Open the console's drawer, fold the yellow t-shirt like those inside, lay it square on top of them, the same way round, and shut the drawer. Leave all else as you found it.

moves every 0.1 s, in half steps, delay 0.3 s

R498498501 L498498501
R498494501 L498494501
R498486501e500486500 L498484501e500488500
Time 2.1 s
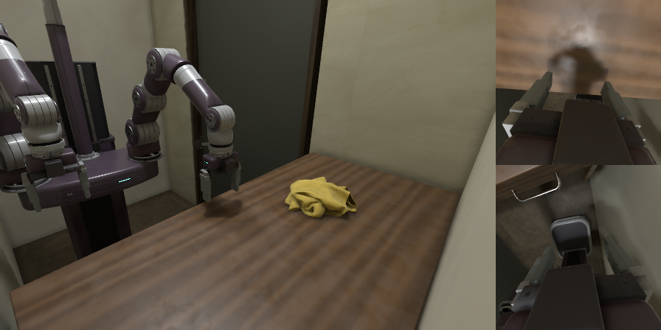C523 R388587387501600500425501434094e341490419 L486597416499600500426500433094e440505456

R498472501e502472499 L498472501e502472499
R498460501e502460499 L498460501e502460499
R498452501e498456501 L497452500e500456500
R498446501e497456503 L497446500e498456501
R498452501e498458501 L498450501e498458501
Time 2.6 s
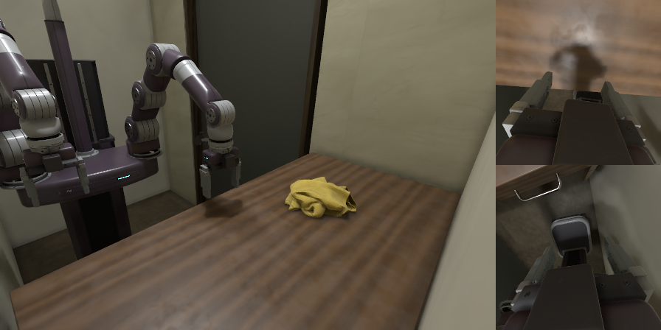C523 R388582387501600500425501434094e341487419 L486592416499600500426500433094e440502456

R498458501e502460499 L498456501e500460500
R498460501e502460499 L498460501e502460499
R498458501e502460499 L498458501e502460499
R497458500e502458499 L498458501e500460500
R497460500e502460499 L498458501e502460499
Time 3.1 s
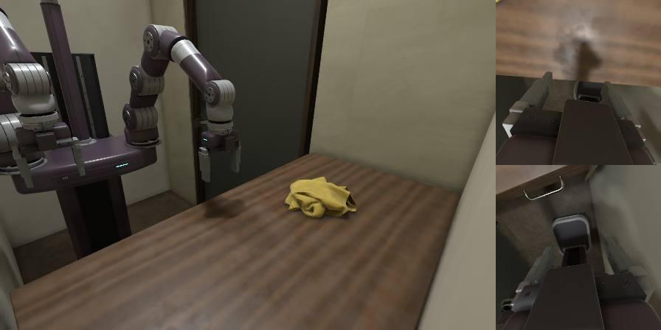C523 R389569387501600500425501434094e341476419 L486579416499600500426500433094e439490456

R498460501e502460499 L498458501e502460499
R498458501e500458500 L498458501e500460500
R498458501e500460500 L498458501e500460500
R498460501e500460500 L498458501e502460499
R498464501e503460497 L497464500e503462497
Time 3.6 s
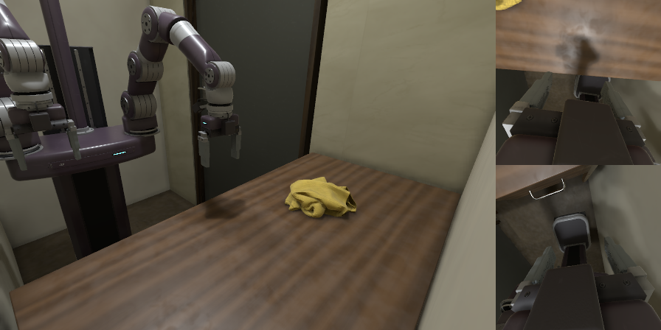C523 R388558387501600500425501434094e341464419 L486568416499600500426500433094e439479456

R498472501e506464495 L497474500e505468496
R498486501e505478496 L498484501e503482497
L498494501
hold
hold
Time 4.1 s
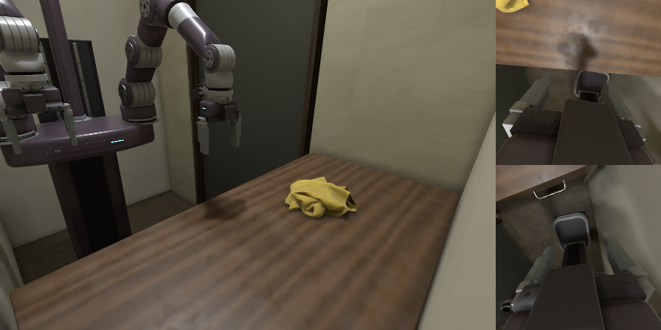C523 R389549387501600500425501434094e341454419 L485560416499600500426500433094e440469456

hold
hold
B500504501
B498512502
B497522503
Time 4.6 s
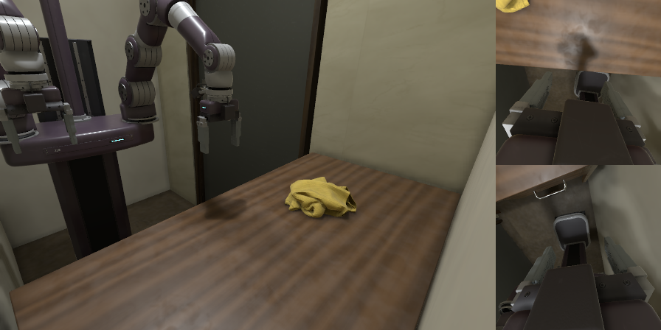C523 R388549387501600500425501434094e342453419 L485559416499600500426500433094e440468456

B496533505
R504496507 B494543506
B493551507
B492556508
B491561509
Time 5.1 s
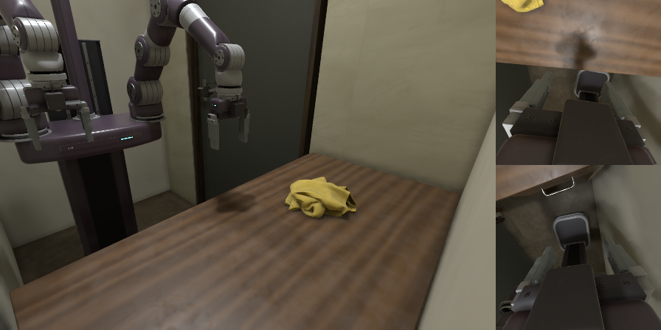C523 R397549396501600501426501433094e348453425 L493559426499600501426500432094e446468463

B491564510
B491567510
B491565510
B491562509
B492559509
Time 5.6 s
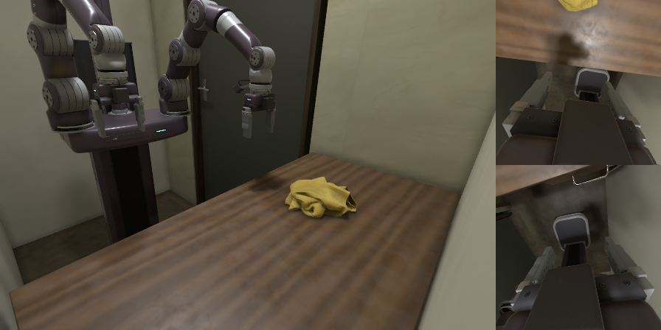C523 R420549423501600500428501431094e370453449 L516559456499600500429500430094e466468490

B493553508
B494545507
B495537505
B496527504
B497516503
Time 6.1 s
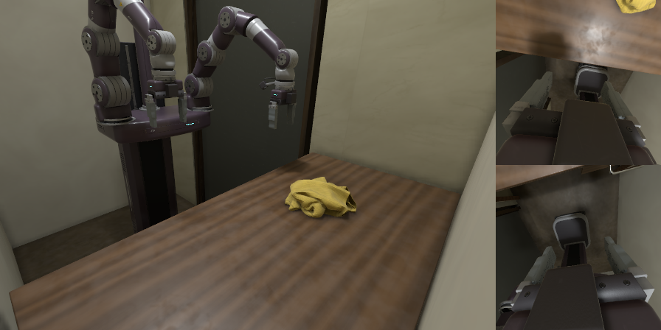C523 R443549450500600500430500428094e392453475 L538560487499600500431499428094e487468520

hold
hold
hold
hold
hold
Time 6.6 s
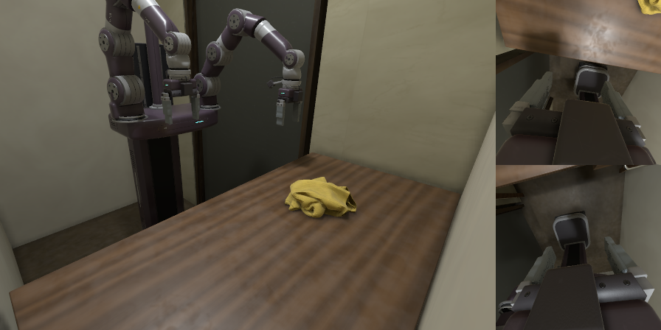C523 R450549459500600500431500427094e400453486 L544559496499600500432499427094e495468531

hold
hold
hold
R489510488496506498500
R481522477491510494494
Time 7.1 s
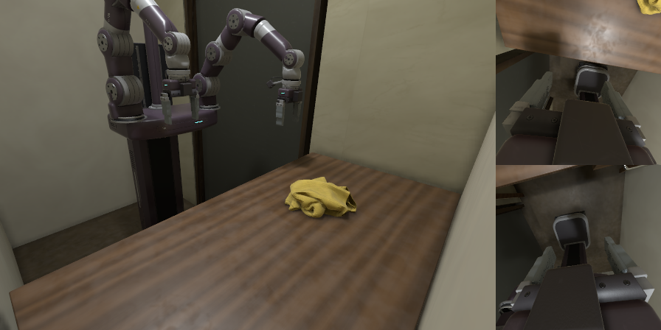C523 R450549459501600500431501427094e400453486 L544559496499600500432500427094e495468531

R473532465487514492500
R470538457484520491496
R468542454483522490500e505502487
R465546454486522490496e511504480
R465548454488524489500e513510474
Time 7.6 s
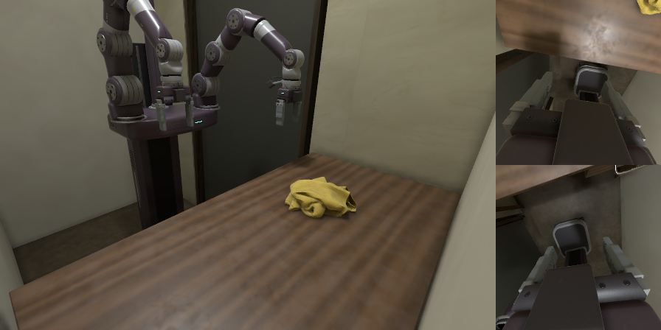C523 R446555452504600493425499434084e399453485 L544559496499600500432500427094e495468531

R468548454489524488497e514516471
R469546456492524489500e517516461
R470546457495526486496
R470546460497526485500
R472542461497524485500
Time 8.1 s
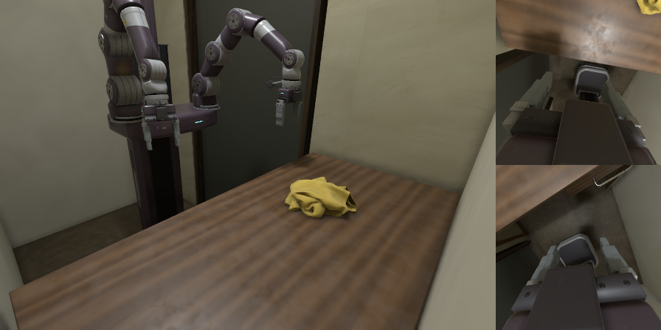C523 R437568439511597481412501452078e402455479 L544559496499600500432500427094e495468531

R475540464499524484500
R478538464499522481495
R479536466499522481500
R478534469500524483497
R481534469502522482500
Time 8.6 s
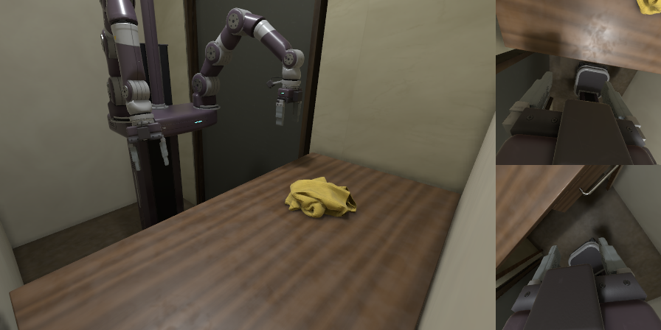C523 R431581428520595476404513474068e407460463 L544559496499600500432500427094e495468531

R485534471501522480500
R484534474501522480500
R484532474501520480496
R486530476501520480500
R486530476500520478497
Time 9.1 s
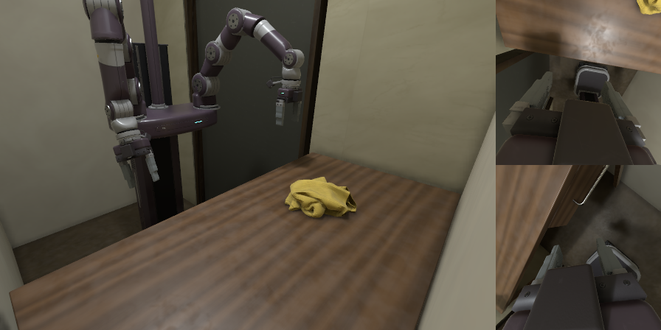C523 R426591420531591472405531494066e405470447 L544559496499600500432500427094e495468531

R488528476500518478500
R488528476500518478500
R488528476500518478500
R487528478500518478496
R488528479498518477500
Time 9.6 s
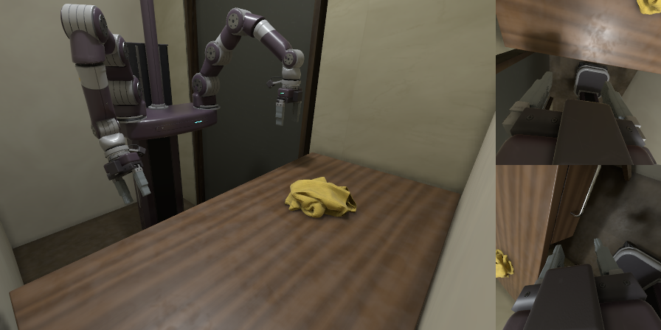C523 R423600412543584466413549511059e398482433 L544559496499600500432500427094e495468531

R491528480497516475500
R490526478497516475500
R490526478496516476496
R491528480496516476500
R492526479496514476500
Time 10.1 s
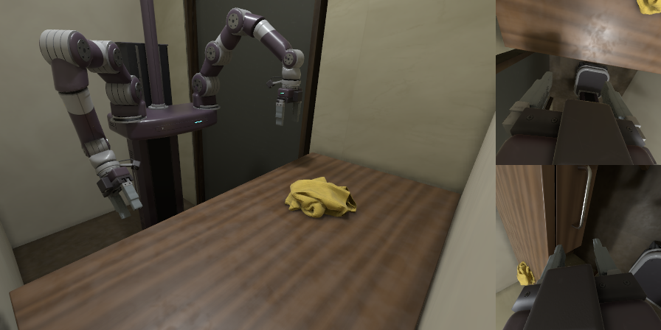C523 R420609405554572457429567523055e388497424 L544559496499600500432500427094e495468531

R491526477496512476500
R490526478493512476496
R491526480490510475500
R491526480490510475500
R490524482491510477500
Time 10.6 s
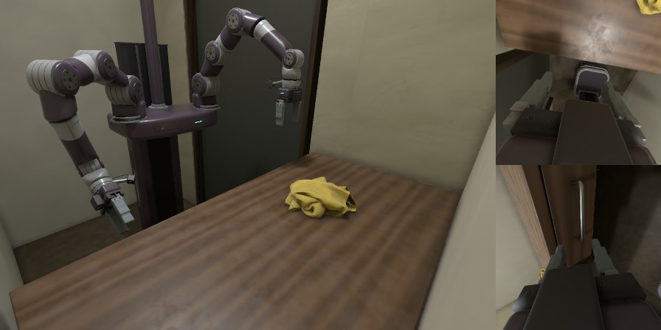C523 R417617398563557447450582528046e379515419 L544559496499600500432500427094e495468531

R492520486492508481497
R495516489494506485500
R496512491496506488500
R497504495497504492500
hold
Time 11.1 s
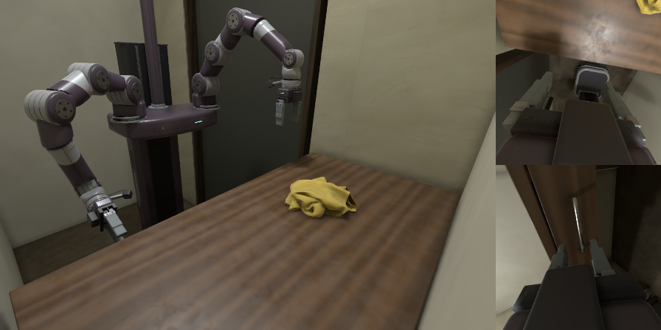C523 R415624393568538438470592525044e372533418 L543559496499600500432500427094e495468531

R500498503498500501500
hold
hold
hold
hold
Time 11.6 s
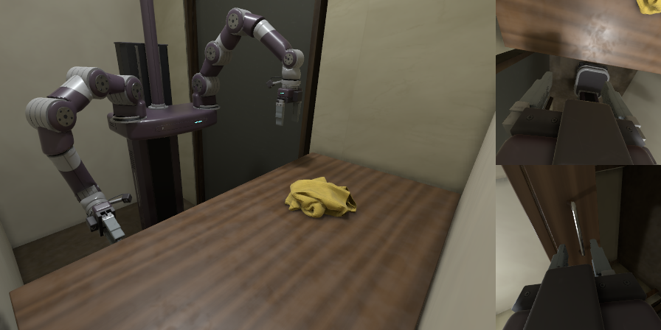C523 R415625392569534436475594523044e371538419 L543559496499600500432500427094e495468531

R500496503
hold
R500496503
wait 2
R508502494500500500497
R519508485
R528514478500500500496
R535516473500500500493
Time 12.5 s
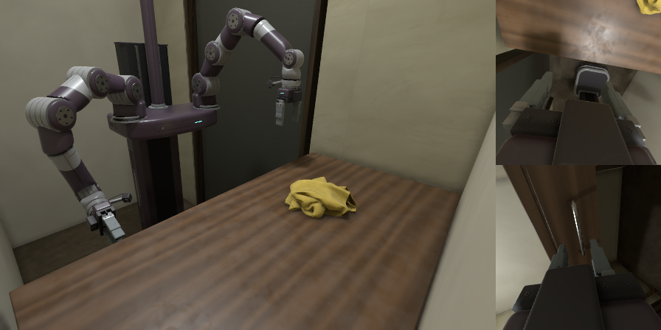C523 R415625392569534436475594523044e371538419 L543559496499600500432500427094e495468531

R532516473
R527514476
R522510482
R518506487
R510502493
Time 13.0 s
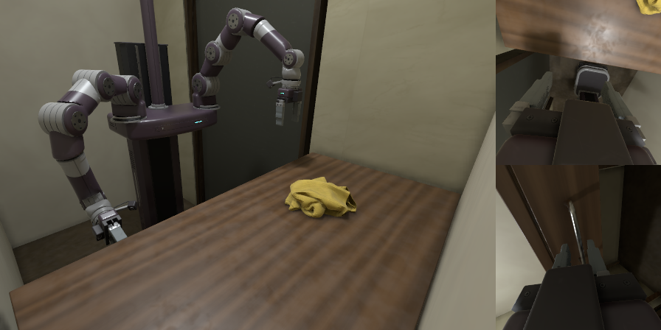C523 R422629385569534436475594523034e381541417 L544559496499600500432500427094e495468531

hold
hold
hold
R500498503500500500466
hold
hold
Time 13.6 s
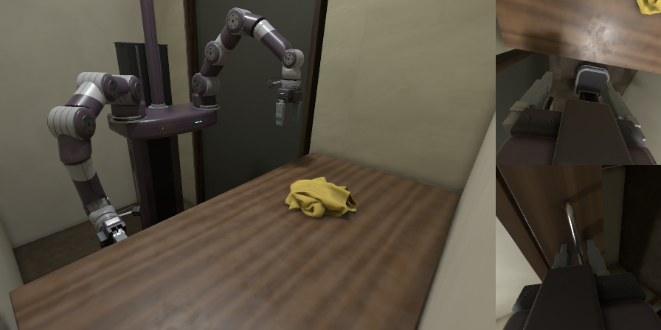C523 R426631382569534436475594523034e385543417 L543559496499600500432500427094e495468531

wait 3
R496496505
R489496512
R479496522
R471494528
R470494531
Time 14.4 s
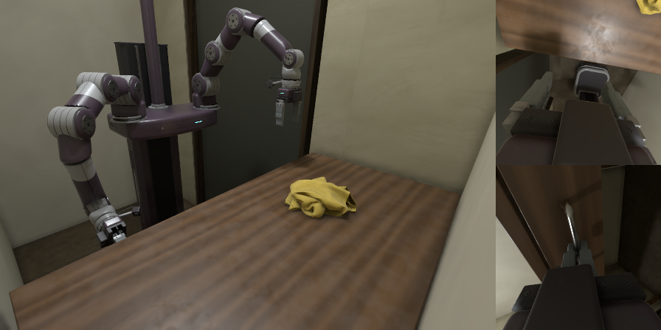C523 R426631382569534436475594523011e385543417 L544559496499600500432500427094e495468531

R470494531
R470494531
R470494531
R469494532
R469494532
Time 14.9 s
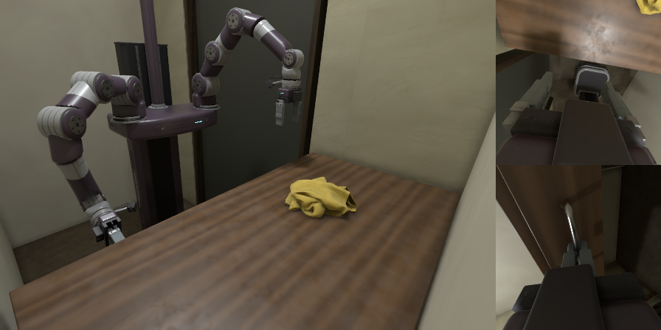C523 R419631389569535436474594523011e377544418 L543559496499600500432500427094e494468531

R470492531
R472492529
R470492531
R470492533
R470492533
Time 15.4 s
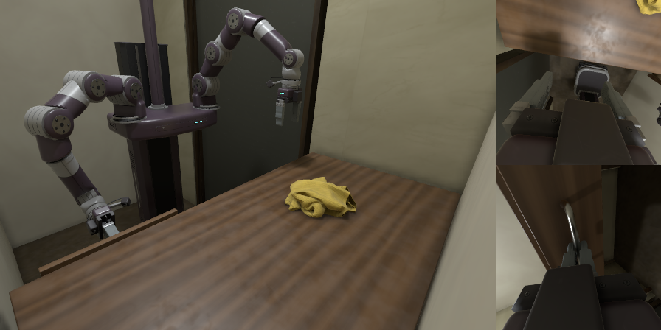C523 R410631397569535437474594523011e365544422 L543559496499600500432500427094e495468531

R471492532
R471492532
R471492532498502497500
R471492532
R471492532499502496500
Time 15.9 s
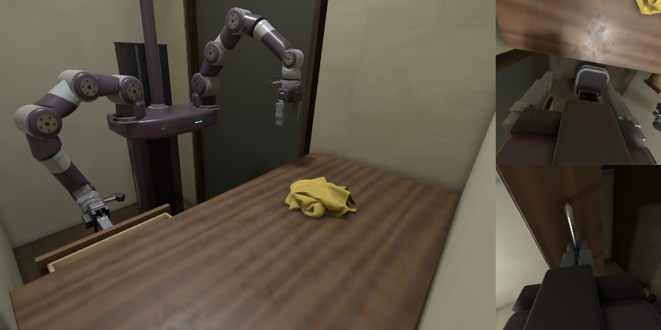C523 R402632404569535437473594523011e353545428 L543559496499600500432500427094e495468531

R471492532
R475492530498502497500
R480492524
R485492520499500496500
R490492514
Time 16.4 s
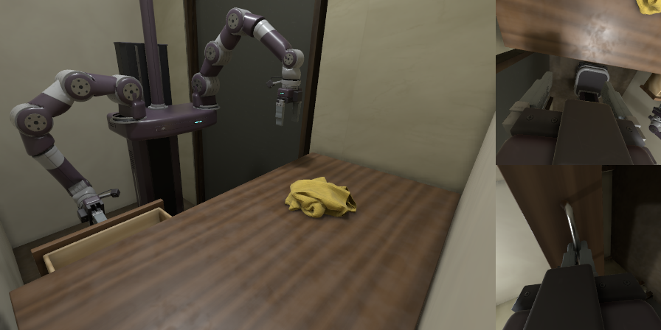C523 R393632412569535437474594523011e341546437 L543559496499600500432500427094e495468531

hold
R499492506
hold
hold
hold
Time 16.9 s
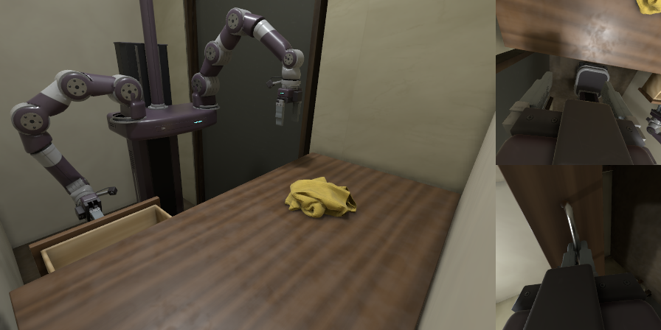C523 R390632416569534436475594522011e336546442 L543559496499600500432500427094e495468531

R497492507
R495494511498500497500
R492494513
R492494513
R494494512
R494494512
R492494513
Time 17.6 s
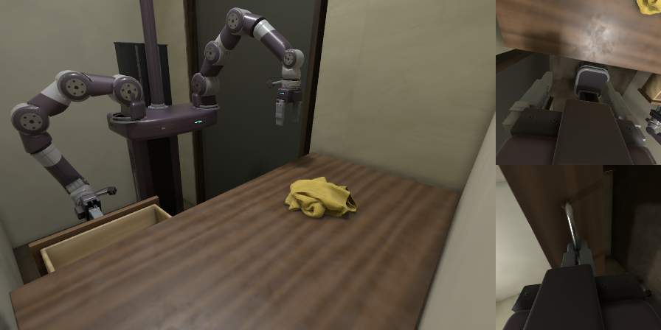C523 R388632417570533436476595522011e334547444 L543559496499600500432500427094e495468531

R492494513
R494494512
R494494512
R494494512
R492494513
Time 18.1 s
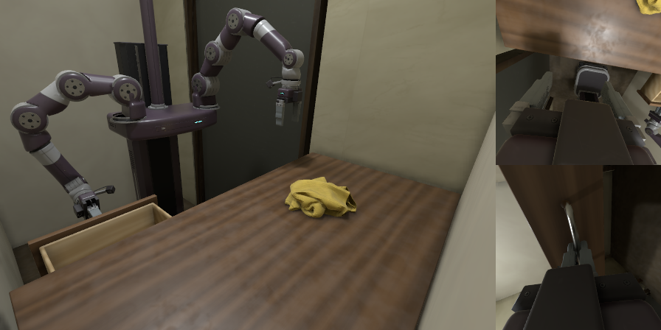C523 R386632419570533436476595522011e332547447 L543559496499600500432500427094e495468531

R492494513
R494496512
R494496512
R494496512
R494496512
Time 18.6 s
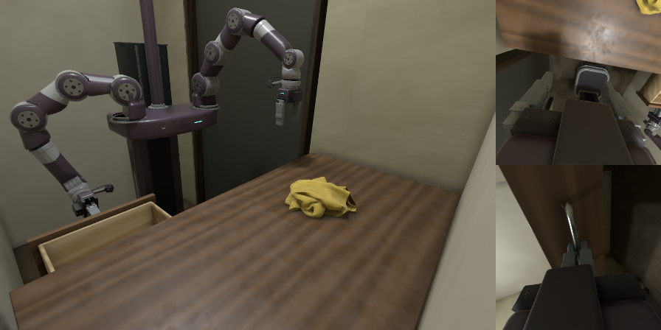C523 R384632421570533436476595522011e329547450 L543559496499600500432500427094e495468531

R494496512
R492496513
R494496512
R494496512
R494496512
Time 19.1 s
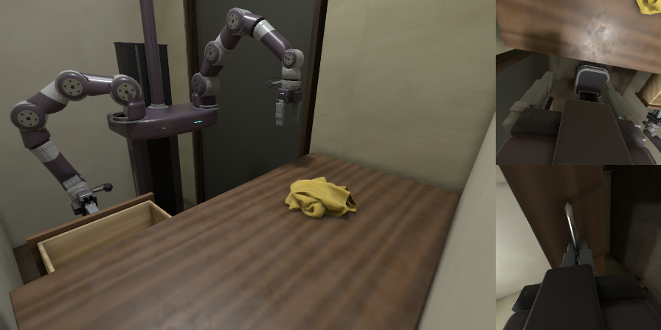C523 R381632423570532436476595522011e327547453 L543559496499600500432500427094e495468531

R494496512
R494496512
R492496513
R494496512
R492496510
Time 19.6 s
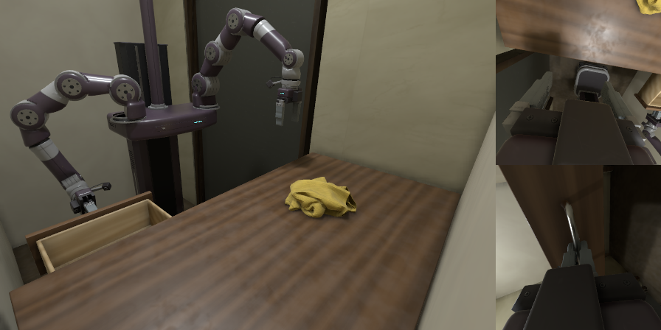C523 R379632425570532436476595522011e325547456 L543559496499600500432500427094e495468531

R492496510
R494498512
R494498512
R492498513
R492498510
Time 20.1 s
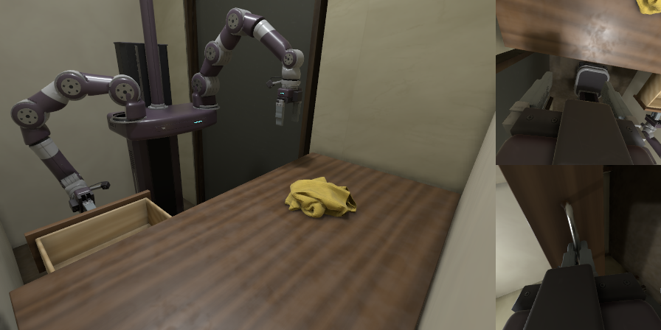C523 R377632427570532436476595522011e323546459 L543559496499600500432500427094e495468531

R492498510
R492498510
R492498510
R492498510
R492498513
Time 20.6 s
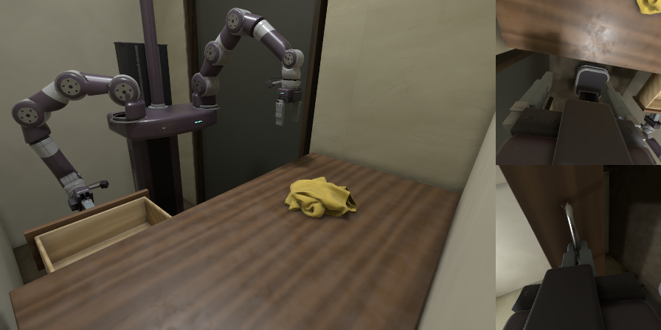C523 R374632430570532436476595521011e322546462 L543559496499600500432500427094e495468531

R494498512
R492498510
R492498510
R492498510
R492500510
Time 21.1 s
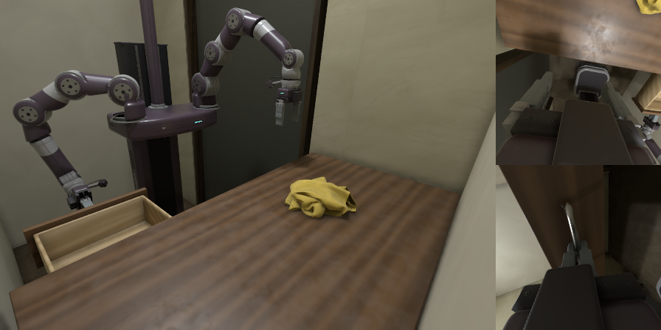C523 R372632432570532436476595521011e320546466 L543559496499600500432500427094e495468531

R492500510
R492500510
R492500510500500500500
R492500510
R492500510
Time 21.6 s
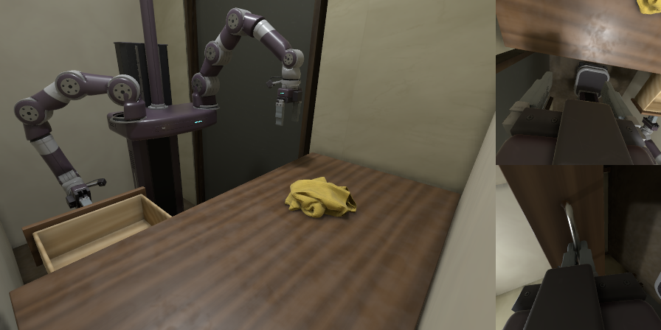C523 R370632434570532436476595521011e319546468 L543559496499600500432500427094e495468531

R492500510
R492500510
R492500510
R492500510
R492500510
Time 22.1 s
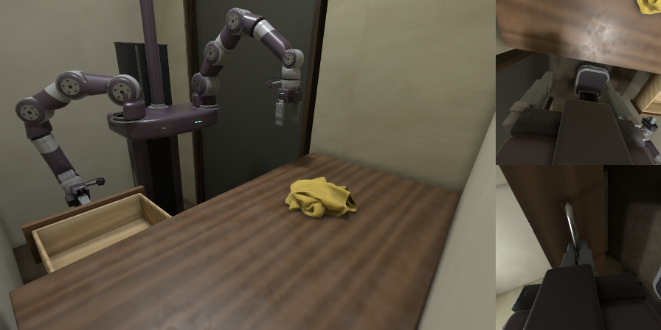C523 R368632436570532436476595521011e318546471 L543559496499600500432500427094e495468531

R492500510
R492502510
R492502510
R492502510
R494502509
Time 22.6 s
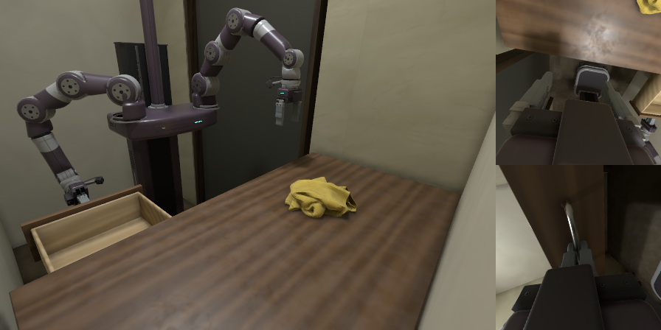C523 R365632438570532436476595521011e317546474 L543559496499600500432500427094e495468531

R494502509
R492502510
R492502510
R492502510
R501498502500500500500
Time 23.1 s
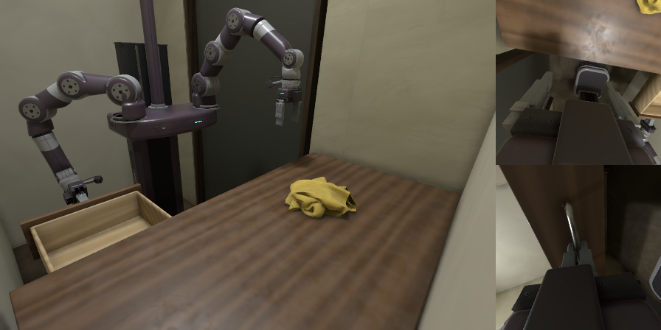C523 R363632440570531436477595521011e316546477 L543559496499600500432500427094e495468531

hold
hold
hold
hold
R491496509505500504525
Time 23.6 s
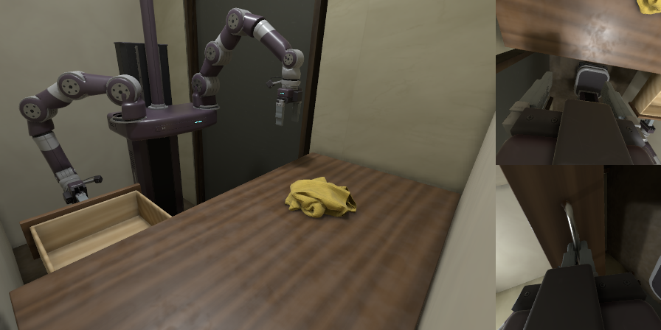C523 R363632441570531436477595521011e316546478 L543559496499600500432500427094e495468531

R483492517510500510528
R477488523514502517500
R479490522518502519504
R477484523519500521500
R476472522519498521504
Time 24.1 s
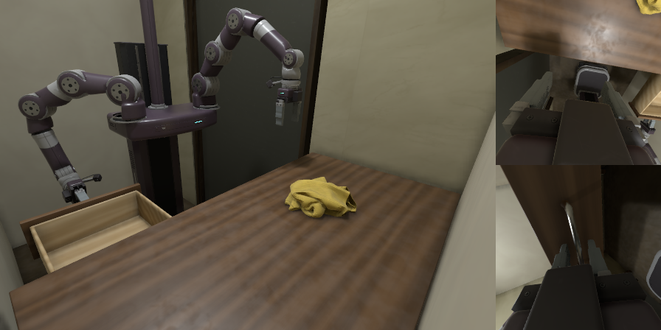C523 R361631442569536437473593524039e315542479 L543559496499600500432500427094e495468531

R483454517518498519500
R489438512517498517504
R493428507514498517500
R495428503513498518500
R503440498508492519500
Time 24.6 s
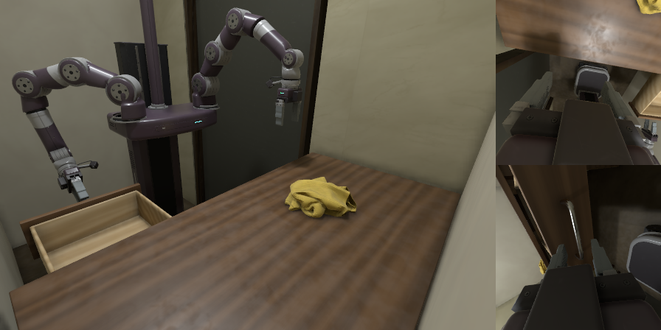C523 R355624448559559445457581540047e315522480 L543559496499600500432500427094e495468531

R510452490503488522504
R512460486503486525500
R514464485503486525500
R515470487502484523500
R515472490502482520504
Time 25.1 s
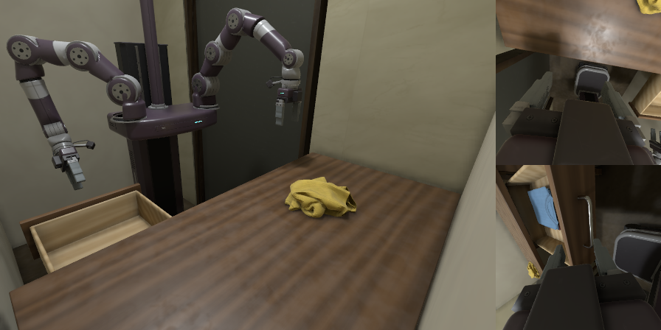C523 R355607448549574454441567545055e324496475 L543559496499600500432500427094e495468531

R511472492502480520500
R510474490500480522500
R510480490500482522500
R512484489502482520504
R512486489503480518500
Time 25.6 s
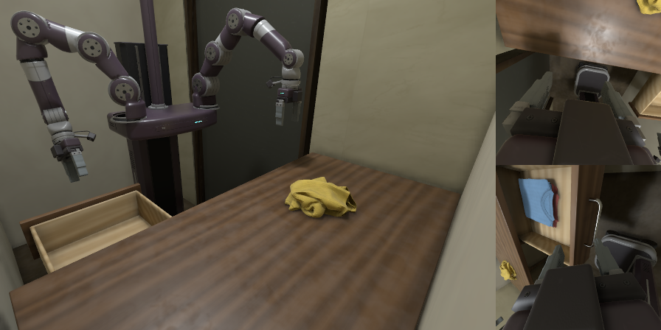C523 R358599445537585463421550535059e338481468 L543559496499600500432500427094e495468531

R512490489501476516500
R513494491501476516500
R512494489503478518504
R514494488504478517500
R514496488503476515500
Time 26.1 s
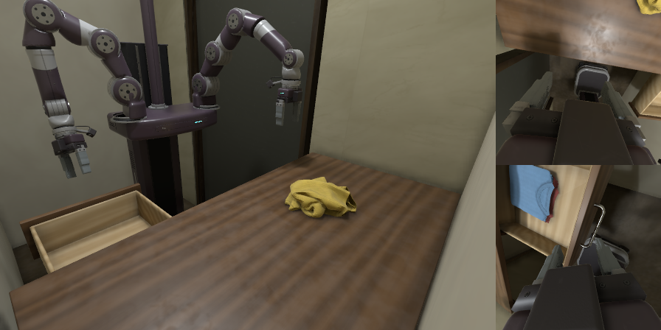C523 R362595441527592471408533519063e352474463 L544559496499600500432500427094e495468531

R514496488503476515500
R514496488503476515504
R515498487502476513500
R517498486502476513500
R519496485503476515500
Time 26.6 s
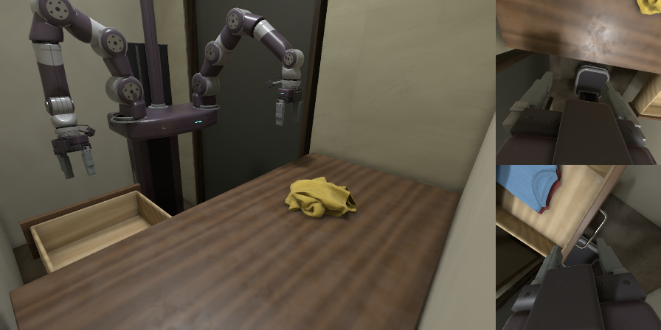C523 R365594438518596479402518499067e362471459 L544559496499600500432500427094e495468531

R517496483503476515504
R519496482502474513500
R522498482504474512500
R519498482502478510500
R517496483502480510503
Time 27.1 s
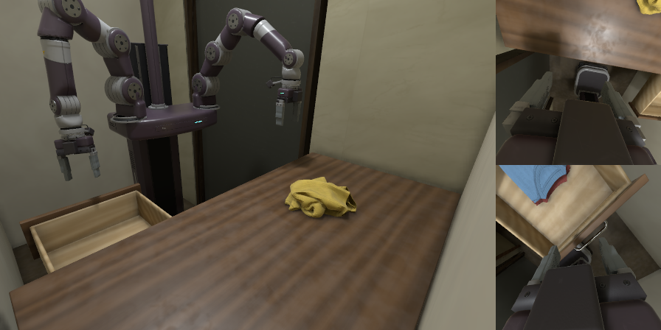C523 R370593433508599485403504477075e372469456 L544559496499600500432500427094e495468531

R515496487501484509500
R513498491501488504500
R507498495501492502500
R500498500
hold
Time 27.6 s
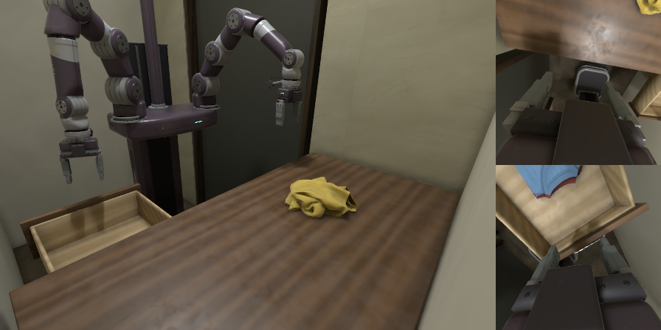C523 R376593428500599489410495457078e379469450 L544559496499600500432500427094e495468531

hold
R508498494501494504500
R519498485502486506505
R522496480503484505500
R521496478503486505500
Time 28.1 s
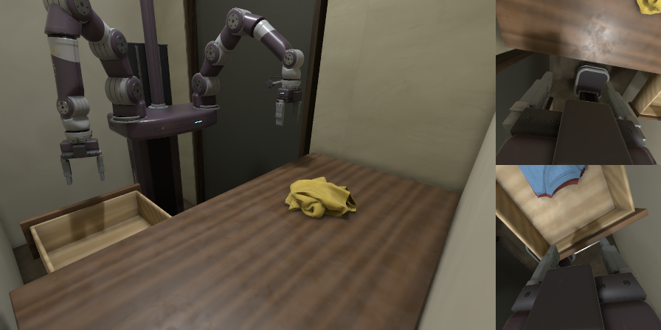C523 R377593427500599489411495454078e380468449 L543559496499600500432500427094e495468531

R521498478502486506500
R521496478502486506506
R526496477502488503500e525502490 Le500500500
R529496472504488502500e526506502
R537494472504486499500
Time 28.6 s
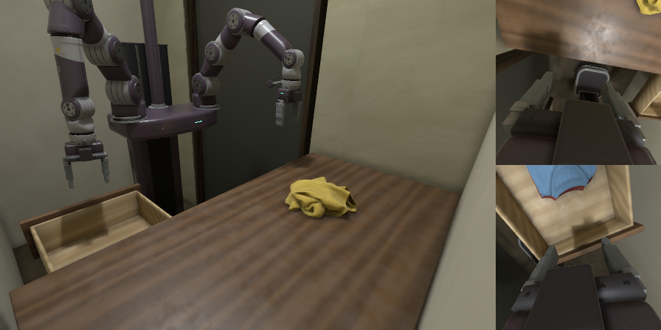C523 R383593422495600492419491442083e386468441 L544559496499600500432500427094e495468531

R541490469504484499503
R543498467506488498500
R548500461507490493500
R547500462506490491500
R540498470504492492500
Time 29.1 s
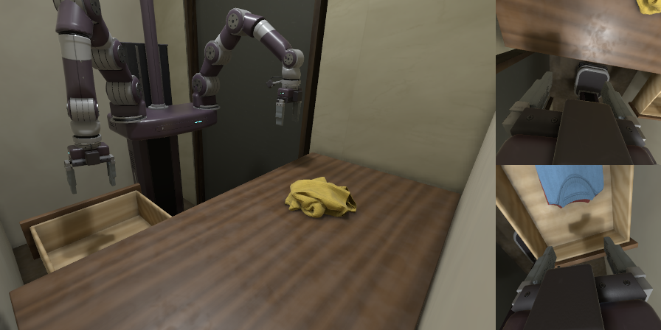C523 R391592415493600495427492433092e393469439 L544559496499600500432500427094e495468531

R523498484501494494500
R508498494500498497500
hold
hold
hold
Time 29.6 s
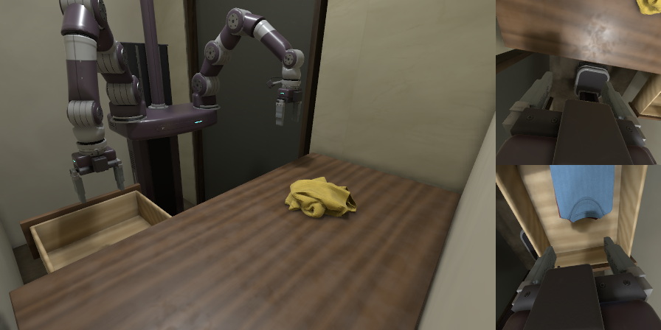C523 R402592406499600500432500427092e398473436 L544559496499600500432500427094e494468531

hold
hold
R498498504
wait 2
R509474506500492500500
R521446510500486500500
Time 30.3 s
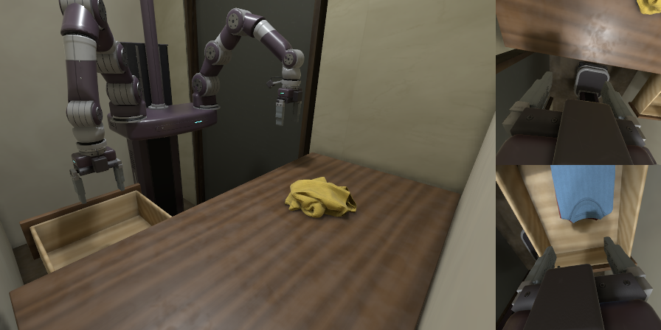C523 R402592406500600500432500427092e397473436 L544559496499600500432500427094e495468531

R535428515500480500500
R547422518500474500500
R558430520500472500500
R567444522502474499500
R577454519502474499500
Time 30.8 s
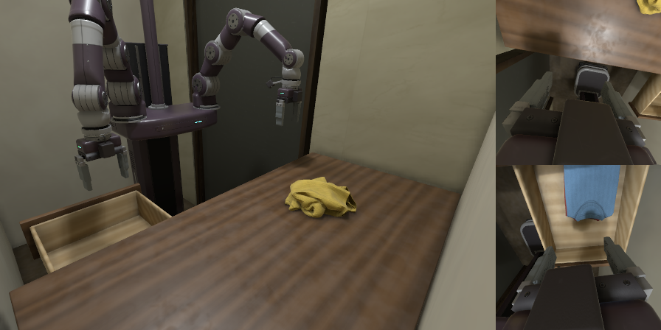C523 R408580408499600500441500419092e399467443 L544559496499600500432500427094e495468531

R584460519502472499500
R584470519500474500500
R583478518499478498500
R571488514500484497500
R554494511502488499500
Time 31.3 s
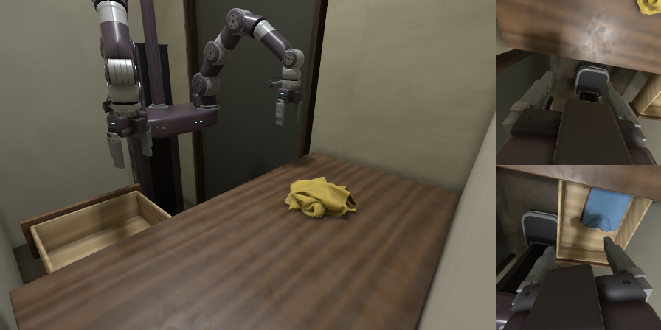C523 R428567413499600500464500407092e406460456 L544559496499600500432500427094e495468531

R529498507502492499500
hold
hold
hold
hold
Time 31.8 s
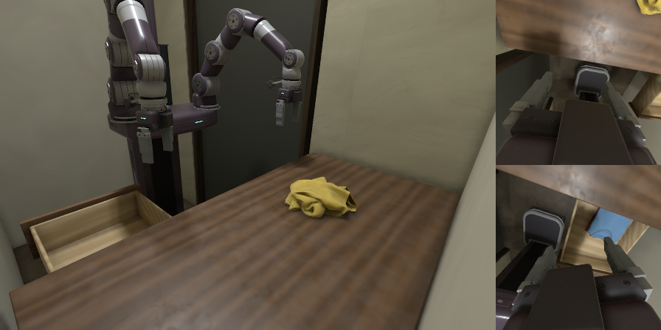C523 R442565416499600500476500403092e413461458 L544559496499600500432500427094e494468531

hold
B506501500
B516503500
B528506500
R508502497 B539509500
B547510501
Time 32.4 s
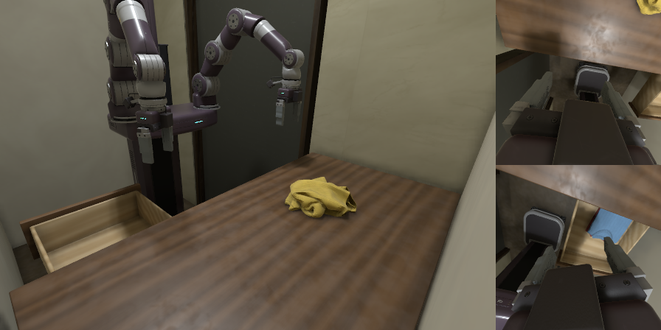C523 R443565416500600500476500403092e414461457 L544559496499600500432500427094e495468531

B554511501
B558512501
B560513500
B560513500
B557513501
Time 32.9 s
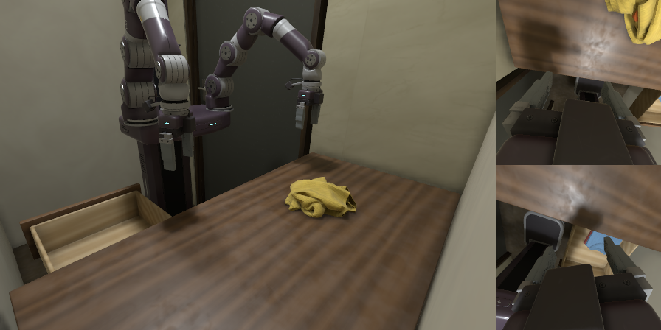C523 R463565404500600500476500403092e433461445 L564559484499600500432500427094e514468519

B553511501
B545509500
B536508500
B526506501
B516503501
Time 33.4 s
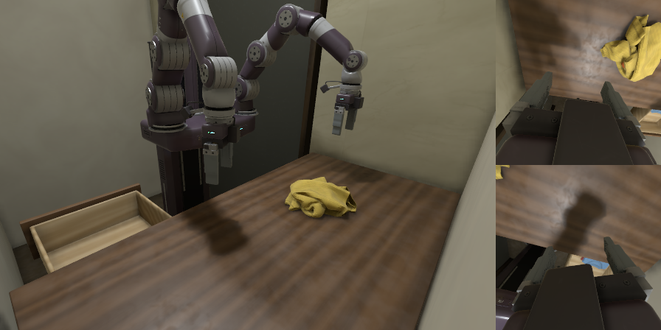C523 R491565387499600500476500403092e461461429 L592560468499600500432500426094e542468503

hold
hold
hold
hold
hold
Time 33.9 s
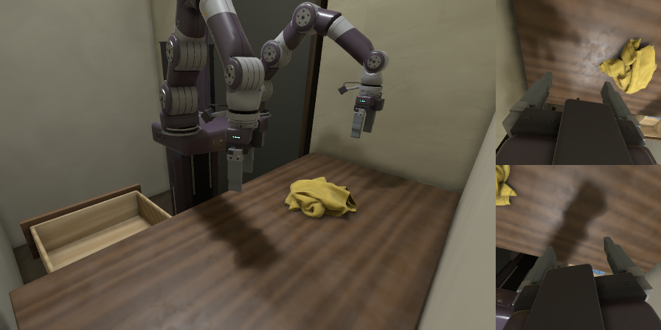C523 R502565381499600500476500403092e472461423 L603559461499600500432500426094e553467497

hold
hold
hold
hold
hold
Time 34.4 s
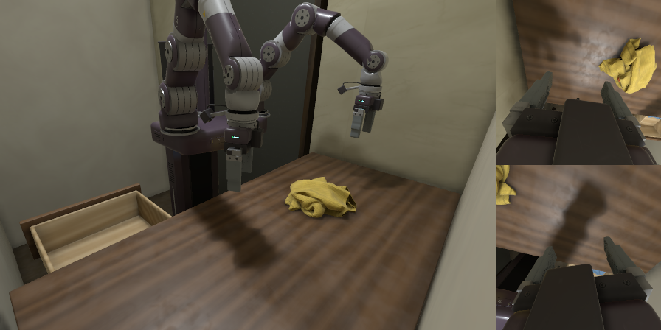C523 R502565381500600500476500403092e472461422 L602560461499600500432500426094e553468496

R506504508500492500500 L493506497500506500500
R514510517500484500497 L488512494500514500500
R521514527500478500500 L484516491500522500500
R524516532500474500497 L479520490500526500497
R527518532500472500500 L478522489500526500500
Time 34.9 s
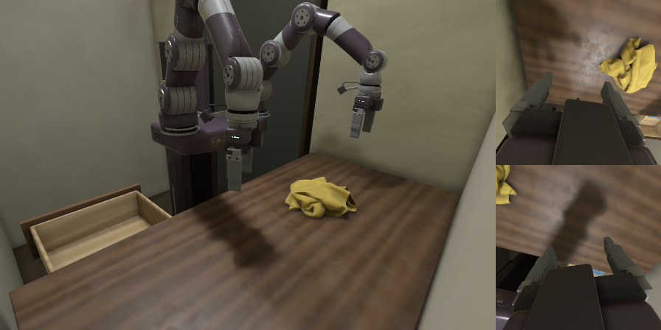C523 R502565382500600500478500402092e472461422 L602560461499600500431500428094e553468496

R526518531501470497496 L478522489500526500500
R526516531501470497500 L480522489499526498500
R526516531500472500497 L479522488499526498497
R526518533500472500500 L478524489500528500500
R527518532502470499496 L478524489500528500500
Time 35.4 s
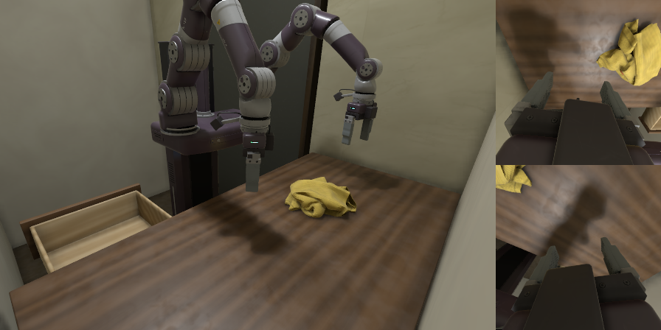C523 R509570389499600500503500400082e477463424 L597566458499600501416500445091e552469493

R527518532502470499500 L478522489498526501500
R526518531499472498497 L479522488498526501500
R526518531499472498500 L479522488500526500500
R526518533502472499497 L478522489500526500496
R527518532502470499500 L478522489499526498500
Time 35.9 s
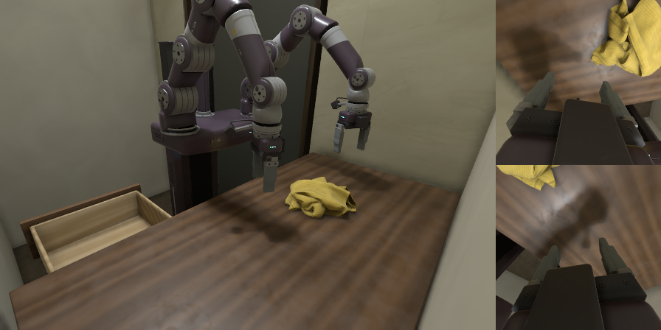C523 R517576398499600500531500405075e484465426 L591573454500600500405500469088e551471490

R526518531500470500496 L479522488499526498500
R526518531500472500500 L479522488500526500500
R526518531502472499497 L478522489500526500500
R526518531501472497500 L479522488500526500500
R524518532499472498500 L478522489500526500497
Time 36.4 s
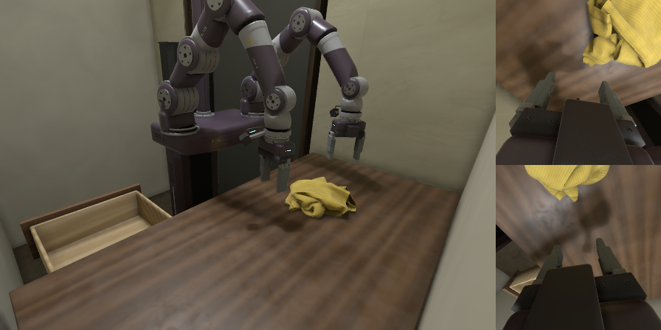C523 R524581406499600500556500417065e490468428 L586579451500600500400500493084e550473486

R523516530500474500500 L480520489498524501500
R521514524502476499496 L482518491498522501500
R516510520502482499500 L485514493499518498500
R511508516500486500500 L489510495499512498500
L493504497500506500500
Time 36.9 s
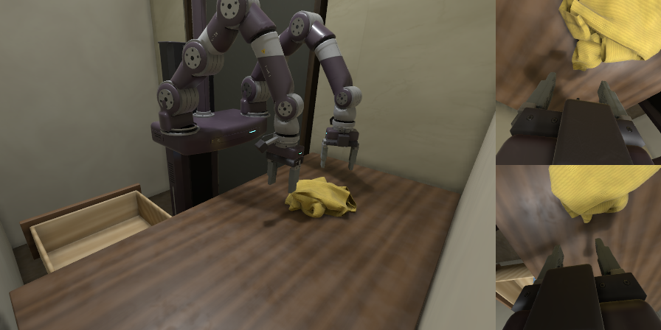C523 R532586414499600500575500434062e497472432 L580586447500600500402500518081e550476482

L497500499500502500500
R498498501
hold
hold
hold
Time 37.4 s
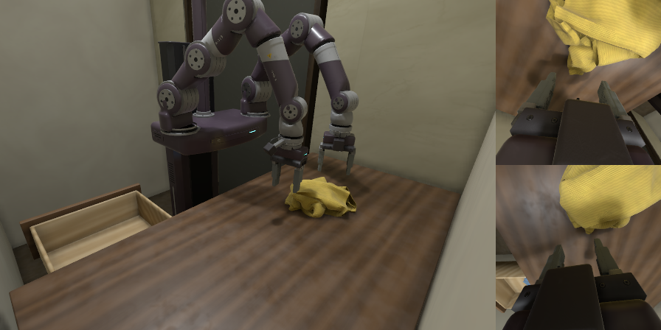C523 R535588417499600500582500443058e500474433 L578589446500600500404500528081e549477481

L497496502
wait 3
R502512499500502500500 L498512501
R504528499500506500500 L500528500
R507542503499510498500 L501540502
R511548505501510497500 L501546502
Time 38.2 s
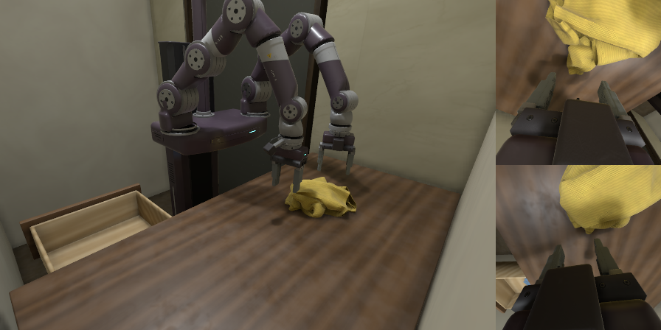C523 R535589417500600500582500443058e500474433 L578589446500600500404500528081e549477481

R513544508 L500544500
R512536511 L500538500
R512528514 L499528503
R511520512 L499520503
R506510505 L500508500
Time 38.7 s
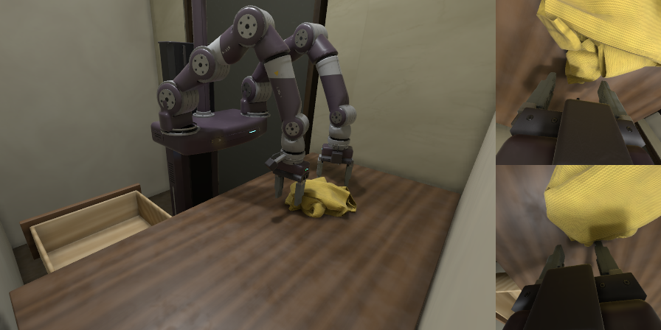C523 R538601418500600500578500438058e507482431 L579600446500600500404500528081e553484477

hold
hold
R498498501
L498500501
R498500501 L498502501
R498502501 L498502501
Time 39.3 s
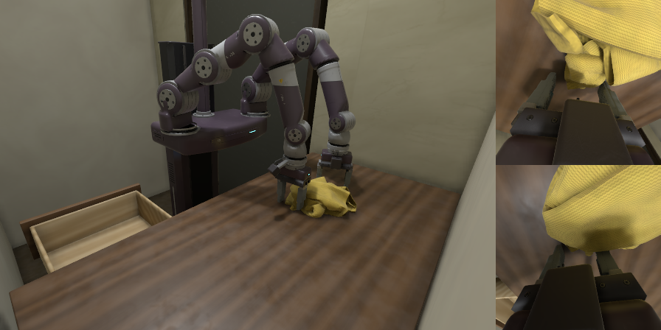C523 R540604420500600500578500438058e510486431 L579604446500600500404500528081e554488475

L498502501
R498500501 L498502501
R498502501 L498502501
L497504499
L497504499
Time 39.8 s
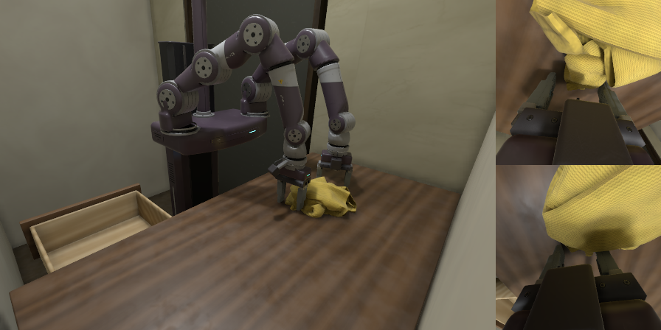C523 R540605420500600500578500438058e510486431 L579605446500600500404500528081e554488475

L498502501
R498502501 L498502501
R498502501498500501493 L498502501500500500489
hold
R496502501501500502500
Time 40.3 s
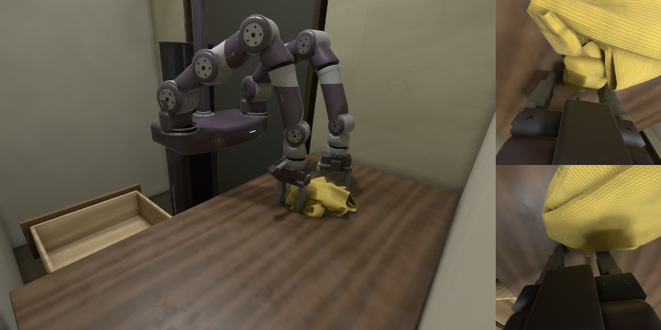C523 R540605420501600500578500438058e510486431 L579606446500600500404500528081e555489475

R496502501
hold
hold
hold
L498500501
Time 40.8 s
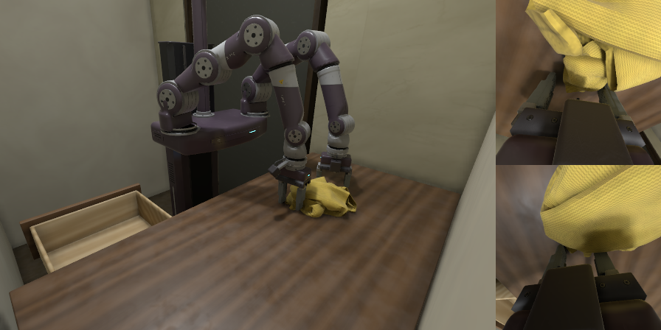C523 R540605420501600500578500438051e510486431 L579607446500600500404500528079e555490474

L498502501
L498504501
L500504500
R497504502
L497502499
R496502501
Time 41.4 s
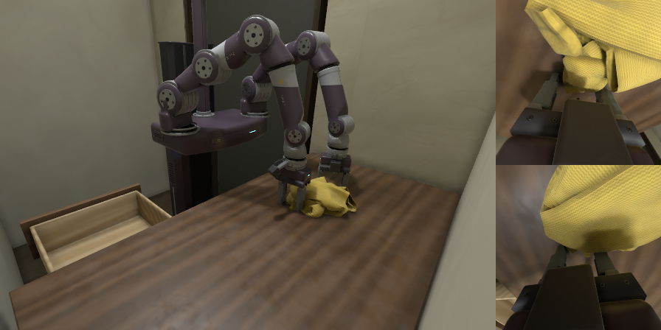C523 R540605420501600500578499438051e510486431 L579607446500600500404500528070e555490474

L498504501
hold
hold
hold
L498502501
hold
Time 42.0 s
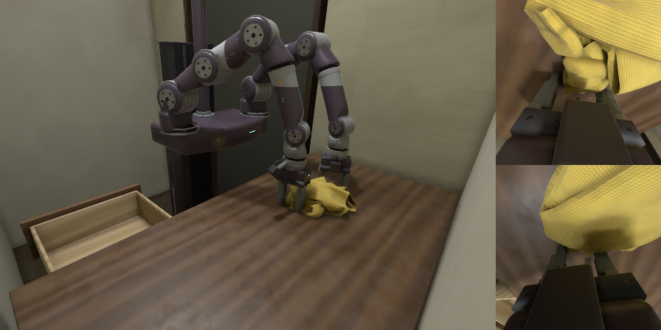C523 R540605420501600500578499438051e510486431 L579608446500600500404499528070e555491474

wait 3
L497504499
hold
L498502501
R496504501
hold
hold
R497502502 L498504501
hold
hold
R496504501 L497502499
hold
R496502501
hold
hold
L498504501
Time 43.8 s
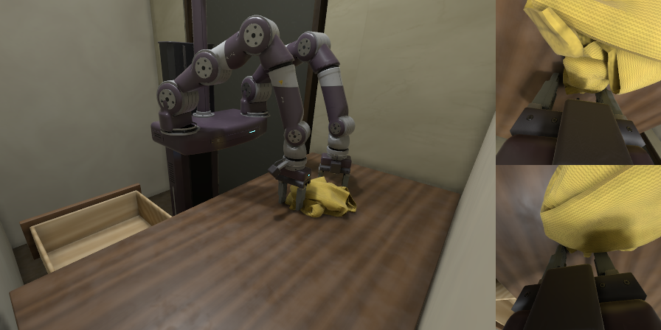C523 R540605420501600500578499438051e510486431 L579608446500600500404500528070e555491474

hold
R497504502 L498502501
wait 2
L497504499
R496502501
hold
L498502501
hold
R497504502
hold
R496502501
R496502501501500502492 L497504499499500498490
hold
R497504502 L500502500
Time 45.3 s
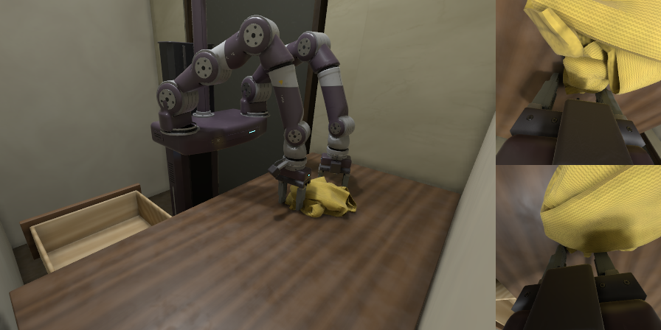C523 R540605420501600500578499438051e510486432 L579608446500600500404500528070e555491474

hold
R496504501499500503492 L500502500499500498490
hold
R497502502
L500504500
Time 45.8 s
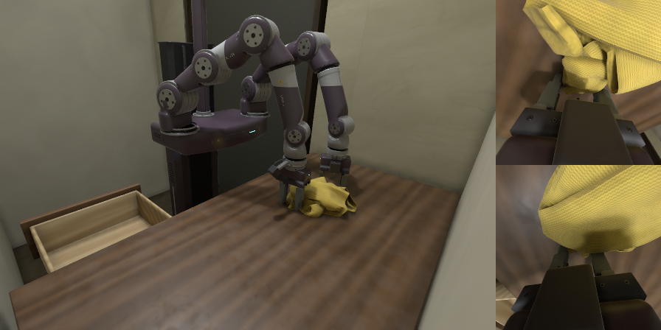C523 R540605420501600500578499438035e510486431 L578608446499600500404499528051e555491474

R497504502501500502493 L500504500499500498490
L501502502
R496502501 L503502501499500498497
hold
R497504502501500502492 L503502501499500498490
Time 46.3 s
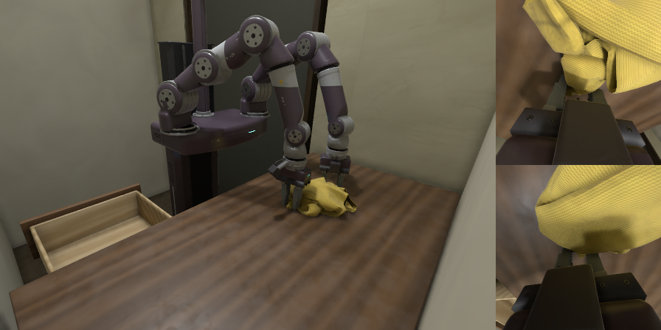C523 R540605420501600500578499438029e511487432 L578608446500600500404500528042e555491474

hold
hold
L498504501
R497502502498500501493 L498502501500502500490
hold
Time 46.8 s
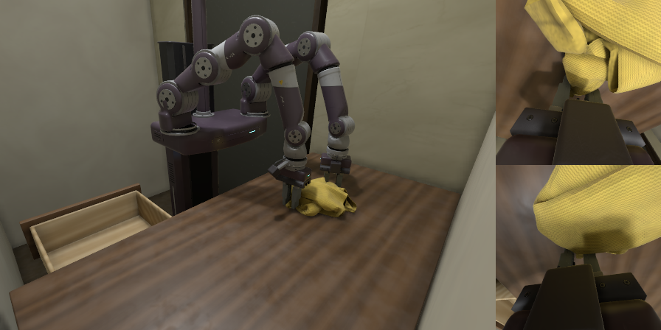C523 R540605420501600500578500438021e511487431 L579608446500600500404500527030e555491474

R497504502501500502500 L501504502499500498500
hold
R496502501501500502494 L500502500500500500490
hold
R497504502 L500502500499500498494
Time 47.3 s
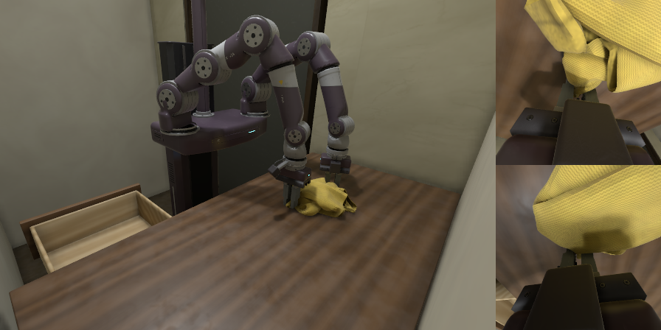C523 R540605420501600500578499438014e511487432 L579608446500600500404500528020e555491474

L500504500499500498495
hold
L498502501
hold
hold
hold
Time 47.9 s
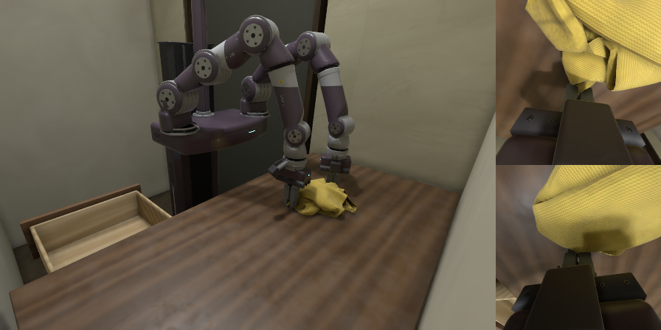C523 R540605420501600500578499438008e511487431 L579608446500600500404500528008e555491474

R496502501 L498504501
hold
L498502501
R497504502
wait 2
L498504501
R497502502
hold
L498502501
R496504501
hold
R497502502
hold
L498504501
hold
R496504501
L498502501
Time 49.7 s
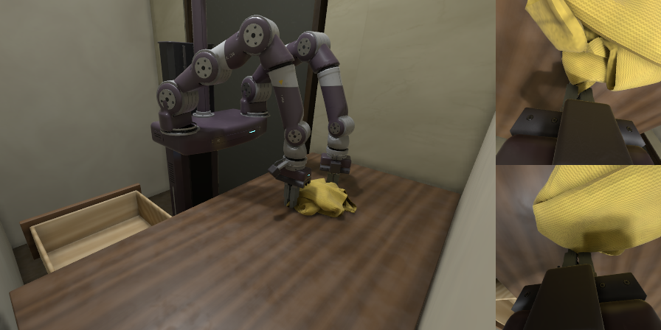C523 R540605420501600500578500438008e510486431 L579608446500600500404500528008e555490474

hold
hold
hold
R497502502 L498504501
hold
hold
R496504501 L498502501
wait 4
R497502502 L498504501
hold
hold
R496504501 L498502501
hold
hold
hold
L498504501
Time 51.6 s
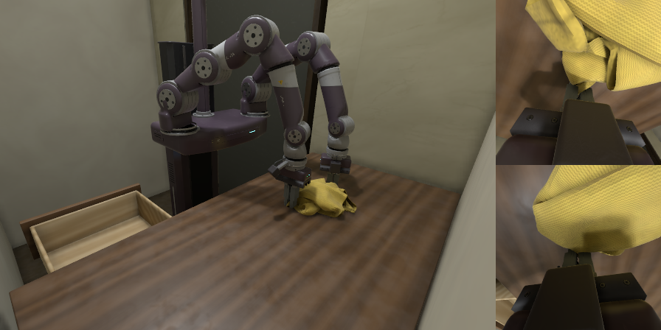C523 R540605420501600500578500438008e510487431 L579608446500600500404500528008e555491474

R497502502
L498502501
hold
R496504501
hold
L498504501
hold
hold
R497502502 L498502501
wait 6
R496502501 L498500501
R496498501 L498486501500502500500
R496492501 L498470501500504500500
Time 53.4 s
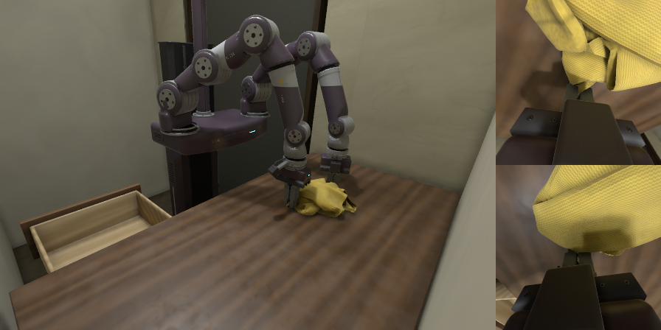C523 R540605420501600500578500438008e510486431 L579608446500600500404500528008e555490474

R493476497498502501500 L498452504500508500500
R490458492498504501500 L494440509500512500500
R486442487500504500500 L494436512500516500500
R483434485500504500500 L493438515502516499500
R483432483501504502500 L493440515502514499500
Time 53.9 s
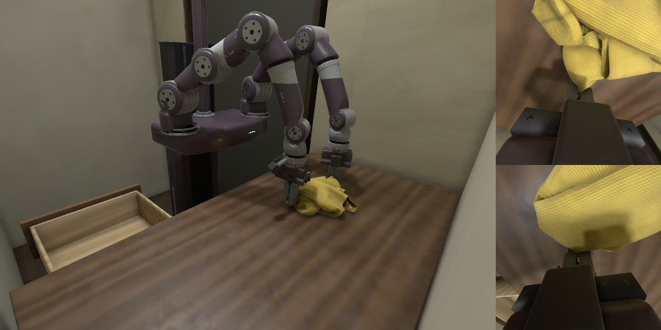C523 R539602420500600500577500437008e509485432 L579600446500600500405500532008e554486476

R482432481499504503500 L493440515500514500500
R482436481496504498500 L495442513498514497500
R485440481494502495500 L496442512495514493500
R486440483493502493500 L497440509494514492500
R486440483492502491495 L497442509493512490500
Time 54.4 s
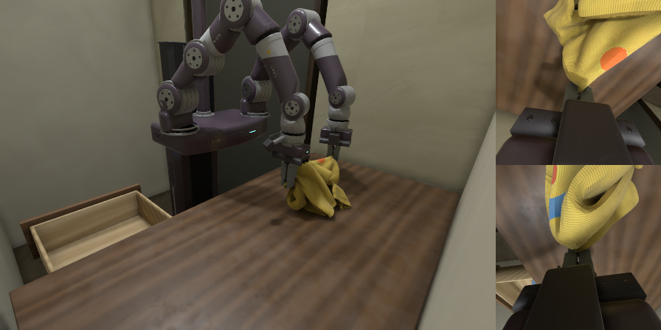C523 R535584415500600499575500434008e499473433 L577584450501600499411501545008e548474484

R486442480492500491500 L498442511493512490500
R485442481492500491500 L498440511493512490500
R485442481492502491500 L497440509495510489500
R485440479492502491500 L498440508494510487500
R485442479489502491500 L498442508492512488500
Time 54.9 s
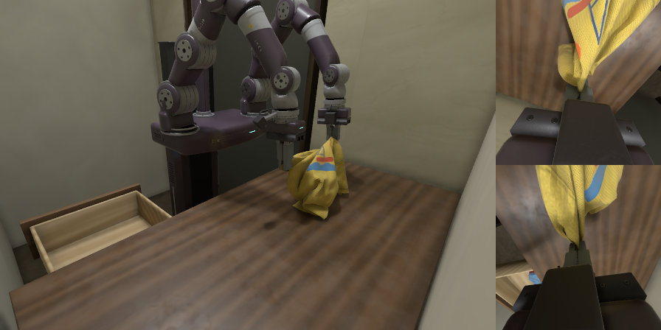C523 R532568410508599492574489433006e486462436 L577568453509599492418512555008e539463494

R484444480489502491500 L500444510493512490500
R485446481492502491500 L500448510494510492500
R485452481493500493500 L498454508494510492500
R486462483492500496500 L498462508495508493500
R489474488493502497500 L500472507497506495500
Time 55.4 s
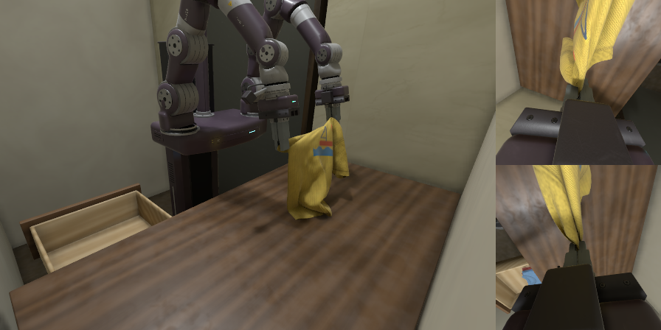C523 R528552404517597484571476434005e472455441 L577552455518597484426524563008e530456505

R493486493 L502484506
hold
hold
hold
hold
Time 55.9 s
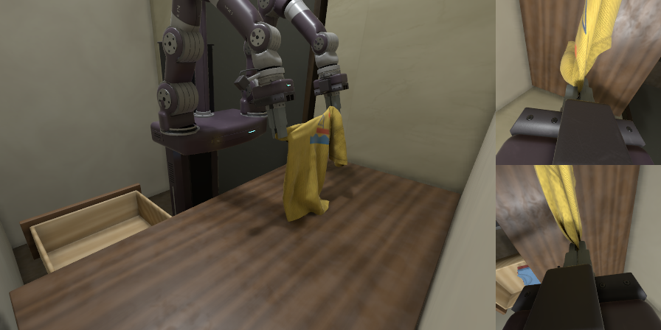C523 R526544402522596480570470435005e465452445 L576545456521596480430530566008e524453512

hold
hold
hold
R498480504493500493500 L494478502493500490500
R498460511484500484500 L488458501486500483500
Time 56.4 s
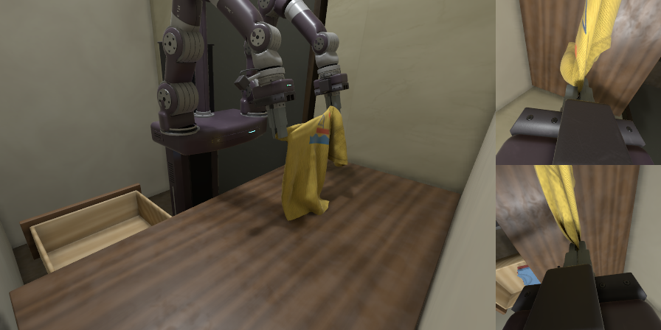C523 R526544402522596480570471435005e465452445 L576545456521596480430529566008e524453512

R496450515480500482500 L483448504482500481500
R497448517480500482500 L483448504479500480500
R500450514482500481500 L486452500482500481500
R504456512483500483500 L486456497483500483500
R503472508489500488500 L491470497e479494526
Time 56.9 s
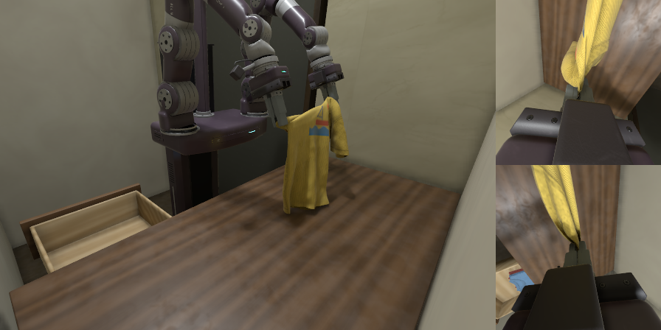C523 R526536404532590470566456439005e457450450 L574536456532590470435544562008e517451519

L497490499496500498500e493494507
L502500499e500498500
Le498500501
hold
hold
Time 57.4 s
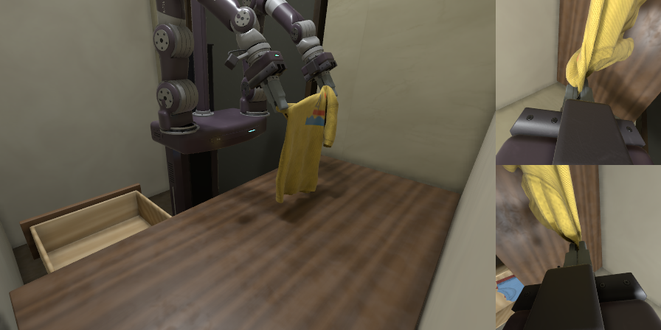C523 R526529406541583462560444444005e448449456 L572529455541583461440556557008e510450527

hold
R498496501 L498496501
R498488501e500490500 L500488500e500490500
R499476498e502474499 L500476500e500476500
R499464498e502462499 L498462501e500462500
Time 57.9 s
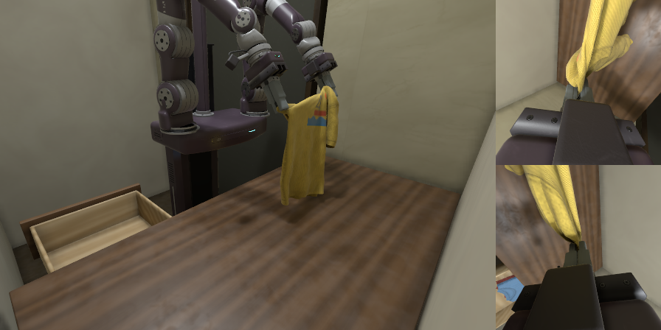C523 R526529406541583462560444444005e448449456 L572529455541583461440556557008e510450527

R498452501e498458501 L498452501e498456504
R498444501e495458503 L498444501e496456505
R497450499e497458502 L500448500e498458504
R497456499e500458500 L500456500e500458500
R500460500e502458499 L498460501e500458500
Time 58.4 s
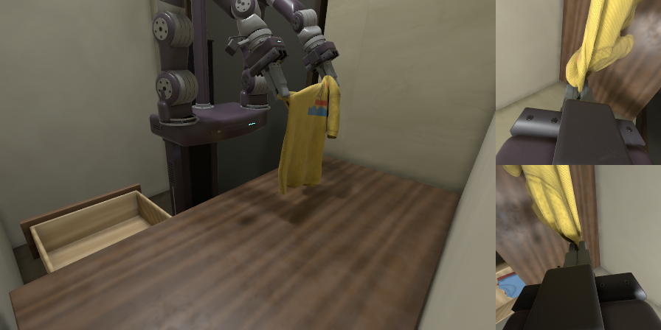C523 R526519406541583462560444444005e448442456 L572520455541583461440556557008e510443528

R500456500e500458500 L499456503e498458501
R497456499e500458500 L501456502e498458501
R497458499e500458500 L498460501e500458500
R498458501e502460499 L498458501e500458500
R500458500e502460499 L500458500e500458500
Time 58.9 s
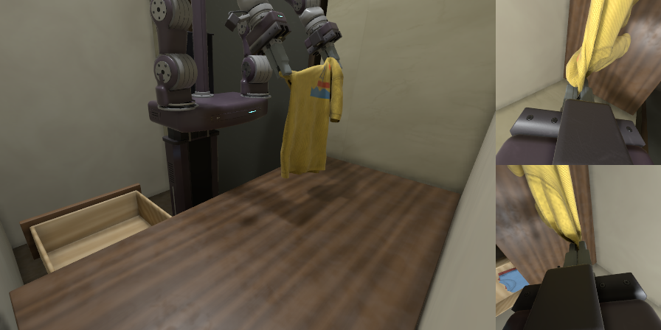C523 R526507406541583462560444444005e447430456 L572507455541583461440556557008e510432528

R500458500e502460499 L500458500e500458500
R497460499e500460500 L498458501e498460501
R497464499e502460499 L498462501e500460500
R498474501e508462497 L498474501e504462495
R500486500e505478497 L500488500e502478496
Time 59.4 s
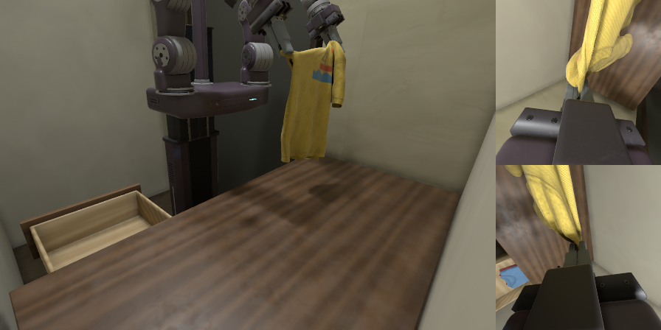C523 R526496406541583462561444444005e448419456 L572496455541583461440556557008e510420528

hold
hold
hold
hold
hold
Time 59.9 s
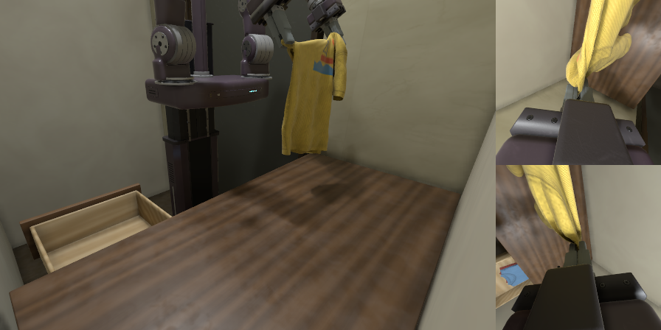C523 R526491406541583462561444444005e448411456 L572492455541583461440556557008e511413527

R497498499
L499498503
hold
hold
hold
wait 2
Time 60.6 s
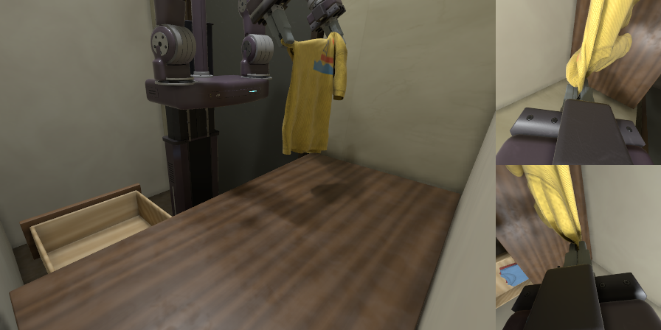C523 R526491406541583462560444444005e448411456 L572491455541583461440556557008e510413527

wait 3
R510500486 L511498485499500498500
R523502467497502499500 L524500469498500497500
R535504452496502498500 L536504453498500497500
R541508443498500497500 L543506443498500497500
R541510440497500495500 L543510443498500497500
R538512442 L542512444495500496500
R537514445495500496500 L538514447495500496500
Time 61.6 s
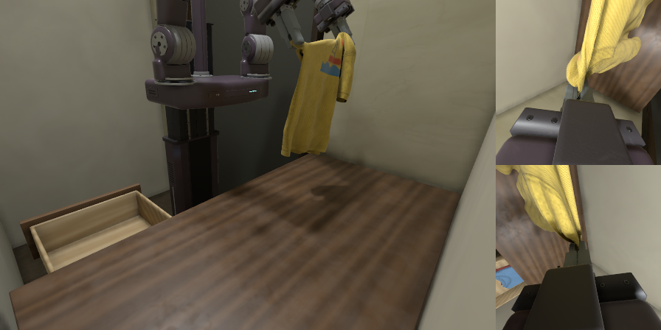C523 R532492399541582461560443444005e454412452 L578492448542582460441558556008e515413522

R535518449494500495500 L538516449497500495500
R535520452 L537518452497500495500
R535522452495502496500 L536520453495500496500
R535522452495502496500 L537522455495500496500
R533524453497500495500 L535524456495500496500
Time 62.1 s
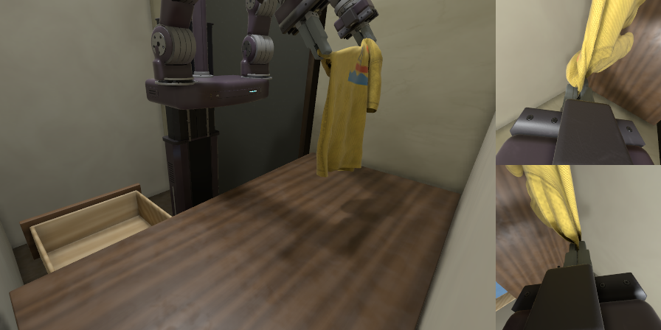C523 R543497384544580459558440446005e468415442 L589497433544580459442560555008e526417507

R531524457497500495500 L533524460497500495500
R529526458495500496500 L533526460497500495500
R529530458 L533530460
R531536457 L535536459
R533542456 L535542459
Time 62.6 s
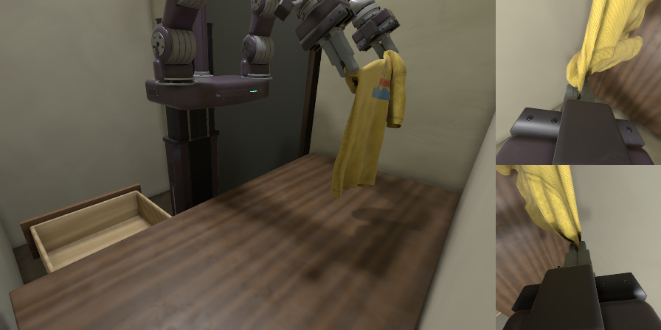C523 R553504371546578457556437447005e479422432 L599504420547577457444563553008e535423495

R531546457 L535546459
R527550462 L531550464
R523554467 L526554470
R516554477 L520554479
R508554487 L511554488
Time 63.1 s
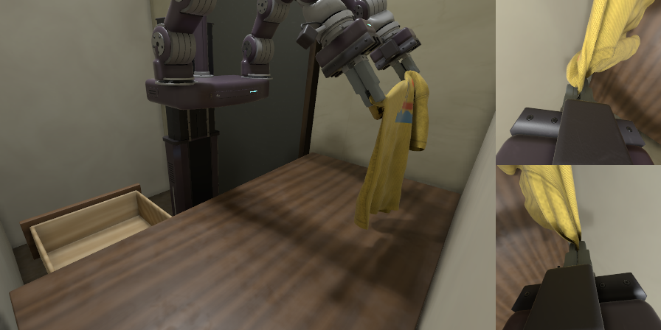C523 R562516359546577456556436447005e490432422 L609516408547577456444564553008e544434483

R496554501502500499500 L497554502500500500500
R485554513503500501500 L486556515501500502500
R479550519502500503500 L482550520502500503500
R477544523502502503500 L479546522502500503500
R474542525501502502500 L475542524502500503500
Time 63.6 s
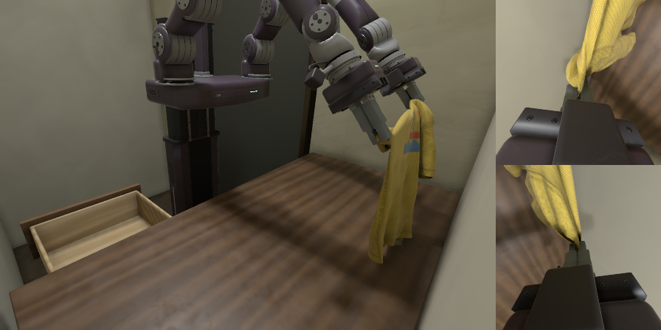C523 R565532355546578457556437447005e497443415 L612532405547577457444564553008e550446476

R470546530502500503500e494528509 L471544528502500503500
R463552535505500507500 L468546532505500504500
R463552535505500507500 L467548533506500505500
R462548536505502507500 L465548534505500507500
R458546538506500505500 L460544537505500507500
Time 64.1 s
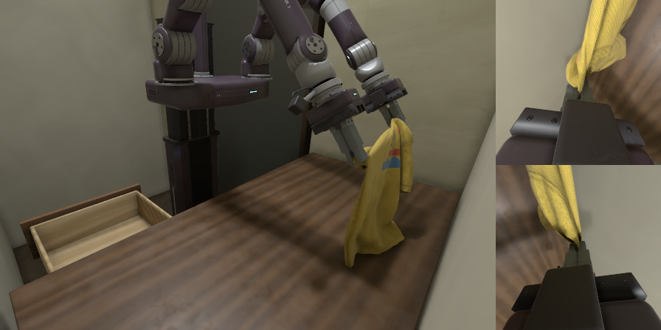C523 R559545361544580459558440445005e496449416 L605545411544580459442560555008e548452477

R455542541506500505500 L458540541506500505500
R454540542506500508500 L458538541506500505500
R455540543506500508500 L458540541506500505500
R456540542506500505500 L458540541505500507500
R455538543506500505500 L456538542505500507500
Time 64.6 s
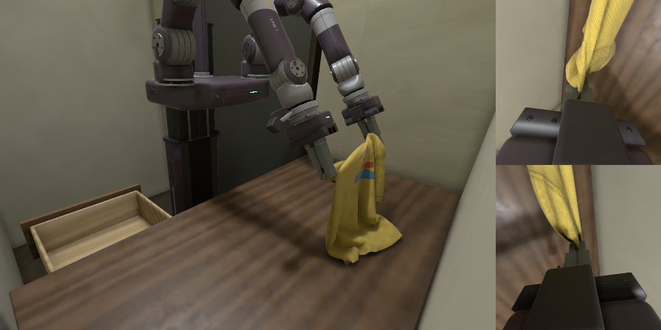C523 R549557371539584463561446442005e491456420 L595557420540584463439554558008e545457480

R452538543506502508500 L455538543506500505500
R454538542506502508500 L455538543506500505500
R456538542506500505500 L456538542507500507500
R458538541506500505500 L458538538505500507500
R457540540505500507500 L458542538505500507500
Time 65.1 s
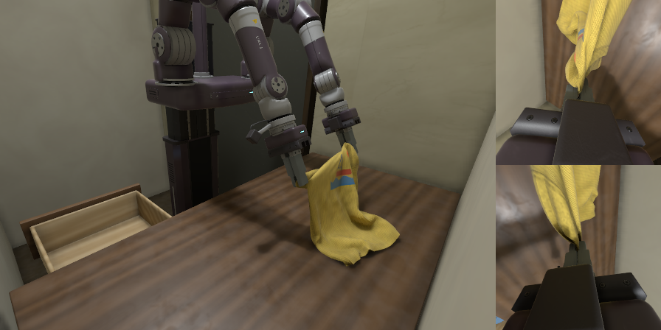C523 R537568382534588467564453439005e485461426 L583568431535588468436548560008e539462485

R458538538505500507500 L462538536506500505500e492516506
R469530529505500504500 L470528530
R478520520502500503500 L479522522502500503500
R481516518502500503500 L483518517502500503500
R481518518502500503500 L483516517502500503500
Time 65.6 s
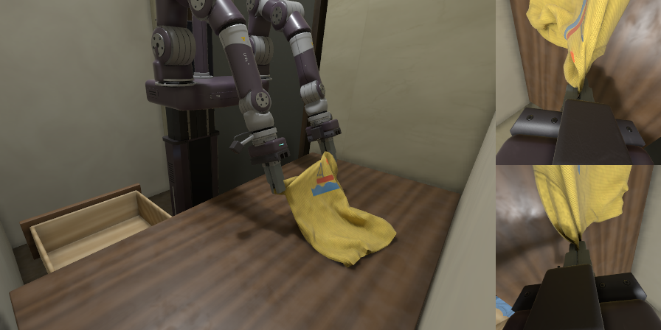C523 R526579392530591472566459437005e480467431 L573579441531591472433541562008e535467489

R473522521502500503500 L479520522502500503500
R464530529502500503500e514504493 L468530532503500505500e504504485
R458536538502500503500e521504488 L460538537505500504500e508502477
R456552550505500504500e525518487 L452546540505500507500e506512477
R453568562507500503500e523534494 L454550542505500507500e501522487
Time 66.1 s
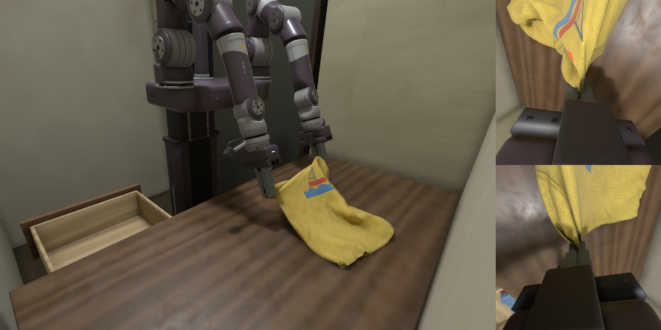C523 R520585397526593475568464436005e479470432 L568585446528593475432538563008e533471491

R452560565508500504500e520530498 L456540542505500507500e499518491
R453540552506500505500e511522502 L457536544505500507500e494518492
R458528541505502507500e508516504 L456534545506500505500e494518492
R474516525 L462526536e494516492
L481512518501500502500e498508497
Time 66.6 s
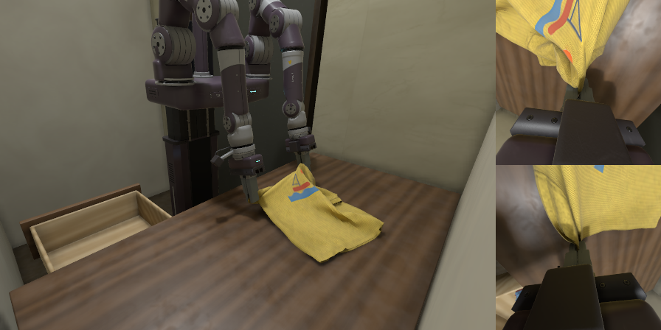C523 R510596408522595478569469435005e483474431 L556596457523595479431532565008e533473486

hold
hold
hold
hold
hold
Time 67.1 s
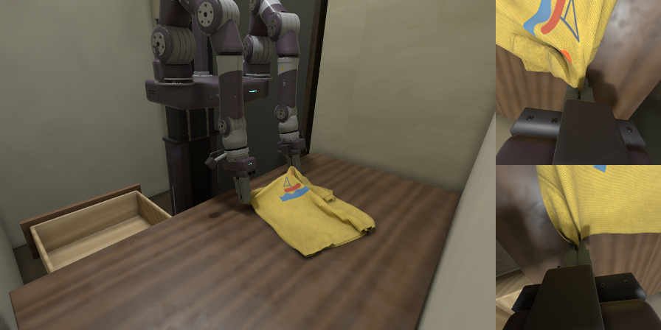C523 R506599412520596479569471434005e484476431 L550600462521596481430529565008e532476485

R498500501498500501535 L498498501500500500532
hold
R498498501
hold
hold
hold
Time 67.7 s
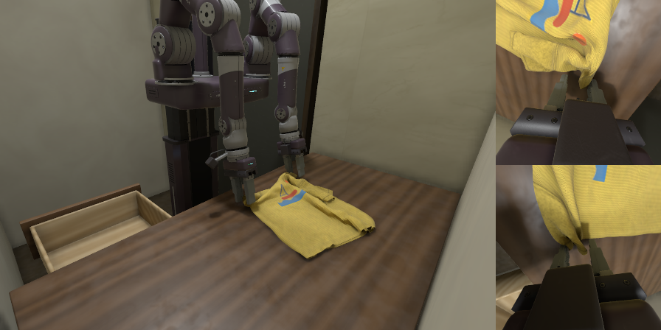C523 R506599412519596478569471434040e485476431 L550600462521596481430529565040e532476485

hold
R497484495 L503484505
R495466489 L510466510
R491452484 L515452514
R489444481 L516444516
R489444481 L517444515
R490452482 L515452514
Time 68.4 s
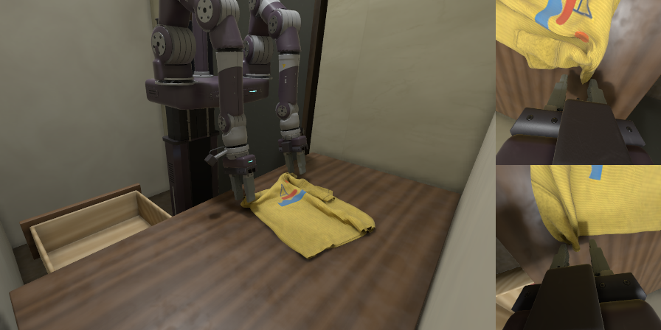C523 R505595410519596478569471434040e483473431 L552597463521596481430529565040e533473487

R494460485 L512460511
R495472489 L510472508
R497484495 L506484505
Le511490485
hold
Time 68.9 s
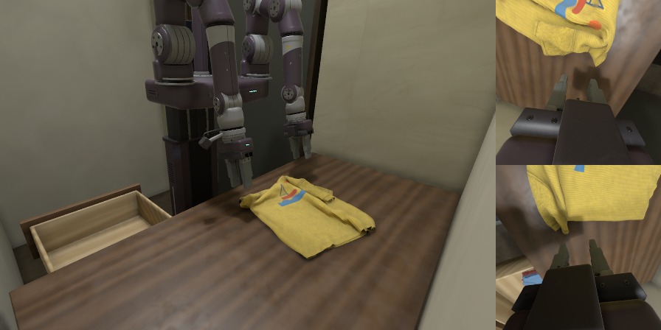C523 R503582406519596478569471434040e477461431 L556583466521596480430529565040e533461493

hold
hold
hold
L501496502
R498498501 L507494500501498497500
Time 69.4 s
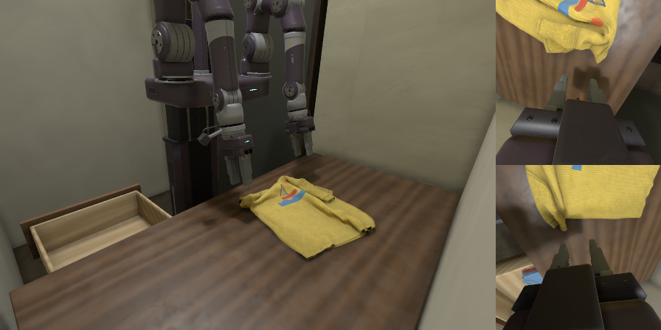C523 R503580405519596478569472434040e477459430 L557582467521596481430528565040e535458492

L517490500501494497500
L527486501501492494500e508490502
L537480504500490493500e508488504
L543474506502486492500e513484501
L550472512504482492500
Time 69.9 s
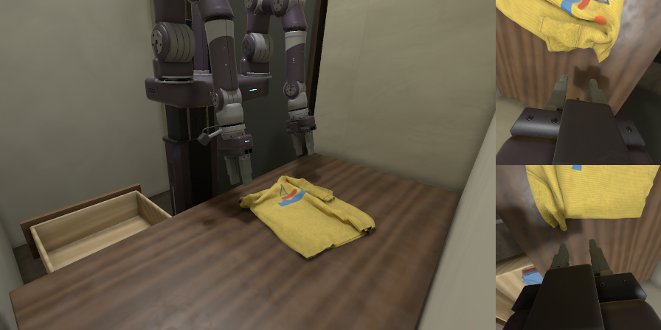C523 R502580405519596478569471434040e477459430 L559580467523596481429529564040e536457491

L555470516506480491500e519480496
L556468525507478493500
L555464530510476493500e521476502
L551464538511476495500
L544464543510474498500
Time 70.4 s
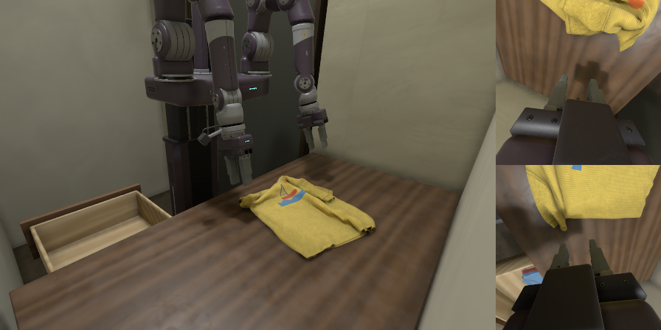C523 R502580405519596478569471434040e477459430 L571574469531594488423533554040e540453491

L537466547511474502500e522474507
L530466547512474506500
L519468545510474510500e521474512
L508470540507474514500
L501472533503476515500e516476516
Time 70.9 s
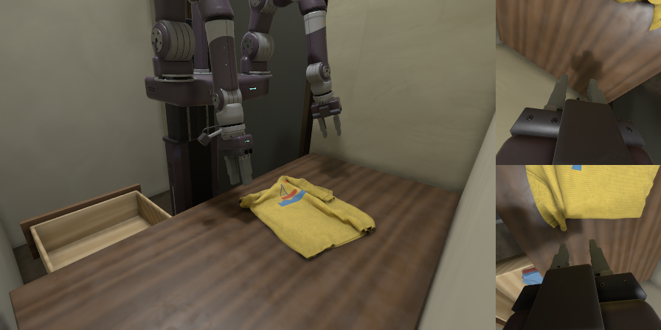C523 R502580405519596478569471434040e477459430 L585565479534594504413530538040e547445493

L497474527500476517500
L493476517495478518500
L491478508493482517500e511482516
L492480503490484517500e506488520
L492480498487488514500e507486517
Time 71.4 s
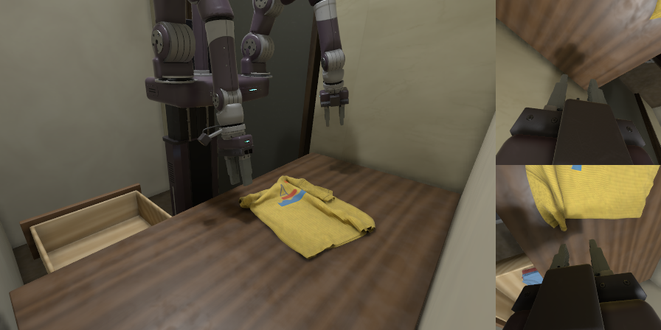C523 R502580405519596478569471434040e477459430 L587557488519597514403516517040e552437497

L494482495488490511500
L497486492488490508500
L499488491490492507500
L498490494492496506500
L498494497494498502500
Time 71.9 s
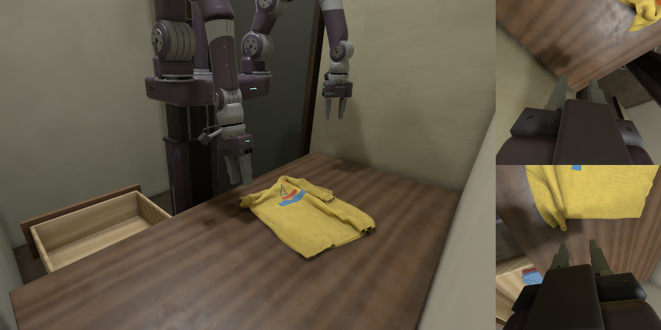C523 R503580405519596478569471434040e477459430 L586551488504600506400504503040e554433501

L498496501
hold
hold
hold
hold
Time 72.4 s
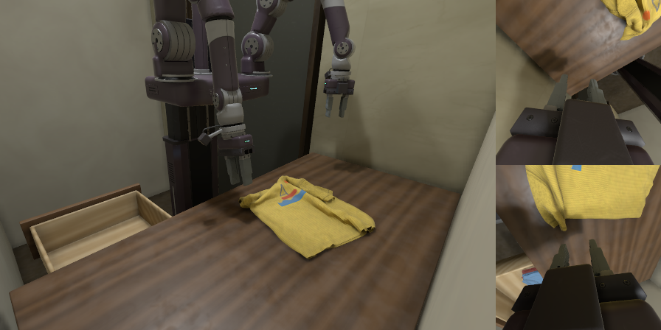C523 R502580405519596478569471434040e477459430 L586550487500600500400500499040e555431503

R498496497e490502507 Le502500499
R499492491499504498500
R501486484497506499500
R500484478497508499500e506484488
R498480472496512501500e500488493
R497476468496514501500e503482491 Le500498500
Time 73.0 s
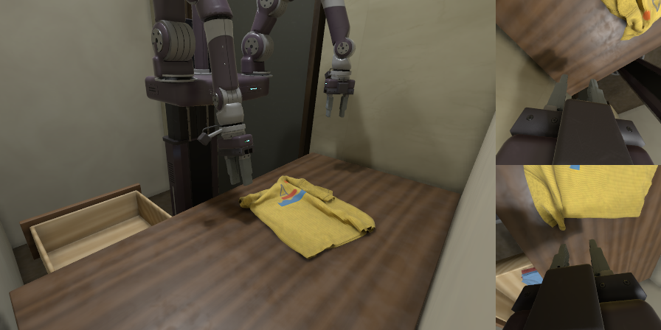C523 R503579404519596478569471433040e475459431 L586550487500600500400500499040e555431503

R493472466494516502500e507478483 Le498500501
R487470463495518503500e507476483 Le497502502
R484468463496520505500e506474481 Le497502502
R481470465496522505500
R474468467497524507500
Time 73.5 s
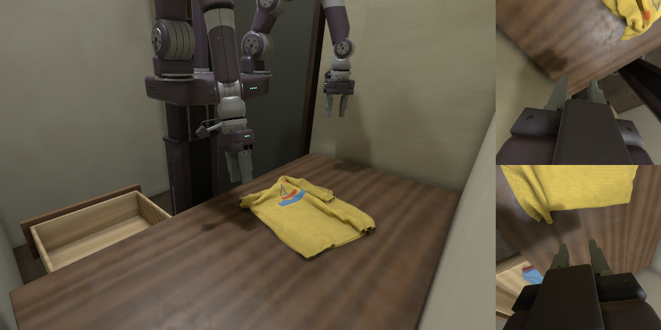C523 R502574396515595472561469427040e477454428 L586550487500600500400500499040e555431503

R471466472501524509500e501472484
R468468478504524509500e495472489 Le497502502
R469468487506524508500
R469470494507524507500e502470482 Le498500501
R472474502511524505500
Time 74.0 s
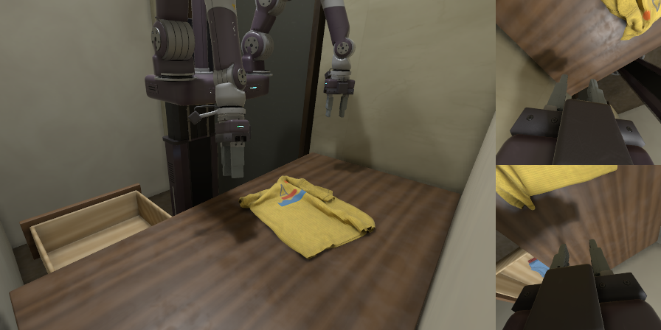C523 R496565386503595469546471416040e478446423 L586550487500600500400500499040e554432503

R476474507512524504500e495474489
R482476513516522501500
R490478517516518499500e493478490
R493480517515518497500
R498480518515516494500 L498498501
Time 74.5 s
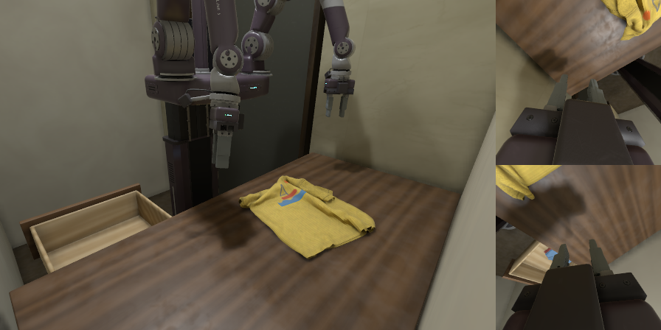C523 R488557385492597478527481406040e477437419 L586550487500600500400500499040e554432504

R504482517514514493500
R506486515512512492500
R506488513510510493500
R507490510507508493500
R505492507505506494500
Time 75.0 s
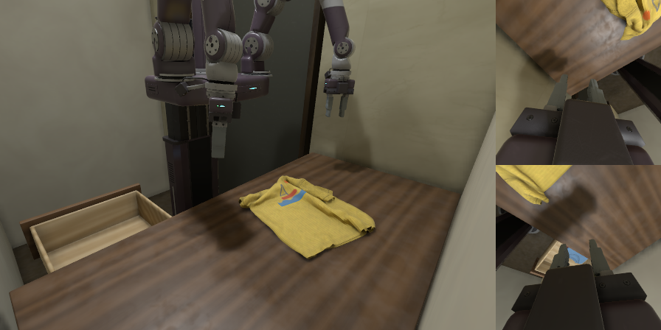C523 R488552390494600494511494401040e475431416 L586550487500600500400500499040e554432504

R502494503e496498501 Le509494496
R501496502
hold
hold
hold
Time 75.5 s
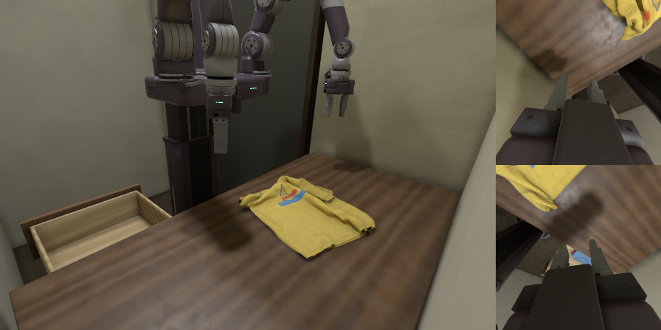C523 R489550392500600500505500400040e474430416 L586550487500600500400500499040e554432503

hold
R497502502e501504497 L498502501e500506500
R498514501e502514496 L498514501e502516499
R498530501e504528492 L498528501e507528495
R500532500e503530493 L498532501e507530495
R500526500e501526497 L500526500e502526499
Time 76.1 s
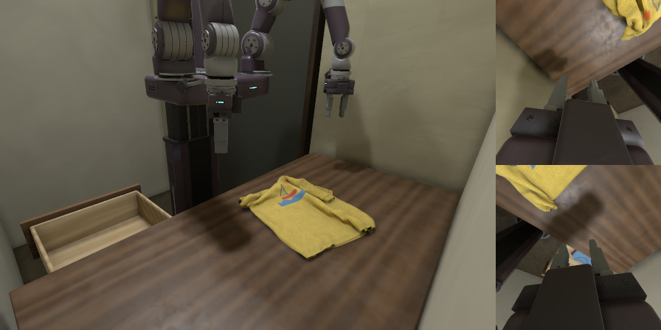C523 R490550392499600500505500400040e474430416 L586550487500600500400500499040e555432503

R498520501e500522500 L498520501e500524500
R498520504e500522500 L497520502e500522500
R497520502e500522500 L497520502e500522500
R498520501e500522500 L498520501e500524500
R500520500e498522501 L498518501e500522500
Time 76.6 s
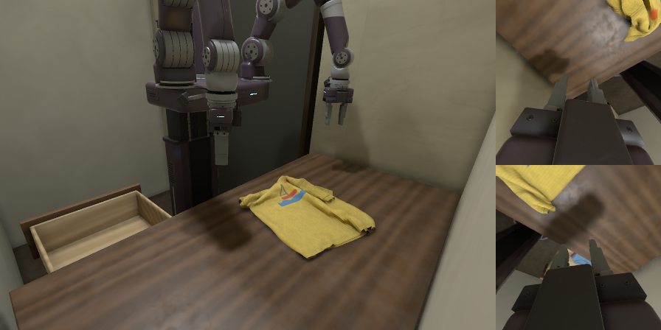C523 R490558392499600500505500400040e474437415 L586558487500600500400500499040e556439503

R498522501e500524500 L498520501e500524500
R498522501e500524500 L498522501e502526499
R498522501e500524500 L498522501e502526499
R498520501e500522500 L498522501e500524500
R498520501e500522500 L498522501e500524500
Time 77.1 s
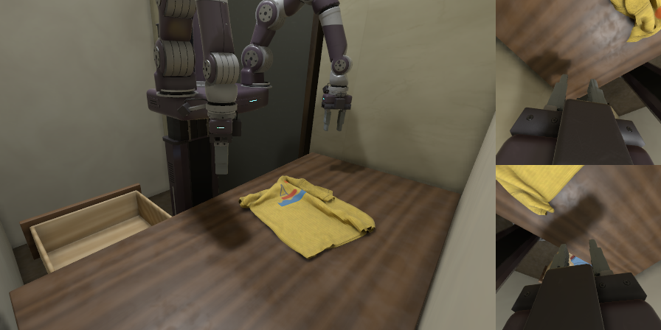C523 R490564392499600500505500400040e474443415 L586564487500600500400500499040e555445503

R498522501e500524500 L498522501e502524499
R498522501e500524500 L498520501e500524500
R498522501e500522500 L498520501e500524500
R499522503e500522500 L498522501e502524499
R499514503e498518504 L499514503e498520501
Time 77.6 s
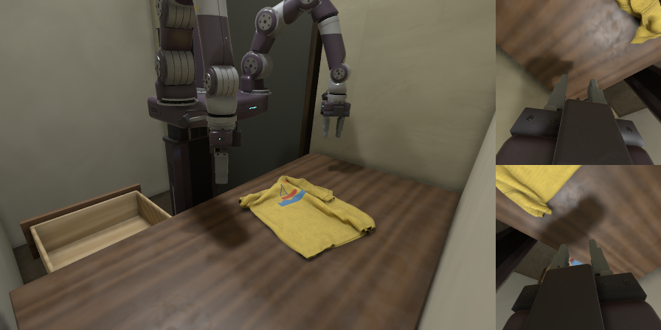C523 R490570392499600500505500400040e474450415 L586570487500600500400500499040e556452503

R498502501e495508506 Le493510505
L498498501
hold
hold
R509500516500494500500 L496500488500506500500
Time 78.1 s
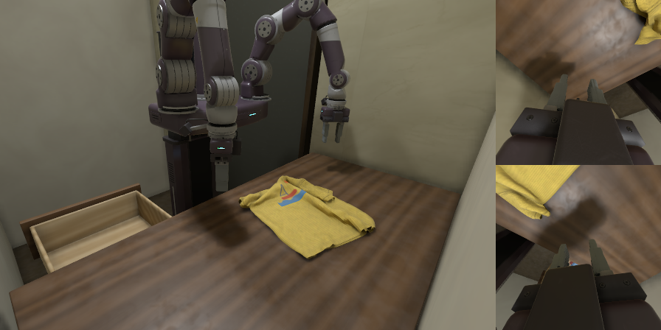C523 R490575392500600500505500400040e474455416 L586575487500600500400500499040e555456503

R517500532499486498497 L493500473500514500500
R525500546499480498500 L490498461500522500500
R531498556502476499500 L486498451500528500500
R534498559502474499500 L486498449498530501500
R532500560502472499500 L486500449498530501503
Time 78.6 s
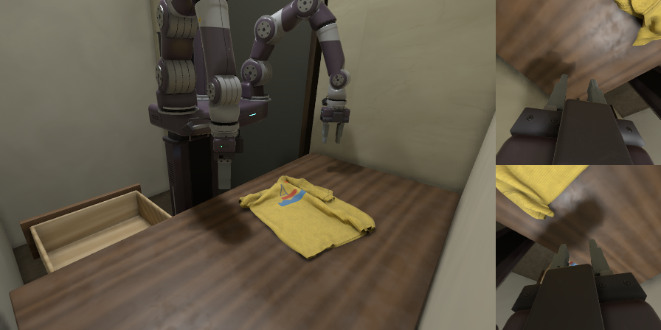C523 R492575395500600499510499400039e475454418 L585575484500600500400500503040e554457501

R534500559502472499500 L486500449498528501500
R534498559502474499500 L486498449500528500500
R532498560502474499497 L486498449499528498500
R532500560502474499500 L486498449497528499500
R530500554502476499500 L487500453498526501500
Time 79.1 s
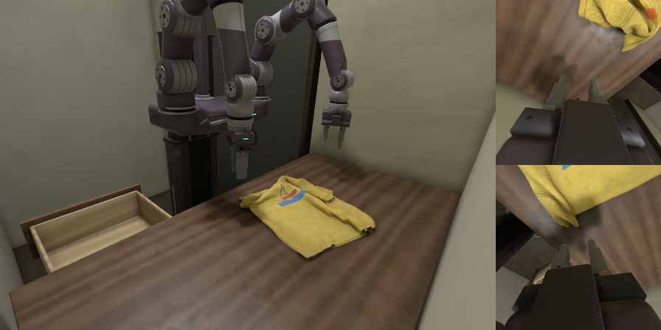C523 R501575411500600500534500406037e482453427 L582575470500600500405499530043e552459493

R529498548502478499500 L490498458498524501500
R523498540502482499500 L492498467500520500500
R516500530502486499500 L493498476500514500500
R507500517 L494500487
L495500496497502499500
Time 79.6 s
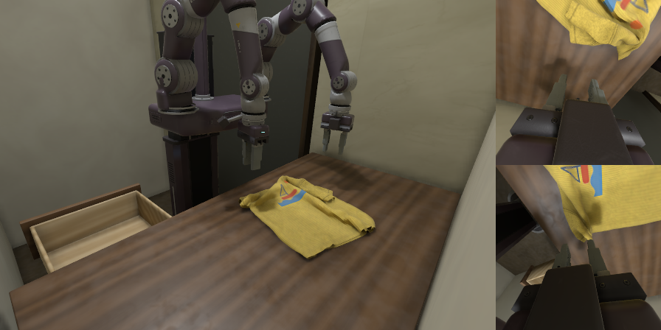C523 R509575425500600500555500416034e487453436 L579575456499600500416499554043e550461486

L497498499
L498498501500500500500
L499498503
hold
L498500501
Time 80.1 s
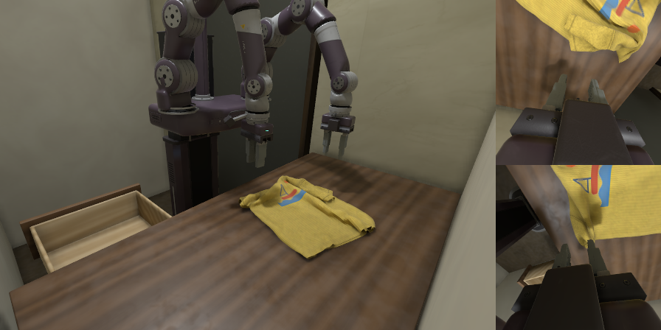C523 R512575430500600500560500420034e489453439 L578575453500600500419500559043e549462484

R498508501e501508502 L498508501e500510500
R498522501e501524502 L498522501e500524500
R498538501e503538501 L498536501e502538499
R500548500e508548497 L498548501e502546496
R500550500e508548497 L498548501e502548496
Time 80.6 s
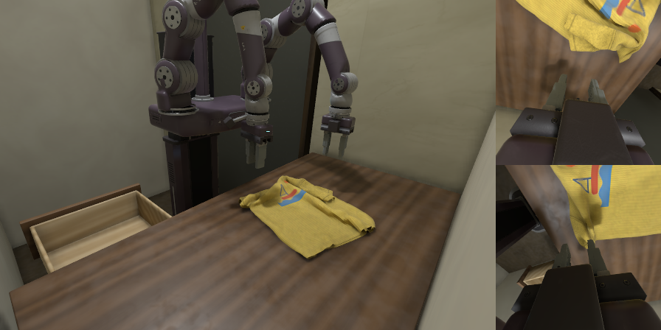C523 R512576430500600501560500420034e489454439 L578576453500600500419500559043e549463484

R498542501e503544501 L498542501e502544499
R497538502e499540503 L498538501e500542500
R498538501e498540501 L498538501e500540500
R498536501e498540501 L498536501e500540500
R498526501e492532506 L498528501e496534505
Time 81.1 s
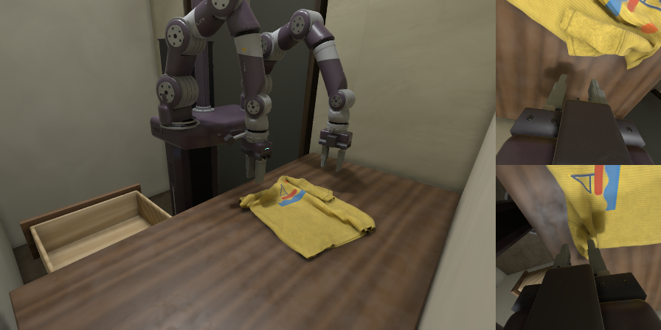C523 R512589429500600501560500420034e490466438 L578589453499600500419499559043e550474484

R498510501
hold
hold
hold
R500500500
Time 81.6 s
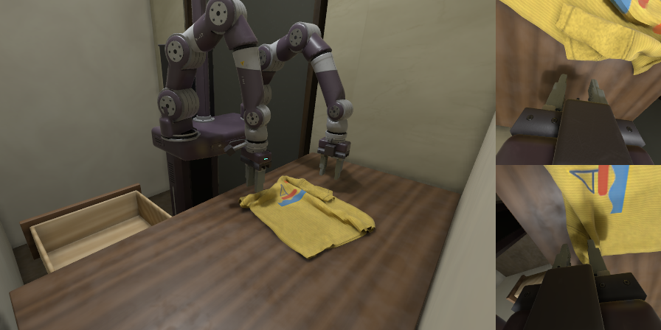C523 R512596430500600501560500420034e489474439 L578596453500600500419500559043e549483485

R501500502 L499500498500498500500
R507502514499502498500 L495500486500492500500
R517504527497506499500 L491504472500482500500
R524510535498510501500 L491512465499474498500
R524518535500512500500 L493522466499470498500
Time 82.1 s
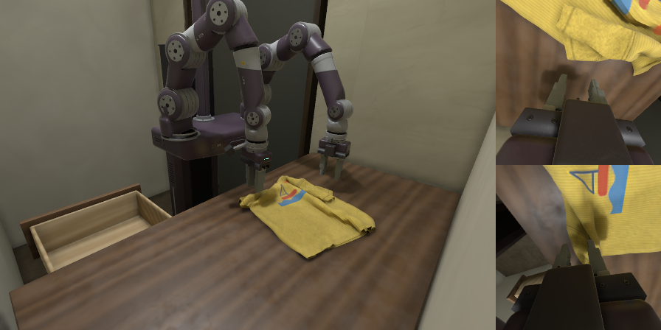C523 R512596430500600500559500420034e489474439 L578596452499600500418499558043e549483484

R517526525500508500500 L495528475500476500500
R509530513500504500500 L495530486500486500500
R505530507502502499500 L497530492
R501526504 L498526497
R499514503 L497514499
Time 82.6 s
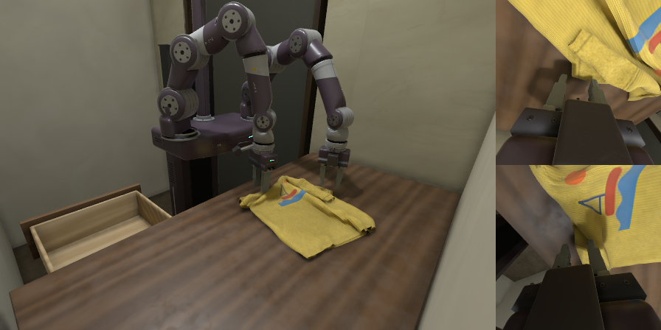C523 R518601437500600499553499415034e495478444 L576602444500600501408499538043e549488478

R497506502 L498504501
R498506501500500500500
R498506501
hold
hold
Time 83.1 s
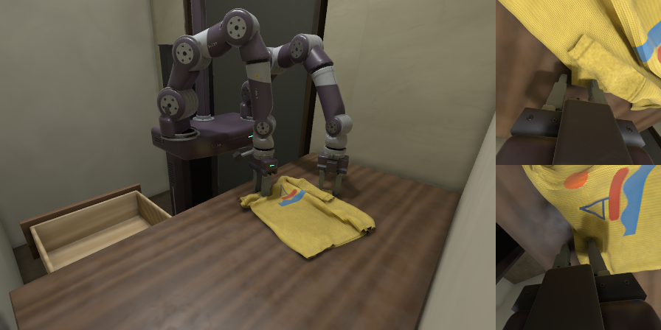C523 R518605438501600499552499415035e499482443 L576606444500600500407500538043e551492476

L500500500
R497502502 L498502501
L498502501
hold
R498502501
R498502501501500502493 L498502501500500500492
hold
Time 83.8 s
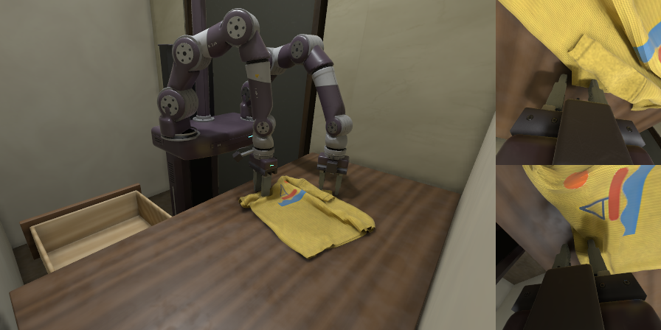C523 R518605438501600499552499415035e498481443 L576607444500600500407500538043e551493476

hold
R497502502 L500502500
R497502502501500502492 L500502500499500498490
hold
hold
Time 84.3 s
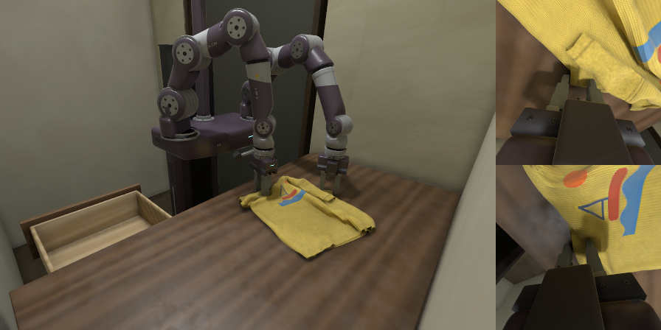C523 R518605438501600499552499415028e498481443 L576607444499600501407499538035e551493476

hold
R497502502500500500492 L500502500499500498490
L500502500499500498490
hold
hold
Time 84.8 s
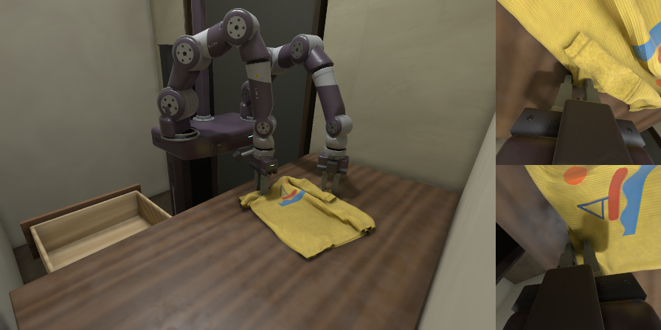C523 R518605438501600499552499414012e498481443 L576607444500600500407500538016e551493476

R498502501501498502495 L498504501500500500493
hold
R498502501501500502495 L501502502500500500495
hold
L498502501
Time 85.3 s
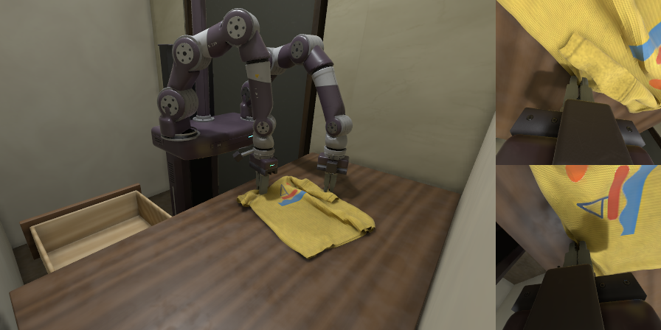C523 R518605438501600499552499415006e498481443 L576607444500600500407500538007e551493476

hold
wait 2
R496488498500498500500 L499486503
R494472495500496500500 L502468506499502498500
R492458488501494502500 L502450513499506498500
R489452484501494502500 L502442520500508500500
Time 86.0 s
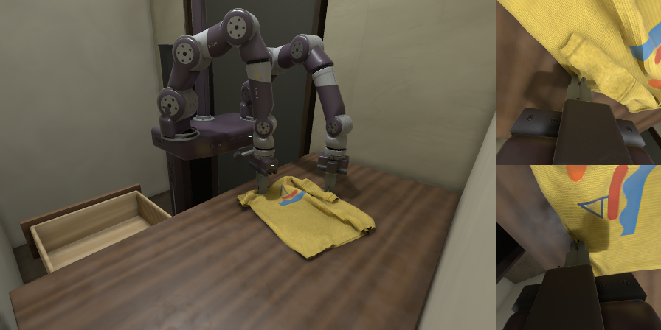C523 R518605438500600500552499415003e498481443 L576607444500600500407500538004e551493476

R487454477500492500500 L505444528503514501500
R484460470498490501500 L509448535502520499500
R484464460498490501500 L514450544500524500500
R481464452498488501500 L516452555500526500500
R480470453498488501500 L512460560502526499500
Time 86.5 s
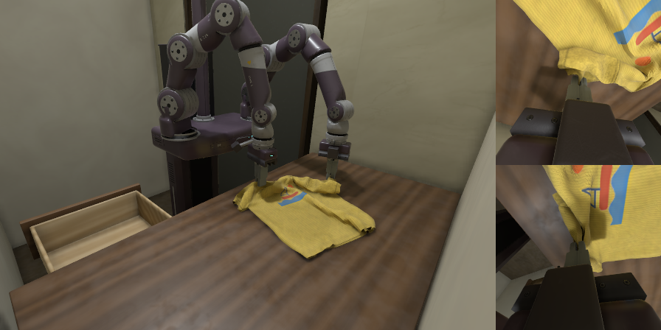C523 R516594434500600500557500418003e490474442 L577594448500600500410501544003e548483482

R480476458500488500500 L507466559503528501500
R483486468501490502500 L501478550503526501500
R486496480498492501500 L494494541502524499500
R488508489498492501500 L491510536502524499500
R485518496498494501500 L486522532502522499500
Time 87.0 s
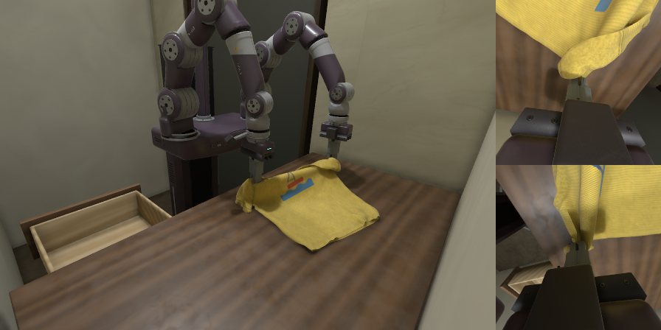C523 R512586422500600501566500425003e481469438 L581583462500600499424501565003e546474494

R486530500498496501500 L483538531502522499500
R483542504500496500500 L480550531502522499500
R485548506500496500500 L481560528500520500500
R481548508500496500500 L481562525499516498500
R484542509 L485554520501514497500
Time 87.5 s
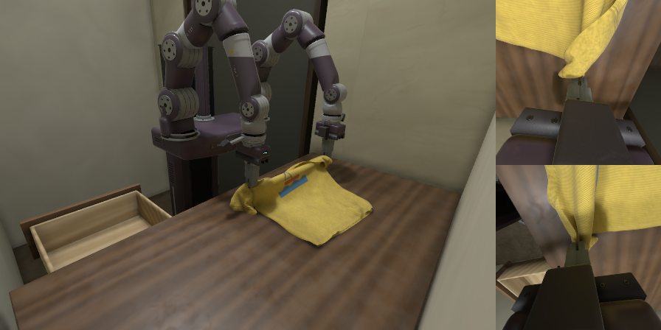C523 R508589419500600500570500429003e482470435 L578587471500600500440500580003e546473498

R487532509498498501500 L487540514502510499500
R492520506 L493522507
L498508504499502498500
R496500501
R496498501500500500500
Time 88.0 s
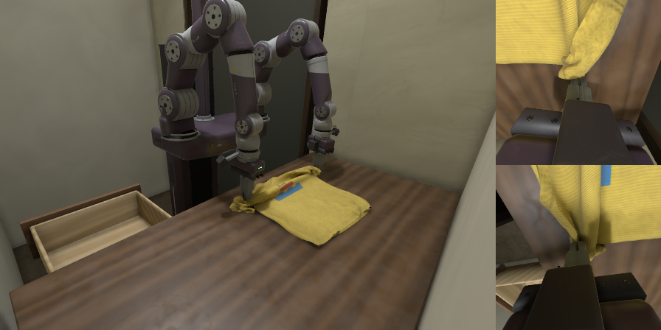C523 R505601421500600500573501431003e488477431 L573602477500600500452500588003e551480495

hold
hold
L496504498
L493508493502500499530
L494506492
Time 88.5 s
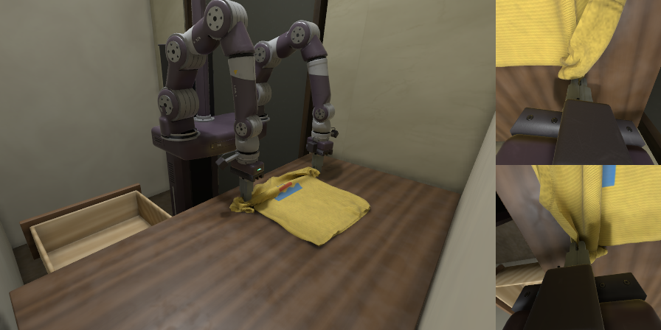C523 R505602421500600500573500432003e489478431 L573603477500600499453501588003e551481495

L497502495
hold
hold
hold
hold
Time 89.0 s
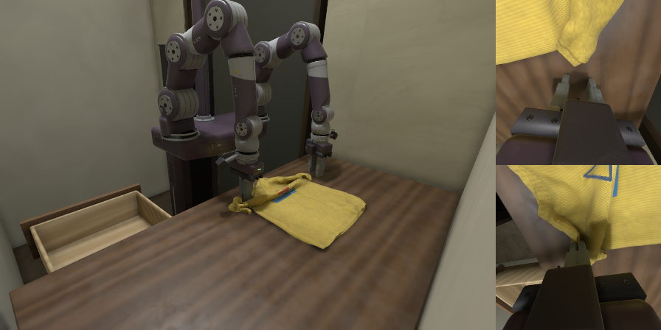C523 R505602421499600500573501431003e489478431 L572604476500600500453500588033e551482493

hold
L503476508
L506454515
L503442518
L497444517
L489462512
L479486505500502500500
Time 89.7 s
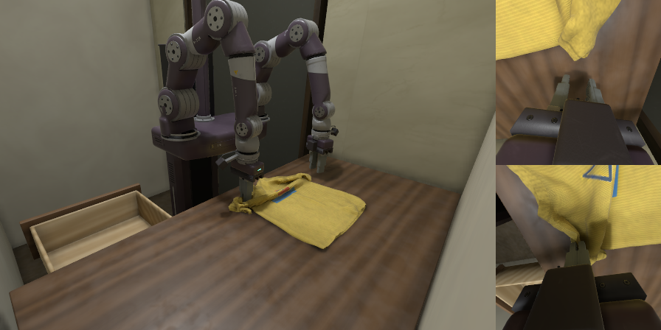C523 R505602421499600500573501431003e489478431 L573599477501600500453500588033e549478496

L462498495500504500500
L446500489501504502503
L437498483501504502500
L435498479498504501500
L440500480
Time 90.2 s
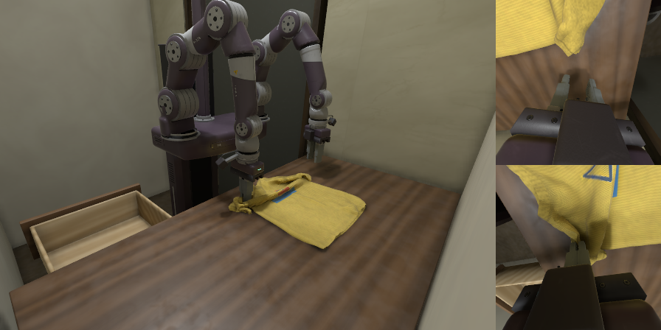C523 R505602421499600500573501431003e489478431 L568592479501600500454501589033e542472500

L453500484500502500500
L472498491
hold
hold
hold
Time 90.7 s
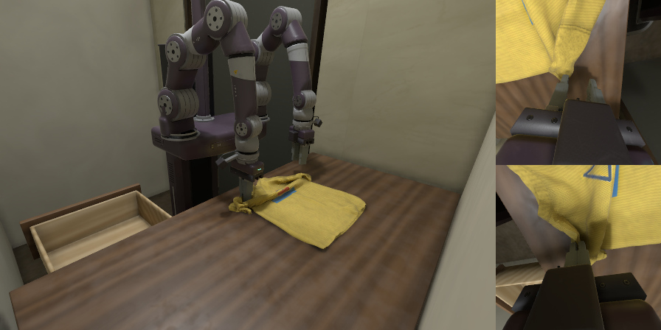C523 R505602421499600500573501431003e489478431 L553592474501600500457500590036e534471497

L482502491498504501500
L461506483498508501500
L450514476500510500500
L446522474500512500500
L450530476500514500500
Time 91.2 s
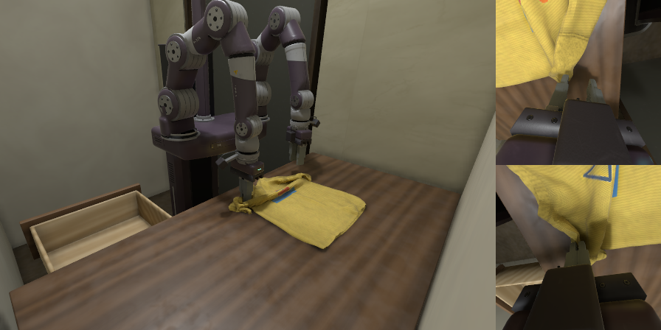C523 R505602421499600500573501431003e489478431 L551592473501600500458501591036e533471496

L459534482498514501500
L469536487498510501500
L480536492
L488534496498502501500
L493528500
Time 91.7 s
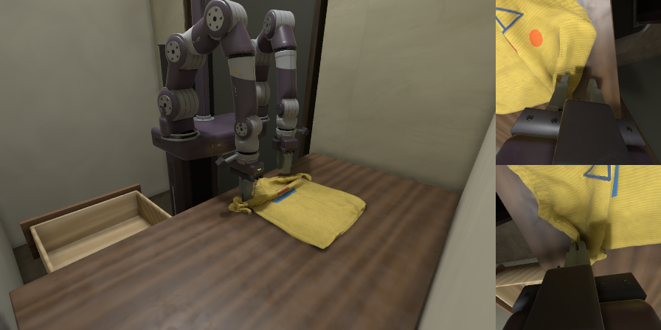C523 R505602421499600500573501431003e489478431 L538599467501600500469500595036e528475488

L496516501
hold
hold
hold
hold
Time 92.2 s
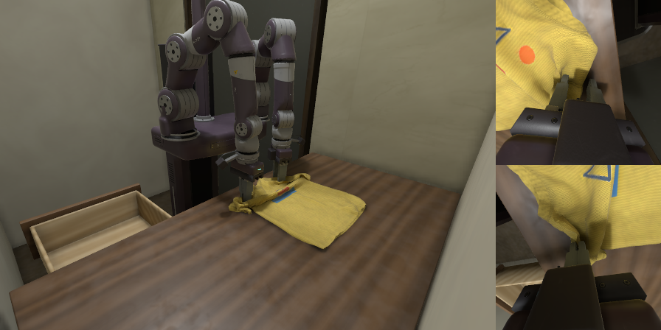C523 R505602421499600500573501431003e489478431 L535607465500600500471500596036e529481481

L498502501
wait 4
L498502501502500499492
hold
L498502504501500502500
hold
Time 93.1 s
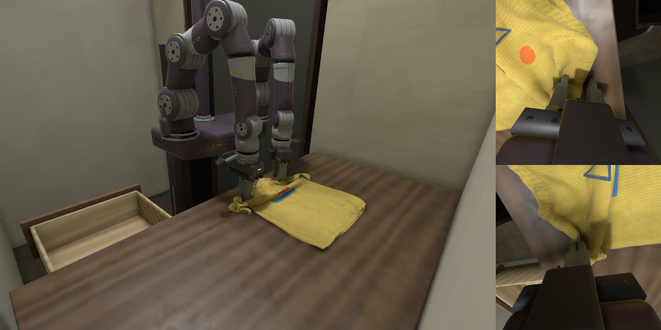C523 R505602421499600500573501431003e489478431 L535607465501600499471501596036e529481481

L498502504501500502492
hold
L498504504
hold
L498502504502500499492
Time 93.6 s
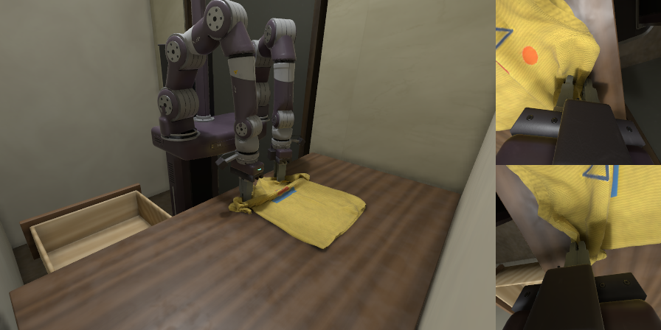C523 R505602421499600500573501431003e489478431 L535607465500600499471501596021e529481481

hold
hold
hold
L498502504501500502495
hold
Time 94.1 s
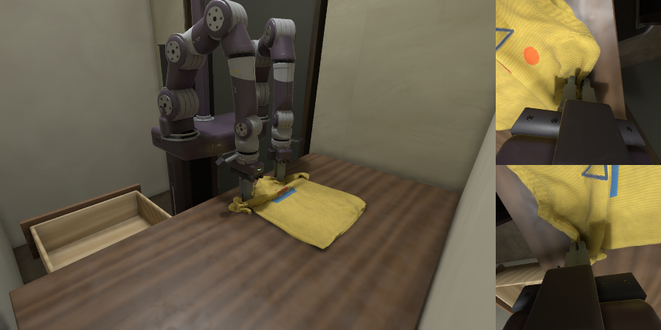C523 R505602421499600500573501431003e489478431 L535607465501600499471501596014e529481481

hold
hold
L498504504500500500495
hold
L498502504
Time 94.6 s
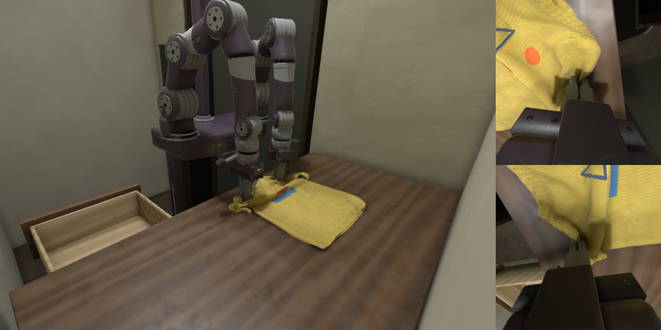C523 R505602421499600500573501431003e489478431 L535607465500600499471501596008e529481481

hold
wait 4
R498494501 L503486505503494501500
R498488501 L509470506503484501500
R501478502 L516454506501478502500
R501468502 L524442503500474500500
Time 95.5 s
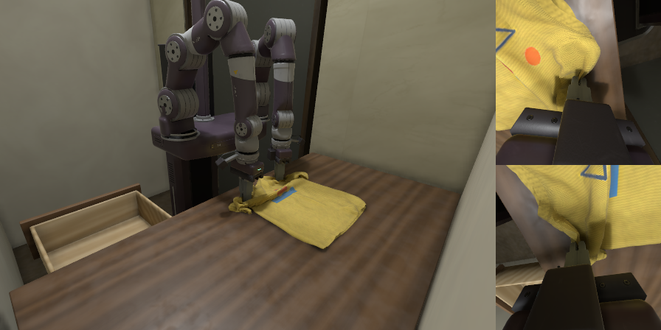C523 R505602421499600500573501431003e489478431 L535607465501600499471501596003e529481481

R503458498 L533442502500474500500
R508452494 L540444502502476499500
R512446492 L544444501502476499500
R513440491 L547444497502476499500
R513438494 L542444498500476500500
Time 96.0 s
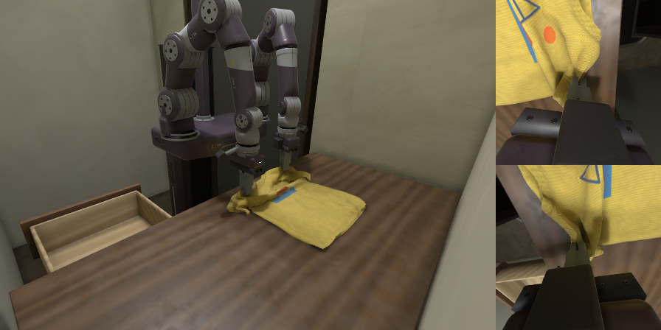C523 R505595421500600500573500432003e484473434 L541595466500600500452500588002e529472490

R513436494 L533442499500476500500
R507434495 L520440501502480499500
R502436499 L511440502502486499500
R500436500 L504438502500492500500
R500434500 L499438503500496500500
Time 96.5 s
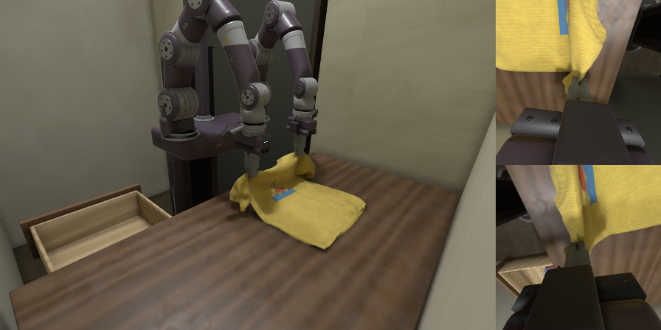C523 R509579419500600500573500432003e475465439 L552579465499600500434500575002e529466500

R500434500498500501500 L499434503
R500436500 L499434503500498500500
R500436500 L498438501
R500442500 L498444501503498501500
R500454500 L500454500503498501500
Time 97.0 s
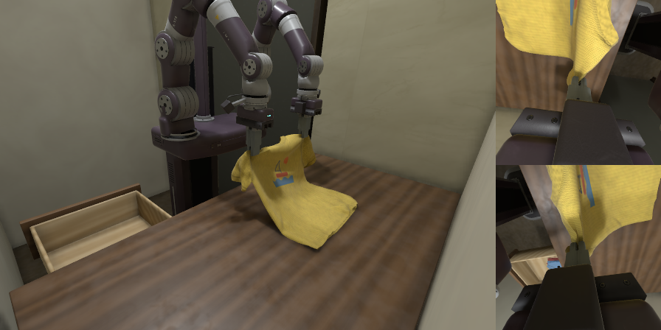C523 R509561419500600500573500432003e465459446 L554562465500600500428500570002e523460509

R500466500 L500466500
R500482500e495500503 L500482500e498490504
Re502494499 Le502494499
hold
hold
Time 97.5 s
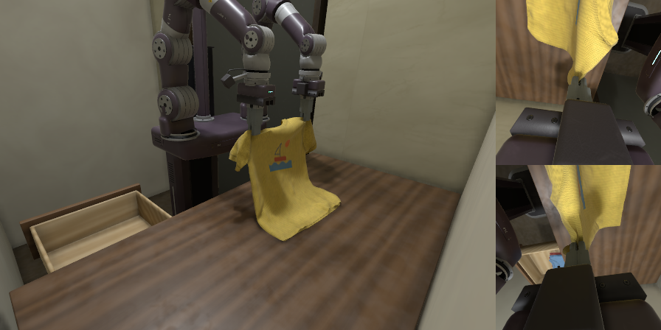C523 R509547419500600500573500432003e458457450 L554548465500600501427499569002e519457515

hold
R498496501 L498496501
R498490501e500490500 L498490501e498490501
R498478501e500478500 L499478503e498478501
R498466501e500466500 L499466503e500466500
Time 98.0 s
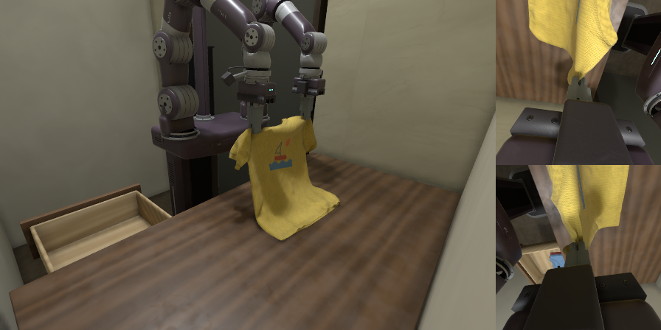C523 R509546419500600500573500432003e459456450 L554548465500600501427499569002e519457515

R498456501e498460501 L498456501e498460501
R498448501e497458502 L498448501e498456504
R498448501e498456501 L498448501e498454504
R498452501e500454500 L498452501e500454500
R498456501e502456499 L500456500e500456500
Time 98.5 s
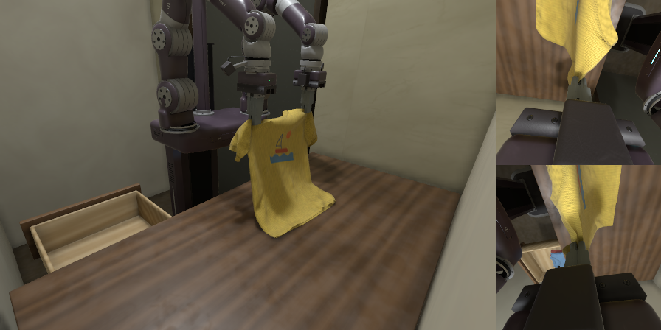C523 R509539419500600500573500432003e458449450 L554541465500600501427499569002e519450515

R500458500e502458499 L500458500e500460500
R500458500e500460500 L498458501e498460501
R498458501e500458500 L498458501e498460501
R498458501e500460500 L499460503e500460500
R498456501e500458500 L499456503e500458500
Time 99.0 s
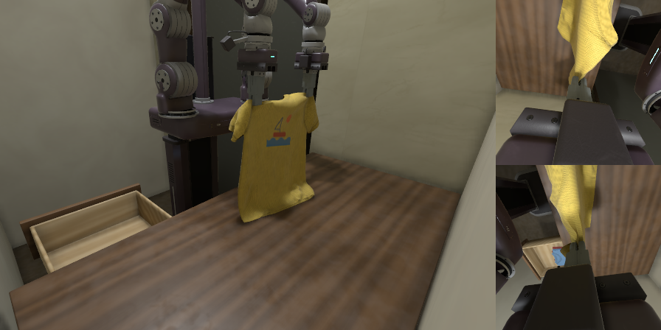C523 R509526419500600500573500432003e458437450 L554528465500600501427499569002e519438516

R498456501e500458500 L498456501e500458500
R498458501e500458500 L498458501e500460500
R498458501e500460500 L500458500e500460500
R498458501e500460500 L500458500e500460500
R498466501e503462498 L498466501e500464500
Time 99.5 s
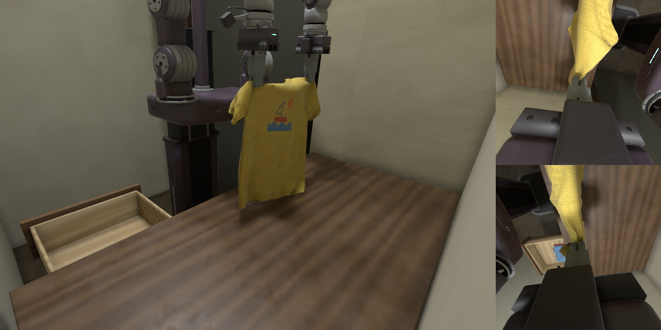C523 R509514419500600500573500432003e458426450 L554516465500600501427499569002e519426516

R498478501e505468497 L498478501e502470499
Re503482498 L498488501e502482499
R498496501 L499496503
hold
hold
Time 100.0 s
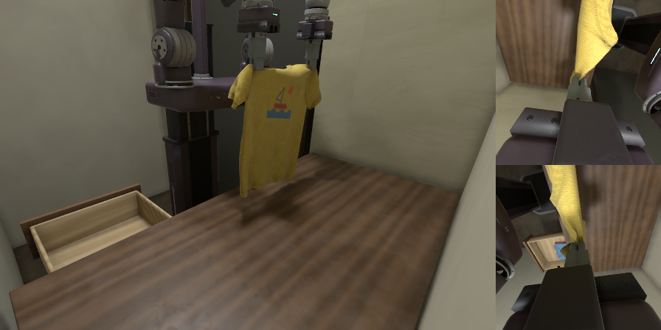C523 R509505419500600500573500432003e458415450 L554507465500600501427499569002e519416515

hold
hold
hold
hold
hold
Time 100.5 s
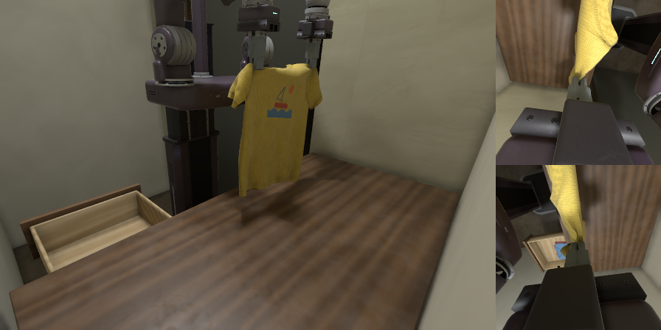C523 R509505419500600500573500432003e458414450 L554507466500600501427499569002e519415515

hold
hold
hold
hold
hold
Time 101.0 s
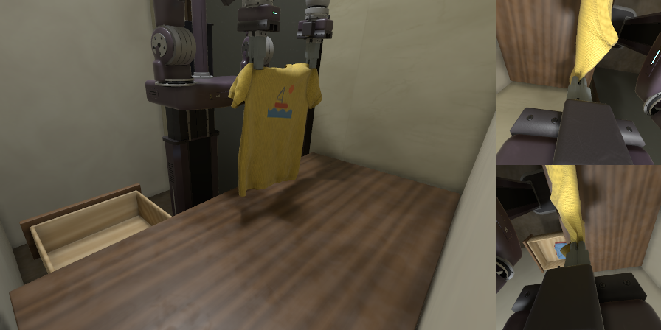C523 R509505419500600500573500432003e458414450 L554506465500600501427499569002e519415515

hold
hold
hold
hold
hold
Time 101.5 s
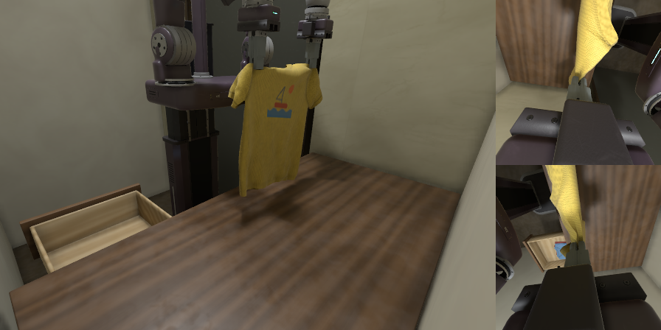C523 R509505419500600500573500432003e458414450 L554506465500600501427499569002e519415515

hold
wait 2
R491500508 L490496510
R483502517 L481492518
R474502525 L471490525e479490529
R468504532e487496509 L466490531e478486532
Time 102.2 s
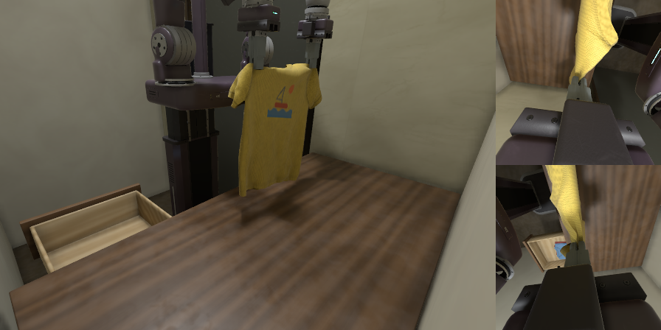C523 R509505419500600500573500432003e458414450 L554506465500600501427499569002e519415515

R467506533 L467494533500500500500e476490536
R467508533 L467496530
R467508533502502499500 L467498530500498500500
R467508533 L467500533
R463508535500500500500 L463504535
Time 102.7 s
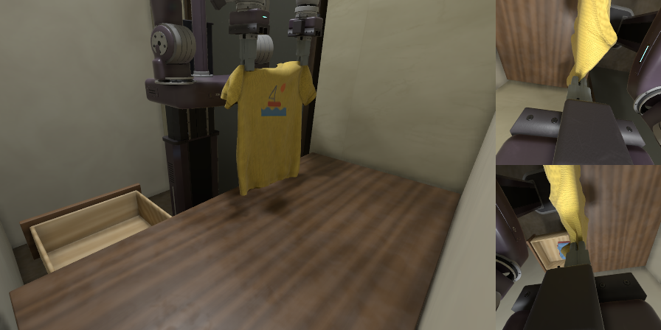C523 R503507425500600500573500432003e453413453 L547505472500600500427500569002e514413523

R463510535 L462508536
R469512529 L469512529
R478516520 L479516519
R495522503 L495522503
R510528490 L510528490
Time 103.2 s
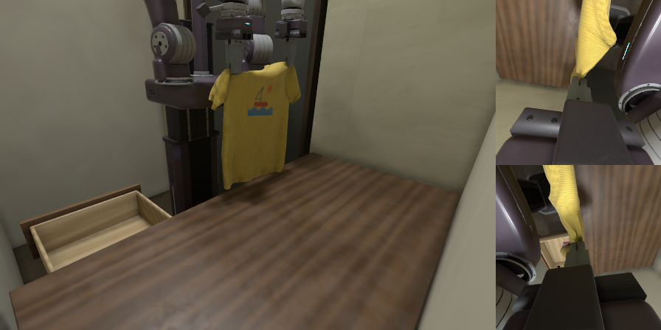C523 R493510434501600499573499431003e442413459 L537506481501600500427501568002e507414534

R519534482 L521536481
R523538477 L526540477
R523536477 L526536477
R522532480 L521532478
R521530481 L521532478
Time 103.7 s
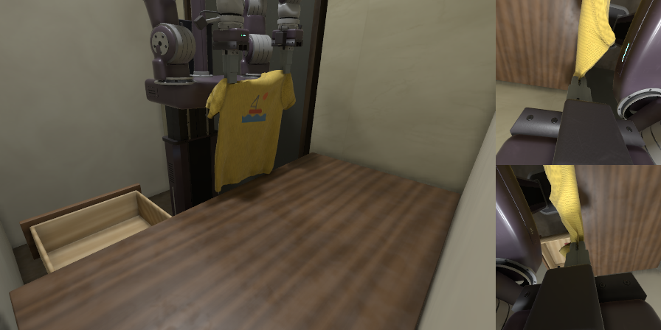C523 R492517435500600500572500431003e446414457 L536513482500600501427500568002e510413529

R521528481 L524530479
R521528481 L524530479
R521528481 L524530479
R520528479 L524528479
R520528479 L524528479
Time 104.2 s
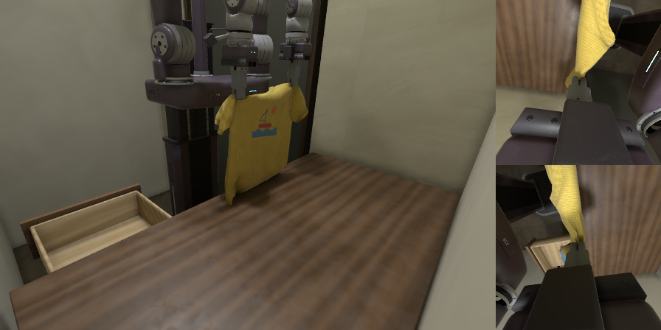C523 R499526429500600500572500431003e460416450 L543523476500600501427499568002e518414516

R521528481 L523528477
R521526481 L521528478
R522526480 L522528480
R521528481 L522528480
R521528481 L522528480
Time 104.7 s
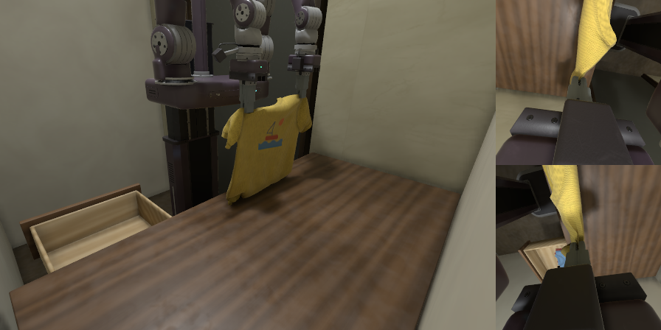C523 R505534423500600500572500431003e471420443 L549531469500600501427499568002e526418504

R521528478 L522528480
R521526478 L524528479
R521526481e535520473 L524528479e513514484
R521526481 L522528480
R521528481 L522528480
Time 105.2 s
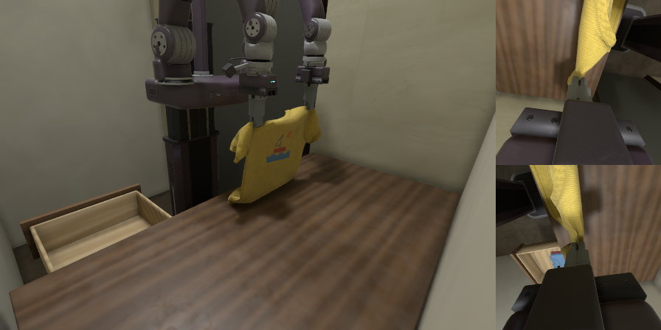C523 R511542417500600500572500431003e481426436 L556540463500600501427499568002e534424495

R521528478 L523528477
R521528478 L523528477
R522526480 L522528480
R522526480 L522526480
R520526479 L524526479
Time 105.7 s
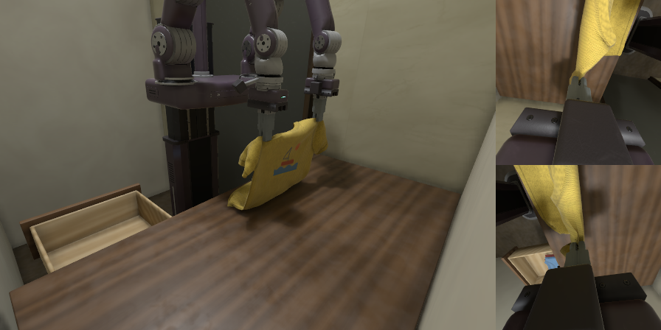C523 R518550411500600500572500431003e489433429 L563548457500600501427499568002e540432487

R520528479 L524528479
R522528480 L523528477
R522526480 L523526477
R521526478 L522526480
R520526479 L522528480
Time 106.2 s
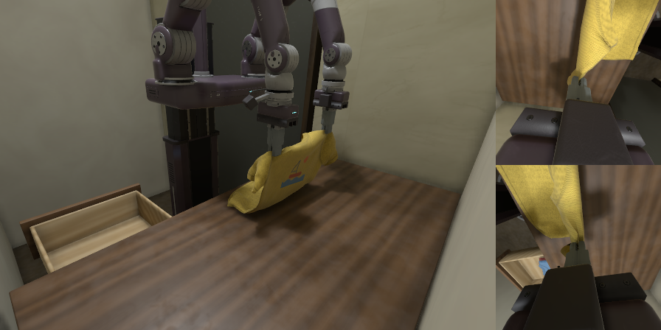C523 R524558405500600500572500431003e496441424 L570556451500600501427499568002e546440481

R521526481 L522528480
R522528480 L524526479
R522528480 L524526479
R520528479 L522528480
R520526479 L522528480
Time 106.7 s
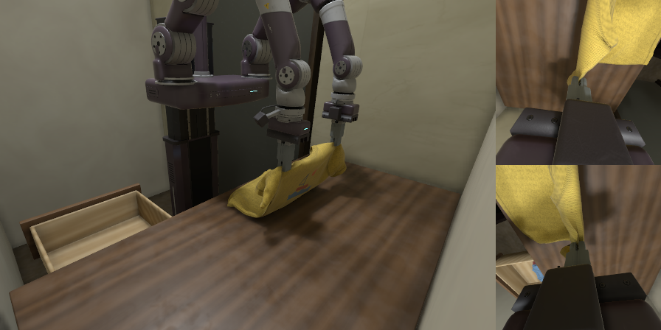C523 R531566399500600500572500431003e501450419 L576565444500600501427499568002e552449475

R522526480 L523526477
R522526480 L523526477
R520526479 L522526480
R520526479 L522528480
R522526480 L524528479
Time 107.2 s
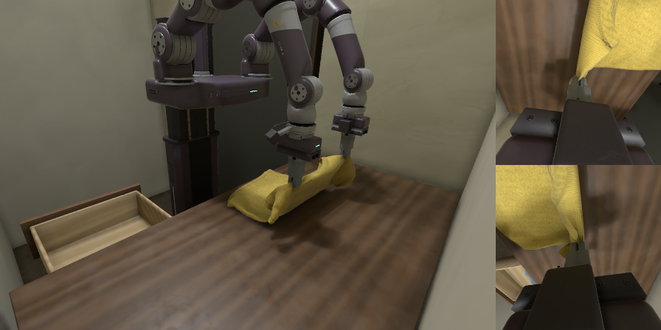C523 R537574393500600500572500431003e506460415 L583573438500600501427499568002e556460471

R521528481 L524528479
R521528481 L522526480
R522526480 L522526480496500498500
R521526481498500497500 L524528479495500496500
R520526479495500493500 L524530479497500495500
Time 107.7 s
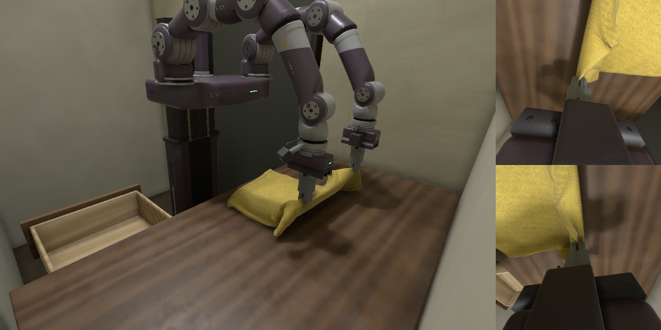C523 R544582387500600500572500431003e509471412 L590581431500600501427499568002e560471467

R521526478494500495500 L522528480495500493500
R522526480494500495500 L522528480494500495500
R522524480494500495500 L524528479494500495500
R520524479494500495500 L523528477495500493500e508544490
R520526479495500493500e499524498 L523528477495500493500e507548493
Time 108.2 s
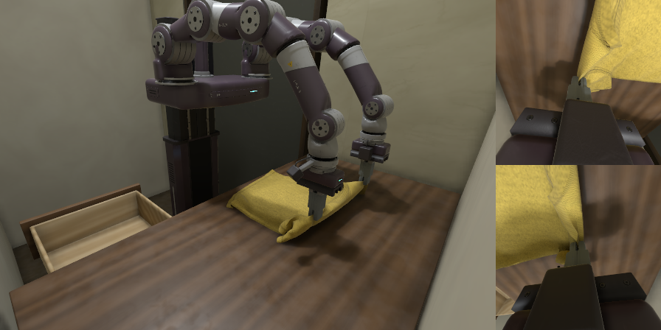C523 R550590381502600498572497431003e511482410 L597590425503600498427503568002e562484465

R522524480494500492500e502542496 L522528480493500493500e502530499
R522524480493500493500 L526526477492500491500
R521520481492500491500 L523526477492500491500
R517518483492500491500 L521522478492500491500
R514512485493500493500 L516516484493500493500
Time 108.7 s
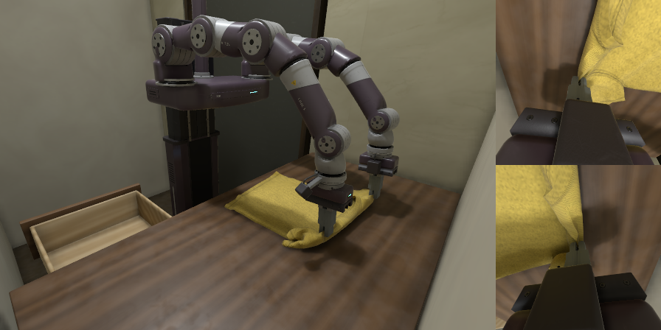C523 R556598375508599493572490431003e511492409 L603598419508599493427510568002e564495464

R510508490494500495500 L510512490494500495500
R504504495 L505504497497500495500
hold
hold
hold
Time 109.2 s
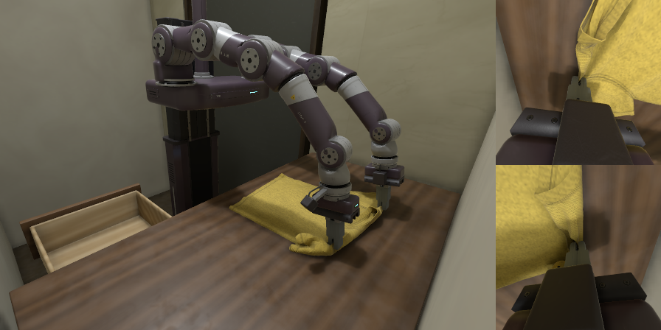C523 R561603370514598487571481432003e511501409 L609604413514598487428519567003e563508465

hold
hold
L498498504
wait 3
R499500503499500498523 L496500501500500500524
R501502504 L496502501
R501502504 L496500501
hold
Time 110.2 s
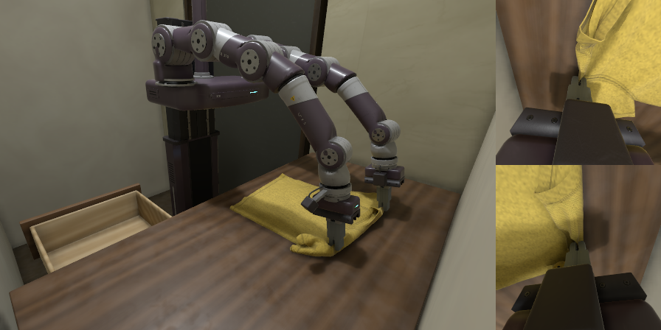C523 R561603370514598487571481432003e511501409 L609604413515598486428520567003e563508465

hold
hold
hold
R498498501
hold
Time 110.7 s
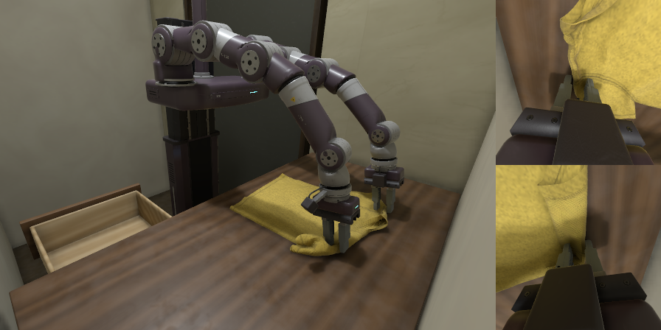C523 R562603370515598486571480432026e511501409 L609605413515598487428520567027e563509465

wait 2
R501480497 L499478503
R501460494 L502458503
R496444491502502503500 L504444512502498503500
R485440489507504507500 L505440521506496508500
R470438484512504511500 L508440536511496512500
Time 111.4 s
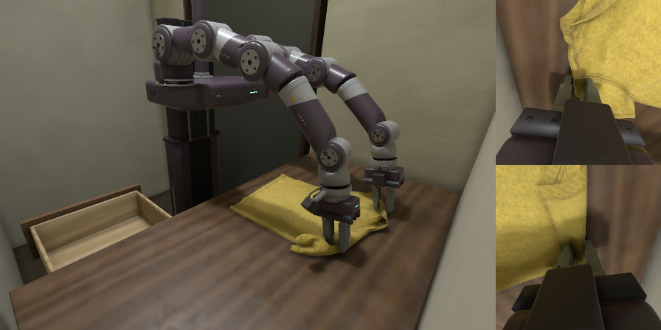C523 R562602370515598486571480432026e511500409 L609603413515598486428520567027e563507465

R456442482515506514500 L511442551513494515500
R449450482516508516500 L509450559514492517500
R444456483515508514503 L510456564513492515503
R441466482508510509500 L509464562508490509500
R443472484502512503503 L507470563505488504503
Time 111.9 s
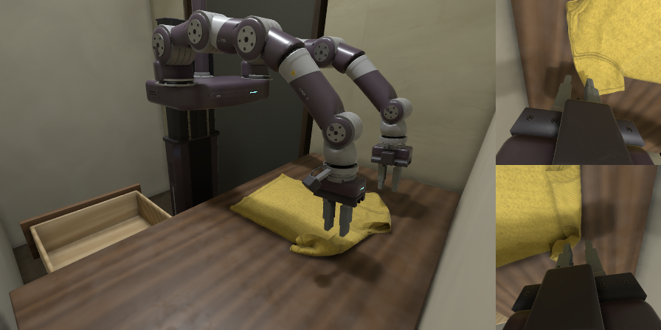C523 R556587366507600493570490429026e509489405 L612588420507599493425510565027e567493467

R442476487501512502500 L506472564501488502500
R438478487501512502504 L504472565500488500503
R434482489500512500500 L502478569501488502500
R433484491500512500500 L501480572501488502503
R435486491499510503500 L501486568502488499500
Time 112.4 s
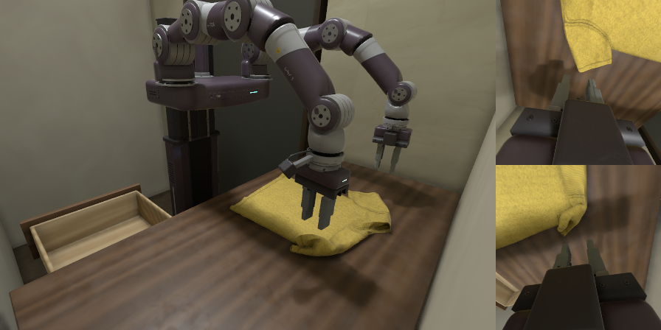C523 R541578361501600500563500422032e502479400 L614579436500600499419501558033e572479473

R439490493499510503504 L500490563502490499500
R449494496500508500500 L499494554501492502500
R463496499500506500500 L498496540501494502500
R478498500 L498498521
L498498508
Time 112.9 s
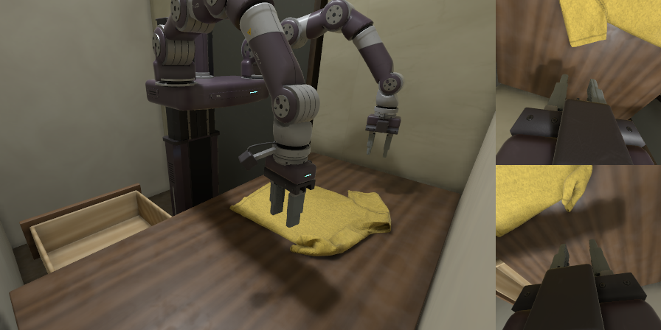C523 R524575358500600500554500416040e493469397 L615575454501600499413501549039e575466482

hold
hold
B501500500
B508498500
B519495499
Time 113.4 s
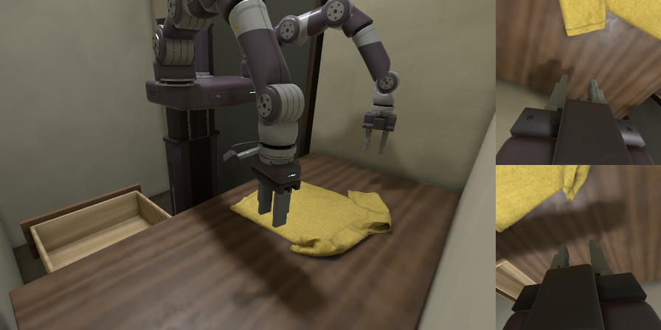C523 R519575357500600500552500414040e491467396 L615574459500600500411500546039e576464485

B527493499
B524494499
B514496499
hold
hold
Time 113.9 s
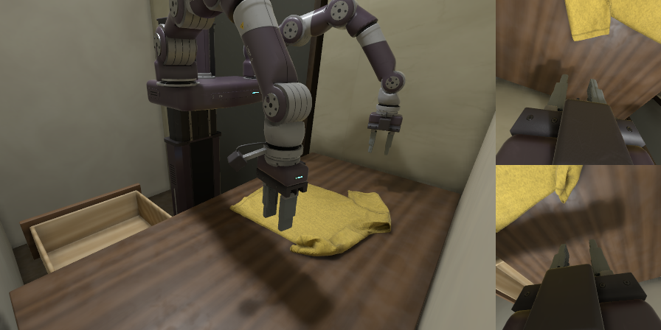C523 R522574352500600500552500414040e495467390 L619574454500600500412500547039e580465478

hold
hold
hold
hold
hold
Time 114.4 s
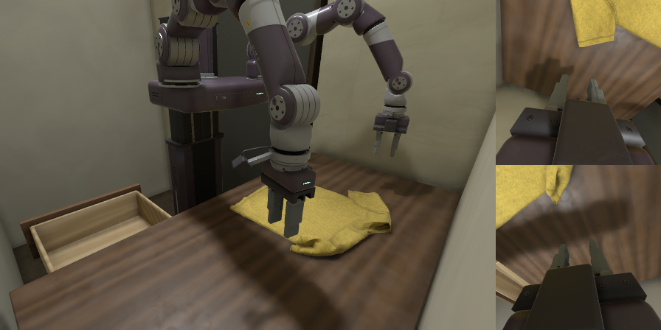C523 R523574349500600499551499414040e496466387 L620573451500600500412500547039e581464476

hold
hold
R511488519500496500497
R528482534500494500492
R540476547500490500500
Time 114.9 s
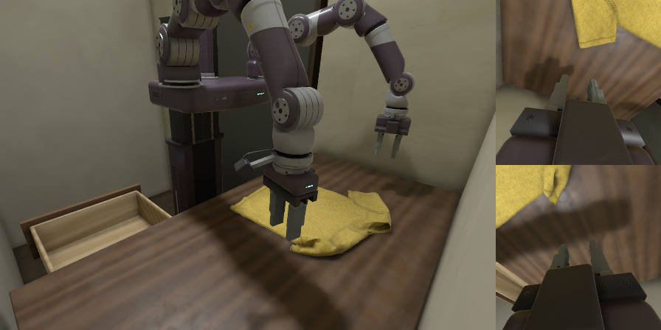C523 R524575348500600500551500414040e496467387 L621574450500600500412500547039e581464475

R544476560500488500496
R548480562500488500500
R550486561500488500495
R548490559502486499500
R547494557502486499492
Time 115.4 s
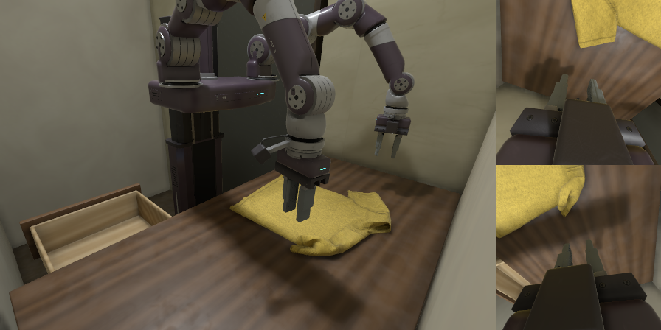C523 R532570358500600500557500418028e501462393 L621574450500600500412500547039e581464475

R549498556500488500500
R547504553500488500492
R543514548502490499500
R537522543502490499495
R530526533502492499500
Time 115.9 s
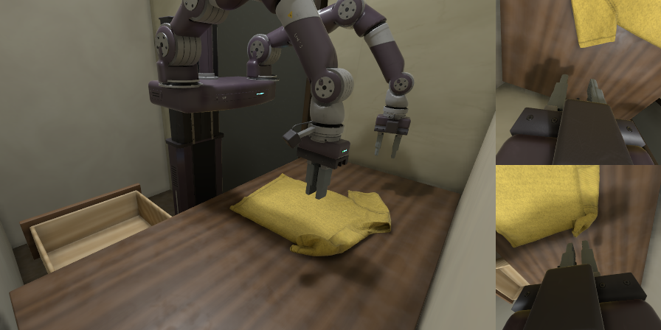C523 R546568374500600499567500425015e509460403 L621574450500600500412500547039e581465475

R520522522499494498500
R509512513
hold
R498498501502500499500
hold
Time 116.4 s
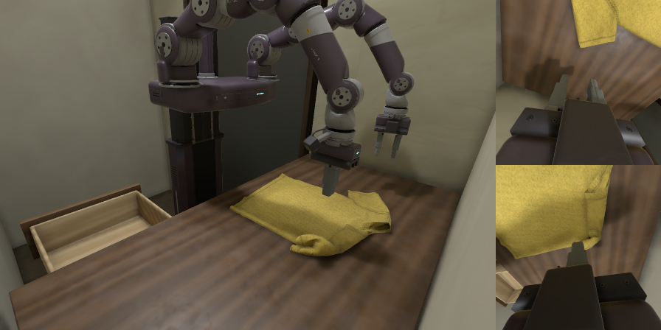C523 R556574384500600500573500431000e516466409 L621574450500600500412500547039e581464475

hold
hold
hold
R497498500
hold
R497498500
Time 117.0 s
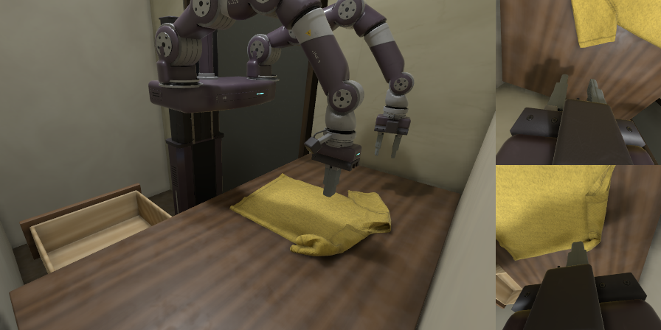C523 R557575384500600500573500432000e516466409 L621574450500600500412500547039e581464475

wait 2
R497502500 L497502500
R497512500e502518499 L497514500e502520499
R497528500e502532499 L498528501e500534500
R498542501e502546499 L498542501e502546499
R498548501e503550498 L498548501e503550498
R498542501e502546499 L498542501e502546499
R498538501e500544500 L497538502e500544500
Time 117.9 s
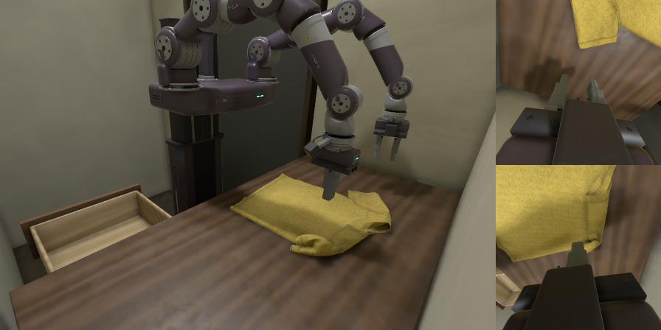C523 R556578384500600500573500432000e516470408 L621578450500600500412500547039e581468475

R497540500e502546499 L496540501e502546499
R496538501e502544499 L496538501e502544499
R498536501e502540499 L497534500e500540500
R498536501e500542500 L498536501e500542500
R498528501e498536501 L498528501e498538501
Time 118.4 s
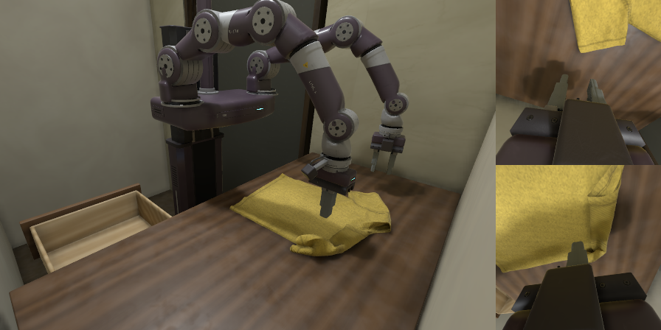C523 R556591384500600500573500432000e516482408 L621591450500600500412500547039e582480475

R497514500e498520501 L498514501
hold
hold
R498500501
hold
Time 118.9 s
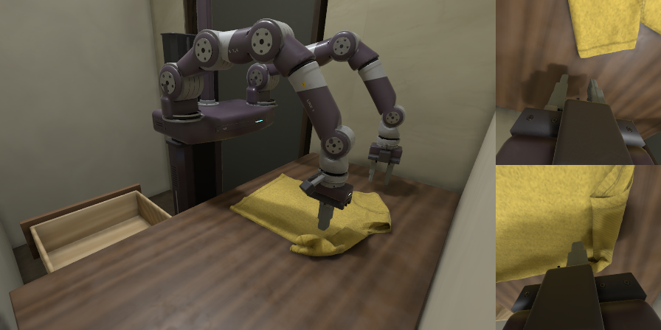C523 R556599384500600500573500432000e516491409 L621599450500600500412500547039e581489475

hold
R498508501
R501522502
R503520500
hold
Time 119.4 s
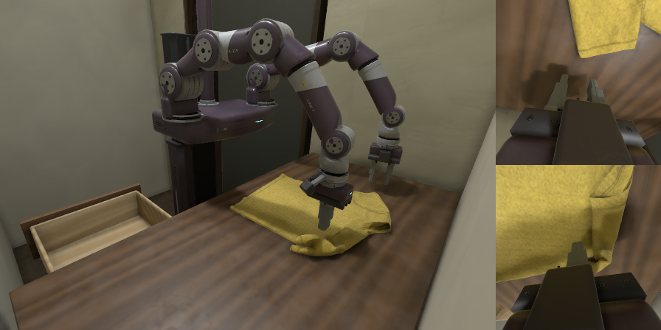C523 R557599384500600500573500432000e516491408 L621599450500600500412500547039e581489475

hold
hold
hold
R498502501
R498504501
R497504500
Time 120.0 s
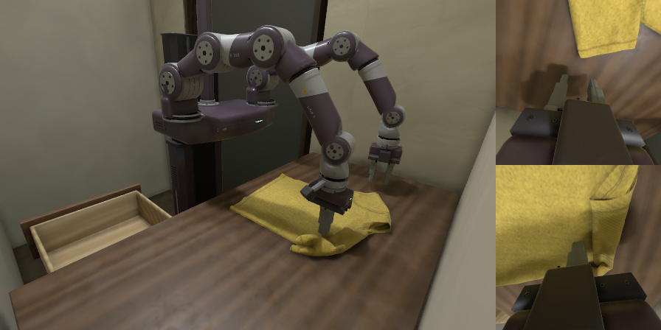C523 R557603384500600500573500432000e517494408 L621599450500600500412500547039e581489475

R497502500
R498502501
R498504501
hold
R497502500
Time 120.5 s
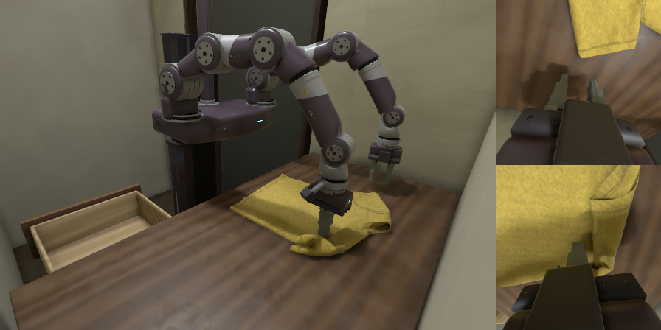C523 R557604384500600500573500432000e517495408 L621599450500600500412500547039e581489475

R497502500
R498504501
R498504501
hold
R498498501
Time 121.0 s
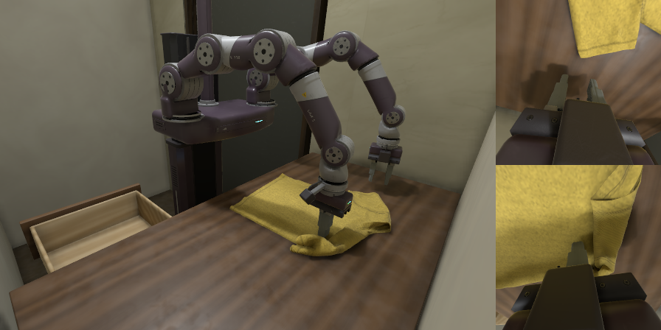C523 R557605384500600500573500432000e517496408 L621599450500600500412500547039e581489475

hold
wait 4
R501498494
R505496489
R511496485
R515498482
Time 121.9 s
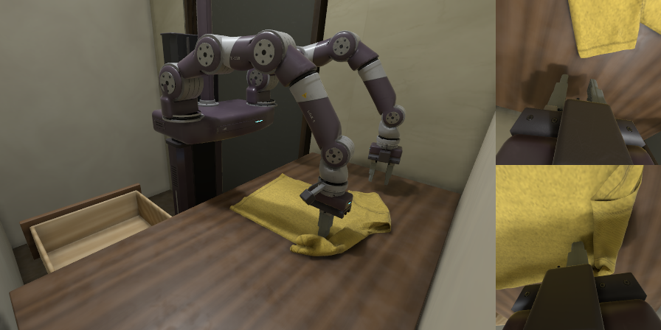C523 R557605384500600500573500432000e518496408 L621599450500600500412500547039e581489475

R518498480
R518498477
R518498477
R518498480499502498500
R518498480498502497500
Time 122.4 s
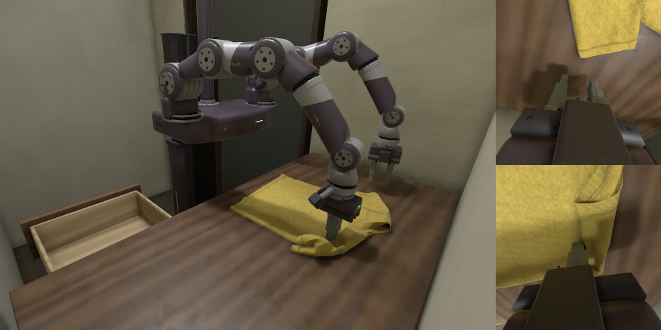C523 R562605379500600500573500432000e518500406 L621599450500600500412500547039e581489475

R517498479497500495500
R518498477494500495500
R518496477494500495500
R516496477493500493500
R517496476491500491500
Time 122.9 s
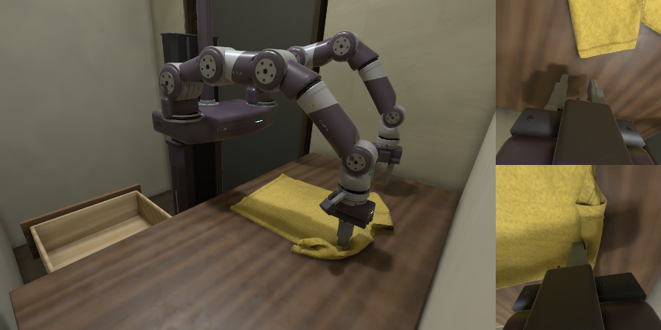C523 R567605373502600499573497431000e519506404 L621599450500600500412500547039e581489475

R517494476491500491500
R517494476490500490500
R516492477490500490500
R513492481493500490500
R511494485494500492500
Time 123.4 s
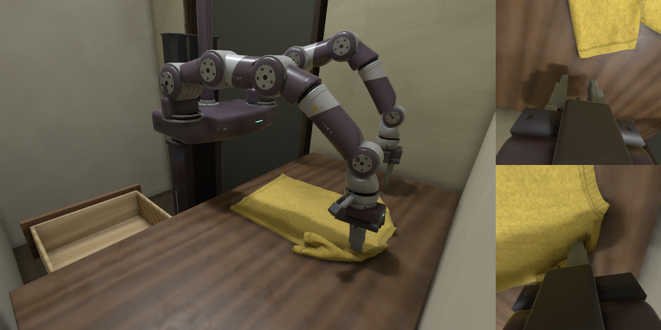C523 R573604366509599491572488432000e519509403 L621599450500600500412500547039e581489475

R506496488494500495500
hold
R500496500
hold
hold
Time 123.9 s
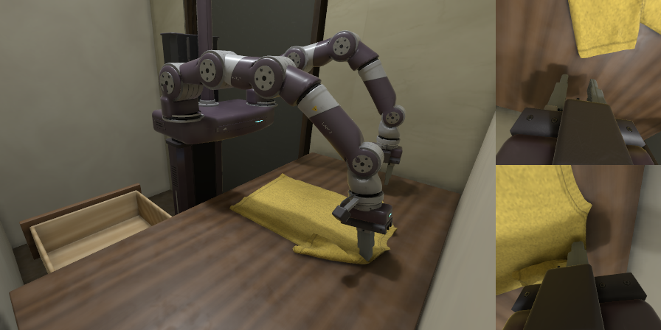C523 R576603362516598485571479433000e519509403 L621599450500600500412500547039e581489475

hold
R492474496499500498500
R486452490498500497500
R475440486498500497500
R465438481499500498510
R451444475501500502500
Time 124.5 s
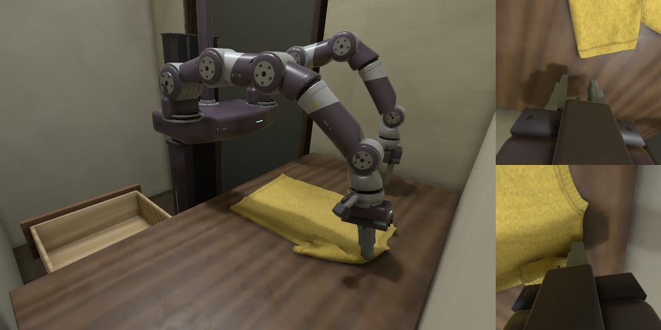C523 R576599361516597484571477433000e518507403 L621599450500600500412500547039e581489475

R437456473506500505507
R425464469509500509500
R418472470509500509508
R416480473509506509500
R415488476510514510507
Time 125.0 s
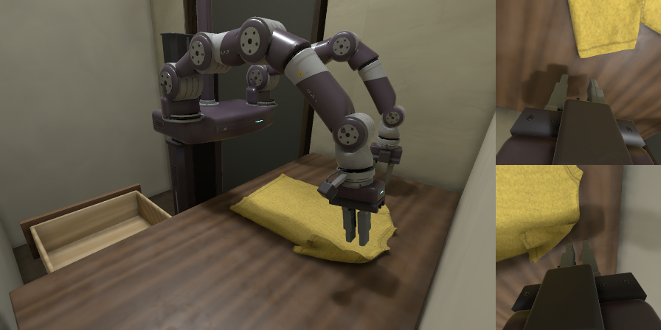C523 R563585355516598486571479432017e511491400 L621599450500600500412500547039e581489475

R416492478510520510500
R417494480511522509505
R421496482511522509500
R428498487509520509503
R440498491507516507500
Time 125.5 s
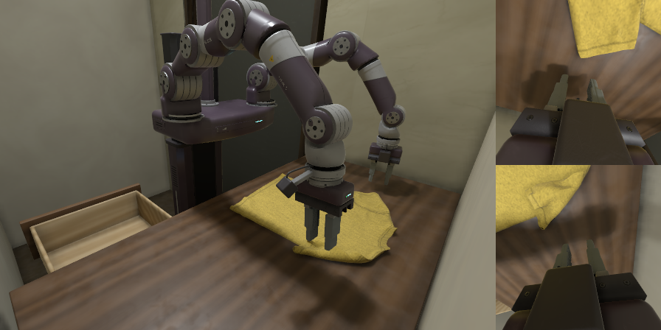C523 R541582348507600493564491424037e501484394 L621599450500600500412500547039e581489475

R457496494506512505500
R477498499
R491498501500502503500
hold
hold
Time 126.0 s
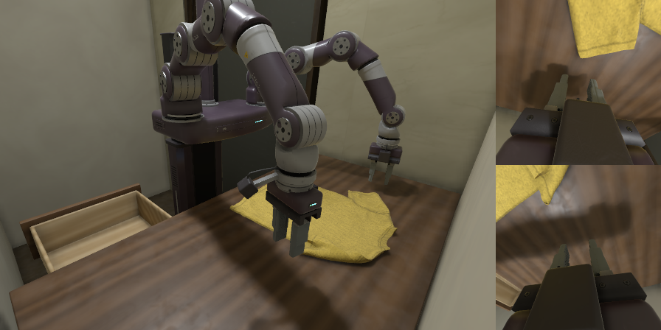C523 R526581344501600501552500415040e494482389 L621599450500600500412500547039e581489475

hold
hold
R503498508500508500500
R509498516500516500500
R514500524500522500500
R518500529500526500500
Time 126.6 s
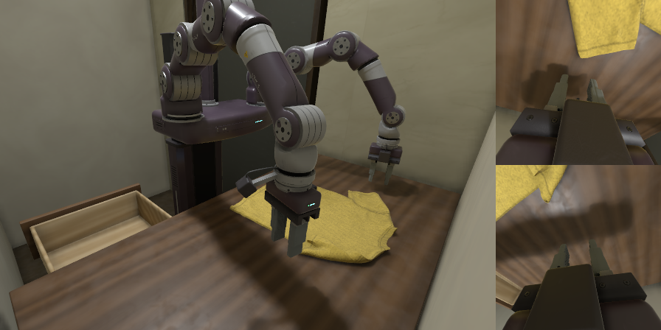C523 R525581344500600500552500414040e493482389 L621599450500600500412500547039e581489475

R518500529500528500500
R518500529499528498500
R518500529499528498500
R517502527500528500500
R517502527500528500500
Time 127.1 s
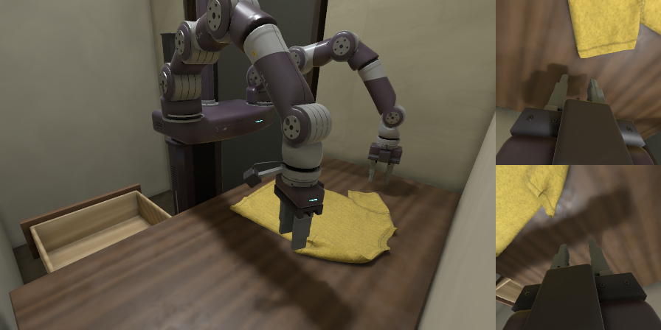C523 R529582350500600500532500405040e496481392 L621599450500600500412500547039e581489475

R517502527500528500500
R517502527502528499500
R516504526502528499500
R517504525500528500500
R517504525500530500503
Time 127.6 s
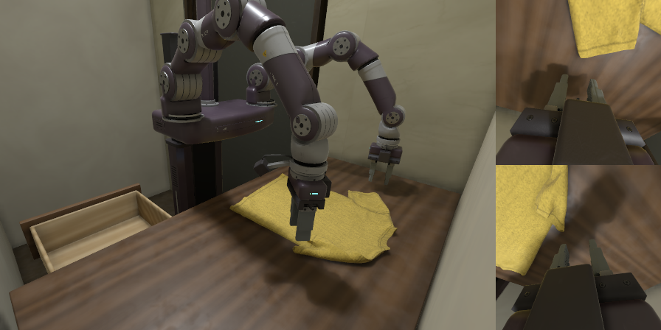C523 R535582358500600500506500400040e499480396 L621599450500600500412500547039e581489475

R514504524500530500500
R514506524500528500504
R516508523500528500500
R516508523499528498500
R515510521499528498500
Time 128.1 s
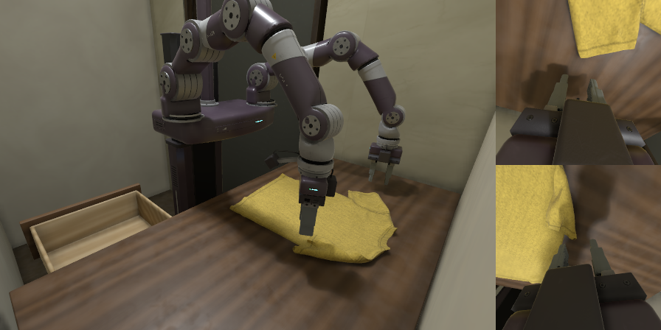C523 R539584364500600500478500402043e503480399 L621599450500600500412500547039e581489475

R513510522500528500503
R513512522500528500500
R515512521502528499500
R514512520502526499500
R511510516500522500500
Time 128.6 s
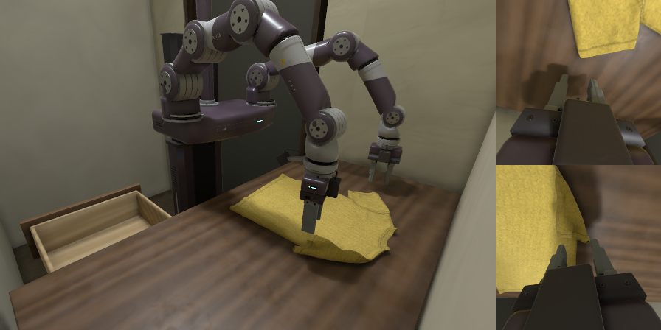C523 R544587370500600500452500412048e506481402 L621599450500600500412500547039e581489475

R509508513499518498500
R504506509499514498503
R501502504
R500500503
hold
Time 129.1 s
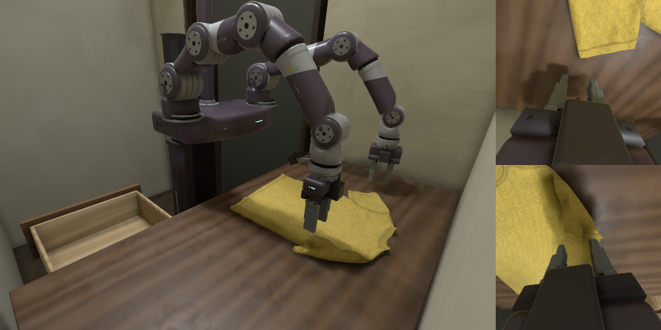C523 R548590375500600500434500425048e509484404 L621599450500600500412500547039e581489475

hold
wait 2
R502508499
R507520500
R510532500
R509536499
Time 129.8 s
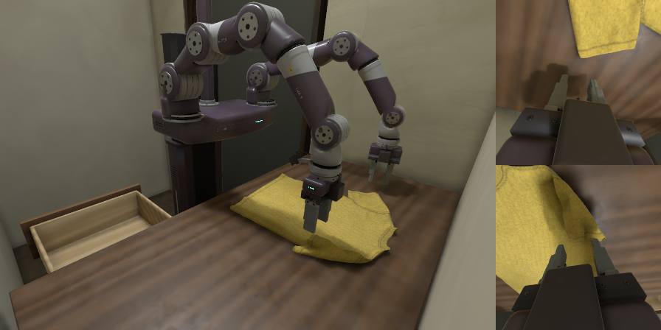C523 R548591376500600500432500427051e509484404 L621599450500600500412500547039e581489475

R504536499
R503532500
R501526502
R500518500
R498510501
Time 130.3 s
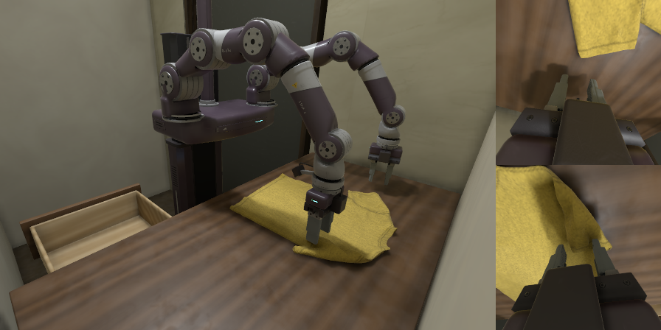C523 R551600375500600500432500427051e512492403 L621599450500600500412500547039e581489475

hold
hold
hold
R498498501500500500487
hold
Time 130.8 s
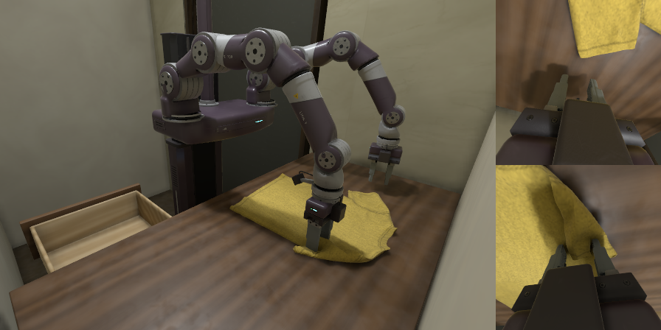C523 R551604375500600500432500427051e513496403 L621599450500600500412500547039e581489475

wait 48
R497498500500500500490
R497500500500500500490
R498500501500500500490
R498498501500500500497
hold
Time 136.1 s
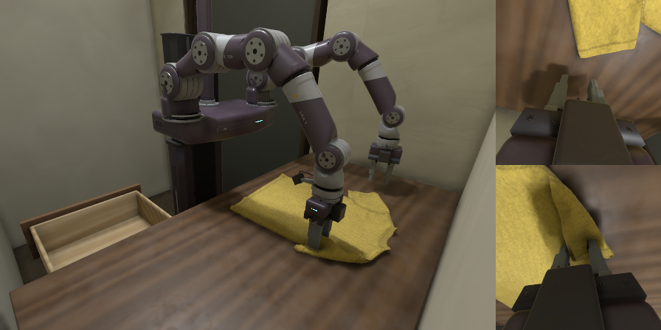C523 R551604375500600500432500427028e513496403 L621599450500600500412500547039e581489475

hold
R498498501500500500490
R498498501500500500490
R498498501500500500497
hold
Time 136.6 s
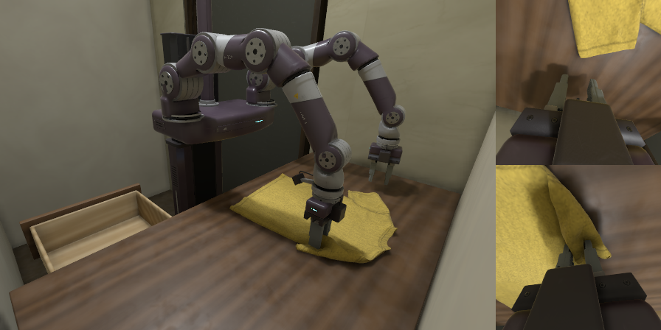C523 R551604375500600500432500427015e514496403 L621599450500600500412500547039e581489475

R498500501499500498494
R498500501499500498494
hold
hold
hold
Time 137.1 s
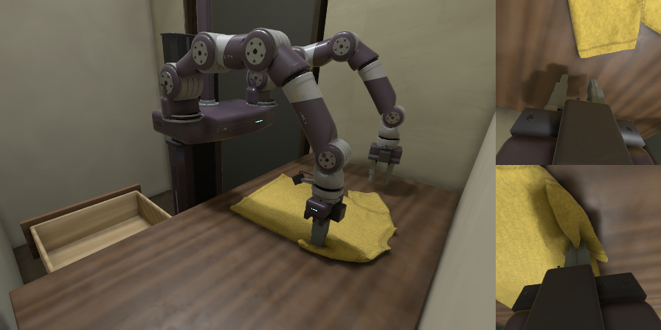C523 R551604375500600500432500427004e514496403 L621599450500600500412500547039e581489475

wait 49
L480486499500494500500
R497498500 L457474498500486500500
L441462495500478500500
L429456493500474500500
R498496501 L422456493500474500500
L422462493501474502500
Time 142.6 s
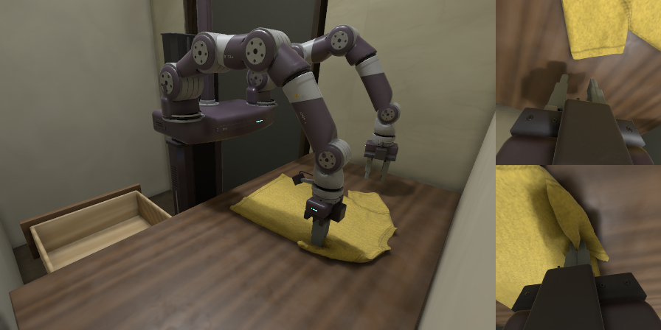C523 R551604375500600500432500427004e513496403 L615596450500600500408500540039e579485475

L423468491500472503500
R498498501 L422476489500472503500
L420484487501474502500
R498496501 L418492487500476500500
L418494487498476501500
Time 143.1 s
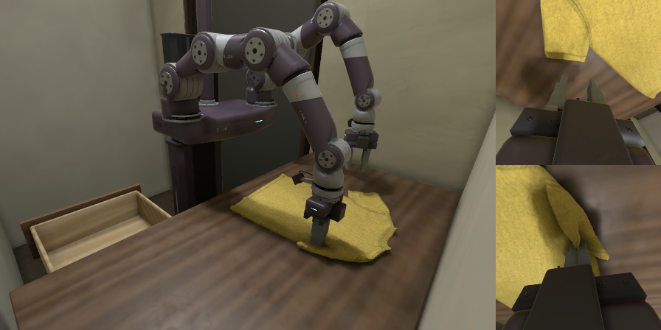C523 R551604375500600500432500427004e513495403 L595586447500600500401500516039e567471473

L418494487500476503500
R498496501 L416496488500476503500
L415498486500476500500
L413496483500476500500
L413496483500476503500
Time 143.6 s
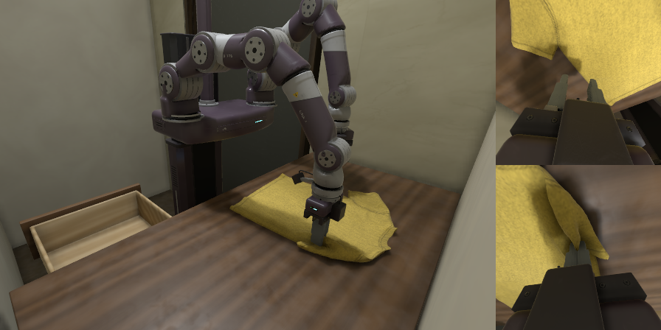C523 R551604375500600500432500427004e513495403 L573584444500600500400500492039e555464469

R498496501 L414498482500476503500
L416498481500476503500
L418498477498476501500
L418498474498476501500
R498496501 L422498472500476503500
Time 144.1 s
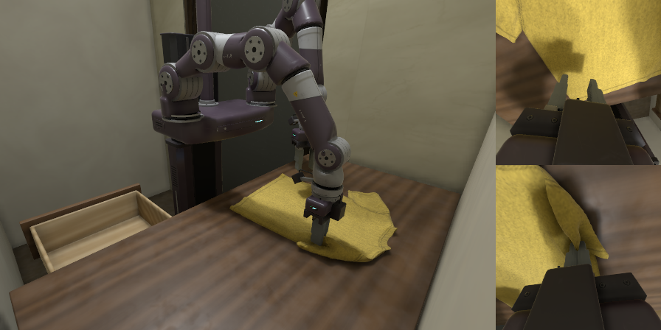C523 R551603375500600500432500427004e513495403 L550584439501600501405501470039e541461464

L424498468500476503500
R501496502 L426502467500478503500
L426508464498480501500
R501496502 L428514463498478501500
L434516465500480503500
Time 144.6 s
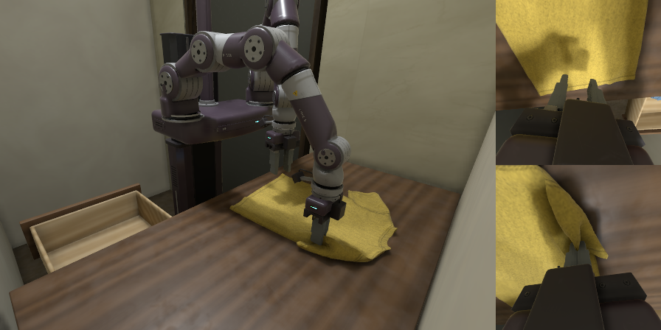C523 R551603375500600500432500427004e513495403 L529583431500600501414501449039e527462460

R498496501 L458510478500488503500
L484504491498496501500
L496500498
L476508487498494501500
R501496502 L451520471500486500500
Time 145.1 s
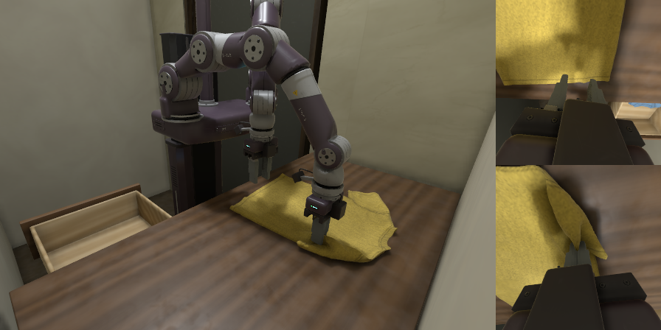C523 R551602375500600500432500427004e513494403 L514587423500600501423501437039e516467455

L456516475500486500500
L480506489
hold
hold
hold
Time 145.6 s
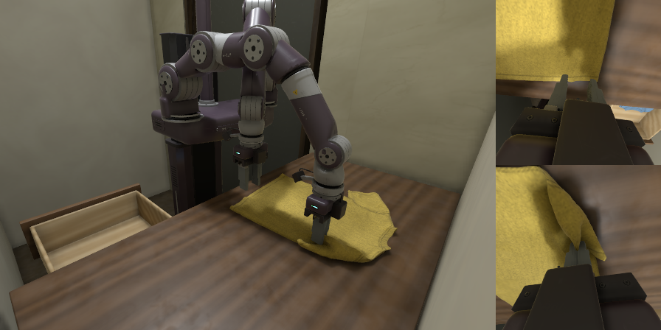C523 R551602375500600500432500427004e513494403 L507590418500600501428501431039e511471452

hold
hold
hold
hold
hold
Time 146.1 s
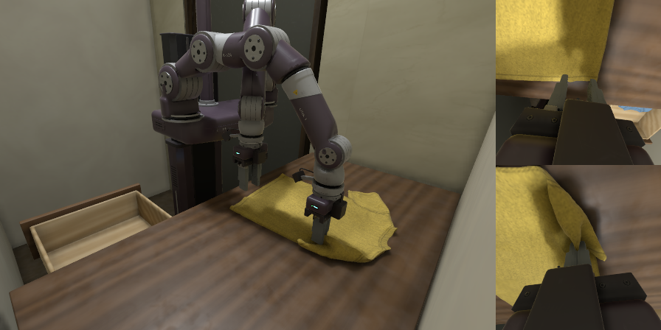C523 R551602375500600500432500427004e513494403 L507590418500600500428500431039e511471452

hold
hold
L489502495500498500497
L500498503500500500500
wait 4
R498496501
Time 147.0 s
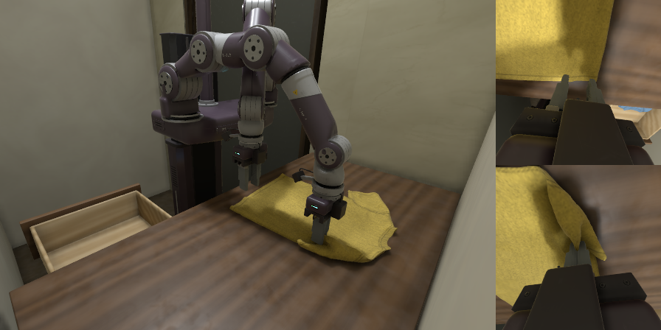C523 R551602375500600500432500427004e513494403 L507590418500600500428500431036e511471452

R498486497503498493500
R499474491506498488500
R497464485509498484500
R496462481511496480500
R492468479513494476500
R492478479513494476500
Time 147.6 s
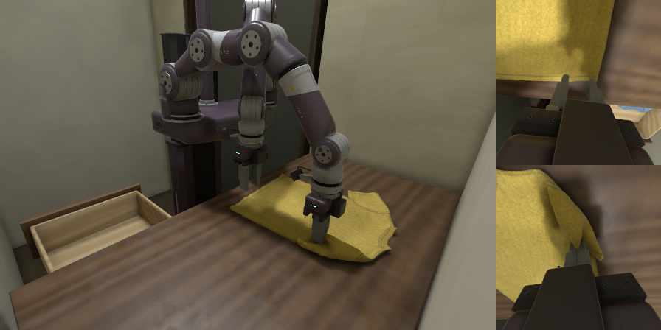C523 R551600373505600502432505427004e511492401 L507590418500600500428500431036e511471452

R493488476511494478500
R493494473508494477500
R491500472506494477500
R491504472506494477500
R491506472507494478500
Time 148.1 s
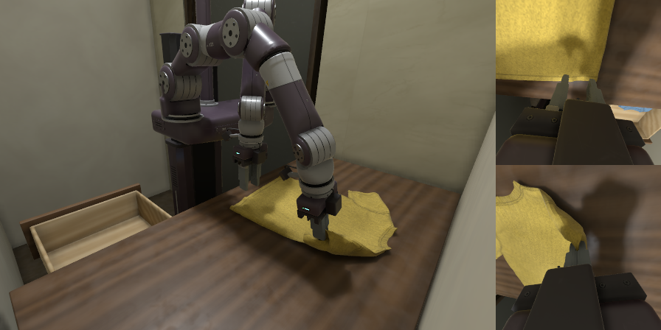C523 R550593367525596513439526425004e502488394 L507590418500600500428500431036e511471452

R490510475505494479500
R492512481503494483500
R495510486502496489500
R497504495501498494500
hold
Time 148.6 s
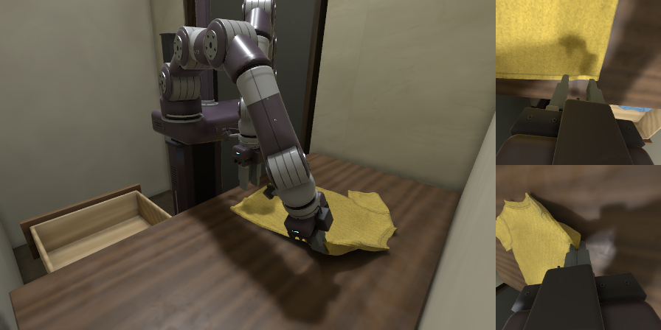C523 R547594359543588521451543424004e495495386 L507590418500600500428500431036e511471452

R500498503
hold
hold
hold
hold
hold
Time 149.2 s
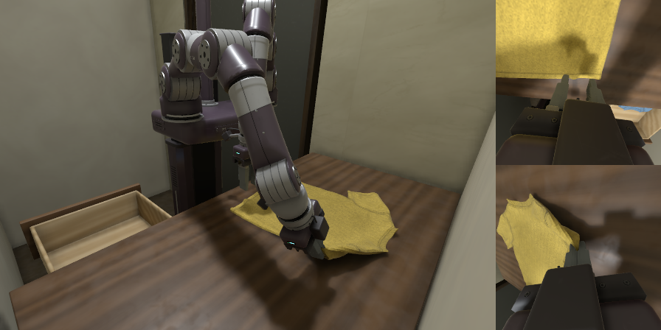C523 R547596356547585523455546423004e493498384 L507590418500600500428500431036e511471452

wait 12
L491502494500498500500
L482508488500496500500
L476514483500494500500
L473518479497492500500
L475522481497492500500
L479524483498492501500
L482526488500494500500
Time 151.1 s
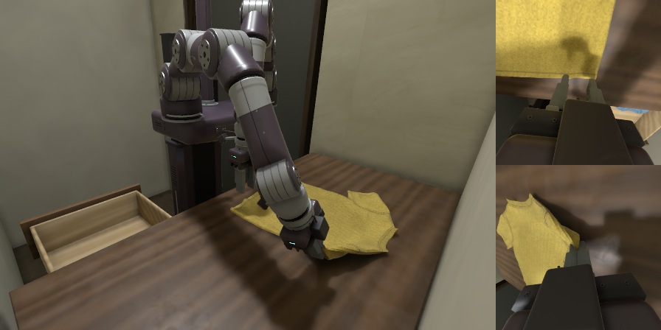C523 R547596356547585523455546423004e493498384 L504592416500600501430500429036e508474450

L487528492500494500500
L489528495
L493526497
L497524500
L498518501
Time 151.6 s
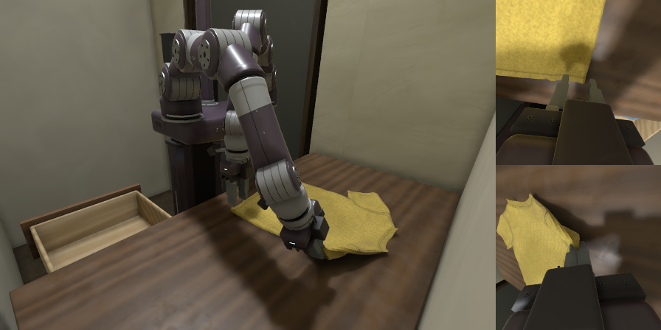C523 R547596356547585523455546423004e493498384 L498599411501600500435501424036e505482446

L498508501
hold
hold
hold
hold
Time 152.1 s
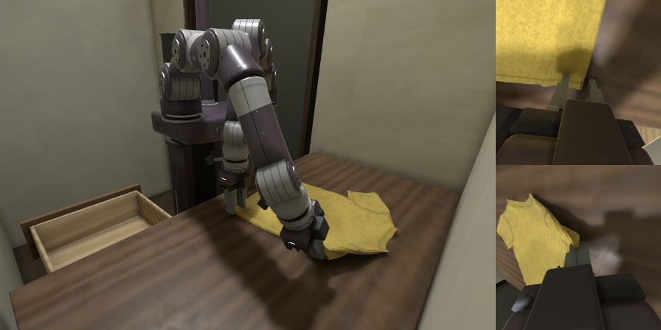C523 R547596356547585523455546423004e493498384 L497605410500600500436500424036e504487444

L501498502
hold
L502498503
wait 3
L500500503
L500502503
L500502503
L500502500
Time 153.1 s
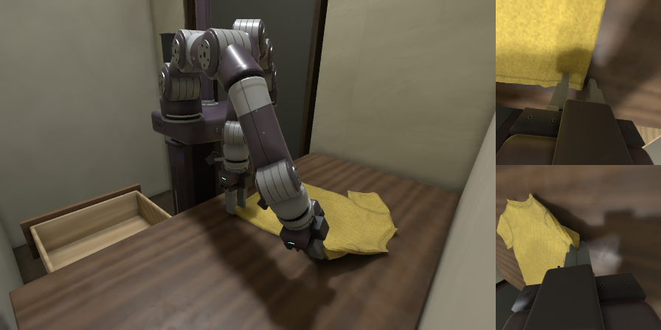C523 R547596356547585523455546423004e493498384 L497605410500600500436500424036e504487444

L500502500
L500502503
L501502504498500501493
L502500506
L505498507500500500490
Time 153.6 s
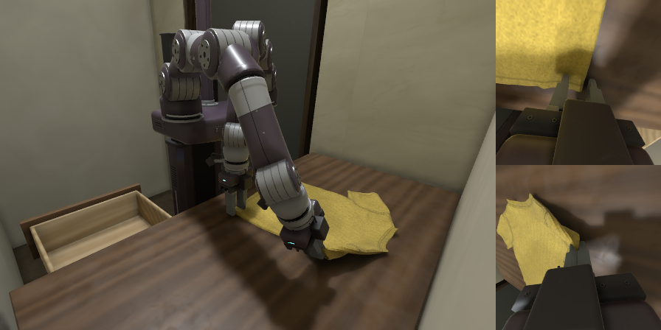C523 R547596356547585523455546423004e493498384 L497606410500600500436500424036e504487444

L505500507
L503502508500500500491
L503502508
L503502508500500500495
L503504508
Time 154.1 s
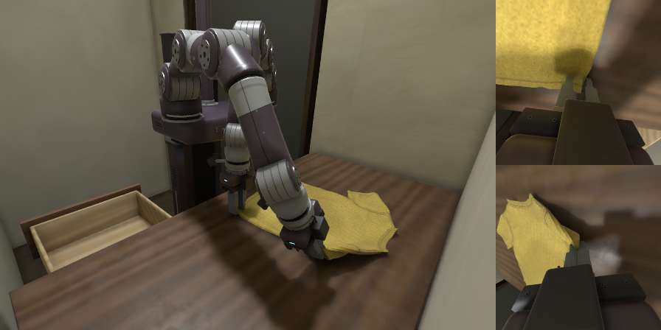C523 R547596356547585523455546423004e493498384 L498607411500600500436500424013e504487444

L504502509500500500495
L504502509
L505504507
hold
hold
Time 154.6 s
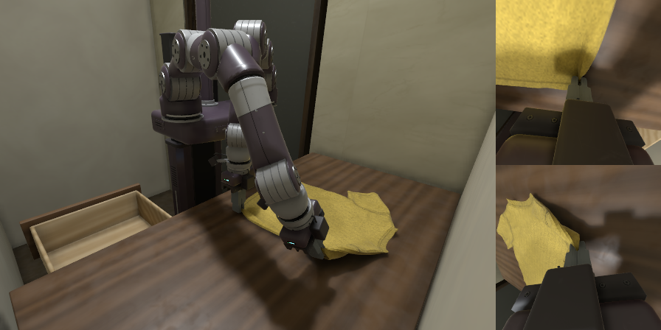C523 R546596356547585523455546423004e493498384 L499607412500600500436500424003e505487444

L501502504
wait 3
R500492507502502499500 L502494506
R501486512503504498500 L503486508
R503480515504504499500 L504476509
R504478517506504498500 L505472511
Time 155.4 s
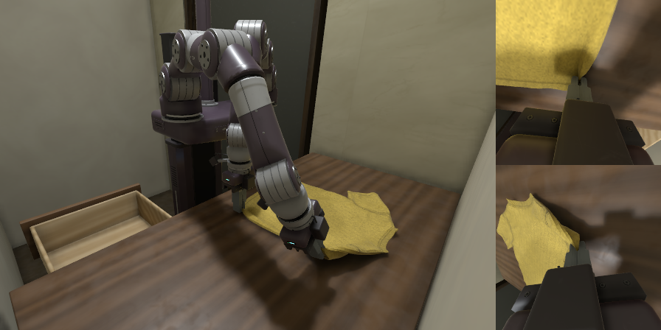C523 R547596357548585523455546423004e493498384 L499607412500600500436500424003e505487444

R505478521506504498500 L506472513
R507478520506504498500 L506476513502500499500
R509478520508504497500 L510480515
R510478522508506497500 L511482516
R512478521507506500500 L513482518
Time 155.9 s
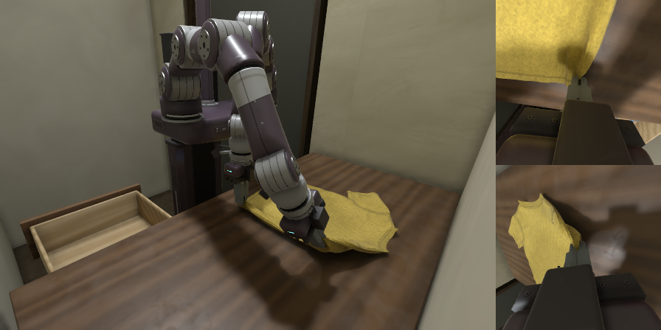C523 R548591360550583525453550428004e493494386 L501601415500600500435500424003e506481446

R513478522507506500500 L515484521
R514480524507506500500 L515490521
R516482526509506499500 L515494521
R516484526509508499500 L516498523
R516486526510510500500 L517500520
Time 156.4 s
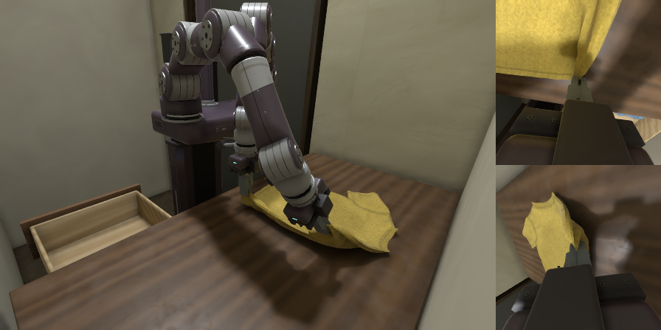C523 R551586366552581528449556434004e493490388 L504597419500600500436500424003e508476449

R517488525510510500500 L515504521
R518488526508510501500 L516506523
R517490525508510501500 L515508521
R517494525511510502500 L514510520
R517496525511510502500 L513514518
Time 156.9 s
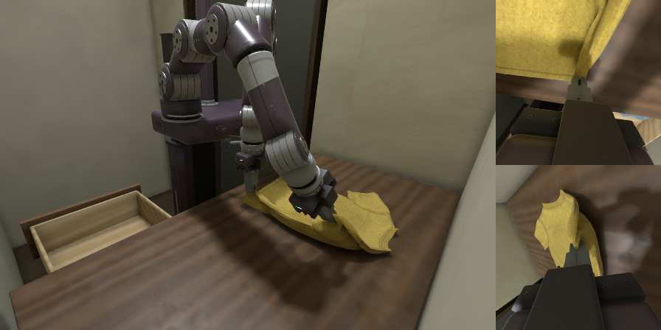C523 R555582372555578531444561444004e495487391 L509597424500600500435500424003e511474450

R516498523509512503500 L511516519
R512498521509512503500 L510518518
R511498516509510503500 L509518513
R509498513507508503500 L507516510
R508498511504506502500 L503512508
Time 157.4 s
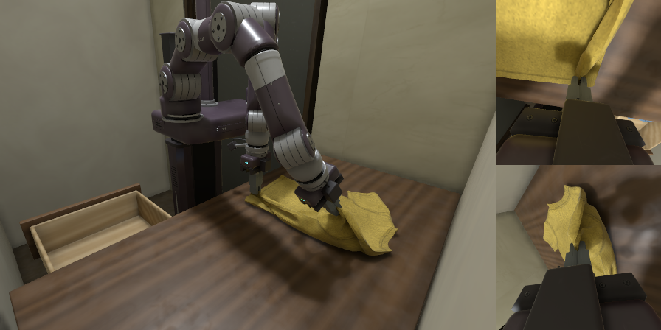C523 R560581378556576532437564456004e498486394 L512601429500600500435500424003e513476449

L502506506
hold
hold
hold
hold
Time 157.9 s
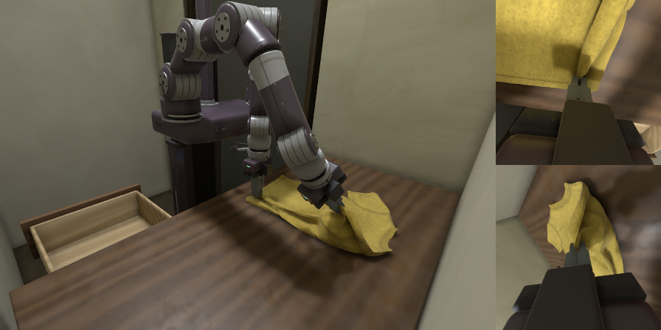C523 R562581380556576533434565463004e499486395 L514605431500600500435500424003e514479448

hold
R501498504
R502498506
hold
hold
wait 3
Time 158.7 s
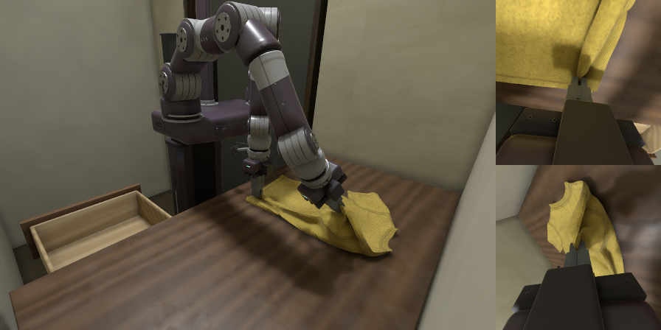C523 R562581381556576533434565463004e499486395 L514604431500600500435500424003e514479448

hold
R506500508503504500500
R511502516507506503500
R517506525508508504500
R521508527511510505500
R522510528511510505500
R521510527511510505500
R520512525508510504500
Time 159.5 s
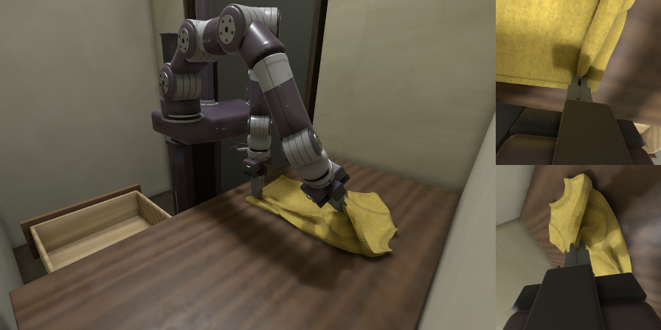C523 R565583384556575534431565469004e501486396 L514604431500600500436500424003e514479448

R519514523508510504500
R517516525508508504500
R516518523506508505500
R514520520506508505500
R513518518506508505500
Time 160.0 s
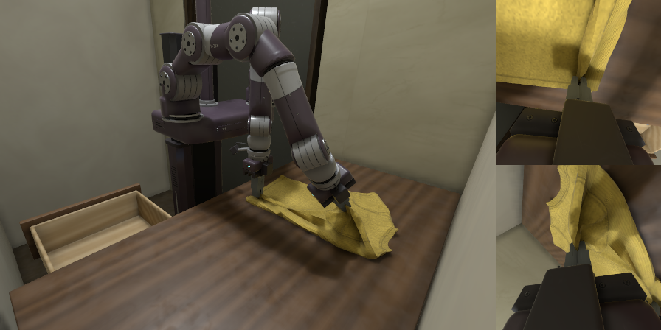C523 R571587391556575536425564482004e506490399 L514604431500600500435500424003e514479448

R510516515505506504500
R508512511503504500500
hold
R500500503500502500500
hold
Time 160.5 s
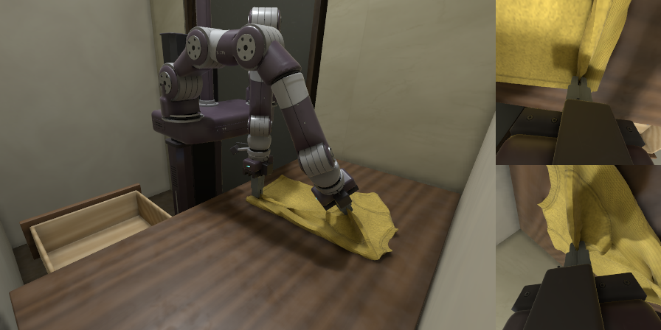C523 R575592395555575537422561491004e509494400 L514604431500600500435500424003e514479448

hold
L501498504499500498519
hold
L502498503
hold
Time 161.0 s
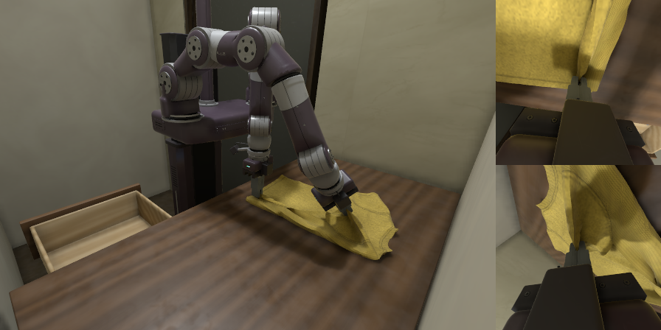C523 R575593395555575536422562492004e510495401 L514604431500600500436500424006e514479448

hold
hold
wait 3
L509484513
L519468523
L529452528
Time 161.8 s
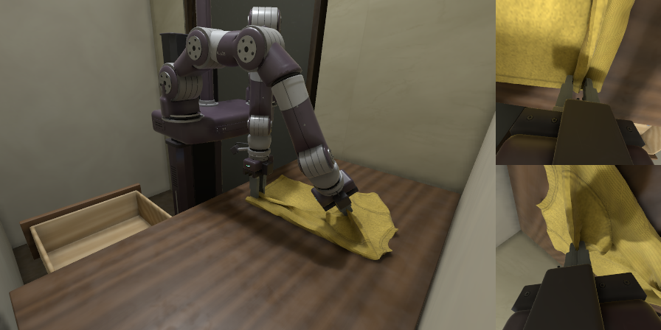C523 R575593395555575537422562492004e510495401 L514604431501600500435500424022e514479448

L539442529
L547448528500504500500
L550462526502506499500
L555472527502510499500
L561478528502514499503
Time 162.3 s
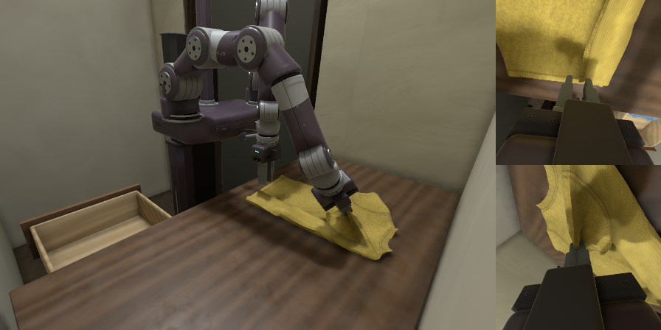C523 R575593396555575537422562492004e510495401 L521593437501600499435500424022e519469454

L567482526502514499500
L571484528502514499503
L575486528502516499500
L579488526502516499500
L580490524500514497500
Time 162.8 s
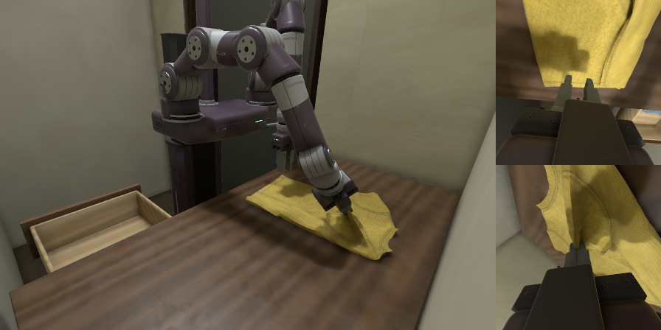C523 R575593395555575537422562492004e510495401 L538587444500600500427500431026e531462462

L581490522500514497500
L580492520502514499503
L581494522502514499504
L580496520500516497500
L577496517500518497500
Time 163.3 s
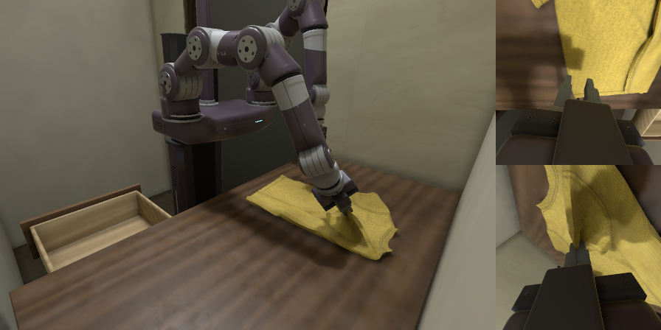C523 R575593396555575536422562492004e510495401 L559584450500600500418500442030e545460469

L576498515502520499500
L577498512502522499503
L576498511500524497500
L577498509500524497500
L577500509500524497500
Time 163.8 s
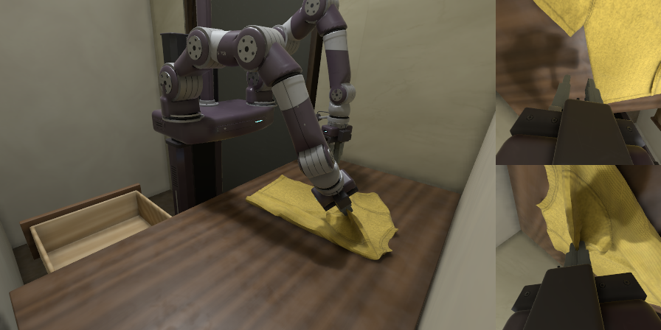C523 R575593396555575536422562492004e510495401 L580583454500600500410500457034e558462475

L578500507500524497504
L579500506500524500500
L578502504500524500500
L572502501500522497500
L562502501500520497503
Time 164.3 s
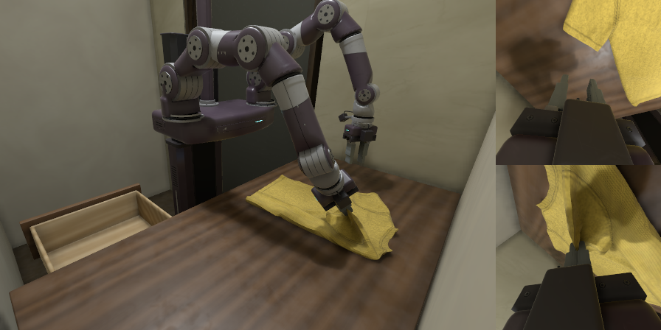C523 R575593396555575536422562492004e510495401 L601584456500600500402500478037e568467479

L549500500500516497500
L537500501500512497500
L520500501
L504498499500502500500
hold
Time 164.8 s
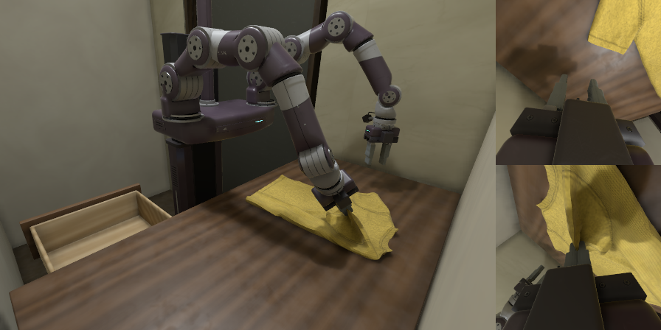C523 R575593396555575536422561492004e510495401 L619584457500600500400500497040e576475481

hold
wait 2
L496498501
L494498499
hold
hold
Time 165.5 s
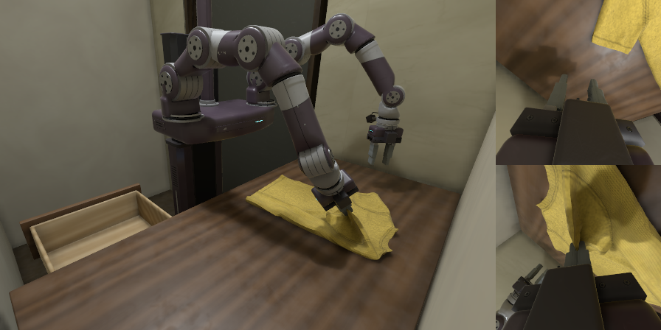C523 R575593396555575536422561492004e510495401 L620585456500600500400500498040e578477481

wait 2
R503500508498502504500
R510504515495506511500
R515508519491508516500
R515512521490510517500
R514514520490510517500
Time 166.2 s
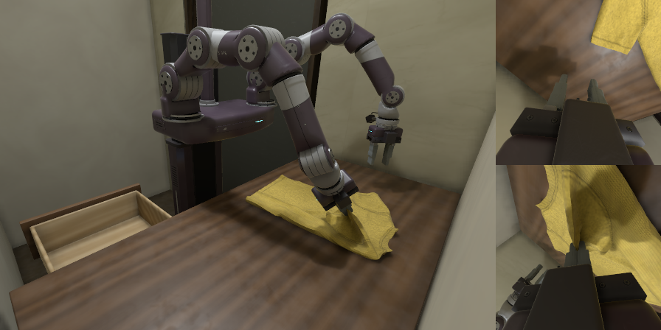C523 R575593396554576536421560492004e510494401 L620585456500600500400500498040e577477481

R513514518490510517500
R511514516488512518500
R509516516487512516500
R508514511488510514500
R504514509491510511500
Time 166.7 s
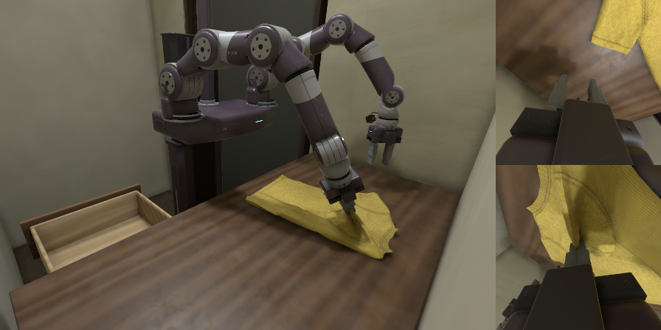C523 R580597401544586525412547495004e516493409 L620585456500600500400500498040e577477481

R502510506492508510500
R501508504496506508500
R500504503498504504500
hold
hold
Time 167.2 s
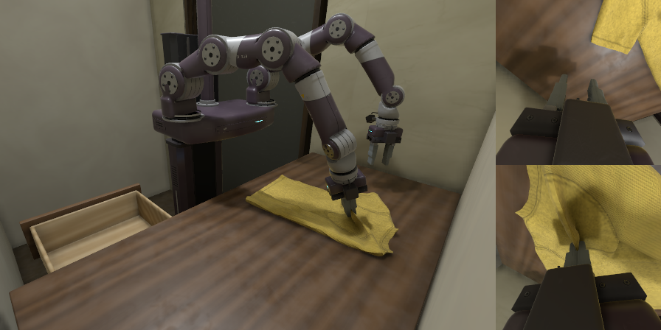C523 R582601405533593512406534499004e522494416 L620585456500600500400500498040e577477481

hold
hold
R496498498
hold
R494496499
hold
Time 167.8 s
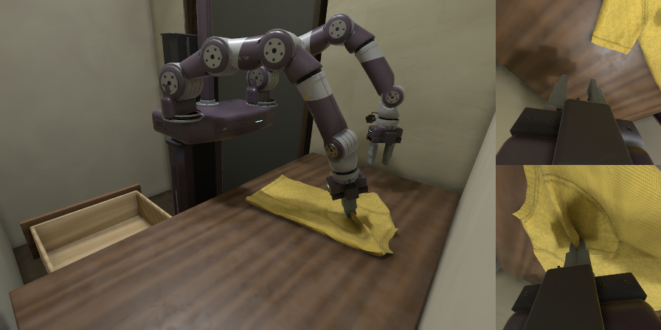C523 R582602405532594511405532501004e523495416 L620585456500600500400500498040e577477481

R497498500
hold
R497498500500500500524
hold
R498496501
hold
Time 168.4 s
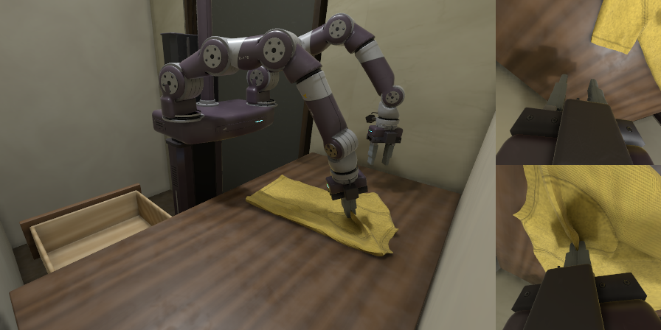C523 R582602405532594511405532501004e522495416 L620585456500600500400500498040e577477481

hold
hold
R501478502 L497500495499492498500
R505458504498498501500 L493502490499484498500
R501452504497492507500 L492504486500480500500
R490454502495486513500 L491506484500478500500
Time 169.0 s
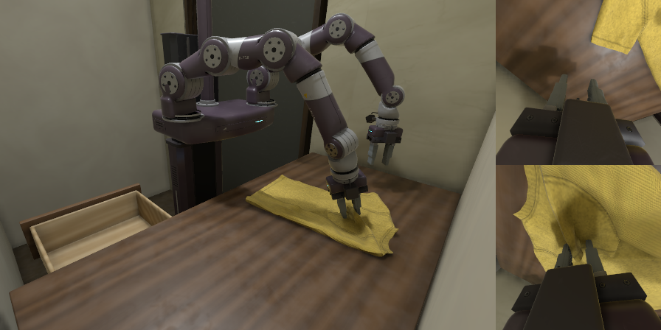C523 R582601405532594511405532501028e522494416 L620585456500600500400500498040e577477481

R477458499491484518500 L494506485500478500500
R463464496489482520500 L494504485500480500500
R452468494489480520500 L492504486500480500500
R447472493490480521500 L492504486499480498500
R444478493489478522500 L492504486499478498500
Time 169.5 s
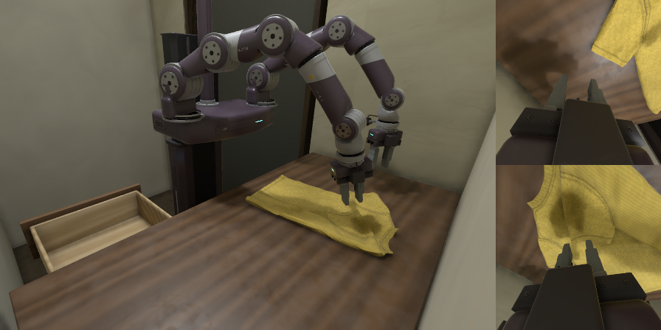C523 R581590405523597509403524491028e521487419 L619586453500600500402500480040e577479479

R442484494489478520500 L494504487500480500500
R442490494493480515500 L494506487498480501500
R441494495497478507503 L495504486498480501500
R437496493500478503500 L495504486500480500500
R434494490500480503504 L494504487500480500500
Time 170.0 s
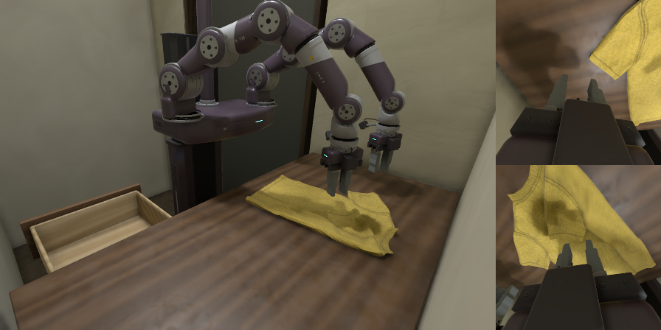C523 R567584403504600501404504471028e518479421 L618588449501600500408501461040e577481476

R430494488501480502500 L492506489499480498500
R426496485500478500500 L495506489499482498500
R421496484500478500500 L495504489500482500500
R416496485501480502503 L495504489500480500500
R411496481501480502500 L495506489500480500500
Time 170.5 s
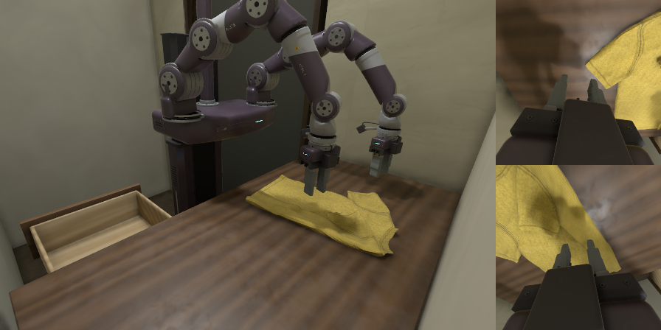C523 R550582401500600500412501453033e511471419 L617590445500600500417500444040e576483474

R409498481500478500500 L495506489500480500497
R411498481498480501500 L496504491499482498500
R420498483500484503500 L495504493499484498500
R434498485501486502500 L497502495500488500500
R449498489500490500503 L497502495500490500500
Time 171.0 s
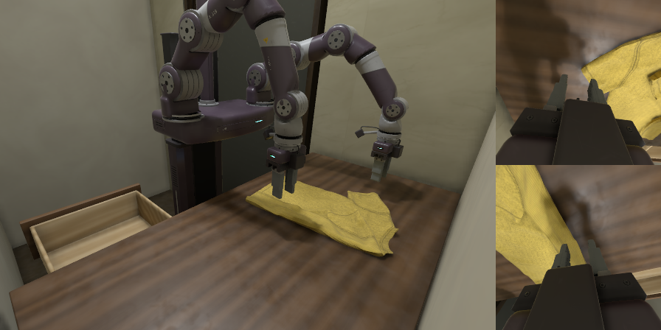C523 R528582396501600501424501436036e500464414 L616592442500600501429500430037e576485472

R472500495
R490498500498498501500
hold
R498498501
hold
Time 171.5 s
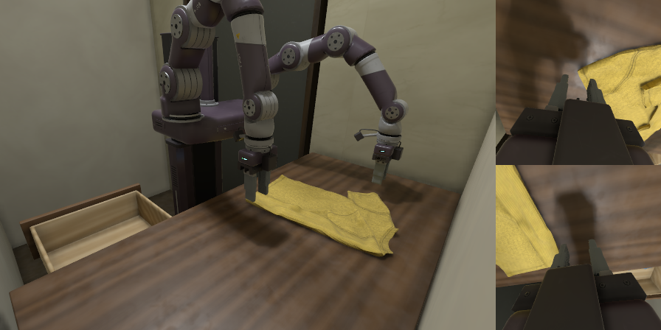C523 R512582392501600500431501427039e492461410 L615593440501600501437501422037e576486471

hold
L496514501
L493530500500498500500
L492536499500496500500
L493536497
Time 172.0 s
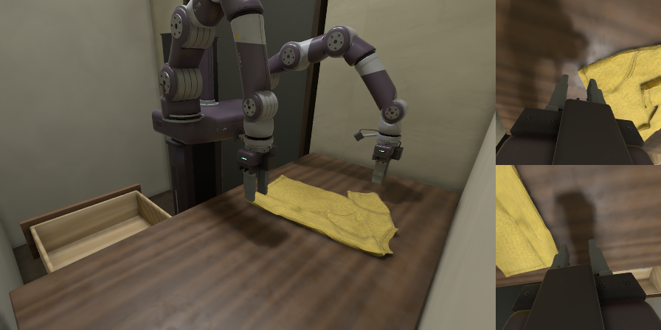C523 R512582392500600500432500427039e492461410 L615594440501600500437501423037e576486471

L494536499
L496534501
L496520501
hold
L498498501
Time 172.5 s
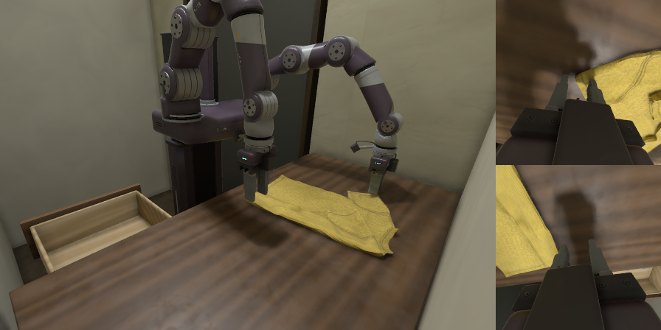C523 R512582392500600500432500427039e492461410 L614604440500600501438501421037e577493468

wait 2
L498500501
L498502501
L498504501
hold
L498502501
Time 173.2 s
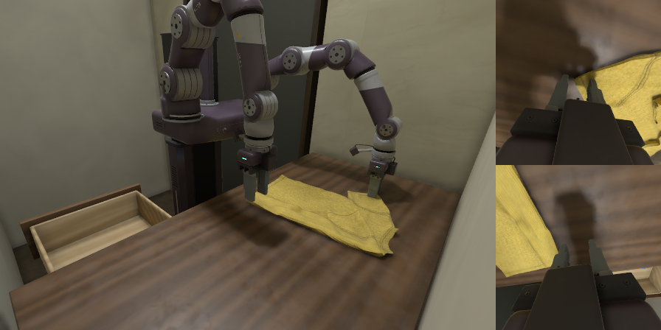C523 R512582392500600500432500427039e492461410 L614606440501600501438501421037e578495468

L498502501498500501493
L497502500
L496502498500500500492
L495502496
L494502495500500500492
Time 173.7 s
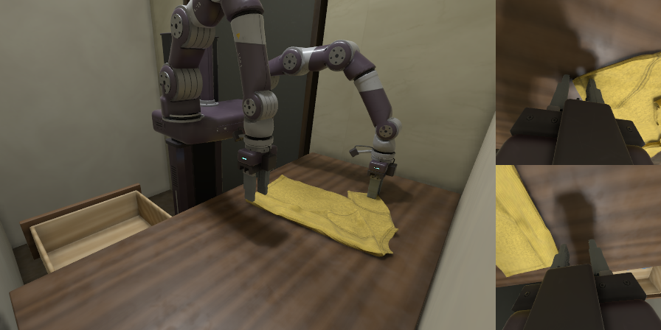C523 R512582392500600500432500427039e492461410 L614607440500600500438500421030e578496468

L492502496
L493502497502500499494
L493502497
L494504495500500500495
L494504495
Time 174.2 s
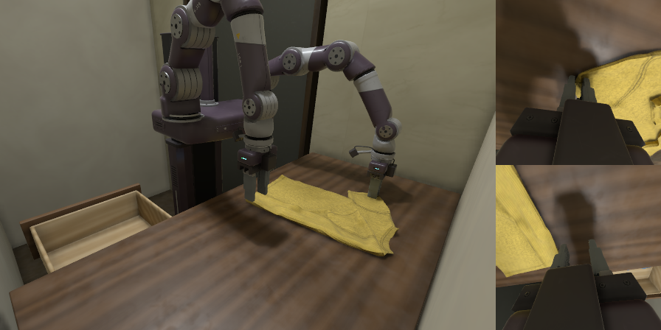C523 R512582392500600500432500427039e492461410 L613607438500600500438500421014e578496467

L493502497
hold
hold
hold
R507500517 L498500501496500501500
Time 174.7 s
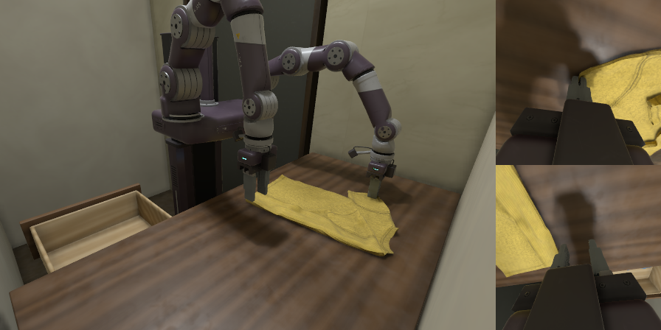C523 R512582392500600500432500427039e492461410 L612607437500600500438500421002e577496466

R515500536 L498498501492500503500
R521500551500498500500 L498494501489500505500
R525500561 L498490501487500506500
R527500567500498500500 L498488501487500506500
R525502568 L498488501486500508500
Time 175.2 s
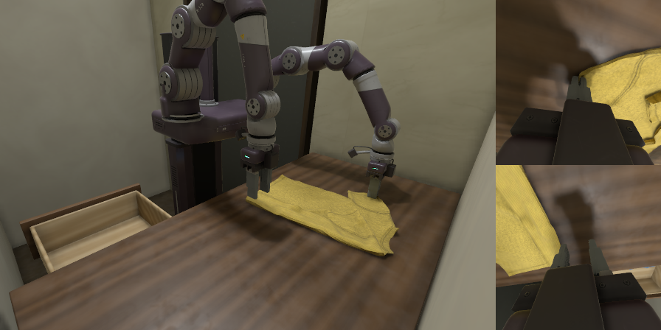C523 R514582397500600500432500427039e494461413 L611607437499600497438497422002e577496467

R525502568502498499500 L498488501486500508500
R526502565502496499500 L498490501487500506500
R527502567 L497492500487500506500
R527502567 L497492500486500508500
R527502567502498499500 L498490501486500508500
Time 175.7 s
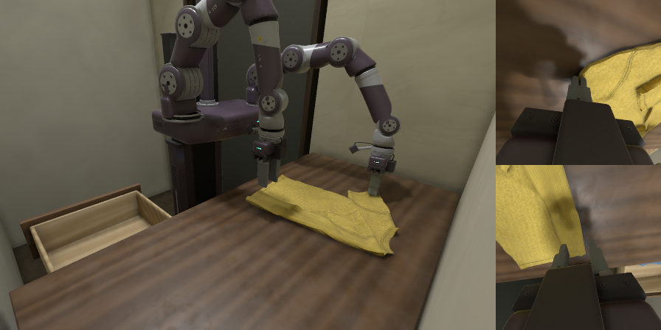C523 R522583415500600499433500426039e500460424 L611604437493598484439483423002e579494472

R525502568 L497490500485500506500
R524502566502498499500 L497492500485500506500
R524504566 L497492500486500508500
R526504565 L497492500486500508500
R526506565502498499500 L497494500486500505500
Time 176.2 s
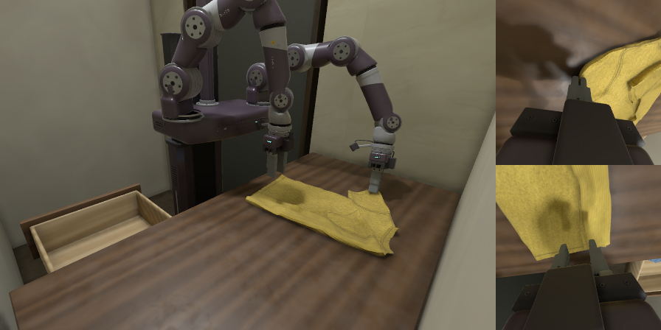C523 R529584433500600499434500424039e505461436 L611603437487595471440469426002e582493476

R526506565 L496494498488500504500
R525510563500498500500 L496496498491500504500
R525516561500496500500 L497496500494500502500
R524522559
R522526553502498499500
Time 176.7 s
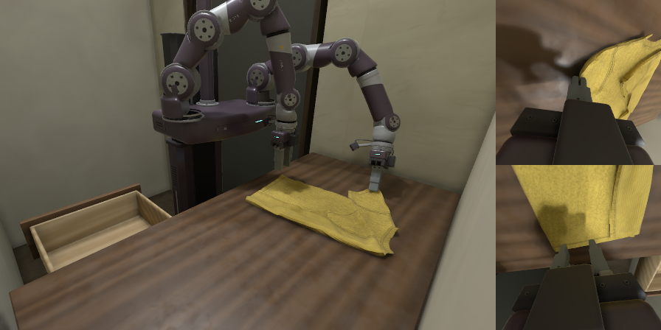C523 R537586451500600499436500423039e510464449 L611601436482590460442457430002e584494480

R519528545502498499500
R515524539502498499500
R511518529502498499500
R506508515 L497498500
hold
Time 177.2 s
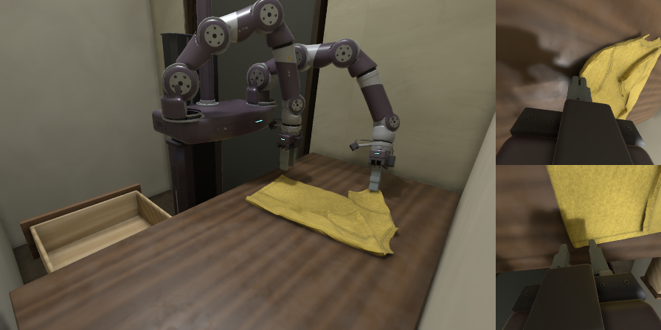C523 R543593465500600499438499422039e515471459 L611601436481589458443455431002e585494481

hold
hold
hold
hold
hold
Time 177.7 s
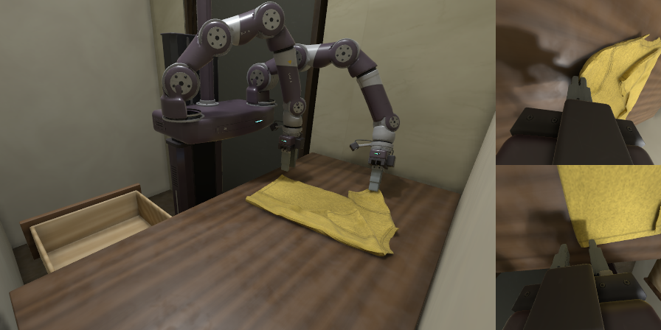C523 R544594468500600500438500421039e516474462 L611601436481589458443456431002e585494481

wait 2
R497502500
R497512500
R498522501
R498526504
R495528503
R497528502
R498526501
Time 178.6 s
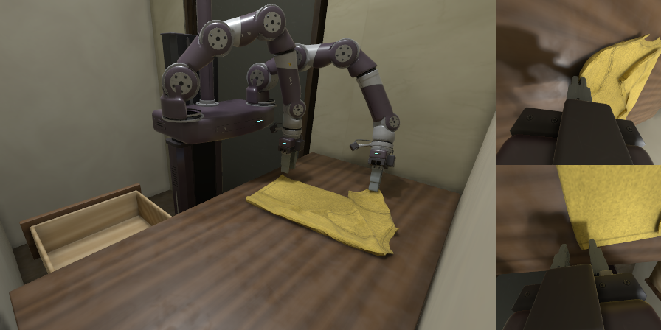C523 R545597468500600500438500421039e517476462 L611601436481589458443456431002e585494481

R497514500
R497504500
hold
hold
hold
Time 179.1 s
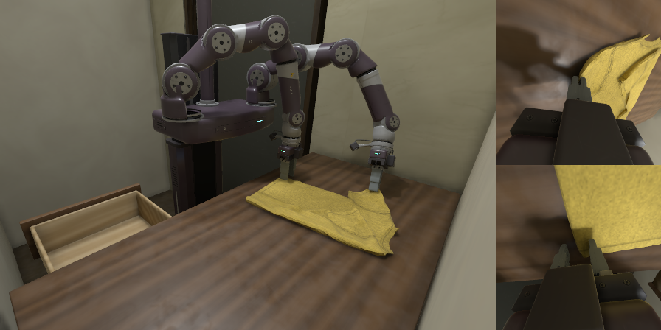C523 R544604469500600500438500421039e520482463 L611601436481589458443456431002e585494481

R498500501
hold
R497502500
R497504500
hold
R497502500500500500491
R496502498
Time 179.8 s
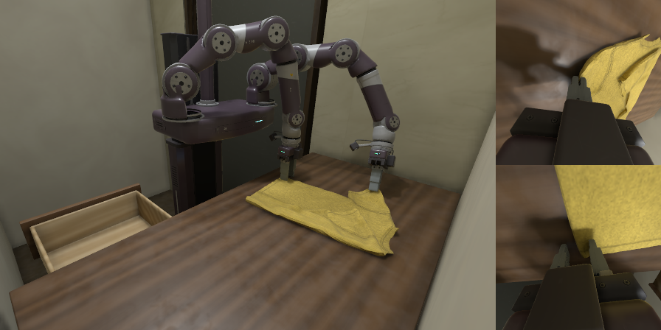C523 R544605469500600500438500421039e520483463 L611601436481589458443455431002e585494481

R495500496500500500493
R492498496
R491500494502500499491
R494502495
R494502495500500500495
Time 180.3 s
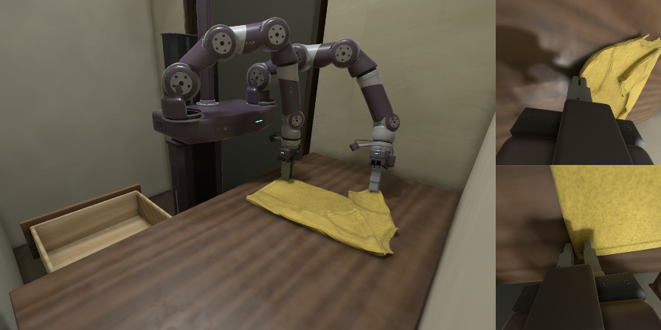C523 R544605469500600500438500421023e521483463 L611601436481589458443455431002e585494481

R492502496
R492502496500500500495
R491502494
R491502494
hold
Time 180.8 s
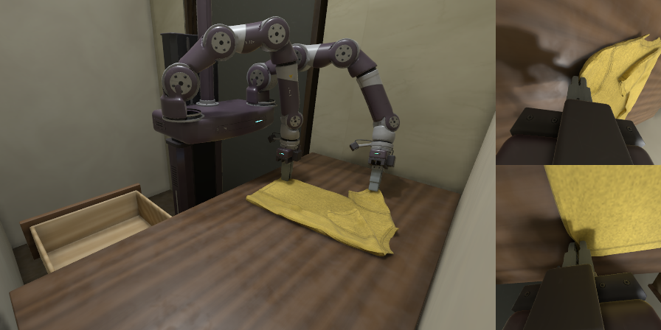C523 R543606467500600500438500421008e521483462 L611601436481589458443455431002e585494481

hold
hold
R496496498500500503500 L496488498498500501500
R492488496499500508500 L494480495495500503500
R493480493500500510500 L491472491495500506500
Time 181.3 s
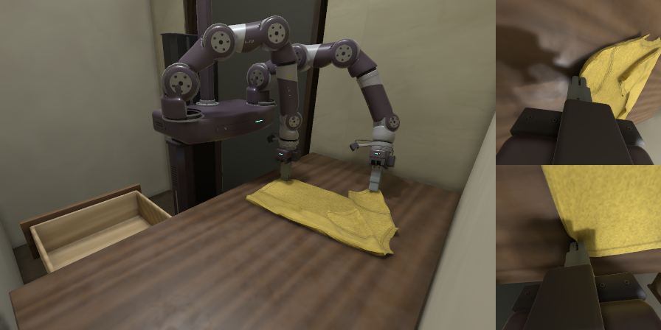C523 R542606466500600501438501421003e521483461 L611601436481589458443455431002e585494481

R491476491498500511500 L490466490493500507500
R489476491499500513500 L489466488492502506500
R489478491499500513500 L488468486492502506500
R489480491498500511500 L487470485492500506500
R488482489499500508500 L486470483
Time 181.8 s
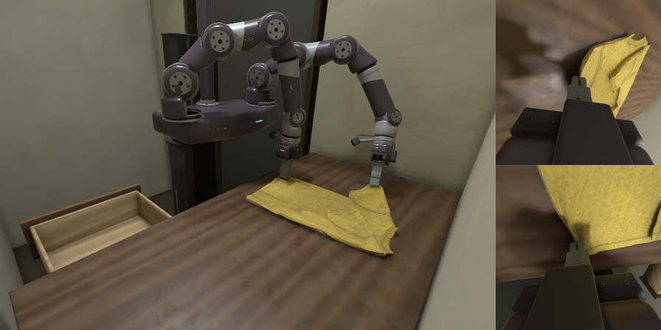C523 R541601465492600500438495421003e520480460 L610595434477586454445450433002e584491481

R488484486499500508500 L485472481494500502500
R486484483500500510500 L482472478494500502500
R484486484500500510500 L481474479495500503500
R484490484500500507500 L481474479495500503500
R484494484500500507500 L482476478495500503500
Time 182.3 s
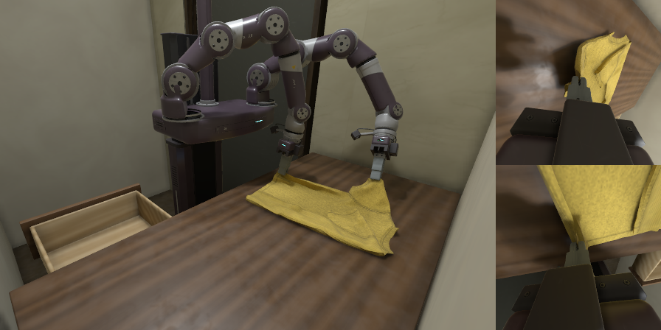C523 R538597461483598499439488421003e519478458 L607588430475582449446444437002e582487481

R482498485499500506500 L481480477495502503500
R483502483 L478482476495502503500
R483504483 L478482476495500503500
R482506481 L477484474495500503500
R483506483 L476488473
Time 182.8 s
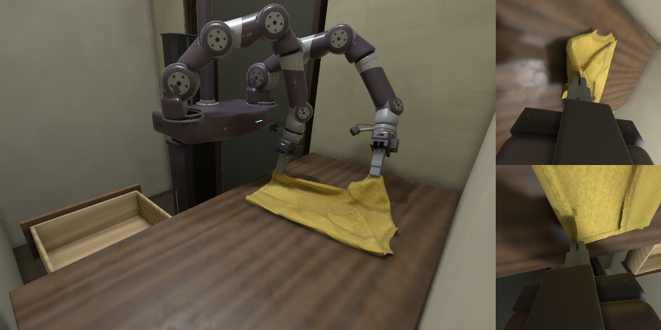C523 R534595457476597499440485421003e519477455 L602582424472579446448440439002e579484479

R484508484 L477492474497500502500
R485510486500500497500 L477494474495500503500
R486514488500500493500 L476496476
R488516489500500490500 L476498476498500501500
R489516491500500490500 L477498477498500501500
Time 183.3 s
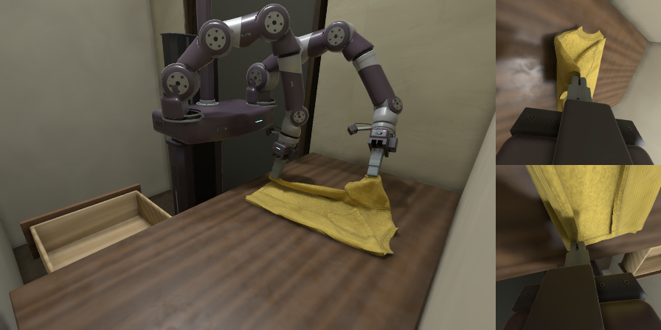C523 R530598452477597499440485421003e519477452 L597579416470577443449437442002e576482476

R490516492500500493500 L481498479
R494512495500500493500 L484500484
R495510496 L486500488498500501500
hold
R497502500 L496498498
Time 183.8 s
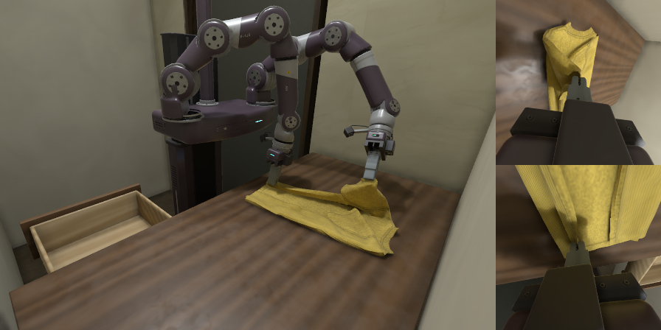C523 R528602450484599499439489421003e520479450 L591579410469575442450435442002e574483473

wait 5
R497500500
hold
hold
L493502493
L485506486
L481510479498500501500
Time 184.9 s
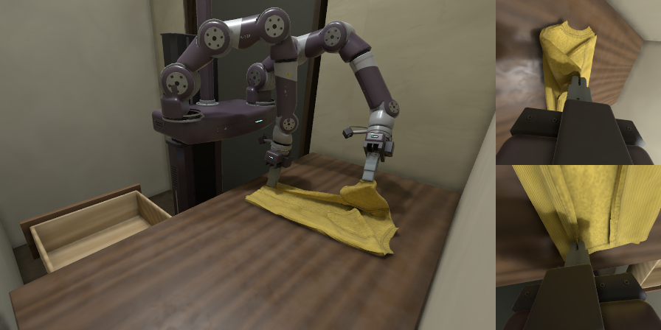C523 R528603449485599499439490421003e520480449 L590579409468575442451434443002e573483471

L480514478
L477516477498500501500
L477516477
L480518478
L479522480
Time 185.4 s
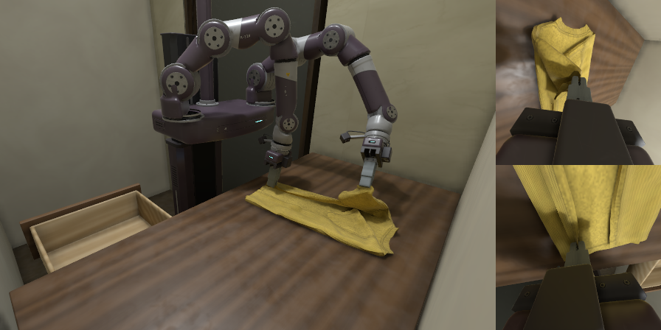C523 R528603449485599499439490421003e520480449 L586582404468574441451434443002e572485469

L480522482
L482522481500500497500
L481522479
L480524482502500499500
L480524482505500497500
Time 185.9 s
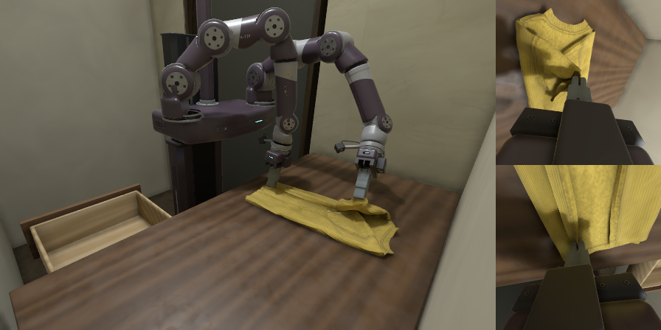C523 R528603449485599499439490421003e520480449 L581589399467574441451434443002e570490464

L485522481505498494500
L484522484505498494500
L485518486504498495500
L486514488504500495500
L490510492
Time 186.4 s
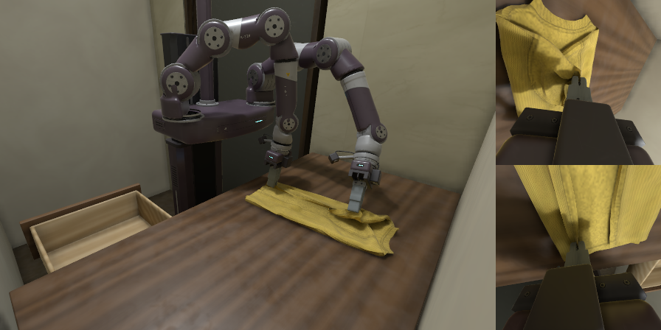C523 R528603449485599499439490421003e520480449 L577596393470577444449438441002e567495459

L495504496
L497500500
hold
hold
R497498500500500500519
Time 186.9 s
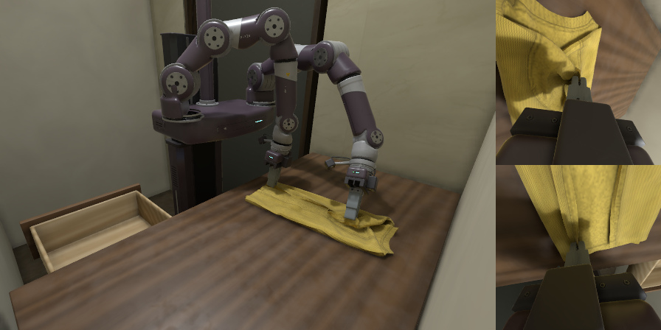C523 R528603449485599499439490421003e520480449 L575599391472579446448440439002e565498456

R496498498
hold
hold
hold
hold
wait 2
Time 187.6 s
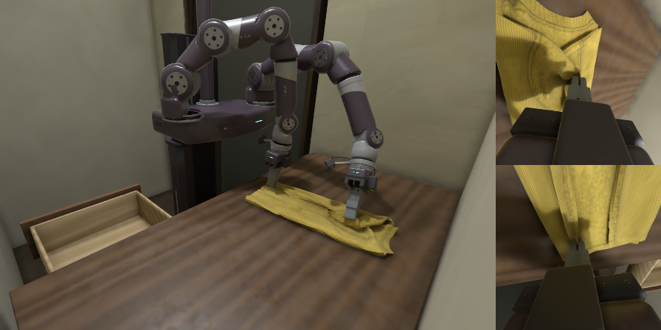C523 R527603449485599499439490421007e520479449 L575599391472579446448440439002e565498456

R489486491
R478470479
R476456466500500503500
R476450456500500507500
R478454447500500507500
R477464443499500506506 L498498501502500499500
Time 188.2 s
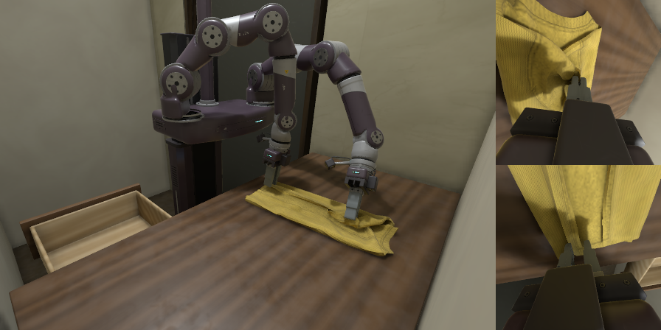C523 R525600446485599499439490421022e518476447 L575599391472579446448440439002e565498456

R473472441
R468478440499500498506
R465482439
R462486439499500498504
R461490437498498497500
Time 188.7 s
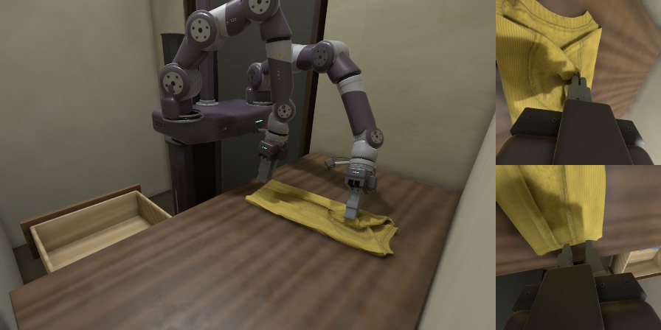C523 R519590432481598500439488421028e510467436 L575599391473580447447441439002e564497456

R460492435499498496500
R459494438502500496500
R462496441505502494504
R462498446508502494500
R467498452507500495500
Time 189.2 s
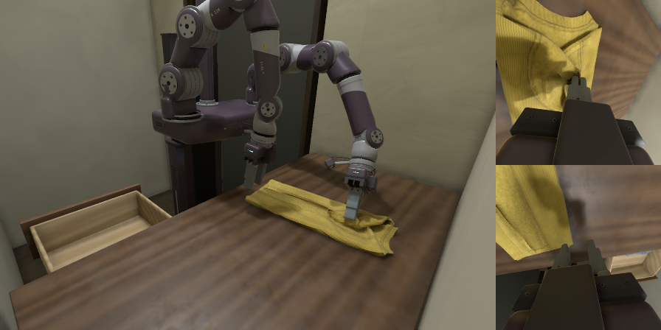C523 R509587415485599500439491421035e501463423 L575599391473580447447441439002e564497456

R474498462505500497500
R481498472504500495500
R490498485
hold
hold
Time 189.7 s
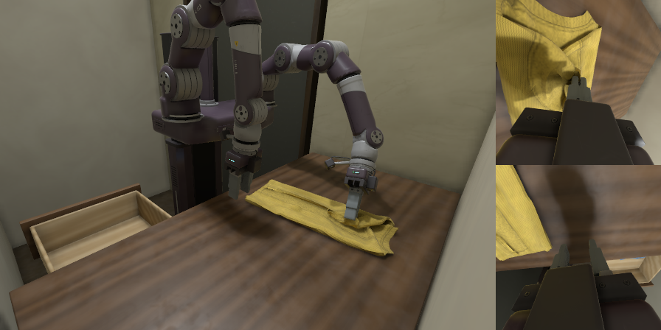C523 R500586401490599507438499421039e492462409 L574599391473580447447441439002e564497456

hold
hold
hold
R500498503
hold
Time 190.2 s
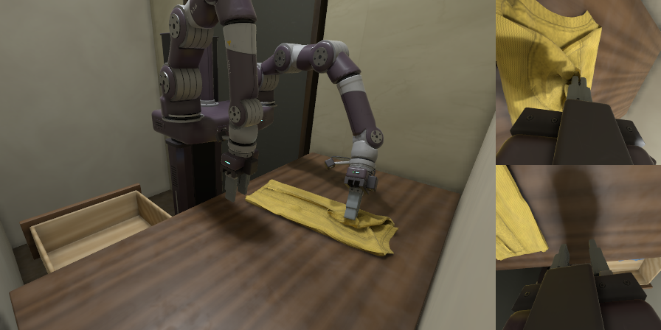C523 R498586399491599508438501421039e491462408 L575599391473580447447441439002e564497456

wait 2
L497500500504498495500
L496502498510498490500
L493502497517498486500
L492502496519498482500
L493500493521498481500
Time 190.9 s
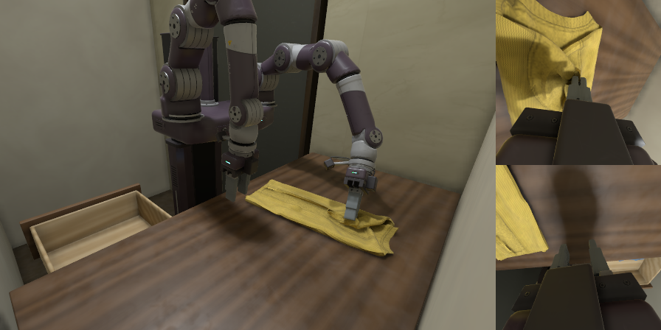C523 R499586399491599508438501421039e491462408 L574599390475582448446444437002e564497455

L494502495521498481500
L492504496521496481500
L492502496521496481500
L493502497519498482500
L496502498516498484500
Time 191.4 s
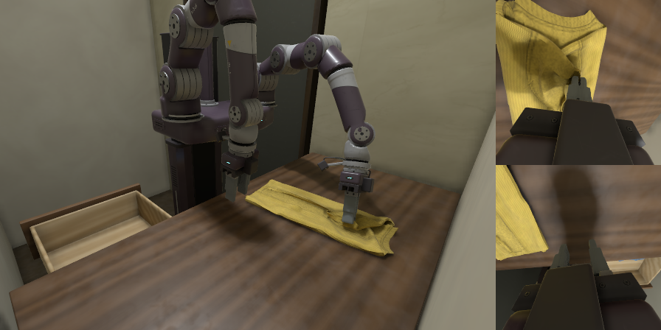C523 R498586399491599508438501421039e491462408 L573601389490593464440466428002e557494450

L496502498512498486500
L497500500510498490500
L498498501505498494500
hold
hold
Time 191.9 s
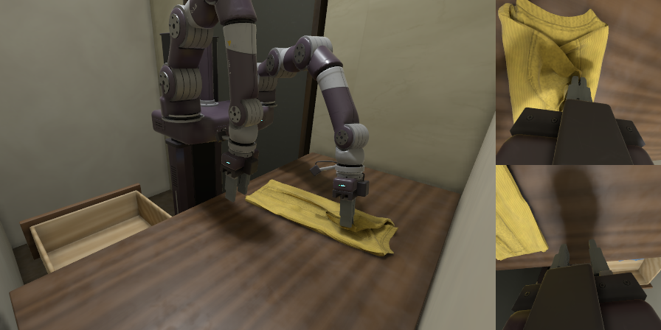C523 R498586399491599508438501421039e491462408 L571601387505598479438486423002e549496446

hold
hold
L502498503
L503498505
hold
hold
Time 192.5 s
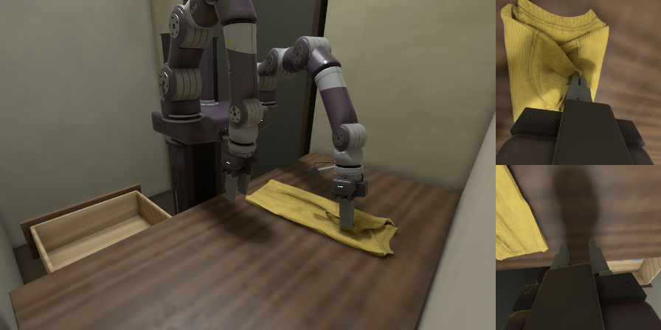C523 R498586399491599508438501421039e491462408 L571601387506598480438488422002e548496445

hold
L498498501500500500517
L498496501
L498496501
hold
hold
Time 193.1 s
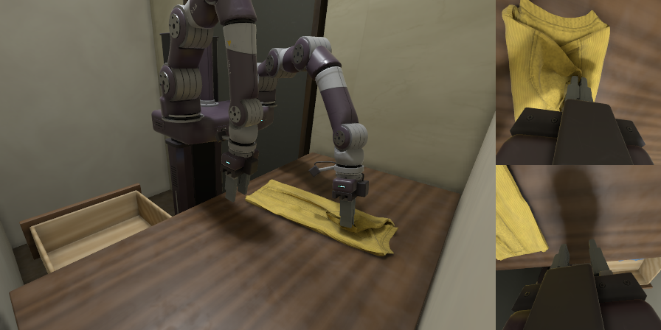C523 R498586399491599508438501421039e491462408 L572601388506598480438488422018e548496445

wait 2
L485498493
L474494484
L469476483
L468456488502500499500
L480446509507500500500
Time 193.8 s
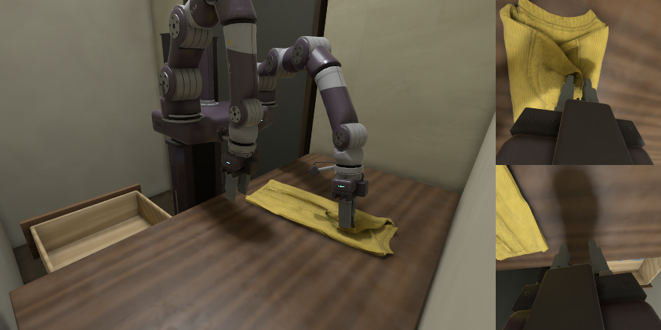C523 R498586399491599508438501421039e491462408 L570601387506598480438488422019e547496445

L493444529510500500500
L503446547512500499500
L507452556512500499500
L510466559513500501500
L510480559511498502505
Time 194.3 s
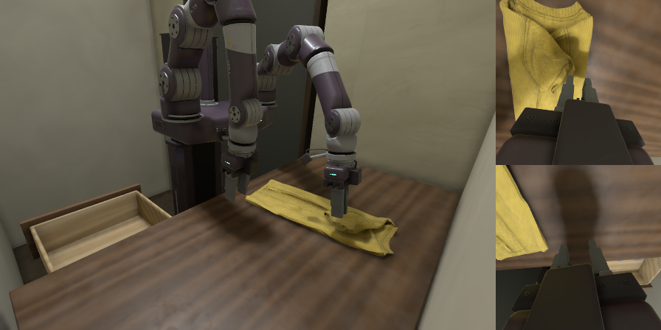C523 R498586399491599508438501421039e491462408 L564590386507599484438492422019e543488446

L512488560508498501500
L512494560504500502503
L512496562504502502500
L513496564505500504504
L514496566
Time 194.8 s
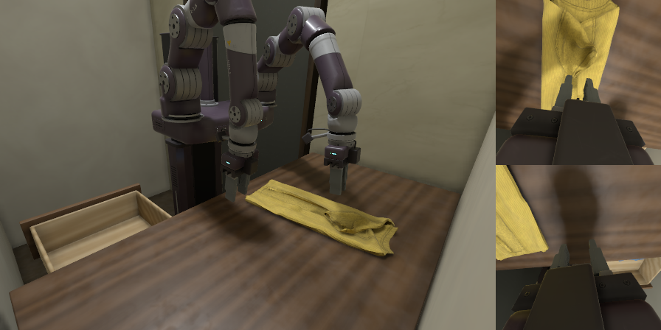C523 R498586399491599508438501421039e491462408 L567582401507600494439499421024e544477452

L515496567502500503503
L515498567505500504500
L514498569505500504503
L514498569504500502500
L512498567504500502500
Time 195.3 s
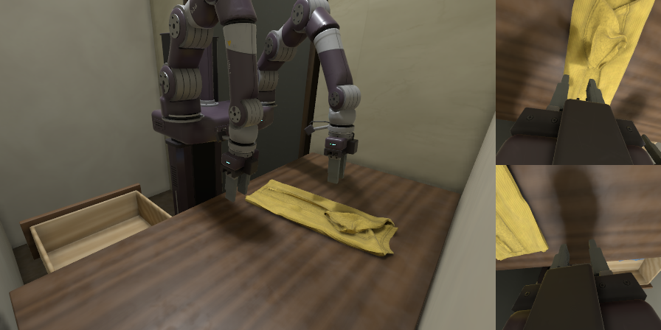C523 R498586399491599508438501421039e491462408 L571582418504600496438499421035e548470460

L511498565505500504500
L510500566505500504500
L507500566505500504500
L505502563505500504503
L503506564506500505500
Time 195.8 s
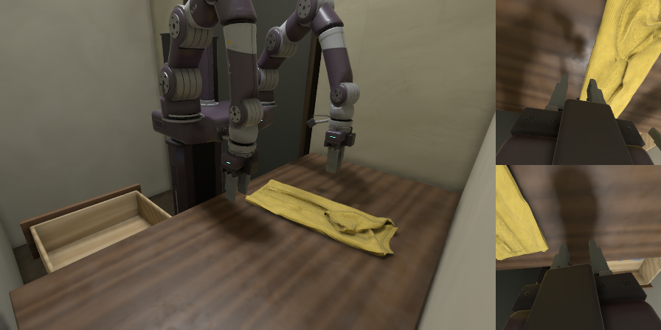C523 R498586399491599508438501421039e491462408 L574582436500600499438500421038e552465467

L501508565506500505500
L501510565505500504500
L500510563505500504500
L500510559505500504500
L498510553505500504500
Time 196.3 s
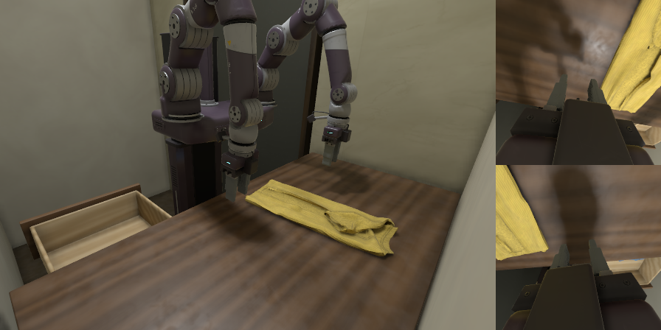C523 R498586399491599508438501421039e491462408 L576583454496600503438500421041e557463474

L498508543
L498506533504500502500
L498502518
hold
hold
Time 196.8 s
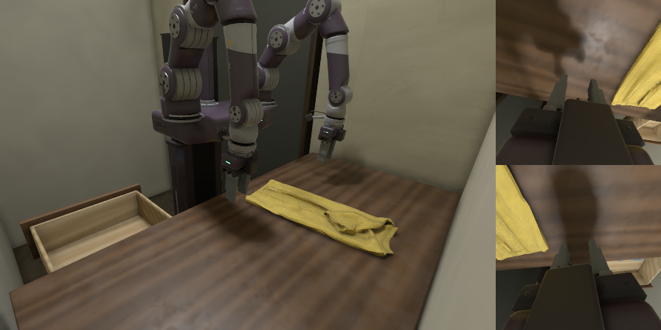C523 R499586399491599508438501421039e491462408 L576586469492599507438500421041e562463480

hold
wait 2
L499500498
hold
L498498501
hold
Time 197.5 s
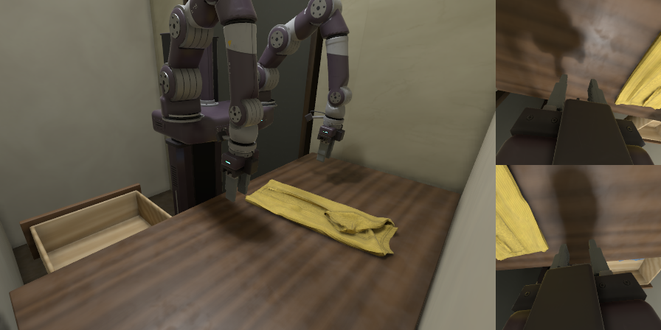C523 R499586399491599508438501421039e491462408 L576587471491599508438501421041e563463480

L498498501
R488500496500504500500
R466500487500508500500
R444500478497514500500
R425500472496520498500
R415500469495522496500
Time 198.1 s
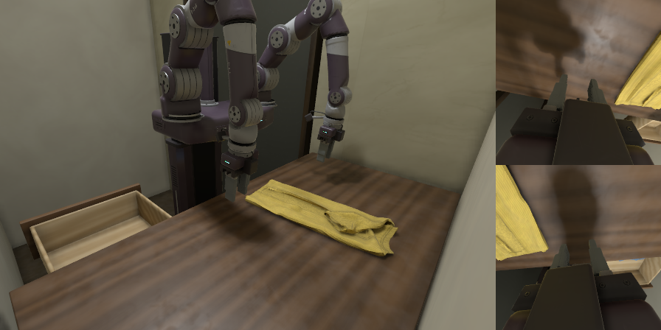C523 R498586398491599508438501422039e490462407 L576587470491599508438501421041e562463480

R413500470496522498500
R414502475494522499500
R415502476494522499500
R416502478494522499500
R417502480494524499500
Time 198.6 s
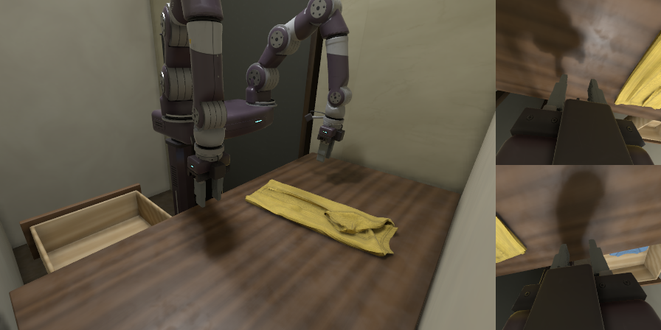C523 R478587391495600506425500434039e475462399 L576587470491599508438501421041e563463480

R418500484496524498500
R419500486497522500500
R420502487496522501500
R423502491494522499500
R425500494494524499496
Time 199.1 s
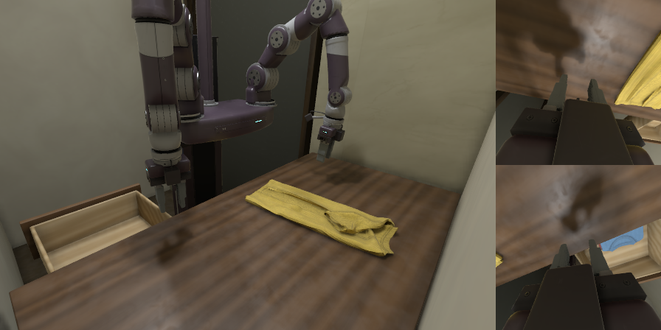C523 R455588385499600503412500452039e455463393 L576587470491599508438501421041e563463480

R426502498497526500500
R425502501500528500495
R423500505501530502500
R422500508501530502495
R421502509498530501500
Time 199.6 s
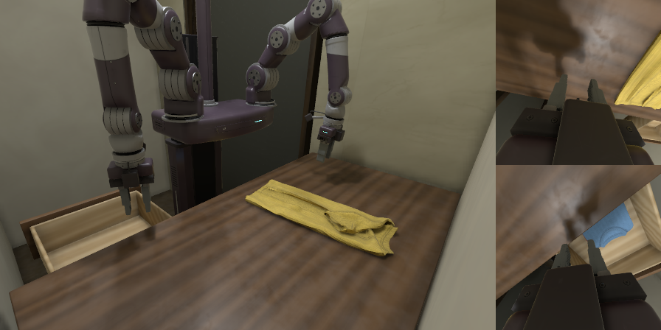C523 R434590384500600500404500472035e436464392 L576587470491599508438501421041e563463480

R420502512498530501494
R420504514500530500500
R419504517500530500495
R420504519500530500500
R423508522500530500495
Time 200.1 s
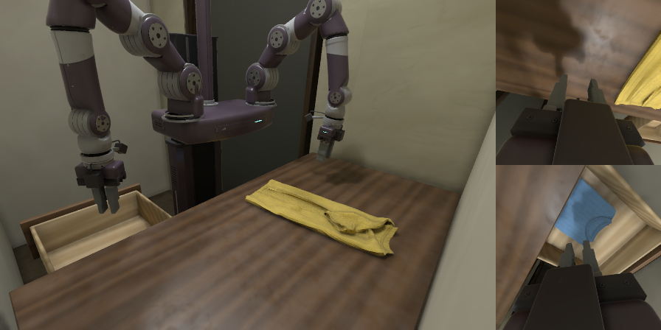C523 R414593386499600500400499500019e420467395 L576587470491599508438501421041e563463480

R425510525498530501500
R426512527498530501500
R429514528500530500500
R431516531501528502492
R432518532501528502500
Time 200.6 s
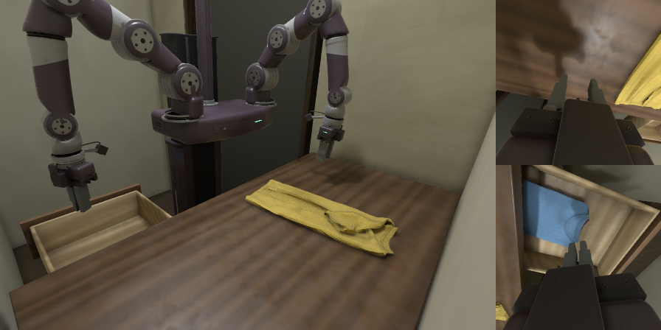C523 R393595392500600500404500528008e405471403 L575586470491599508438501421041e563463480

R432524532500528503500
R430532536500526503500
R434540539501524502500
R439548538500524500500
R448554531498520501500
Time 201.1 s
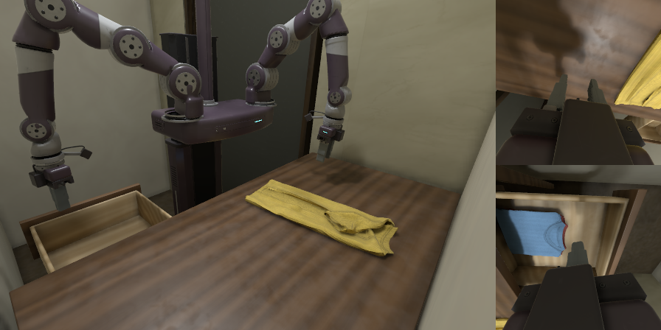C523 R374601400500600500415500553000e393478412 L575586470491599508438501421041e563463480

R467556523500512503500
R480552514501506502500
R490546510
R496530505
R500512503
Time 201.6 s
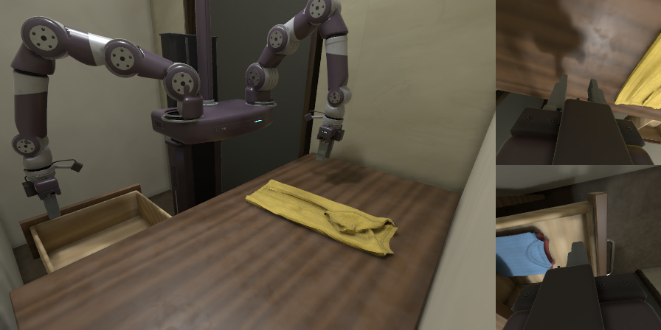C523 R359614408500600499426501568000e383493419 L575586470492599508438501421041e563463480

hold
hold
hold
hold
hold
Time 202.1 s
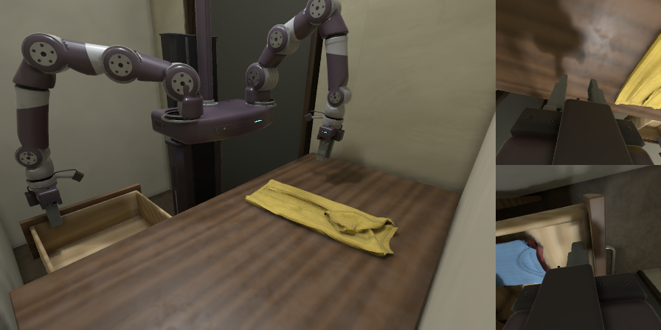C523 R357621409500600500427500568000e380500419 L575586470492599508438501421041e563463480

R502498499
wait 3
R500498503
R497498507
R494498509
R492498510
R492498510
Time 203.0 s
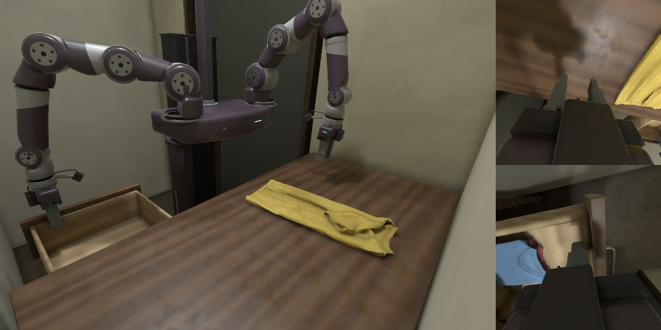C523 R357621409500600500427500568000e380500419 L575586470492599508438501421041e563463480

R492498510
R501498502500500500500
hold
hold
hold
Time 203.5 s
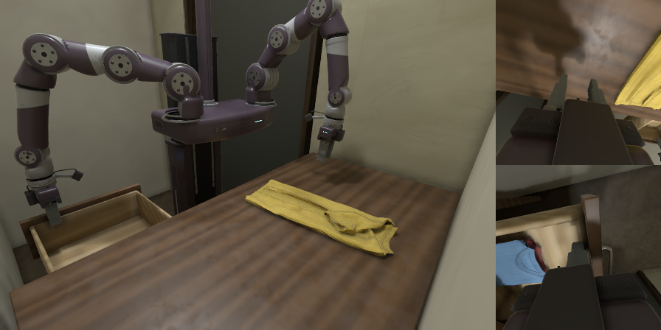C523 R356621410500600499427501568000e380500420 L576587470491599508438501421041e563463480

hold
hold
R508478497501500502500
R518456490
R529438485501490502500
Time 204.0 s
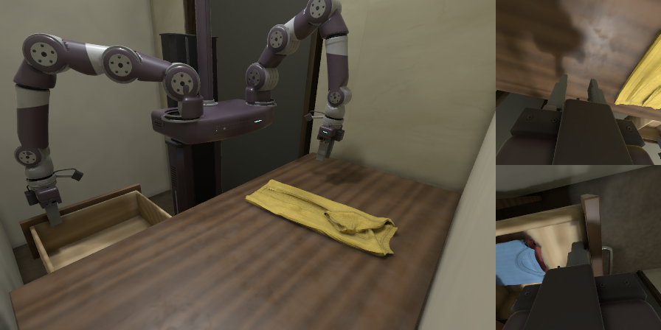C523 R356621410500600499427501568000e380500420 L575586470492599508438501421041e563463480

R536430482501480502500
R538428481500472500500
R538432481500470497500
R538444481500470497500
R538458481500468500510
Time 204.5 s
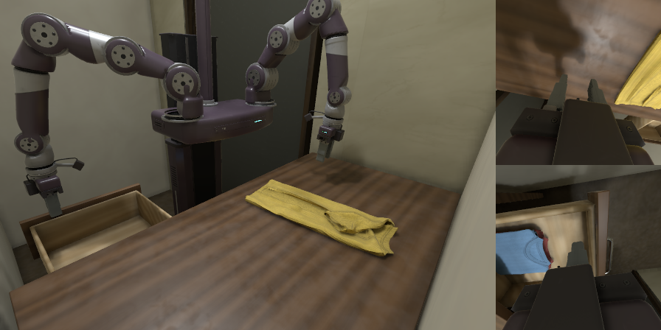C523 R362610407499600500422499563000e385488418 L575586470492599508438501421041e563463480

R540468477500468500506 L501500502499504498500
R542476473500468497508 L503500500496506498500
R542482469500470497500 L502500499496508498500
R542484469500470500503 L500500500496506498500
R543484467500470500500 L500500500498506497500
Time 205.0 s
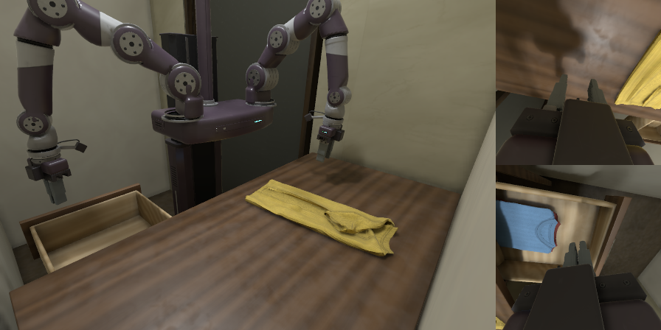C523 R372596402499600500407499538002e395474414 L575586470492599508438501422041e562463480

R544486465499470498503 L500500500498506497500
R544486465499470498500 L502500499496508498500
R544488465500470500503 L502500499496508498500
R545490464500468500500 L500502500496506498500
R548492464499470498503 L500502497496506498500
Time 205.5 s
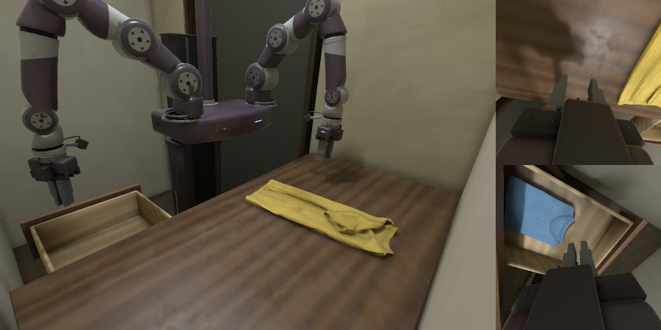C523 R384592392499600501400499509011e403470407 L575587470495600505433501426041e562463480

R546492465499470498500 L500500497498506497500
R545492466499470498503 L499500498498508497500
R545494466499470498500 L499500498495508496500
R546496468500470500500 L500500500496508498500
R547496470500470500500 L500500500497510500500
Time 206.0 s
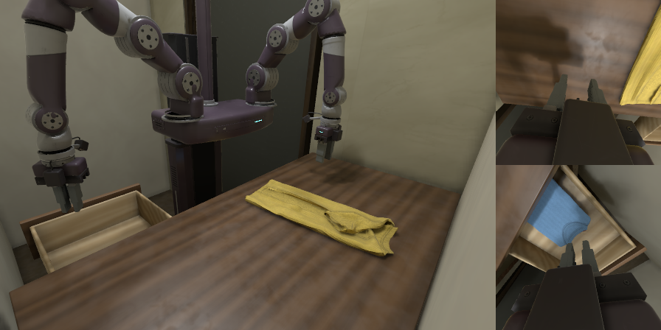C523 R396590382499600500402499480017e412467400 L576587469498600503428500431041e561463480

R548496471499470498505 L499500498499512498500
R551498475499470498500 L498500497500516500500
R554498477500468500500 L498500497500516500500
R556496478500468500500 L498500497500516500500
R560496480499470498505 L495500496500518500500
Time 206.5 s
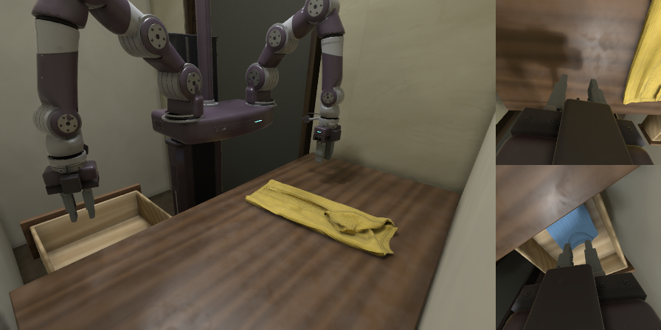C523 R409589373499600501412499453025e422467394 L575587468500600500422500438041e561462480

R562498484499470498500 L494500495500516500500
R563498485499470498500 L495500493500516500500
R566498486499470498500 L495500493498516501500
R565498489500470500505 L495500493498516501500
R568496492500470500500 L494500495500518500500
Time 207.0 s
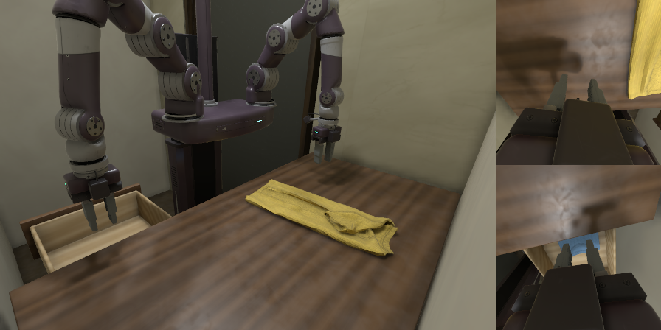C523 R425589366499600500430499429030e433467389 L574588466500600500413501451041e560463479

R567496495500470497500 L493500493500518500500
R567498498500470497500 L493500493500516500500
R566498500499470498505 L493498493500516500500
R567498502499470498500 L491500491500516500500
R566498503502470499500 L493500490500516500503
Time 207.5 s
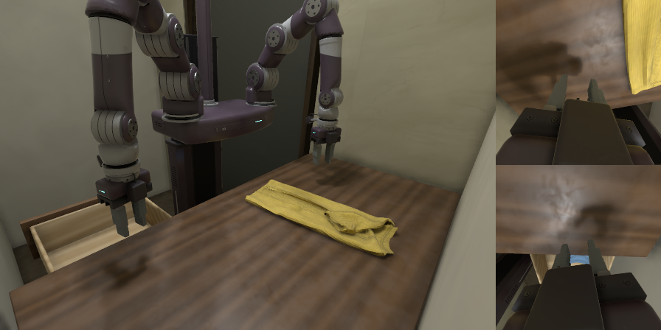C523 R443589363499600500453500412035e446466386 L573588463500600500406500466041e559463477

R563498507502470499500 L491500491500516500500
R560498509499468498504 L490500490498516501500
R560498512499468498500 L490500490498518501500
R559500515499470498500 L490500490499520498500
R559500518502470499500 L490500490499520498500
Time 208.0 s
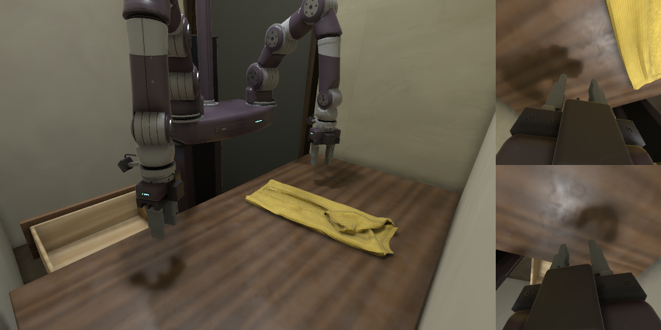C523 R462589363499600501480501402040e460466386 L571588460500600501402500481044e557463475

R559498522502470499500 L489500488500522500500
R564500526499470498500 L488502486500522500500
R567500529499470498500 L488502486500522500500
R569500532502470499500 L485502486500522500500
R570500534502470499500 L484502484500522500500
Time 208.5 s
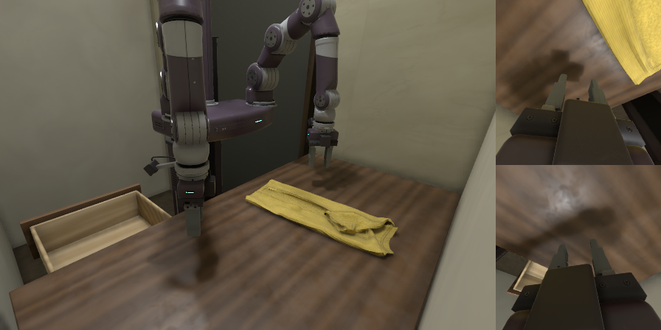C523 R478589367499600500510501401044e472466389 L568589457500600500400500500044e555464472

R569500540502470499500 L483502483500522500500
R569502542500470497500 L482502481498522501500
R568502545500470497500 L481502479498524501500
R566502549500470500500 L480502478500524500500
R561502553500470500500 L478504476500522500500
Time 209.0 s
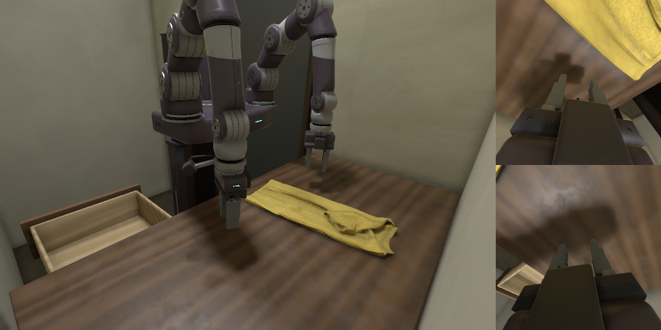C523 R497589376498600500538501407044e486467395 L564590452501600501402500521044e552465469

R558504555502470499500 L476506476500522500500
R556506559502472499500 L473506472500522500500
R555510562500474497500 L470508467498522501500
R554512560500476497500 L467512467498522501500
R549514556502480499500 L468512468500518500500
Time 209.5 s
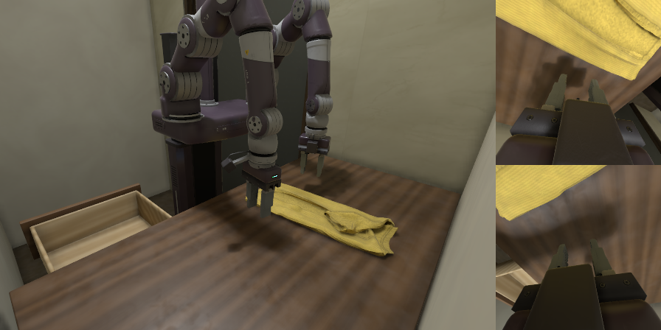C523 R515591389498600500563501422044e499468405 L559591445500600501409500542044e548467464

R539512546502484499500 L472508473500514500500
R528510534502488499500 L478506479498512501500
R515504519 L488502489
L496500498
hold
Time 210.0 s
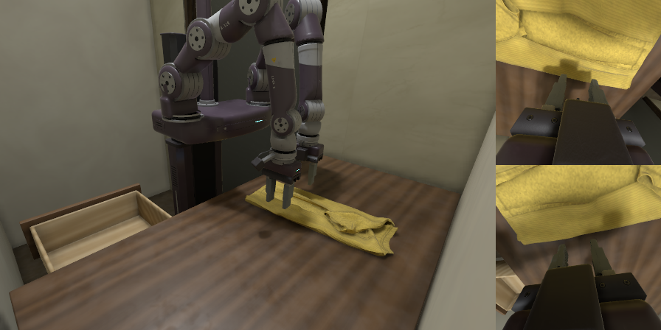C523 R529594404499600500578501437044e510471415 L551594437500600501418500558044e542470458

hold
hold
hold
R497498502
hold
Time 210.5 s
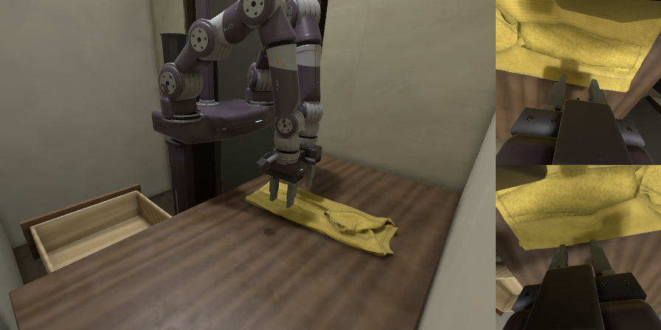C523 R531595406499600500579501439044e511472417 L549595435500600500420500560044e541471457

hold
hold
B496500500
B484500500
L497498502499500498500 B468500500
B455500500
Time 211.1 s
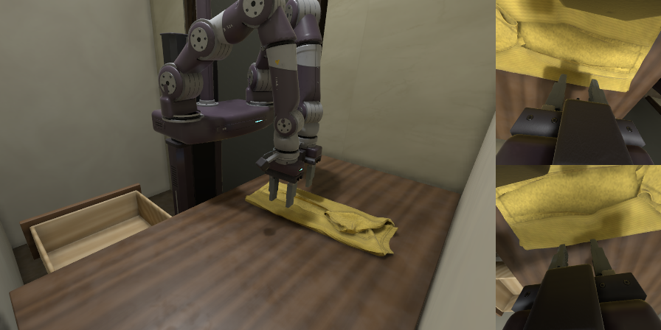C523 R531595406499600500579501439044e511472417 L549595435500600500420500560044e541471457

R491494509 B449500500
B451500500
L503500498 B460500500
B475500500
B491500500
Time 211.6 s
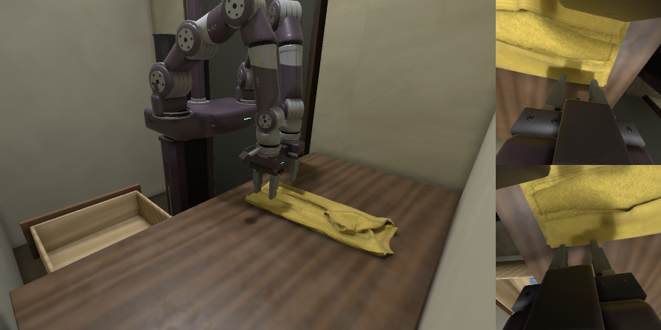C523 R517594419499600500579501439044e498472429 L536594448500600500420500560044e527471469

hold
hold
hold
hold
hold
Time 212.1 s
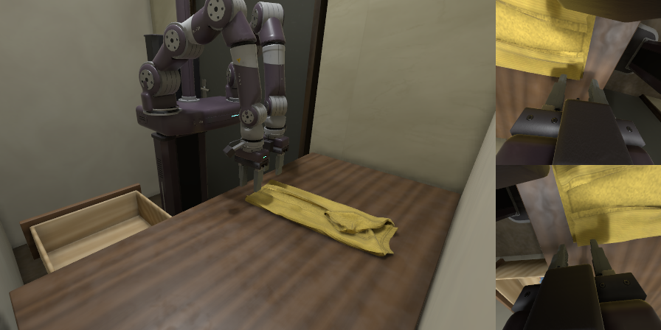C523 R509595427499600500579501439044e489472437 L527595456500600500420500560044e519471477

hold
hold
hold
hold
R499508506499500498500 L498510501499500498500
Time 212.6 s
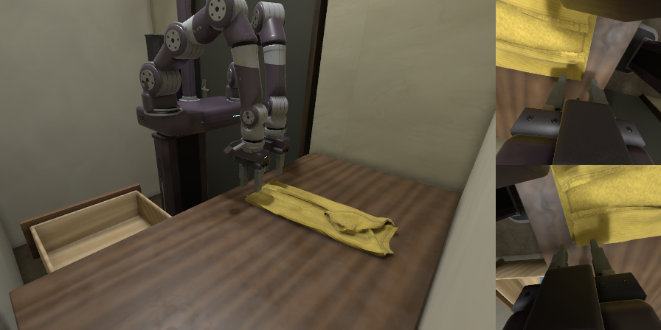C523 R509595427499600500579501439044e489472437 L527595456500600500420500560044e519471477

R499520508498500497500 L498524501
R500526507498498497500 L498530501498500497500
R500524507496498498500 L500530500
R499524508496500498500 L497528500496500498500
R500522510497500495500 L497524500
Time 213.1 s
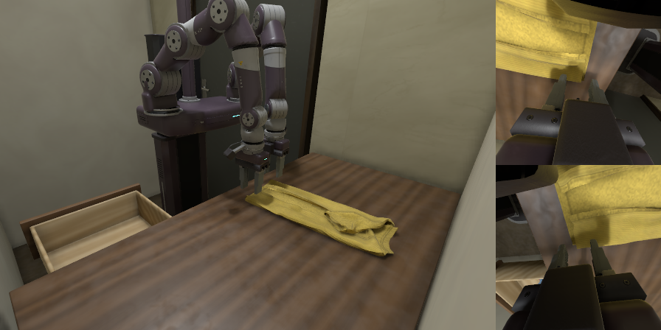C523 R509597427500600500579500439044e490474437 L528597455501600500420501560044e519473476

R500512507 L498514501
hold
hold
hold
R498500501 L498500501
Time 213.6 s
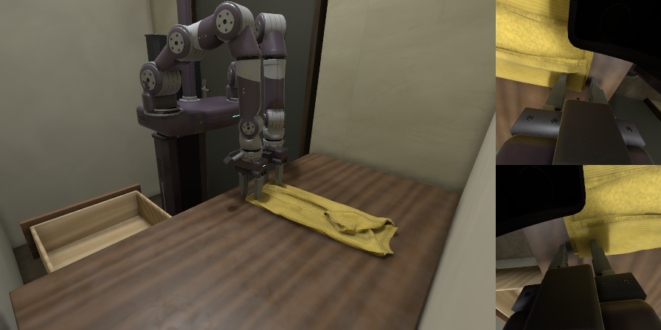C523 R509603429503600497580496440044e493479438 L528605455502600498420503560044e520479473

R498502501 L498504501
R498504501 L500504503
R498504501 L500504503
R498504501 L498504501
R498504501 L498504501
R498504501 L498504501
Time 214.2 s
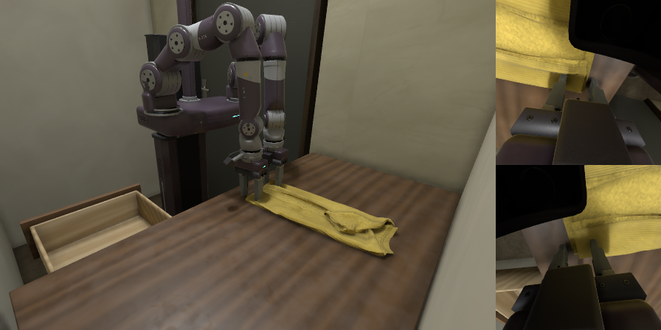C523 R509604429503600497580496440044e494479437 L528605455503600497420504560044e520480473

R500504503 L498504501
R500504503500500500492 L501502502499500498492
R502502499 L503502500
R503500498500500500485 L503500498500500500492
R503500498 L503500498
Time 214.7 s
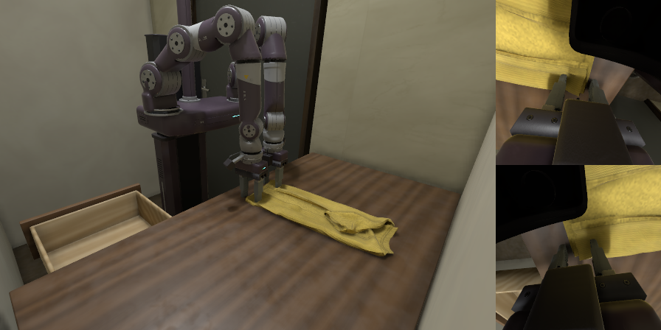C523 R510605429503600497580496440044e494481437 L528607455503600497420504560043e520481472

R503500498500500500478 L503504498500500500493
R503500498 L503502498
R502502499500500500492 L504502499500500500493
R503502498 L506504498
R503502498501500502494 L504502499500500500495
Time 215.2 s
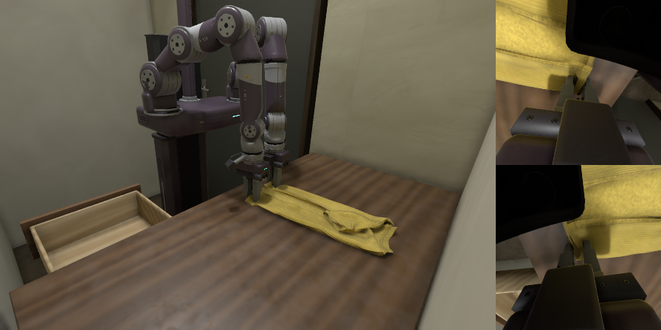C523 R511605428503600497580496440022e494481437 L529607454503600497420504560020e521482472

R505504497 L505504497
R505504497500500500500 L505504497500500500495
R505504497 L506502498500500500495
L504504499
R502504499
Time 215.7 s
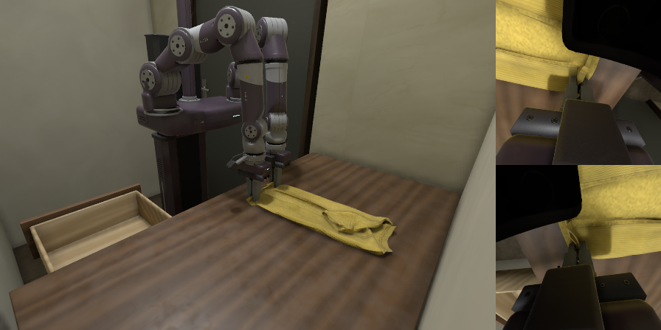C523 R512605427503600497580496440008e495481436 L530607453503600497420505560005e521482472

hold
L500504500500500500490
hold
hold
R500492497502502503500 L503492500505502504500
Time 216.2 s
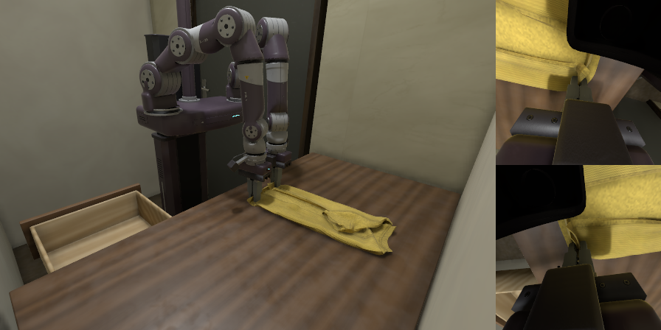C523 R512605427503600497580496440008e495481436 L531607453503600497420505560005e522482472

R500478497505504507500 L503478500507502507500
R503464498 L502464499506502505500
R506454498501500502495 L503454498
R505452497 L505452497
R508452494 L510452493
R513456491 L513454491
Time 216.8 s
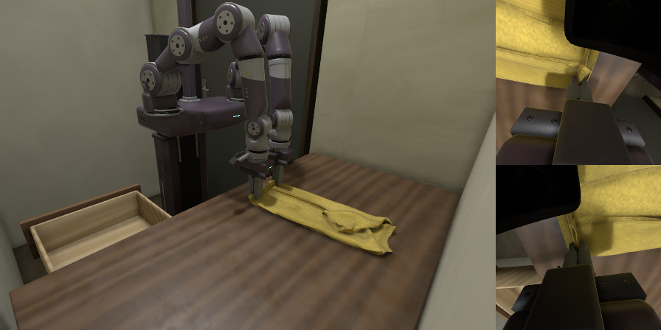C523 R513601426500600500579500439007e493478436 L532603452500600501421500561004e522479473

R516458489 L515458490
R517458486 L516458489
R519458485 L518458487
R521460485 L519460485
R521464485 L522462482
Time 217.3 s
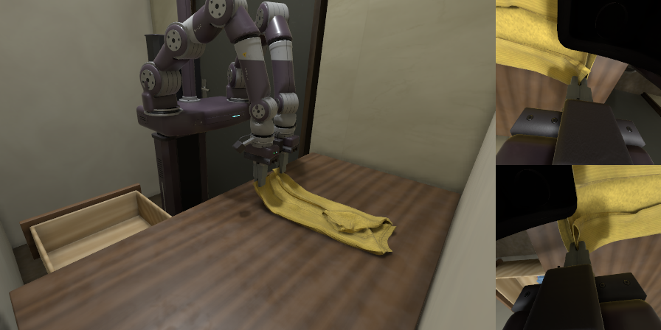C523 R516589424500600500579500439004e488470438 L534590450500600501421499561004e522470478

R523466481 L525466483
R525466480 L526468482
R523472481 L523472481
R523476481 L522476482
R519482485 L518480487
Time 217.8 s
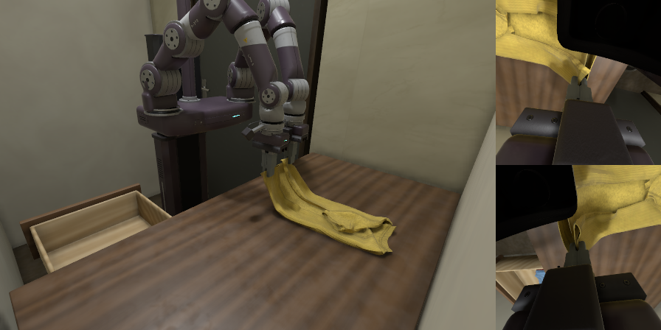C523 R522578419500600500579500439004e486466439 L540580445500600501421499561004e523466482

R515484490 L515486490
L507492495
R500496500
hold
hold
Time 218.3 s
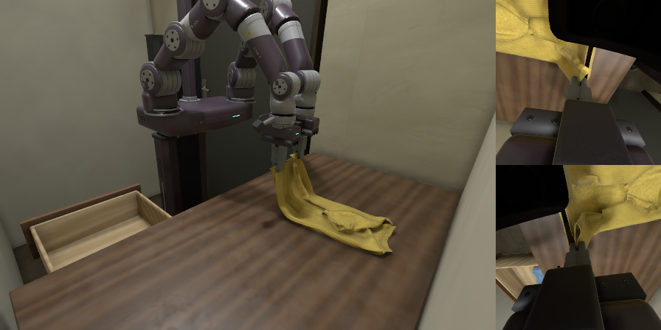C523 R528572415500600500579500439004e486466438 L546574441499600501421499561004e524465483

hold
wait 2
B502500500
B511501500
B524502500
B536503499
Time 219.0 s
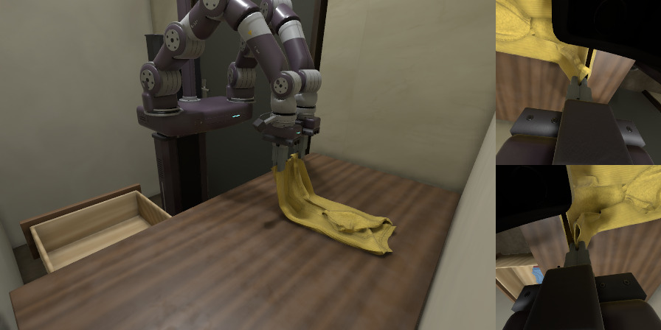C523 R528572414500600500579500439004e485466438 L547574440500600501421499561004e524465483

B545504499
B552505499
B555505499
B554505499
B550505499
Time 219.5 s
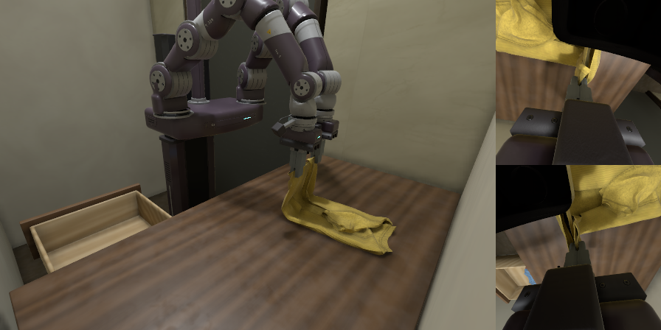C523 R542572403500600500579500439004e497466429 L560574429500600501421499561004e536466473

B543504500
B532503500
B520502500
hold
hold
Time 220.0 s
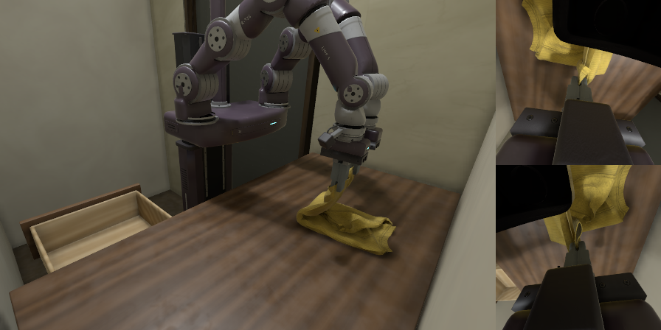C523 R563572386500600500579501439004e519466411 L582574412499600501421499561004e558465456

hold
hold
hold
hold
hold
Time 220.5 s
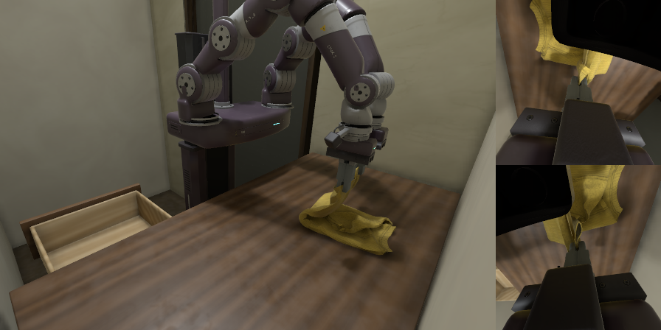C523 R565572385500600500579500439004e522465409 L583573411500600501421500562004e561465453

hold
hold
hold
hold
hold
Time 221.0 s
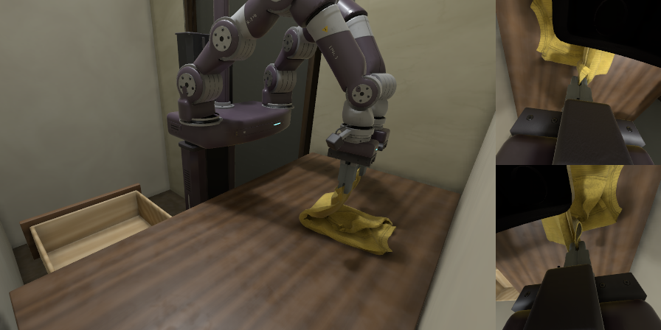C523 R565572385500600500579500439004e523466408 L584574411500600501421499561004e562465453

R508504497 L508504497
R516512491 L514512492
R522522487 L522520487
R526528484 L527524486497498500500
R524530486 L526528484
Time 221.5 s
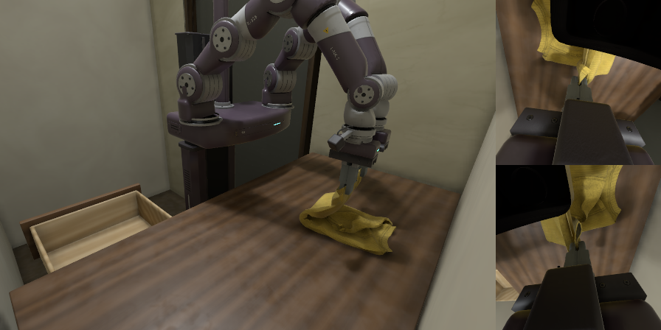C523 R566573384500600500579500439004e523467408 L585575410500600501421499562004e562466453

R522530487 L521530485
R520532486 L520532486
R518536485 L518536487
R517538486 L517538486
R516538488 L515536487
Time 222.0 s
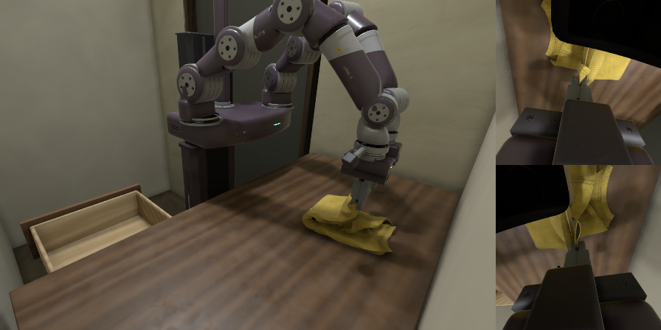C523 R573581380499600500579501439004e529476405 L592583405499600500421500561004e567474448

R513534491 L513534491
R510530493 L510532493
R507524495 L507526495
R503518498 L503518498
R500510500 L502508499
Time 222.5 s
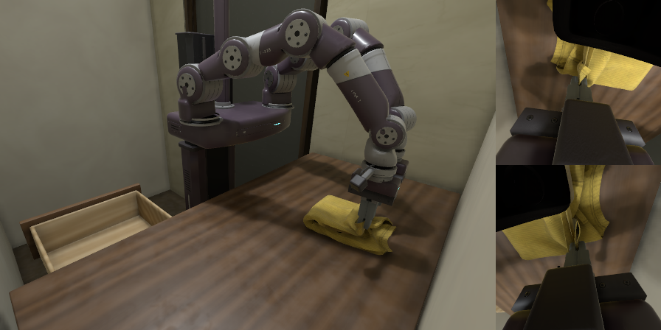C523 R578592376500600500579500439004e533487401 L596593402499600500421500561004e571484444

hold
L498498501
hold
R500500500 L498500501
R505506497 L503506498
R510512493 L510512493
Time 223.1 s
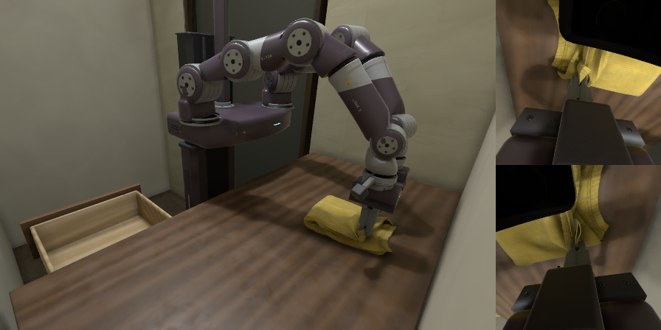C523 R579595375500600500579500439004e535491400 L597597401500600500421500561004e572489443

R509516491 L511516492
R509514491 L510516493
R507508495 L507508495
R500502500
hold
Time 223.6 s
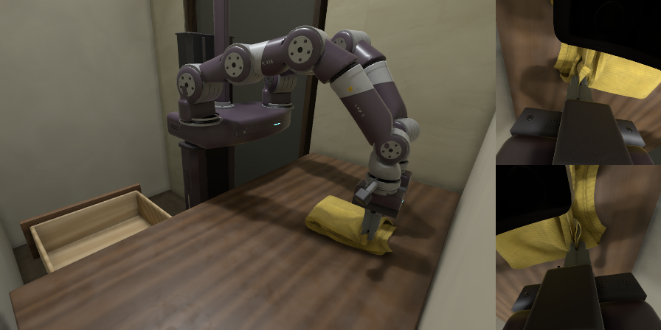C523 R581598374500600500579501439004e536495400 L599599400499600500421500561004e573492442

hold
hold
R503498498500500500510 L502500499500500500510
R507498495500500500518 L505498497500500500518
R507498495 L507498495
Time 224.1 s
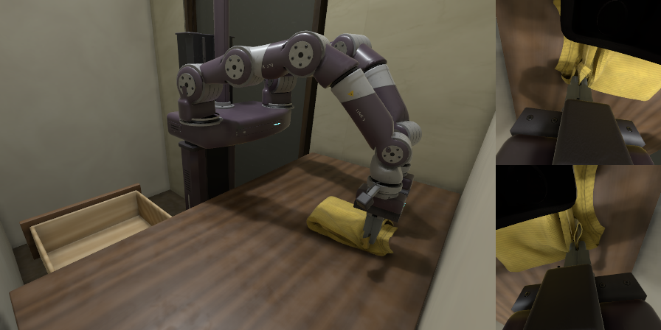C523 R582599373500600500579500439004e536497399 L600601399500600500421500561004e574494442

R507498495 L507498495
L503498498
hold
hold
R498498501
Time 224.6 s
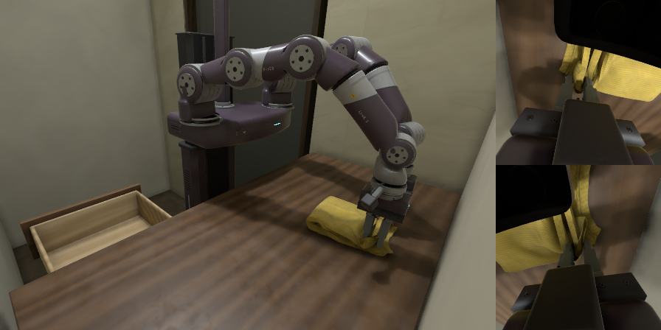C523 R583599372500600500579500439022e536499399 L602601398500600500421500561022e574495441

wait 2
R507494495498500497500 L508494494498500497500
R520490483493500493500 L521490485494500492500
R523474477490500490500 L527474483490500490500
R517454476489500488500 L528454490489500488500
R504446478490500490500 L524446503490500490500
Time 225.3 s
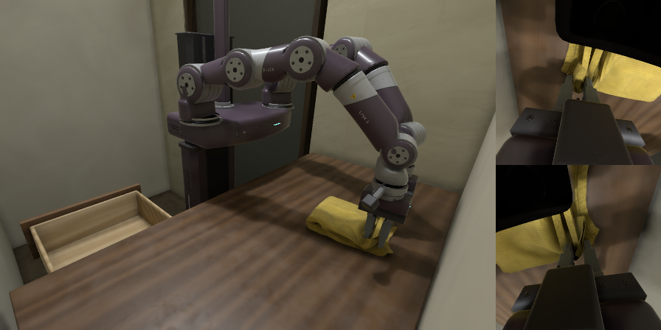C523 R584599371501600500579499439022e536499399 L602601397500600499421501561022e575496441

R490456482493500493500 L520452515494500495500
R475468486 L517464532
R463478489501500502500 L515472546
R454484491 L513476557503500500500
R447486491501500502500 L511480568
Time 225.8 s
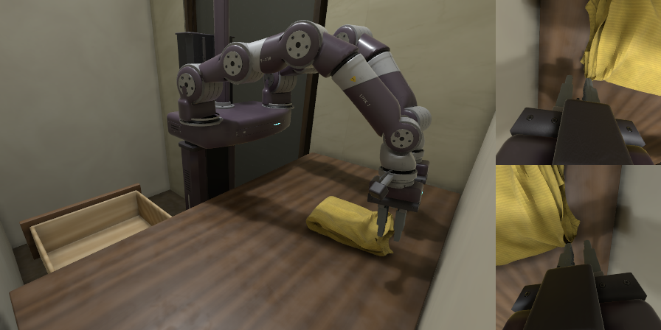C523 R587589365510599491578487439022e534491399 L610590396509599491421513560022e575487445

R447488491502500503500 L511484571504500502500
R449492490502500503507 L508486570
R456496487502500503500 L508490567502492503500
R464496486502500503509 L508490563503482505503
R466498487 L506490564505474507500
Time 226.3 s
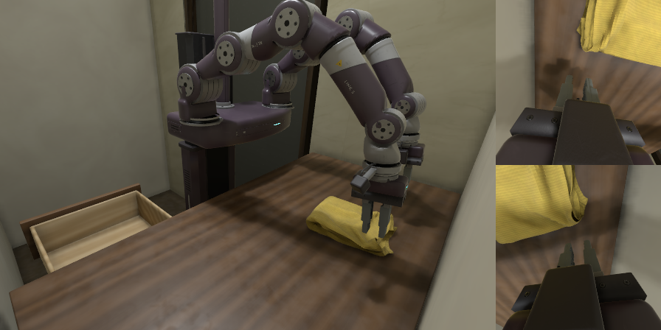C523 R575585362508599492578489439022e528482396 L614584411508599492421511560022e578477454

R469500487501500502509 L505490563505472507500
R469498487502500503500 L503492564503470505500
R471496486502500503506 L503494564503470505504
R474498487 L502494562503472505500
R478498486501500502504 L500496556503476505500
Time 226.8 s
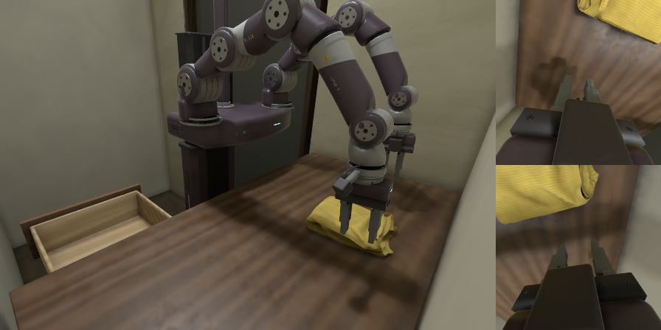C523 R565585358507600494579491439046e523480393 L616582429505600496412506546025e580471462

R483498490 L501496546503480505500
R487498492 L501498536504484502500
R491498494 L499498523503490500500
L497498510501496502500
hold
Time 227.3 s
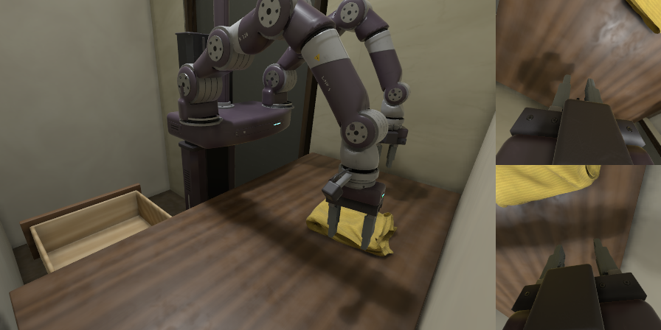C523 R559585354505600496579494439056e520479390 L617581444501600499403501523029e583467470

hold
R498498521501498502500
R496500542501498502497
R494500561501498502500
R495498572
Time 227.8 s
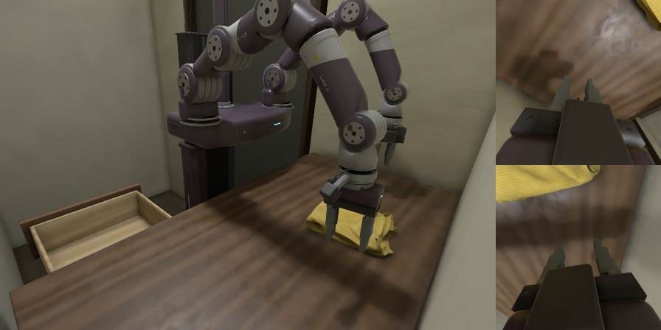C523 R558585353505600496579494439056e519479389 L617581447500600500402500519029e583467471

R495500577503498500500
R496502578504498502497
R497502576504498502500
R499504574504498502500
R501504575
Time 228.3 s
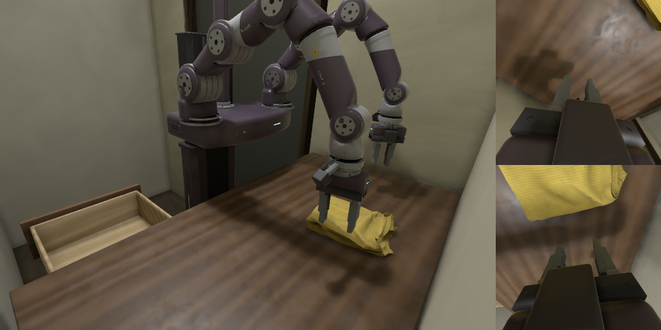C523 R557585369503600497580495440053e521473397 L617581447500600500402500519029e583467471

R501508575501498502500
R504512575501498502500
R506514574504500502500
R506516567 L498498501
R504516558503500500497
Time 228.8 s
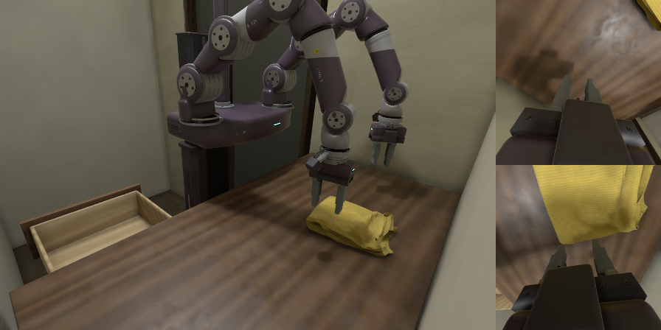C523 R557587390501600498581498441050e525470408 L617581447500600500402500519029e583467471

R505514545
R504510534
R501504519
hold
hold
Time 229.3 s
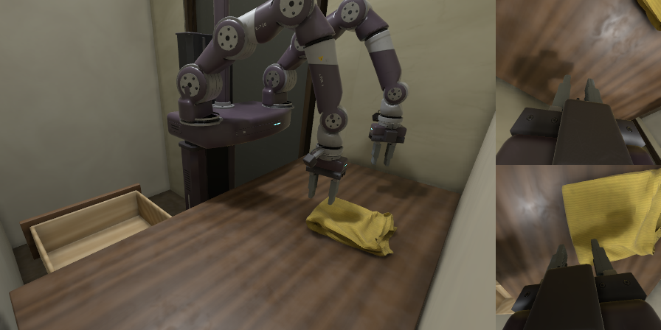C523 R559591407500600500581500441047e530472417 L617581447500600500402500519029e583467471

hold
hold
R498514501499500498500
R501528502497500495500
R502530503497500495500
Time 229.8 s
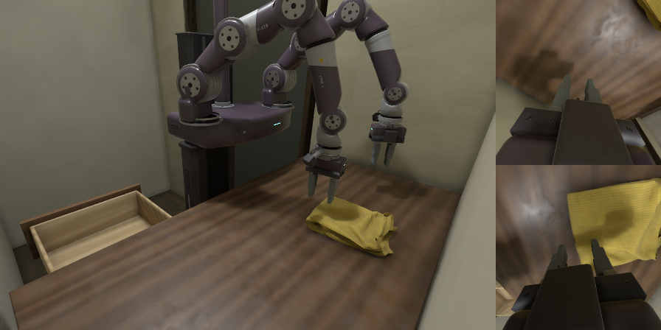C523 R560592409500600500581500442047e531473418 L617581447500600500402500519029e583467471

R501530502495500496500
R501532502495500496500
R500530503497500495500
R500516503
hold
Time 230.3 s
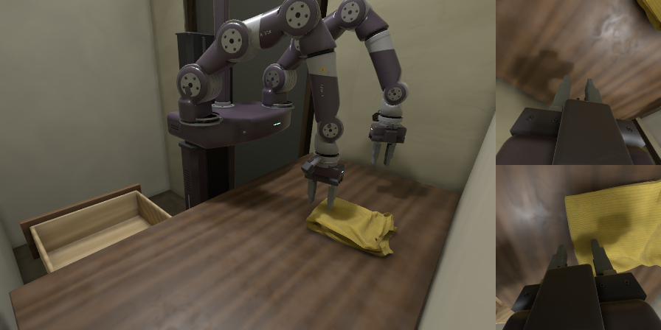C523 R560599409503600497581496442047e534477418 L617581447500600500402500519029e583467471

R498498501499500498500
R497498500
hold
hold
R498500501
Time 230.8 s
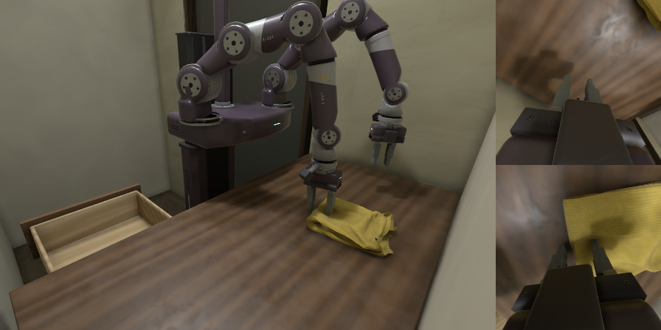C523 R561603410505600495581493442047e535481419 L617581447500600500402500519029e583467471

R498502501
R497504500
R497504500
R497504500
R498504501
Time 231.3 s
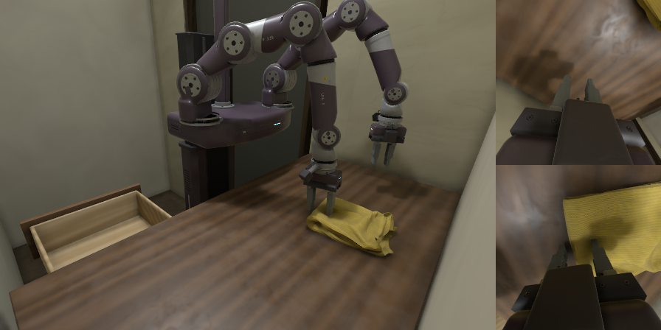C523 R561604409505600495581493442047e536481419 L617581447500600500402500519029e583467471

R498504501
R498504501
R499502498500500500493
R500502497
R500502497500500500492
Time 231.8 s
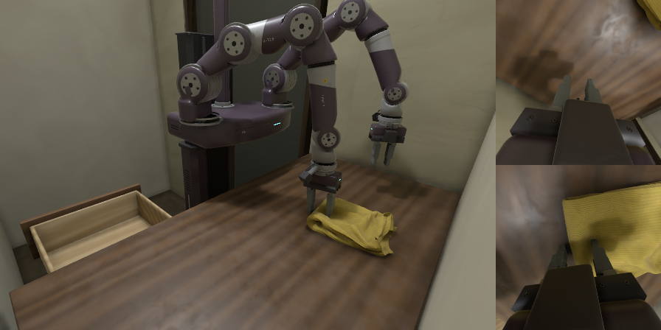C523 R561605409505600495581493441047e536482418 L617581447500600500402500519029e583467471

R502502496
R500502497501500502490
R502502496501500502490
R500504497500500500492
R502504496500500500500
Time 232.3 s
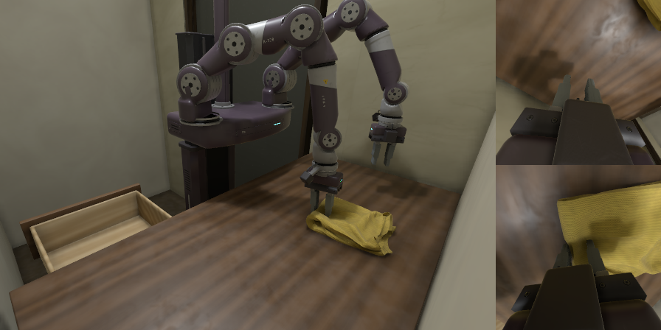C523 R562605409506600495581492441023e536483418 L617581447500600500402500519029e583467471

R500504497501500502492
R500504497
R500504497500500500495
R502504496500500500495
hold
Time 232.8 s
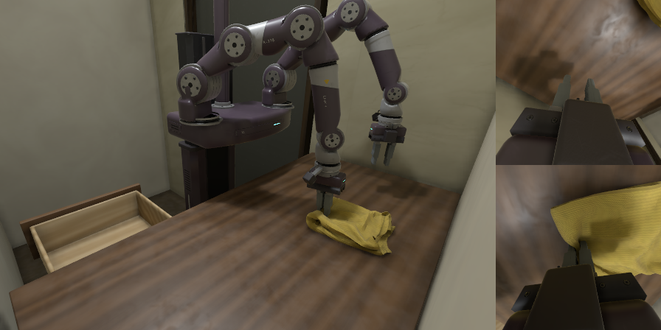C523 R563605408505600495581493441009e536483417 L617581447500600500402500519029e583467471

R500504497
hold
hold
hold
R499492498
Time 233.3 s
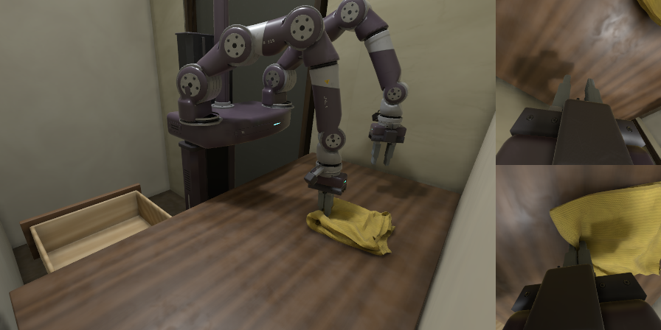C523 R564605407505600495581493441007e536483417 L617581447500600500402500519029e583467471

R500480497
R502468496499500498500
R504456495495500496500
R505454497494500495500
R507454495494500495500
R508458494494500495500
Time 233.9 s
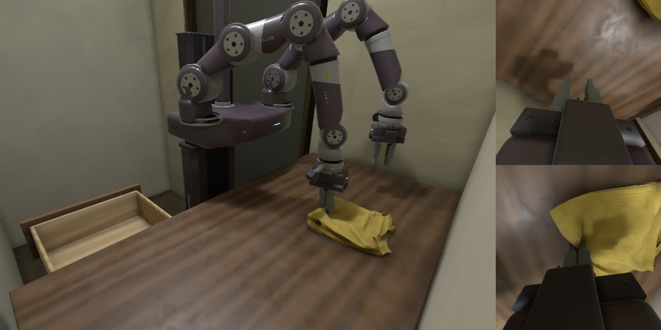C523 R565601407506600495581492441007e535480417 L617581447500600500402500519029e583467471

R510464493495500493500
R507470493497500495500
R504478495498500497500
R502486499
hold
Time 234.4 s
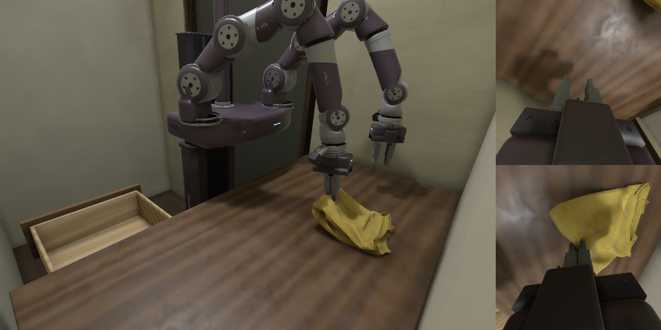C523 R567589405511599490580485442006e530471420 L617581447500600500402500519029e583467471

hold
hold
hold
R502488496497500500500
R507474493495500496500
R512464489495502493500
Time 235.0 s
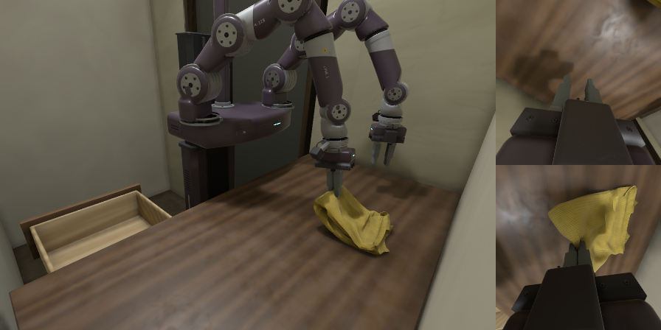C523 R568586404512599489580483442006e529469420 L617581447500600500402500519029e583467471

R515458487495502493500
R517454486494502495500
R518456485494502495500
R519456482494502492500
R519456482494502492500
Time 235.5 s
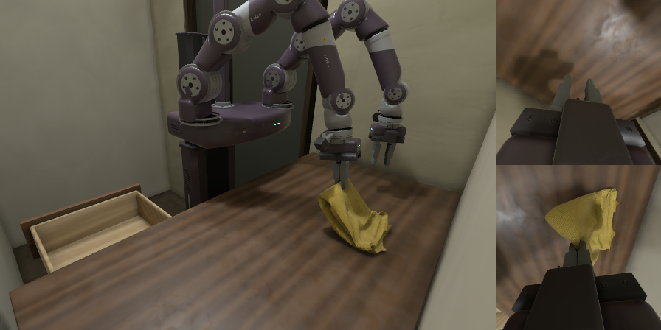C523 R571578402516597485578478442006e526465421 L617581447500600500402500519029e583467471

R521456481494504492500
R521458478493506490500
R524460476492506489500
R526460474491506487500
R521458478491506487500
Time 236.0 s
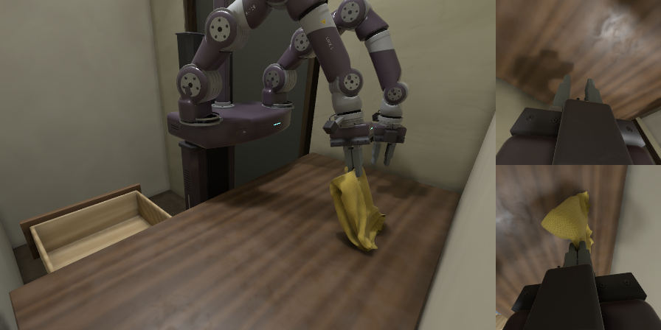C523 R577567397522595479575470441006e521460422 L617581447500600500402500519029e583467471

R516456484492508489500
R506458491494504492500
R497462495
R493466497
R494474499
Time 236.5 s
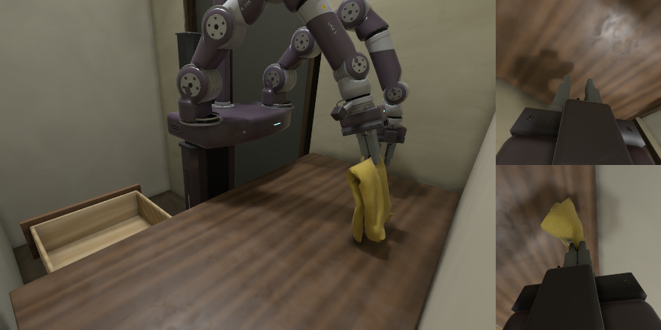C523 R583556391531591471567458440006e517457423 L617581447500600500402500519029e583467471

R494484499
hold
hold
hold
hold
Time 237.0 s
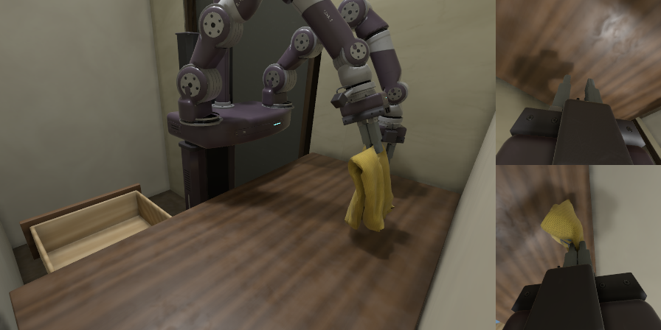C523 R582549391532590470567457440006e513453424 L617581447500600500402500519029e583467471

hold
hold
R498498501
hold
hold
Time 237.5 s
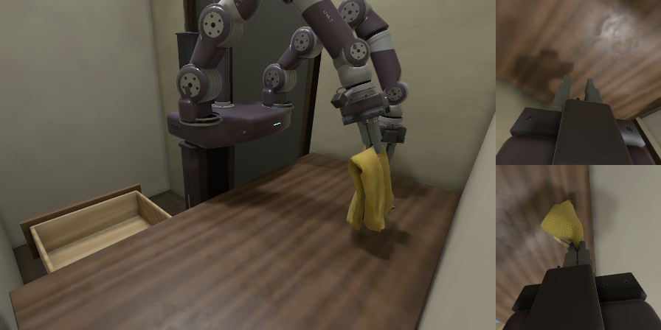C523 R582549391531590470567457440006e513453424 L617581447500600500402500519029e583467471

hold
hold
hold
hold
hold
hold
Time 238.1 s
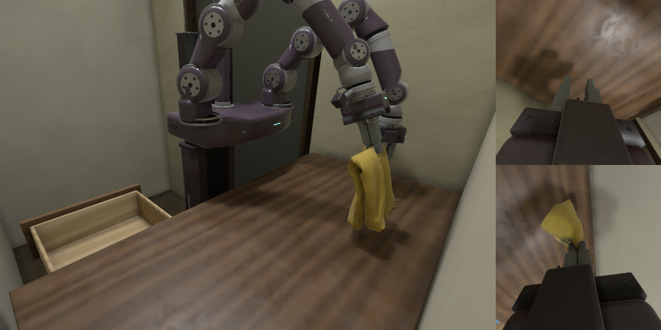C523 R582549391531590470567457440006e513453424 L617581447500600500402500519029e583467471

hold
hold
hold
hold
hold
L499498491494504502505
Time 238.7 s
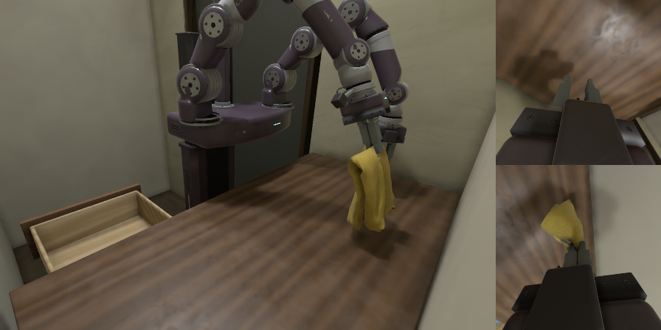C523 R582549391531590470567457440006e513453424 L617581447500600500402500519029e583467471

L499496481488508504513
L500492473482512503500
L500492466478514503509
L499492464476516504500
L499490464475516506508
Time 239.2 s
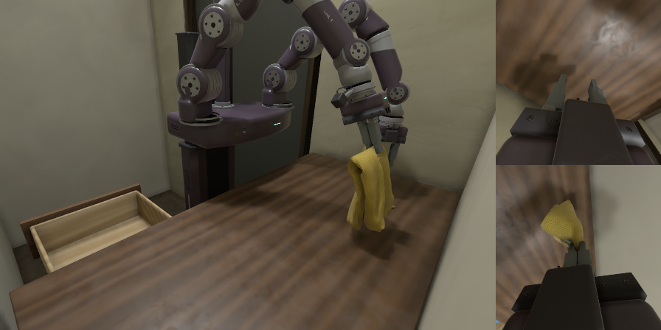C523 R582549391531590470567457440006e513453424 L617581444498600494403499523042e584467472

L499490464475516506500
L501490463475516506508
L499490464475516506500
L501488463475516506508
L501488463475516506500
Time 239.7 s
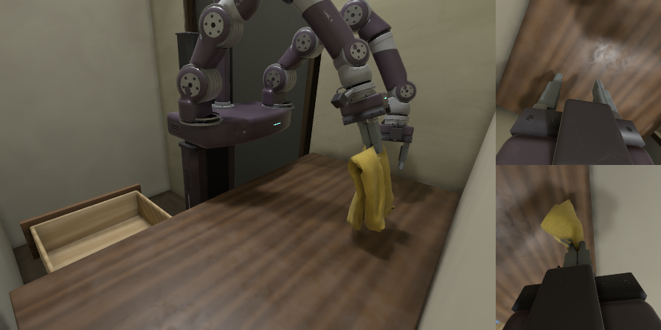C523 R582549391532590470567457440006e513453424 L617579434491596473407502537067e586468473

L499488464475516506508
L497488465475516506500
L496490466477516506507
L497490468479514505500
L498490472479512505504
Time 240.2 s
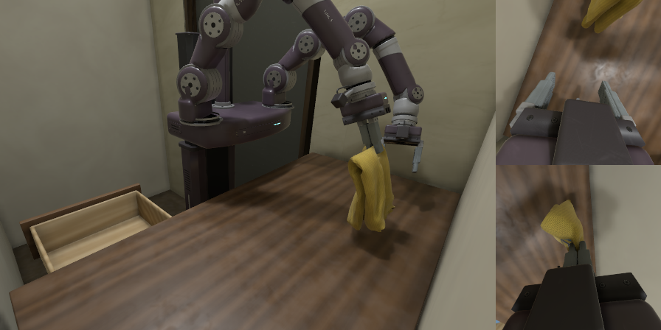C523 R582549391532590470567457440006e513453424 L618576424480586453414507550083e590473474

L498492480483510504500
L498494484487508502500
L498496490
hold
hold
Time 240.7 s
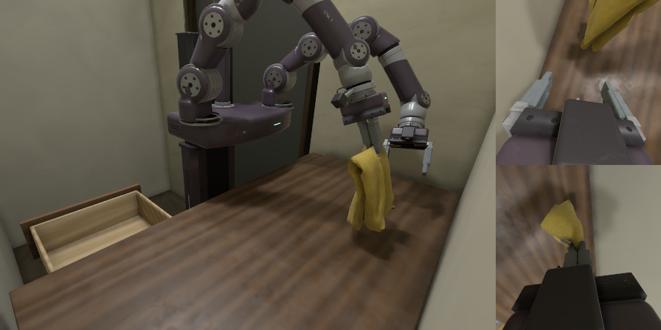C523 R582549391531590470567457440006e513453424 L618574416470576442420513558094e594479473

hold
hold
hold
L496498501
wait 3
B498500500
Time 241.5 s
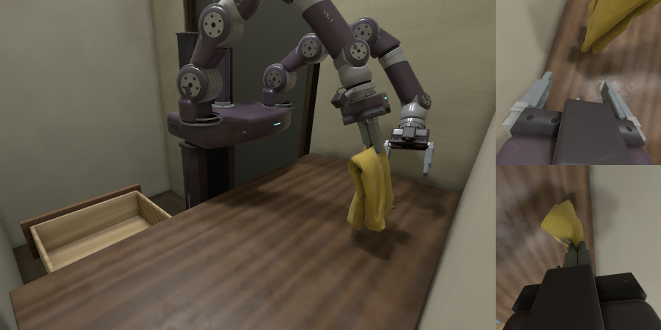C523 R582549391531590470567457440006e513453424 L618574415469575441420514559094e594480473

B491498500
B481496500
B471495500
B462493500
B453491501
B446490501
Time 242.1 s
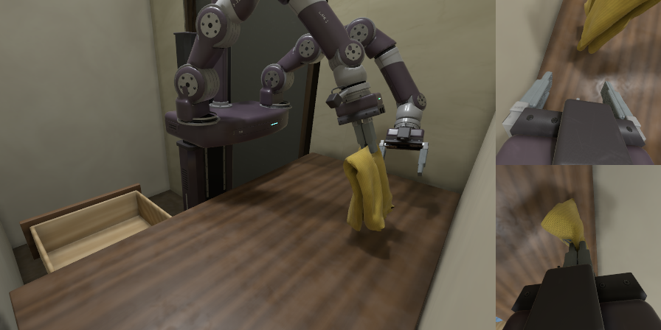C523 R578550393531590470567457440006e510453426 L614575418469575441420513559094e591480475

B442490500
B437489500
L497496500 B435488501
B434487501
B435488501
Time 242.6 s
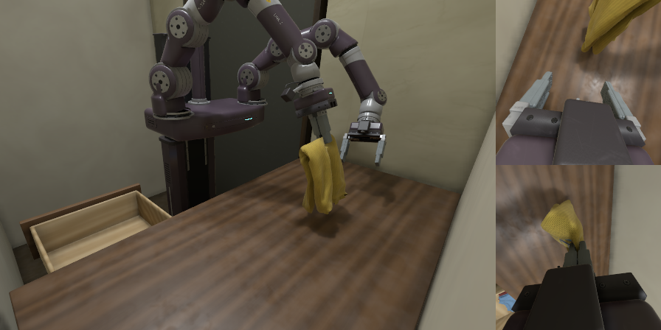C523 R554549409531590470567457440006e487453441 L589574434470575441420514558094e568480490

B437489500
B440489500
B446490501
B453491501
B460492500
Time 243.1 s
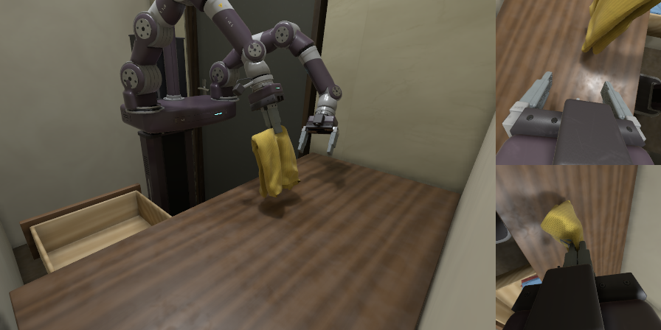C523 R523549429532590470568457440006e457453461 L559574454470575441420514558094e538480510

B468494500
B478496500
B488498500
hold
hold
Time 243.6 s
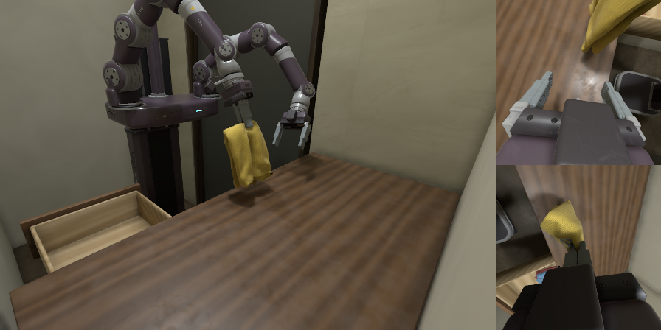C523 R504549442532590470568457440006e437453474 L539574467470575441420514558094e517480524

hold
hold
hold
hold
hold
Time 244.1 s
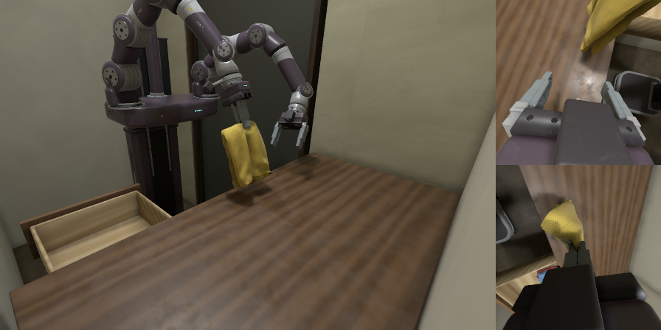C523 R503550442531590471568457440006e434453476 L539574467470575441420514558094e514480525

hold
hold
hold
hold
hold
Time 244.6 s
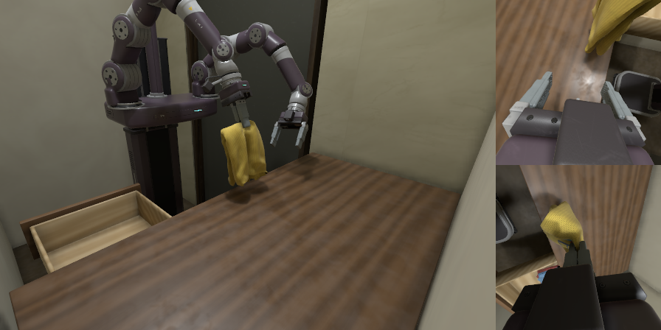C523 R503549443532590470568457440006e434453476 L538574468470575441420514558094e514480525

hold
hold
hold
hold
hold
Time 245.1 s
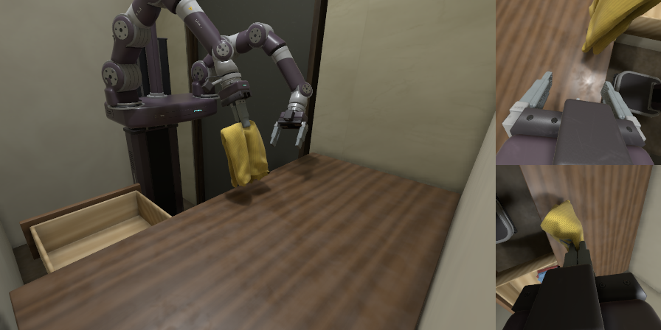C523 R503549443532590470568457440006e434453476 L538574468470575441420514558094e514480525

hold
hold
hold
hold
hold
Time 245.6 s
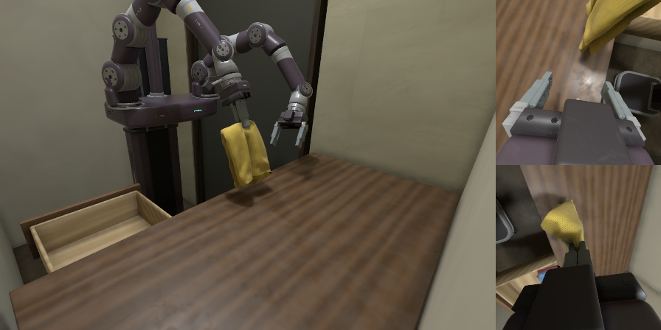C523 R503549443532590470568457440006e434453476 L538574468470575441420514558094e514480525

hold
hold
hold
hold
hold
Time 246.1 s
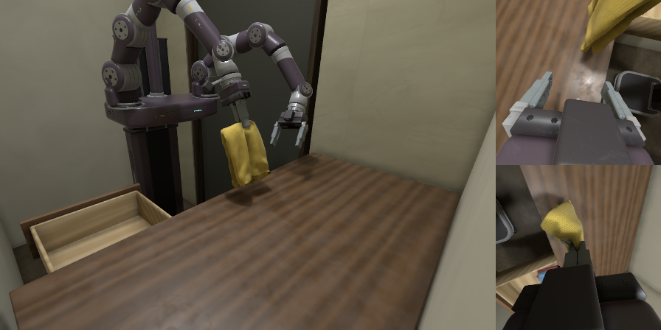C523 R503549443532590470568457440006e434453476 L538574468470575441420514558094e514480525

hold
hold
hold
hold
hold
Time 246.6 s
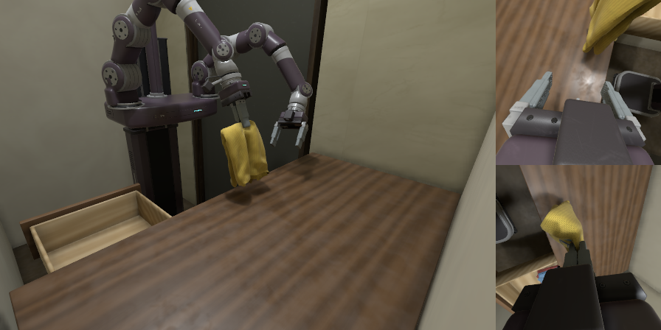C523 R503549443532590470568457440006e434453476 L538574468470575441420514558094e514480525

hold
hold
hold
hold
hold
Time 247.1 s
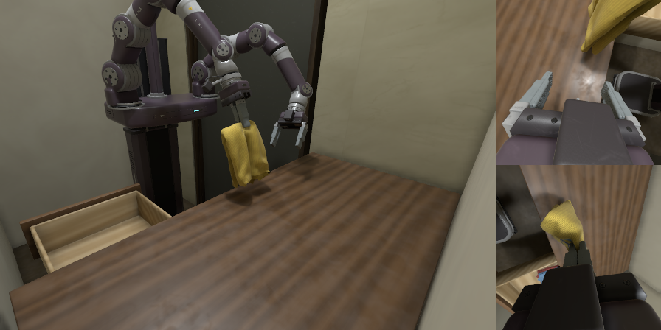C523 R503549443532590470568457440006e434453476 L538574468470575441420514558094e514480525

R481498497498496501500
R464496494497492500500
R449494489496488501500
R439494486496486501500
R435496487496488501500
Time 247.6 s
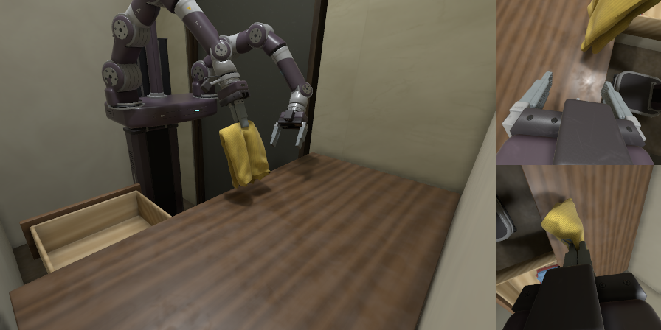C523 R500549442532590470569457442006e433453476 L538574468470575441420514558094e514480525

R434498485496488501500
R436496486496488501500
R438498485496490501500
R438498485496492501500
R435496484496492501500
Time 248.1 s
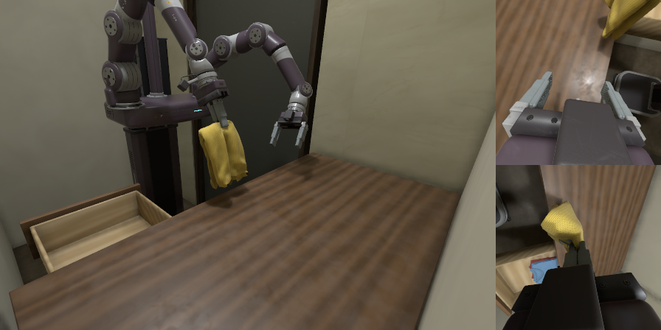C523 R484548438535589471575454453006e422447475 L538574468470575441420514558094e514480525

R435498484497494500500
R437498483497496500500
R439498482496496498500
R439496482496498498500
R437496483496500498500
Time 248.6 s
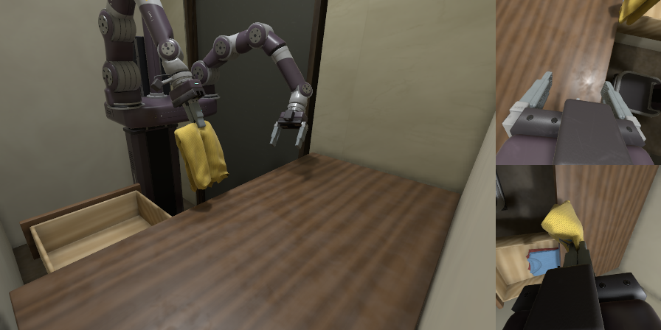C523 R467548434538588471578452460006e412443475 L538574468470575441420514558094e514480525

R439498482496500498500
R439498482496502498500
R437498480498504497500e473498504
R436500479498506497500e475500503
R438500477496508498500e480500502
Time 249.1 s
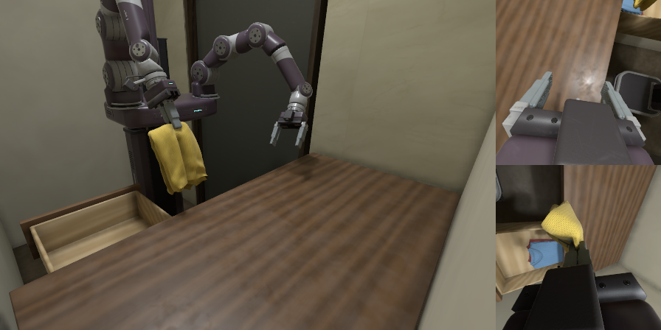C523 R451548428541586468578449463006e403441475 L538574468470575441420514558094e514480525

R438500477495510496500e482500498
R440500476497510495500e483502497
R438502477497510495500
R438502477495510496500
R438502477495512496500
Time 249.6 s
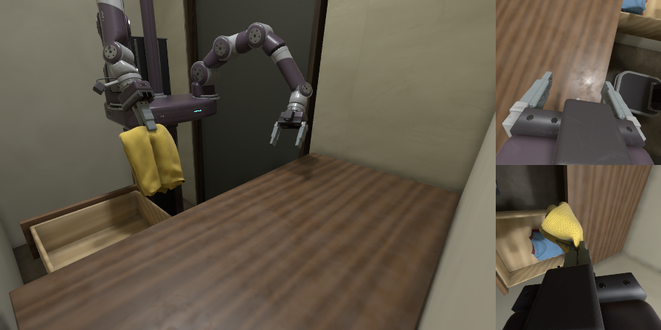C523 R434549422542583463573445460006e396441475 L538574468470575441420514558094e514480525

R438504477495512496500
R438504475497510495500
R438504475495510493500
R440508476495510493500
R442512480495510493500
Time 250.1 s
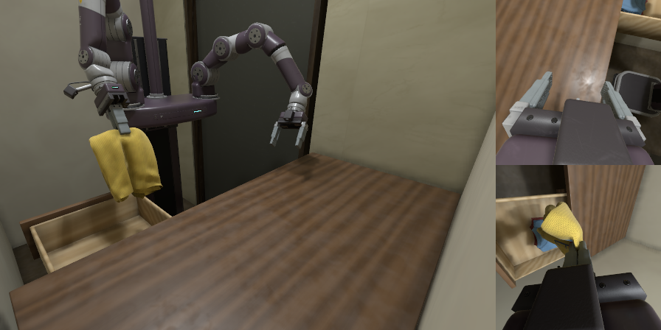C523 R417550416542580456567440455006e391442472 L538574468470575441420514558094e514480526

R443518481497508492500
R446526482499506491500
R449534482499506488500
R454538486499506488500
R463538489499504491500
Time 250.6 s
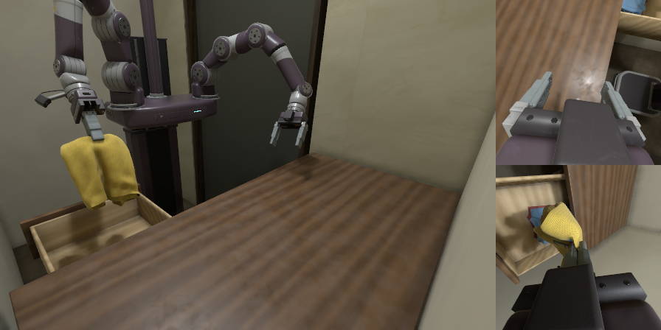C523 R402554410544575451559435452006e383446463 L538574468470575441420514558094e514480525

R470536492499502491500
R477532494499502491500
R483524497
R490512500500502497500
hold
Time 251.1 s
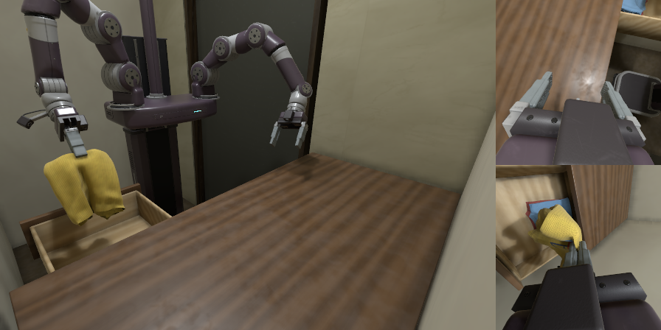C523 R391565406550570450550429451006e369456450 L538574467470575441420514558094e514480525

hold
hold
hold
hold
hold
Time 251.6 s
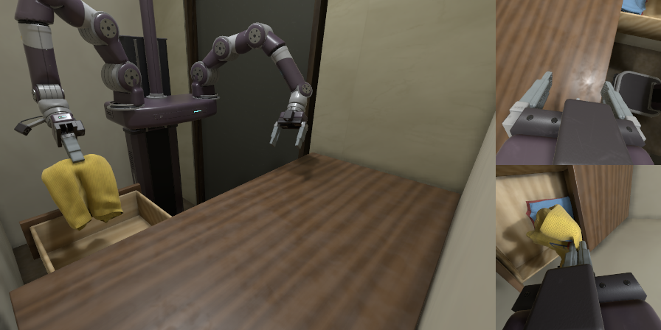C523 R389568406551570449549428450006e365460447 L538574467470575441420514558094e514480525

hold
hold
hold
hold
hold
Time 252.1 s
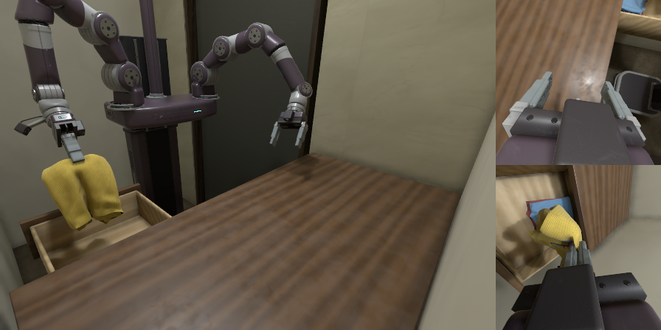C523 R389568406551570449549428450006e366460447 L538574467470575441420514558094e514480525

hold
hold
hold
hold
R501508502
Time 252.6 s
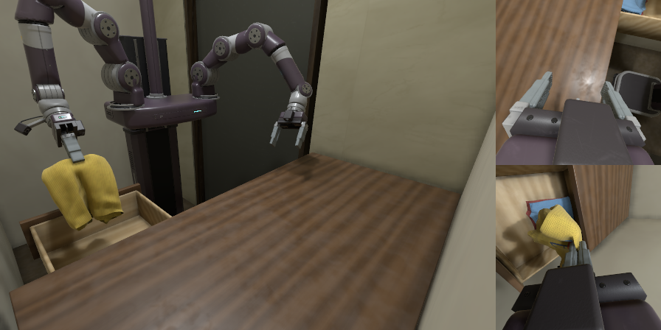C523 R389568406551570449549428450006e366460447 L538574467470575441420514558094e514480525

R501518502
R501526502497500500500
R501532502
R502534499499500498500
R503532500499500498500
R503530500
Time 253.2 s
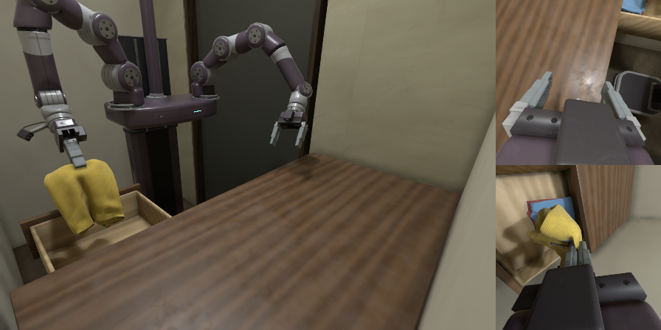C523 R390573406551569449549428451006e364464444 L538574467470575441420514558094e514480525

R504530499499502498500
R508528494498502497500
R510528490496500498500
R514526488496500498500
R517526486496500498500
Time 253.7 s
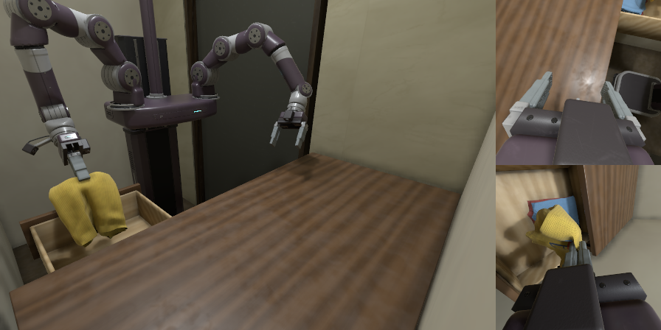C523 R391582405552568448547427451006e362473438 L538574467470575441420514558094e514480525

R516522484496500498500
R519522485498500497500
R519522485498502497500
R517518483495502496500
R519518482
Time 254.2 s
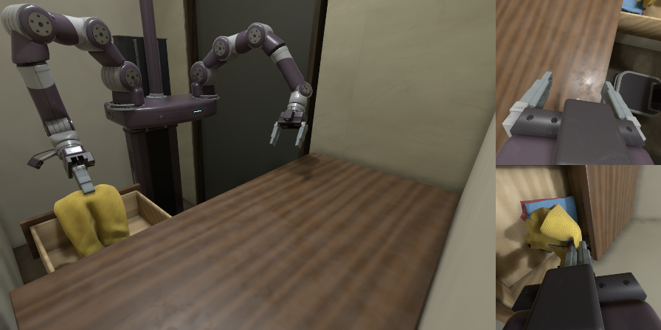C523 R395590400554565447546424454006e363483432 L538574467470575441420514558094e514480525

R522518482498500497500
R522516482498500497500
R519518482496500498500
R519520485496500498500
R517520483496500498500
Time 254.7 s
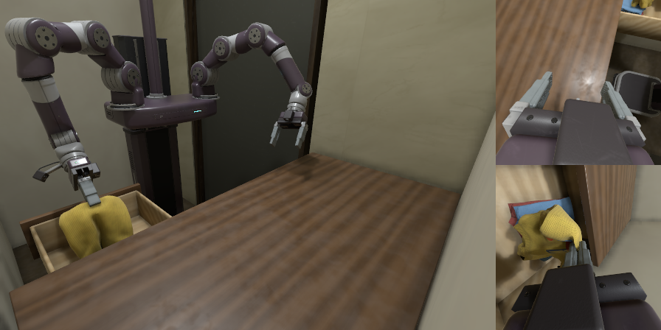C523 R401596395556562445543422456006e367491427 L538574467470575441420514558094e514480526

R519520482498500497500
R517520483498502497500
R519520485496502498500
R519520485496500498500
R517520486
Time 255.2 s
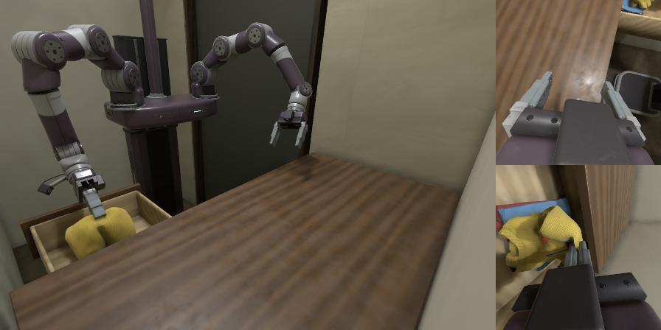C523 R407602389557559444542420458006e372498423 L538574467470575441420514558094e514480526

R514518488499500498500
R510514490
R507508493499500498500
R503504498
R501500502
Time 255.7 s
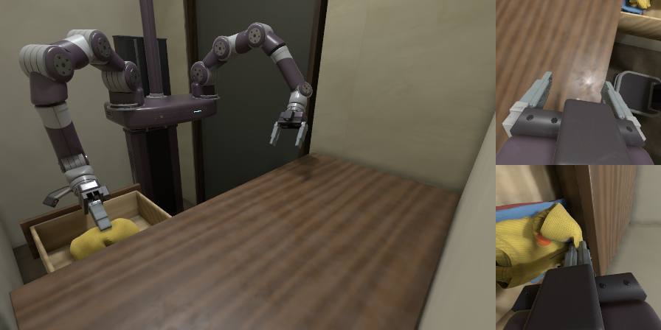C523 R412608384558557442540418459006e377506420 L538574467470575441420514558094e514480526

hold
hold
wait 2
R493486507
R486476515
R479466522501500502500
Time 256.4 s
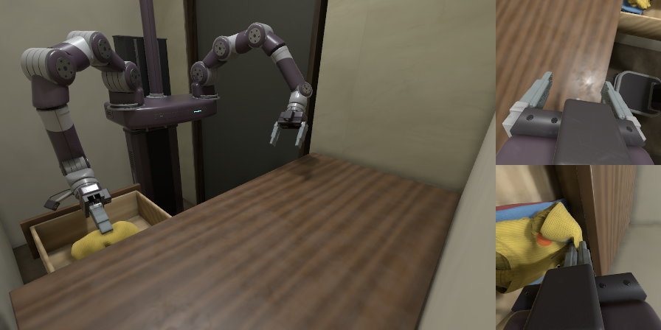C523 R412609384559557442540418459006e378508419 L538574467470575441420514558094e514480526

R477460526502500503500
R475458527502500503500
R475458527504500502500
R473458528504500502500
R472458527502500503500
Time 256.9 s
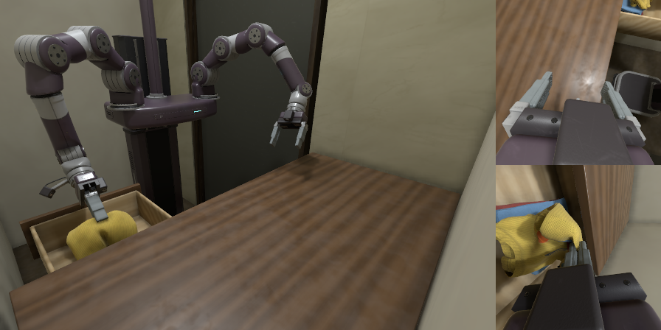C523 R408601388557559443541419458006e374500422 L538574467470575441420514558094e514480526

R472458527502498503500
R473458528504498502500
R473458528504500502500
R476458524505500504500
R479456522
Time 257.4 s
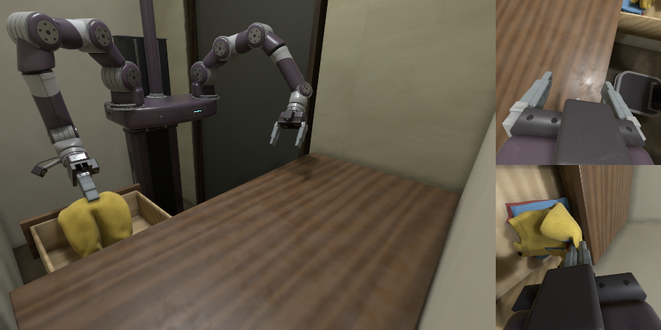C523 R400590396555562445544422456006e368487428 L538574467470575441420514558094e514480526

R479452519502500503500
R483450517503500505500
R484450516505498504500
R488452514504498502500
R488456511504500502500
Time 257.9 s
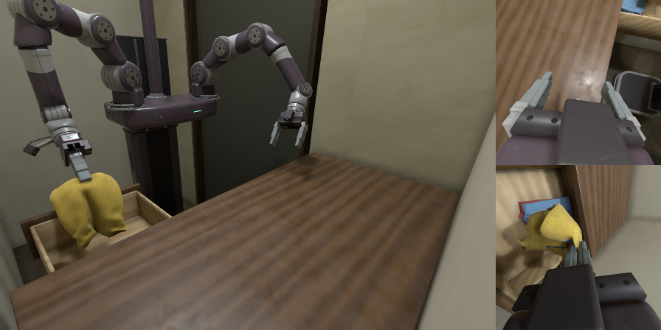C523 R394579402553566447547425453006e365474437 L538574467470575441420514558094e514480525

R490464507
R493472505501500502500
R498484504
hold
hold
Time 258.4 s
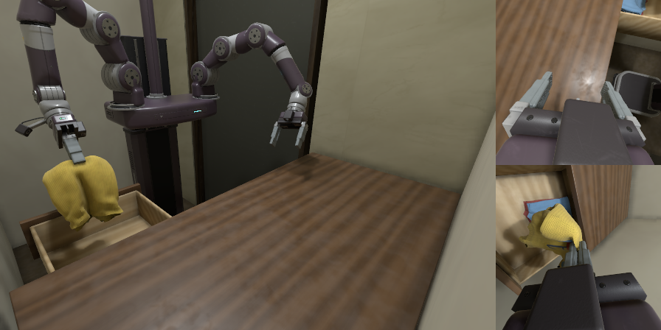C523 R391567405551569449549428451006e367461447 L538574467470575441420514558094e514480525

hold
hold
hold
hold
hold
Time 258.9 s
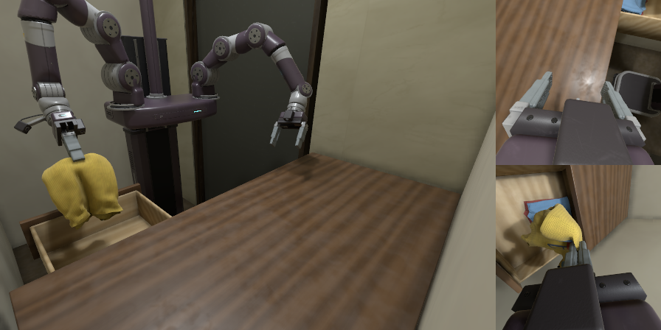C523 R391566405551570449549428450006e368459448 L538574467470575441420514558094e514480525

hold
hold
hold
hold
hold
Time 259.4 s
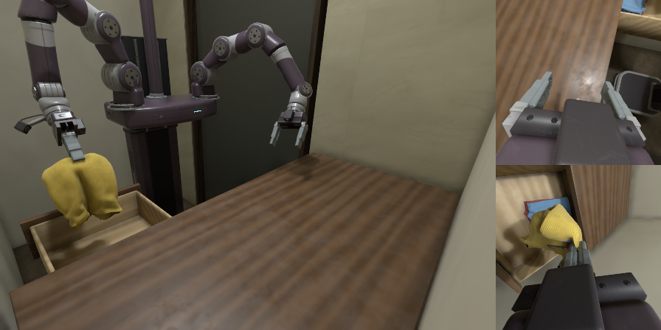C523 R391566405551570449549428450006e368459448 L538574467470575441420514558094e514480525

hold
hold
hold
hold
hold
hold
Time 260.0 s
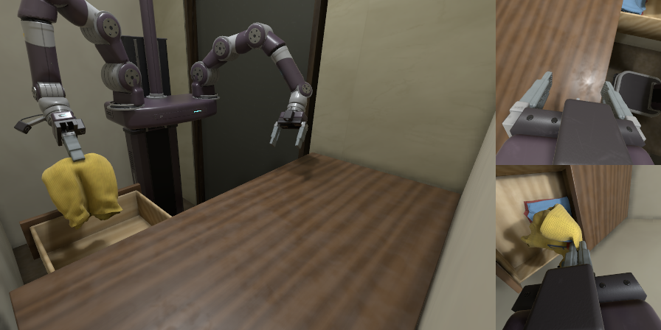C523 R391566405551570449549428450006e368459448 L538574467470575441420514558094e514480525

R506484505500500503500 L499500506502500499500
R515470507499500508500 L499502508505500497495
R525458512499500513500 L498502511507500495500
R532454514499500516500 L498504514508502494492
R536452516500500517500 L498504514509502496500
R540456519499500516500 L498504514509500496497
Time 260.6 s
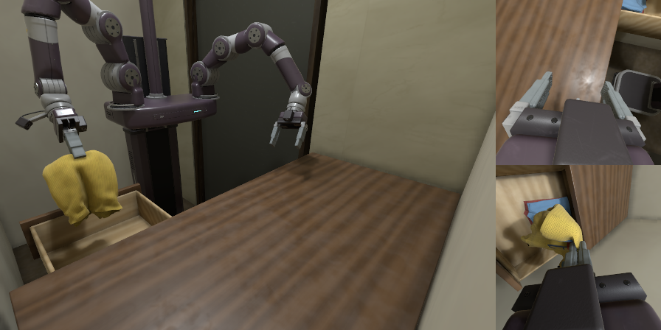C523 R392563405548571449551430451006e371456451 L538574468471576442420514558094e514480525

R543462519499500513500 L496504515510500493500
R546470521501498512500 L493504515510502493496
R550478523502496510500 L493504515511502495500
R554488526504494509500 L496504515513502494497
R557492526506492508500 L496504515513502494500
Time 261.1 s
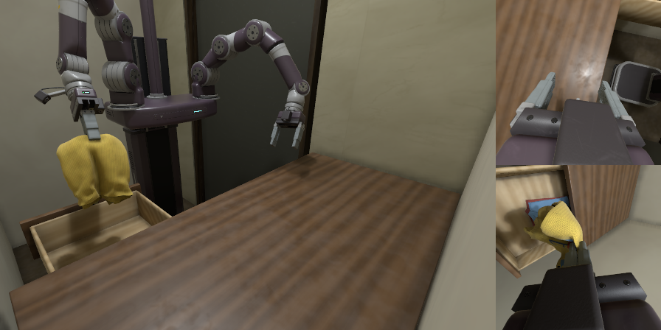C523 R403552410537577448560437451006e386445468 L538576471474582449421513560083e512477525

R557492526505492507500 L496504515510500493497
R557494526506492505500 L495504513508500494500
R558496528506492505500 L496502512509502496497
R557498529506492505500 L496502512511502495500
R557496529508492504500 L496504512510502493497
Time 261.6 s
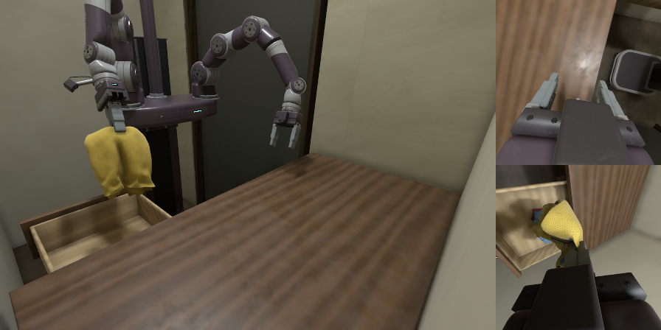C523 R418548416532582452568445452005e392442479 L536578475478588458423511562073e510475524

R555496530508494504500 L495504513508500494500
R554500533508494504500 L495504513509500496496
R553500538508496504500 L496502515511502495500
R550500541509498506500 L498502514510502493497
R547500543511498505500 L496502512510500493500
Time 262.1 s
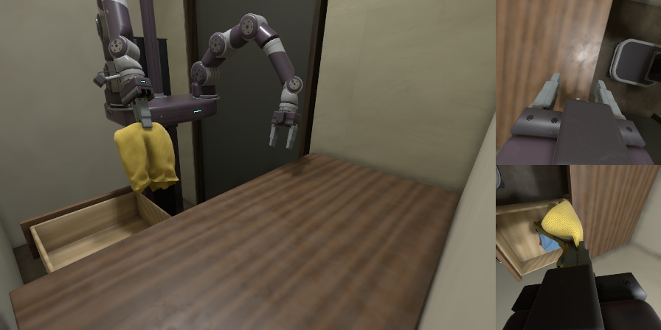C523 R434547424530586460574452452005e395441481 L536579478483592466424509564067e508473523

R544504545512498506500 L495504513511500495496
R543504548512500506500e523504501 L496504515511502495500
R543504551512502506500e519510503 L496504515511502495500e498500497
R540504555513504508500 L495502513510502493500
R539502553515504507500 L495502513510500493494
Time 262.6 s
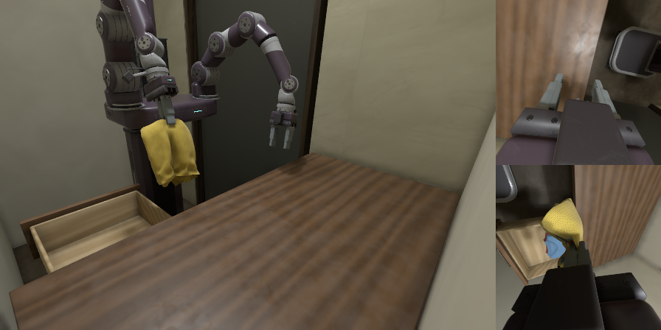C523 R448547435525591468577461450005e400439481 L535580482487596476425507566056e506471522

R539500553515504507500 L496502515511500495500
R537502553516506509500 L496504515511502495497
R535502554516506509500 L495504513510502493500
R535502554516506509500 L495502513508500494497
R532500556516508509500 L495502513509500496500
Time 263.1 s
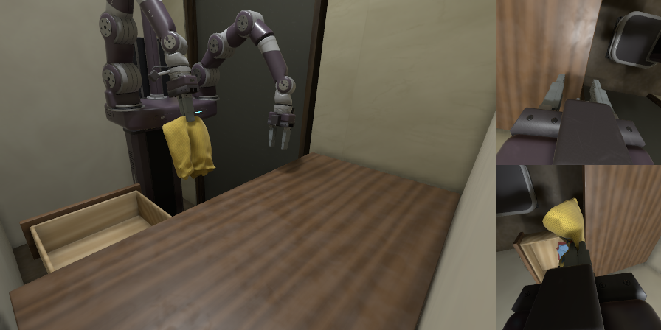C523 R459547450517596478578473443005e406441482 L534582486492599485426504567050e504470521

R530500557515508511500 L496502512511502495500
R527500552515508511500 L496502512511502495500
R523502547514508510500 L495502511508500494496
R516502537512506506500 L494502509507500495500
R511500529508504504500 L496500508
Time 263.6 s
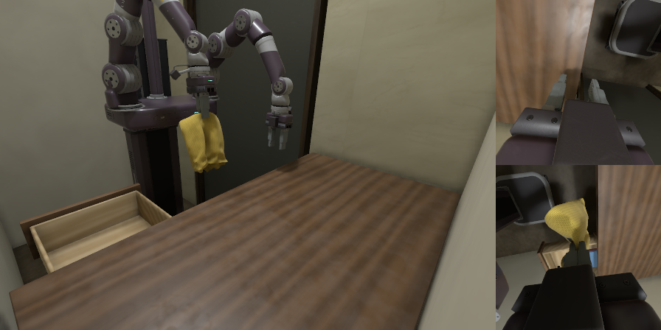C523 R468547465507599491576489435005e415443483 L533583489497600495427502568044e502470519

R506498515506502501500
L498498501502500499500
hold
hold
hold
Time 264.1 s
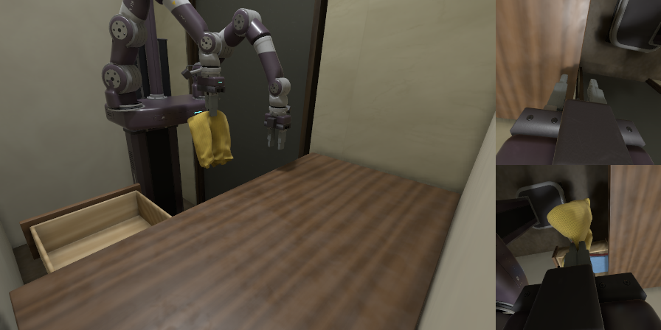C523 R472548475500600500573500432005e421445484 L533583491500600499427500569040e501470519

hold
hold
B506500500
B517500500
B529500500
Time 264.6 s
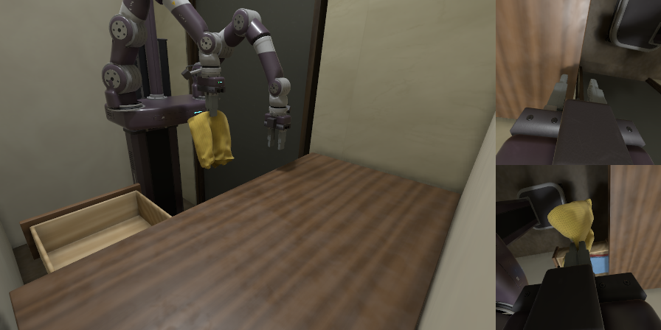C523 R472548475501600500573500431005e421445484 L533583491500600500427500569040e501470518

R505502494501500502500 B540500500
B549500500
B556500500
B558501501
B558501501
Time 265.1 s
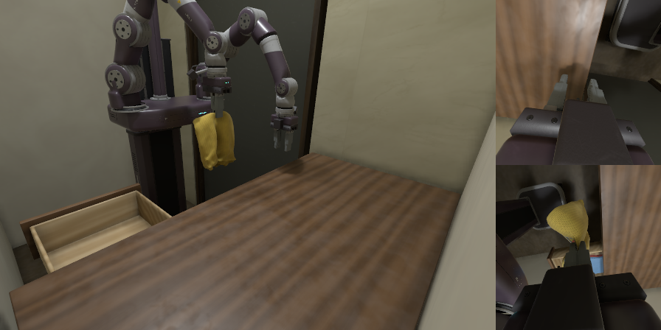C523 R480547467501600500573499431005e429445476 L541583484501600500427501569040e509470510

R497498502 B555500500
B549500500
B540500500
B531500500
B518500500
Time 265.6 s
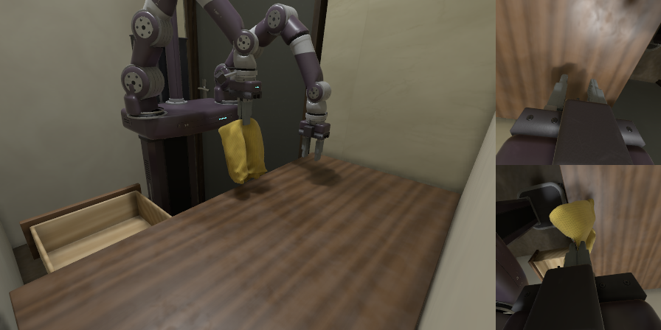C523 R504548446500600500573500432005e452445455 L565584462500600500427500568040e532470490

hold
hold
hold
hold
hold
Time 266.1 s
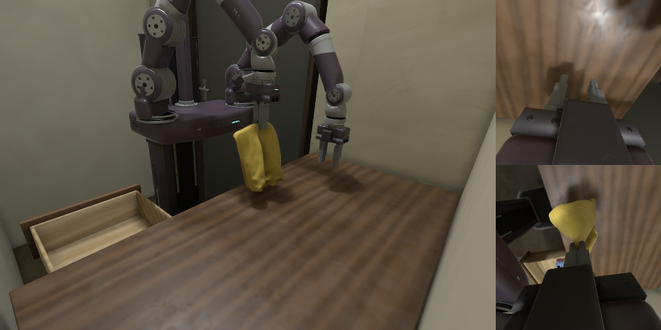C523 R514548436500600501573500432005e462445446 L575584452500600500427500568040e542469480

hold
hold
hold
hold
hold
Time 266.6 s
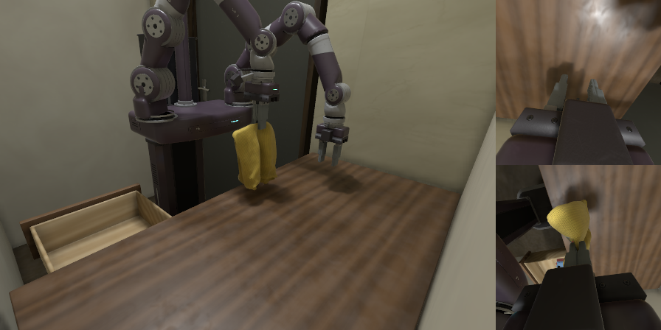C523 R514548436500600500573500432005e462445445 L575584453500600500427500568040e542470480

hold
hold
hold
hold
hold
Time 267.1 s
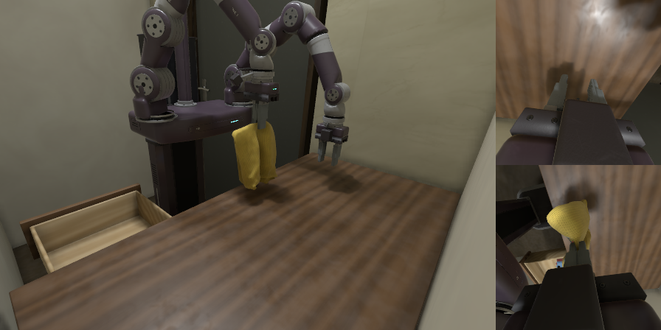C523 R514548436500600500573500432005e462445445 L574583453500600500427500568040e542470480

hold
hold
hold
R486500512
R474504523501500502500
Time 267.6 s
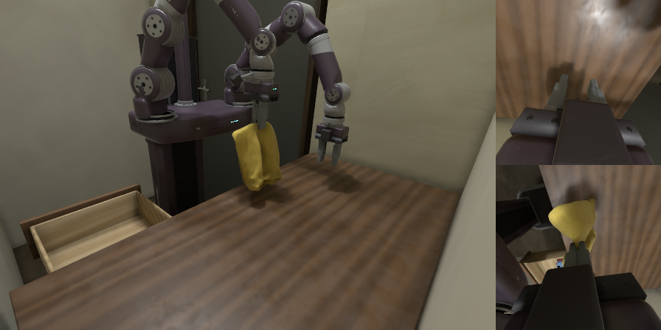C523 R514548436500600500573500432005e462445446 L574583453500600500427500568040e542470480

R469508526502500503500
R470514523503502505500
R480520514503502505500
R493526505505500504500
R505532494505500504500
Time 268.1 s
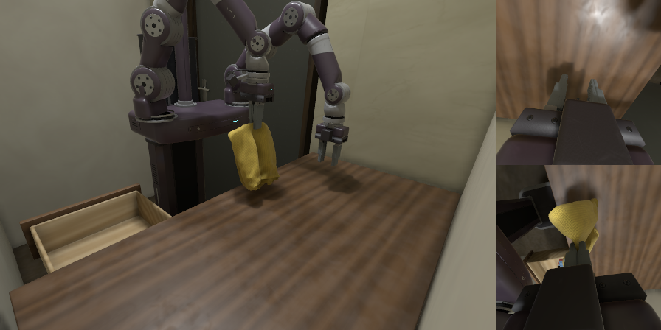C523 R510549440499600501573501432005e460445447 L574583453500600500427500568040e542470480

R511534488506500505500
R513532484506500505500
R515530483505500504500
R517528483503500505500
R519526482505500507500
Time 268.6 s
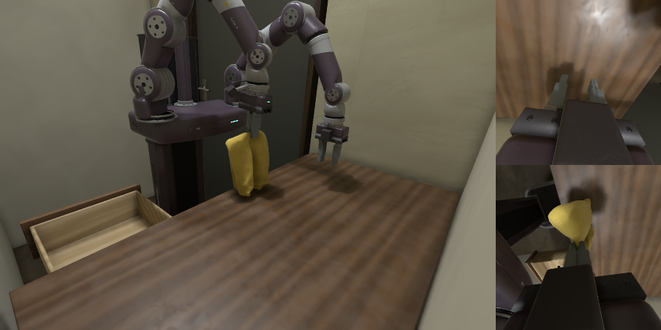C523 R509557440494600506572508431005e467448445 L575583453500600500427500568040e542470480

R518526480506500505500
R518526480506500505500
R518526480506500505500
R518526480505500504500
R516528481505500504500
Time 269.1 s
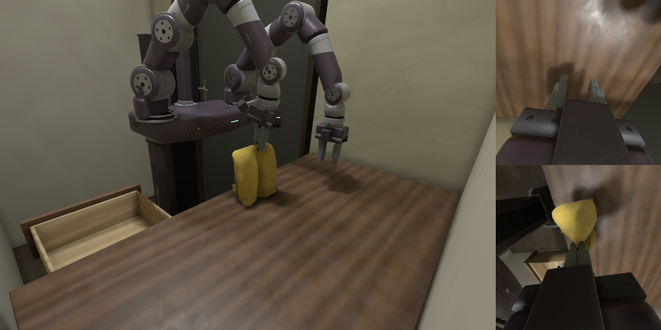C523 R515565435488599511572516432005e478456439 L574583453500600500427500568040e542470480

R517528483506500505500
R517528483505500507500
R515528483505500507500
R513526484506500505500
R513524486505500504500
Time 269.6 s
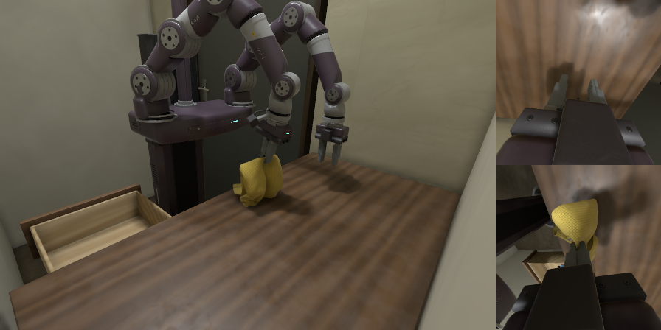C523 R520573430483597517570524433005e487465434 L574583453500600500427500568040e542470480

R509520489
R505514494501500502500
R501506497
hold
hold
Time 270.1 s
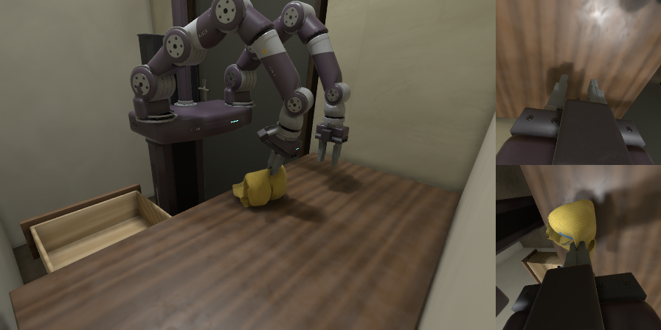C523 R525580426478595521569531435005e493475429 L575583453500600500427500568040e542470480

R498498501
hold
B503500500
B513500499
B527500498
B540499497
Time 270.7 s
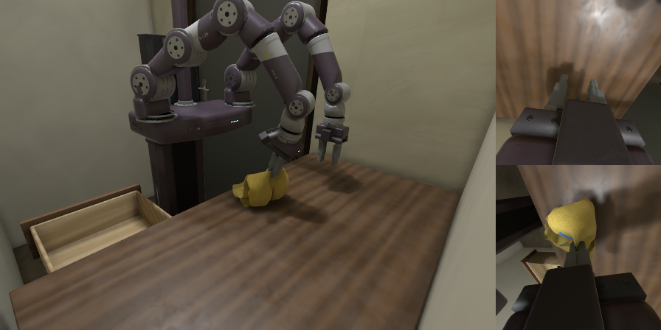C523 R525581425477595521569531435005e494476428 L574583453500600500427500568040e542470480

B547499497
B548499497
B542500497
B532500498
B517500499
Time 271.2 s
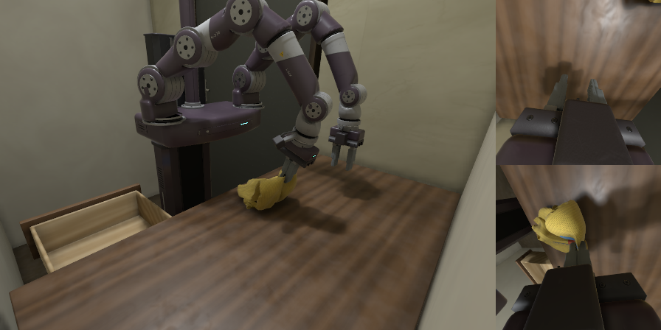C523 R536581414477595521569531434005e505476417 L586583441500600500428500569040e554470468

hold
hold
hold
hold
hold
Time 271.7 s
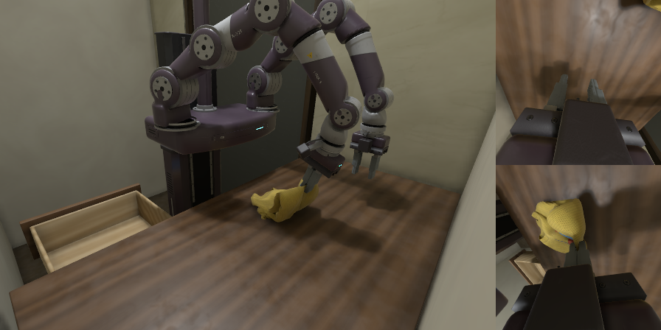C523 R546581403477595522568531434005e515475407 L596584430500600500428500569040e563469458

hold
hold
hold
hold
hold
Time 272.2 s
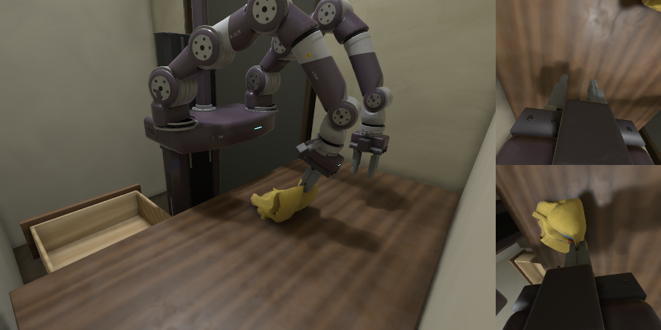C523 R546581403477595522568531434005e515476407 L596584430500600500428500569040e563470458

hold
hold
hold
hold
hold
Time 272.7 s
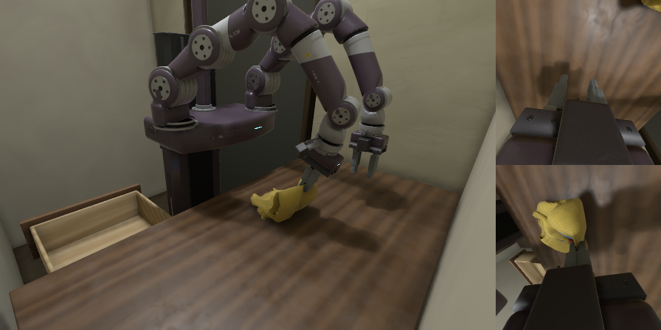C523 R546581403477595522568531434005e515476407 L595583430500600500428500569040e563470458

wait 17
R502508499
R505518497499500498500
R508528494498500497500
R510534493498498497500
R509538491498498497500
R509538491498500497500
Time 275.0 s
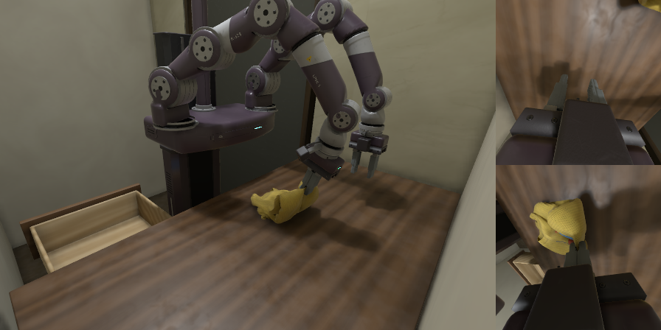C523 R547584403478595521568530434005e516478407 L595583430500600500428500569040e563470458

R509536491498500497500
R510536493
R507534493
R505530494499500498500
R504524495
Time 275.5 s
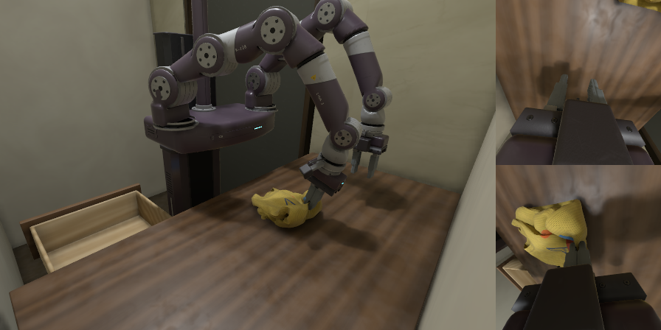C523 R550595401480596519569528434005e520486405 L595583430500600500428500569040e563470458

R503516498
R500508500499500498500
hold
hold
hold
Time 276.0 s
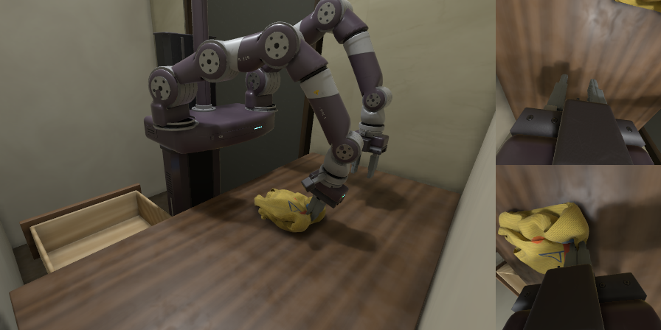C523 R552601399480596519570527434005e522493404 L595583430500600500428500569040e563470458

R500500497500500500510
R504500495500500500521
R505498494
R505498494
hold
hold
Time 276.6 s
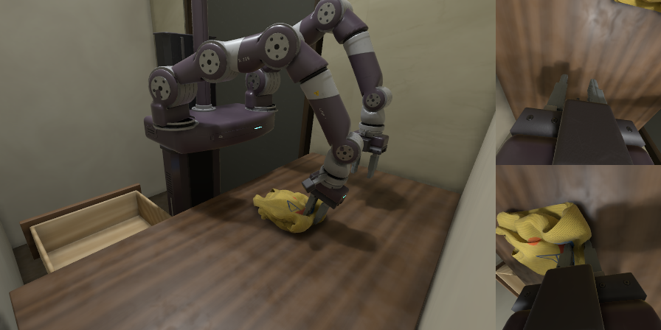C523 R552602399480596518570527433026e522493403 L595583430500600500428500569040e563470458

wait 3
R497498500
hold
R497498500
hold
hold
R507492490
R519480479499500498500
R521464475493500490500
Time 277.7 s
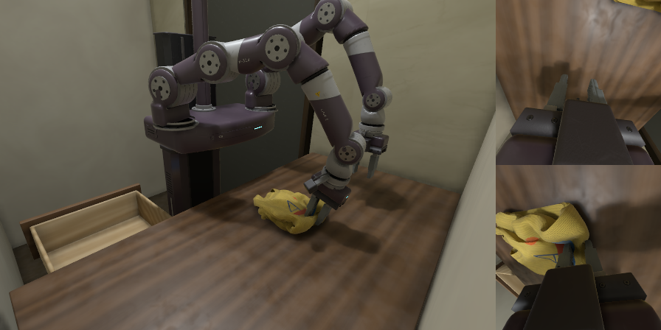C523 R553602398480596518570527433026e522494403 L595583430500600500428500569040e563470458

R514450475487500485500
R503446476484500484500
R493450476484500484500
R477462472489500488500
R464470467493500493500
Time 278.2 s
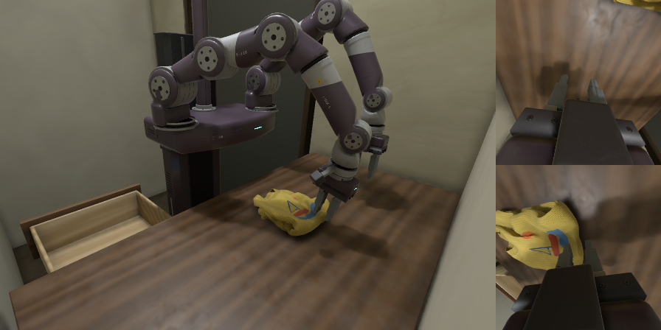C523 R557593392488599512571517432026e520489403 L595584430500600500428500569040e563470458

R454478459494498495500
R449482456494500495500
R444486456494500495500
R445490458497500495505
R448494461498500497500
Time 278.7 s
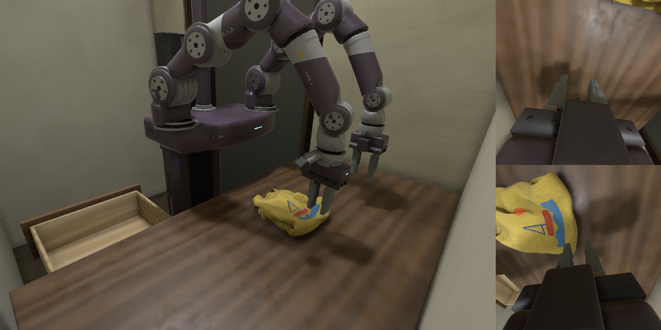C523 R549585382497600503572504431026e512476401 L595583430500600500428500569040e563470458

R447498464497500500506
R446498465498500501500
R447498467501500502503
R450500472
R457498474
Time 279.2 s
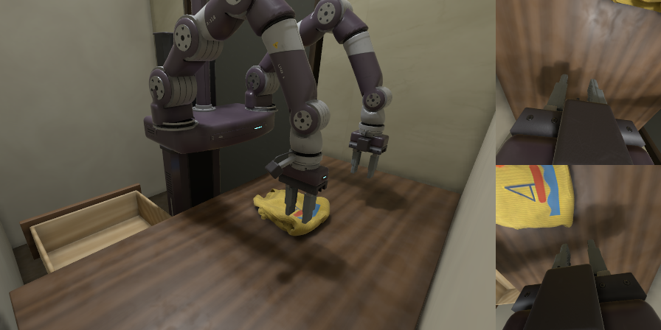C523 R535583371501600500572500431035e503470395 L595583430500600500428500569040e563470458

R463498480
R472498485
R484498492
R494498499498500501503
hold
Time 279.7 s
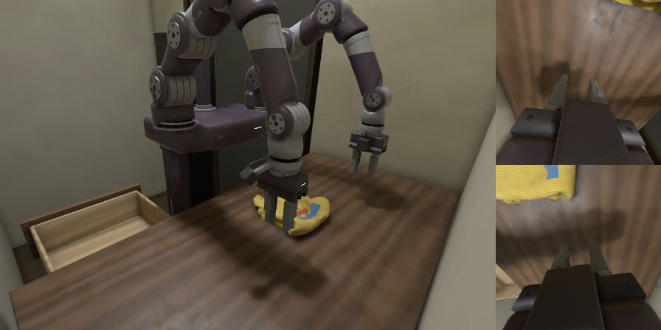C523 R523584364500600501572500431038e496468389 L595583430500600500428500569040e563470458

hold
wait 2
E494500
E477500
E450501
E420502
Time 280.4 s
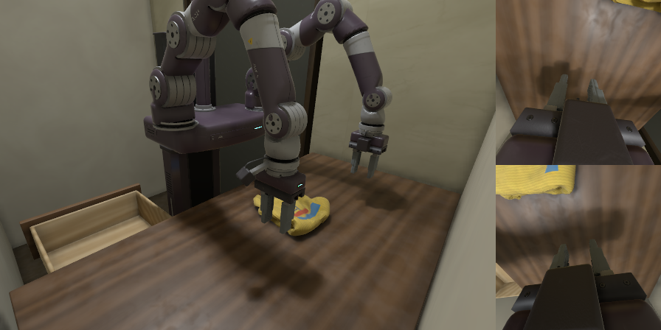C523 R522583363500600500572500431041e495468389 L595583430500600500428500569040e563470458

E391503
E367503
E350503
E340503
E338503
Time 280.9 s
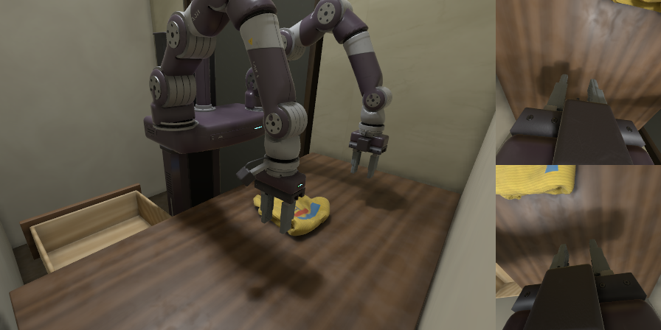C523 R522583363500600500572500431041e495468389 L595583430500600500428500569040e563470458

E344503
E358503
E379503
E406502
E438501
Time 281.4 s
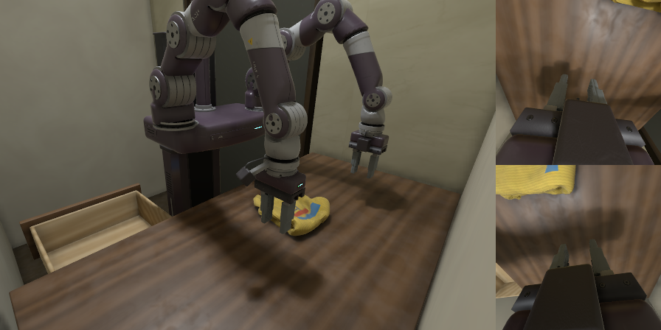C523 R522583363500600500572500431041e495468389 L595583430500600500428500569040e563470458

hold
hold
hold
hold
hold
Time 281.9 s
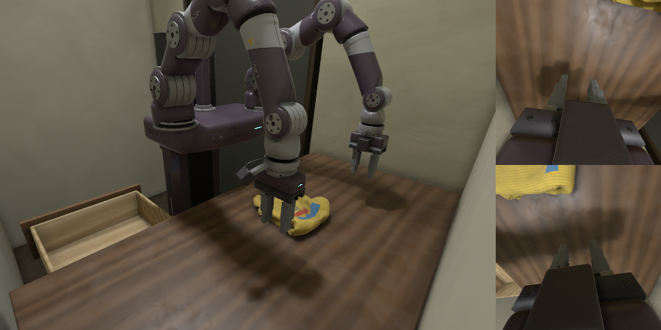C523 R522583363500600500572500431041e495468389 L595583430500600500428500569040e563470458

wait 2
E507500
E525500
E553500
E584500
E613500
E636500
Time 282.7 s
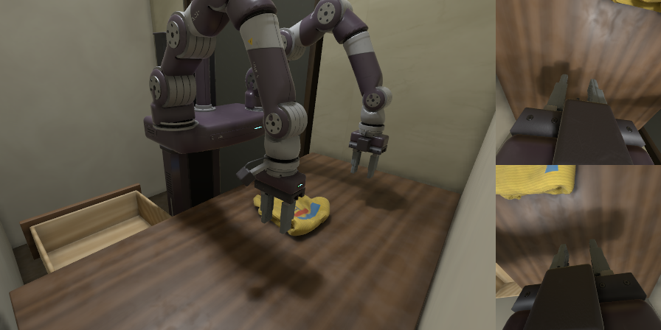C523 R522583363500600500572500431041e495468389 L595583430500600500428500569040e563470458

E651500
E657500
E655500
E643500
E624500
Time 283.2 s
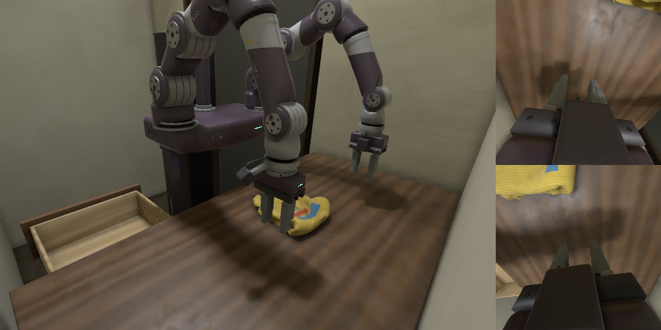C523 R522583363500600500572500431041e495468389 L595583430500600500428500569040e563470458

E597500
E564500
hold
hold
hold
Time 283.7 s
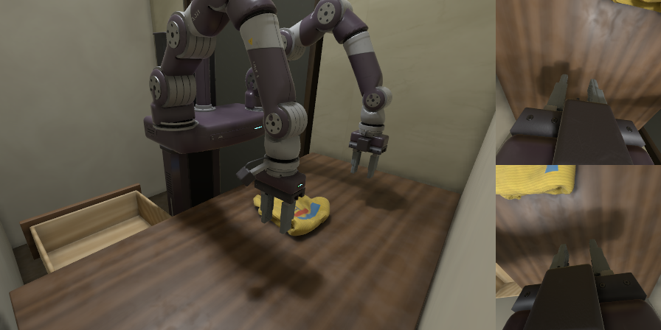C523 R522583363500600500572500431041e495468389 L595583430500600500428500569040e563470458

hold
hold
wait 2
R505502509 L486502491
R514504517500500500503 L472506480501500501503
R522508523501500501500 L459508472
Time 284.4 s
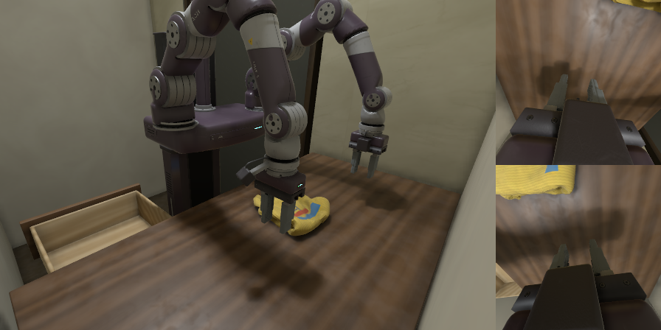C523 R522583363500600500572500431041e495468389 L595583430500600500428500569040e563470458

R528510529503500503500 L454510467503500503500
R529510533 L451512464
R528510532503500500500 L450512462501498504503
R528510532504500501500 L448512464
R528510532503500503504 L450512462501500504500
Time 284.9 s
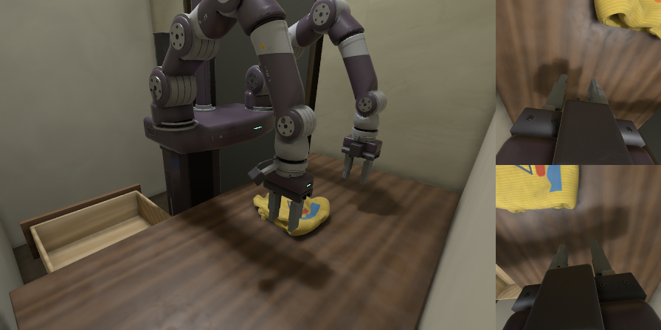C523 R528586369498600501572502431044e499470391 L586586423499600502428498569043e560471453

R529508533501500501500 L450512462
R529510533501500501500 L450510465503500503503
R526508530503500500500 L454510467
R522508526503500500500 L460510470500500503500
R517506520501500501500 L466506477500500503500
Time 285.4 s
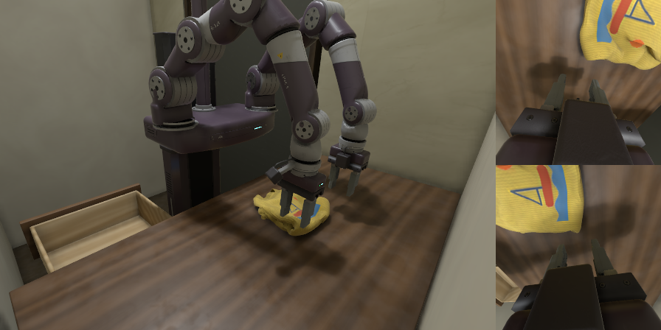C523 R536589377496600503572505431048e506473395 L573590413496600504428494569049e554474445

R514504514501500501503 L475504485
R507500510 L486502491
hold
hold
hold
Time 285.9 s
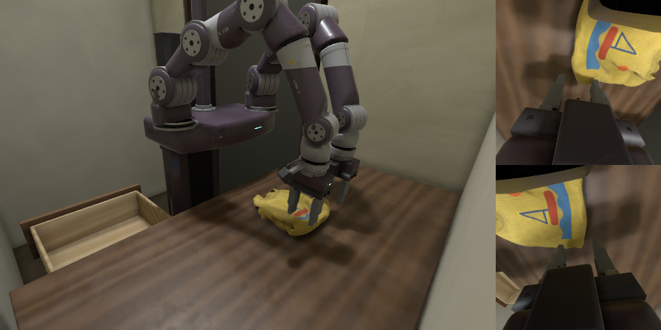C523 R541591383494600505572508431051e510476398 L564592406495600506428492569049e548478439

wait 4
L500498503
hold
hold
hold
R500508503500500500503 L499508501500500500504
R500520503500500500505 L497518503500500500507
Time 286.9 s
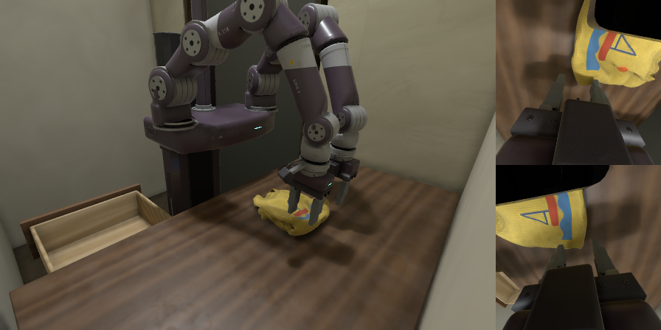C523 R541591383495600505572508431051e510476398 L564592406495600505428492569049e548478439

R500528503 L497528503
R499532501 L497534503
R499532501 L499532501
R499528501 L499528501
R499522501 L499522501
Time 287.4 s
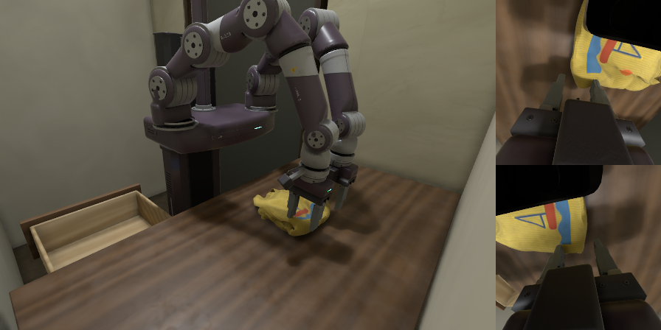C523 R541596383494600505572508431056e512479398 L564597406494600506428492569050e549480438

R499516501 L497518503
R499508501 L499508501
hold
hold
hold
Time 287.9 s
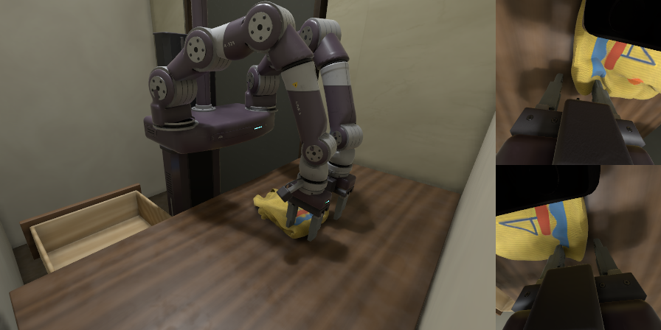C523 R541602383494600505572508431056e514485396 L564604406494600506428492569056e550486435

hold
R499502501 L499502501
R499504501
R499504501 L499504501
R499504501
R499506501 L499504501
R499506501
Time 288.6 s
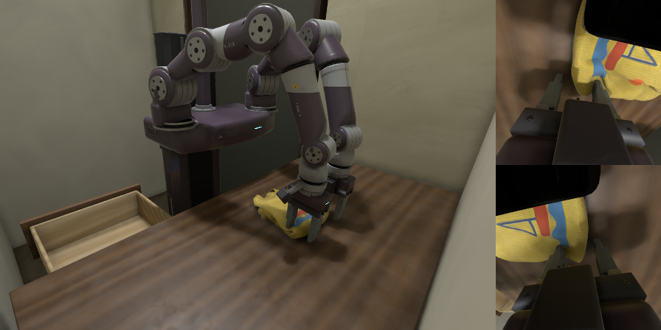C523 R542603383495600505572508431056e515486396 L564604406495600505428492569056e550487435

R497504503 L500504503
R497504503500500500491 L500502503500500500491
R496502504 L496502504
R494502506499500499490 L494500506500500500485
R493504507 L494500506
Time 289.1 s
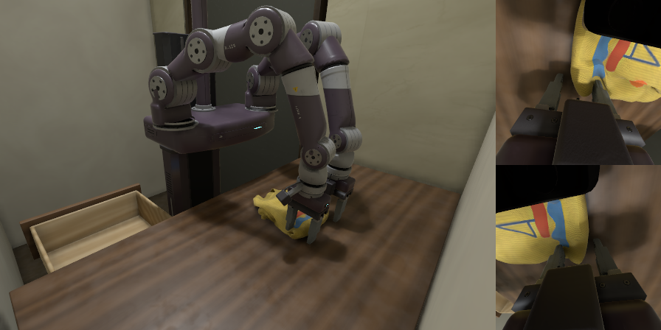C523 R541605383494600506572508431054e515487396 L564606407494600506428492569056e550488435

R493502507500500500490 L494500506500500500490
R491504508 L493502507
R493504507500500500490 L493504507500500500490
R491504508 L491504508
R493504507500500500490 L491504508500500500490
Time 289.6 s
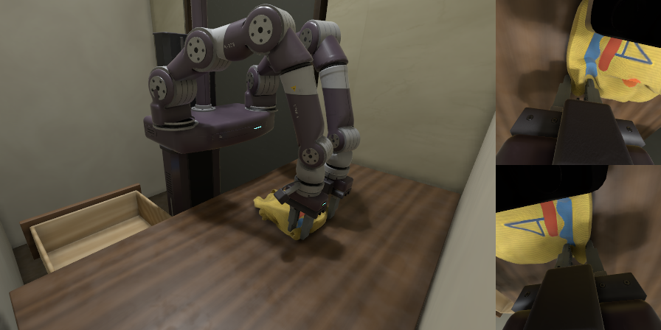C523 R540604384495600506572508431028e515486396 L562606408494600505428492569028e550487435

R491504508 L491504508
R491504508500500500493 L493504510500500500494
R491504508500500500493 L493504510500500500494
R491506508499500501495 L493504510
R491504505499500501495
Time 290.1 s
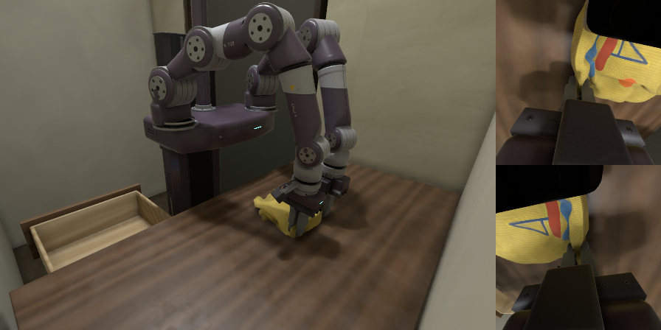C523 R539604386495600506572508431009e515486397 L561606409494600505428492569008e549487435

L496504504
hold
hold
hold
hold
hold
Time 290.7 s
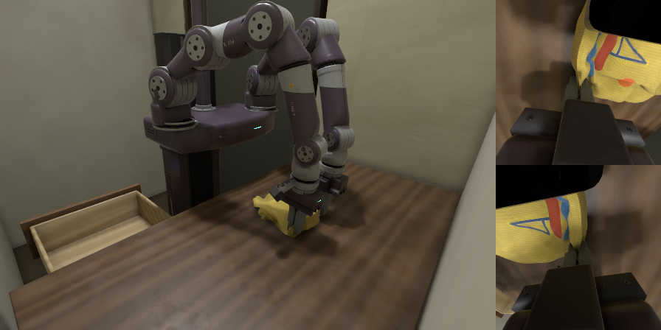C523 R538604386495600505572507431008e514485397 L560606410494600504428493569008e549486436

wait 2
R494494506 L494492506501500499500
R490480507499500499500 L494478508501500496500
R489468508497498497500 L491464511499500496500
R488458511497498497500 L488454511499500496500
R488452511496500499500 L488450514497500497500
R488450511 L490450515497500497500
R488452514499500499500 L491452514
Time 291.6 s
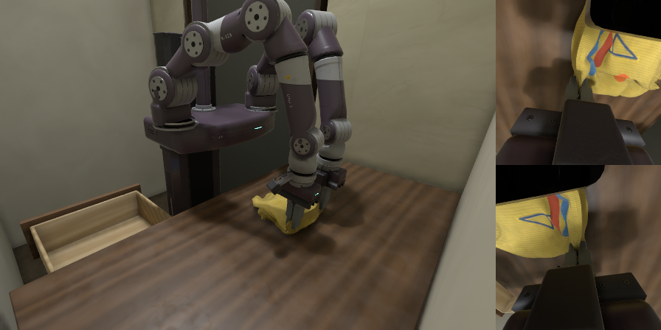C523 R536599387497600504573505432007e512481399 L559600411496600504428495569008e547481437

R488452514499500499500 L490454513499500499500
R488452511499500499500 L488454514499500499500
R488452511499500499500 L488452514499500499500
R490452513499500499500 L490452513
R490452513 L490452513499500499500
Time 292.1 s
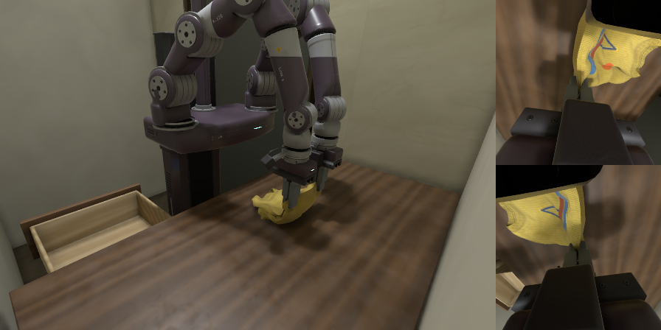C523 R534586391499600501573502431007e506469404 L556587415499600502428498569008e543469444

R490452510 L490452513
R491450508 L491452511
R490452510 L491452511
R491452511 L491450511
R491452511 L491450511
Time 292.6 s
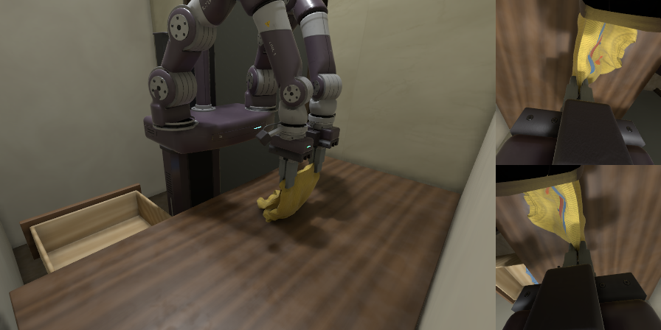C523 R531573393500600500573501431007e498459409 L554574418500600500428500569008e538459453

R493450510 L491452511
R493450510 L493452510
R491452508 L493452510
R493456507 L494454508
R496460507 L493460507
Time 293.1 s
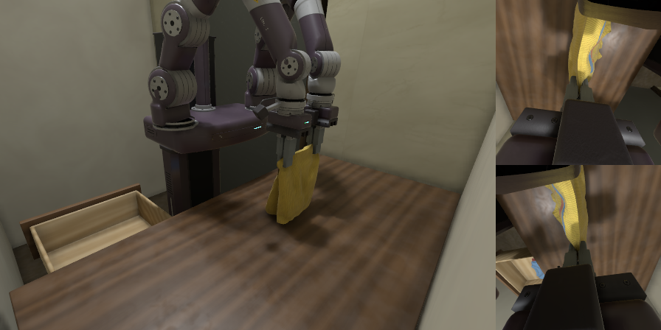C523 R529559396500600500573500431007e489451414 L552560420500600500428500569008e533451462

R497468506 L494468506
R497474506 L496476504
R497486503 L499486504
hold
L499498501
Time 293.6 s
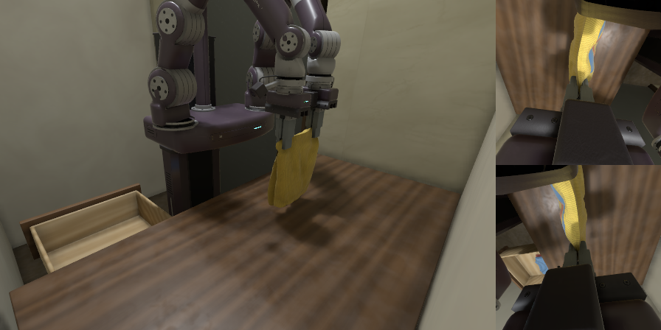C523 R527549398500600501573501431007e481446418 L551550422500600500428500569008e530447469

hold
hold
R497498503
hold
R499498504 L497500503
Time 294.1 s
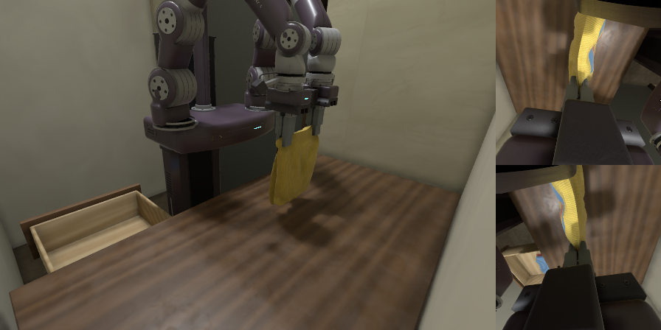C523 R527548398499600501573501431007e480446418 L551549422500600501428499569008e529446470

hold
hold
hold
hold
hold
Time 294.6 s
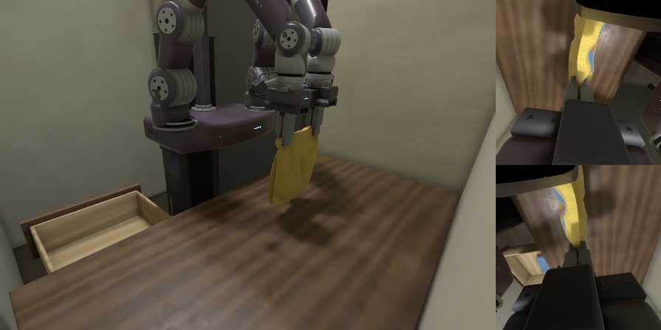C523 R527548398499600501573501431007e480446418 L550549422500600501428499569008e529446470

hold
hold
R496496499 L500494503
R494492497 L503492506
hold
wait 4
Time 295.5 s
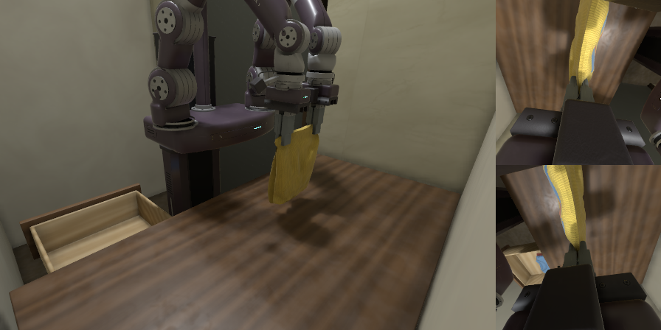C523 R527547397499600501573501431007e479445418 L551548423500600501428499569008e529446471

hold
R497498500
hold
hold
hold
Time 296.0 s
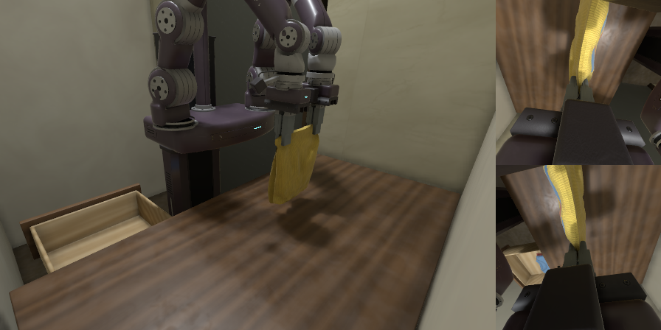C523 R527547397499600501573501431007e479445418 L551548423500600501428499569008e529446471

hold
B494500500
B483500500
B470500500
B459500500
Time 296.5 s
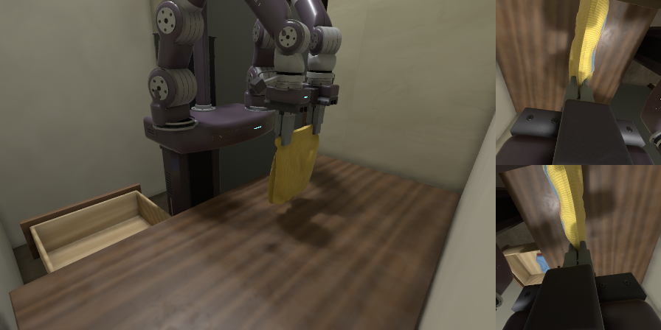C523 R527547397499600501573501431007e479445418 L551548423500600501428499569008e529446471

R493496507 B450500500
B444500500
B438500500
B436500500
B437500500
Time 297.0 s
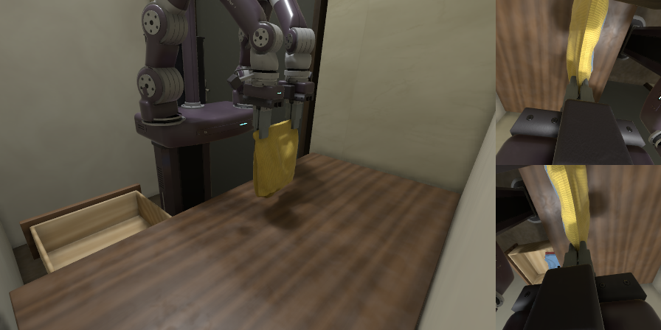C523 R511547412500600501573501431007e466445431 L536548437500600500428500569008e516445484

B441500500
B446500500
B453500500
B461500500
B472500500
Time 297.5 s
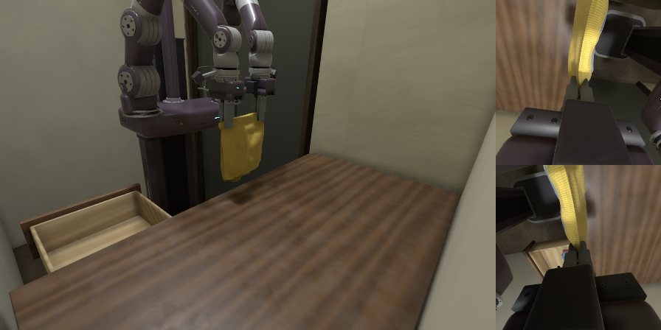C523 R487547436500600501573501431007e442445454 L511548461500600500428500569008e492446507

B485500500
B495498500
B497492500
B492484500
L493496498501500499500 B486474500
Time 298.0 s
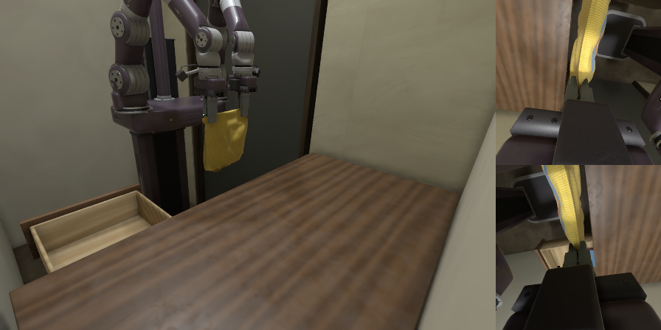C523 R475547447500600500573500431007e429445467 L499548472500600500428500569008e479446520

B482466500
B478458500
B474452499
B472447499
B470444500
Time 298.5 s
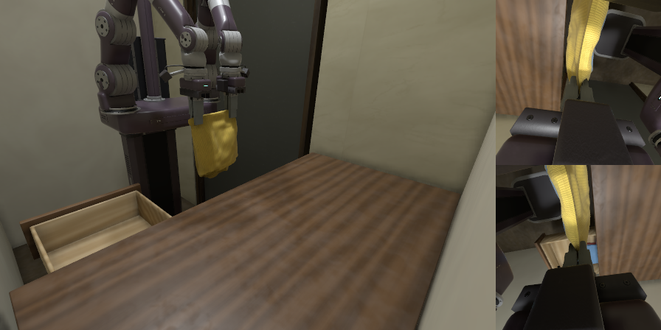C523 R462547442499600501573501431007e417445463 L486548467500600501428499569008e467446516

B469442500
L497498503 B468441499
B469443499
B471445500
B473449500
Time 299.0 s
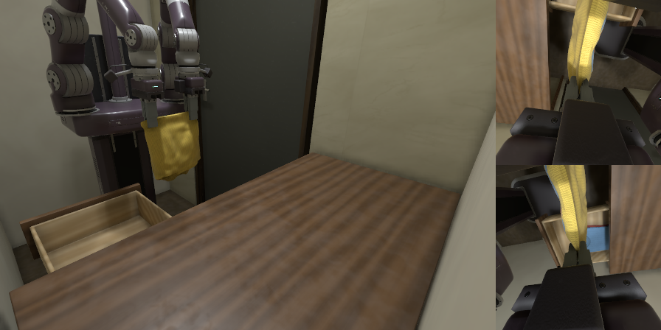C523 R430547431499600501573501431007e386445453 L454548456500600501428499569008e436446505

B476454499
B479460499
B483468500
B487476500
B492485500
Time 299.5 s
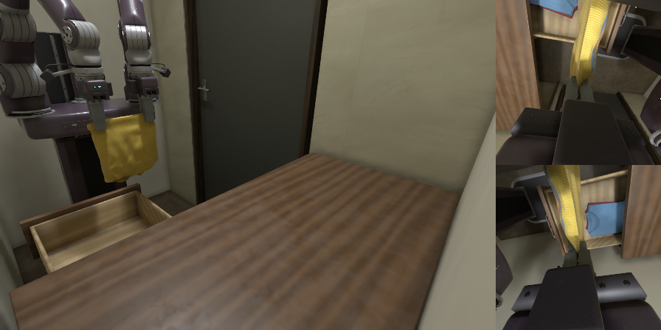C523 R399547420500600501572501431007e354445443 L423548446500600501428499569008e404446495

B497494500
hold
hold
hold
hold
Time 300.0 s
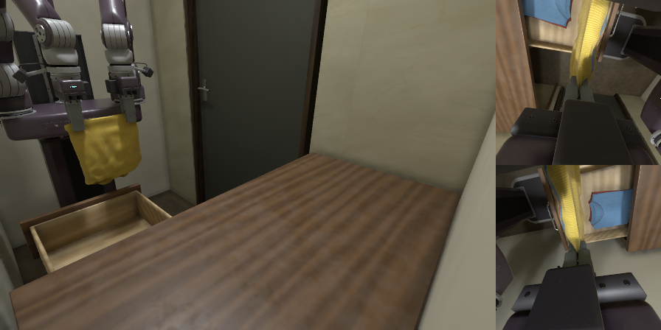C523 R389547417500600501572501431007e342445439 L413548443500600501428499569008e392446491

hold
hold
hold
hold
hold
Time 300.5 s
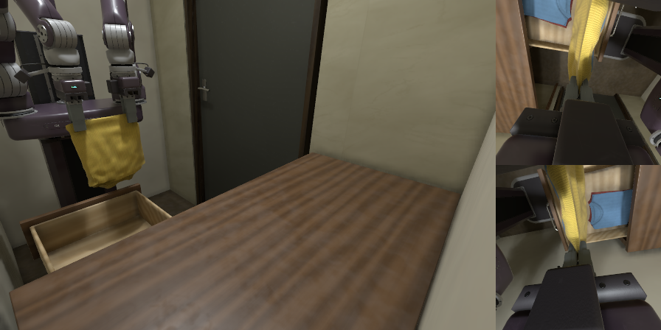C523 R389547417500600501572501431007e342445439 L413548443500600501428499569008e392446491

hold
hold
hold
hold
hold
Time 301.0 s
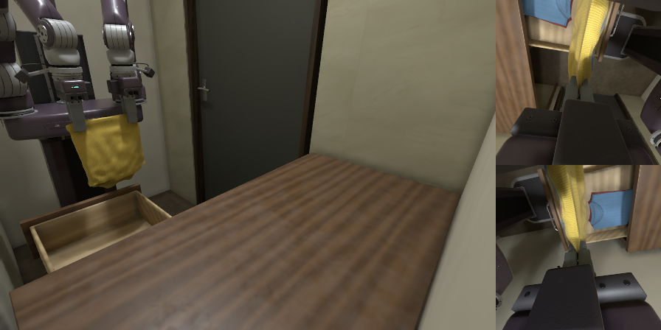C523 R389547417499600501572501431007e342445439 L413548443500600501428499569008e392446491

hold
hold
hold
hold
hold
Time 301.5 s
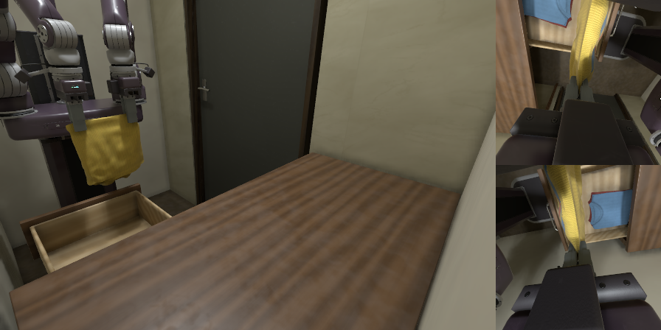C523 R389547417499600501572501431007e342445439 L413548443500600501428499569008e392446491

hold
hold
hold
hold
hold
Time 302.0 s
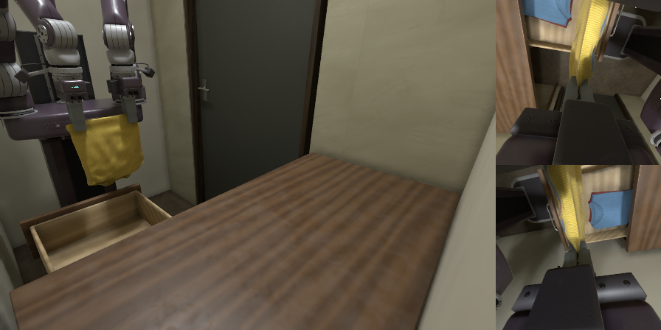C523 R389547417499600501572501431007e342445439 L413548443500600501428499569008e392446491

hold
hold
R497498497497500497500 L497498497497500500500
R494498491497502494500 L496498493493500501500
R490498487497504491500 L492500489489500503500
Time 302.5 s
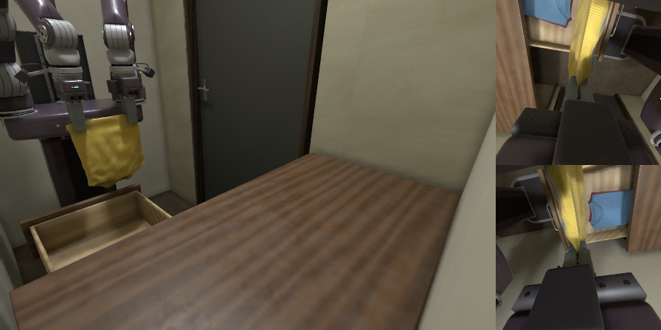C523 R389547417499600501572501431007e342445439 L413548443500600501428499569008e392446491

R490500481496504490500 L490500484486500503500
R489500480493504490500 L492500483484500501500
R490500479493504490500 L493500482484500501500
R490500479493504490500 L492500480486500503500
R490500479493504490500 L490502479484500501500
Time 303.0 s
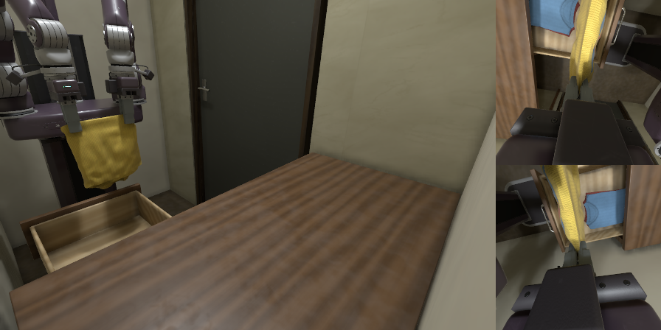C523 R388547414506600498570494429007e339444439 L412549439498600492428504569008e392446492

R488502479493504490500 L489502477484500501500
R488504479490504490500 L489502477484500501500
R489504477490504490500 L489504477484500498500
R490504476492502489500 L490504479484498498500
R490506476490502490500 L490506479484498498500
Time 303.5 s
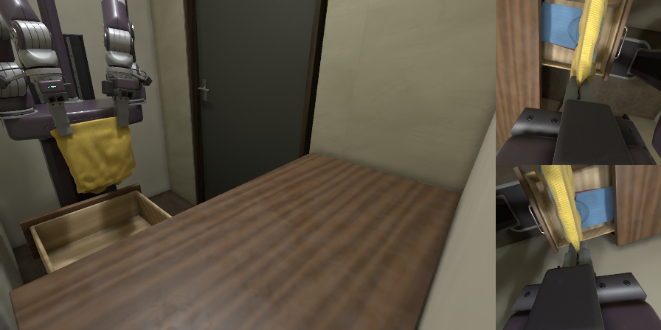C523 R385548407516598492567483427007e335443438 L410550433497598479428512568008e392446492

R490508479489502489500 L492508477486498497500
R492508480489502489500 L492508477486498494500
R492508480489502491500 L492508480486498494500
R493510482489500491500 L493508482486496494500
R495512483487500490500 L497510483489496491500
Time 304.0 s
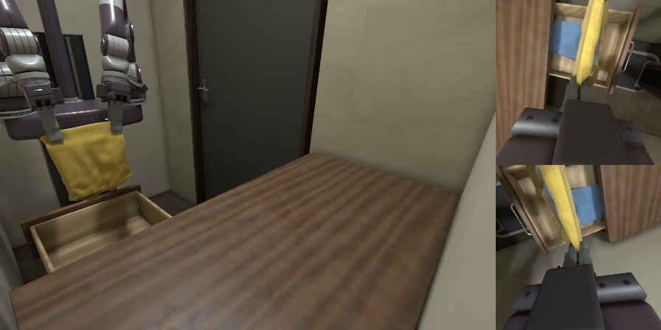C523 R383551401526595483563470428007e333443438 L408552426499594466427523565008e391447491

R495512483487498493500 L497512486490496490500
R496514484487496493500 L497514486492494489500
R496518487489498494500 L496516487493496487500
R496520487490498496500 L496520487495496486500
R496524487490498496500e512518486 L497522489497496486500
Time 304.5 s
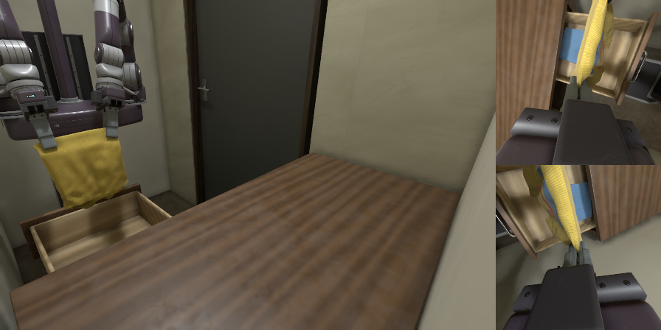C523 R382554396533591473561458433007e333444436 L407556421508590457427535559007e390449488

R496526490492496497500 L499524490500496486500
R497522494492496497500 L499524493500498486500
R499524496492498497500 L499524496500498486500
R499522496493498498500 L499522496502498484500
R497522497493496498500 L499522496503496486500
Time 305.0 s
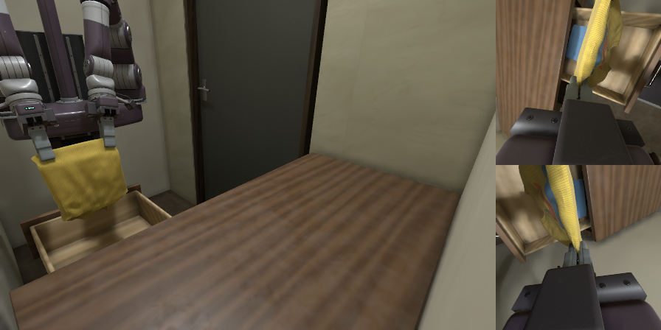C523 R382561392537587467561450438007e337449432 L406562418521587455431545556007e388451479

R499522499493496498500 L499522496503498486500
R500522500494496500500 L499522499503498486500
R500520500496496499500 L500520500503498486500
R500518500496498499500 L500518500503498489500
R500512500496498499500 L500514500503500492500
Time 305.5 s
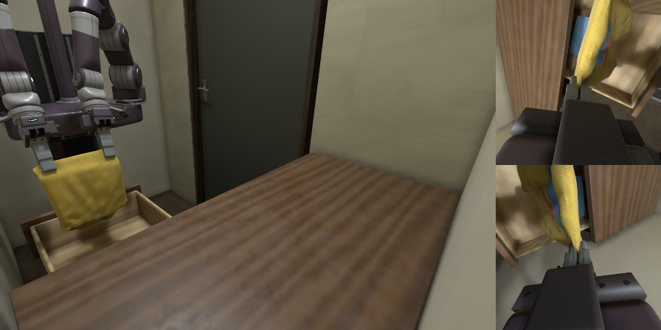C523 R382568391539584463562446444007e342453427 L406569416533585458436553556007e385456470

R501508501 L500508503502500493500
R500504503 L500504503
hold
hold
hold
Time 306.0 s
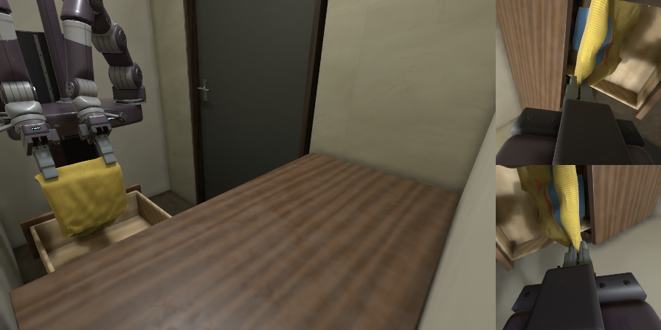C523 R382572390541583461563444446007e346457423 L406573416541583461440556557007e382461464

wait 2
L500496503
hold
L501498501
hold
L500498503
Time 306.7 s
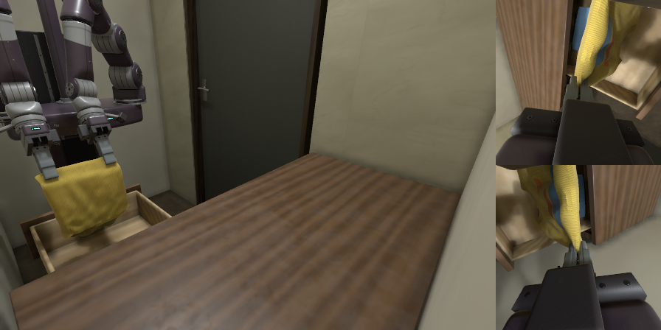C523 R382572390541583461563444446007e346458423 L406573416541583461440556557007e382461464

hold
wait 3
R499506501497498500500 L501506501499500499500
R500516500496498499500 L501516501
R503524500497500497500 L501524499497500497500
R503526500497500497500 L501528499496500496500
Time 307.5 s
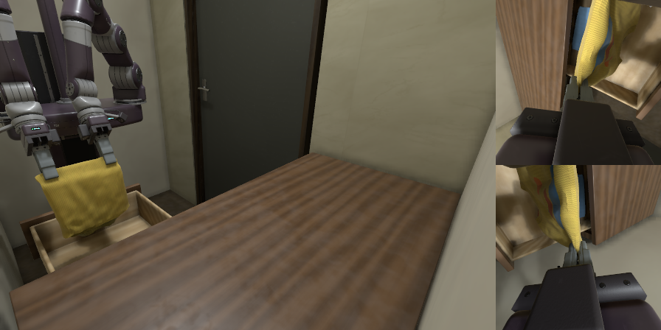C523 R382572390541583461563444446007e346458423 L406573416541583461440556557007e382461464

R503526500496500496500 L504528499
R504528499496500496500 L504526499497500497500
R506526497497498497500 L506526497496500496500
R504524496497498497500 L506526494496500496500
R506524494496500496500 L509524494497500497500
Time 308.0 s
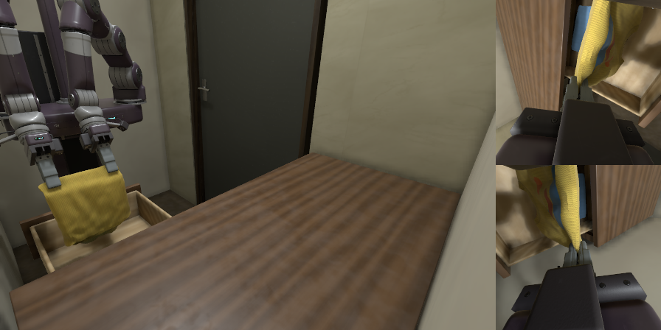C523 R383579389543581459562441448007e351464419 L407580415542581459442559556007e382467459

R510524493494500497500 L510524493497500497500
R513522490496500499500 L513522490496500496500
R514522489497500497500 L514520489496500496500
R516520487496498496500 L514522489497500497500
R514520486494498497500 L516520487497500497500
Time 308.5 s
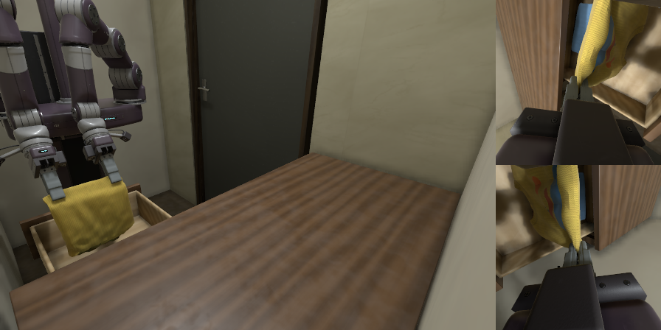C523 R385587387545578457561438451007e356473415 L409588413545578457443562554007e382475454

R513520487494500497500 L516520487496500496500
R514518489496500496500 L516518487496500496500
R516518487496498496500 L514518486494500497500
R516518485494498497500 L514518486494500497500
R514516486 L514516486496500496500
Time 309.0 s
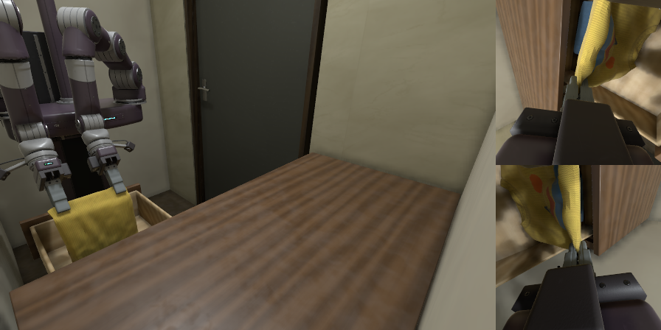C523 R389593383547575454559434453007e360481411 L414594409548576455445565552007e385482449

R511514489497500497500 L513514487
R509510492497500497500 L511510492497500497500
R507506493 L509506494
L504502499
R501498501 L501498501499500499500
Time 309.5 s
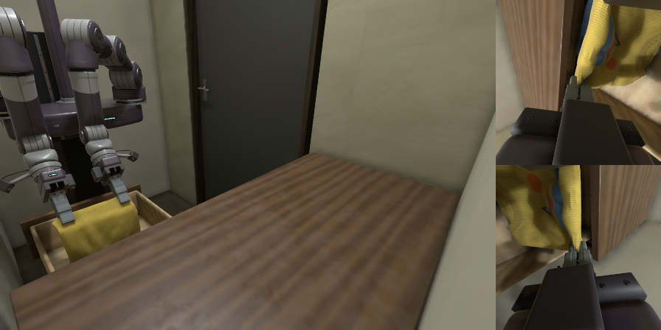C523 R393598379550573453558432456007e362488408 L418600404550573453447568550007e387489446

hold
R500498503499500499500
hold
hold
hold
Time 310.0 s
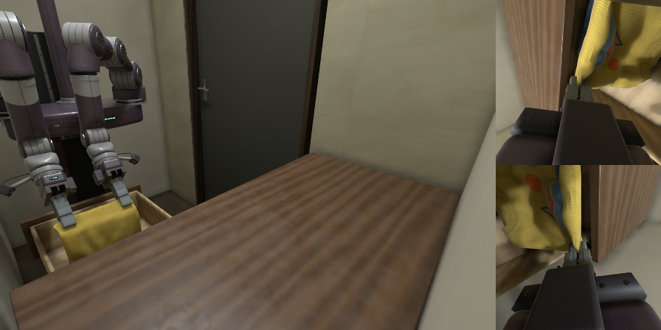C523 R394599378550572452558431456007e363489408 L419601403550572452448570550007e388491446

hold
hold
R501496501
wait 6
R504498499 L504498496
R507498493497500500500 L509498492499500499500
R511498489 L514498489
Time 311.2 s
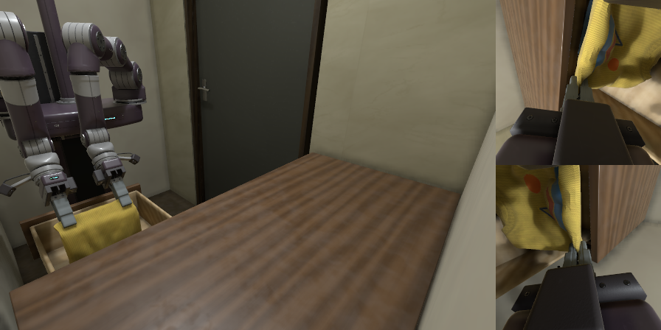C523 R395599378550572452557431457007e363489408 L419601403550572452448570550007e388491446

R516498487497500497500 L516498487497500497500
R517498486 L516498487
R516498485497498497500 L516498487497500497500
R514498486497498497500 L516498487496500496500
R513502487494500497500 L514502486496500496500
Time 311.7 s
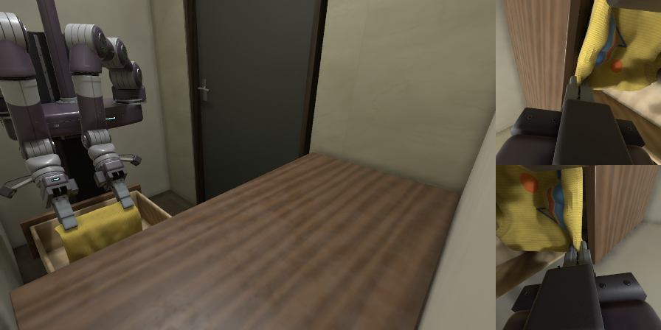C523 R397599375551571451557430458007e363490407 L422601401551571451449571549007e389492445

R513506490494500497500 L513506487496500496500
R513508490494498497500 L513508490
R510510490496498496500 L511510492497500497500
R509512492 L510512490496500496500
R509510494496500499500 L507510493
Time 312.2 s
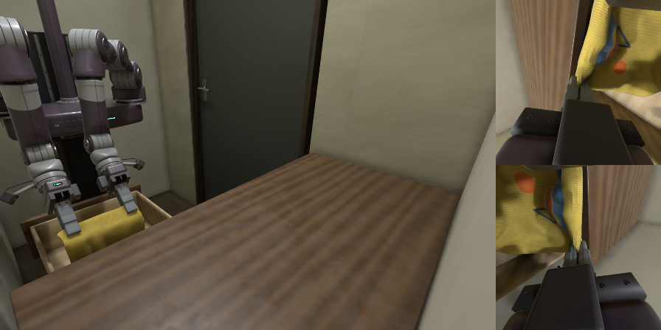C523 R401600371553568449556427460007e364493406 L426602396553568449451573547007e392495445

R506506497 L506506497497500497500
R503502500 L503502500
hold
L500498503
hold
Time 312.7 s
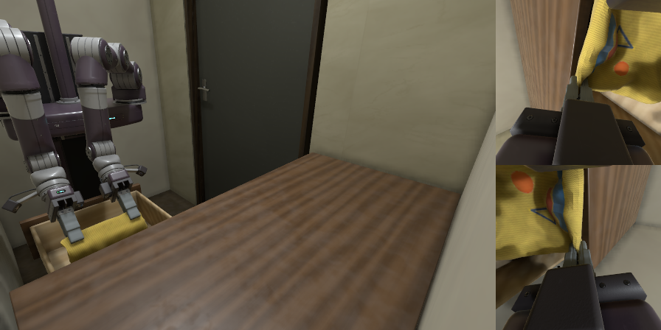C523 R404604368555566448555425463007e366498405 L428605394555565448453576545007e393500443

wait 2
R501500501499500499500 L500500500
R503504500 L501504499
R501506499499500499500 L504506499497500500500
R503508497 L504506499
R504508499499498499500 L504508499499500499500
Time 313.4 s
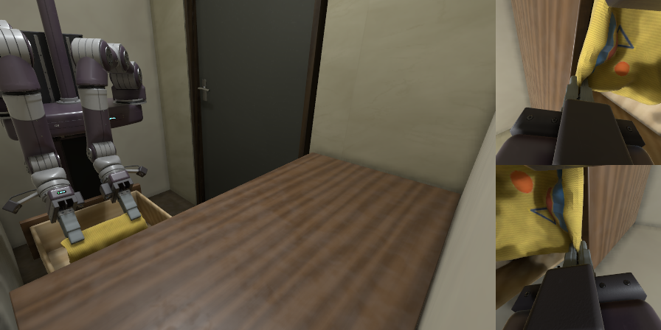C523 R404604368555565447554425463007e366498405 L429605394555565448453576545007e393501443

R503506500497498497500 L504508499
R501508499 L503508500497500497500
R503508497 L501506499
R504506499497500500500 L503506497
R503506500 L504508499499500499500
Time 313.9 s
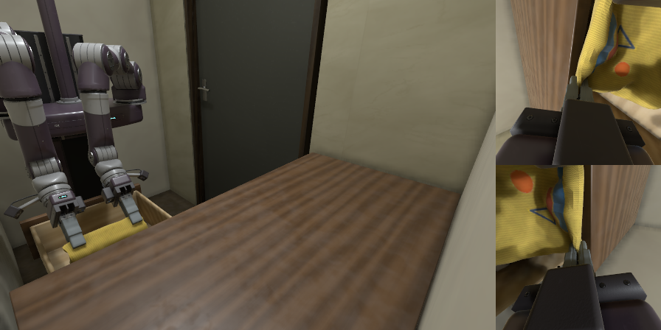C523 R405607367556564447554423464007e366502404 L430608393555564447453577544007e394504443

R504506499497500497500 L504508499
R504506499 L504506499497500497500
R503508500 L503506497
R501508499497500500500 L501508499
R503508497 L503508500499500499500
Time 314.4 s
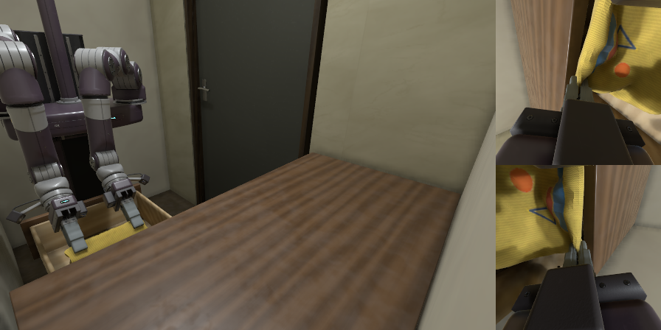C523 R406609366557562446553422466007e367505404 L431611392556563446454578543007e394507442

R504508499499500499500 L504508499
R503508500 L504508499499500499500
R501506499499500499500 L503508500
R501506499497500497500 L503508500499500499500
R504508499 L503508500497500497500
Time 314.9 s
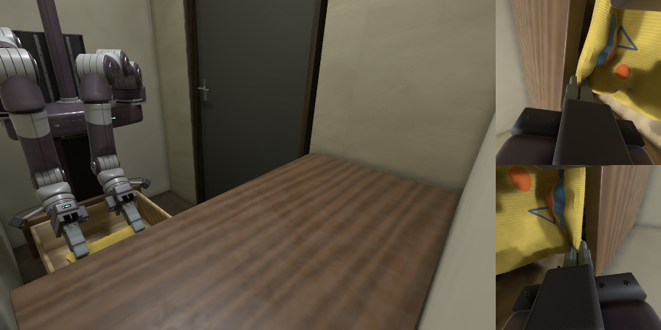C523 R407612365557562445552422466007e367509403 L432613391557561446456579542007e395511442

R504508499 L504508499
R503506500499500499500 L503506497
R501506499 L503506497
R503506497 L503508500499500499500
R504508499499500499500 L504508499
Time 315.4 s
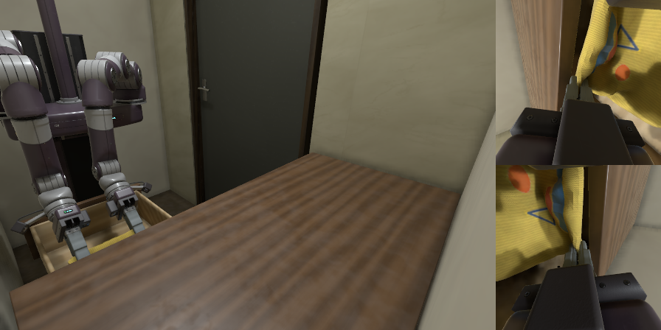C523 R408615364558560445551421467007e368512403 L433616390558560445457580542007e395515442

R504508499 L504508499497500500500
R504506499499500499500 L504508499499500499500
R503506497 L504506499499500499500
R503508497499500499500 L506506497
R506508497 L504508499499500499500
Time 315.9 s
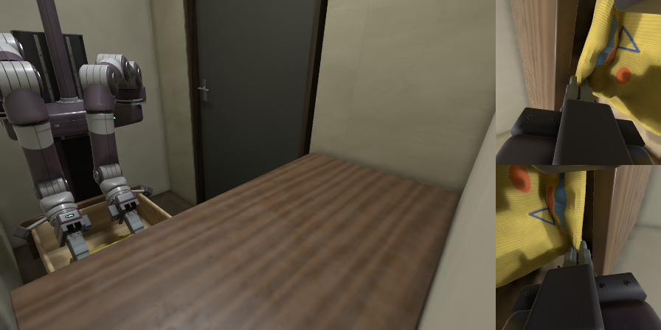C523 R409617363558559444550420468007e368515403 L434619389558559444457581541007e395518441

R506506497 L504506499
R504506499497500500500 L504504496
R504504496 L506506497499500499500
R504506496499500499500 L506506497
R503506497 L504506496
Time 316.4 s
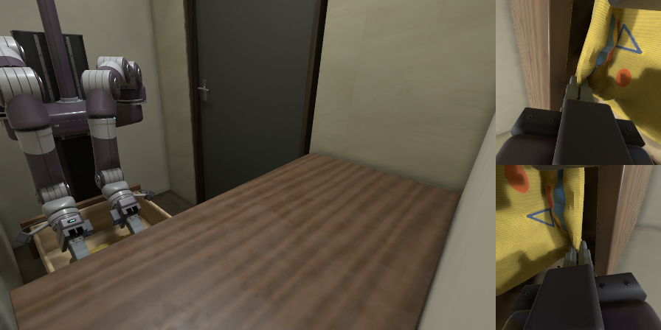C523 R411620362559559444550419468007e368519402 L435621388559558444458581540007e396521442

R506504497 L504506496499500499500
R506506497499500499500 L506506497
R506506497 L506504497
R504504496 L504504496
hold
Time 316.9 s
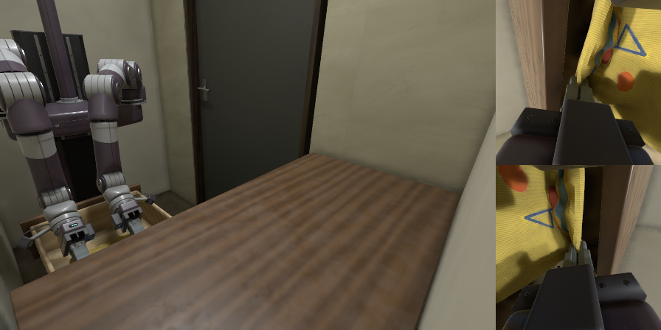C523 R412622361559558443549419469007e368521402 L437624386559557444459582540007e397525442

L500500503
hold
R500498503
hold
hold
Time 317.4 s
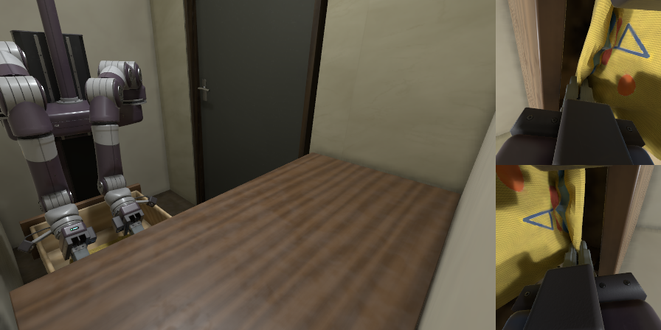C523 R413624360559557443549418469007e368523402 L438625385559557443459582540007e397527442

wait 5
R500498500 L501498501
R501500499 L504500499499500499500
R506502497499500499500 L506502497
R507504496 L507504496
R507504496 L507504496
R506504494 L507504496499500499500
R506504494499498499500 L506502494
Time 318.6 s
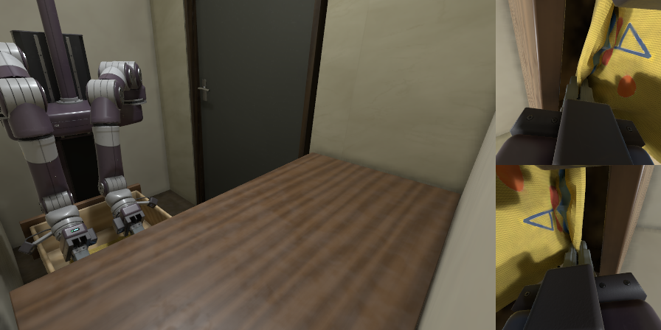C523 R414624359559557443549418469007e368524402 L438626384560557443459582539007e398528442

R507502496 L506504494
R506502497 L507504496
R506504497 L507504496497500500500
R504502496 L503502497
R503500497 L503502497
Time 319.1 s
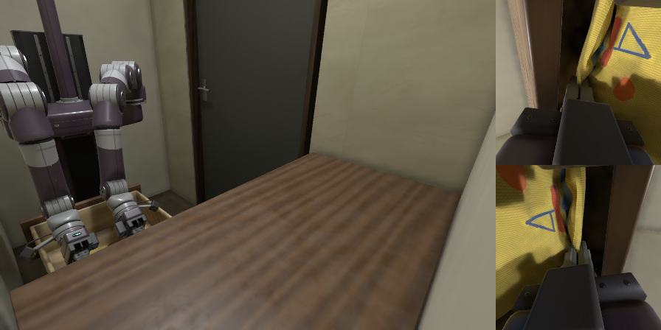C523 R416626357560556443548418470007e368527401 L440627383560556443459583539007e398531443

R501500499
hold
R500498503497500500500
L500496503
hold
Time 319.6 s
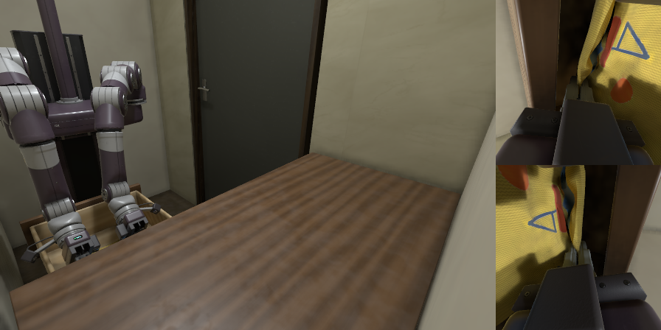C523 R417627356560556443548418470007e368528401 L441629382560556443459583538007e399533443

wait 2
R497498503 L497498503
R494498506 L494498506
R496496507 L496498507
R496496507500500500509 L496498507500500500509
R494498506 L494498508
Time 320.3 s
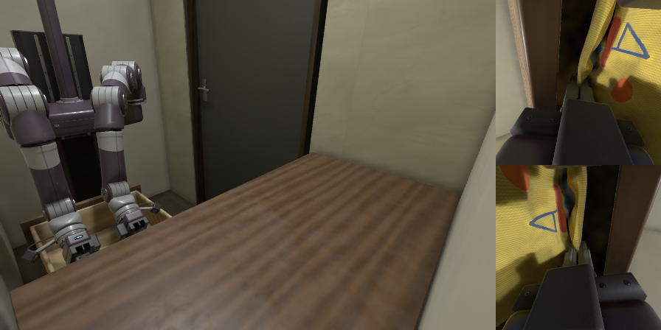C523 R417627356560556443549418471007e368529402 L441628382560556443459583538007e399533443

R494498506 L494498508
R496496507 L494498506
R496496507500500500504 L496496504500500500504
R494496506 L496496507
R493494507500500500504 L494494508499500499504
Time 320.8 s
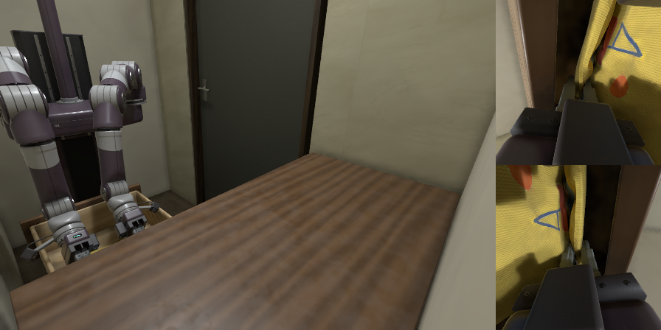C523 R415627357560556443549418471016e368528402 L440628383560556443459583538016e398532443

R493492510 L493492510
R488490514 L490490513500500500500
R487486515 L486488517
R484482515 L483484517
R481480518 L481480518
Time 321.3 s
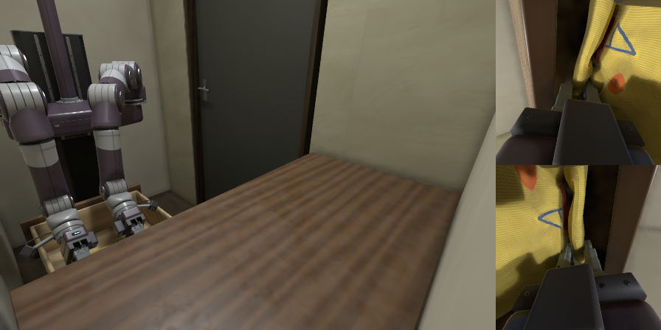C523 R414626359560556443549418471024e368527402 L438627385560555442460583538024e397530442

R481478521 L481478518
R481476521 L481478521
R480474520 L480474522
R481476518 L480476520
R487478515 L486480514
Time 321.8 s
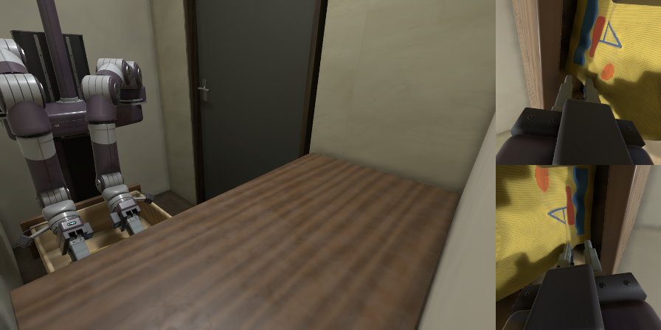C523 R409622363560556443549418470024e368522403 L434623389560556442460583538024e395524442

R493488510 L493488510
hold
hold
hold
hold
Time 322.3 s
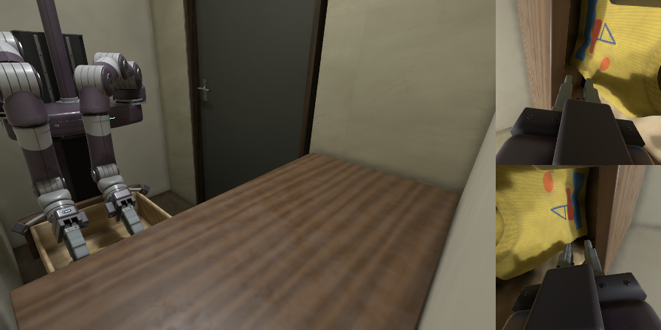C523 R405617367560556443549418471024e367516403 L430618393560556442460583538024e392518441

R500496503 L499496501
hold
hold
hold
hold
hold
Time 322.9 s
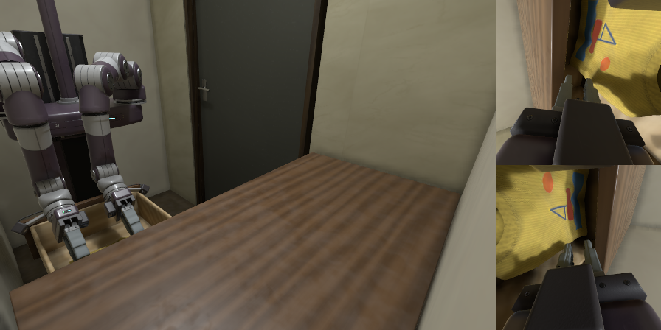C523 R405616367560556443549418471024e367516403 L429618393560556442460583538024e392518441

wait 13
R499496504504500504500 L497496503503500506500
R496494507510502507500 L494494506505502514500
R493492510513502510500 L491494511508502520500
R490492513515502513503 L490494513510502524500
R487494513518502513500 L489492511510502524500
R489494511518502513500 L489492511510502524503
R490494513517502514500 L489496511511502526500
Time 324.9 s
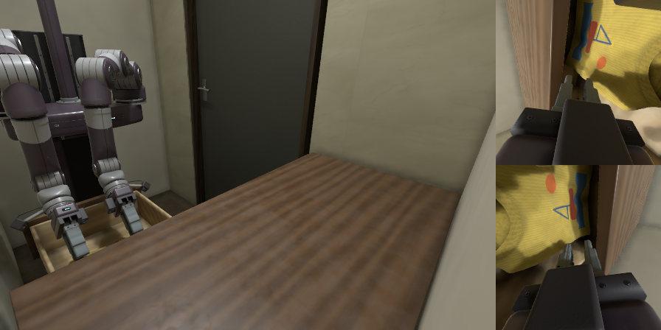C523 R404616369556564447553423464024e367512404 L428617394553565445451576543024e394513442

R488494514518504516500 L489496511514502526500
R488494514518504516500 L488496514514502526500
R487498515520504517503 L486496514514504526500
R486498514520504517500 L487498513515504521500
R486500514520504517500 L487498513517502520503
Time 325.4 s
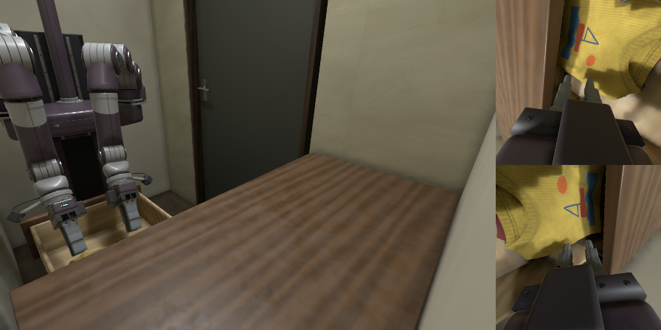C523 R401614372545579458561438450027e367502404 L425616397535581452436558551027e399503444

R486500514520504517500 L487500515518502521500
R484502515520504517500 L487502515520504520500
R484504515518504519500 L487504515521506516500
R484506515518504519503 L486504517521506513500
R484506515518504519500 L487506515522504512500
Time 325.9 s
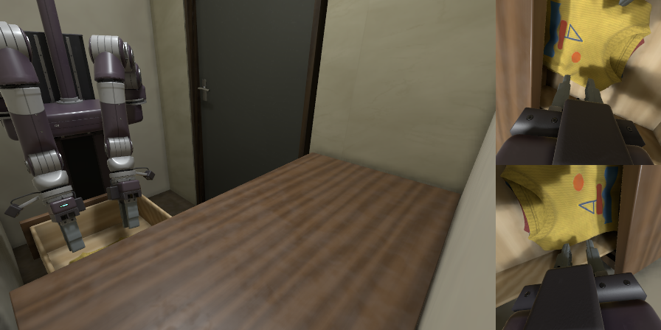C523 R397615376530591472567459438030e366496404 L421616400515592465428535560030e403498446

R483508517520504520500 L490510518524504507503
R487508515518504519500 L491508517524506505500
R486508514514504517500 L491508514521506502500
R489506511511504514500 L493508513517506500500
R491506508510502510500 L496506510513504502500
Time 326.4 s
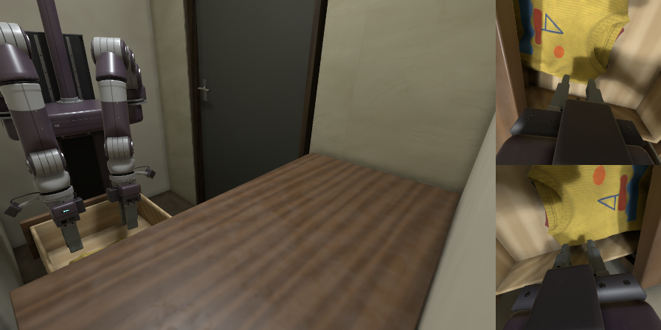C523 R393617380512599489570483431033e367495403 L418618405504599485428513568033e405500446

R496502507 L497502506507502502500
R499500504501500501500
hold
hold
R497488506497502497500 L501482504499502499500
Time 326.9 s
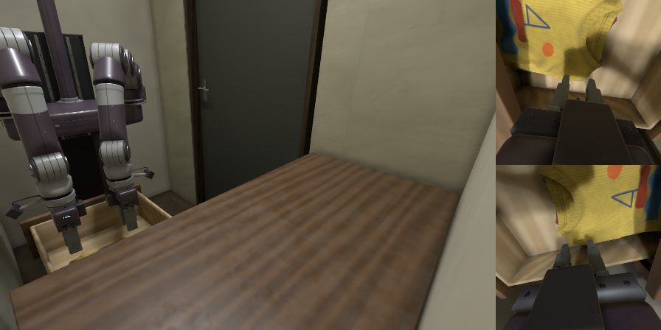C523 R391619382503600497569496428033e369498402 L417620406503600497431504572033e404503444

R494480508494502494495 L503464509499504499500
R493474513493502493500 L507450513497504500500
R491468517492504489490 L511442517497506500500
R490464521490504487500 L515440524497506500500
R488466522490502487494 L517444529499504499500
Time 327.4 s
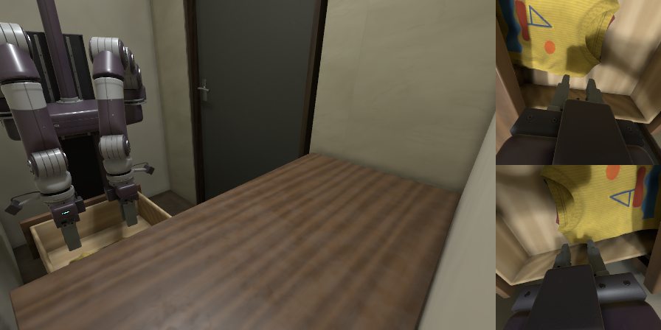C523 R390616383506600495569492428028e368496403 L417615407503600496432505573033e404500445

R488472522489502489500 L518454533499504499500
R488476525490502490500 L521462533
R487478527490502490495 L524466539501502499500
R487480530489500491500e430504577 L528468546e510482513
R490486524490500493500e358548630 L521476538
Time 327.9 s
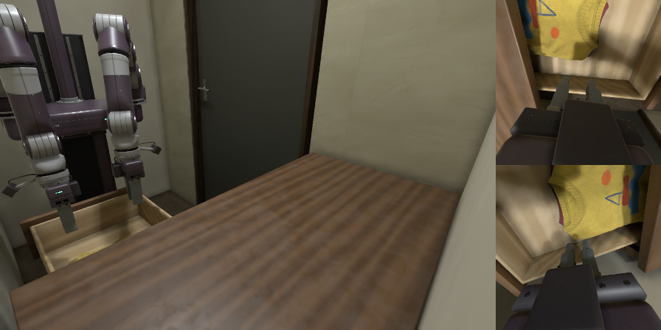C523 R387608388517597485565478427017e365486407 L422601414504600493436507576033e406485452

R491492523e384544602 L510488521e508490511
R500486528e420522570
R510496527504496490500e451520542
Re476520521
L499498501
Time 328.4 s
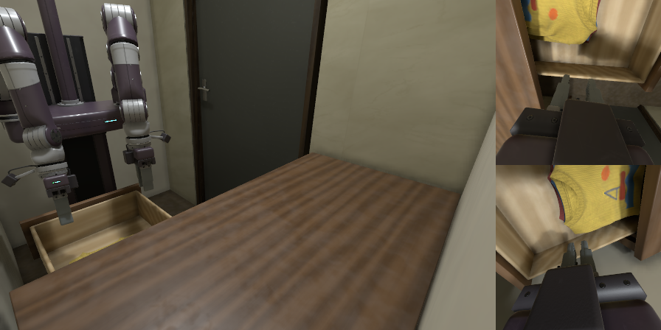C523 R384604391519595476563469429012e354486419 L427595422504600494436507577033e409478458

R497498503501500501500
R497498503
hold
R497500503
hold
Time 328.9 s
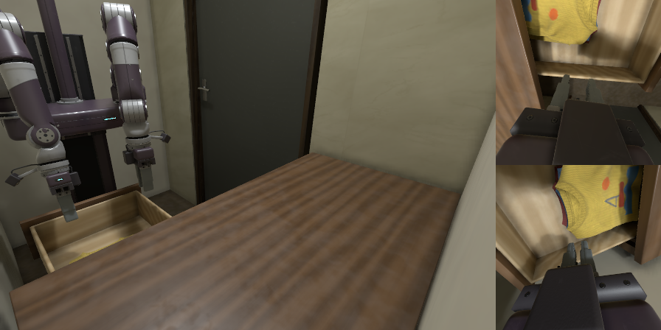C523 R386605393523595479563468429012e348488425 L427595422504600494436507577033e409477457

hold
R497498503501500501500e506498494
Re506498494
R499498504499500499497e499500501 L503498506
R493492515494498497500e490498515 L515490527501498501500
R490486527492496494500e476494532 L526480547
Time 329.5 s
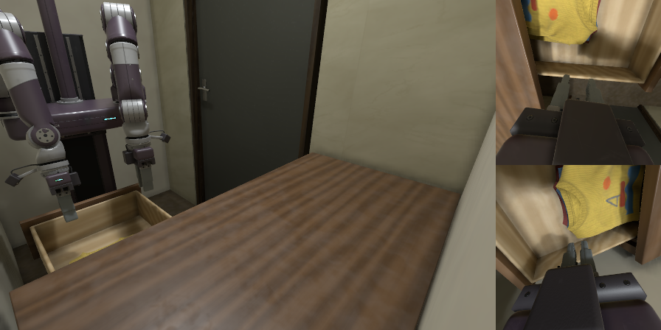C523 R385605394523595479563469429012e348488424 L427595422504600494436507577033e409477457

R491486534490496493500e471496536 L532480556501496501500
R488490534490496493492e480496531 L530484557503494500500
R490492530492494494500e495490518 L530488551503494500500e511488514
R494494525494494497500e503490511 L526494544503494500500e521492524
R495496521496496499500e503494509 L521498536501494501500e517496520
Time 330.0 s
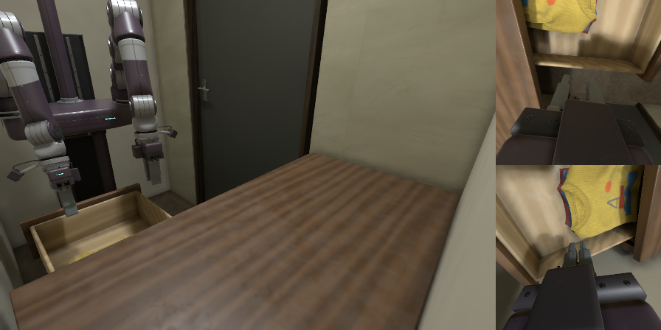C523 R383603398526593475564464432008e344487430 L431593430503600495435506575033e413473462

R496498515497496497500e501496507 L515496527e511496514
R497498508 L507496516501498499500e506498506
Le501500501
hold
hold
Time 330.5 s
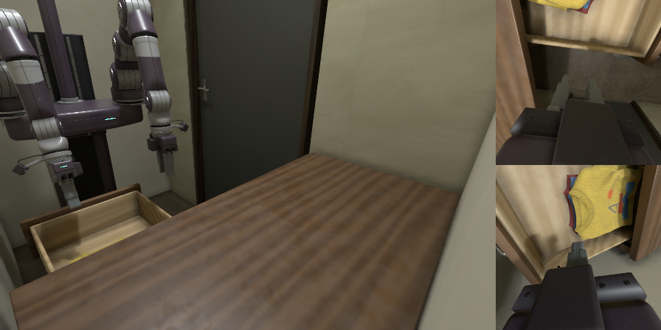C523 R381602404530591471565458437000e344485433 L438591441503600496431505572033e418470468

R499498501
hold
R500498500
hold
R499498499
hold
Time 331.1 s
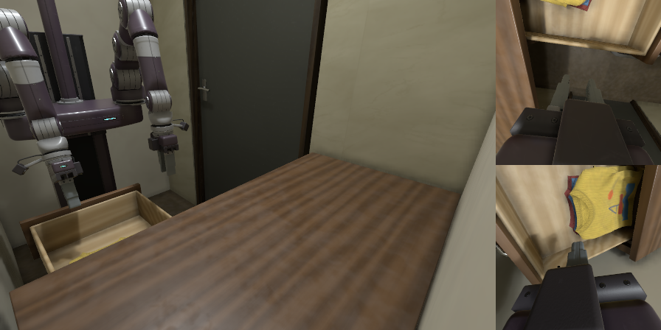C523 R381602405531591471566458437000e343485434 L438591441503600497431504572033e418470468

hold
hold
B495500500
B483500500
B468500500
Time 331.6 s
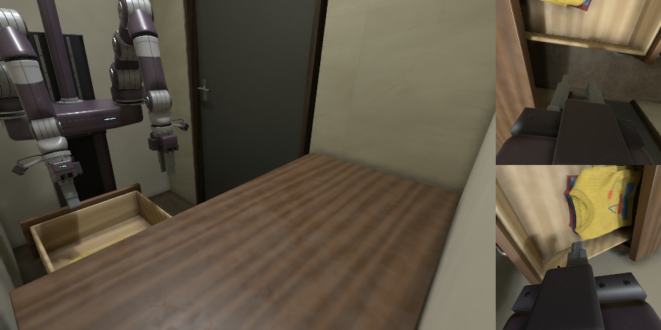C523 R381602404531591471566458437000e343485433 L438591441503600497431504572033e418470468

B455500500
B448500500
B445500500
B449500500
B458500500
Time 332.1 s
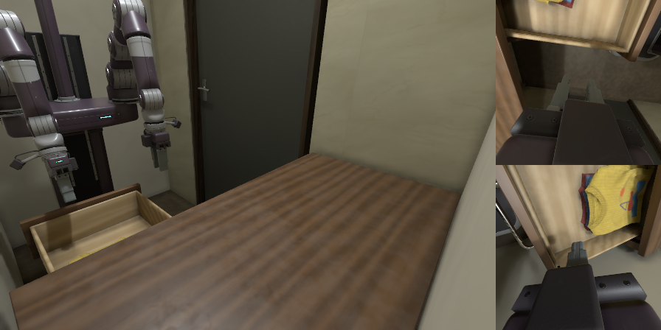C523 R370602415531591471566458437000e334484442 L427591452503600497430504572033e409470477

B472500500
B488500500
hold
hold
R503512503499500499500 B500500500
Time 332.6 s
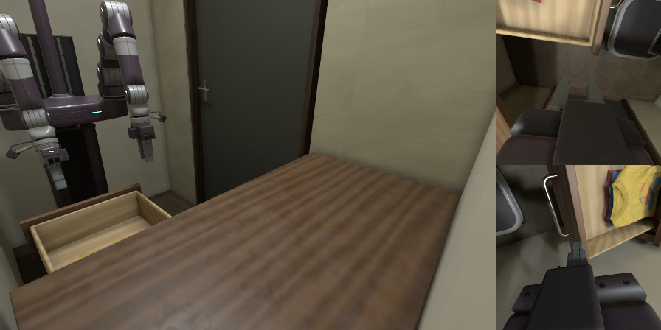C523 R353601431531590471565457438000e317485459 L411590468504600497431505572033e392471494

R500522511e520520495
R500532514497500497500e534528489
R504540510496500496500e538534488
R507546507496500496500e535542491 Le500502500
R506546506e534544489
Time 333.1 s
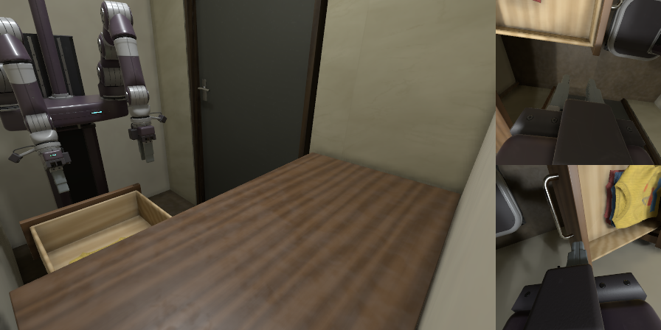C523 R355605431532590470565457438000e318487459 L411591468503600497430504572033e391470494

R504542507497500497500e531540489 Le500502500
R503536506e527538490 Le501500499
R503528503e523530489
R501522501e519524490
R504512499500500497500e511514492
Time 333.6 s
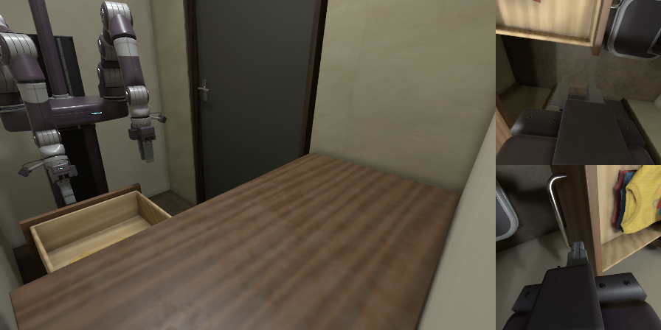C523 R357618433534588467564453439000e328498456 L411591468503600497430504572033e391471494

R506502494e509504492
R507498493e506500492
R507498493e504500496
R507498493e500500497 Le501502499
R510498490
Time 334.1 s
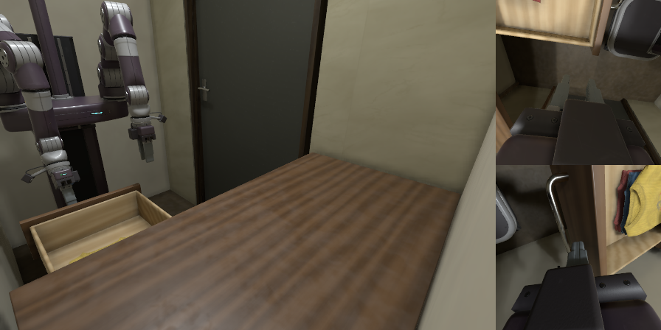C523 R358622432535588467563452439000e333503454 L411591468503600497430504572033e391471494

R511498489
R513500487499500499500
R517498483496500496500
R520498480494500494500
R524498476494500494500
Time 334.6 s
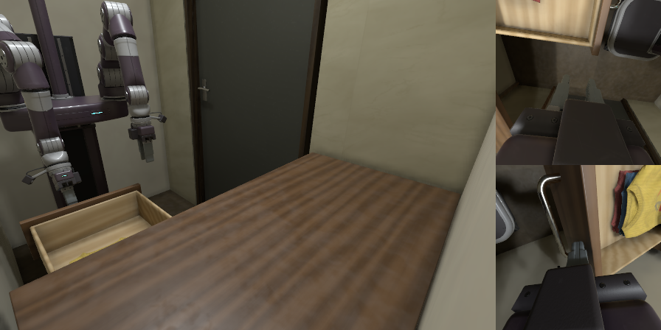C523 R361622429535588467563452439000e333503453 L411591468503600497430504572033e391470494

R527500474493500493500
R530500471493500493500
R530500471493500493500
R533498468492500491500
R534498467492500491500
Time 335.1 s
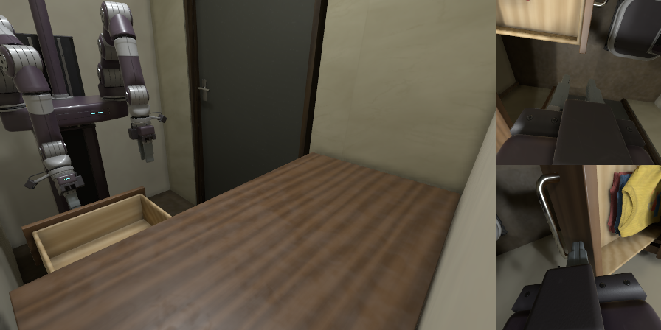C523 R367623423539584463561446442000e334506451 L411591468503600497430504572033e391471494

R534498467492502491500
R534498467492502491500
R534498467492500491500
R534498467492500491500
R534498467490500490500
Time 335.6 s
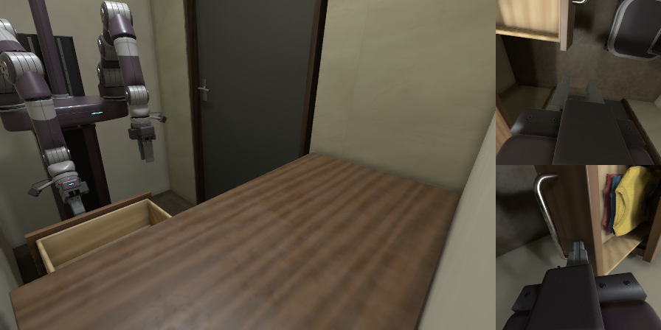C523 R377623414545578457556438446000e336511448 L411591468503600497430504572033e391471494

R534498467490500490500
R534498467492500491500
R534498467492500491500
R534498467492500491500
R534498467492500491500
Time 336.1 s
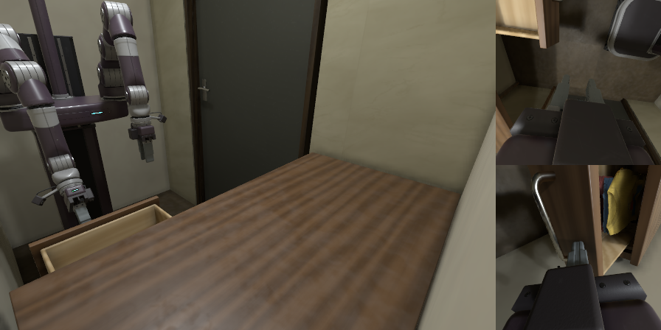C523 R387623405551571451551429451000e338517445 L411591468503600497431504572033e391470494

R533498465492500491500
R533498465492500491500
R534498467492500491500
R534498467493500490500
R533498468493500490500
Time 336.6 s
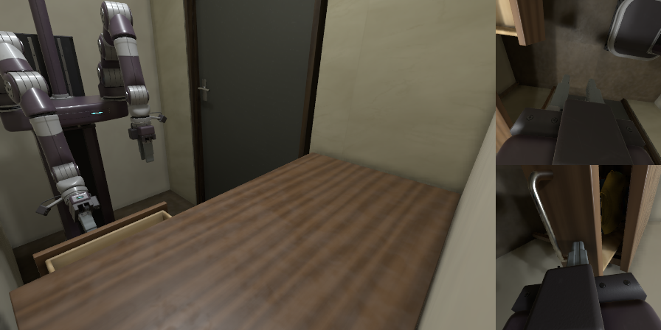C523 R397623395556562446545422457000e340524443 L411591468503600497430504572033e391470494

R532498469493500493500
R529498472493500493500
R526498475493500493500
R523498478494500494500
R522498479494500494500e497532500 Le503502497
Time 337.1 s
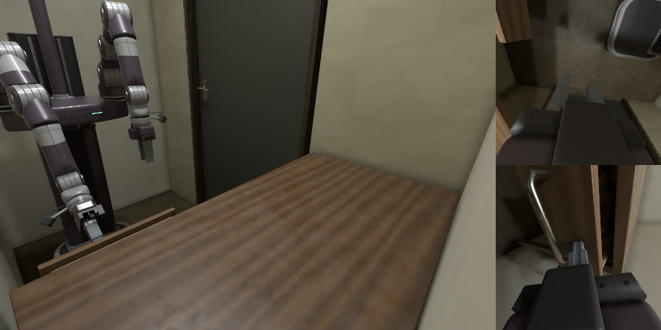C523 R406623386561554442539416462000e341532440 L411591468503600497431504572033e391470494

R519498482494500494500
R516498485496500496500
R514498486497500497500
R514498486497500497500
R513498487496500496500
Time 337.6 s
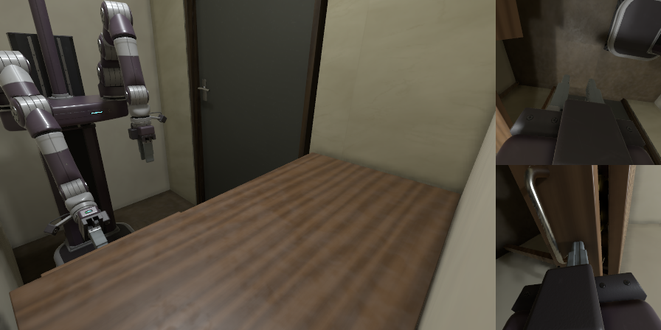C523 R413623380563547439534412467000e341540439 L411591468503600497430504572033e391470494

R510498490
hold
R500498500499500499500
hold
hold
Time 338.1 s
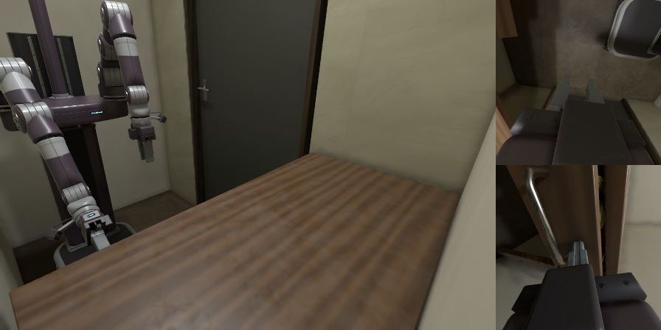C523 R416623376565544438532410469000e341545439 L411591468503600497430504572033e391470494

hold
hold
hold
R497498503 L499498501
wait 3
R500498500
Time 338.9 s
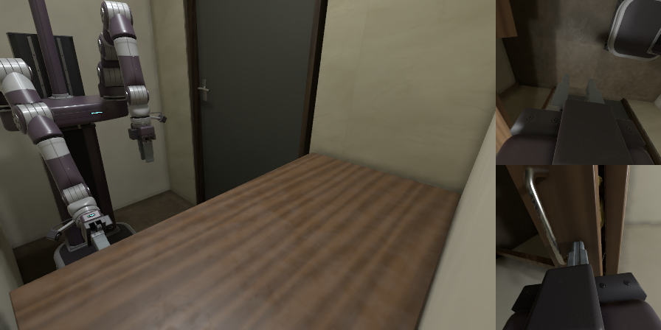C523 R416623376565544438531410470000e341546439 L411591468503600497430504572033e391470494

R503498497
R504498496
R507496493
R507496493
R507496493
R507498493
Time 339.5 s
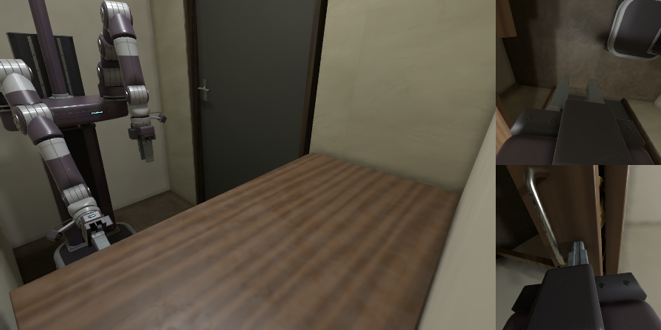C523 R417623376565544438532410470000e342546439 L411591468503600497431504572033e391470494

R509498492
R507498493
R506498494
R504498493
R504498493
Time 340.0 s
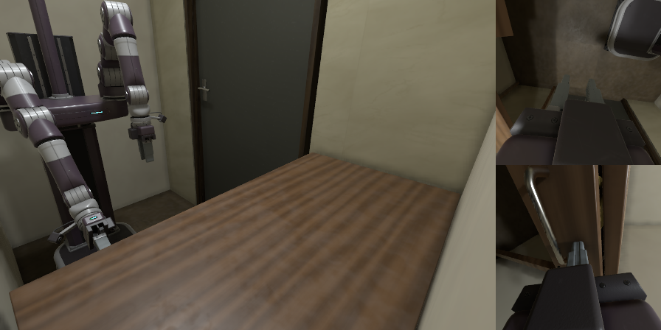C523 R420623373565544438532410469000e342549438 L411591468503600497430504572033e391470494

R503498494
R504498496
R504498496
R504498496
R503498497
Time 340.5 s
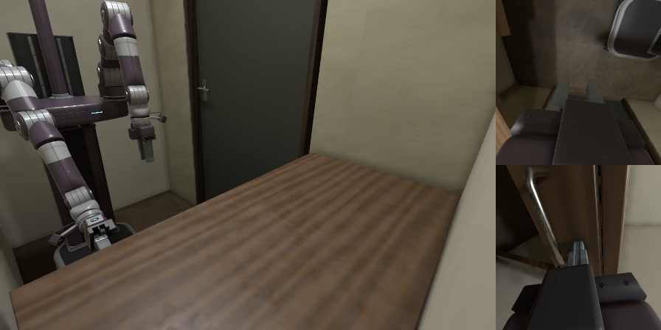C523 R421623372565544438532410470000e342551438 L411591468503600497430504572033e391470494

R501498496
R503498494
R504498493
R506498492
R500500500
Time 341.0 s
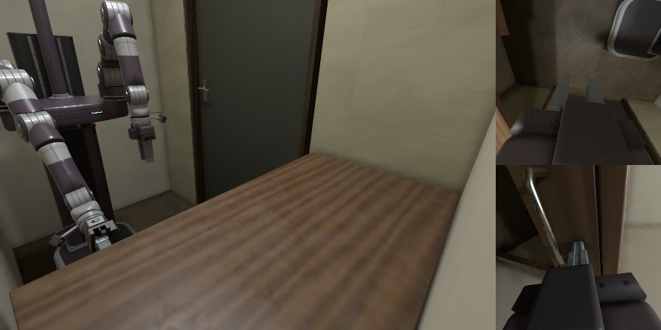C523 R422623371565544438531410470000e342552437 L411591468503600497431504572033e391470494

hold
hold
R499498499
hold
hold
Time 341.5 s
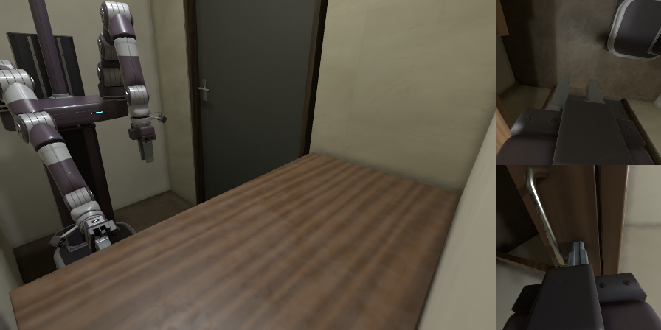C523 R422623371565543438531410470000e342553437 L411591467503600497430504572033e391470494

R487494510500500500510 L499498501500500500505
R473490524 L499498501500500500513
R461486538
R454484547501500501512 L497498503500500500508
R450482549504500504500
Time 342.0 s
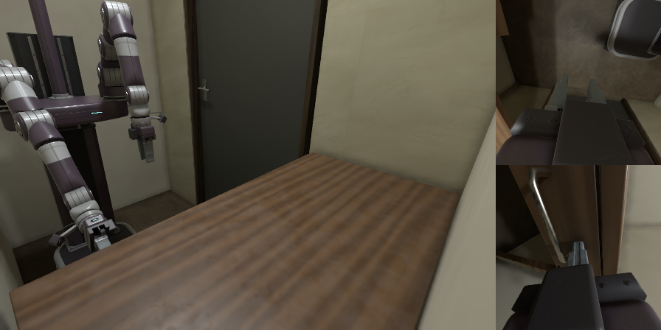C523 R421623372565544438531410470009e342551437 L411591468503600497430504572046e391470494

R450482549506500506514 L499498501499500499508
R450482546506500506500
R450480546506500506514 L499498501500500500507
R448478545507500507500
R448476542507500507513 L500498500500500500508
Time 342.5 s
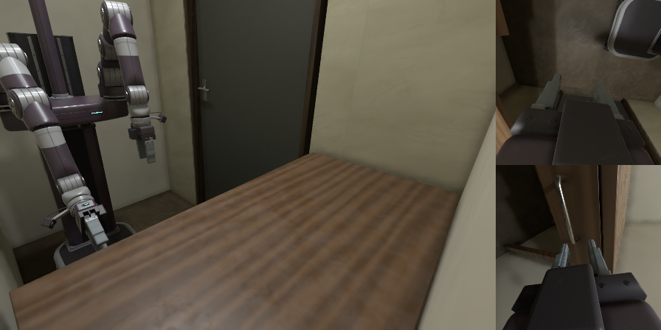C523 R408619384564547439534412467036e341535440 L411591468503600497431505572062e391470494

R448472542507500507500
R448472542507500507514 L499498501500500500507
R447470540506500506500
R447468537504500507511 L499498501500500500506
R453468535506500509500
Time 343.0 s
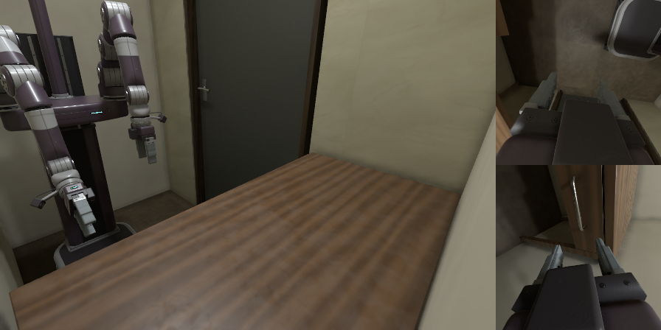C523 R394613395560555442540417462075e337519444 L411591468503600497431504572084e391470494

R457472531506500506506 L499498501499500499504
R466476525504500504500
R473482518503500503500
R486488511
hold
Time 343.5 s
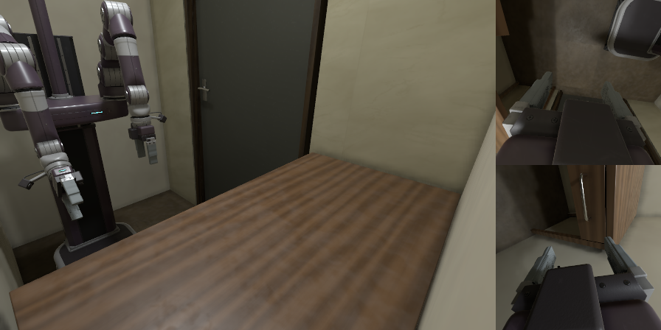C523 R381605405557561445544421458094e332505447 L411591468503600497431505572094e391470494

hold
hold
hold
hold
hold
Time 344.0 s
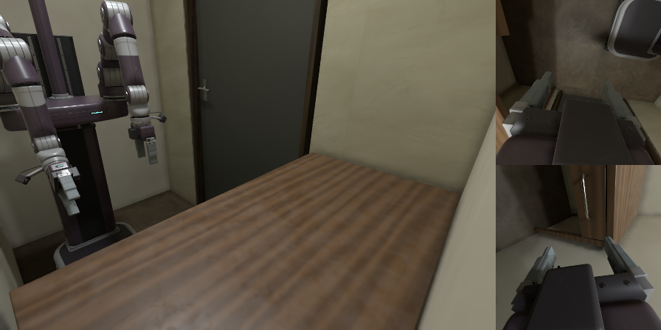C523 R379603406556562446545422457094e330501449 L411591468503600497431505572094e391470494

hold
hold
hold
hold
hold
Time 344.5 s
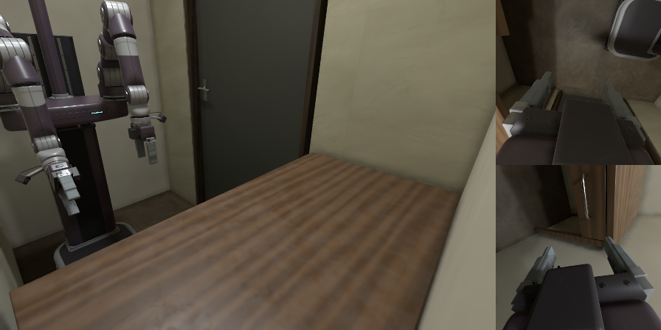C523 R379603406556562446545422457094e330501449 L411591468503600497431505572094e391470494

done
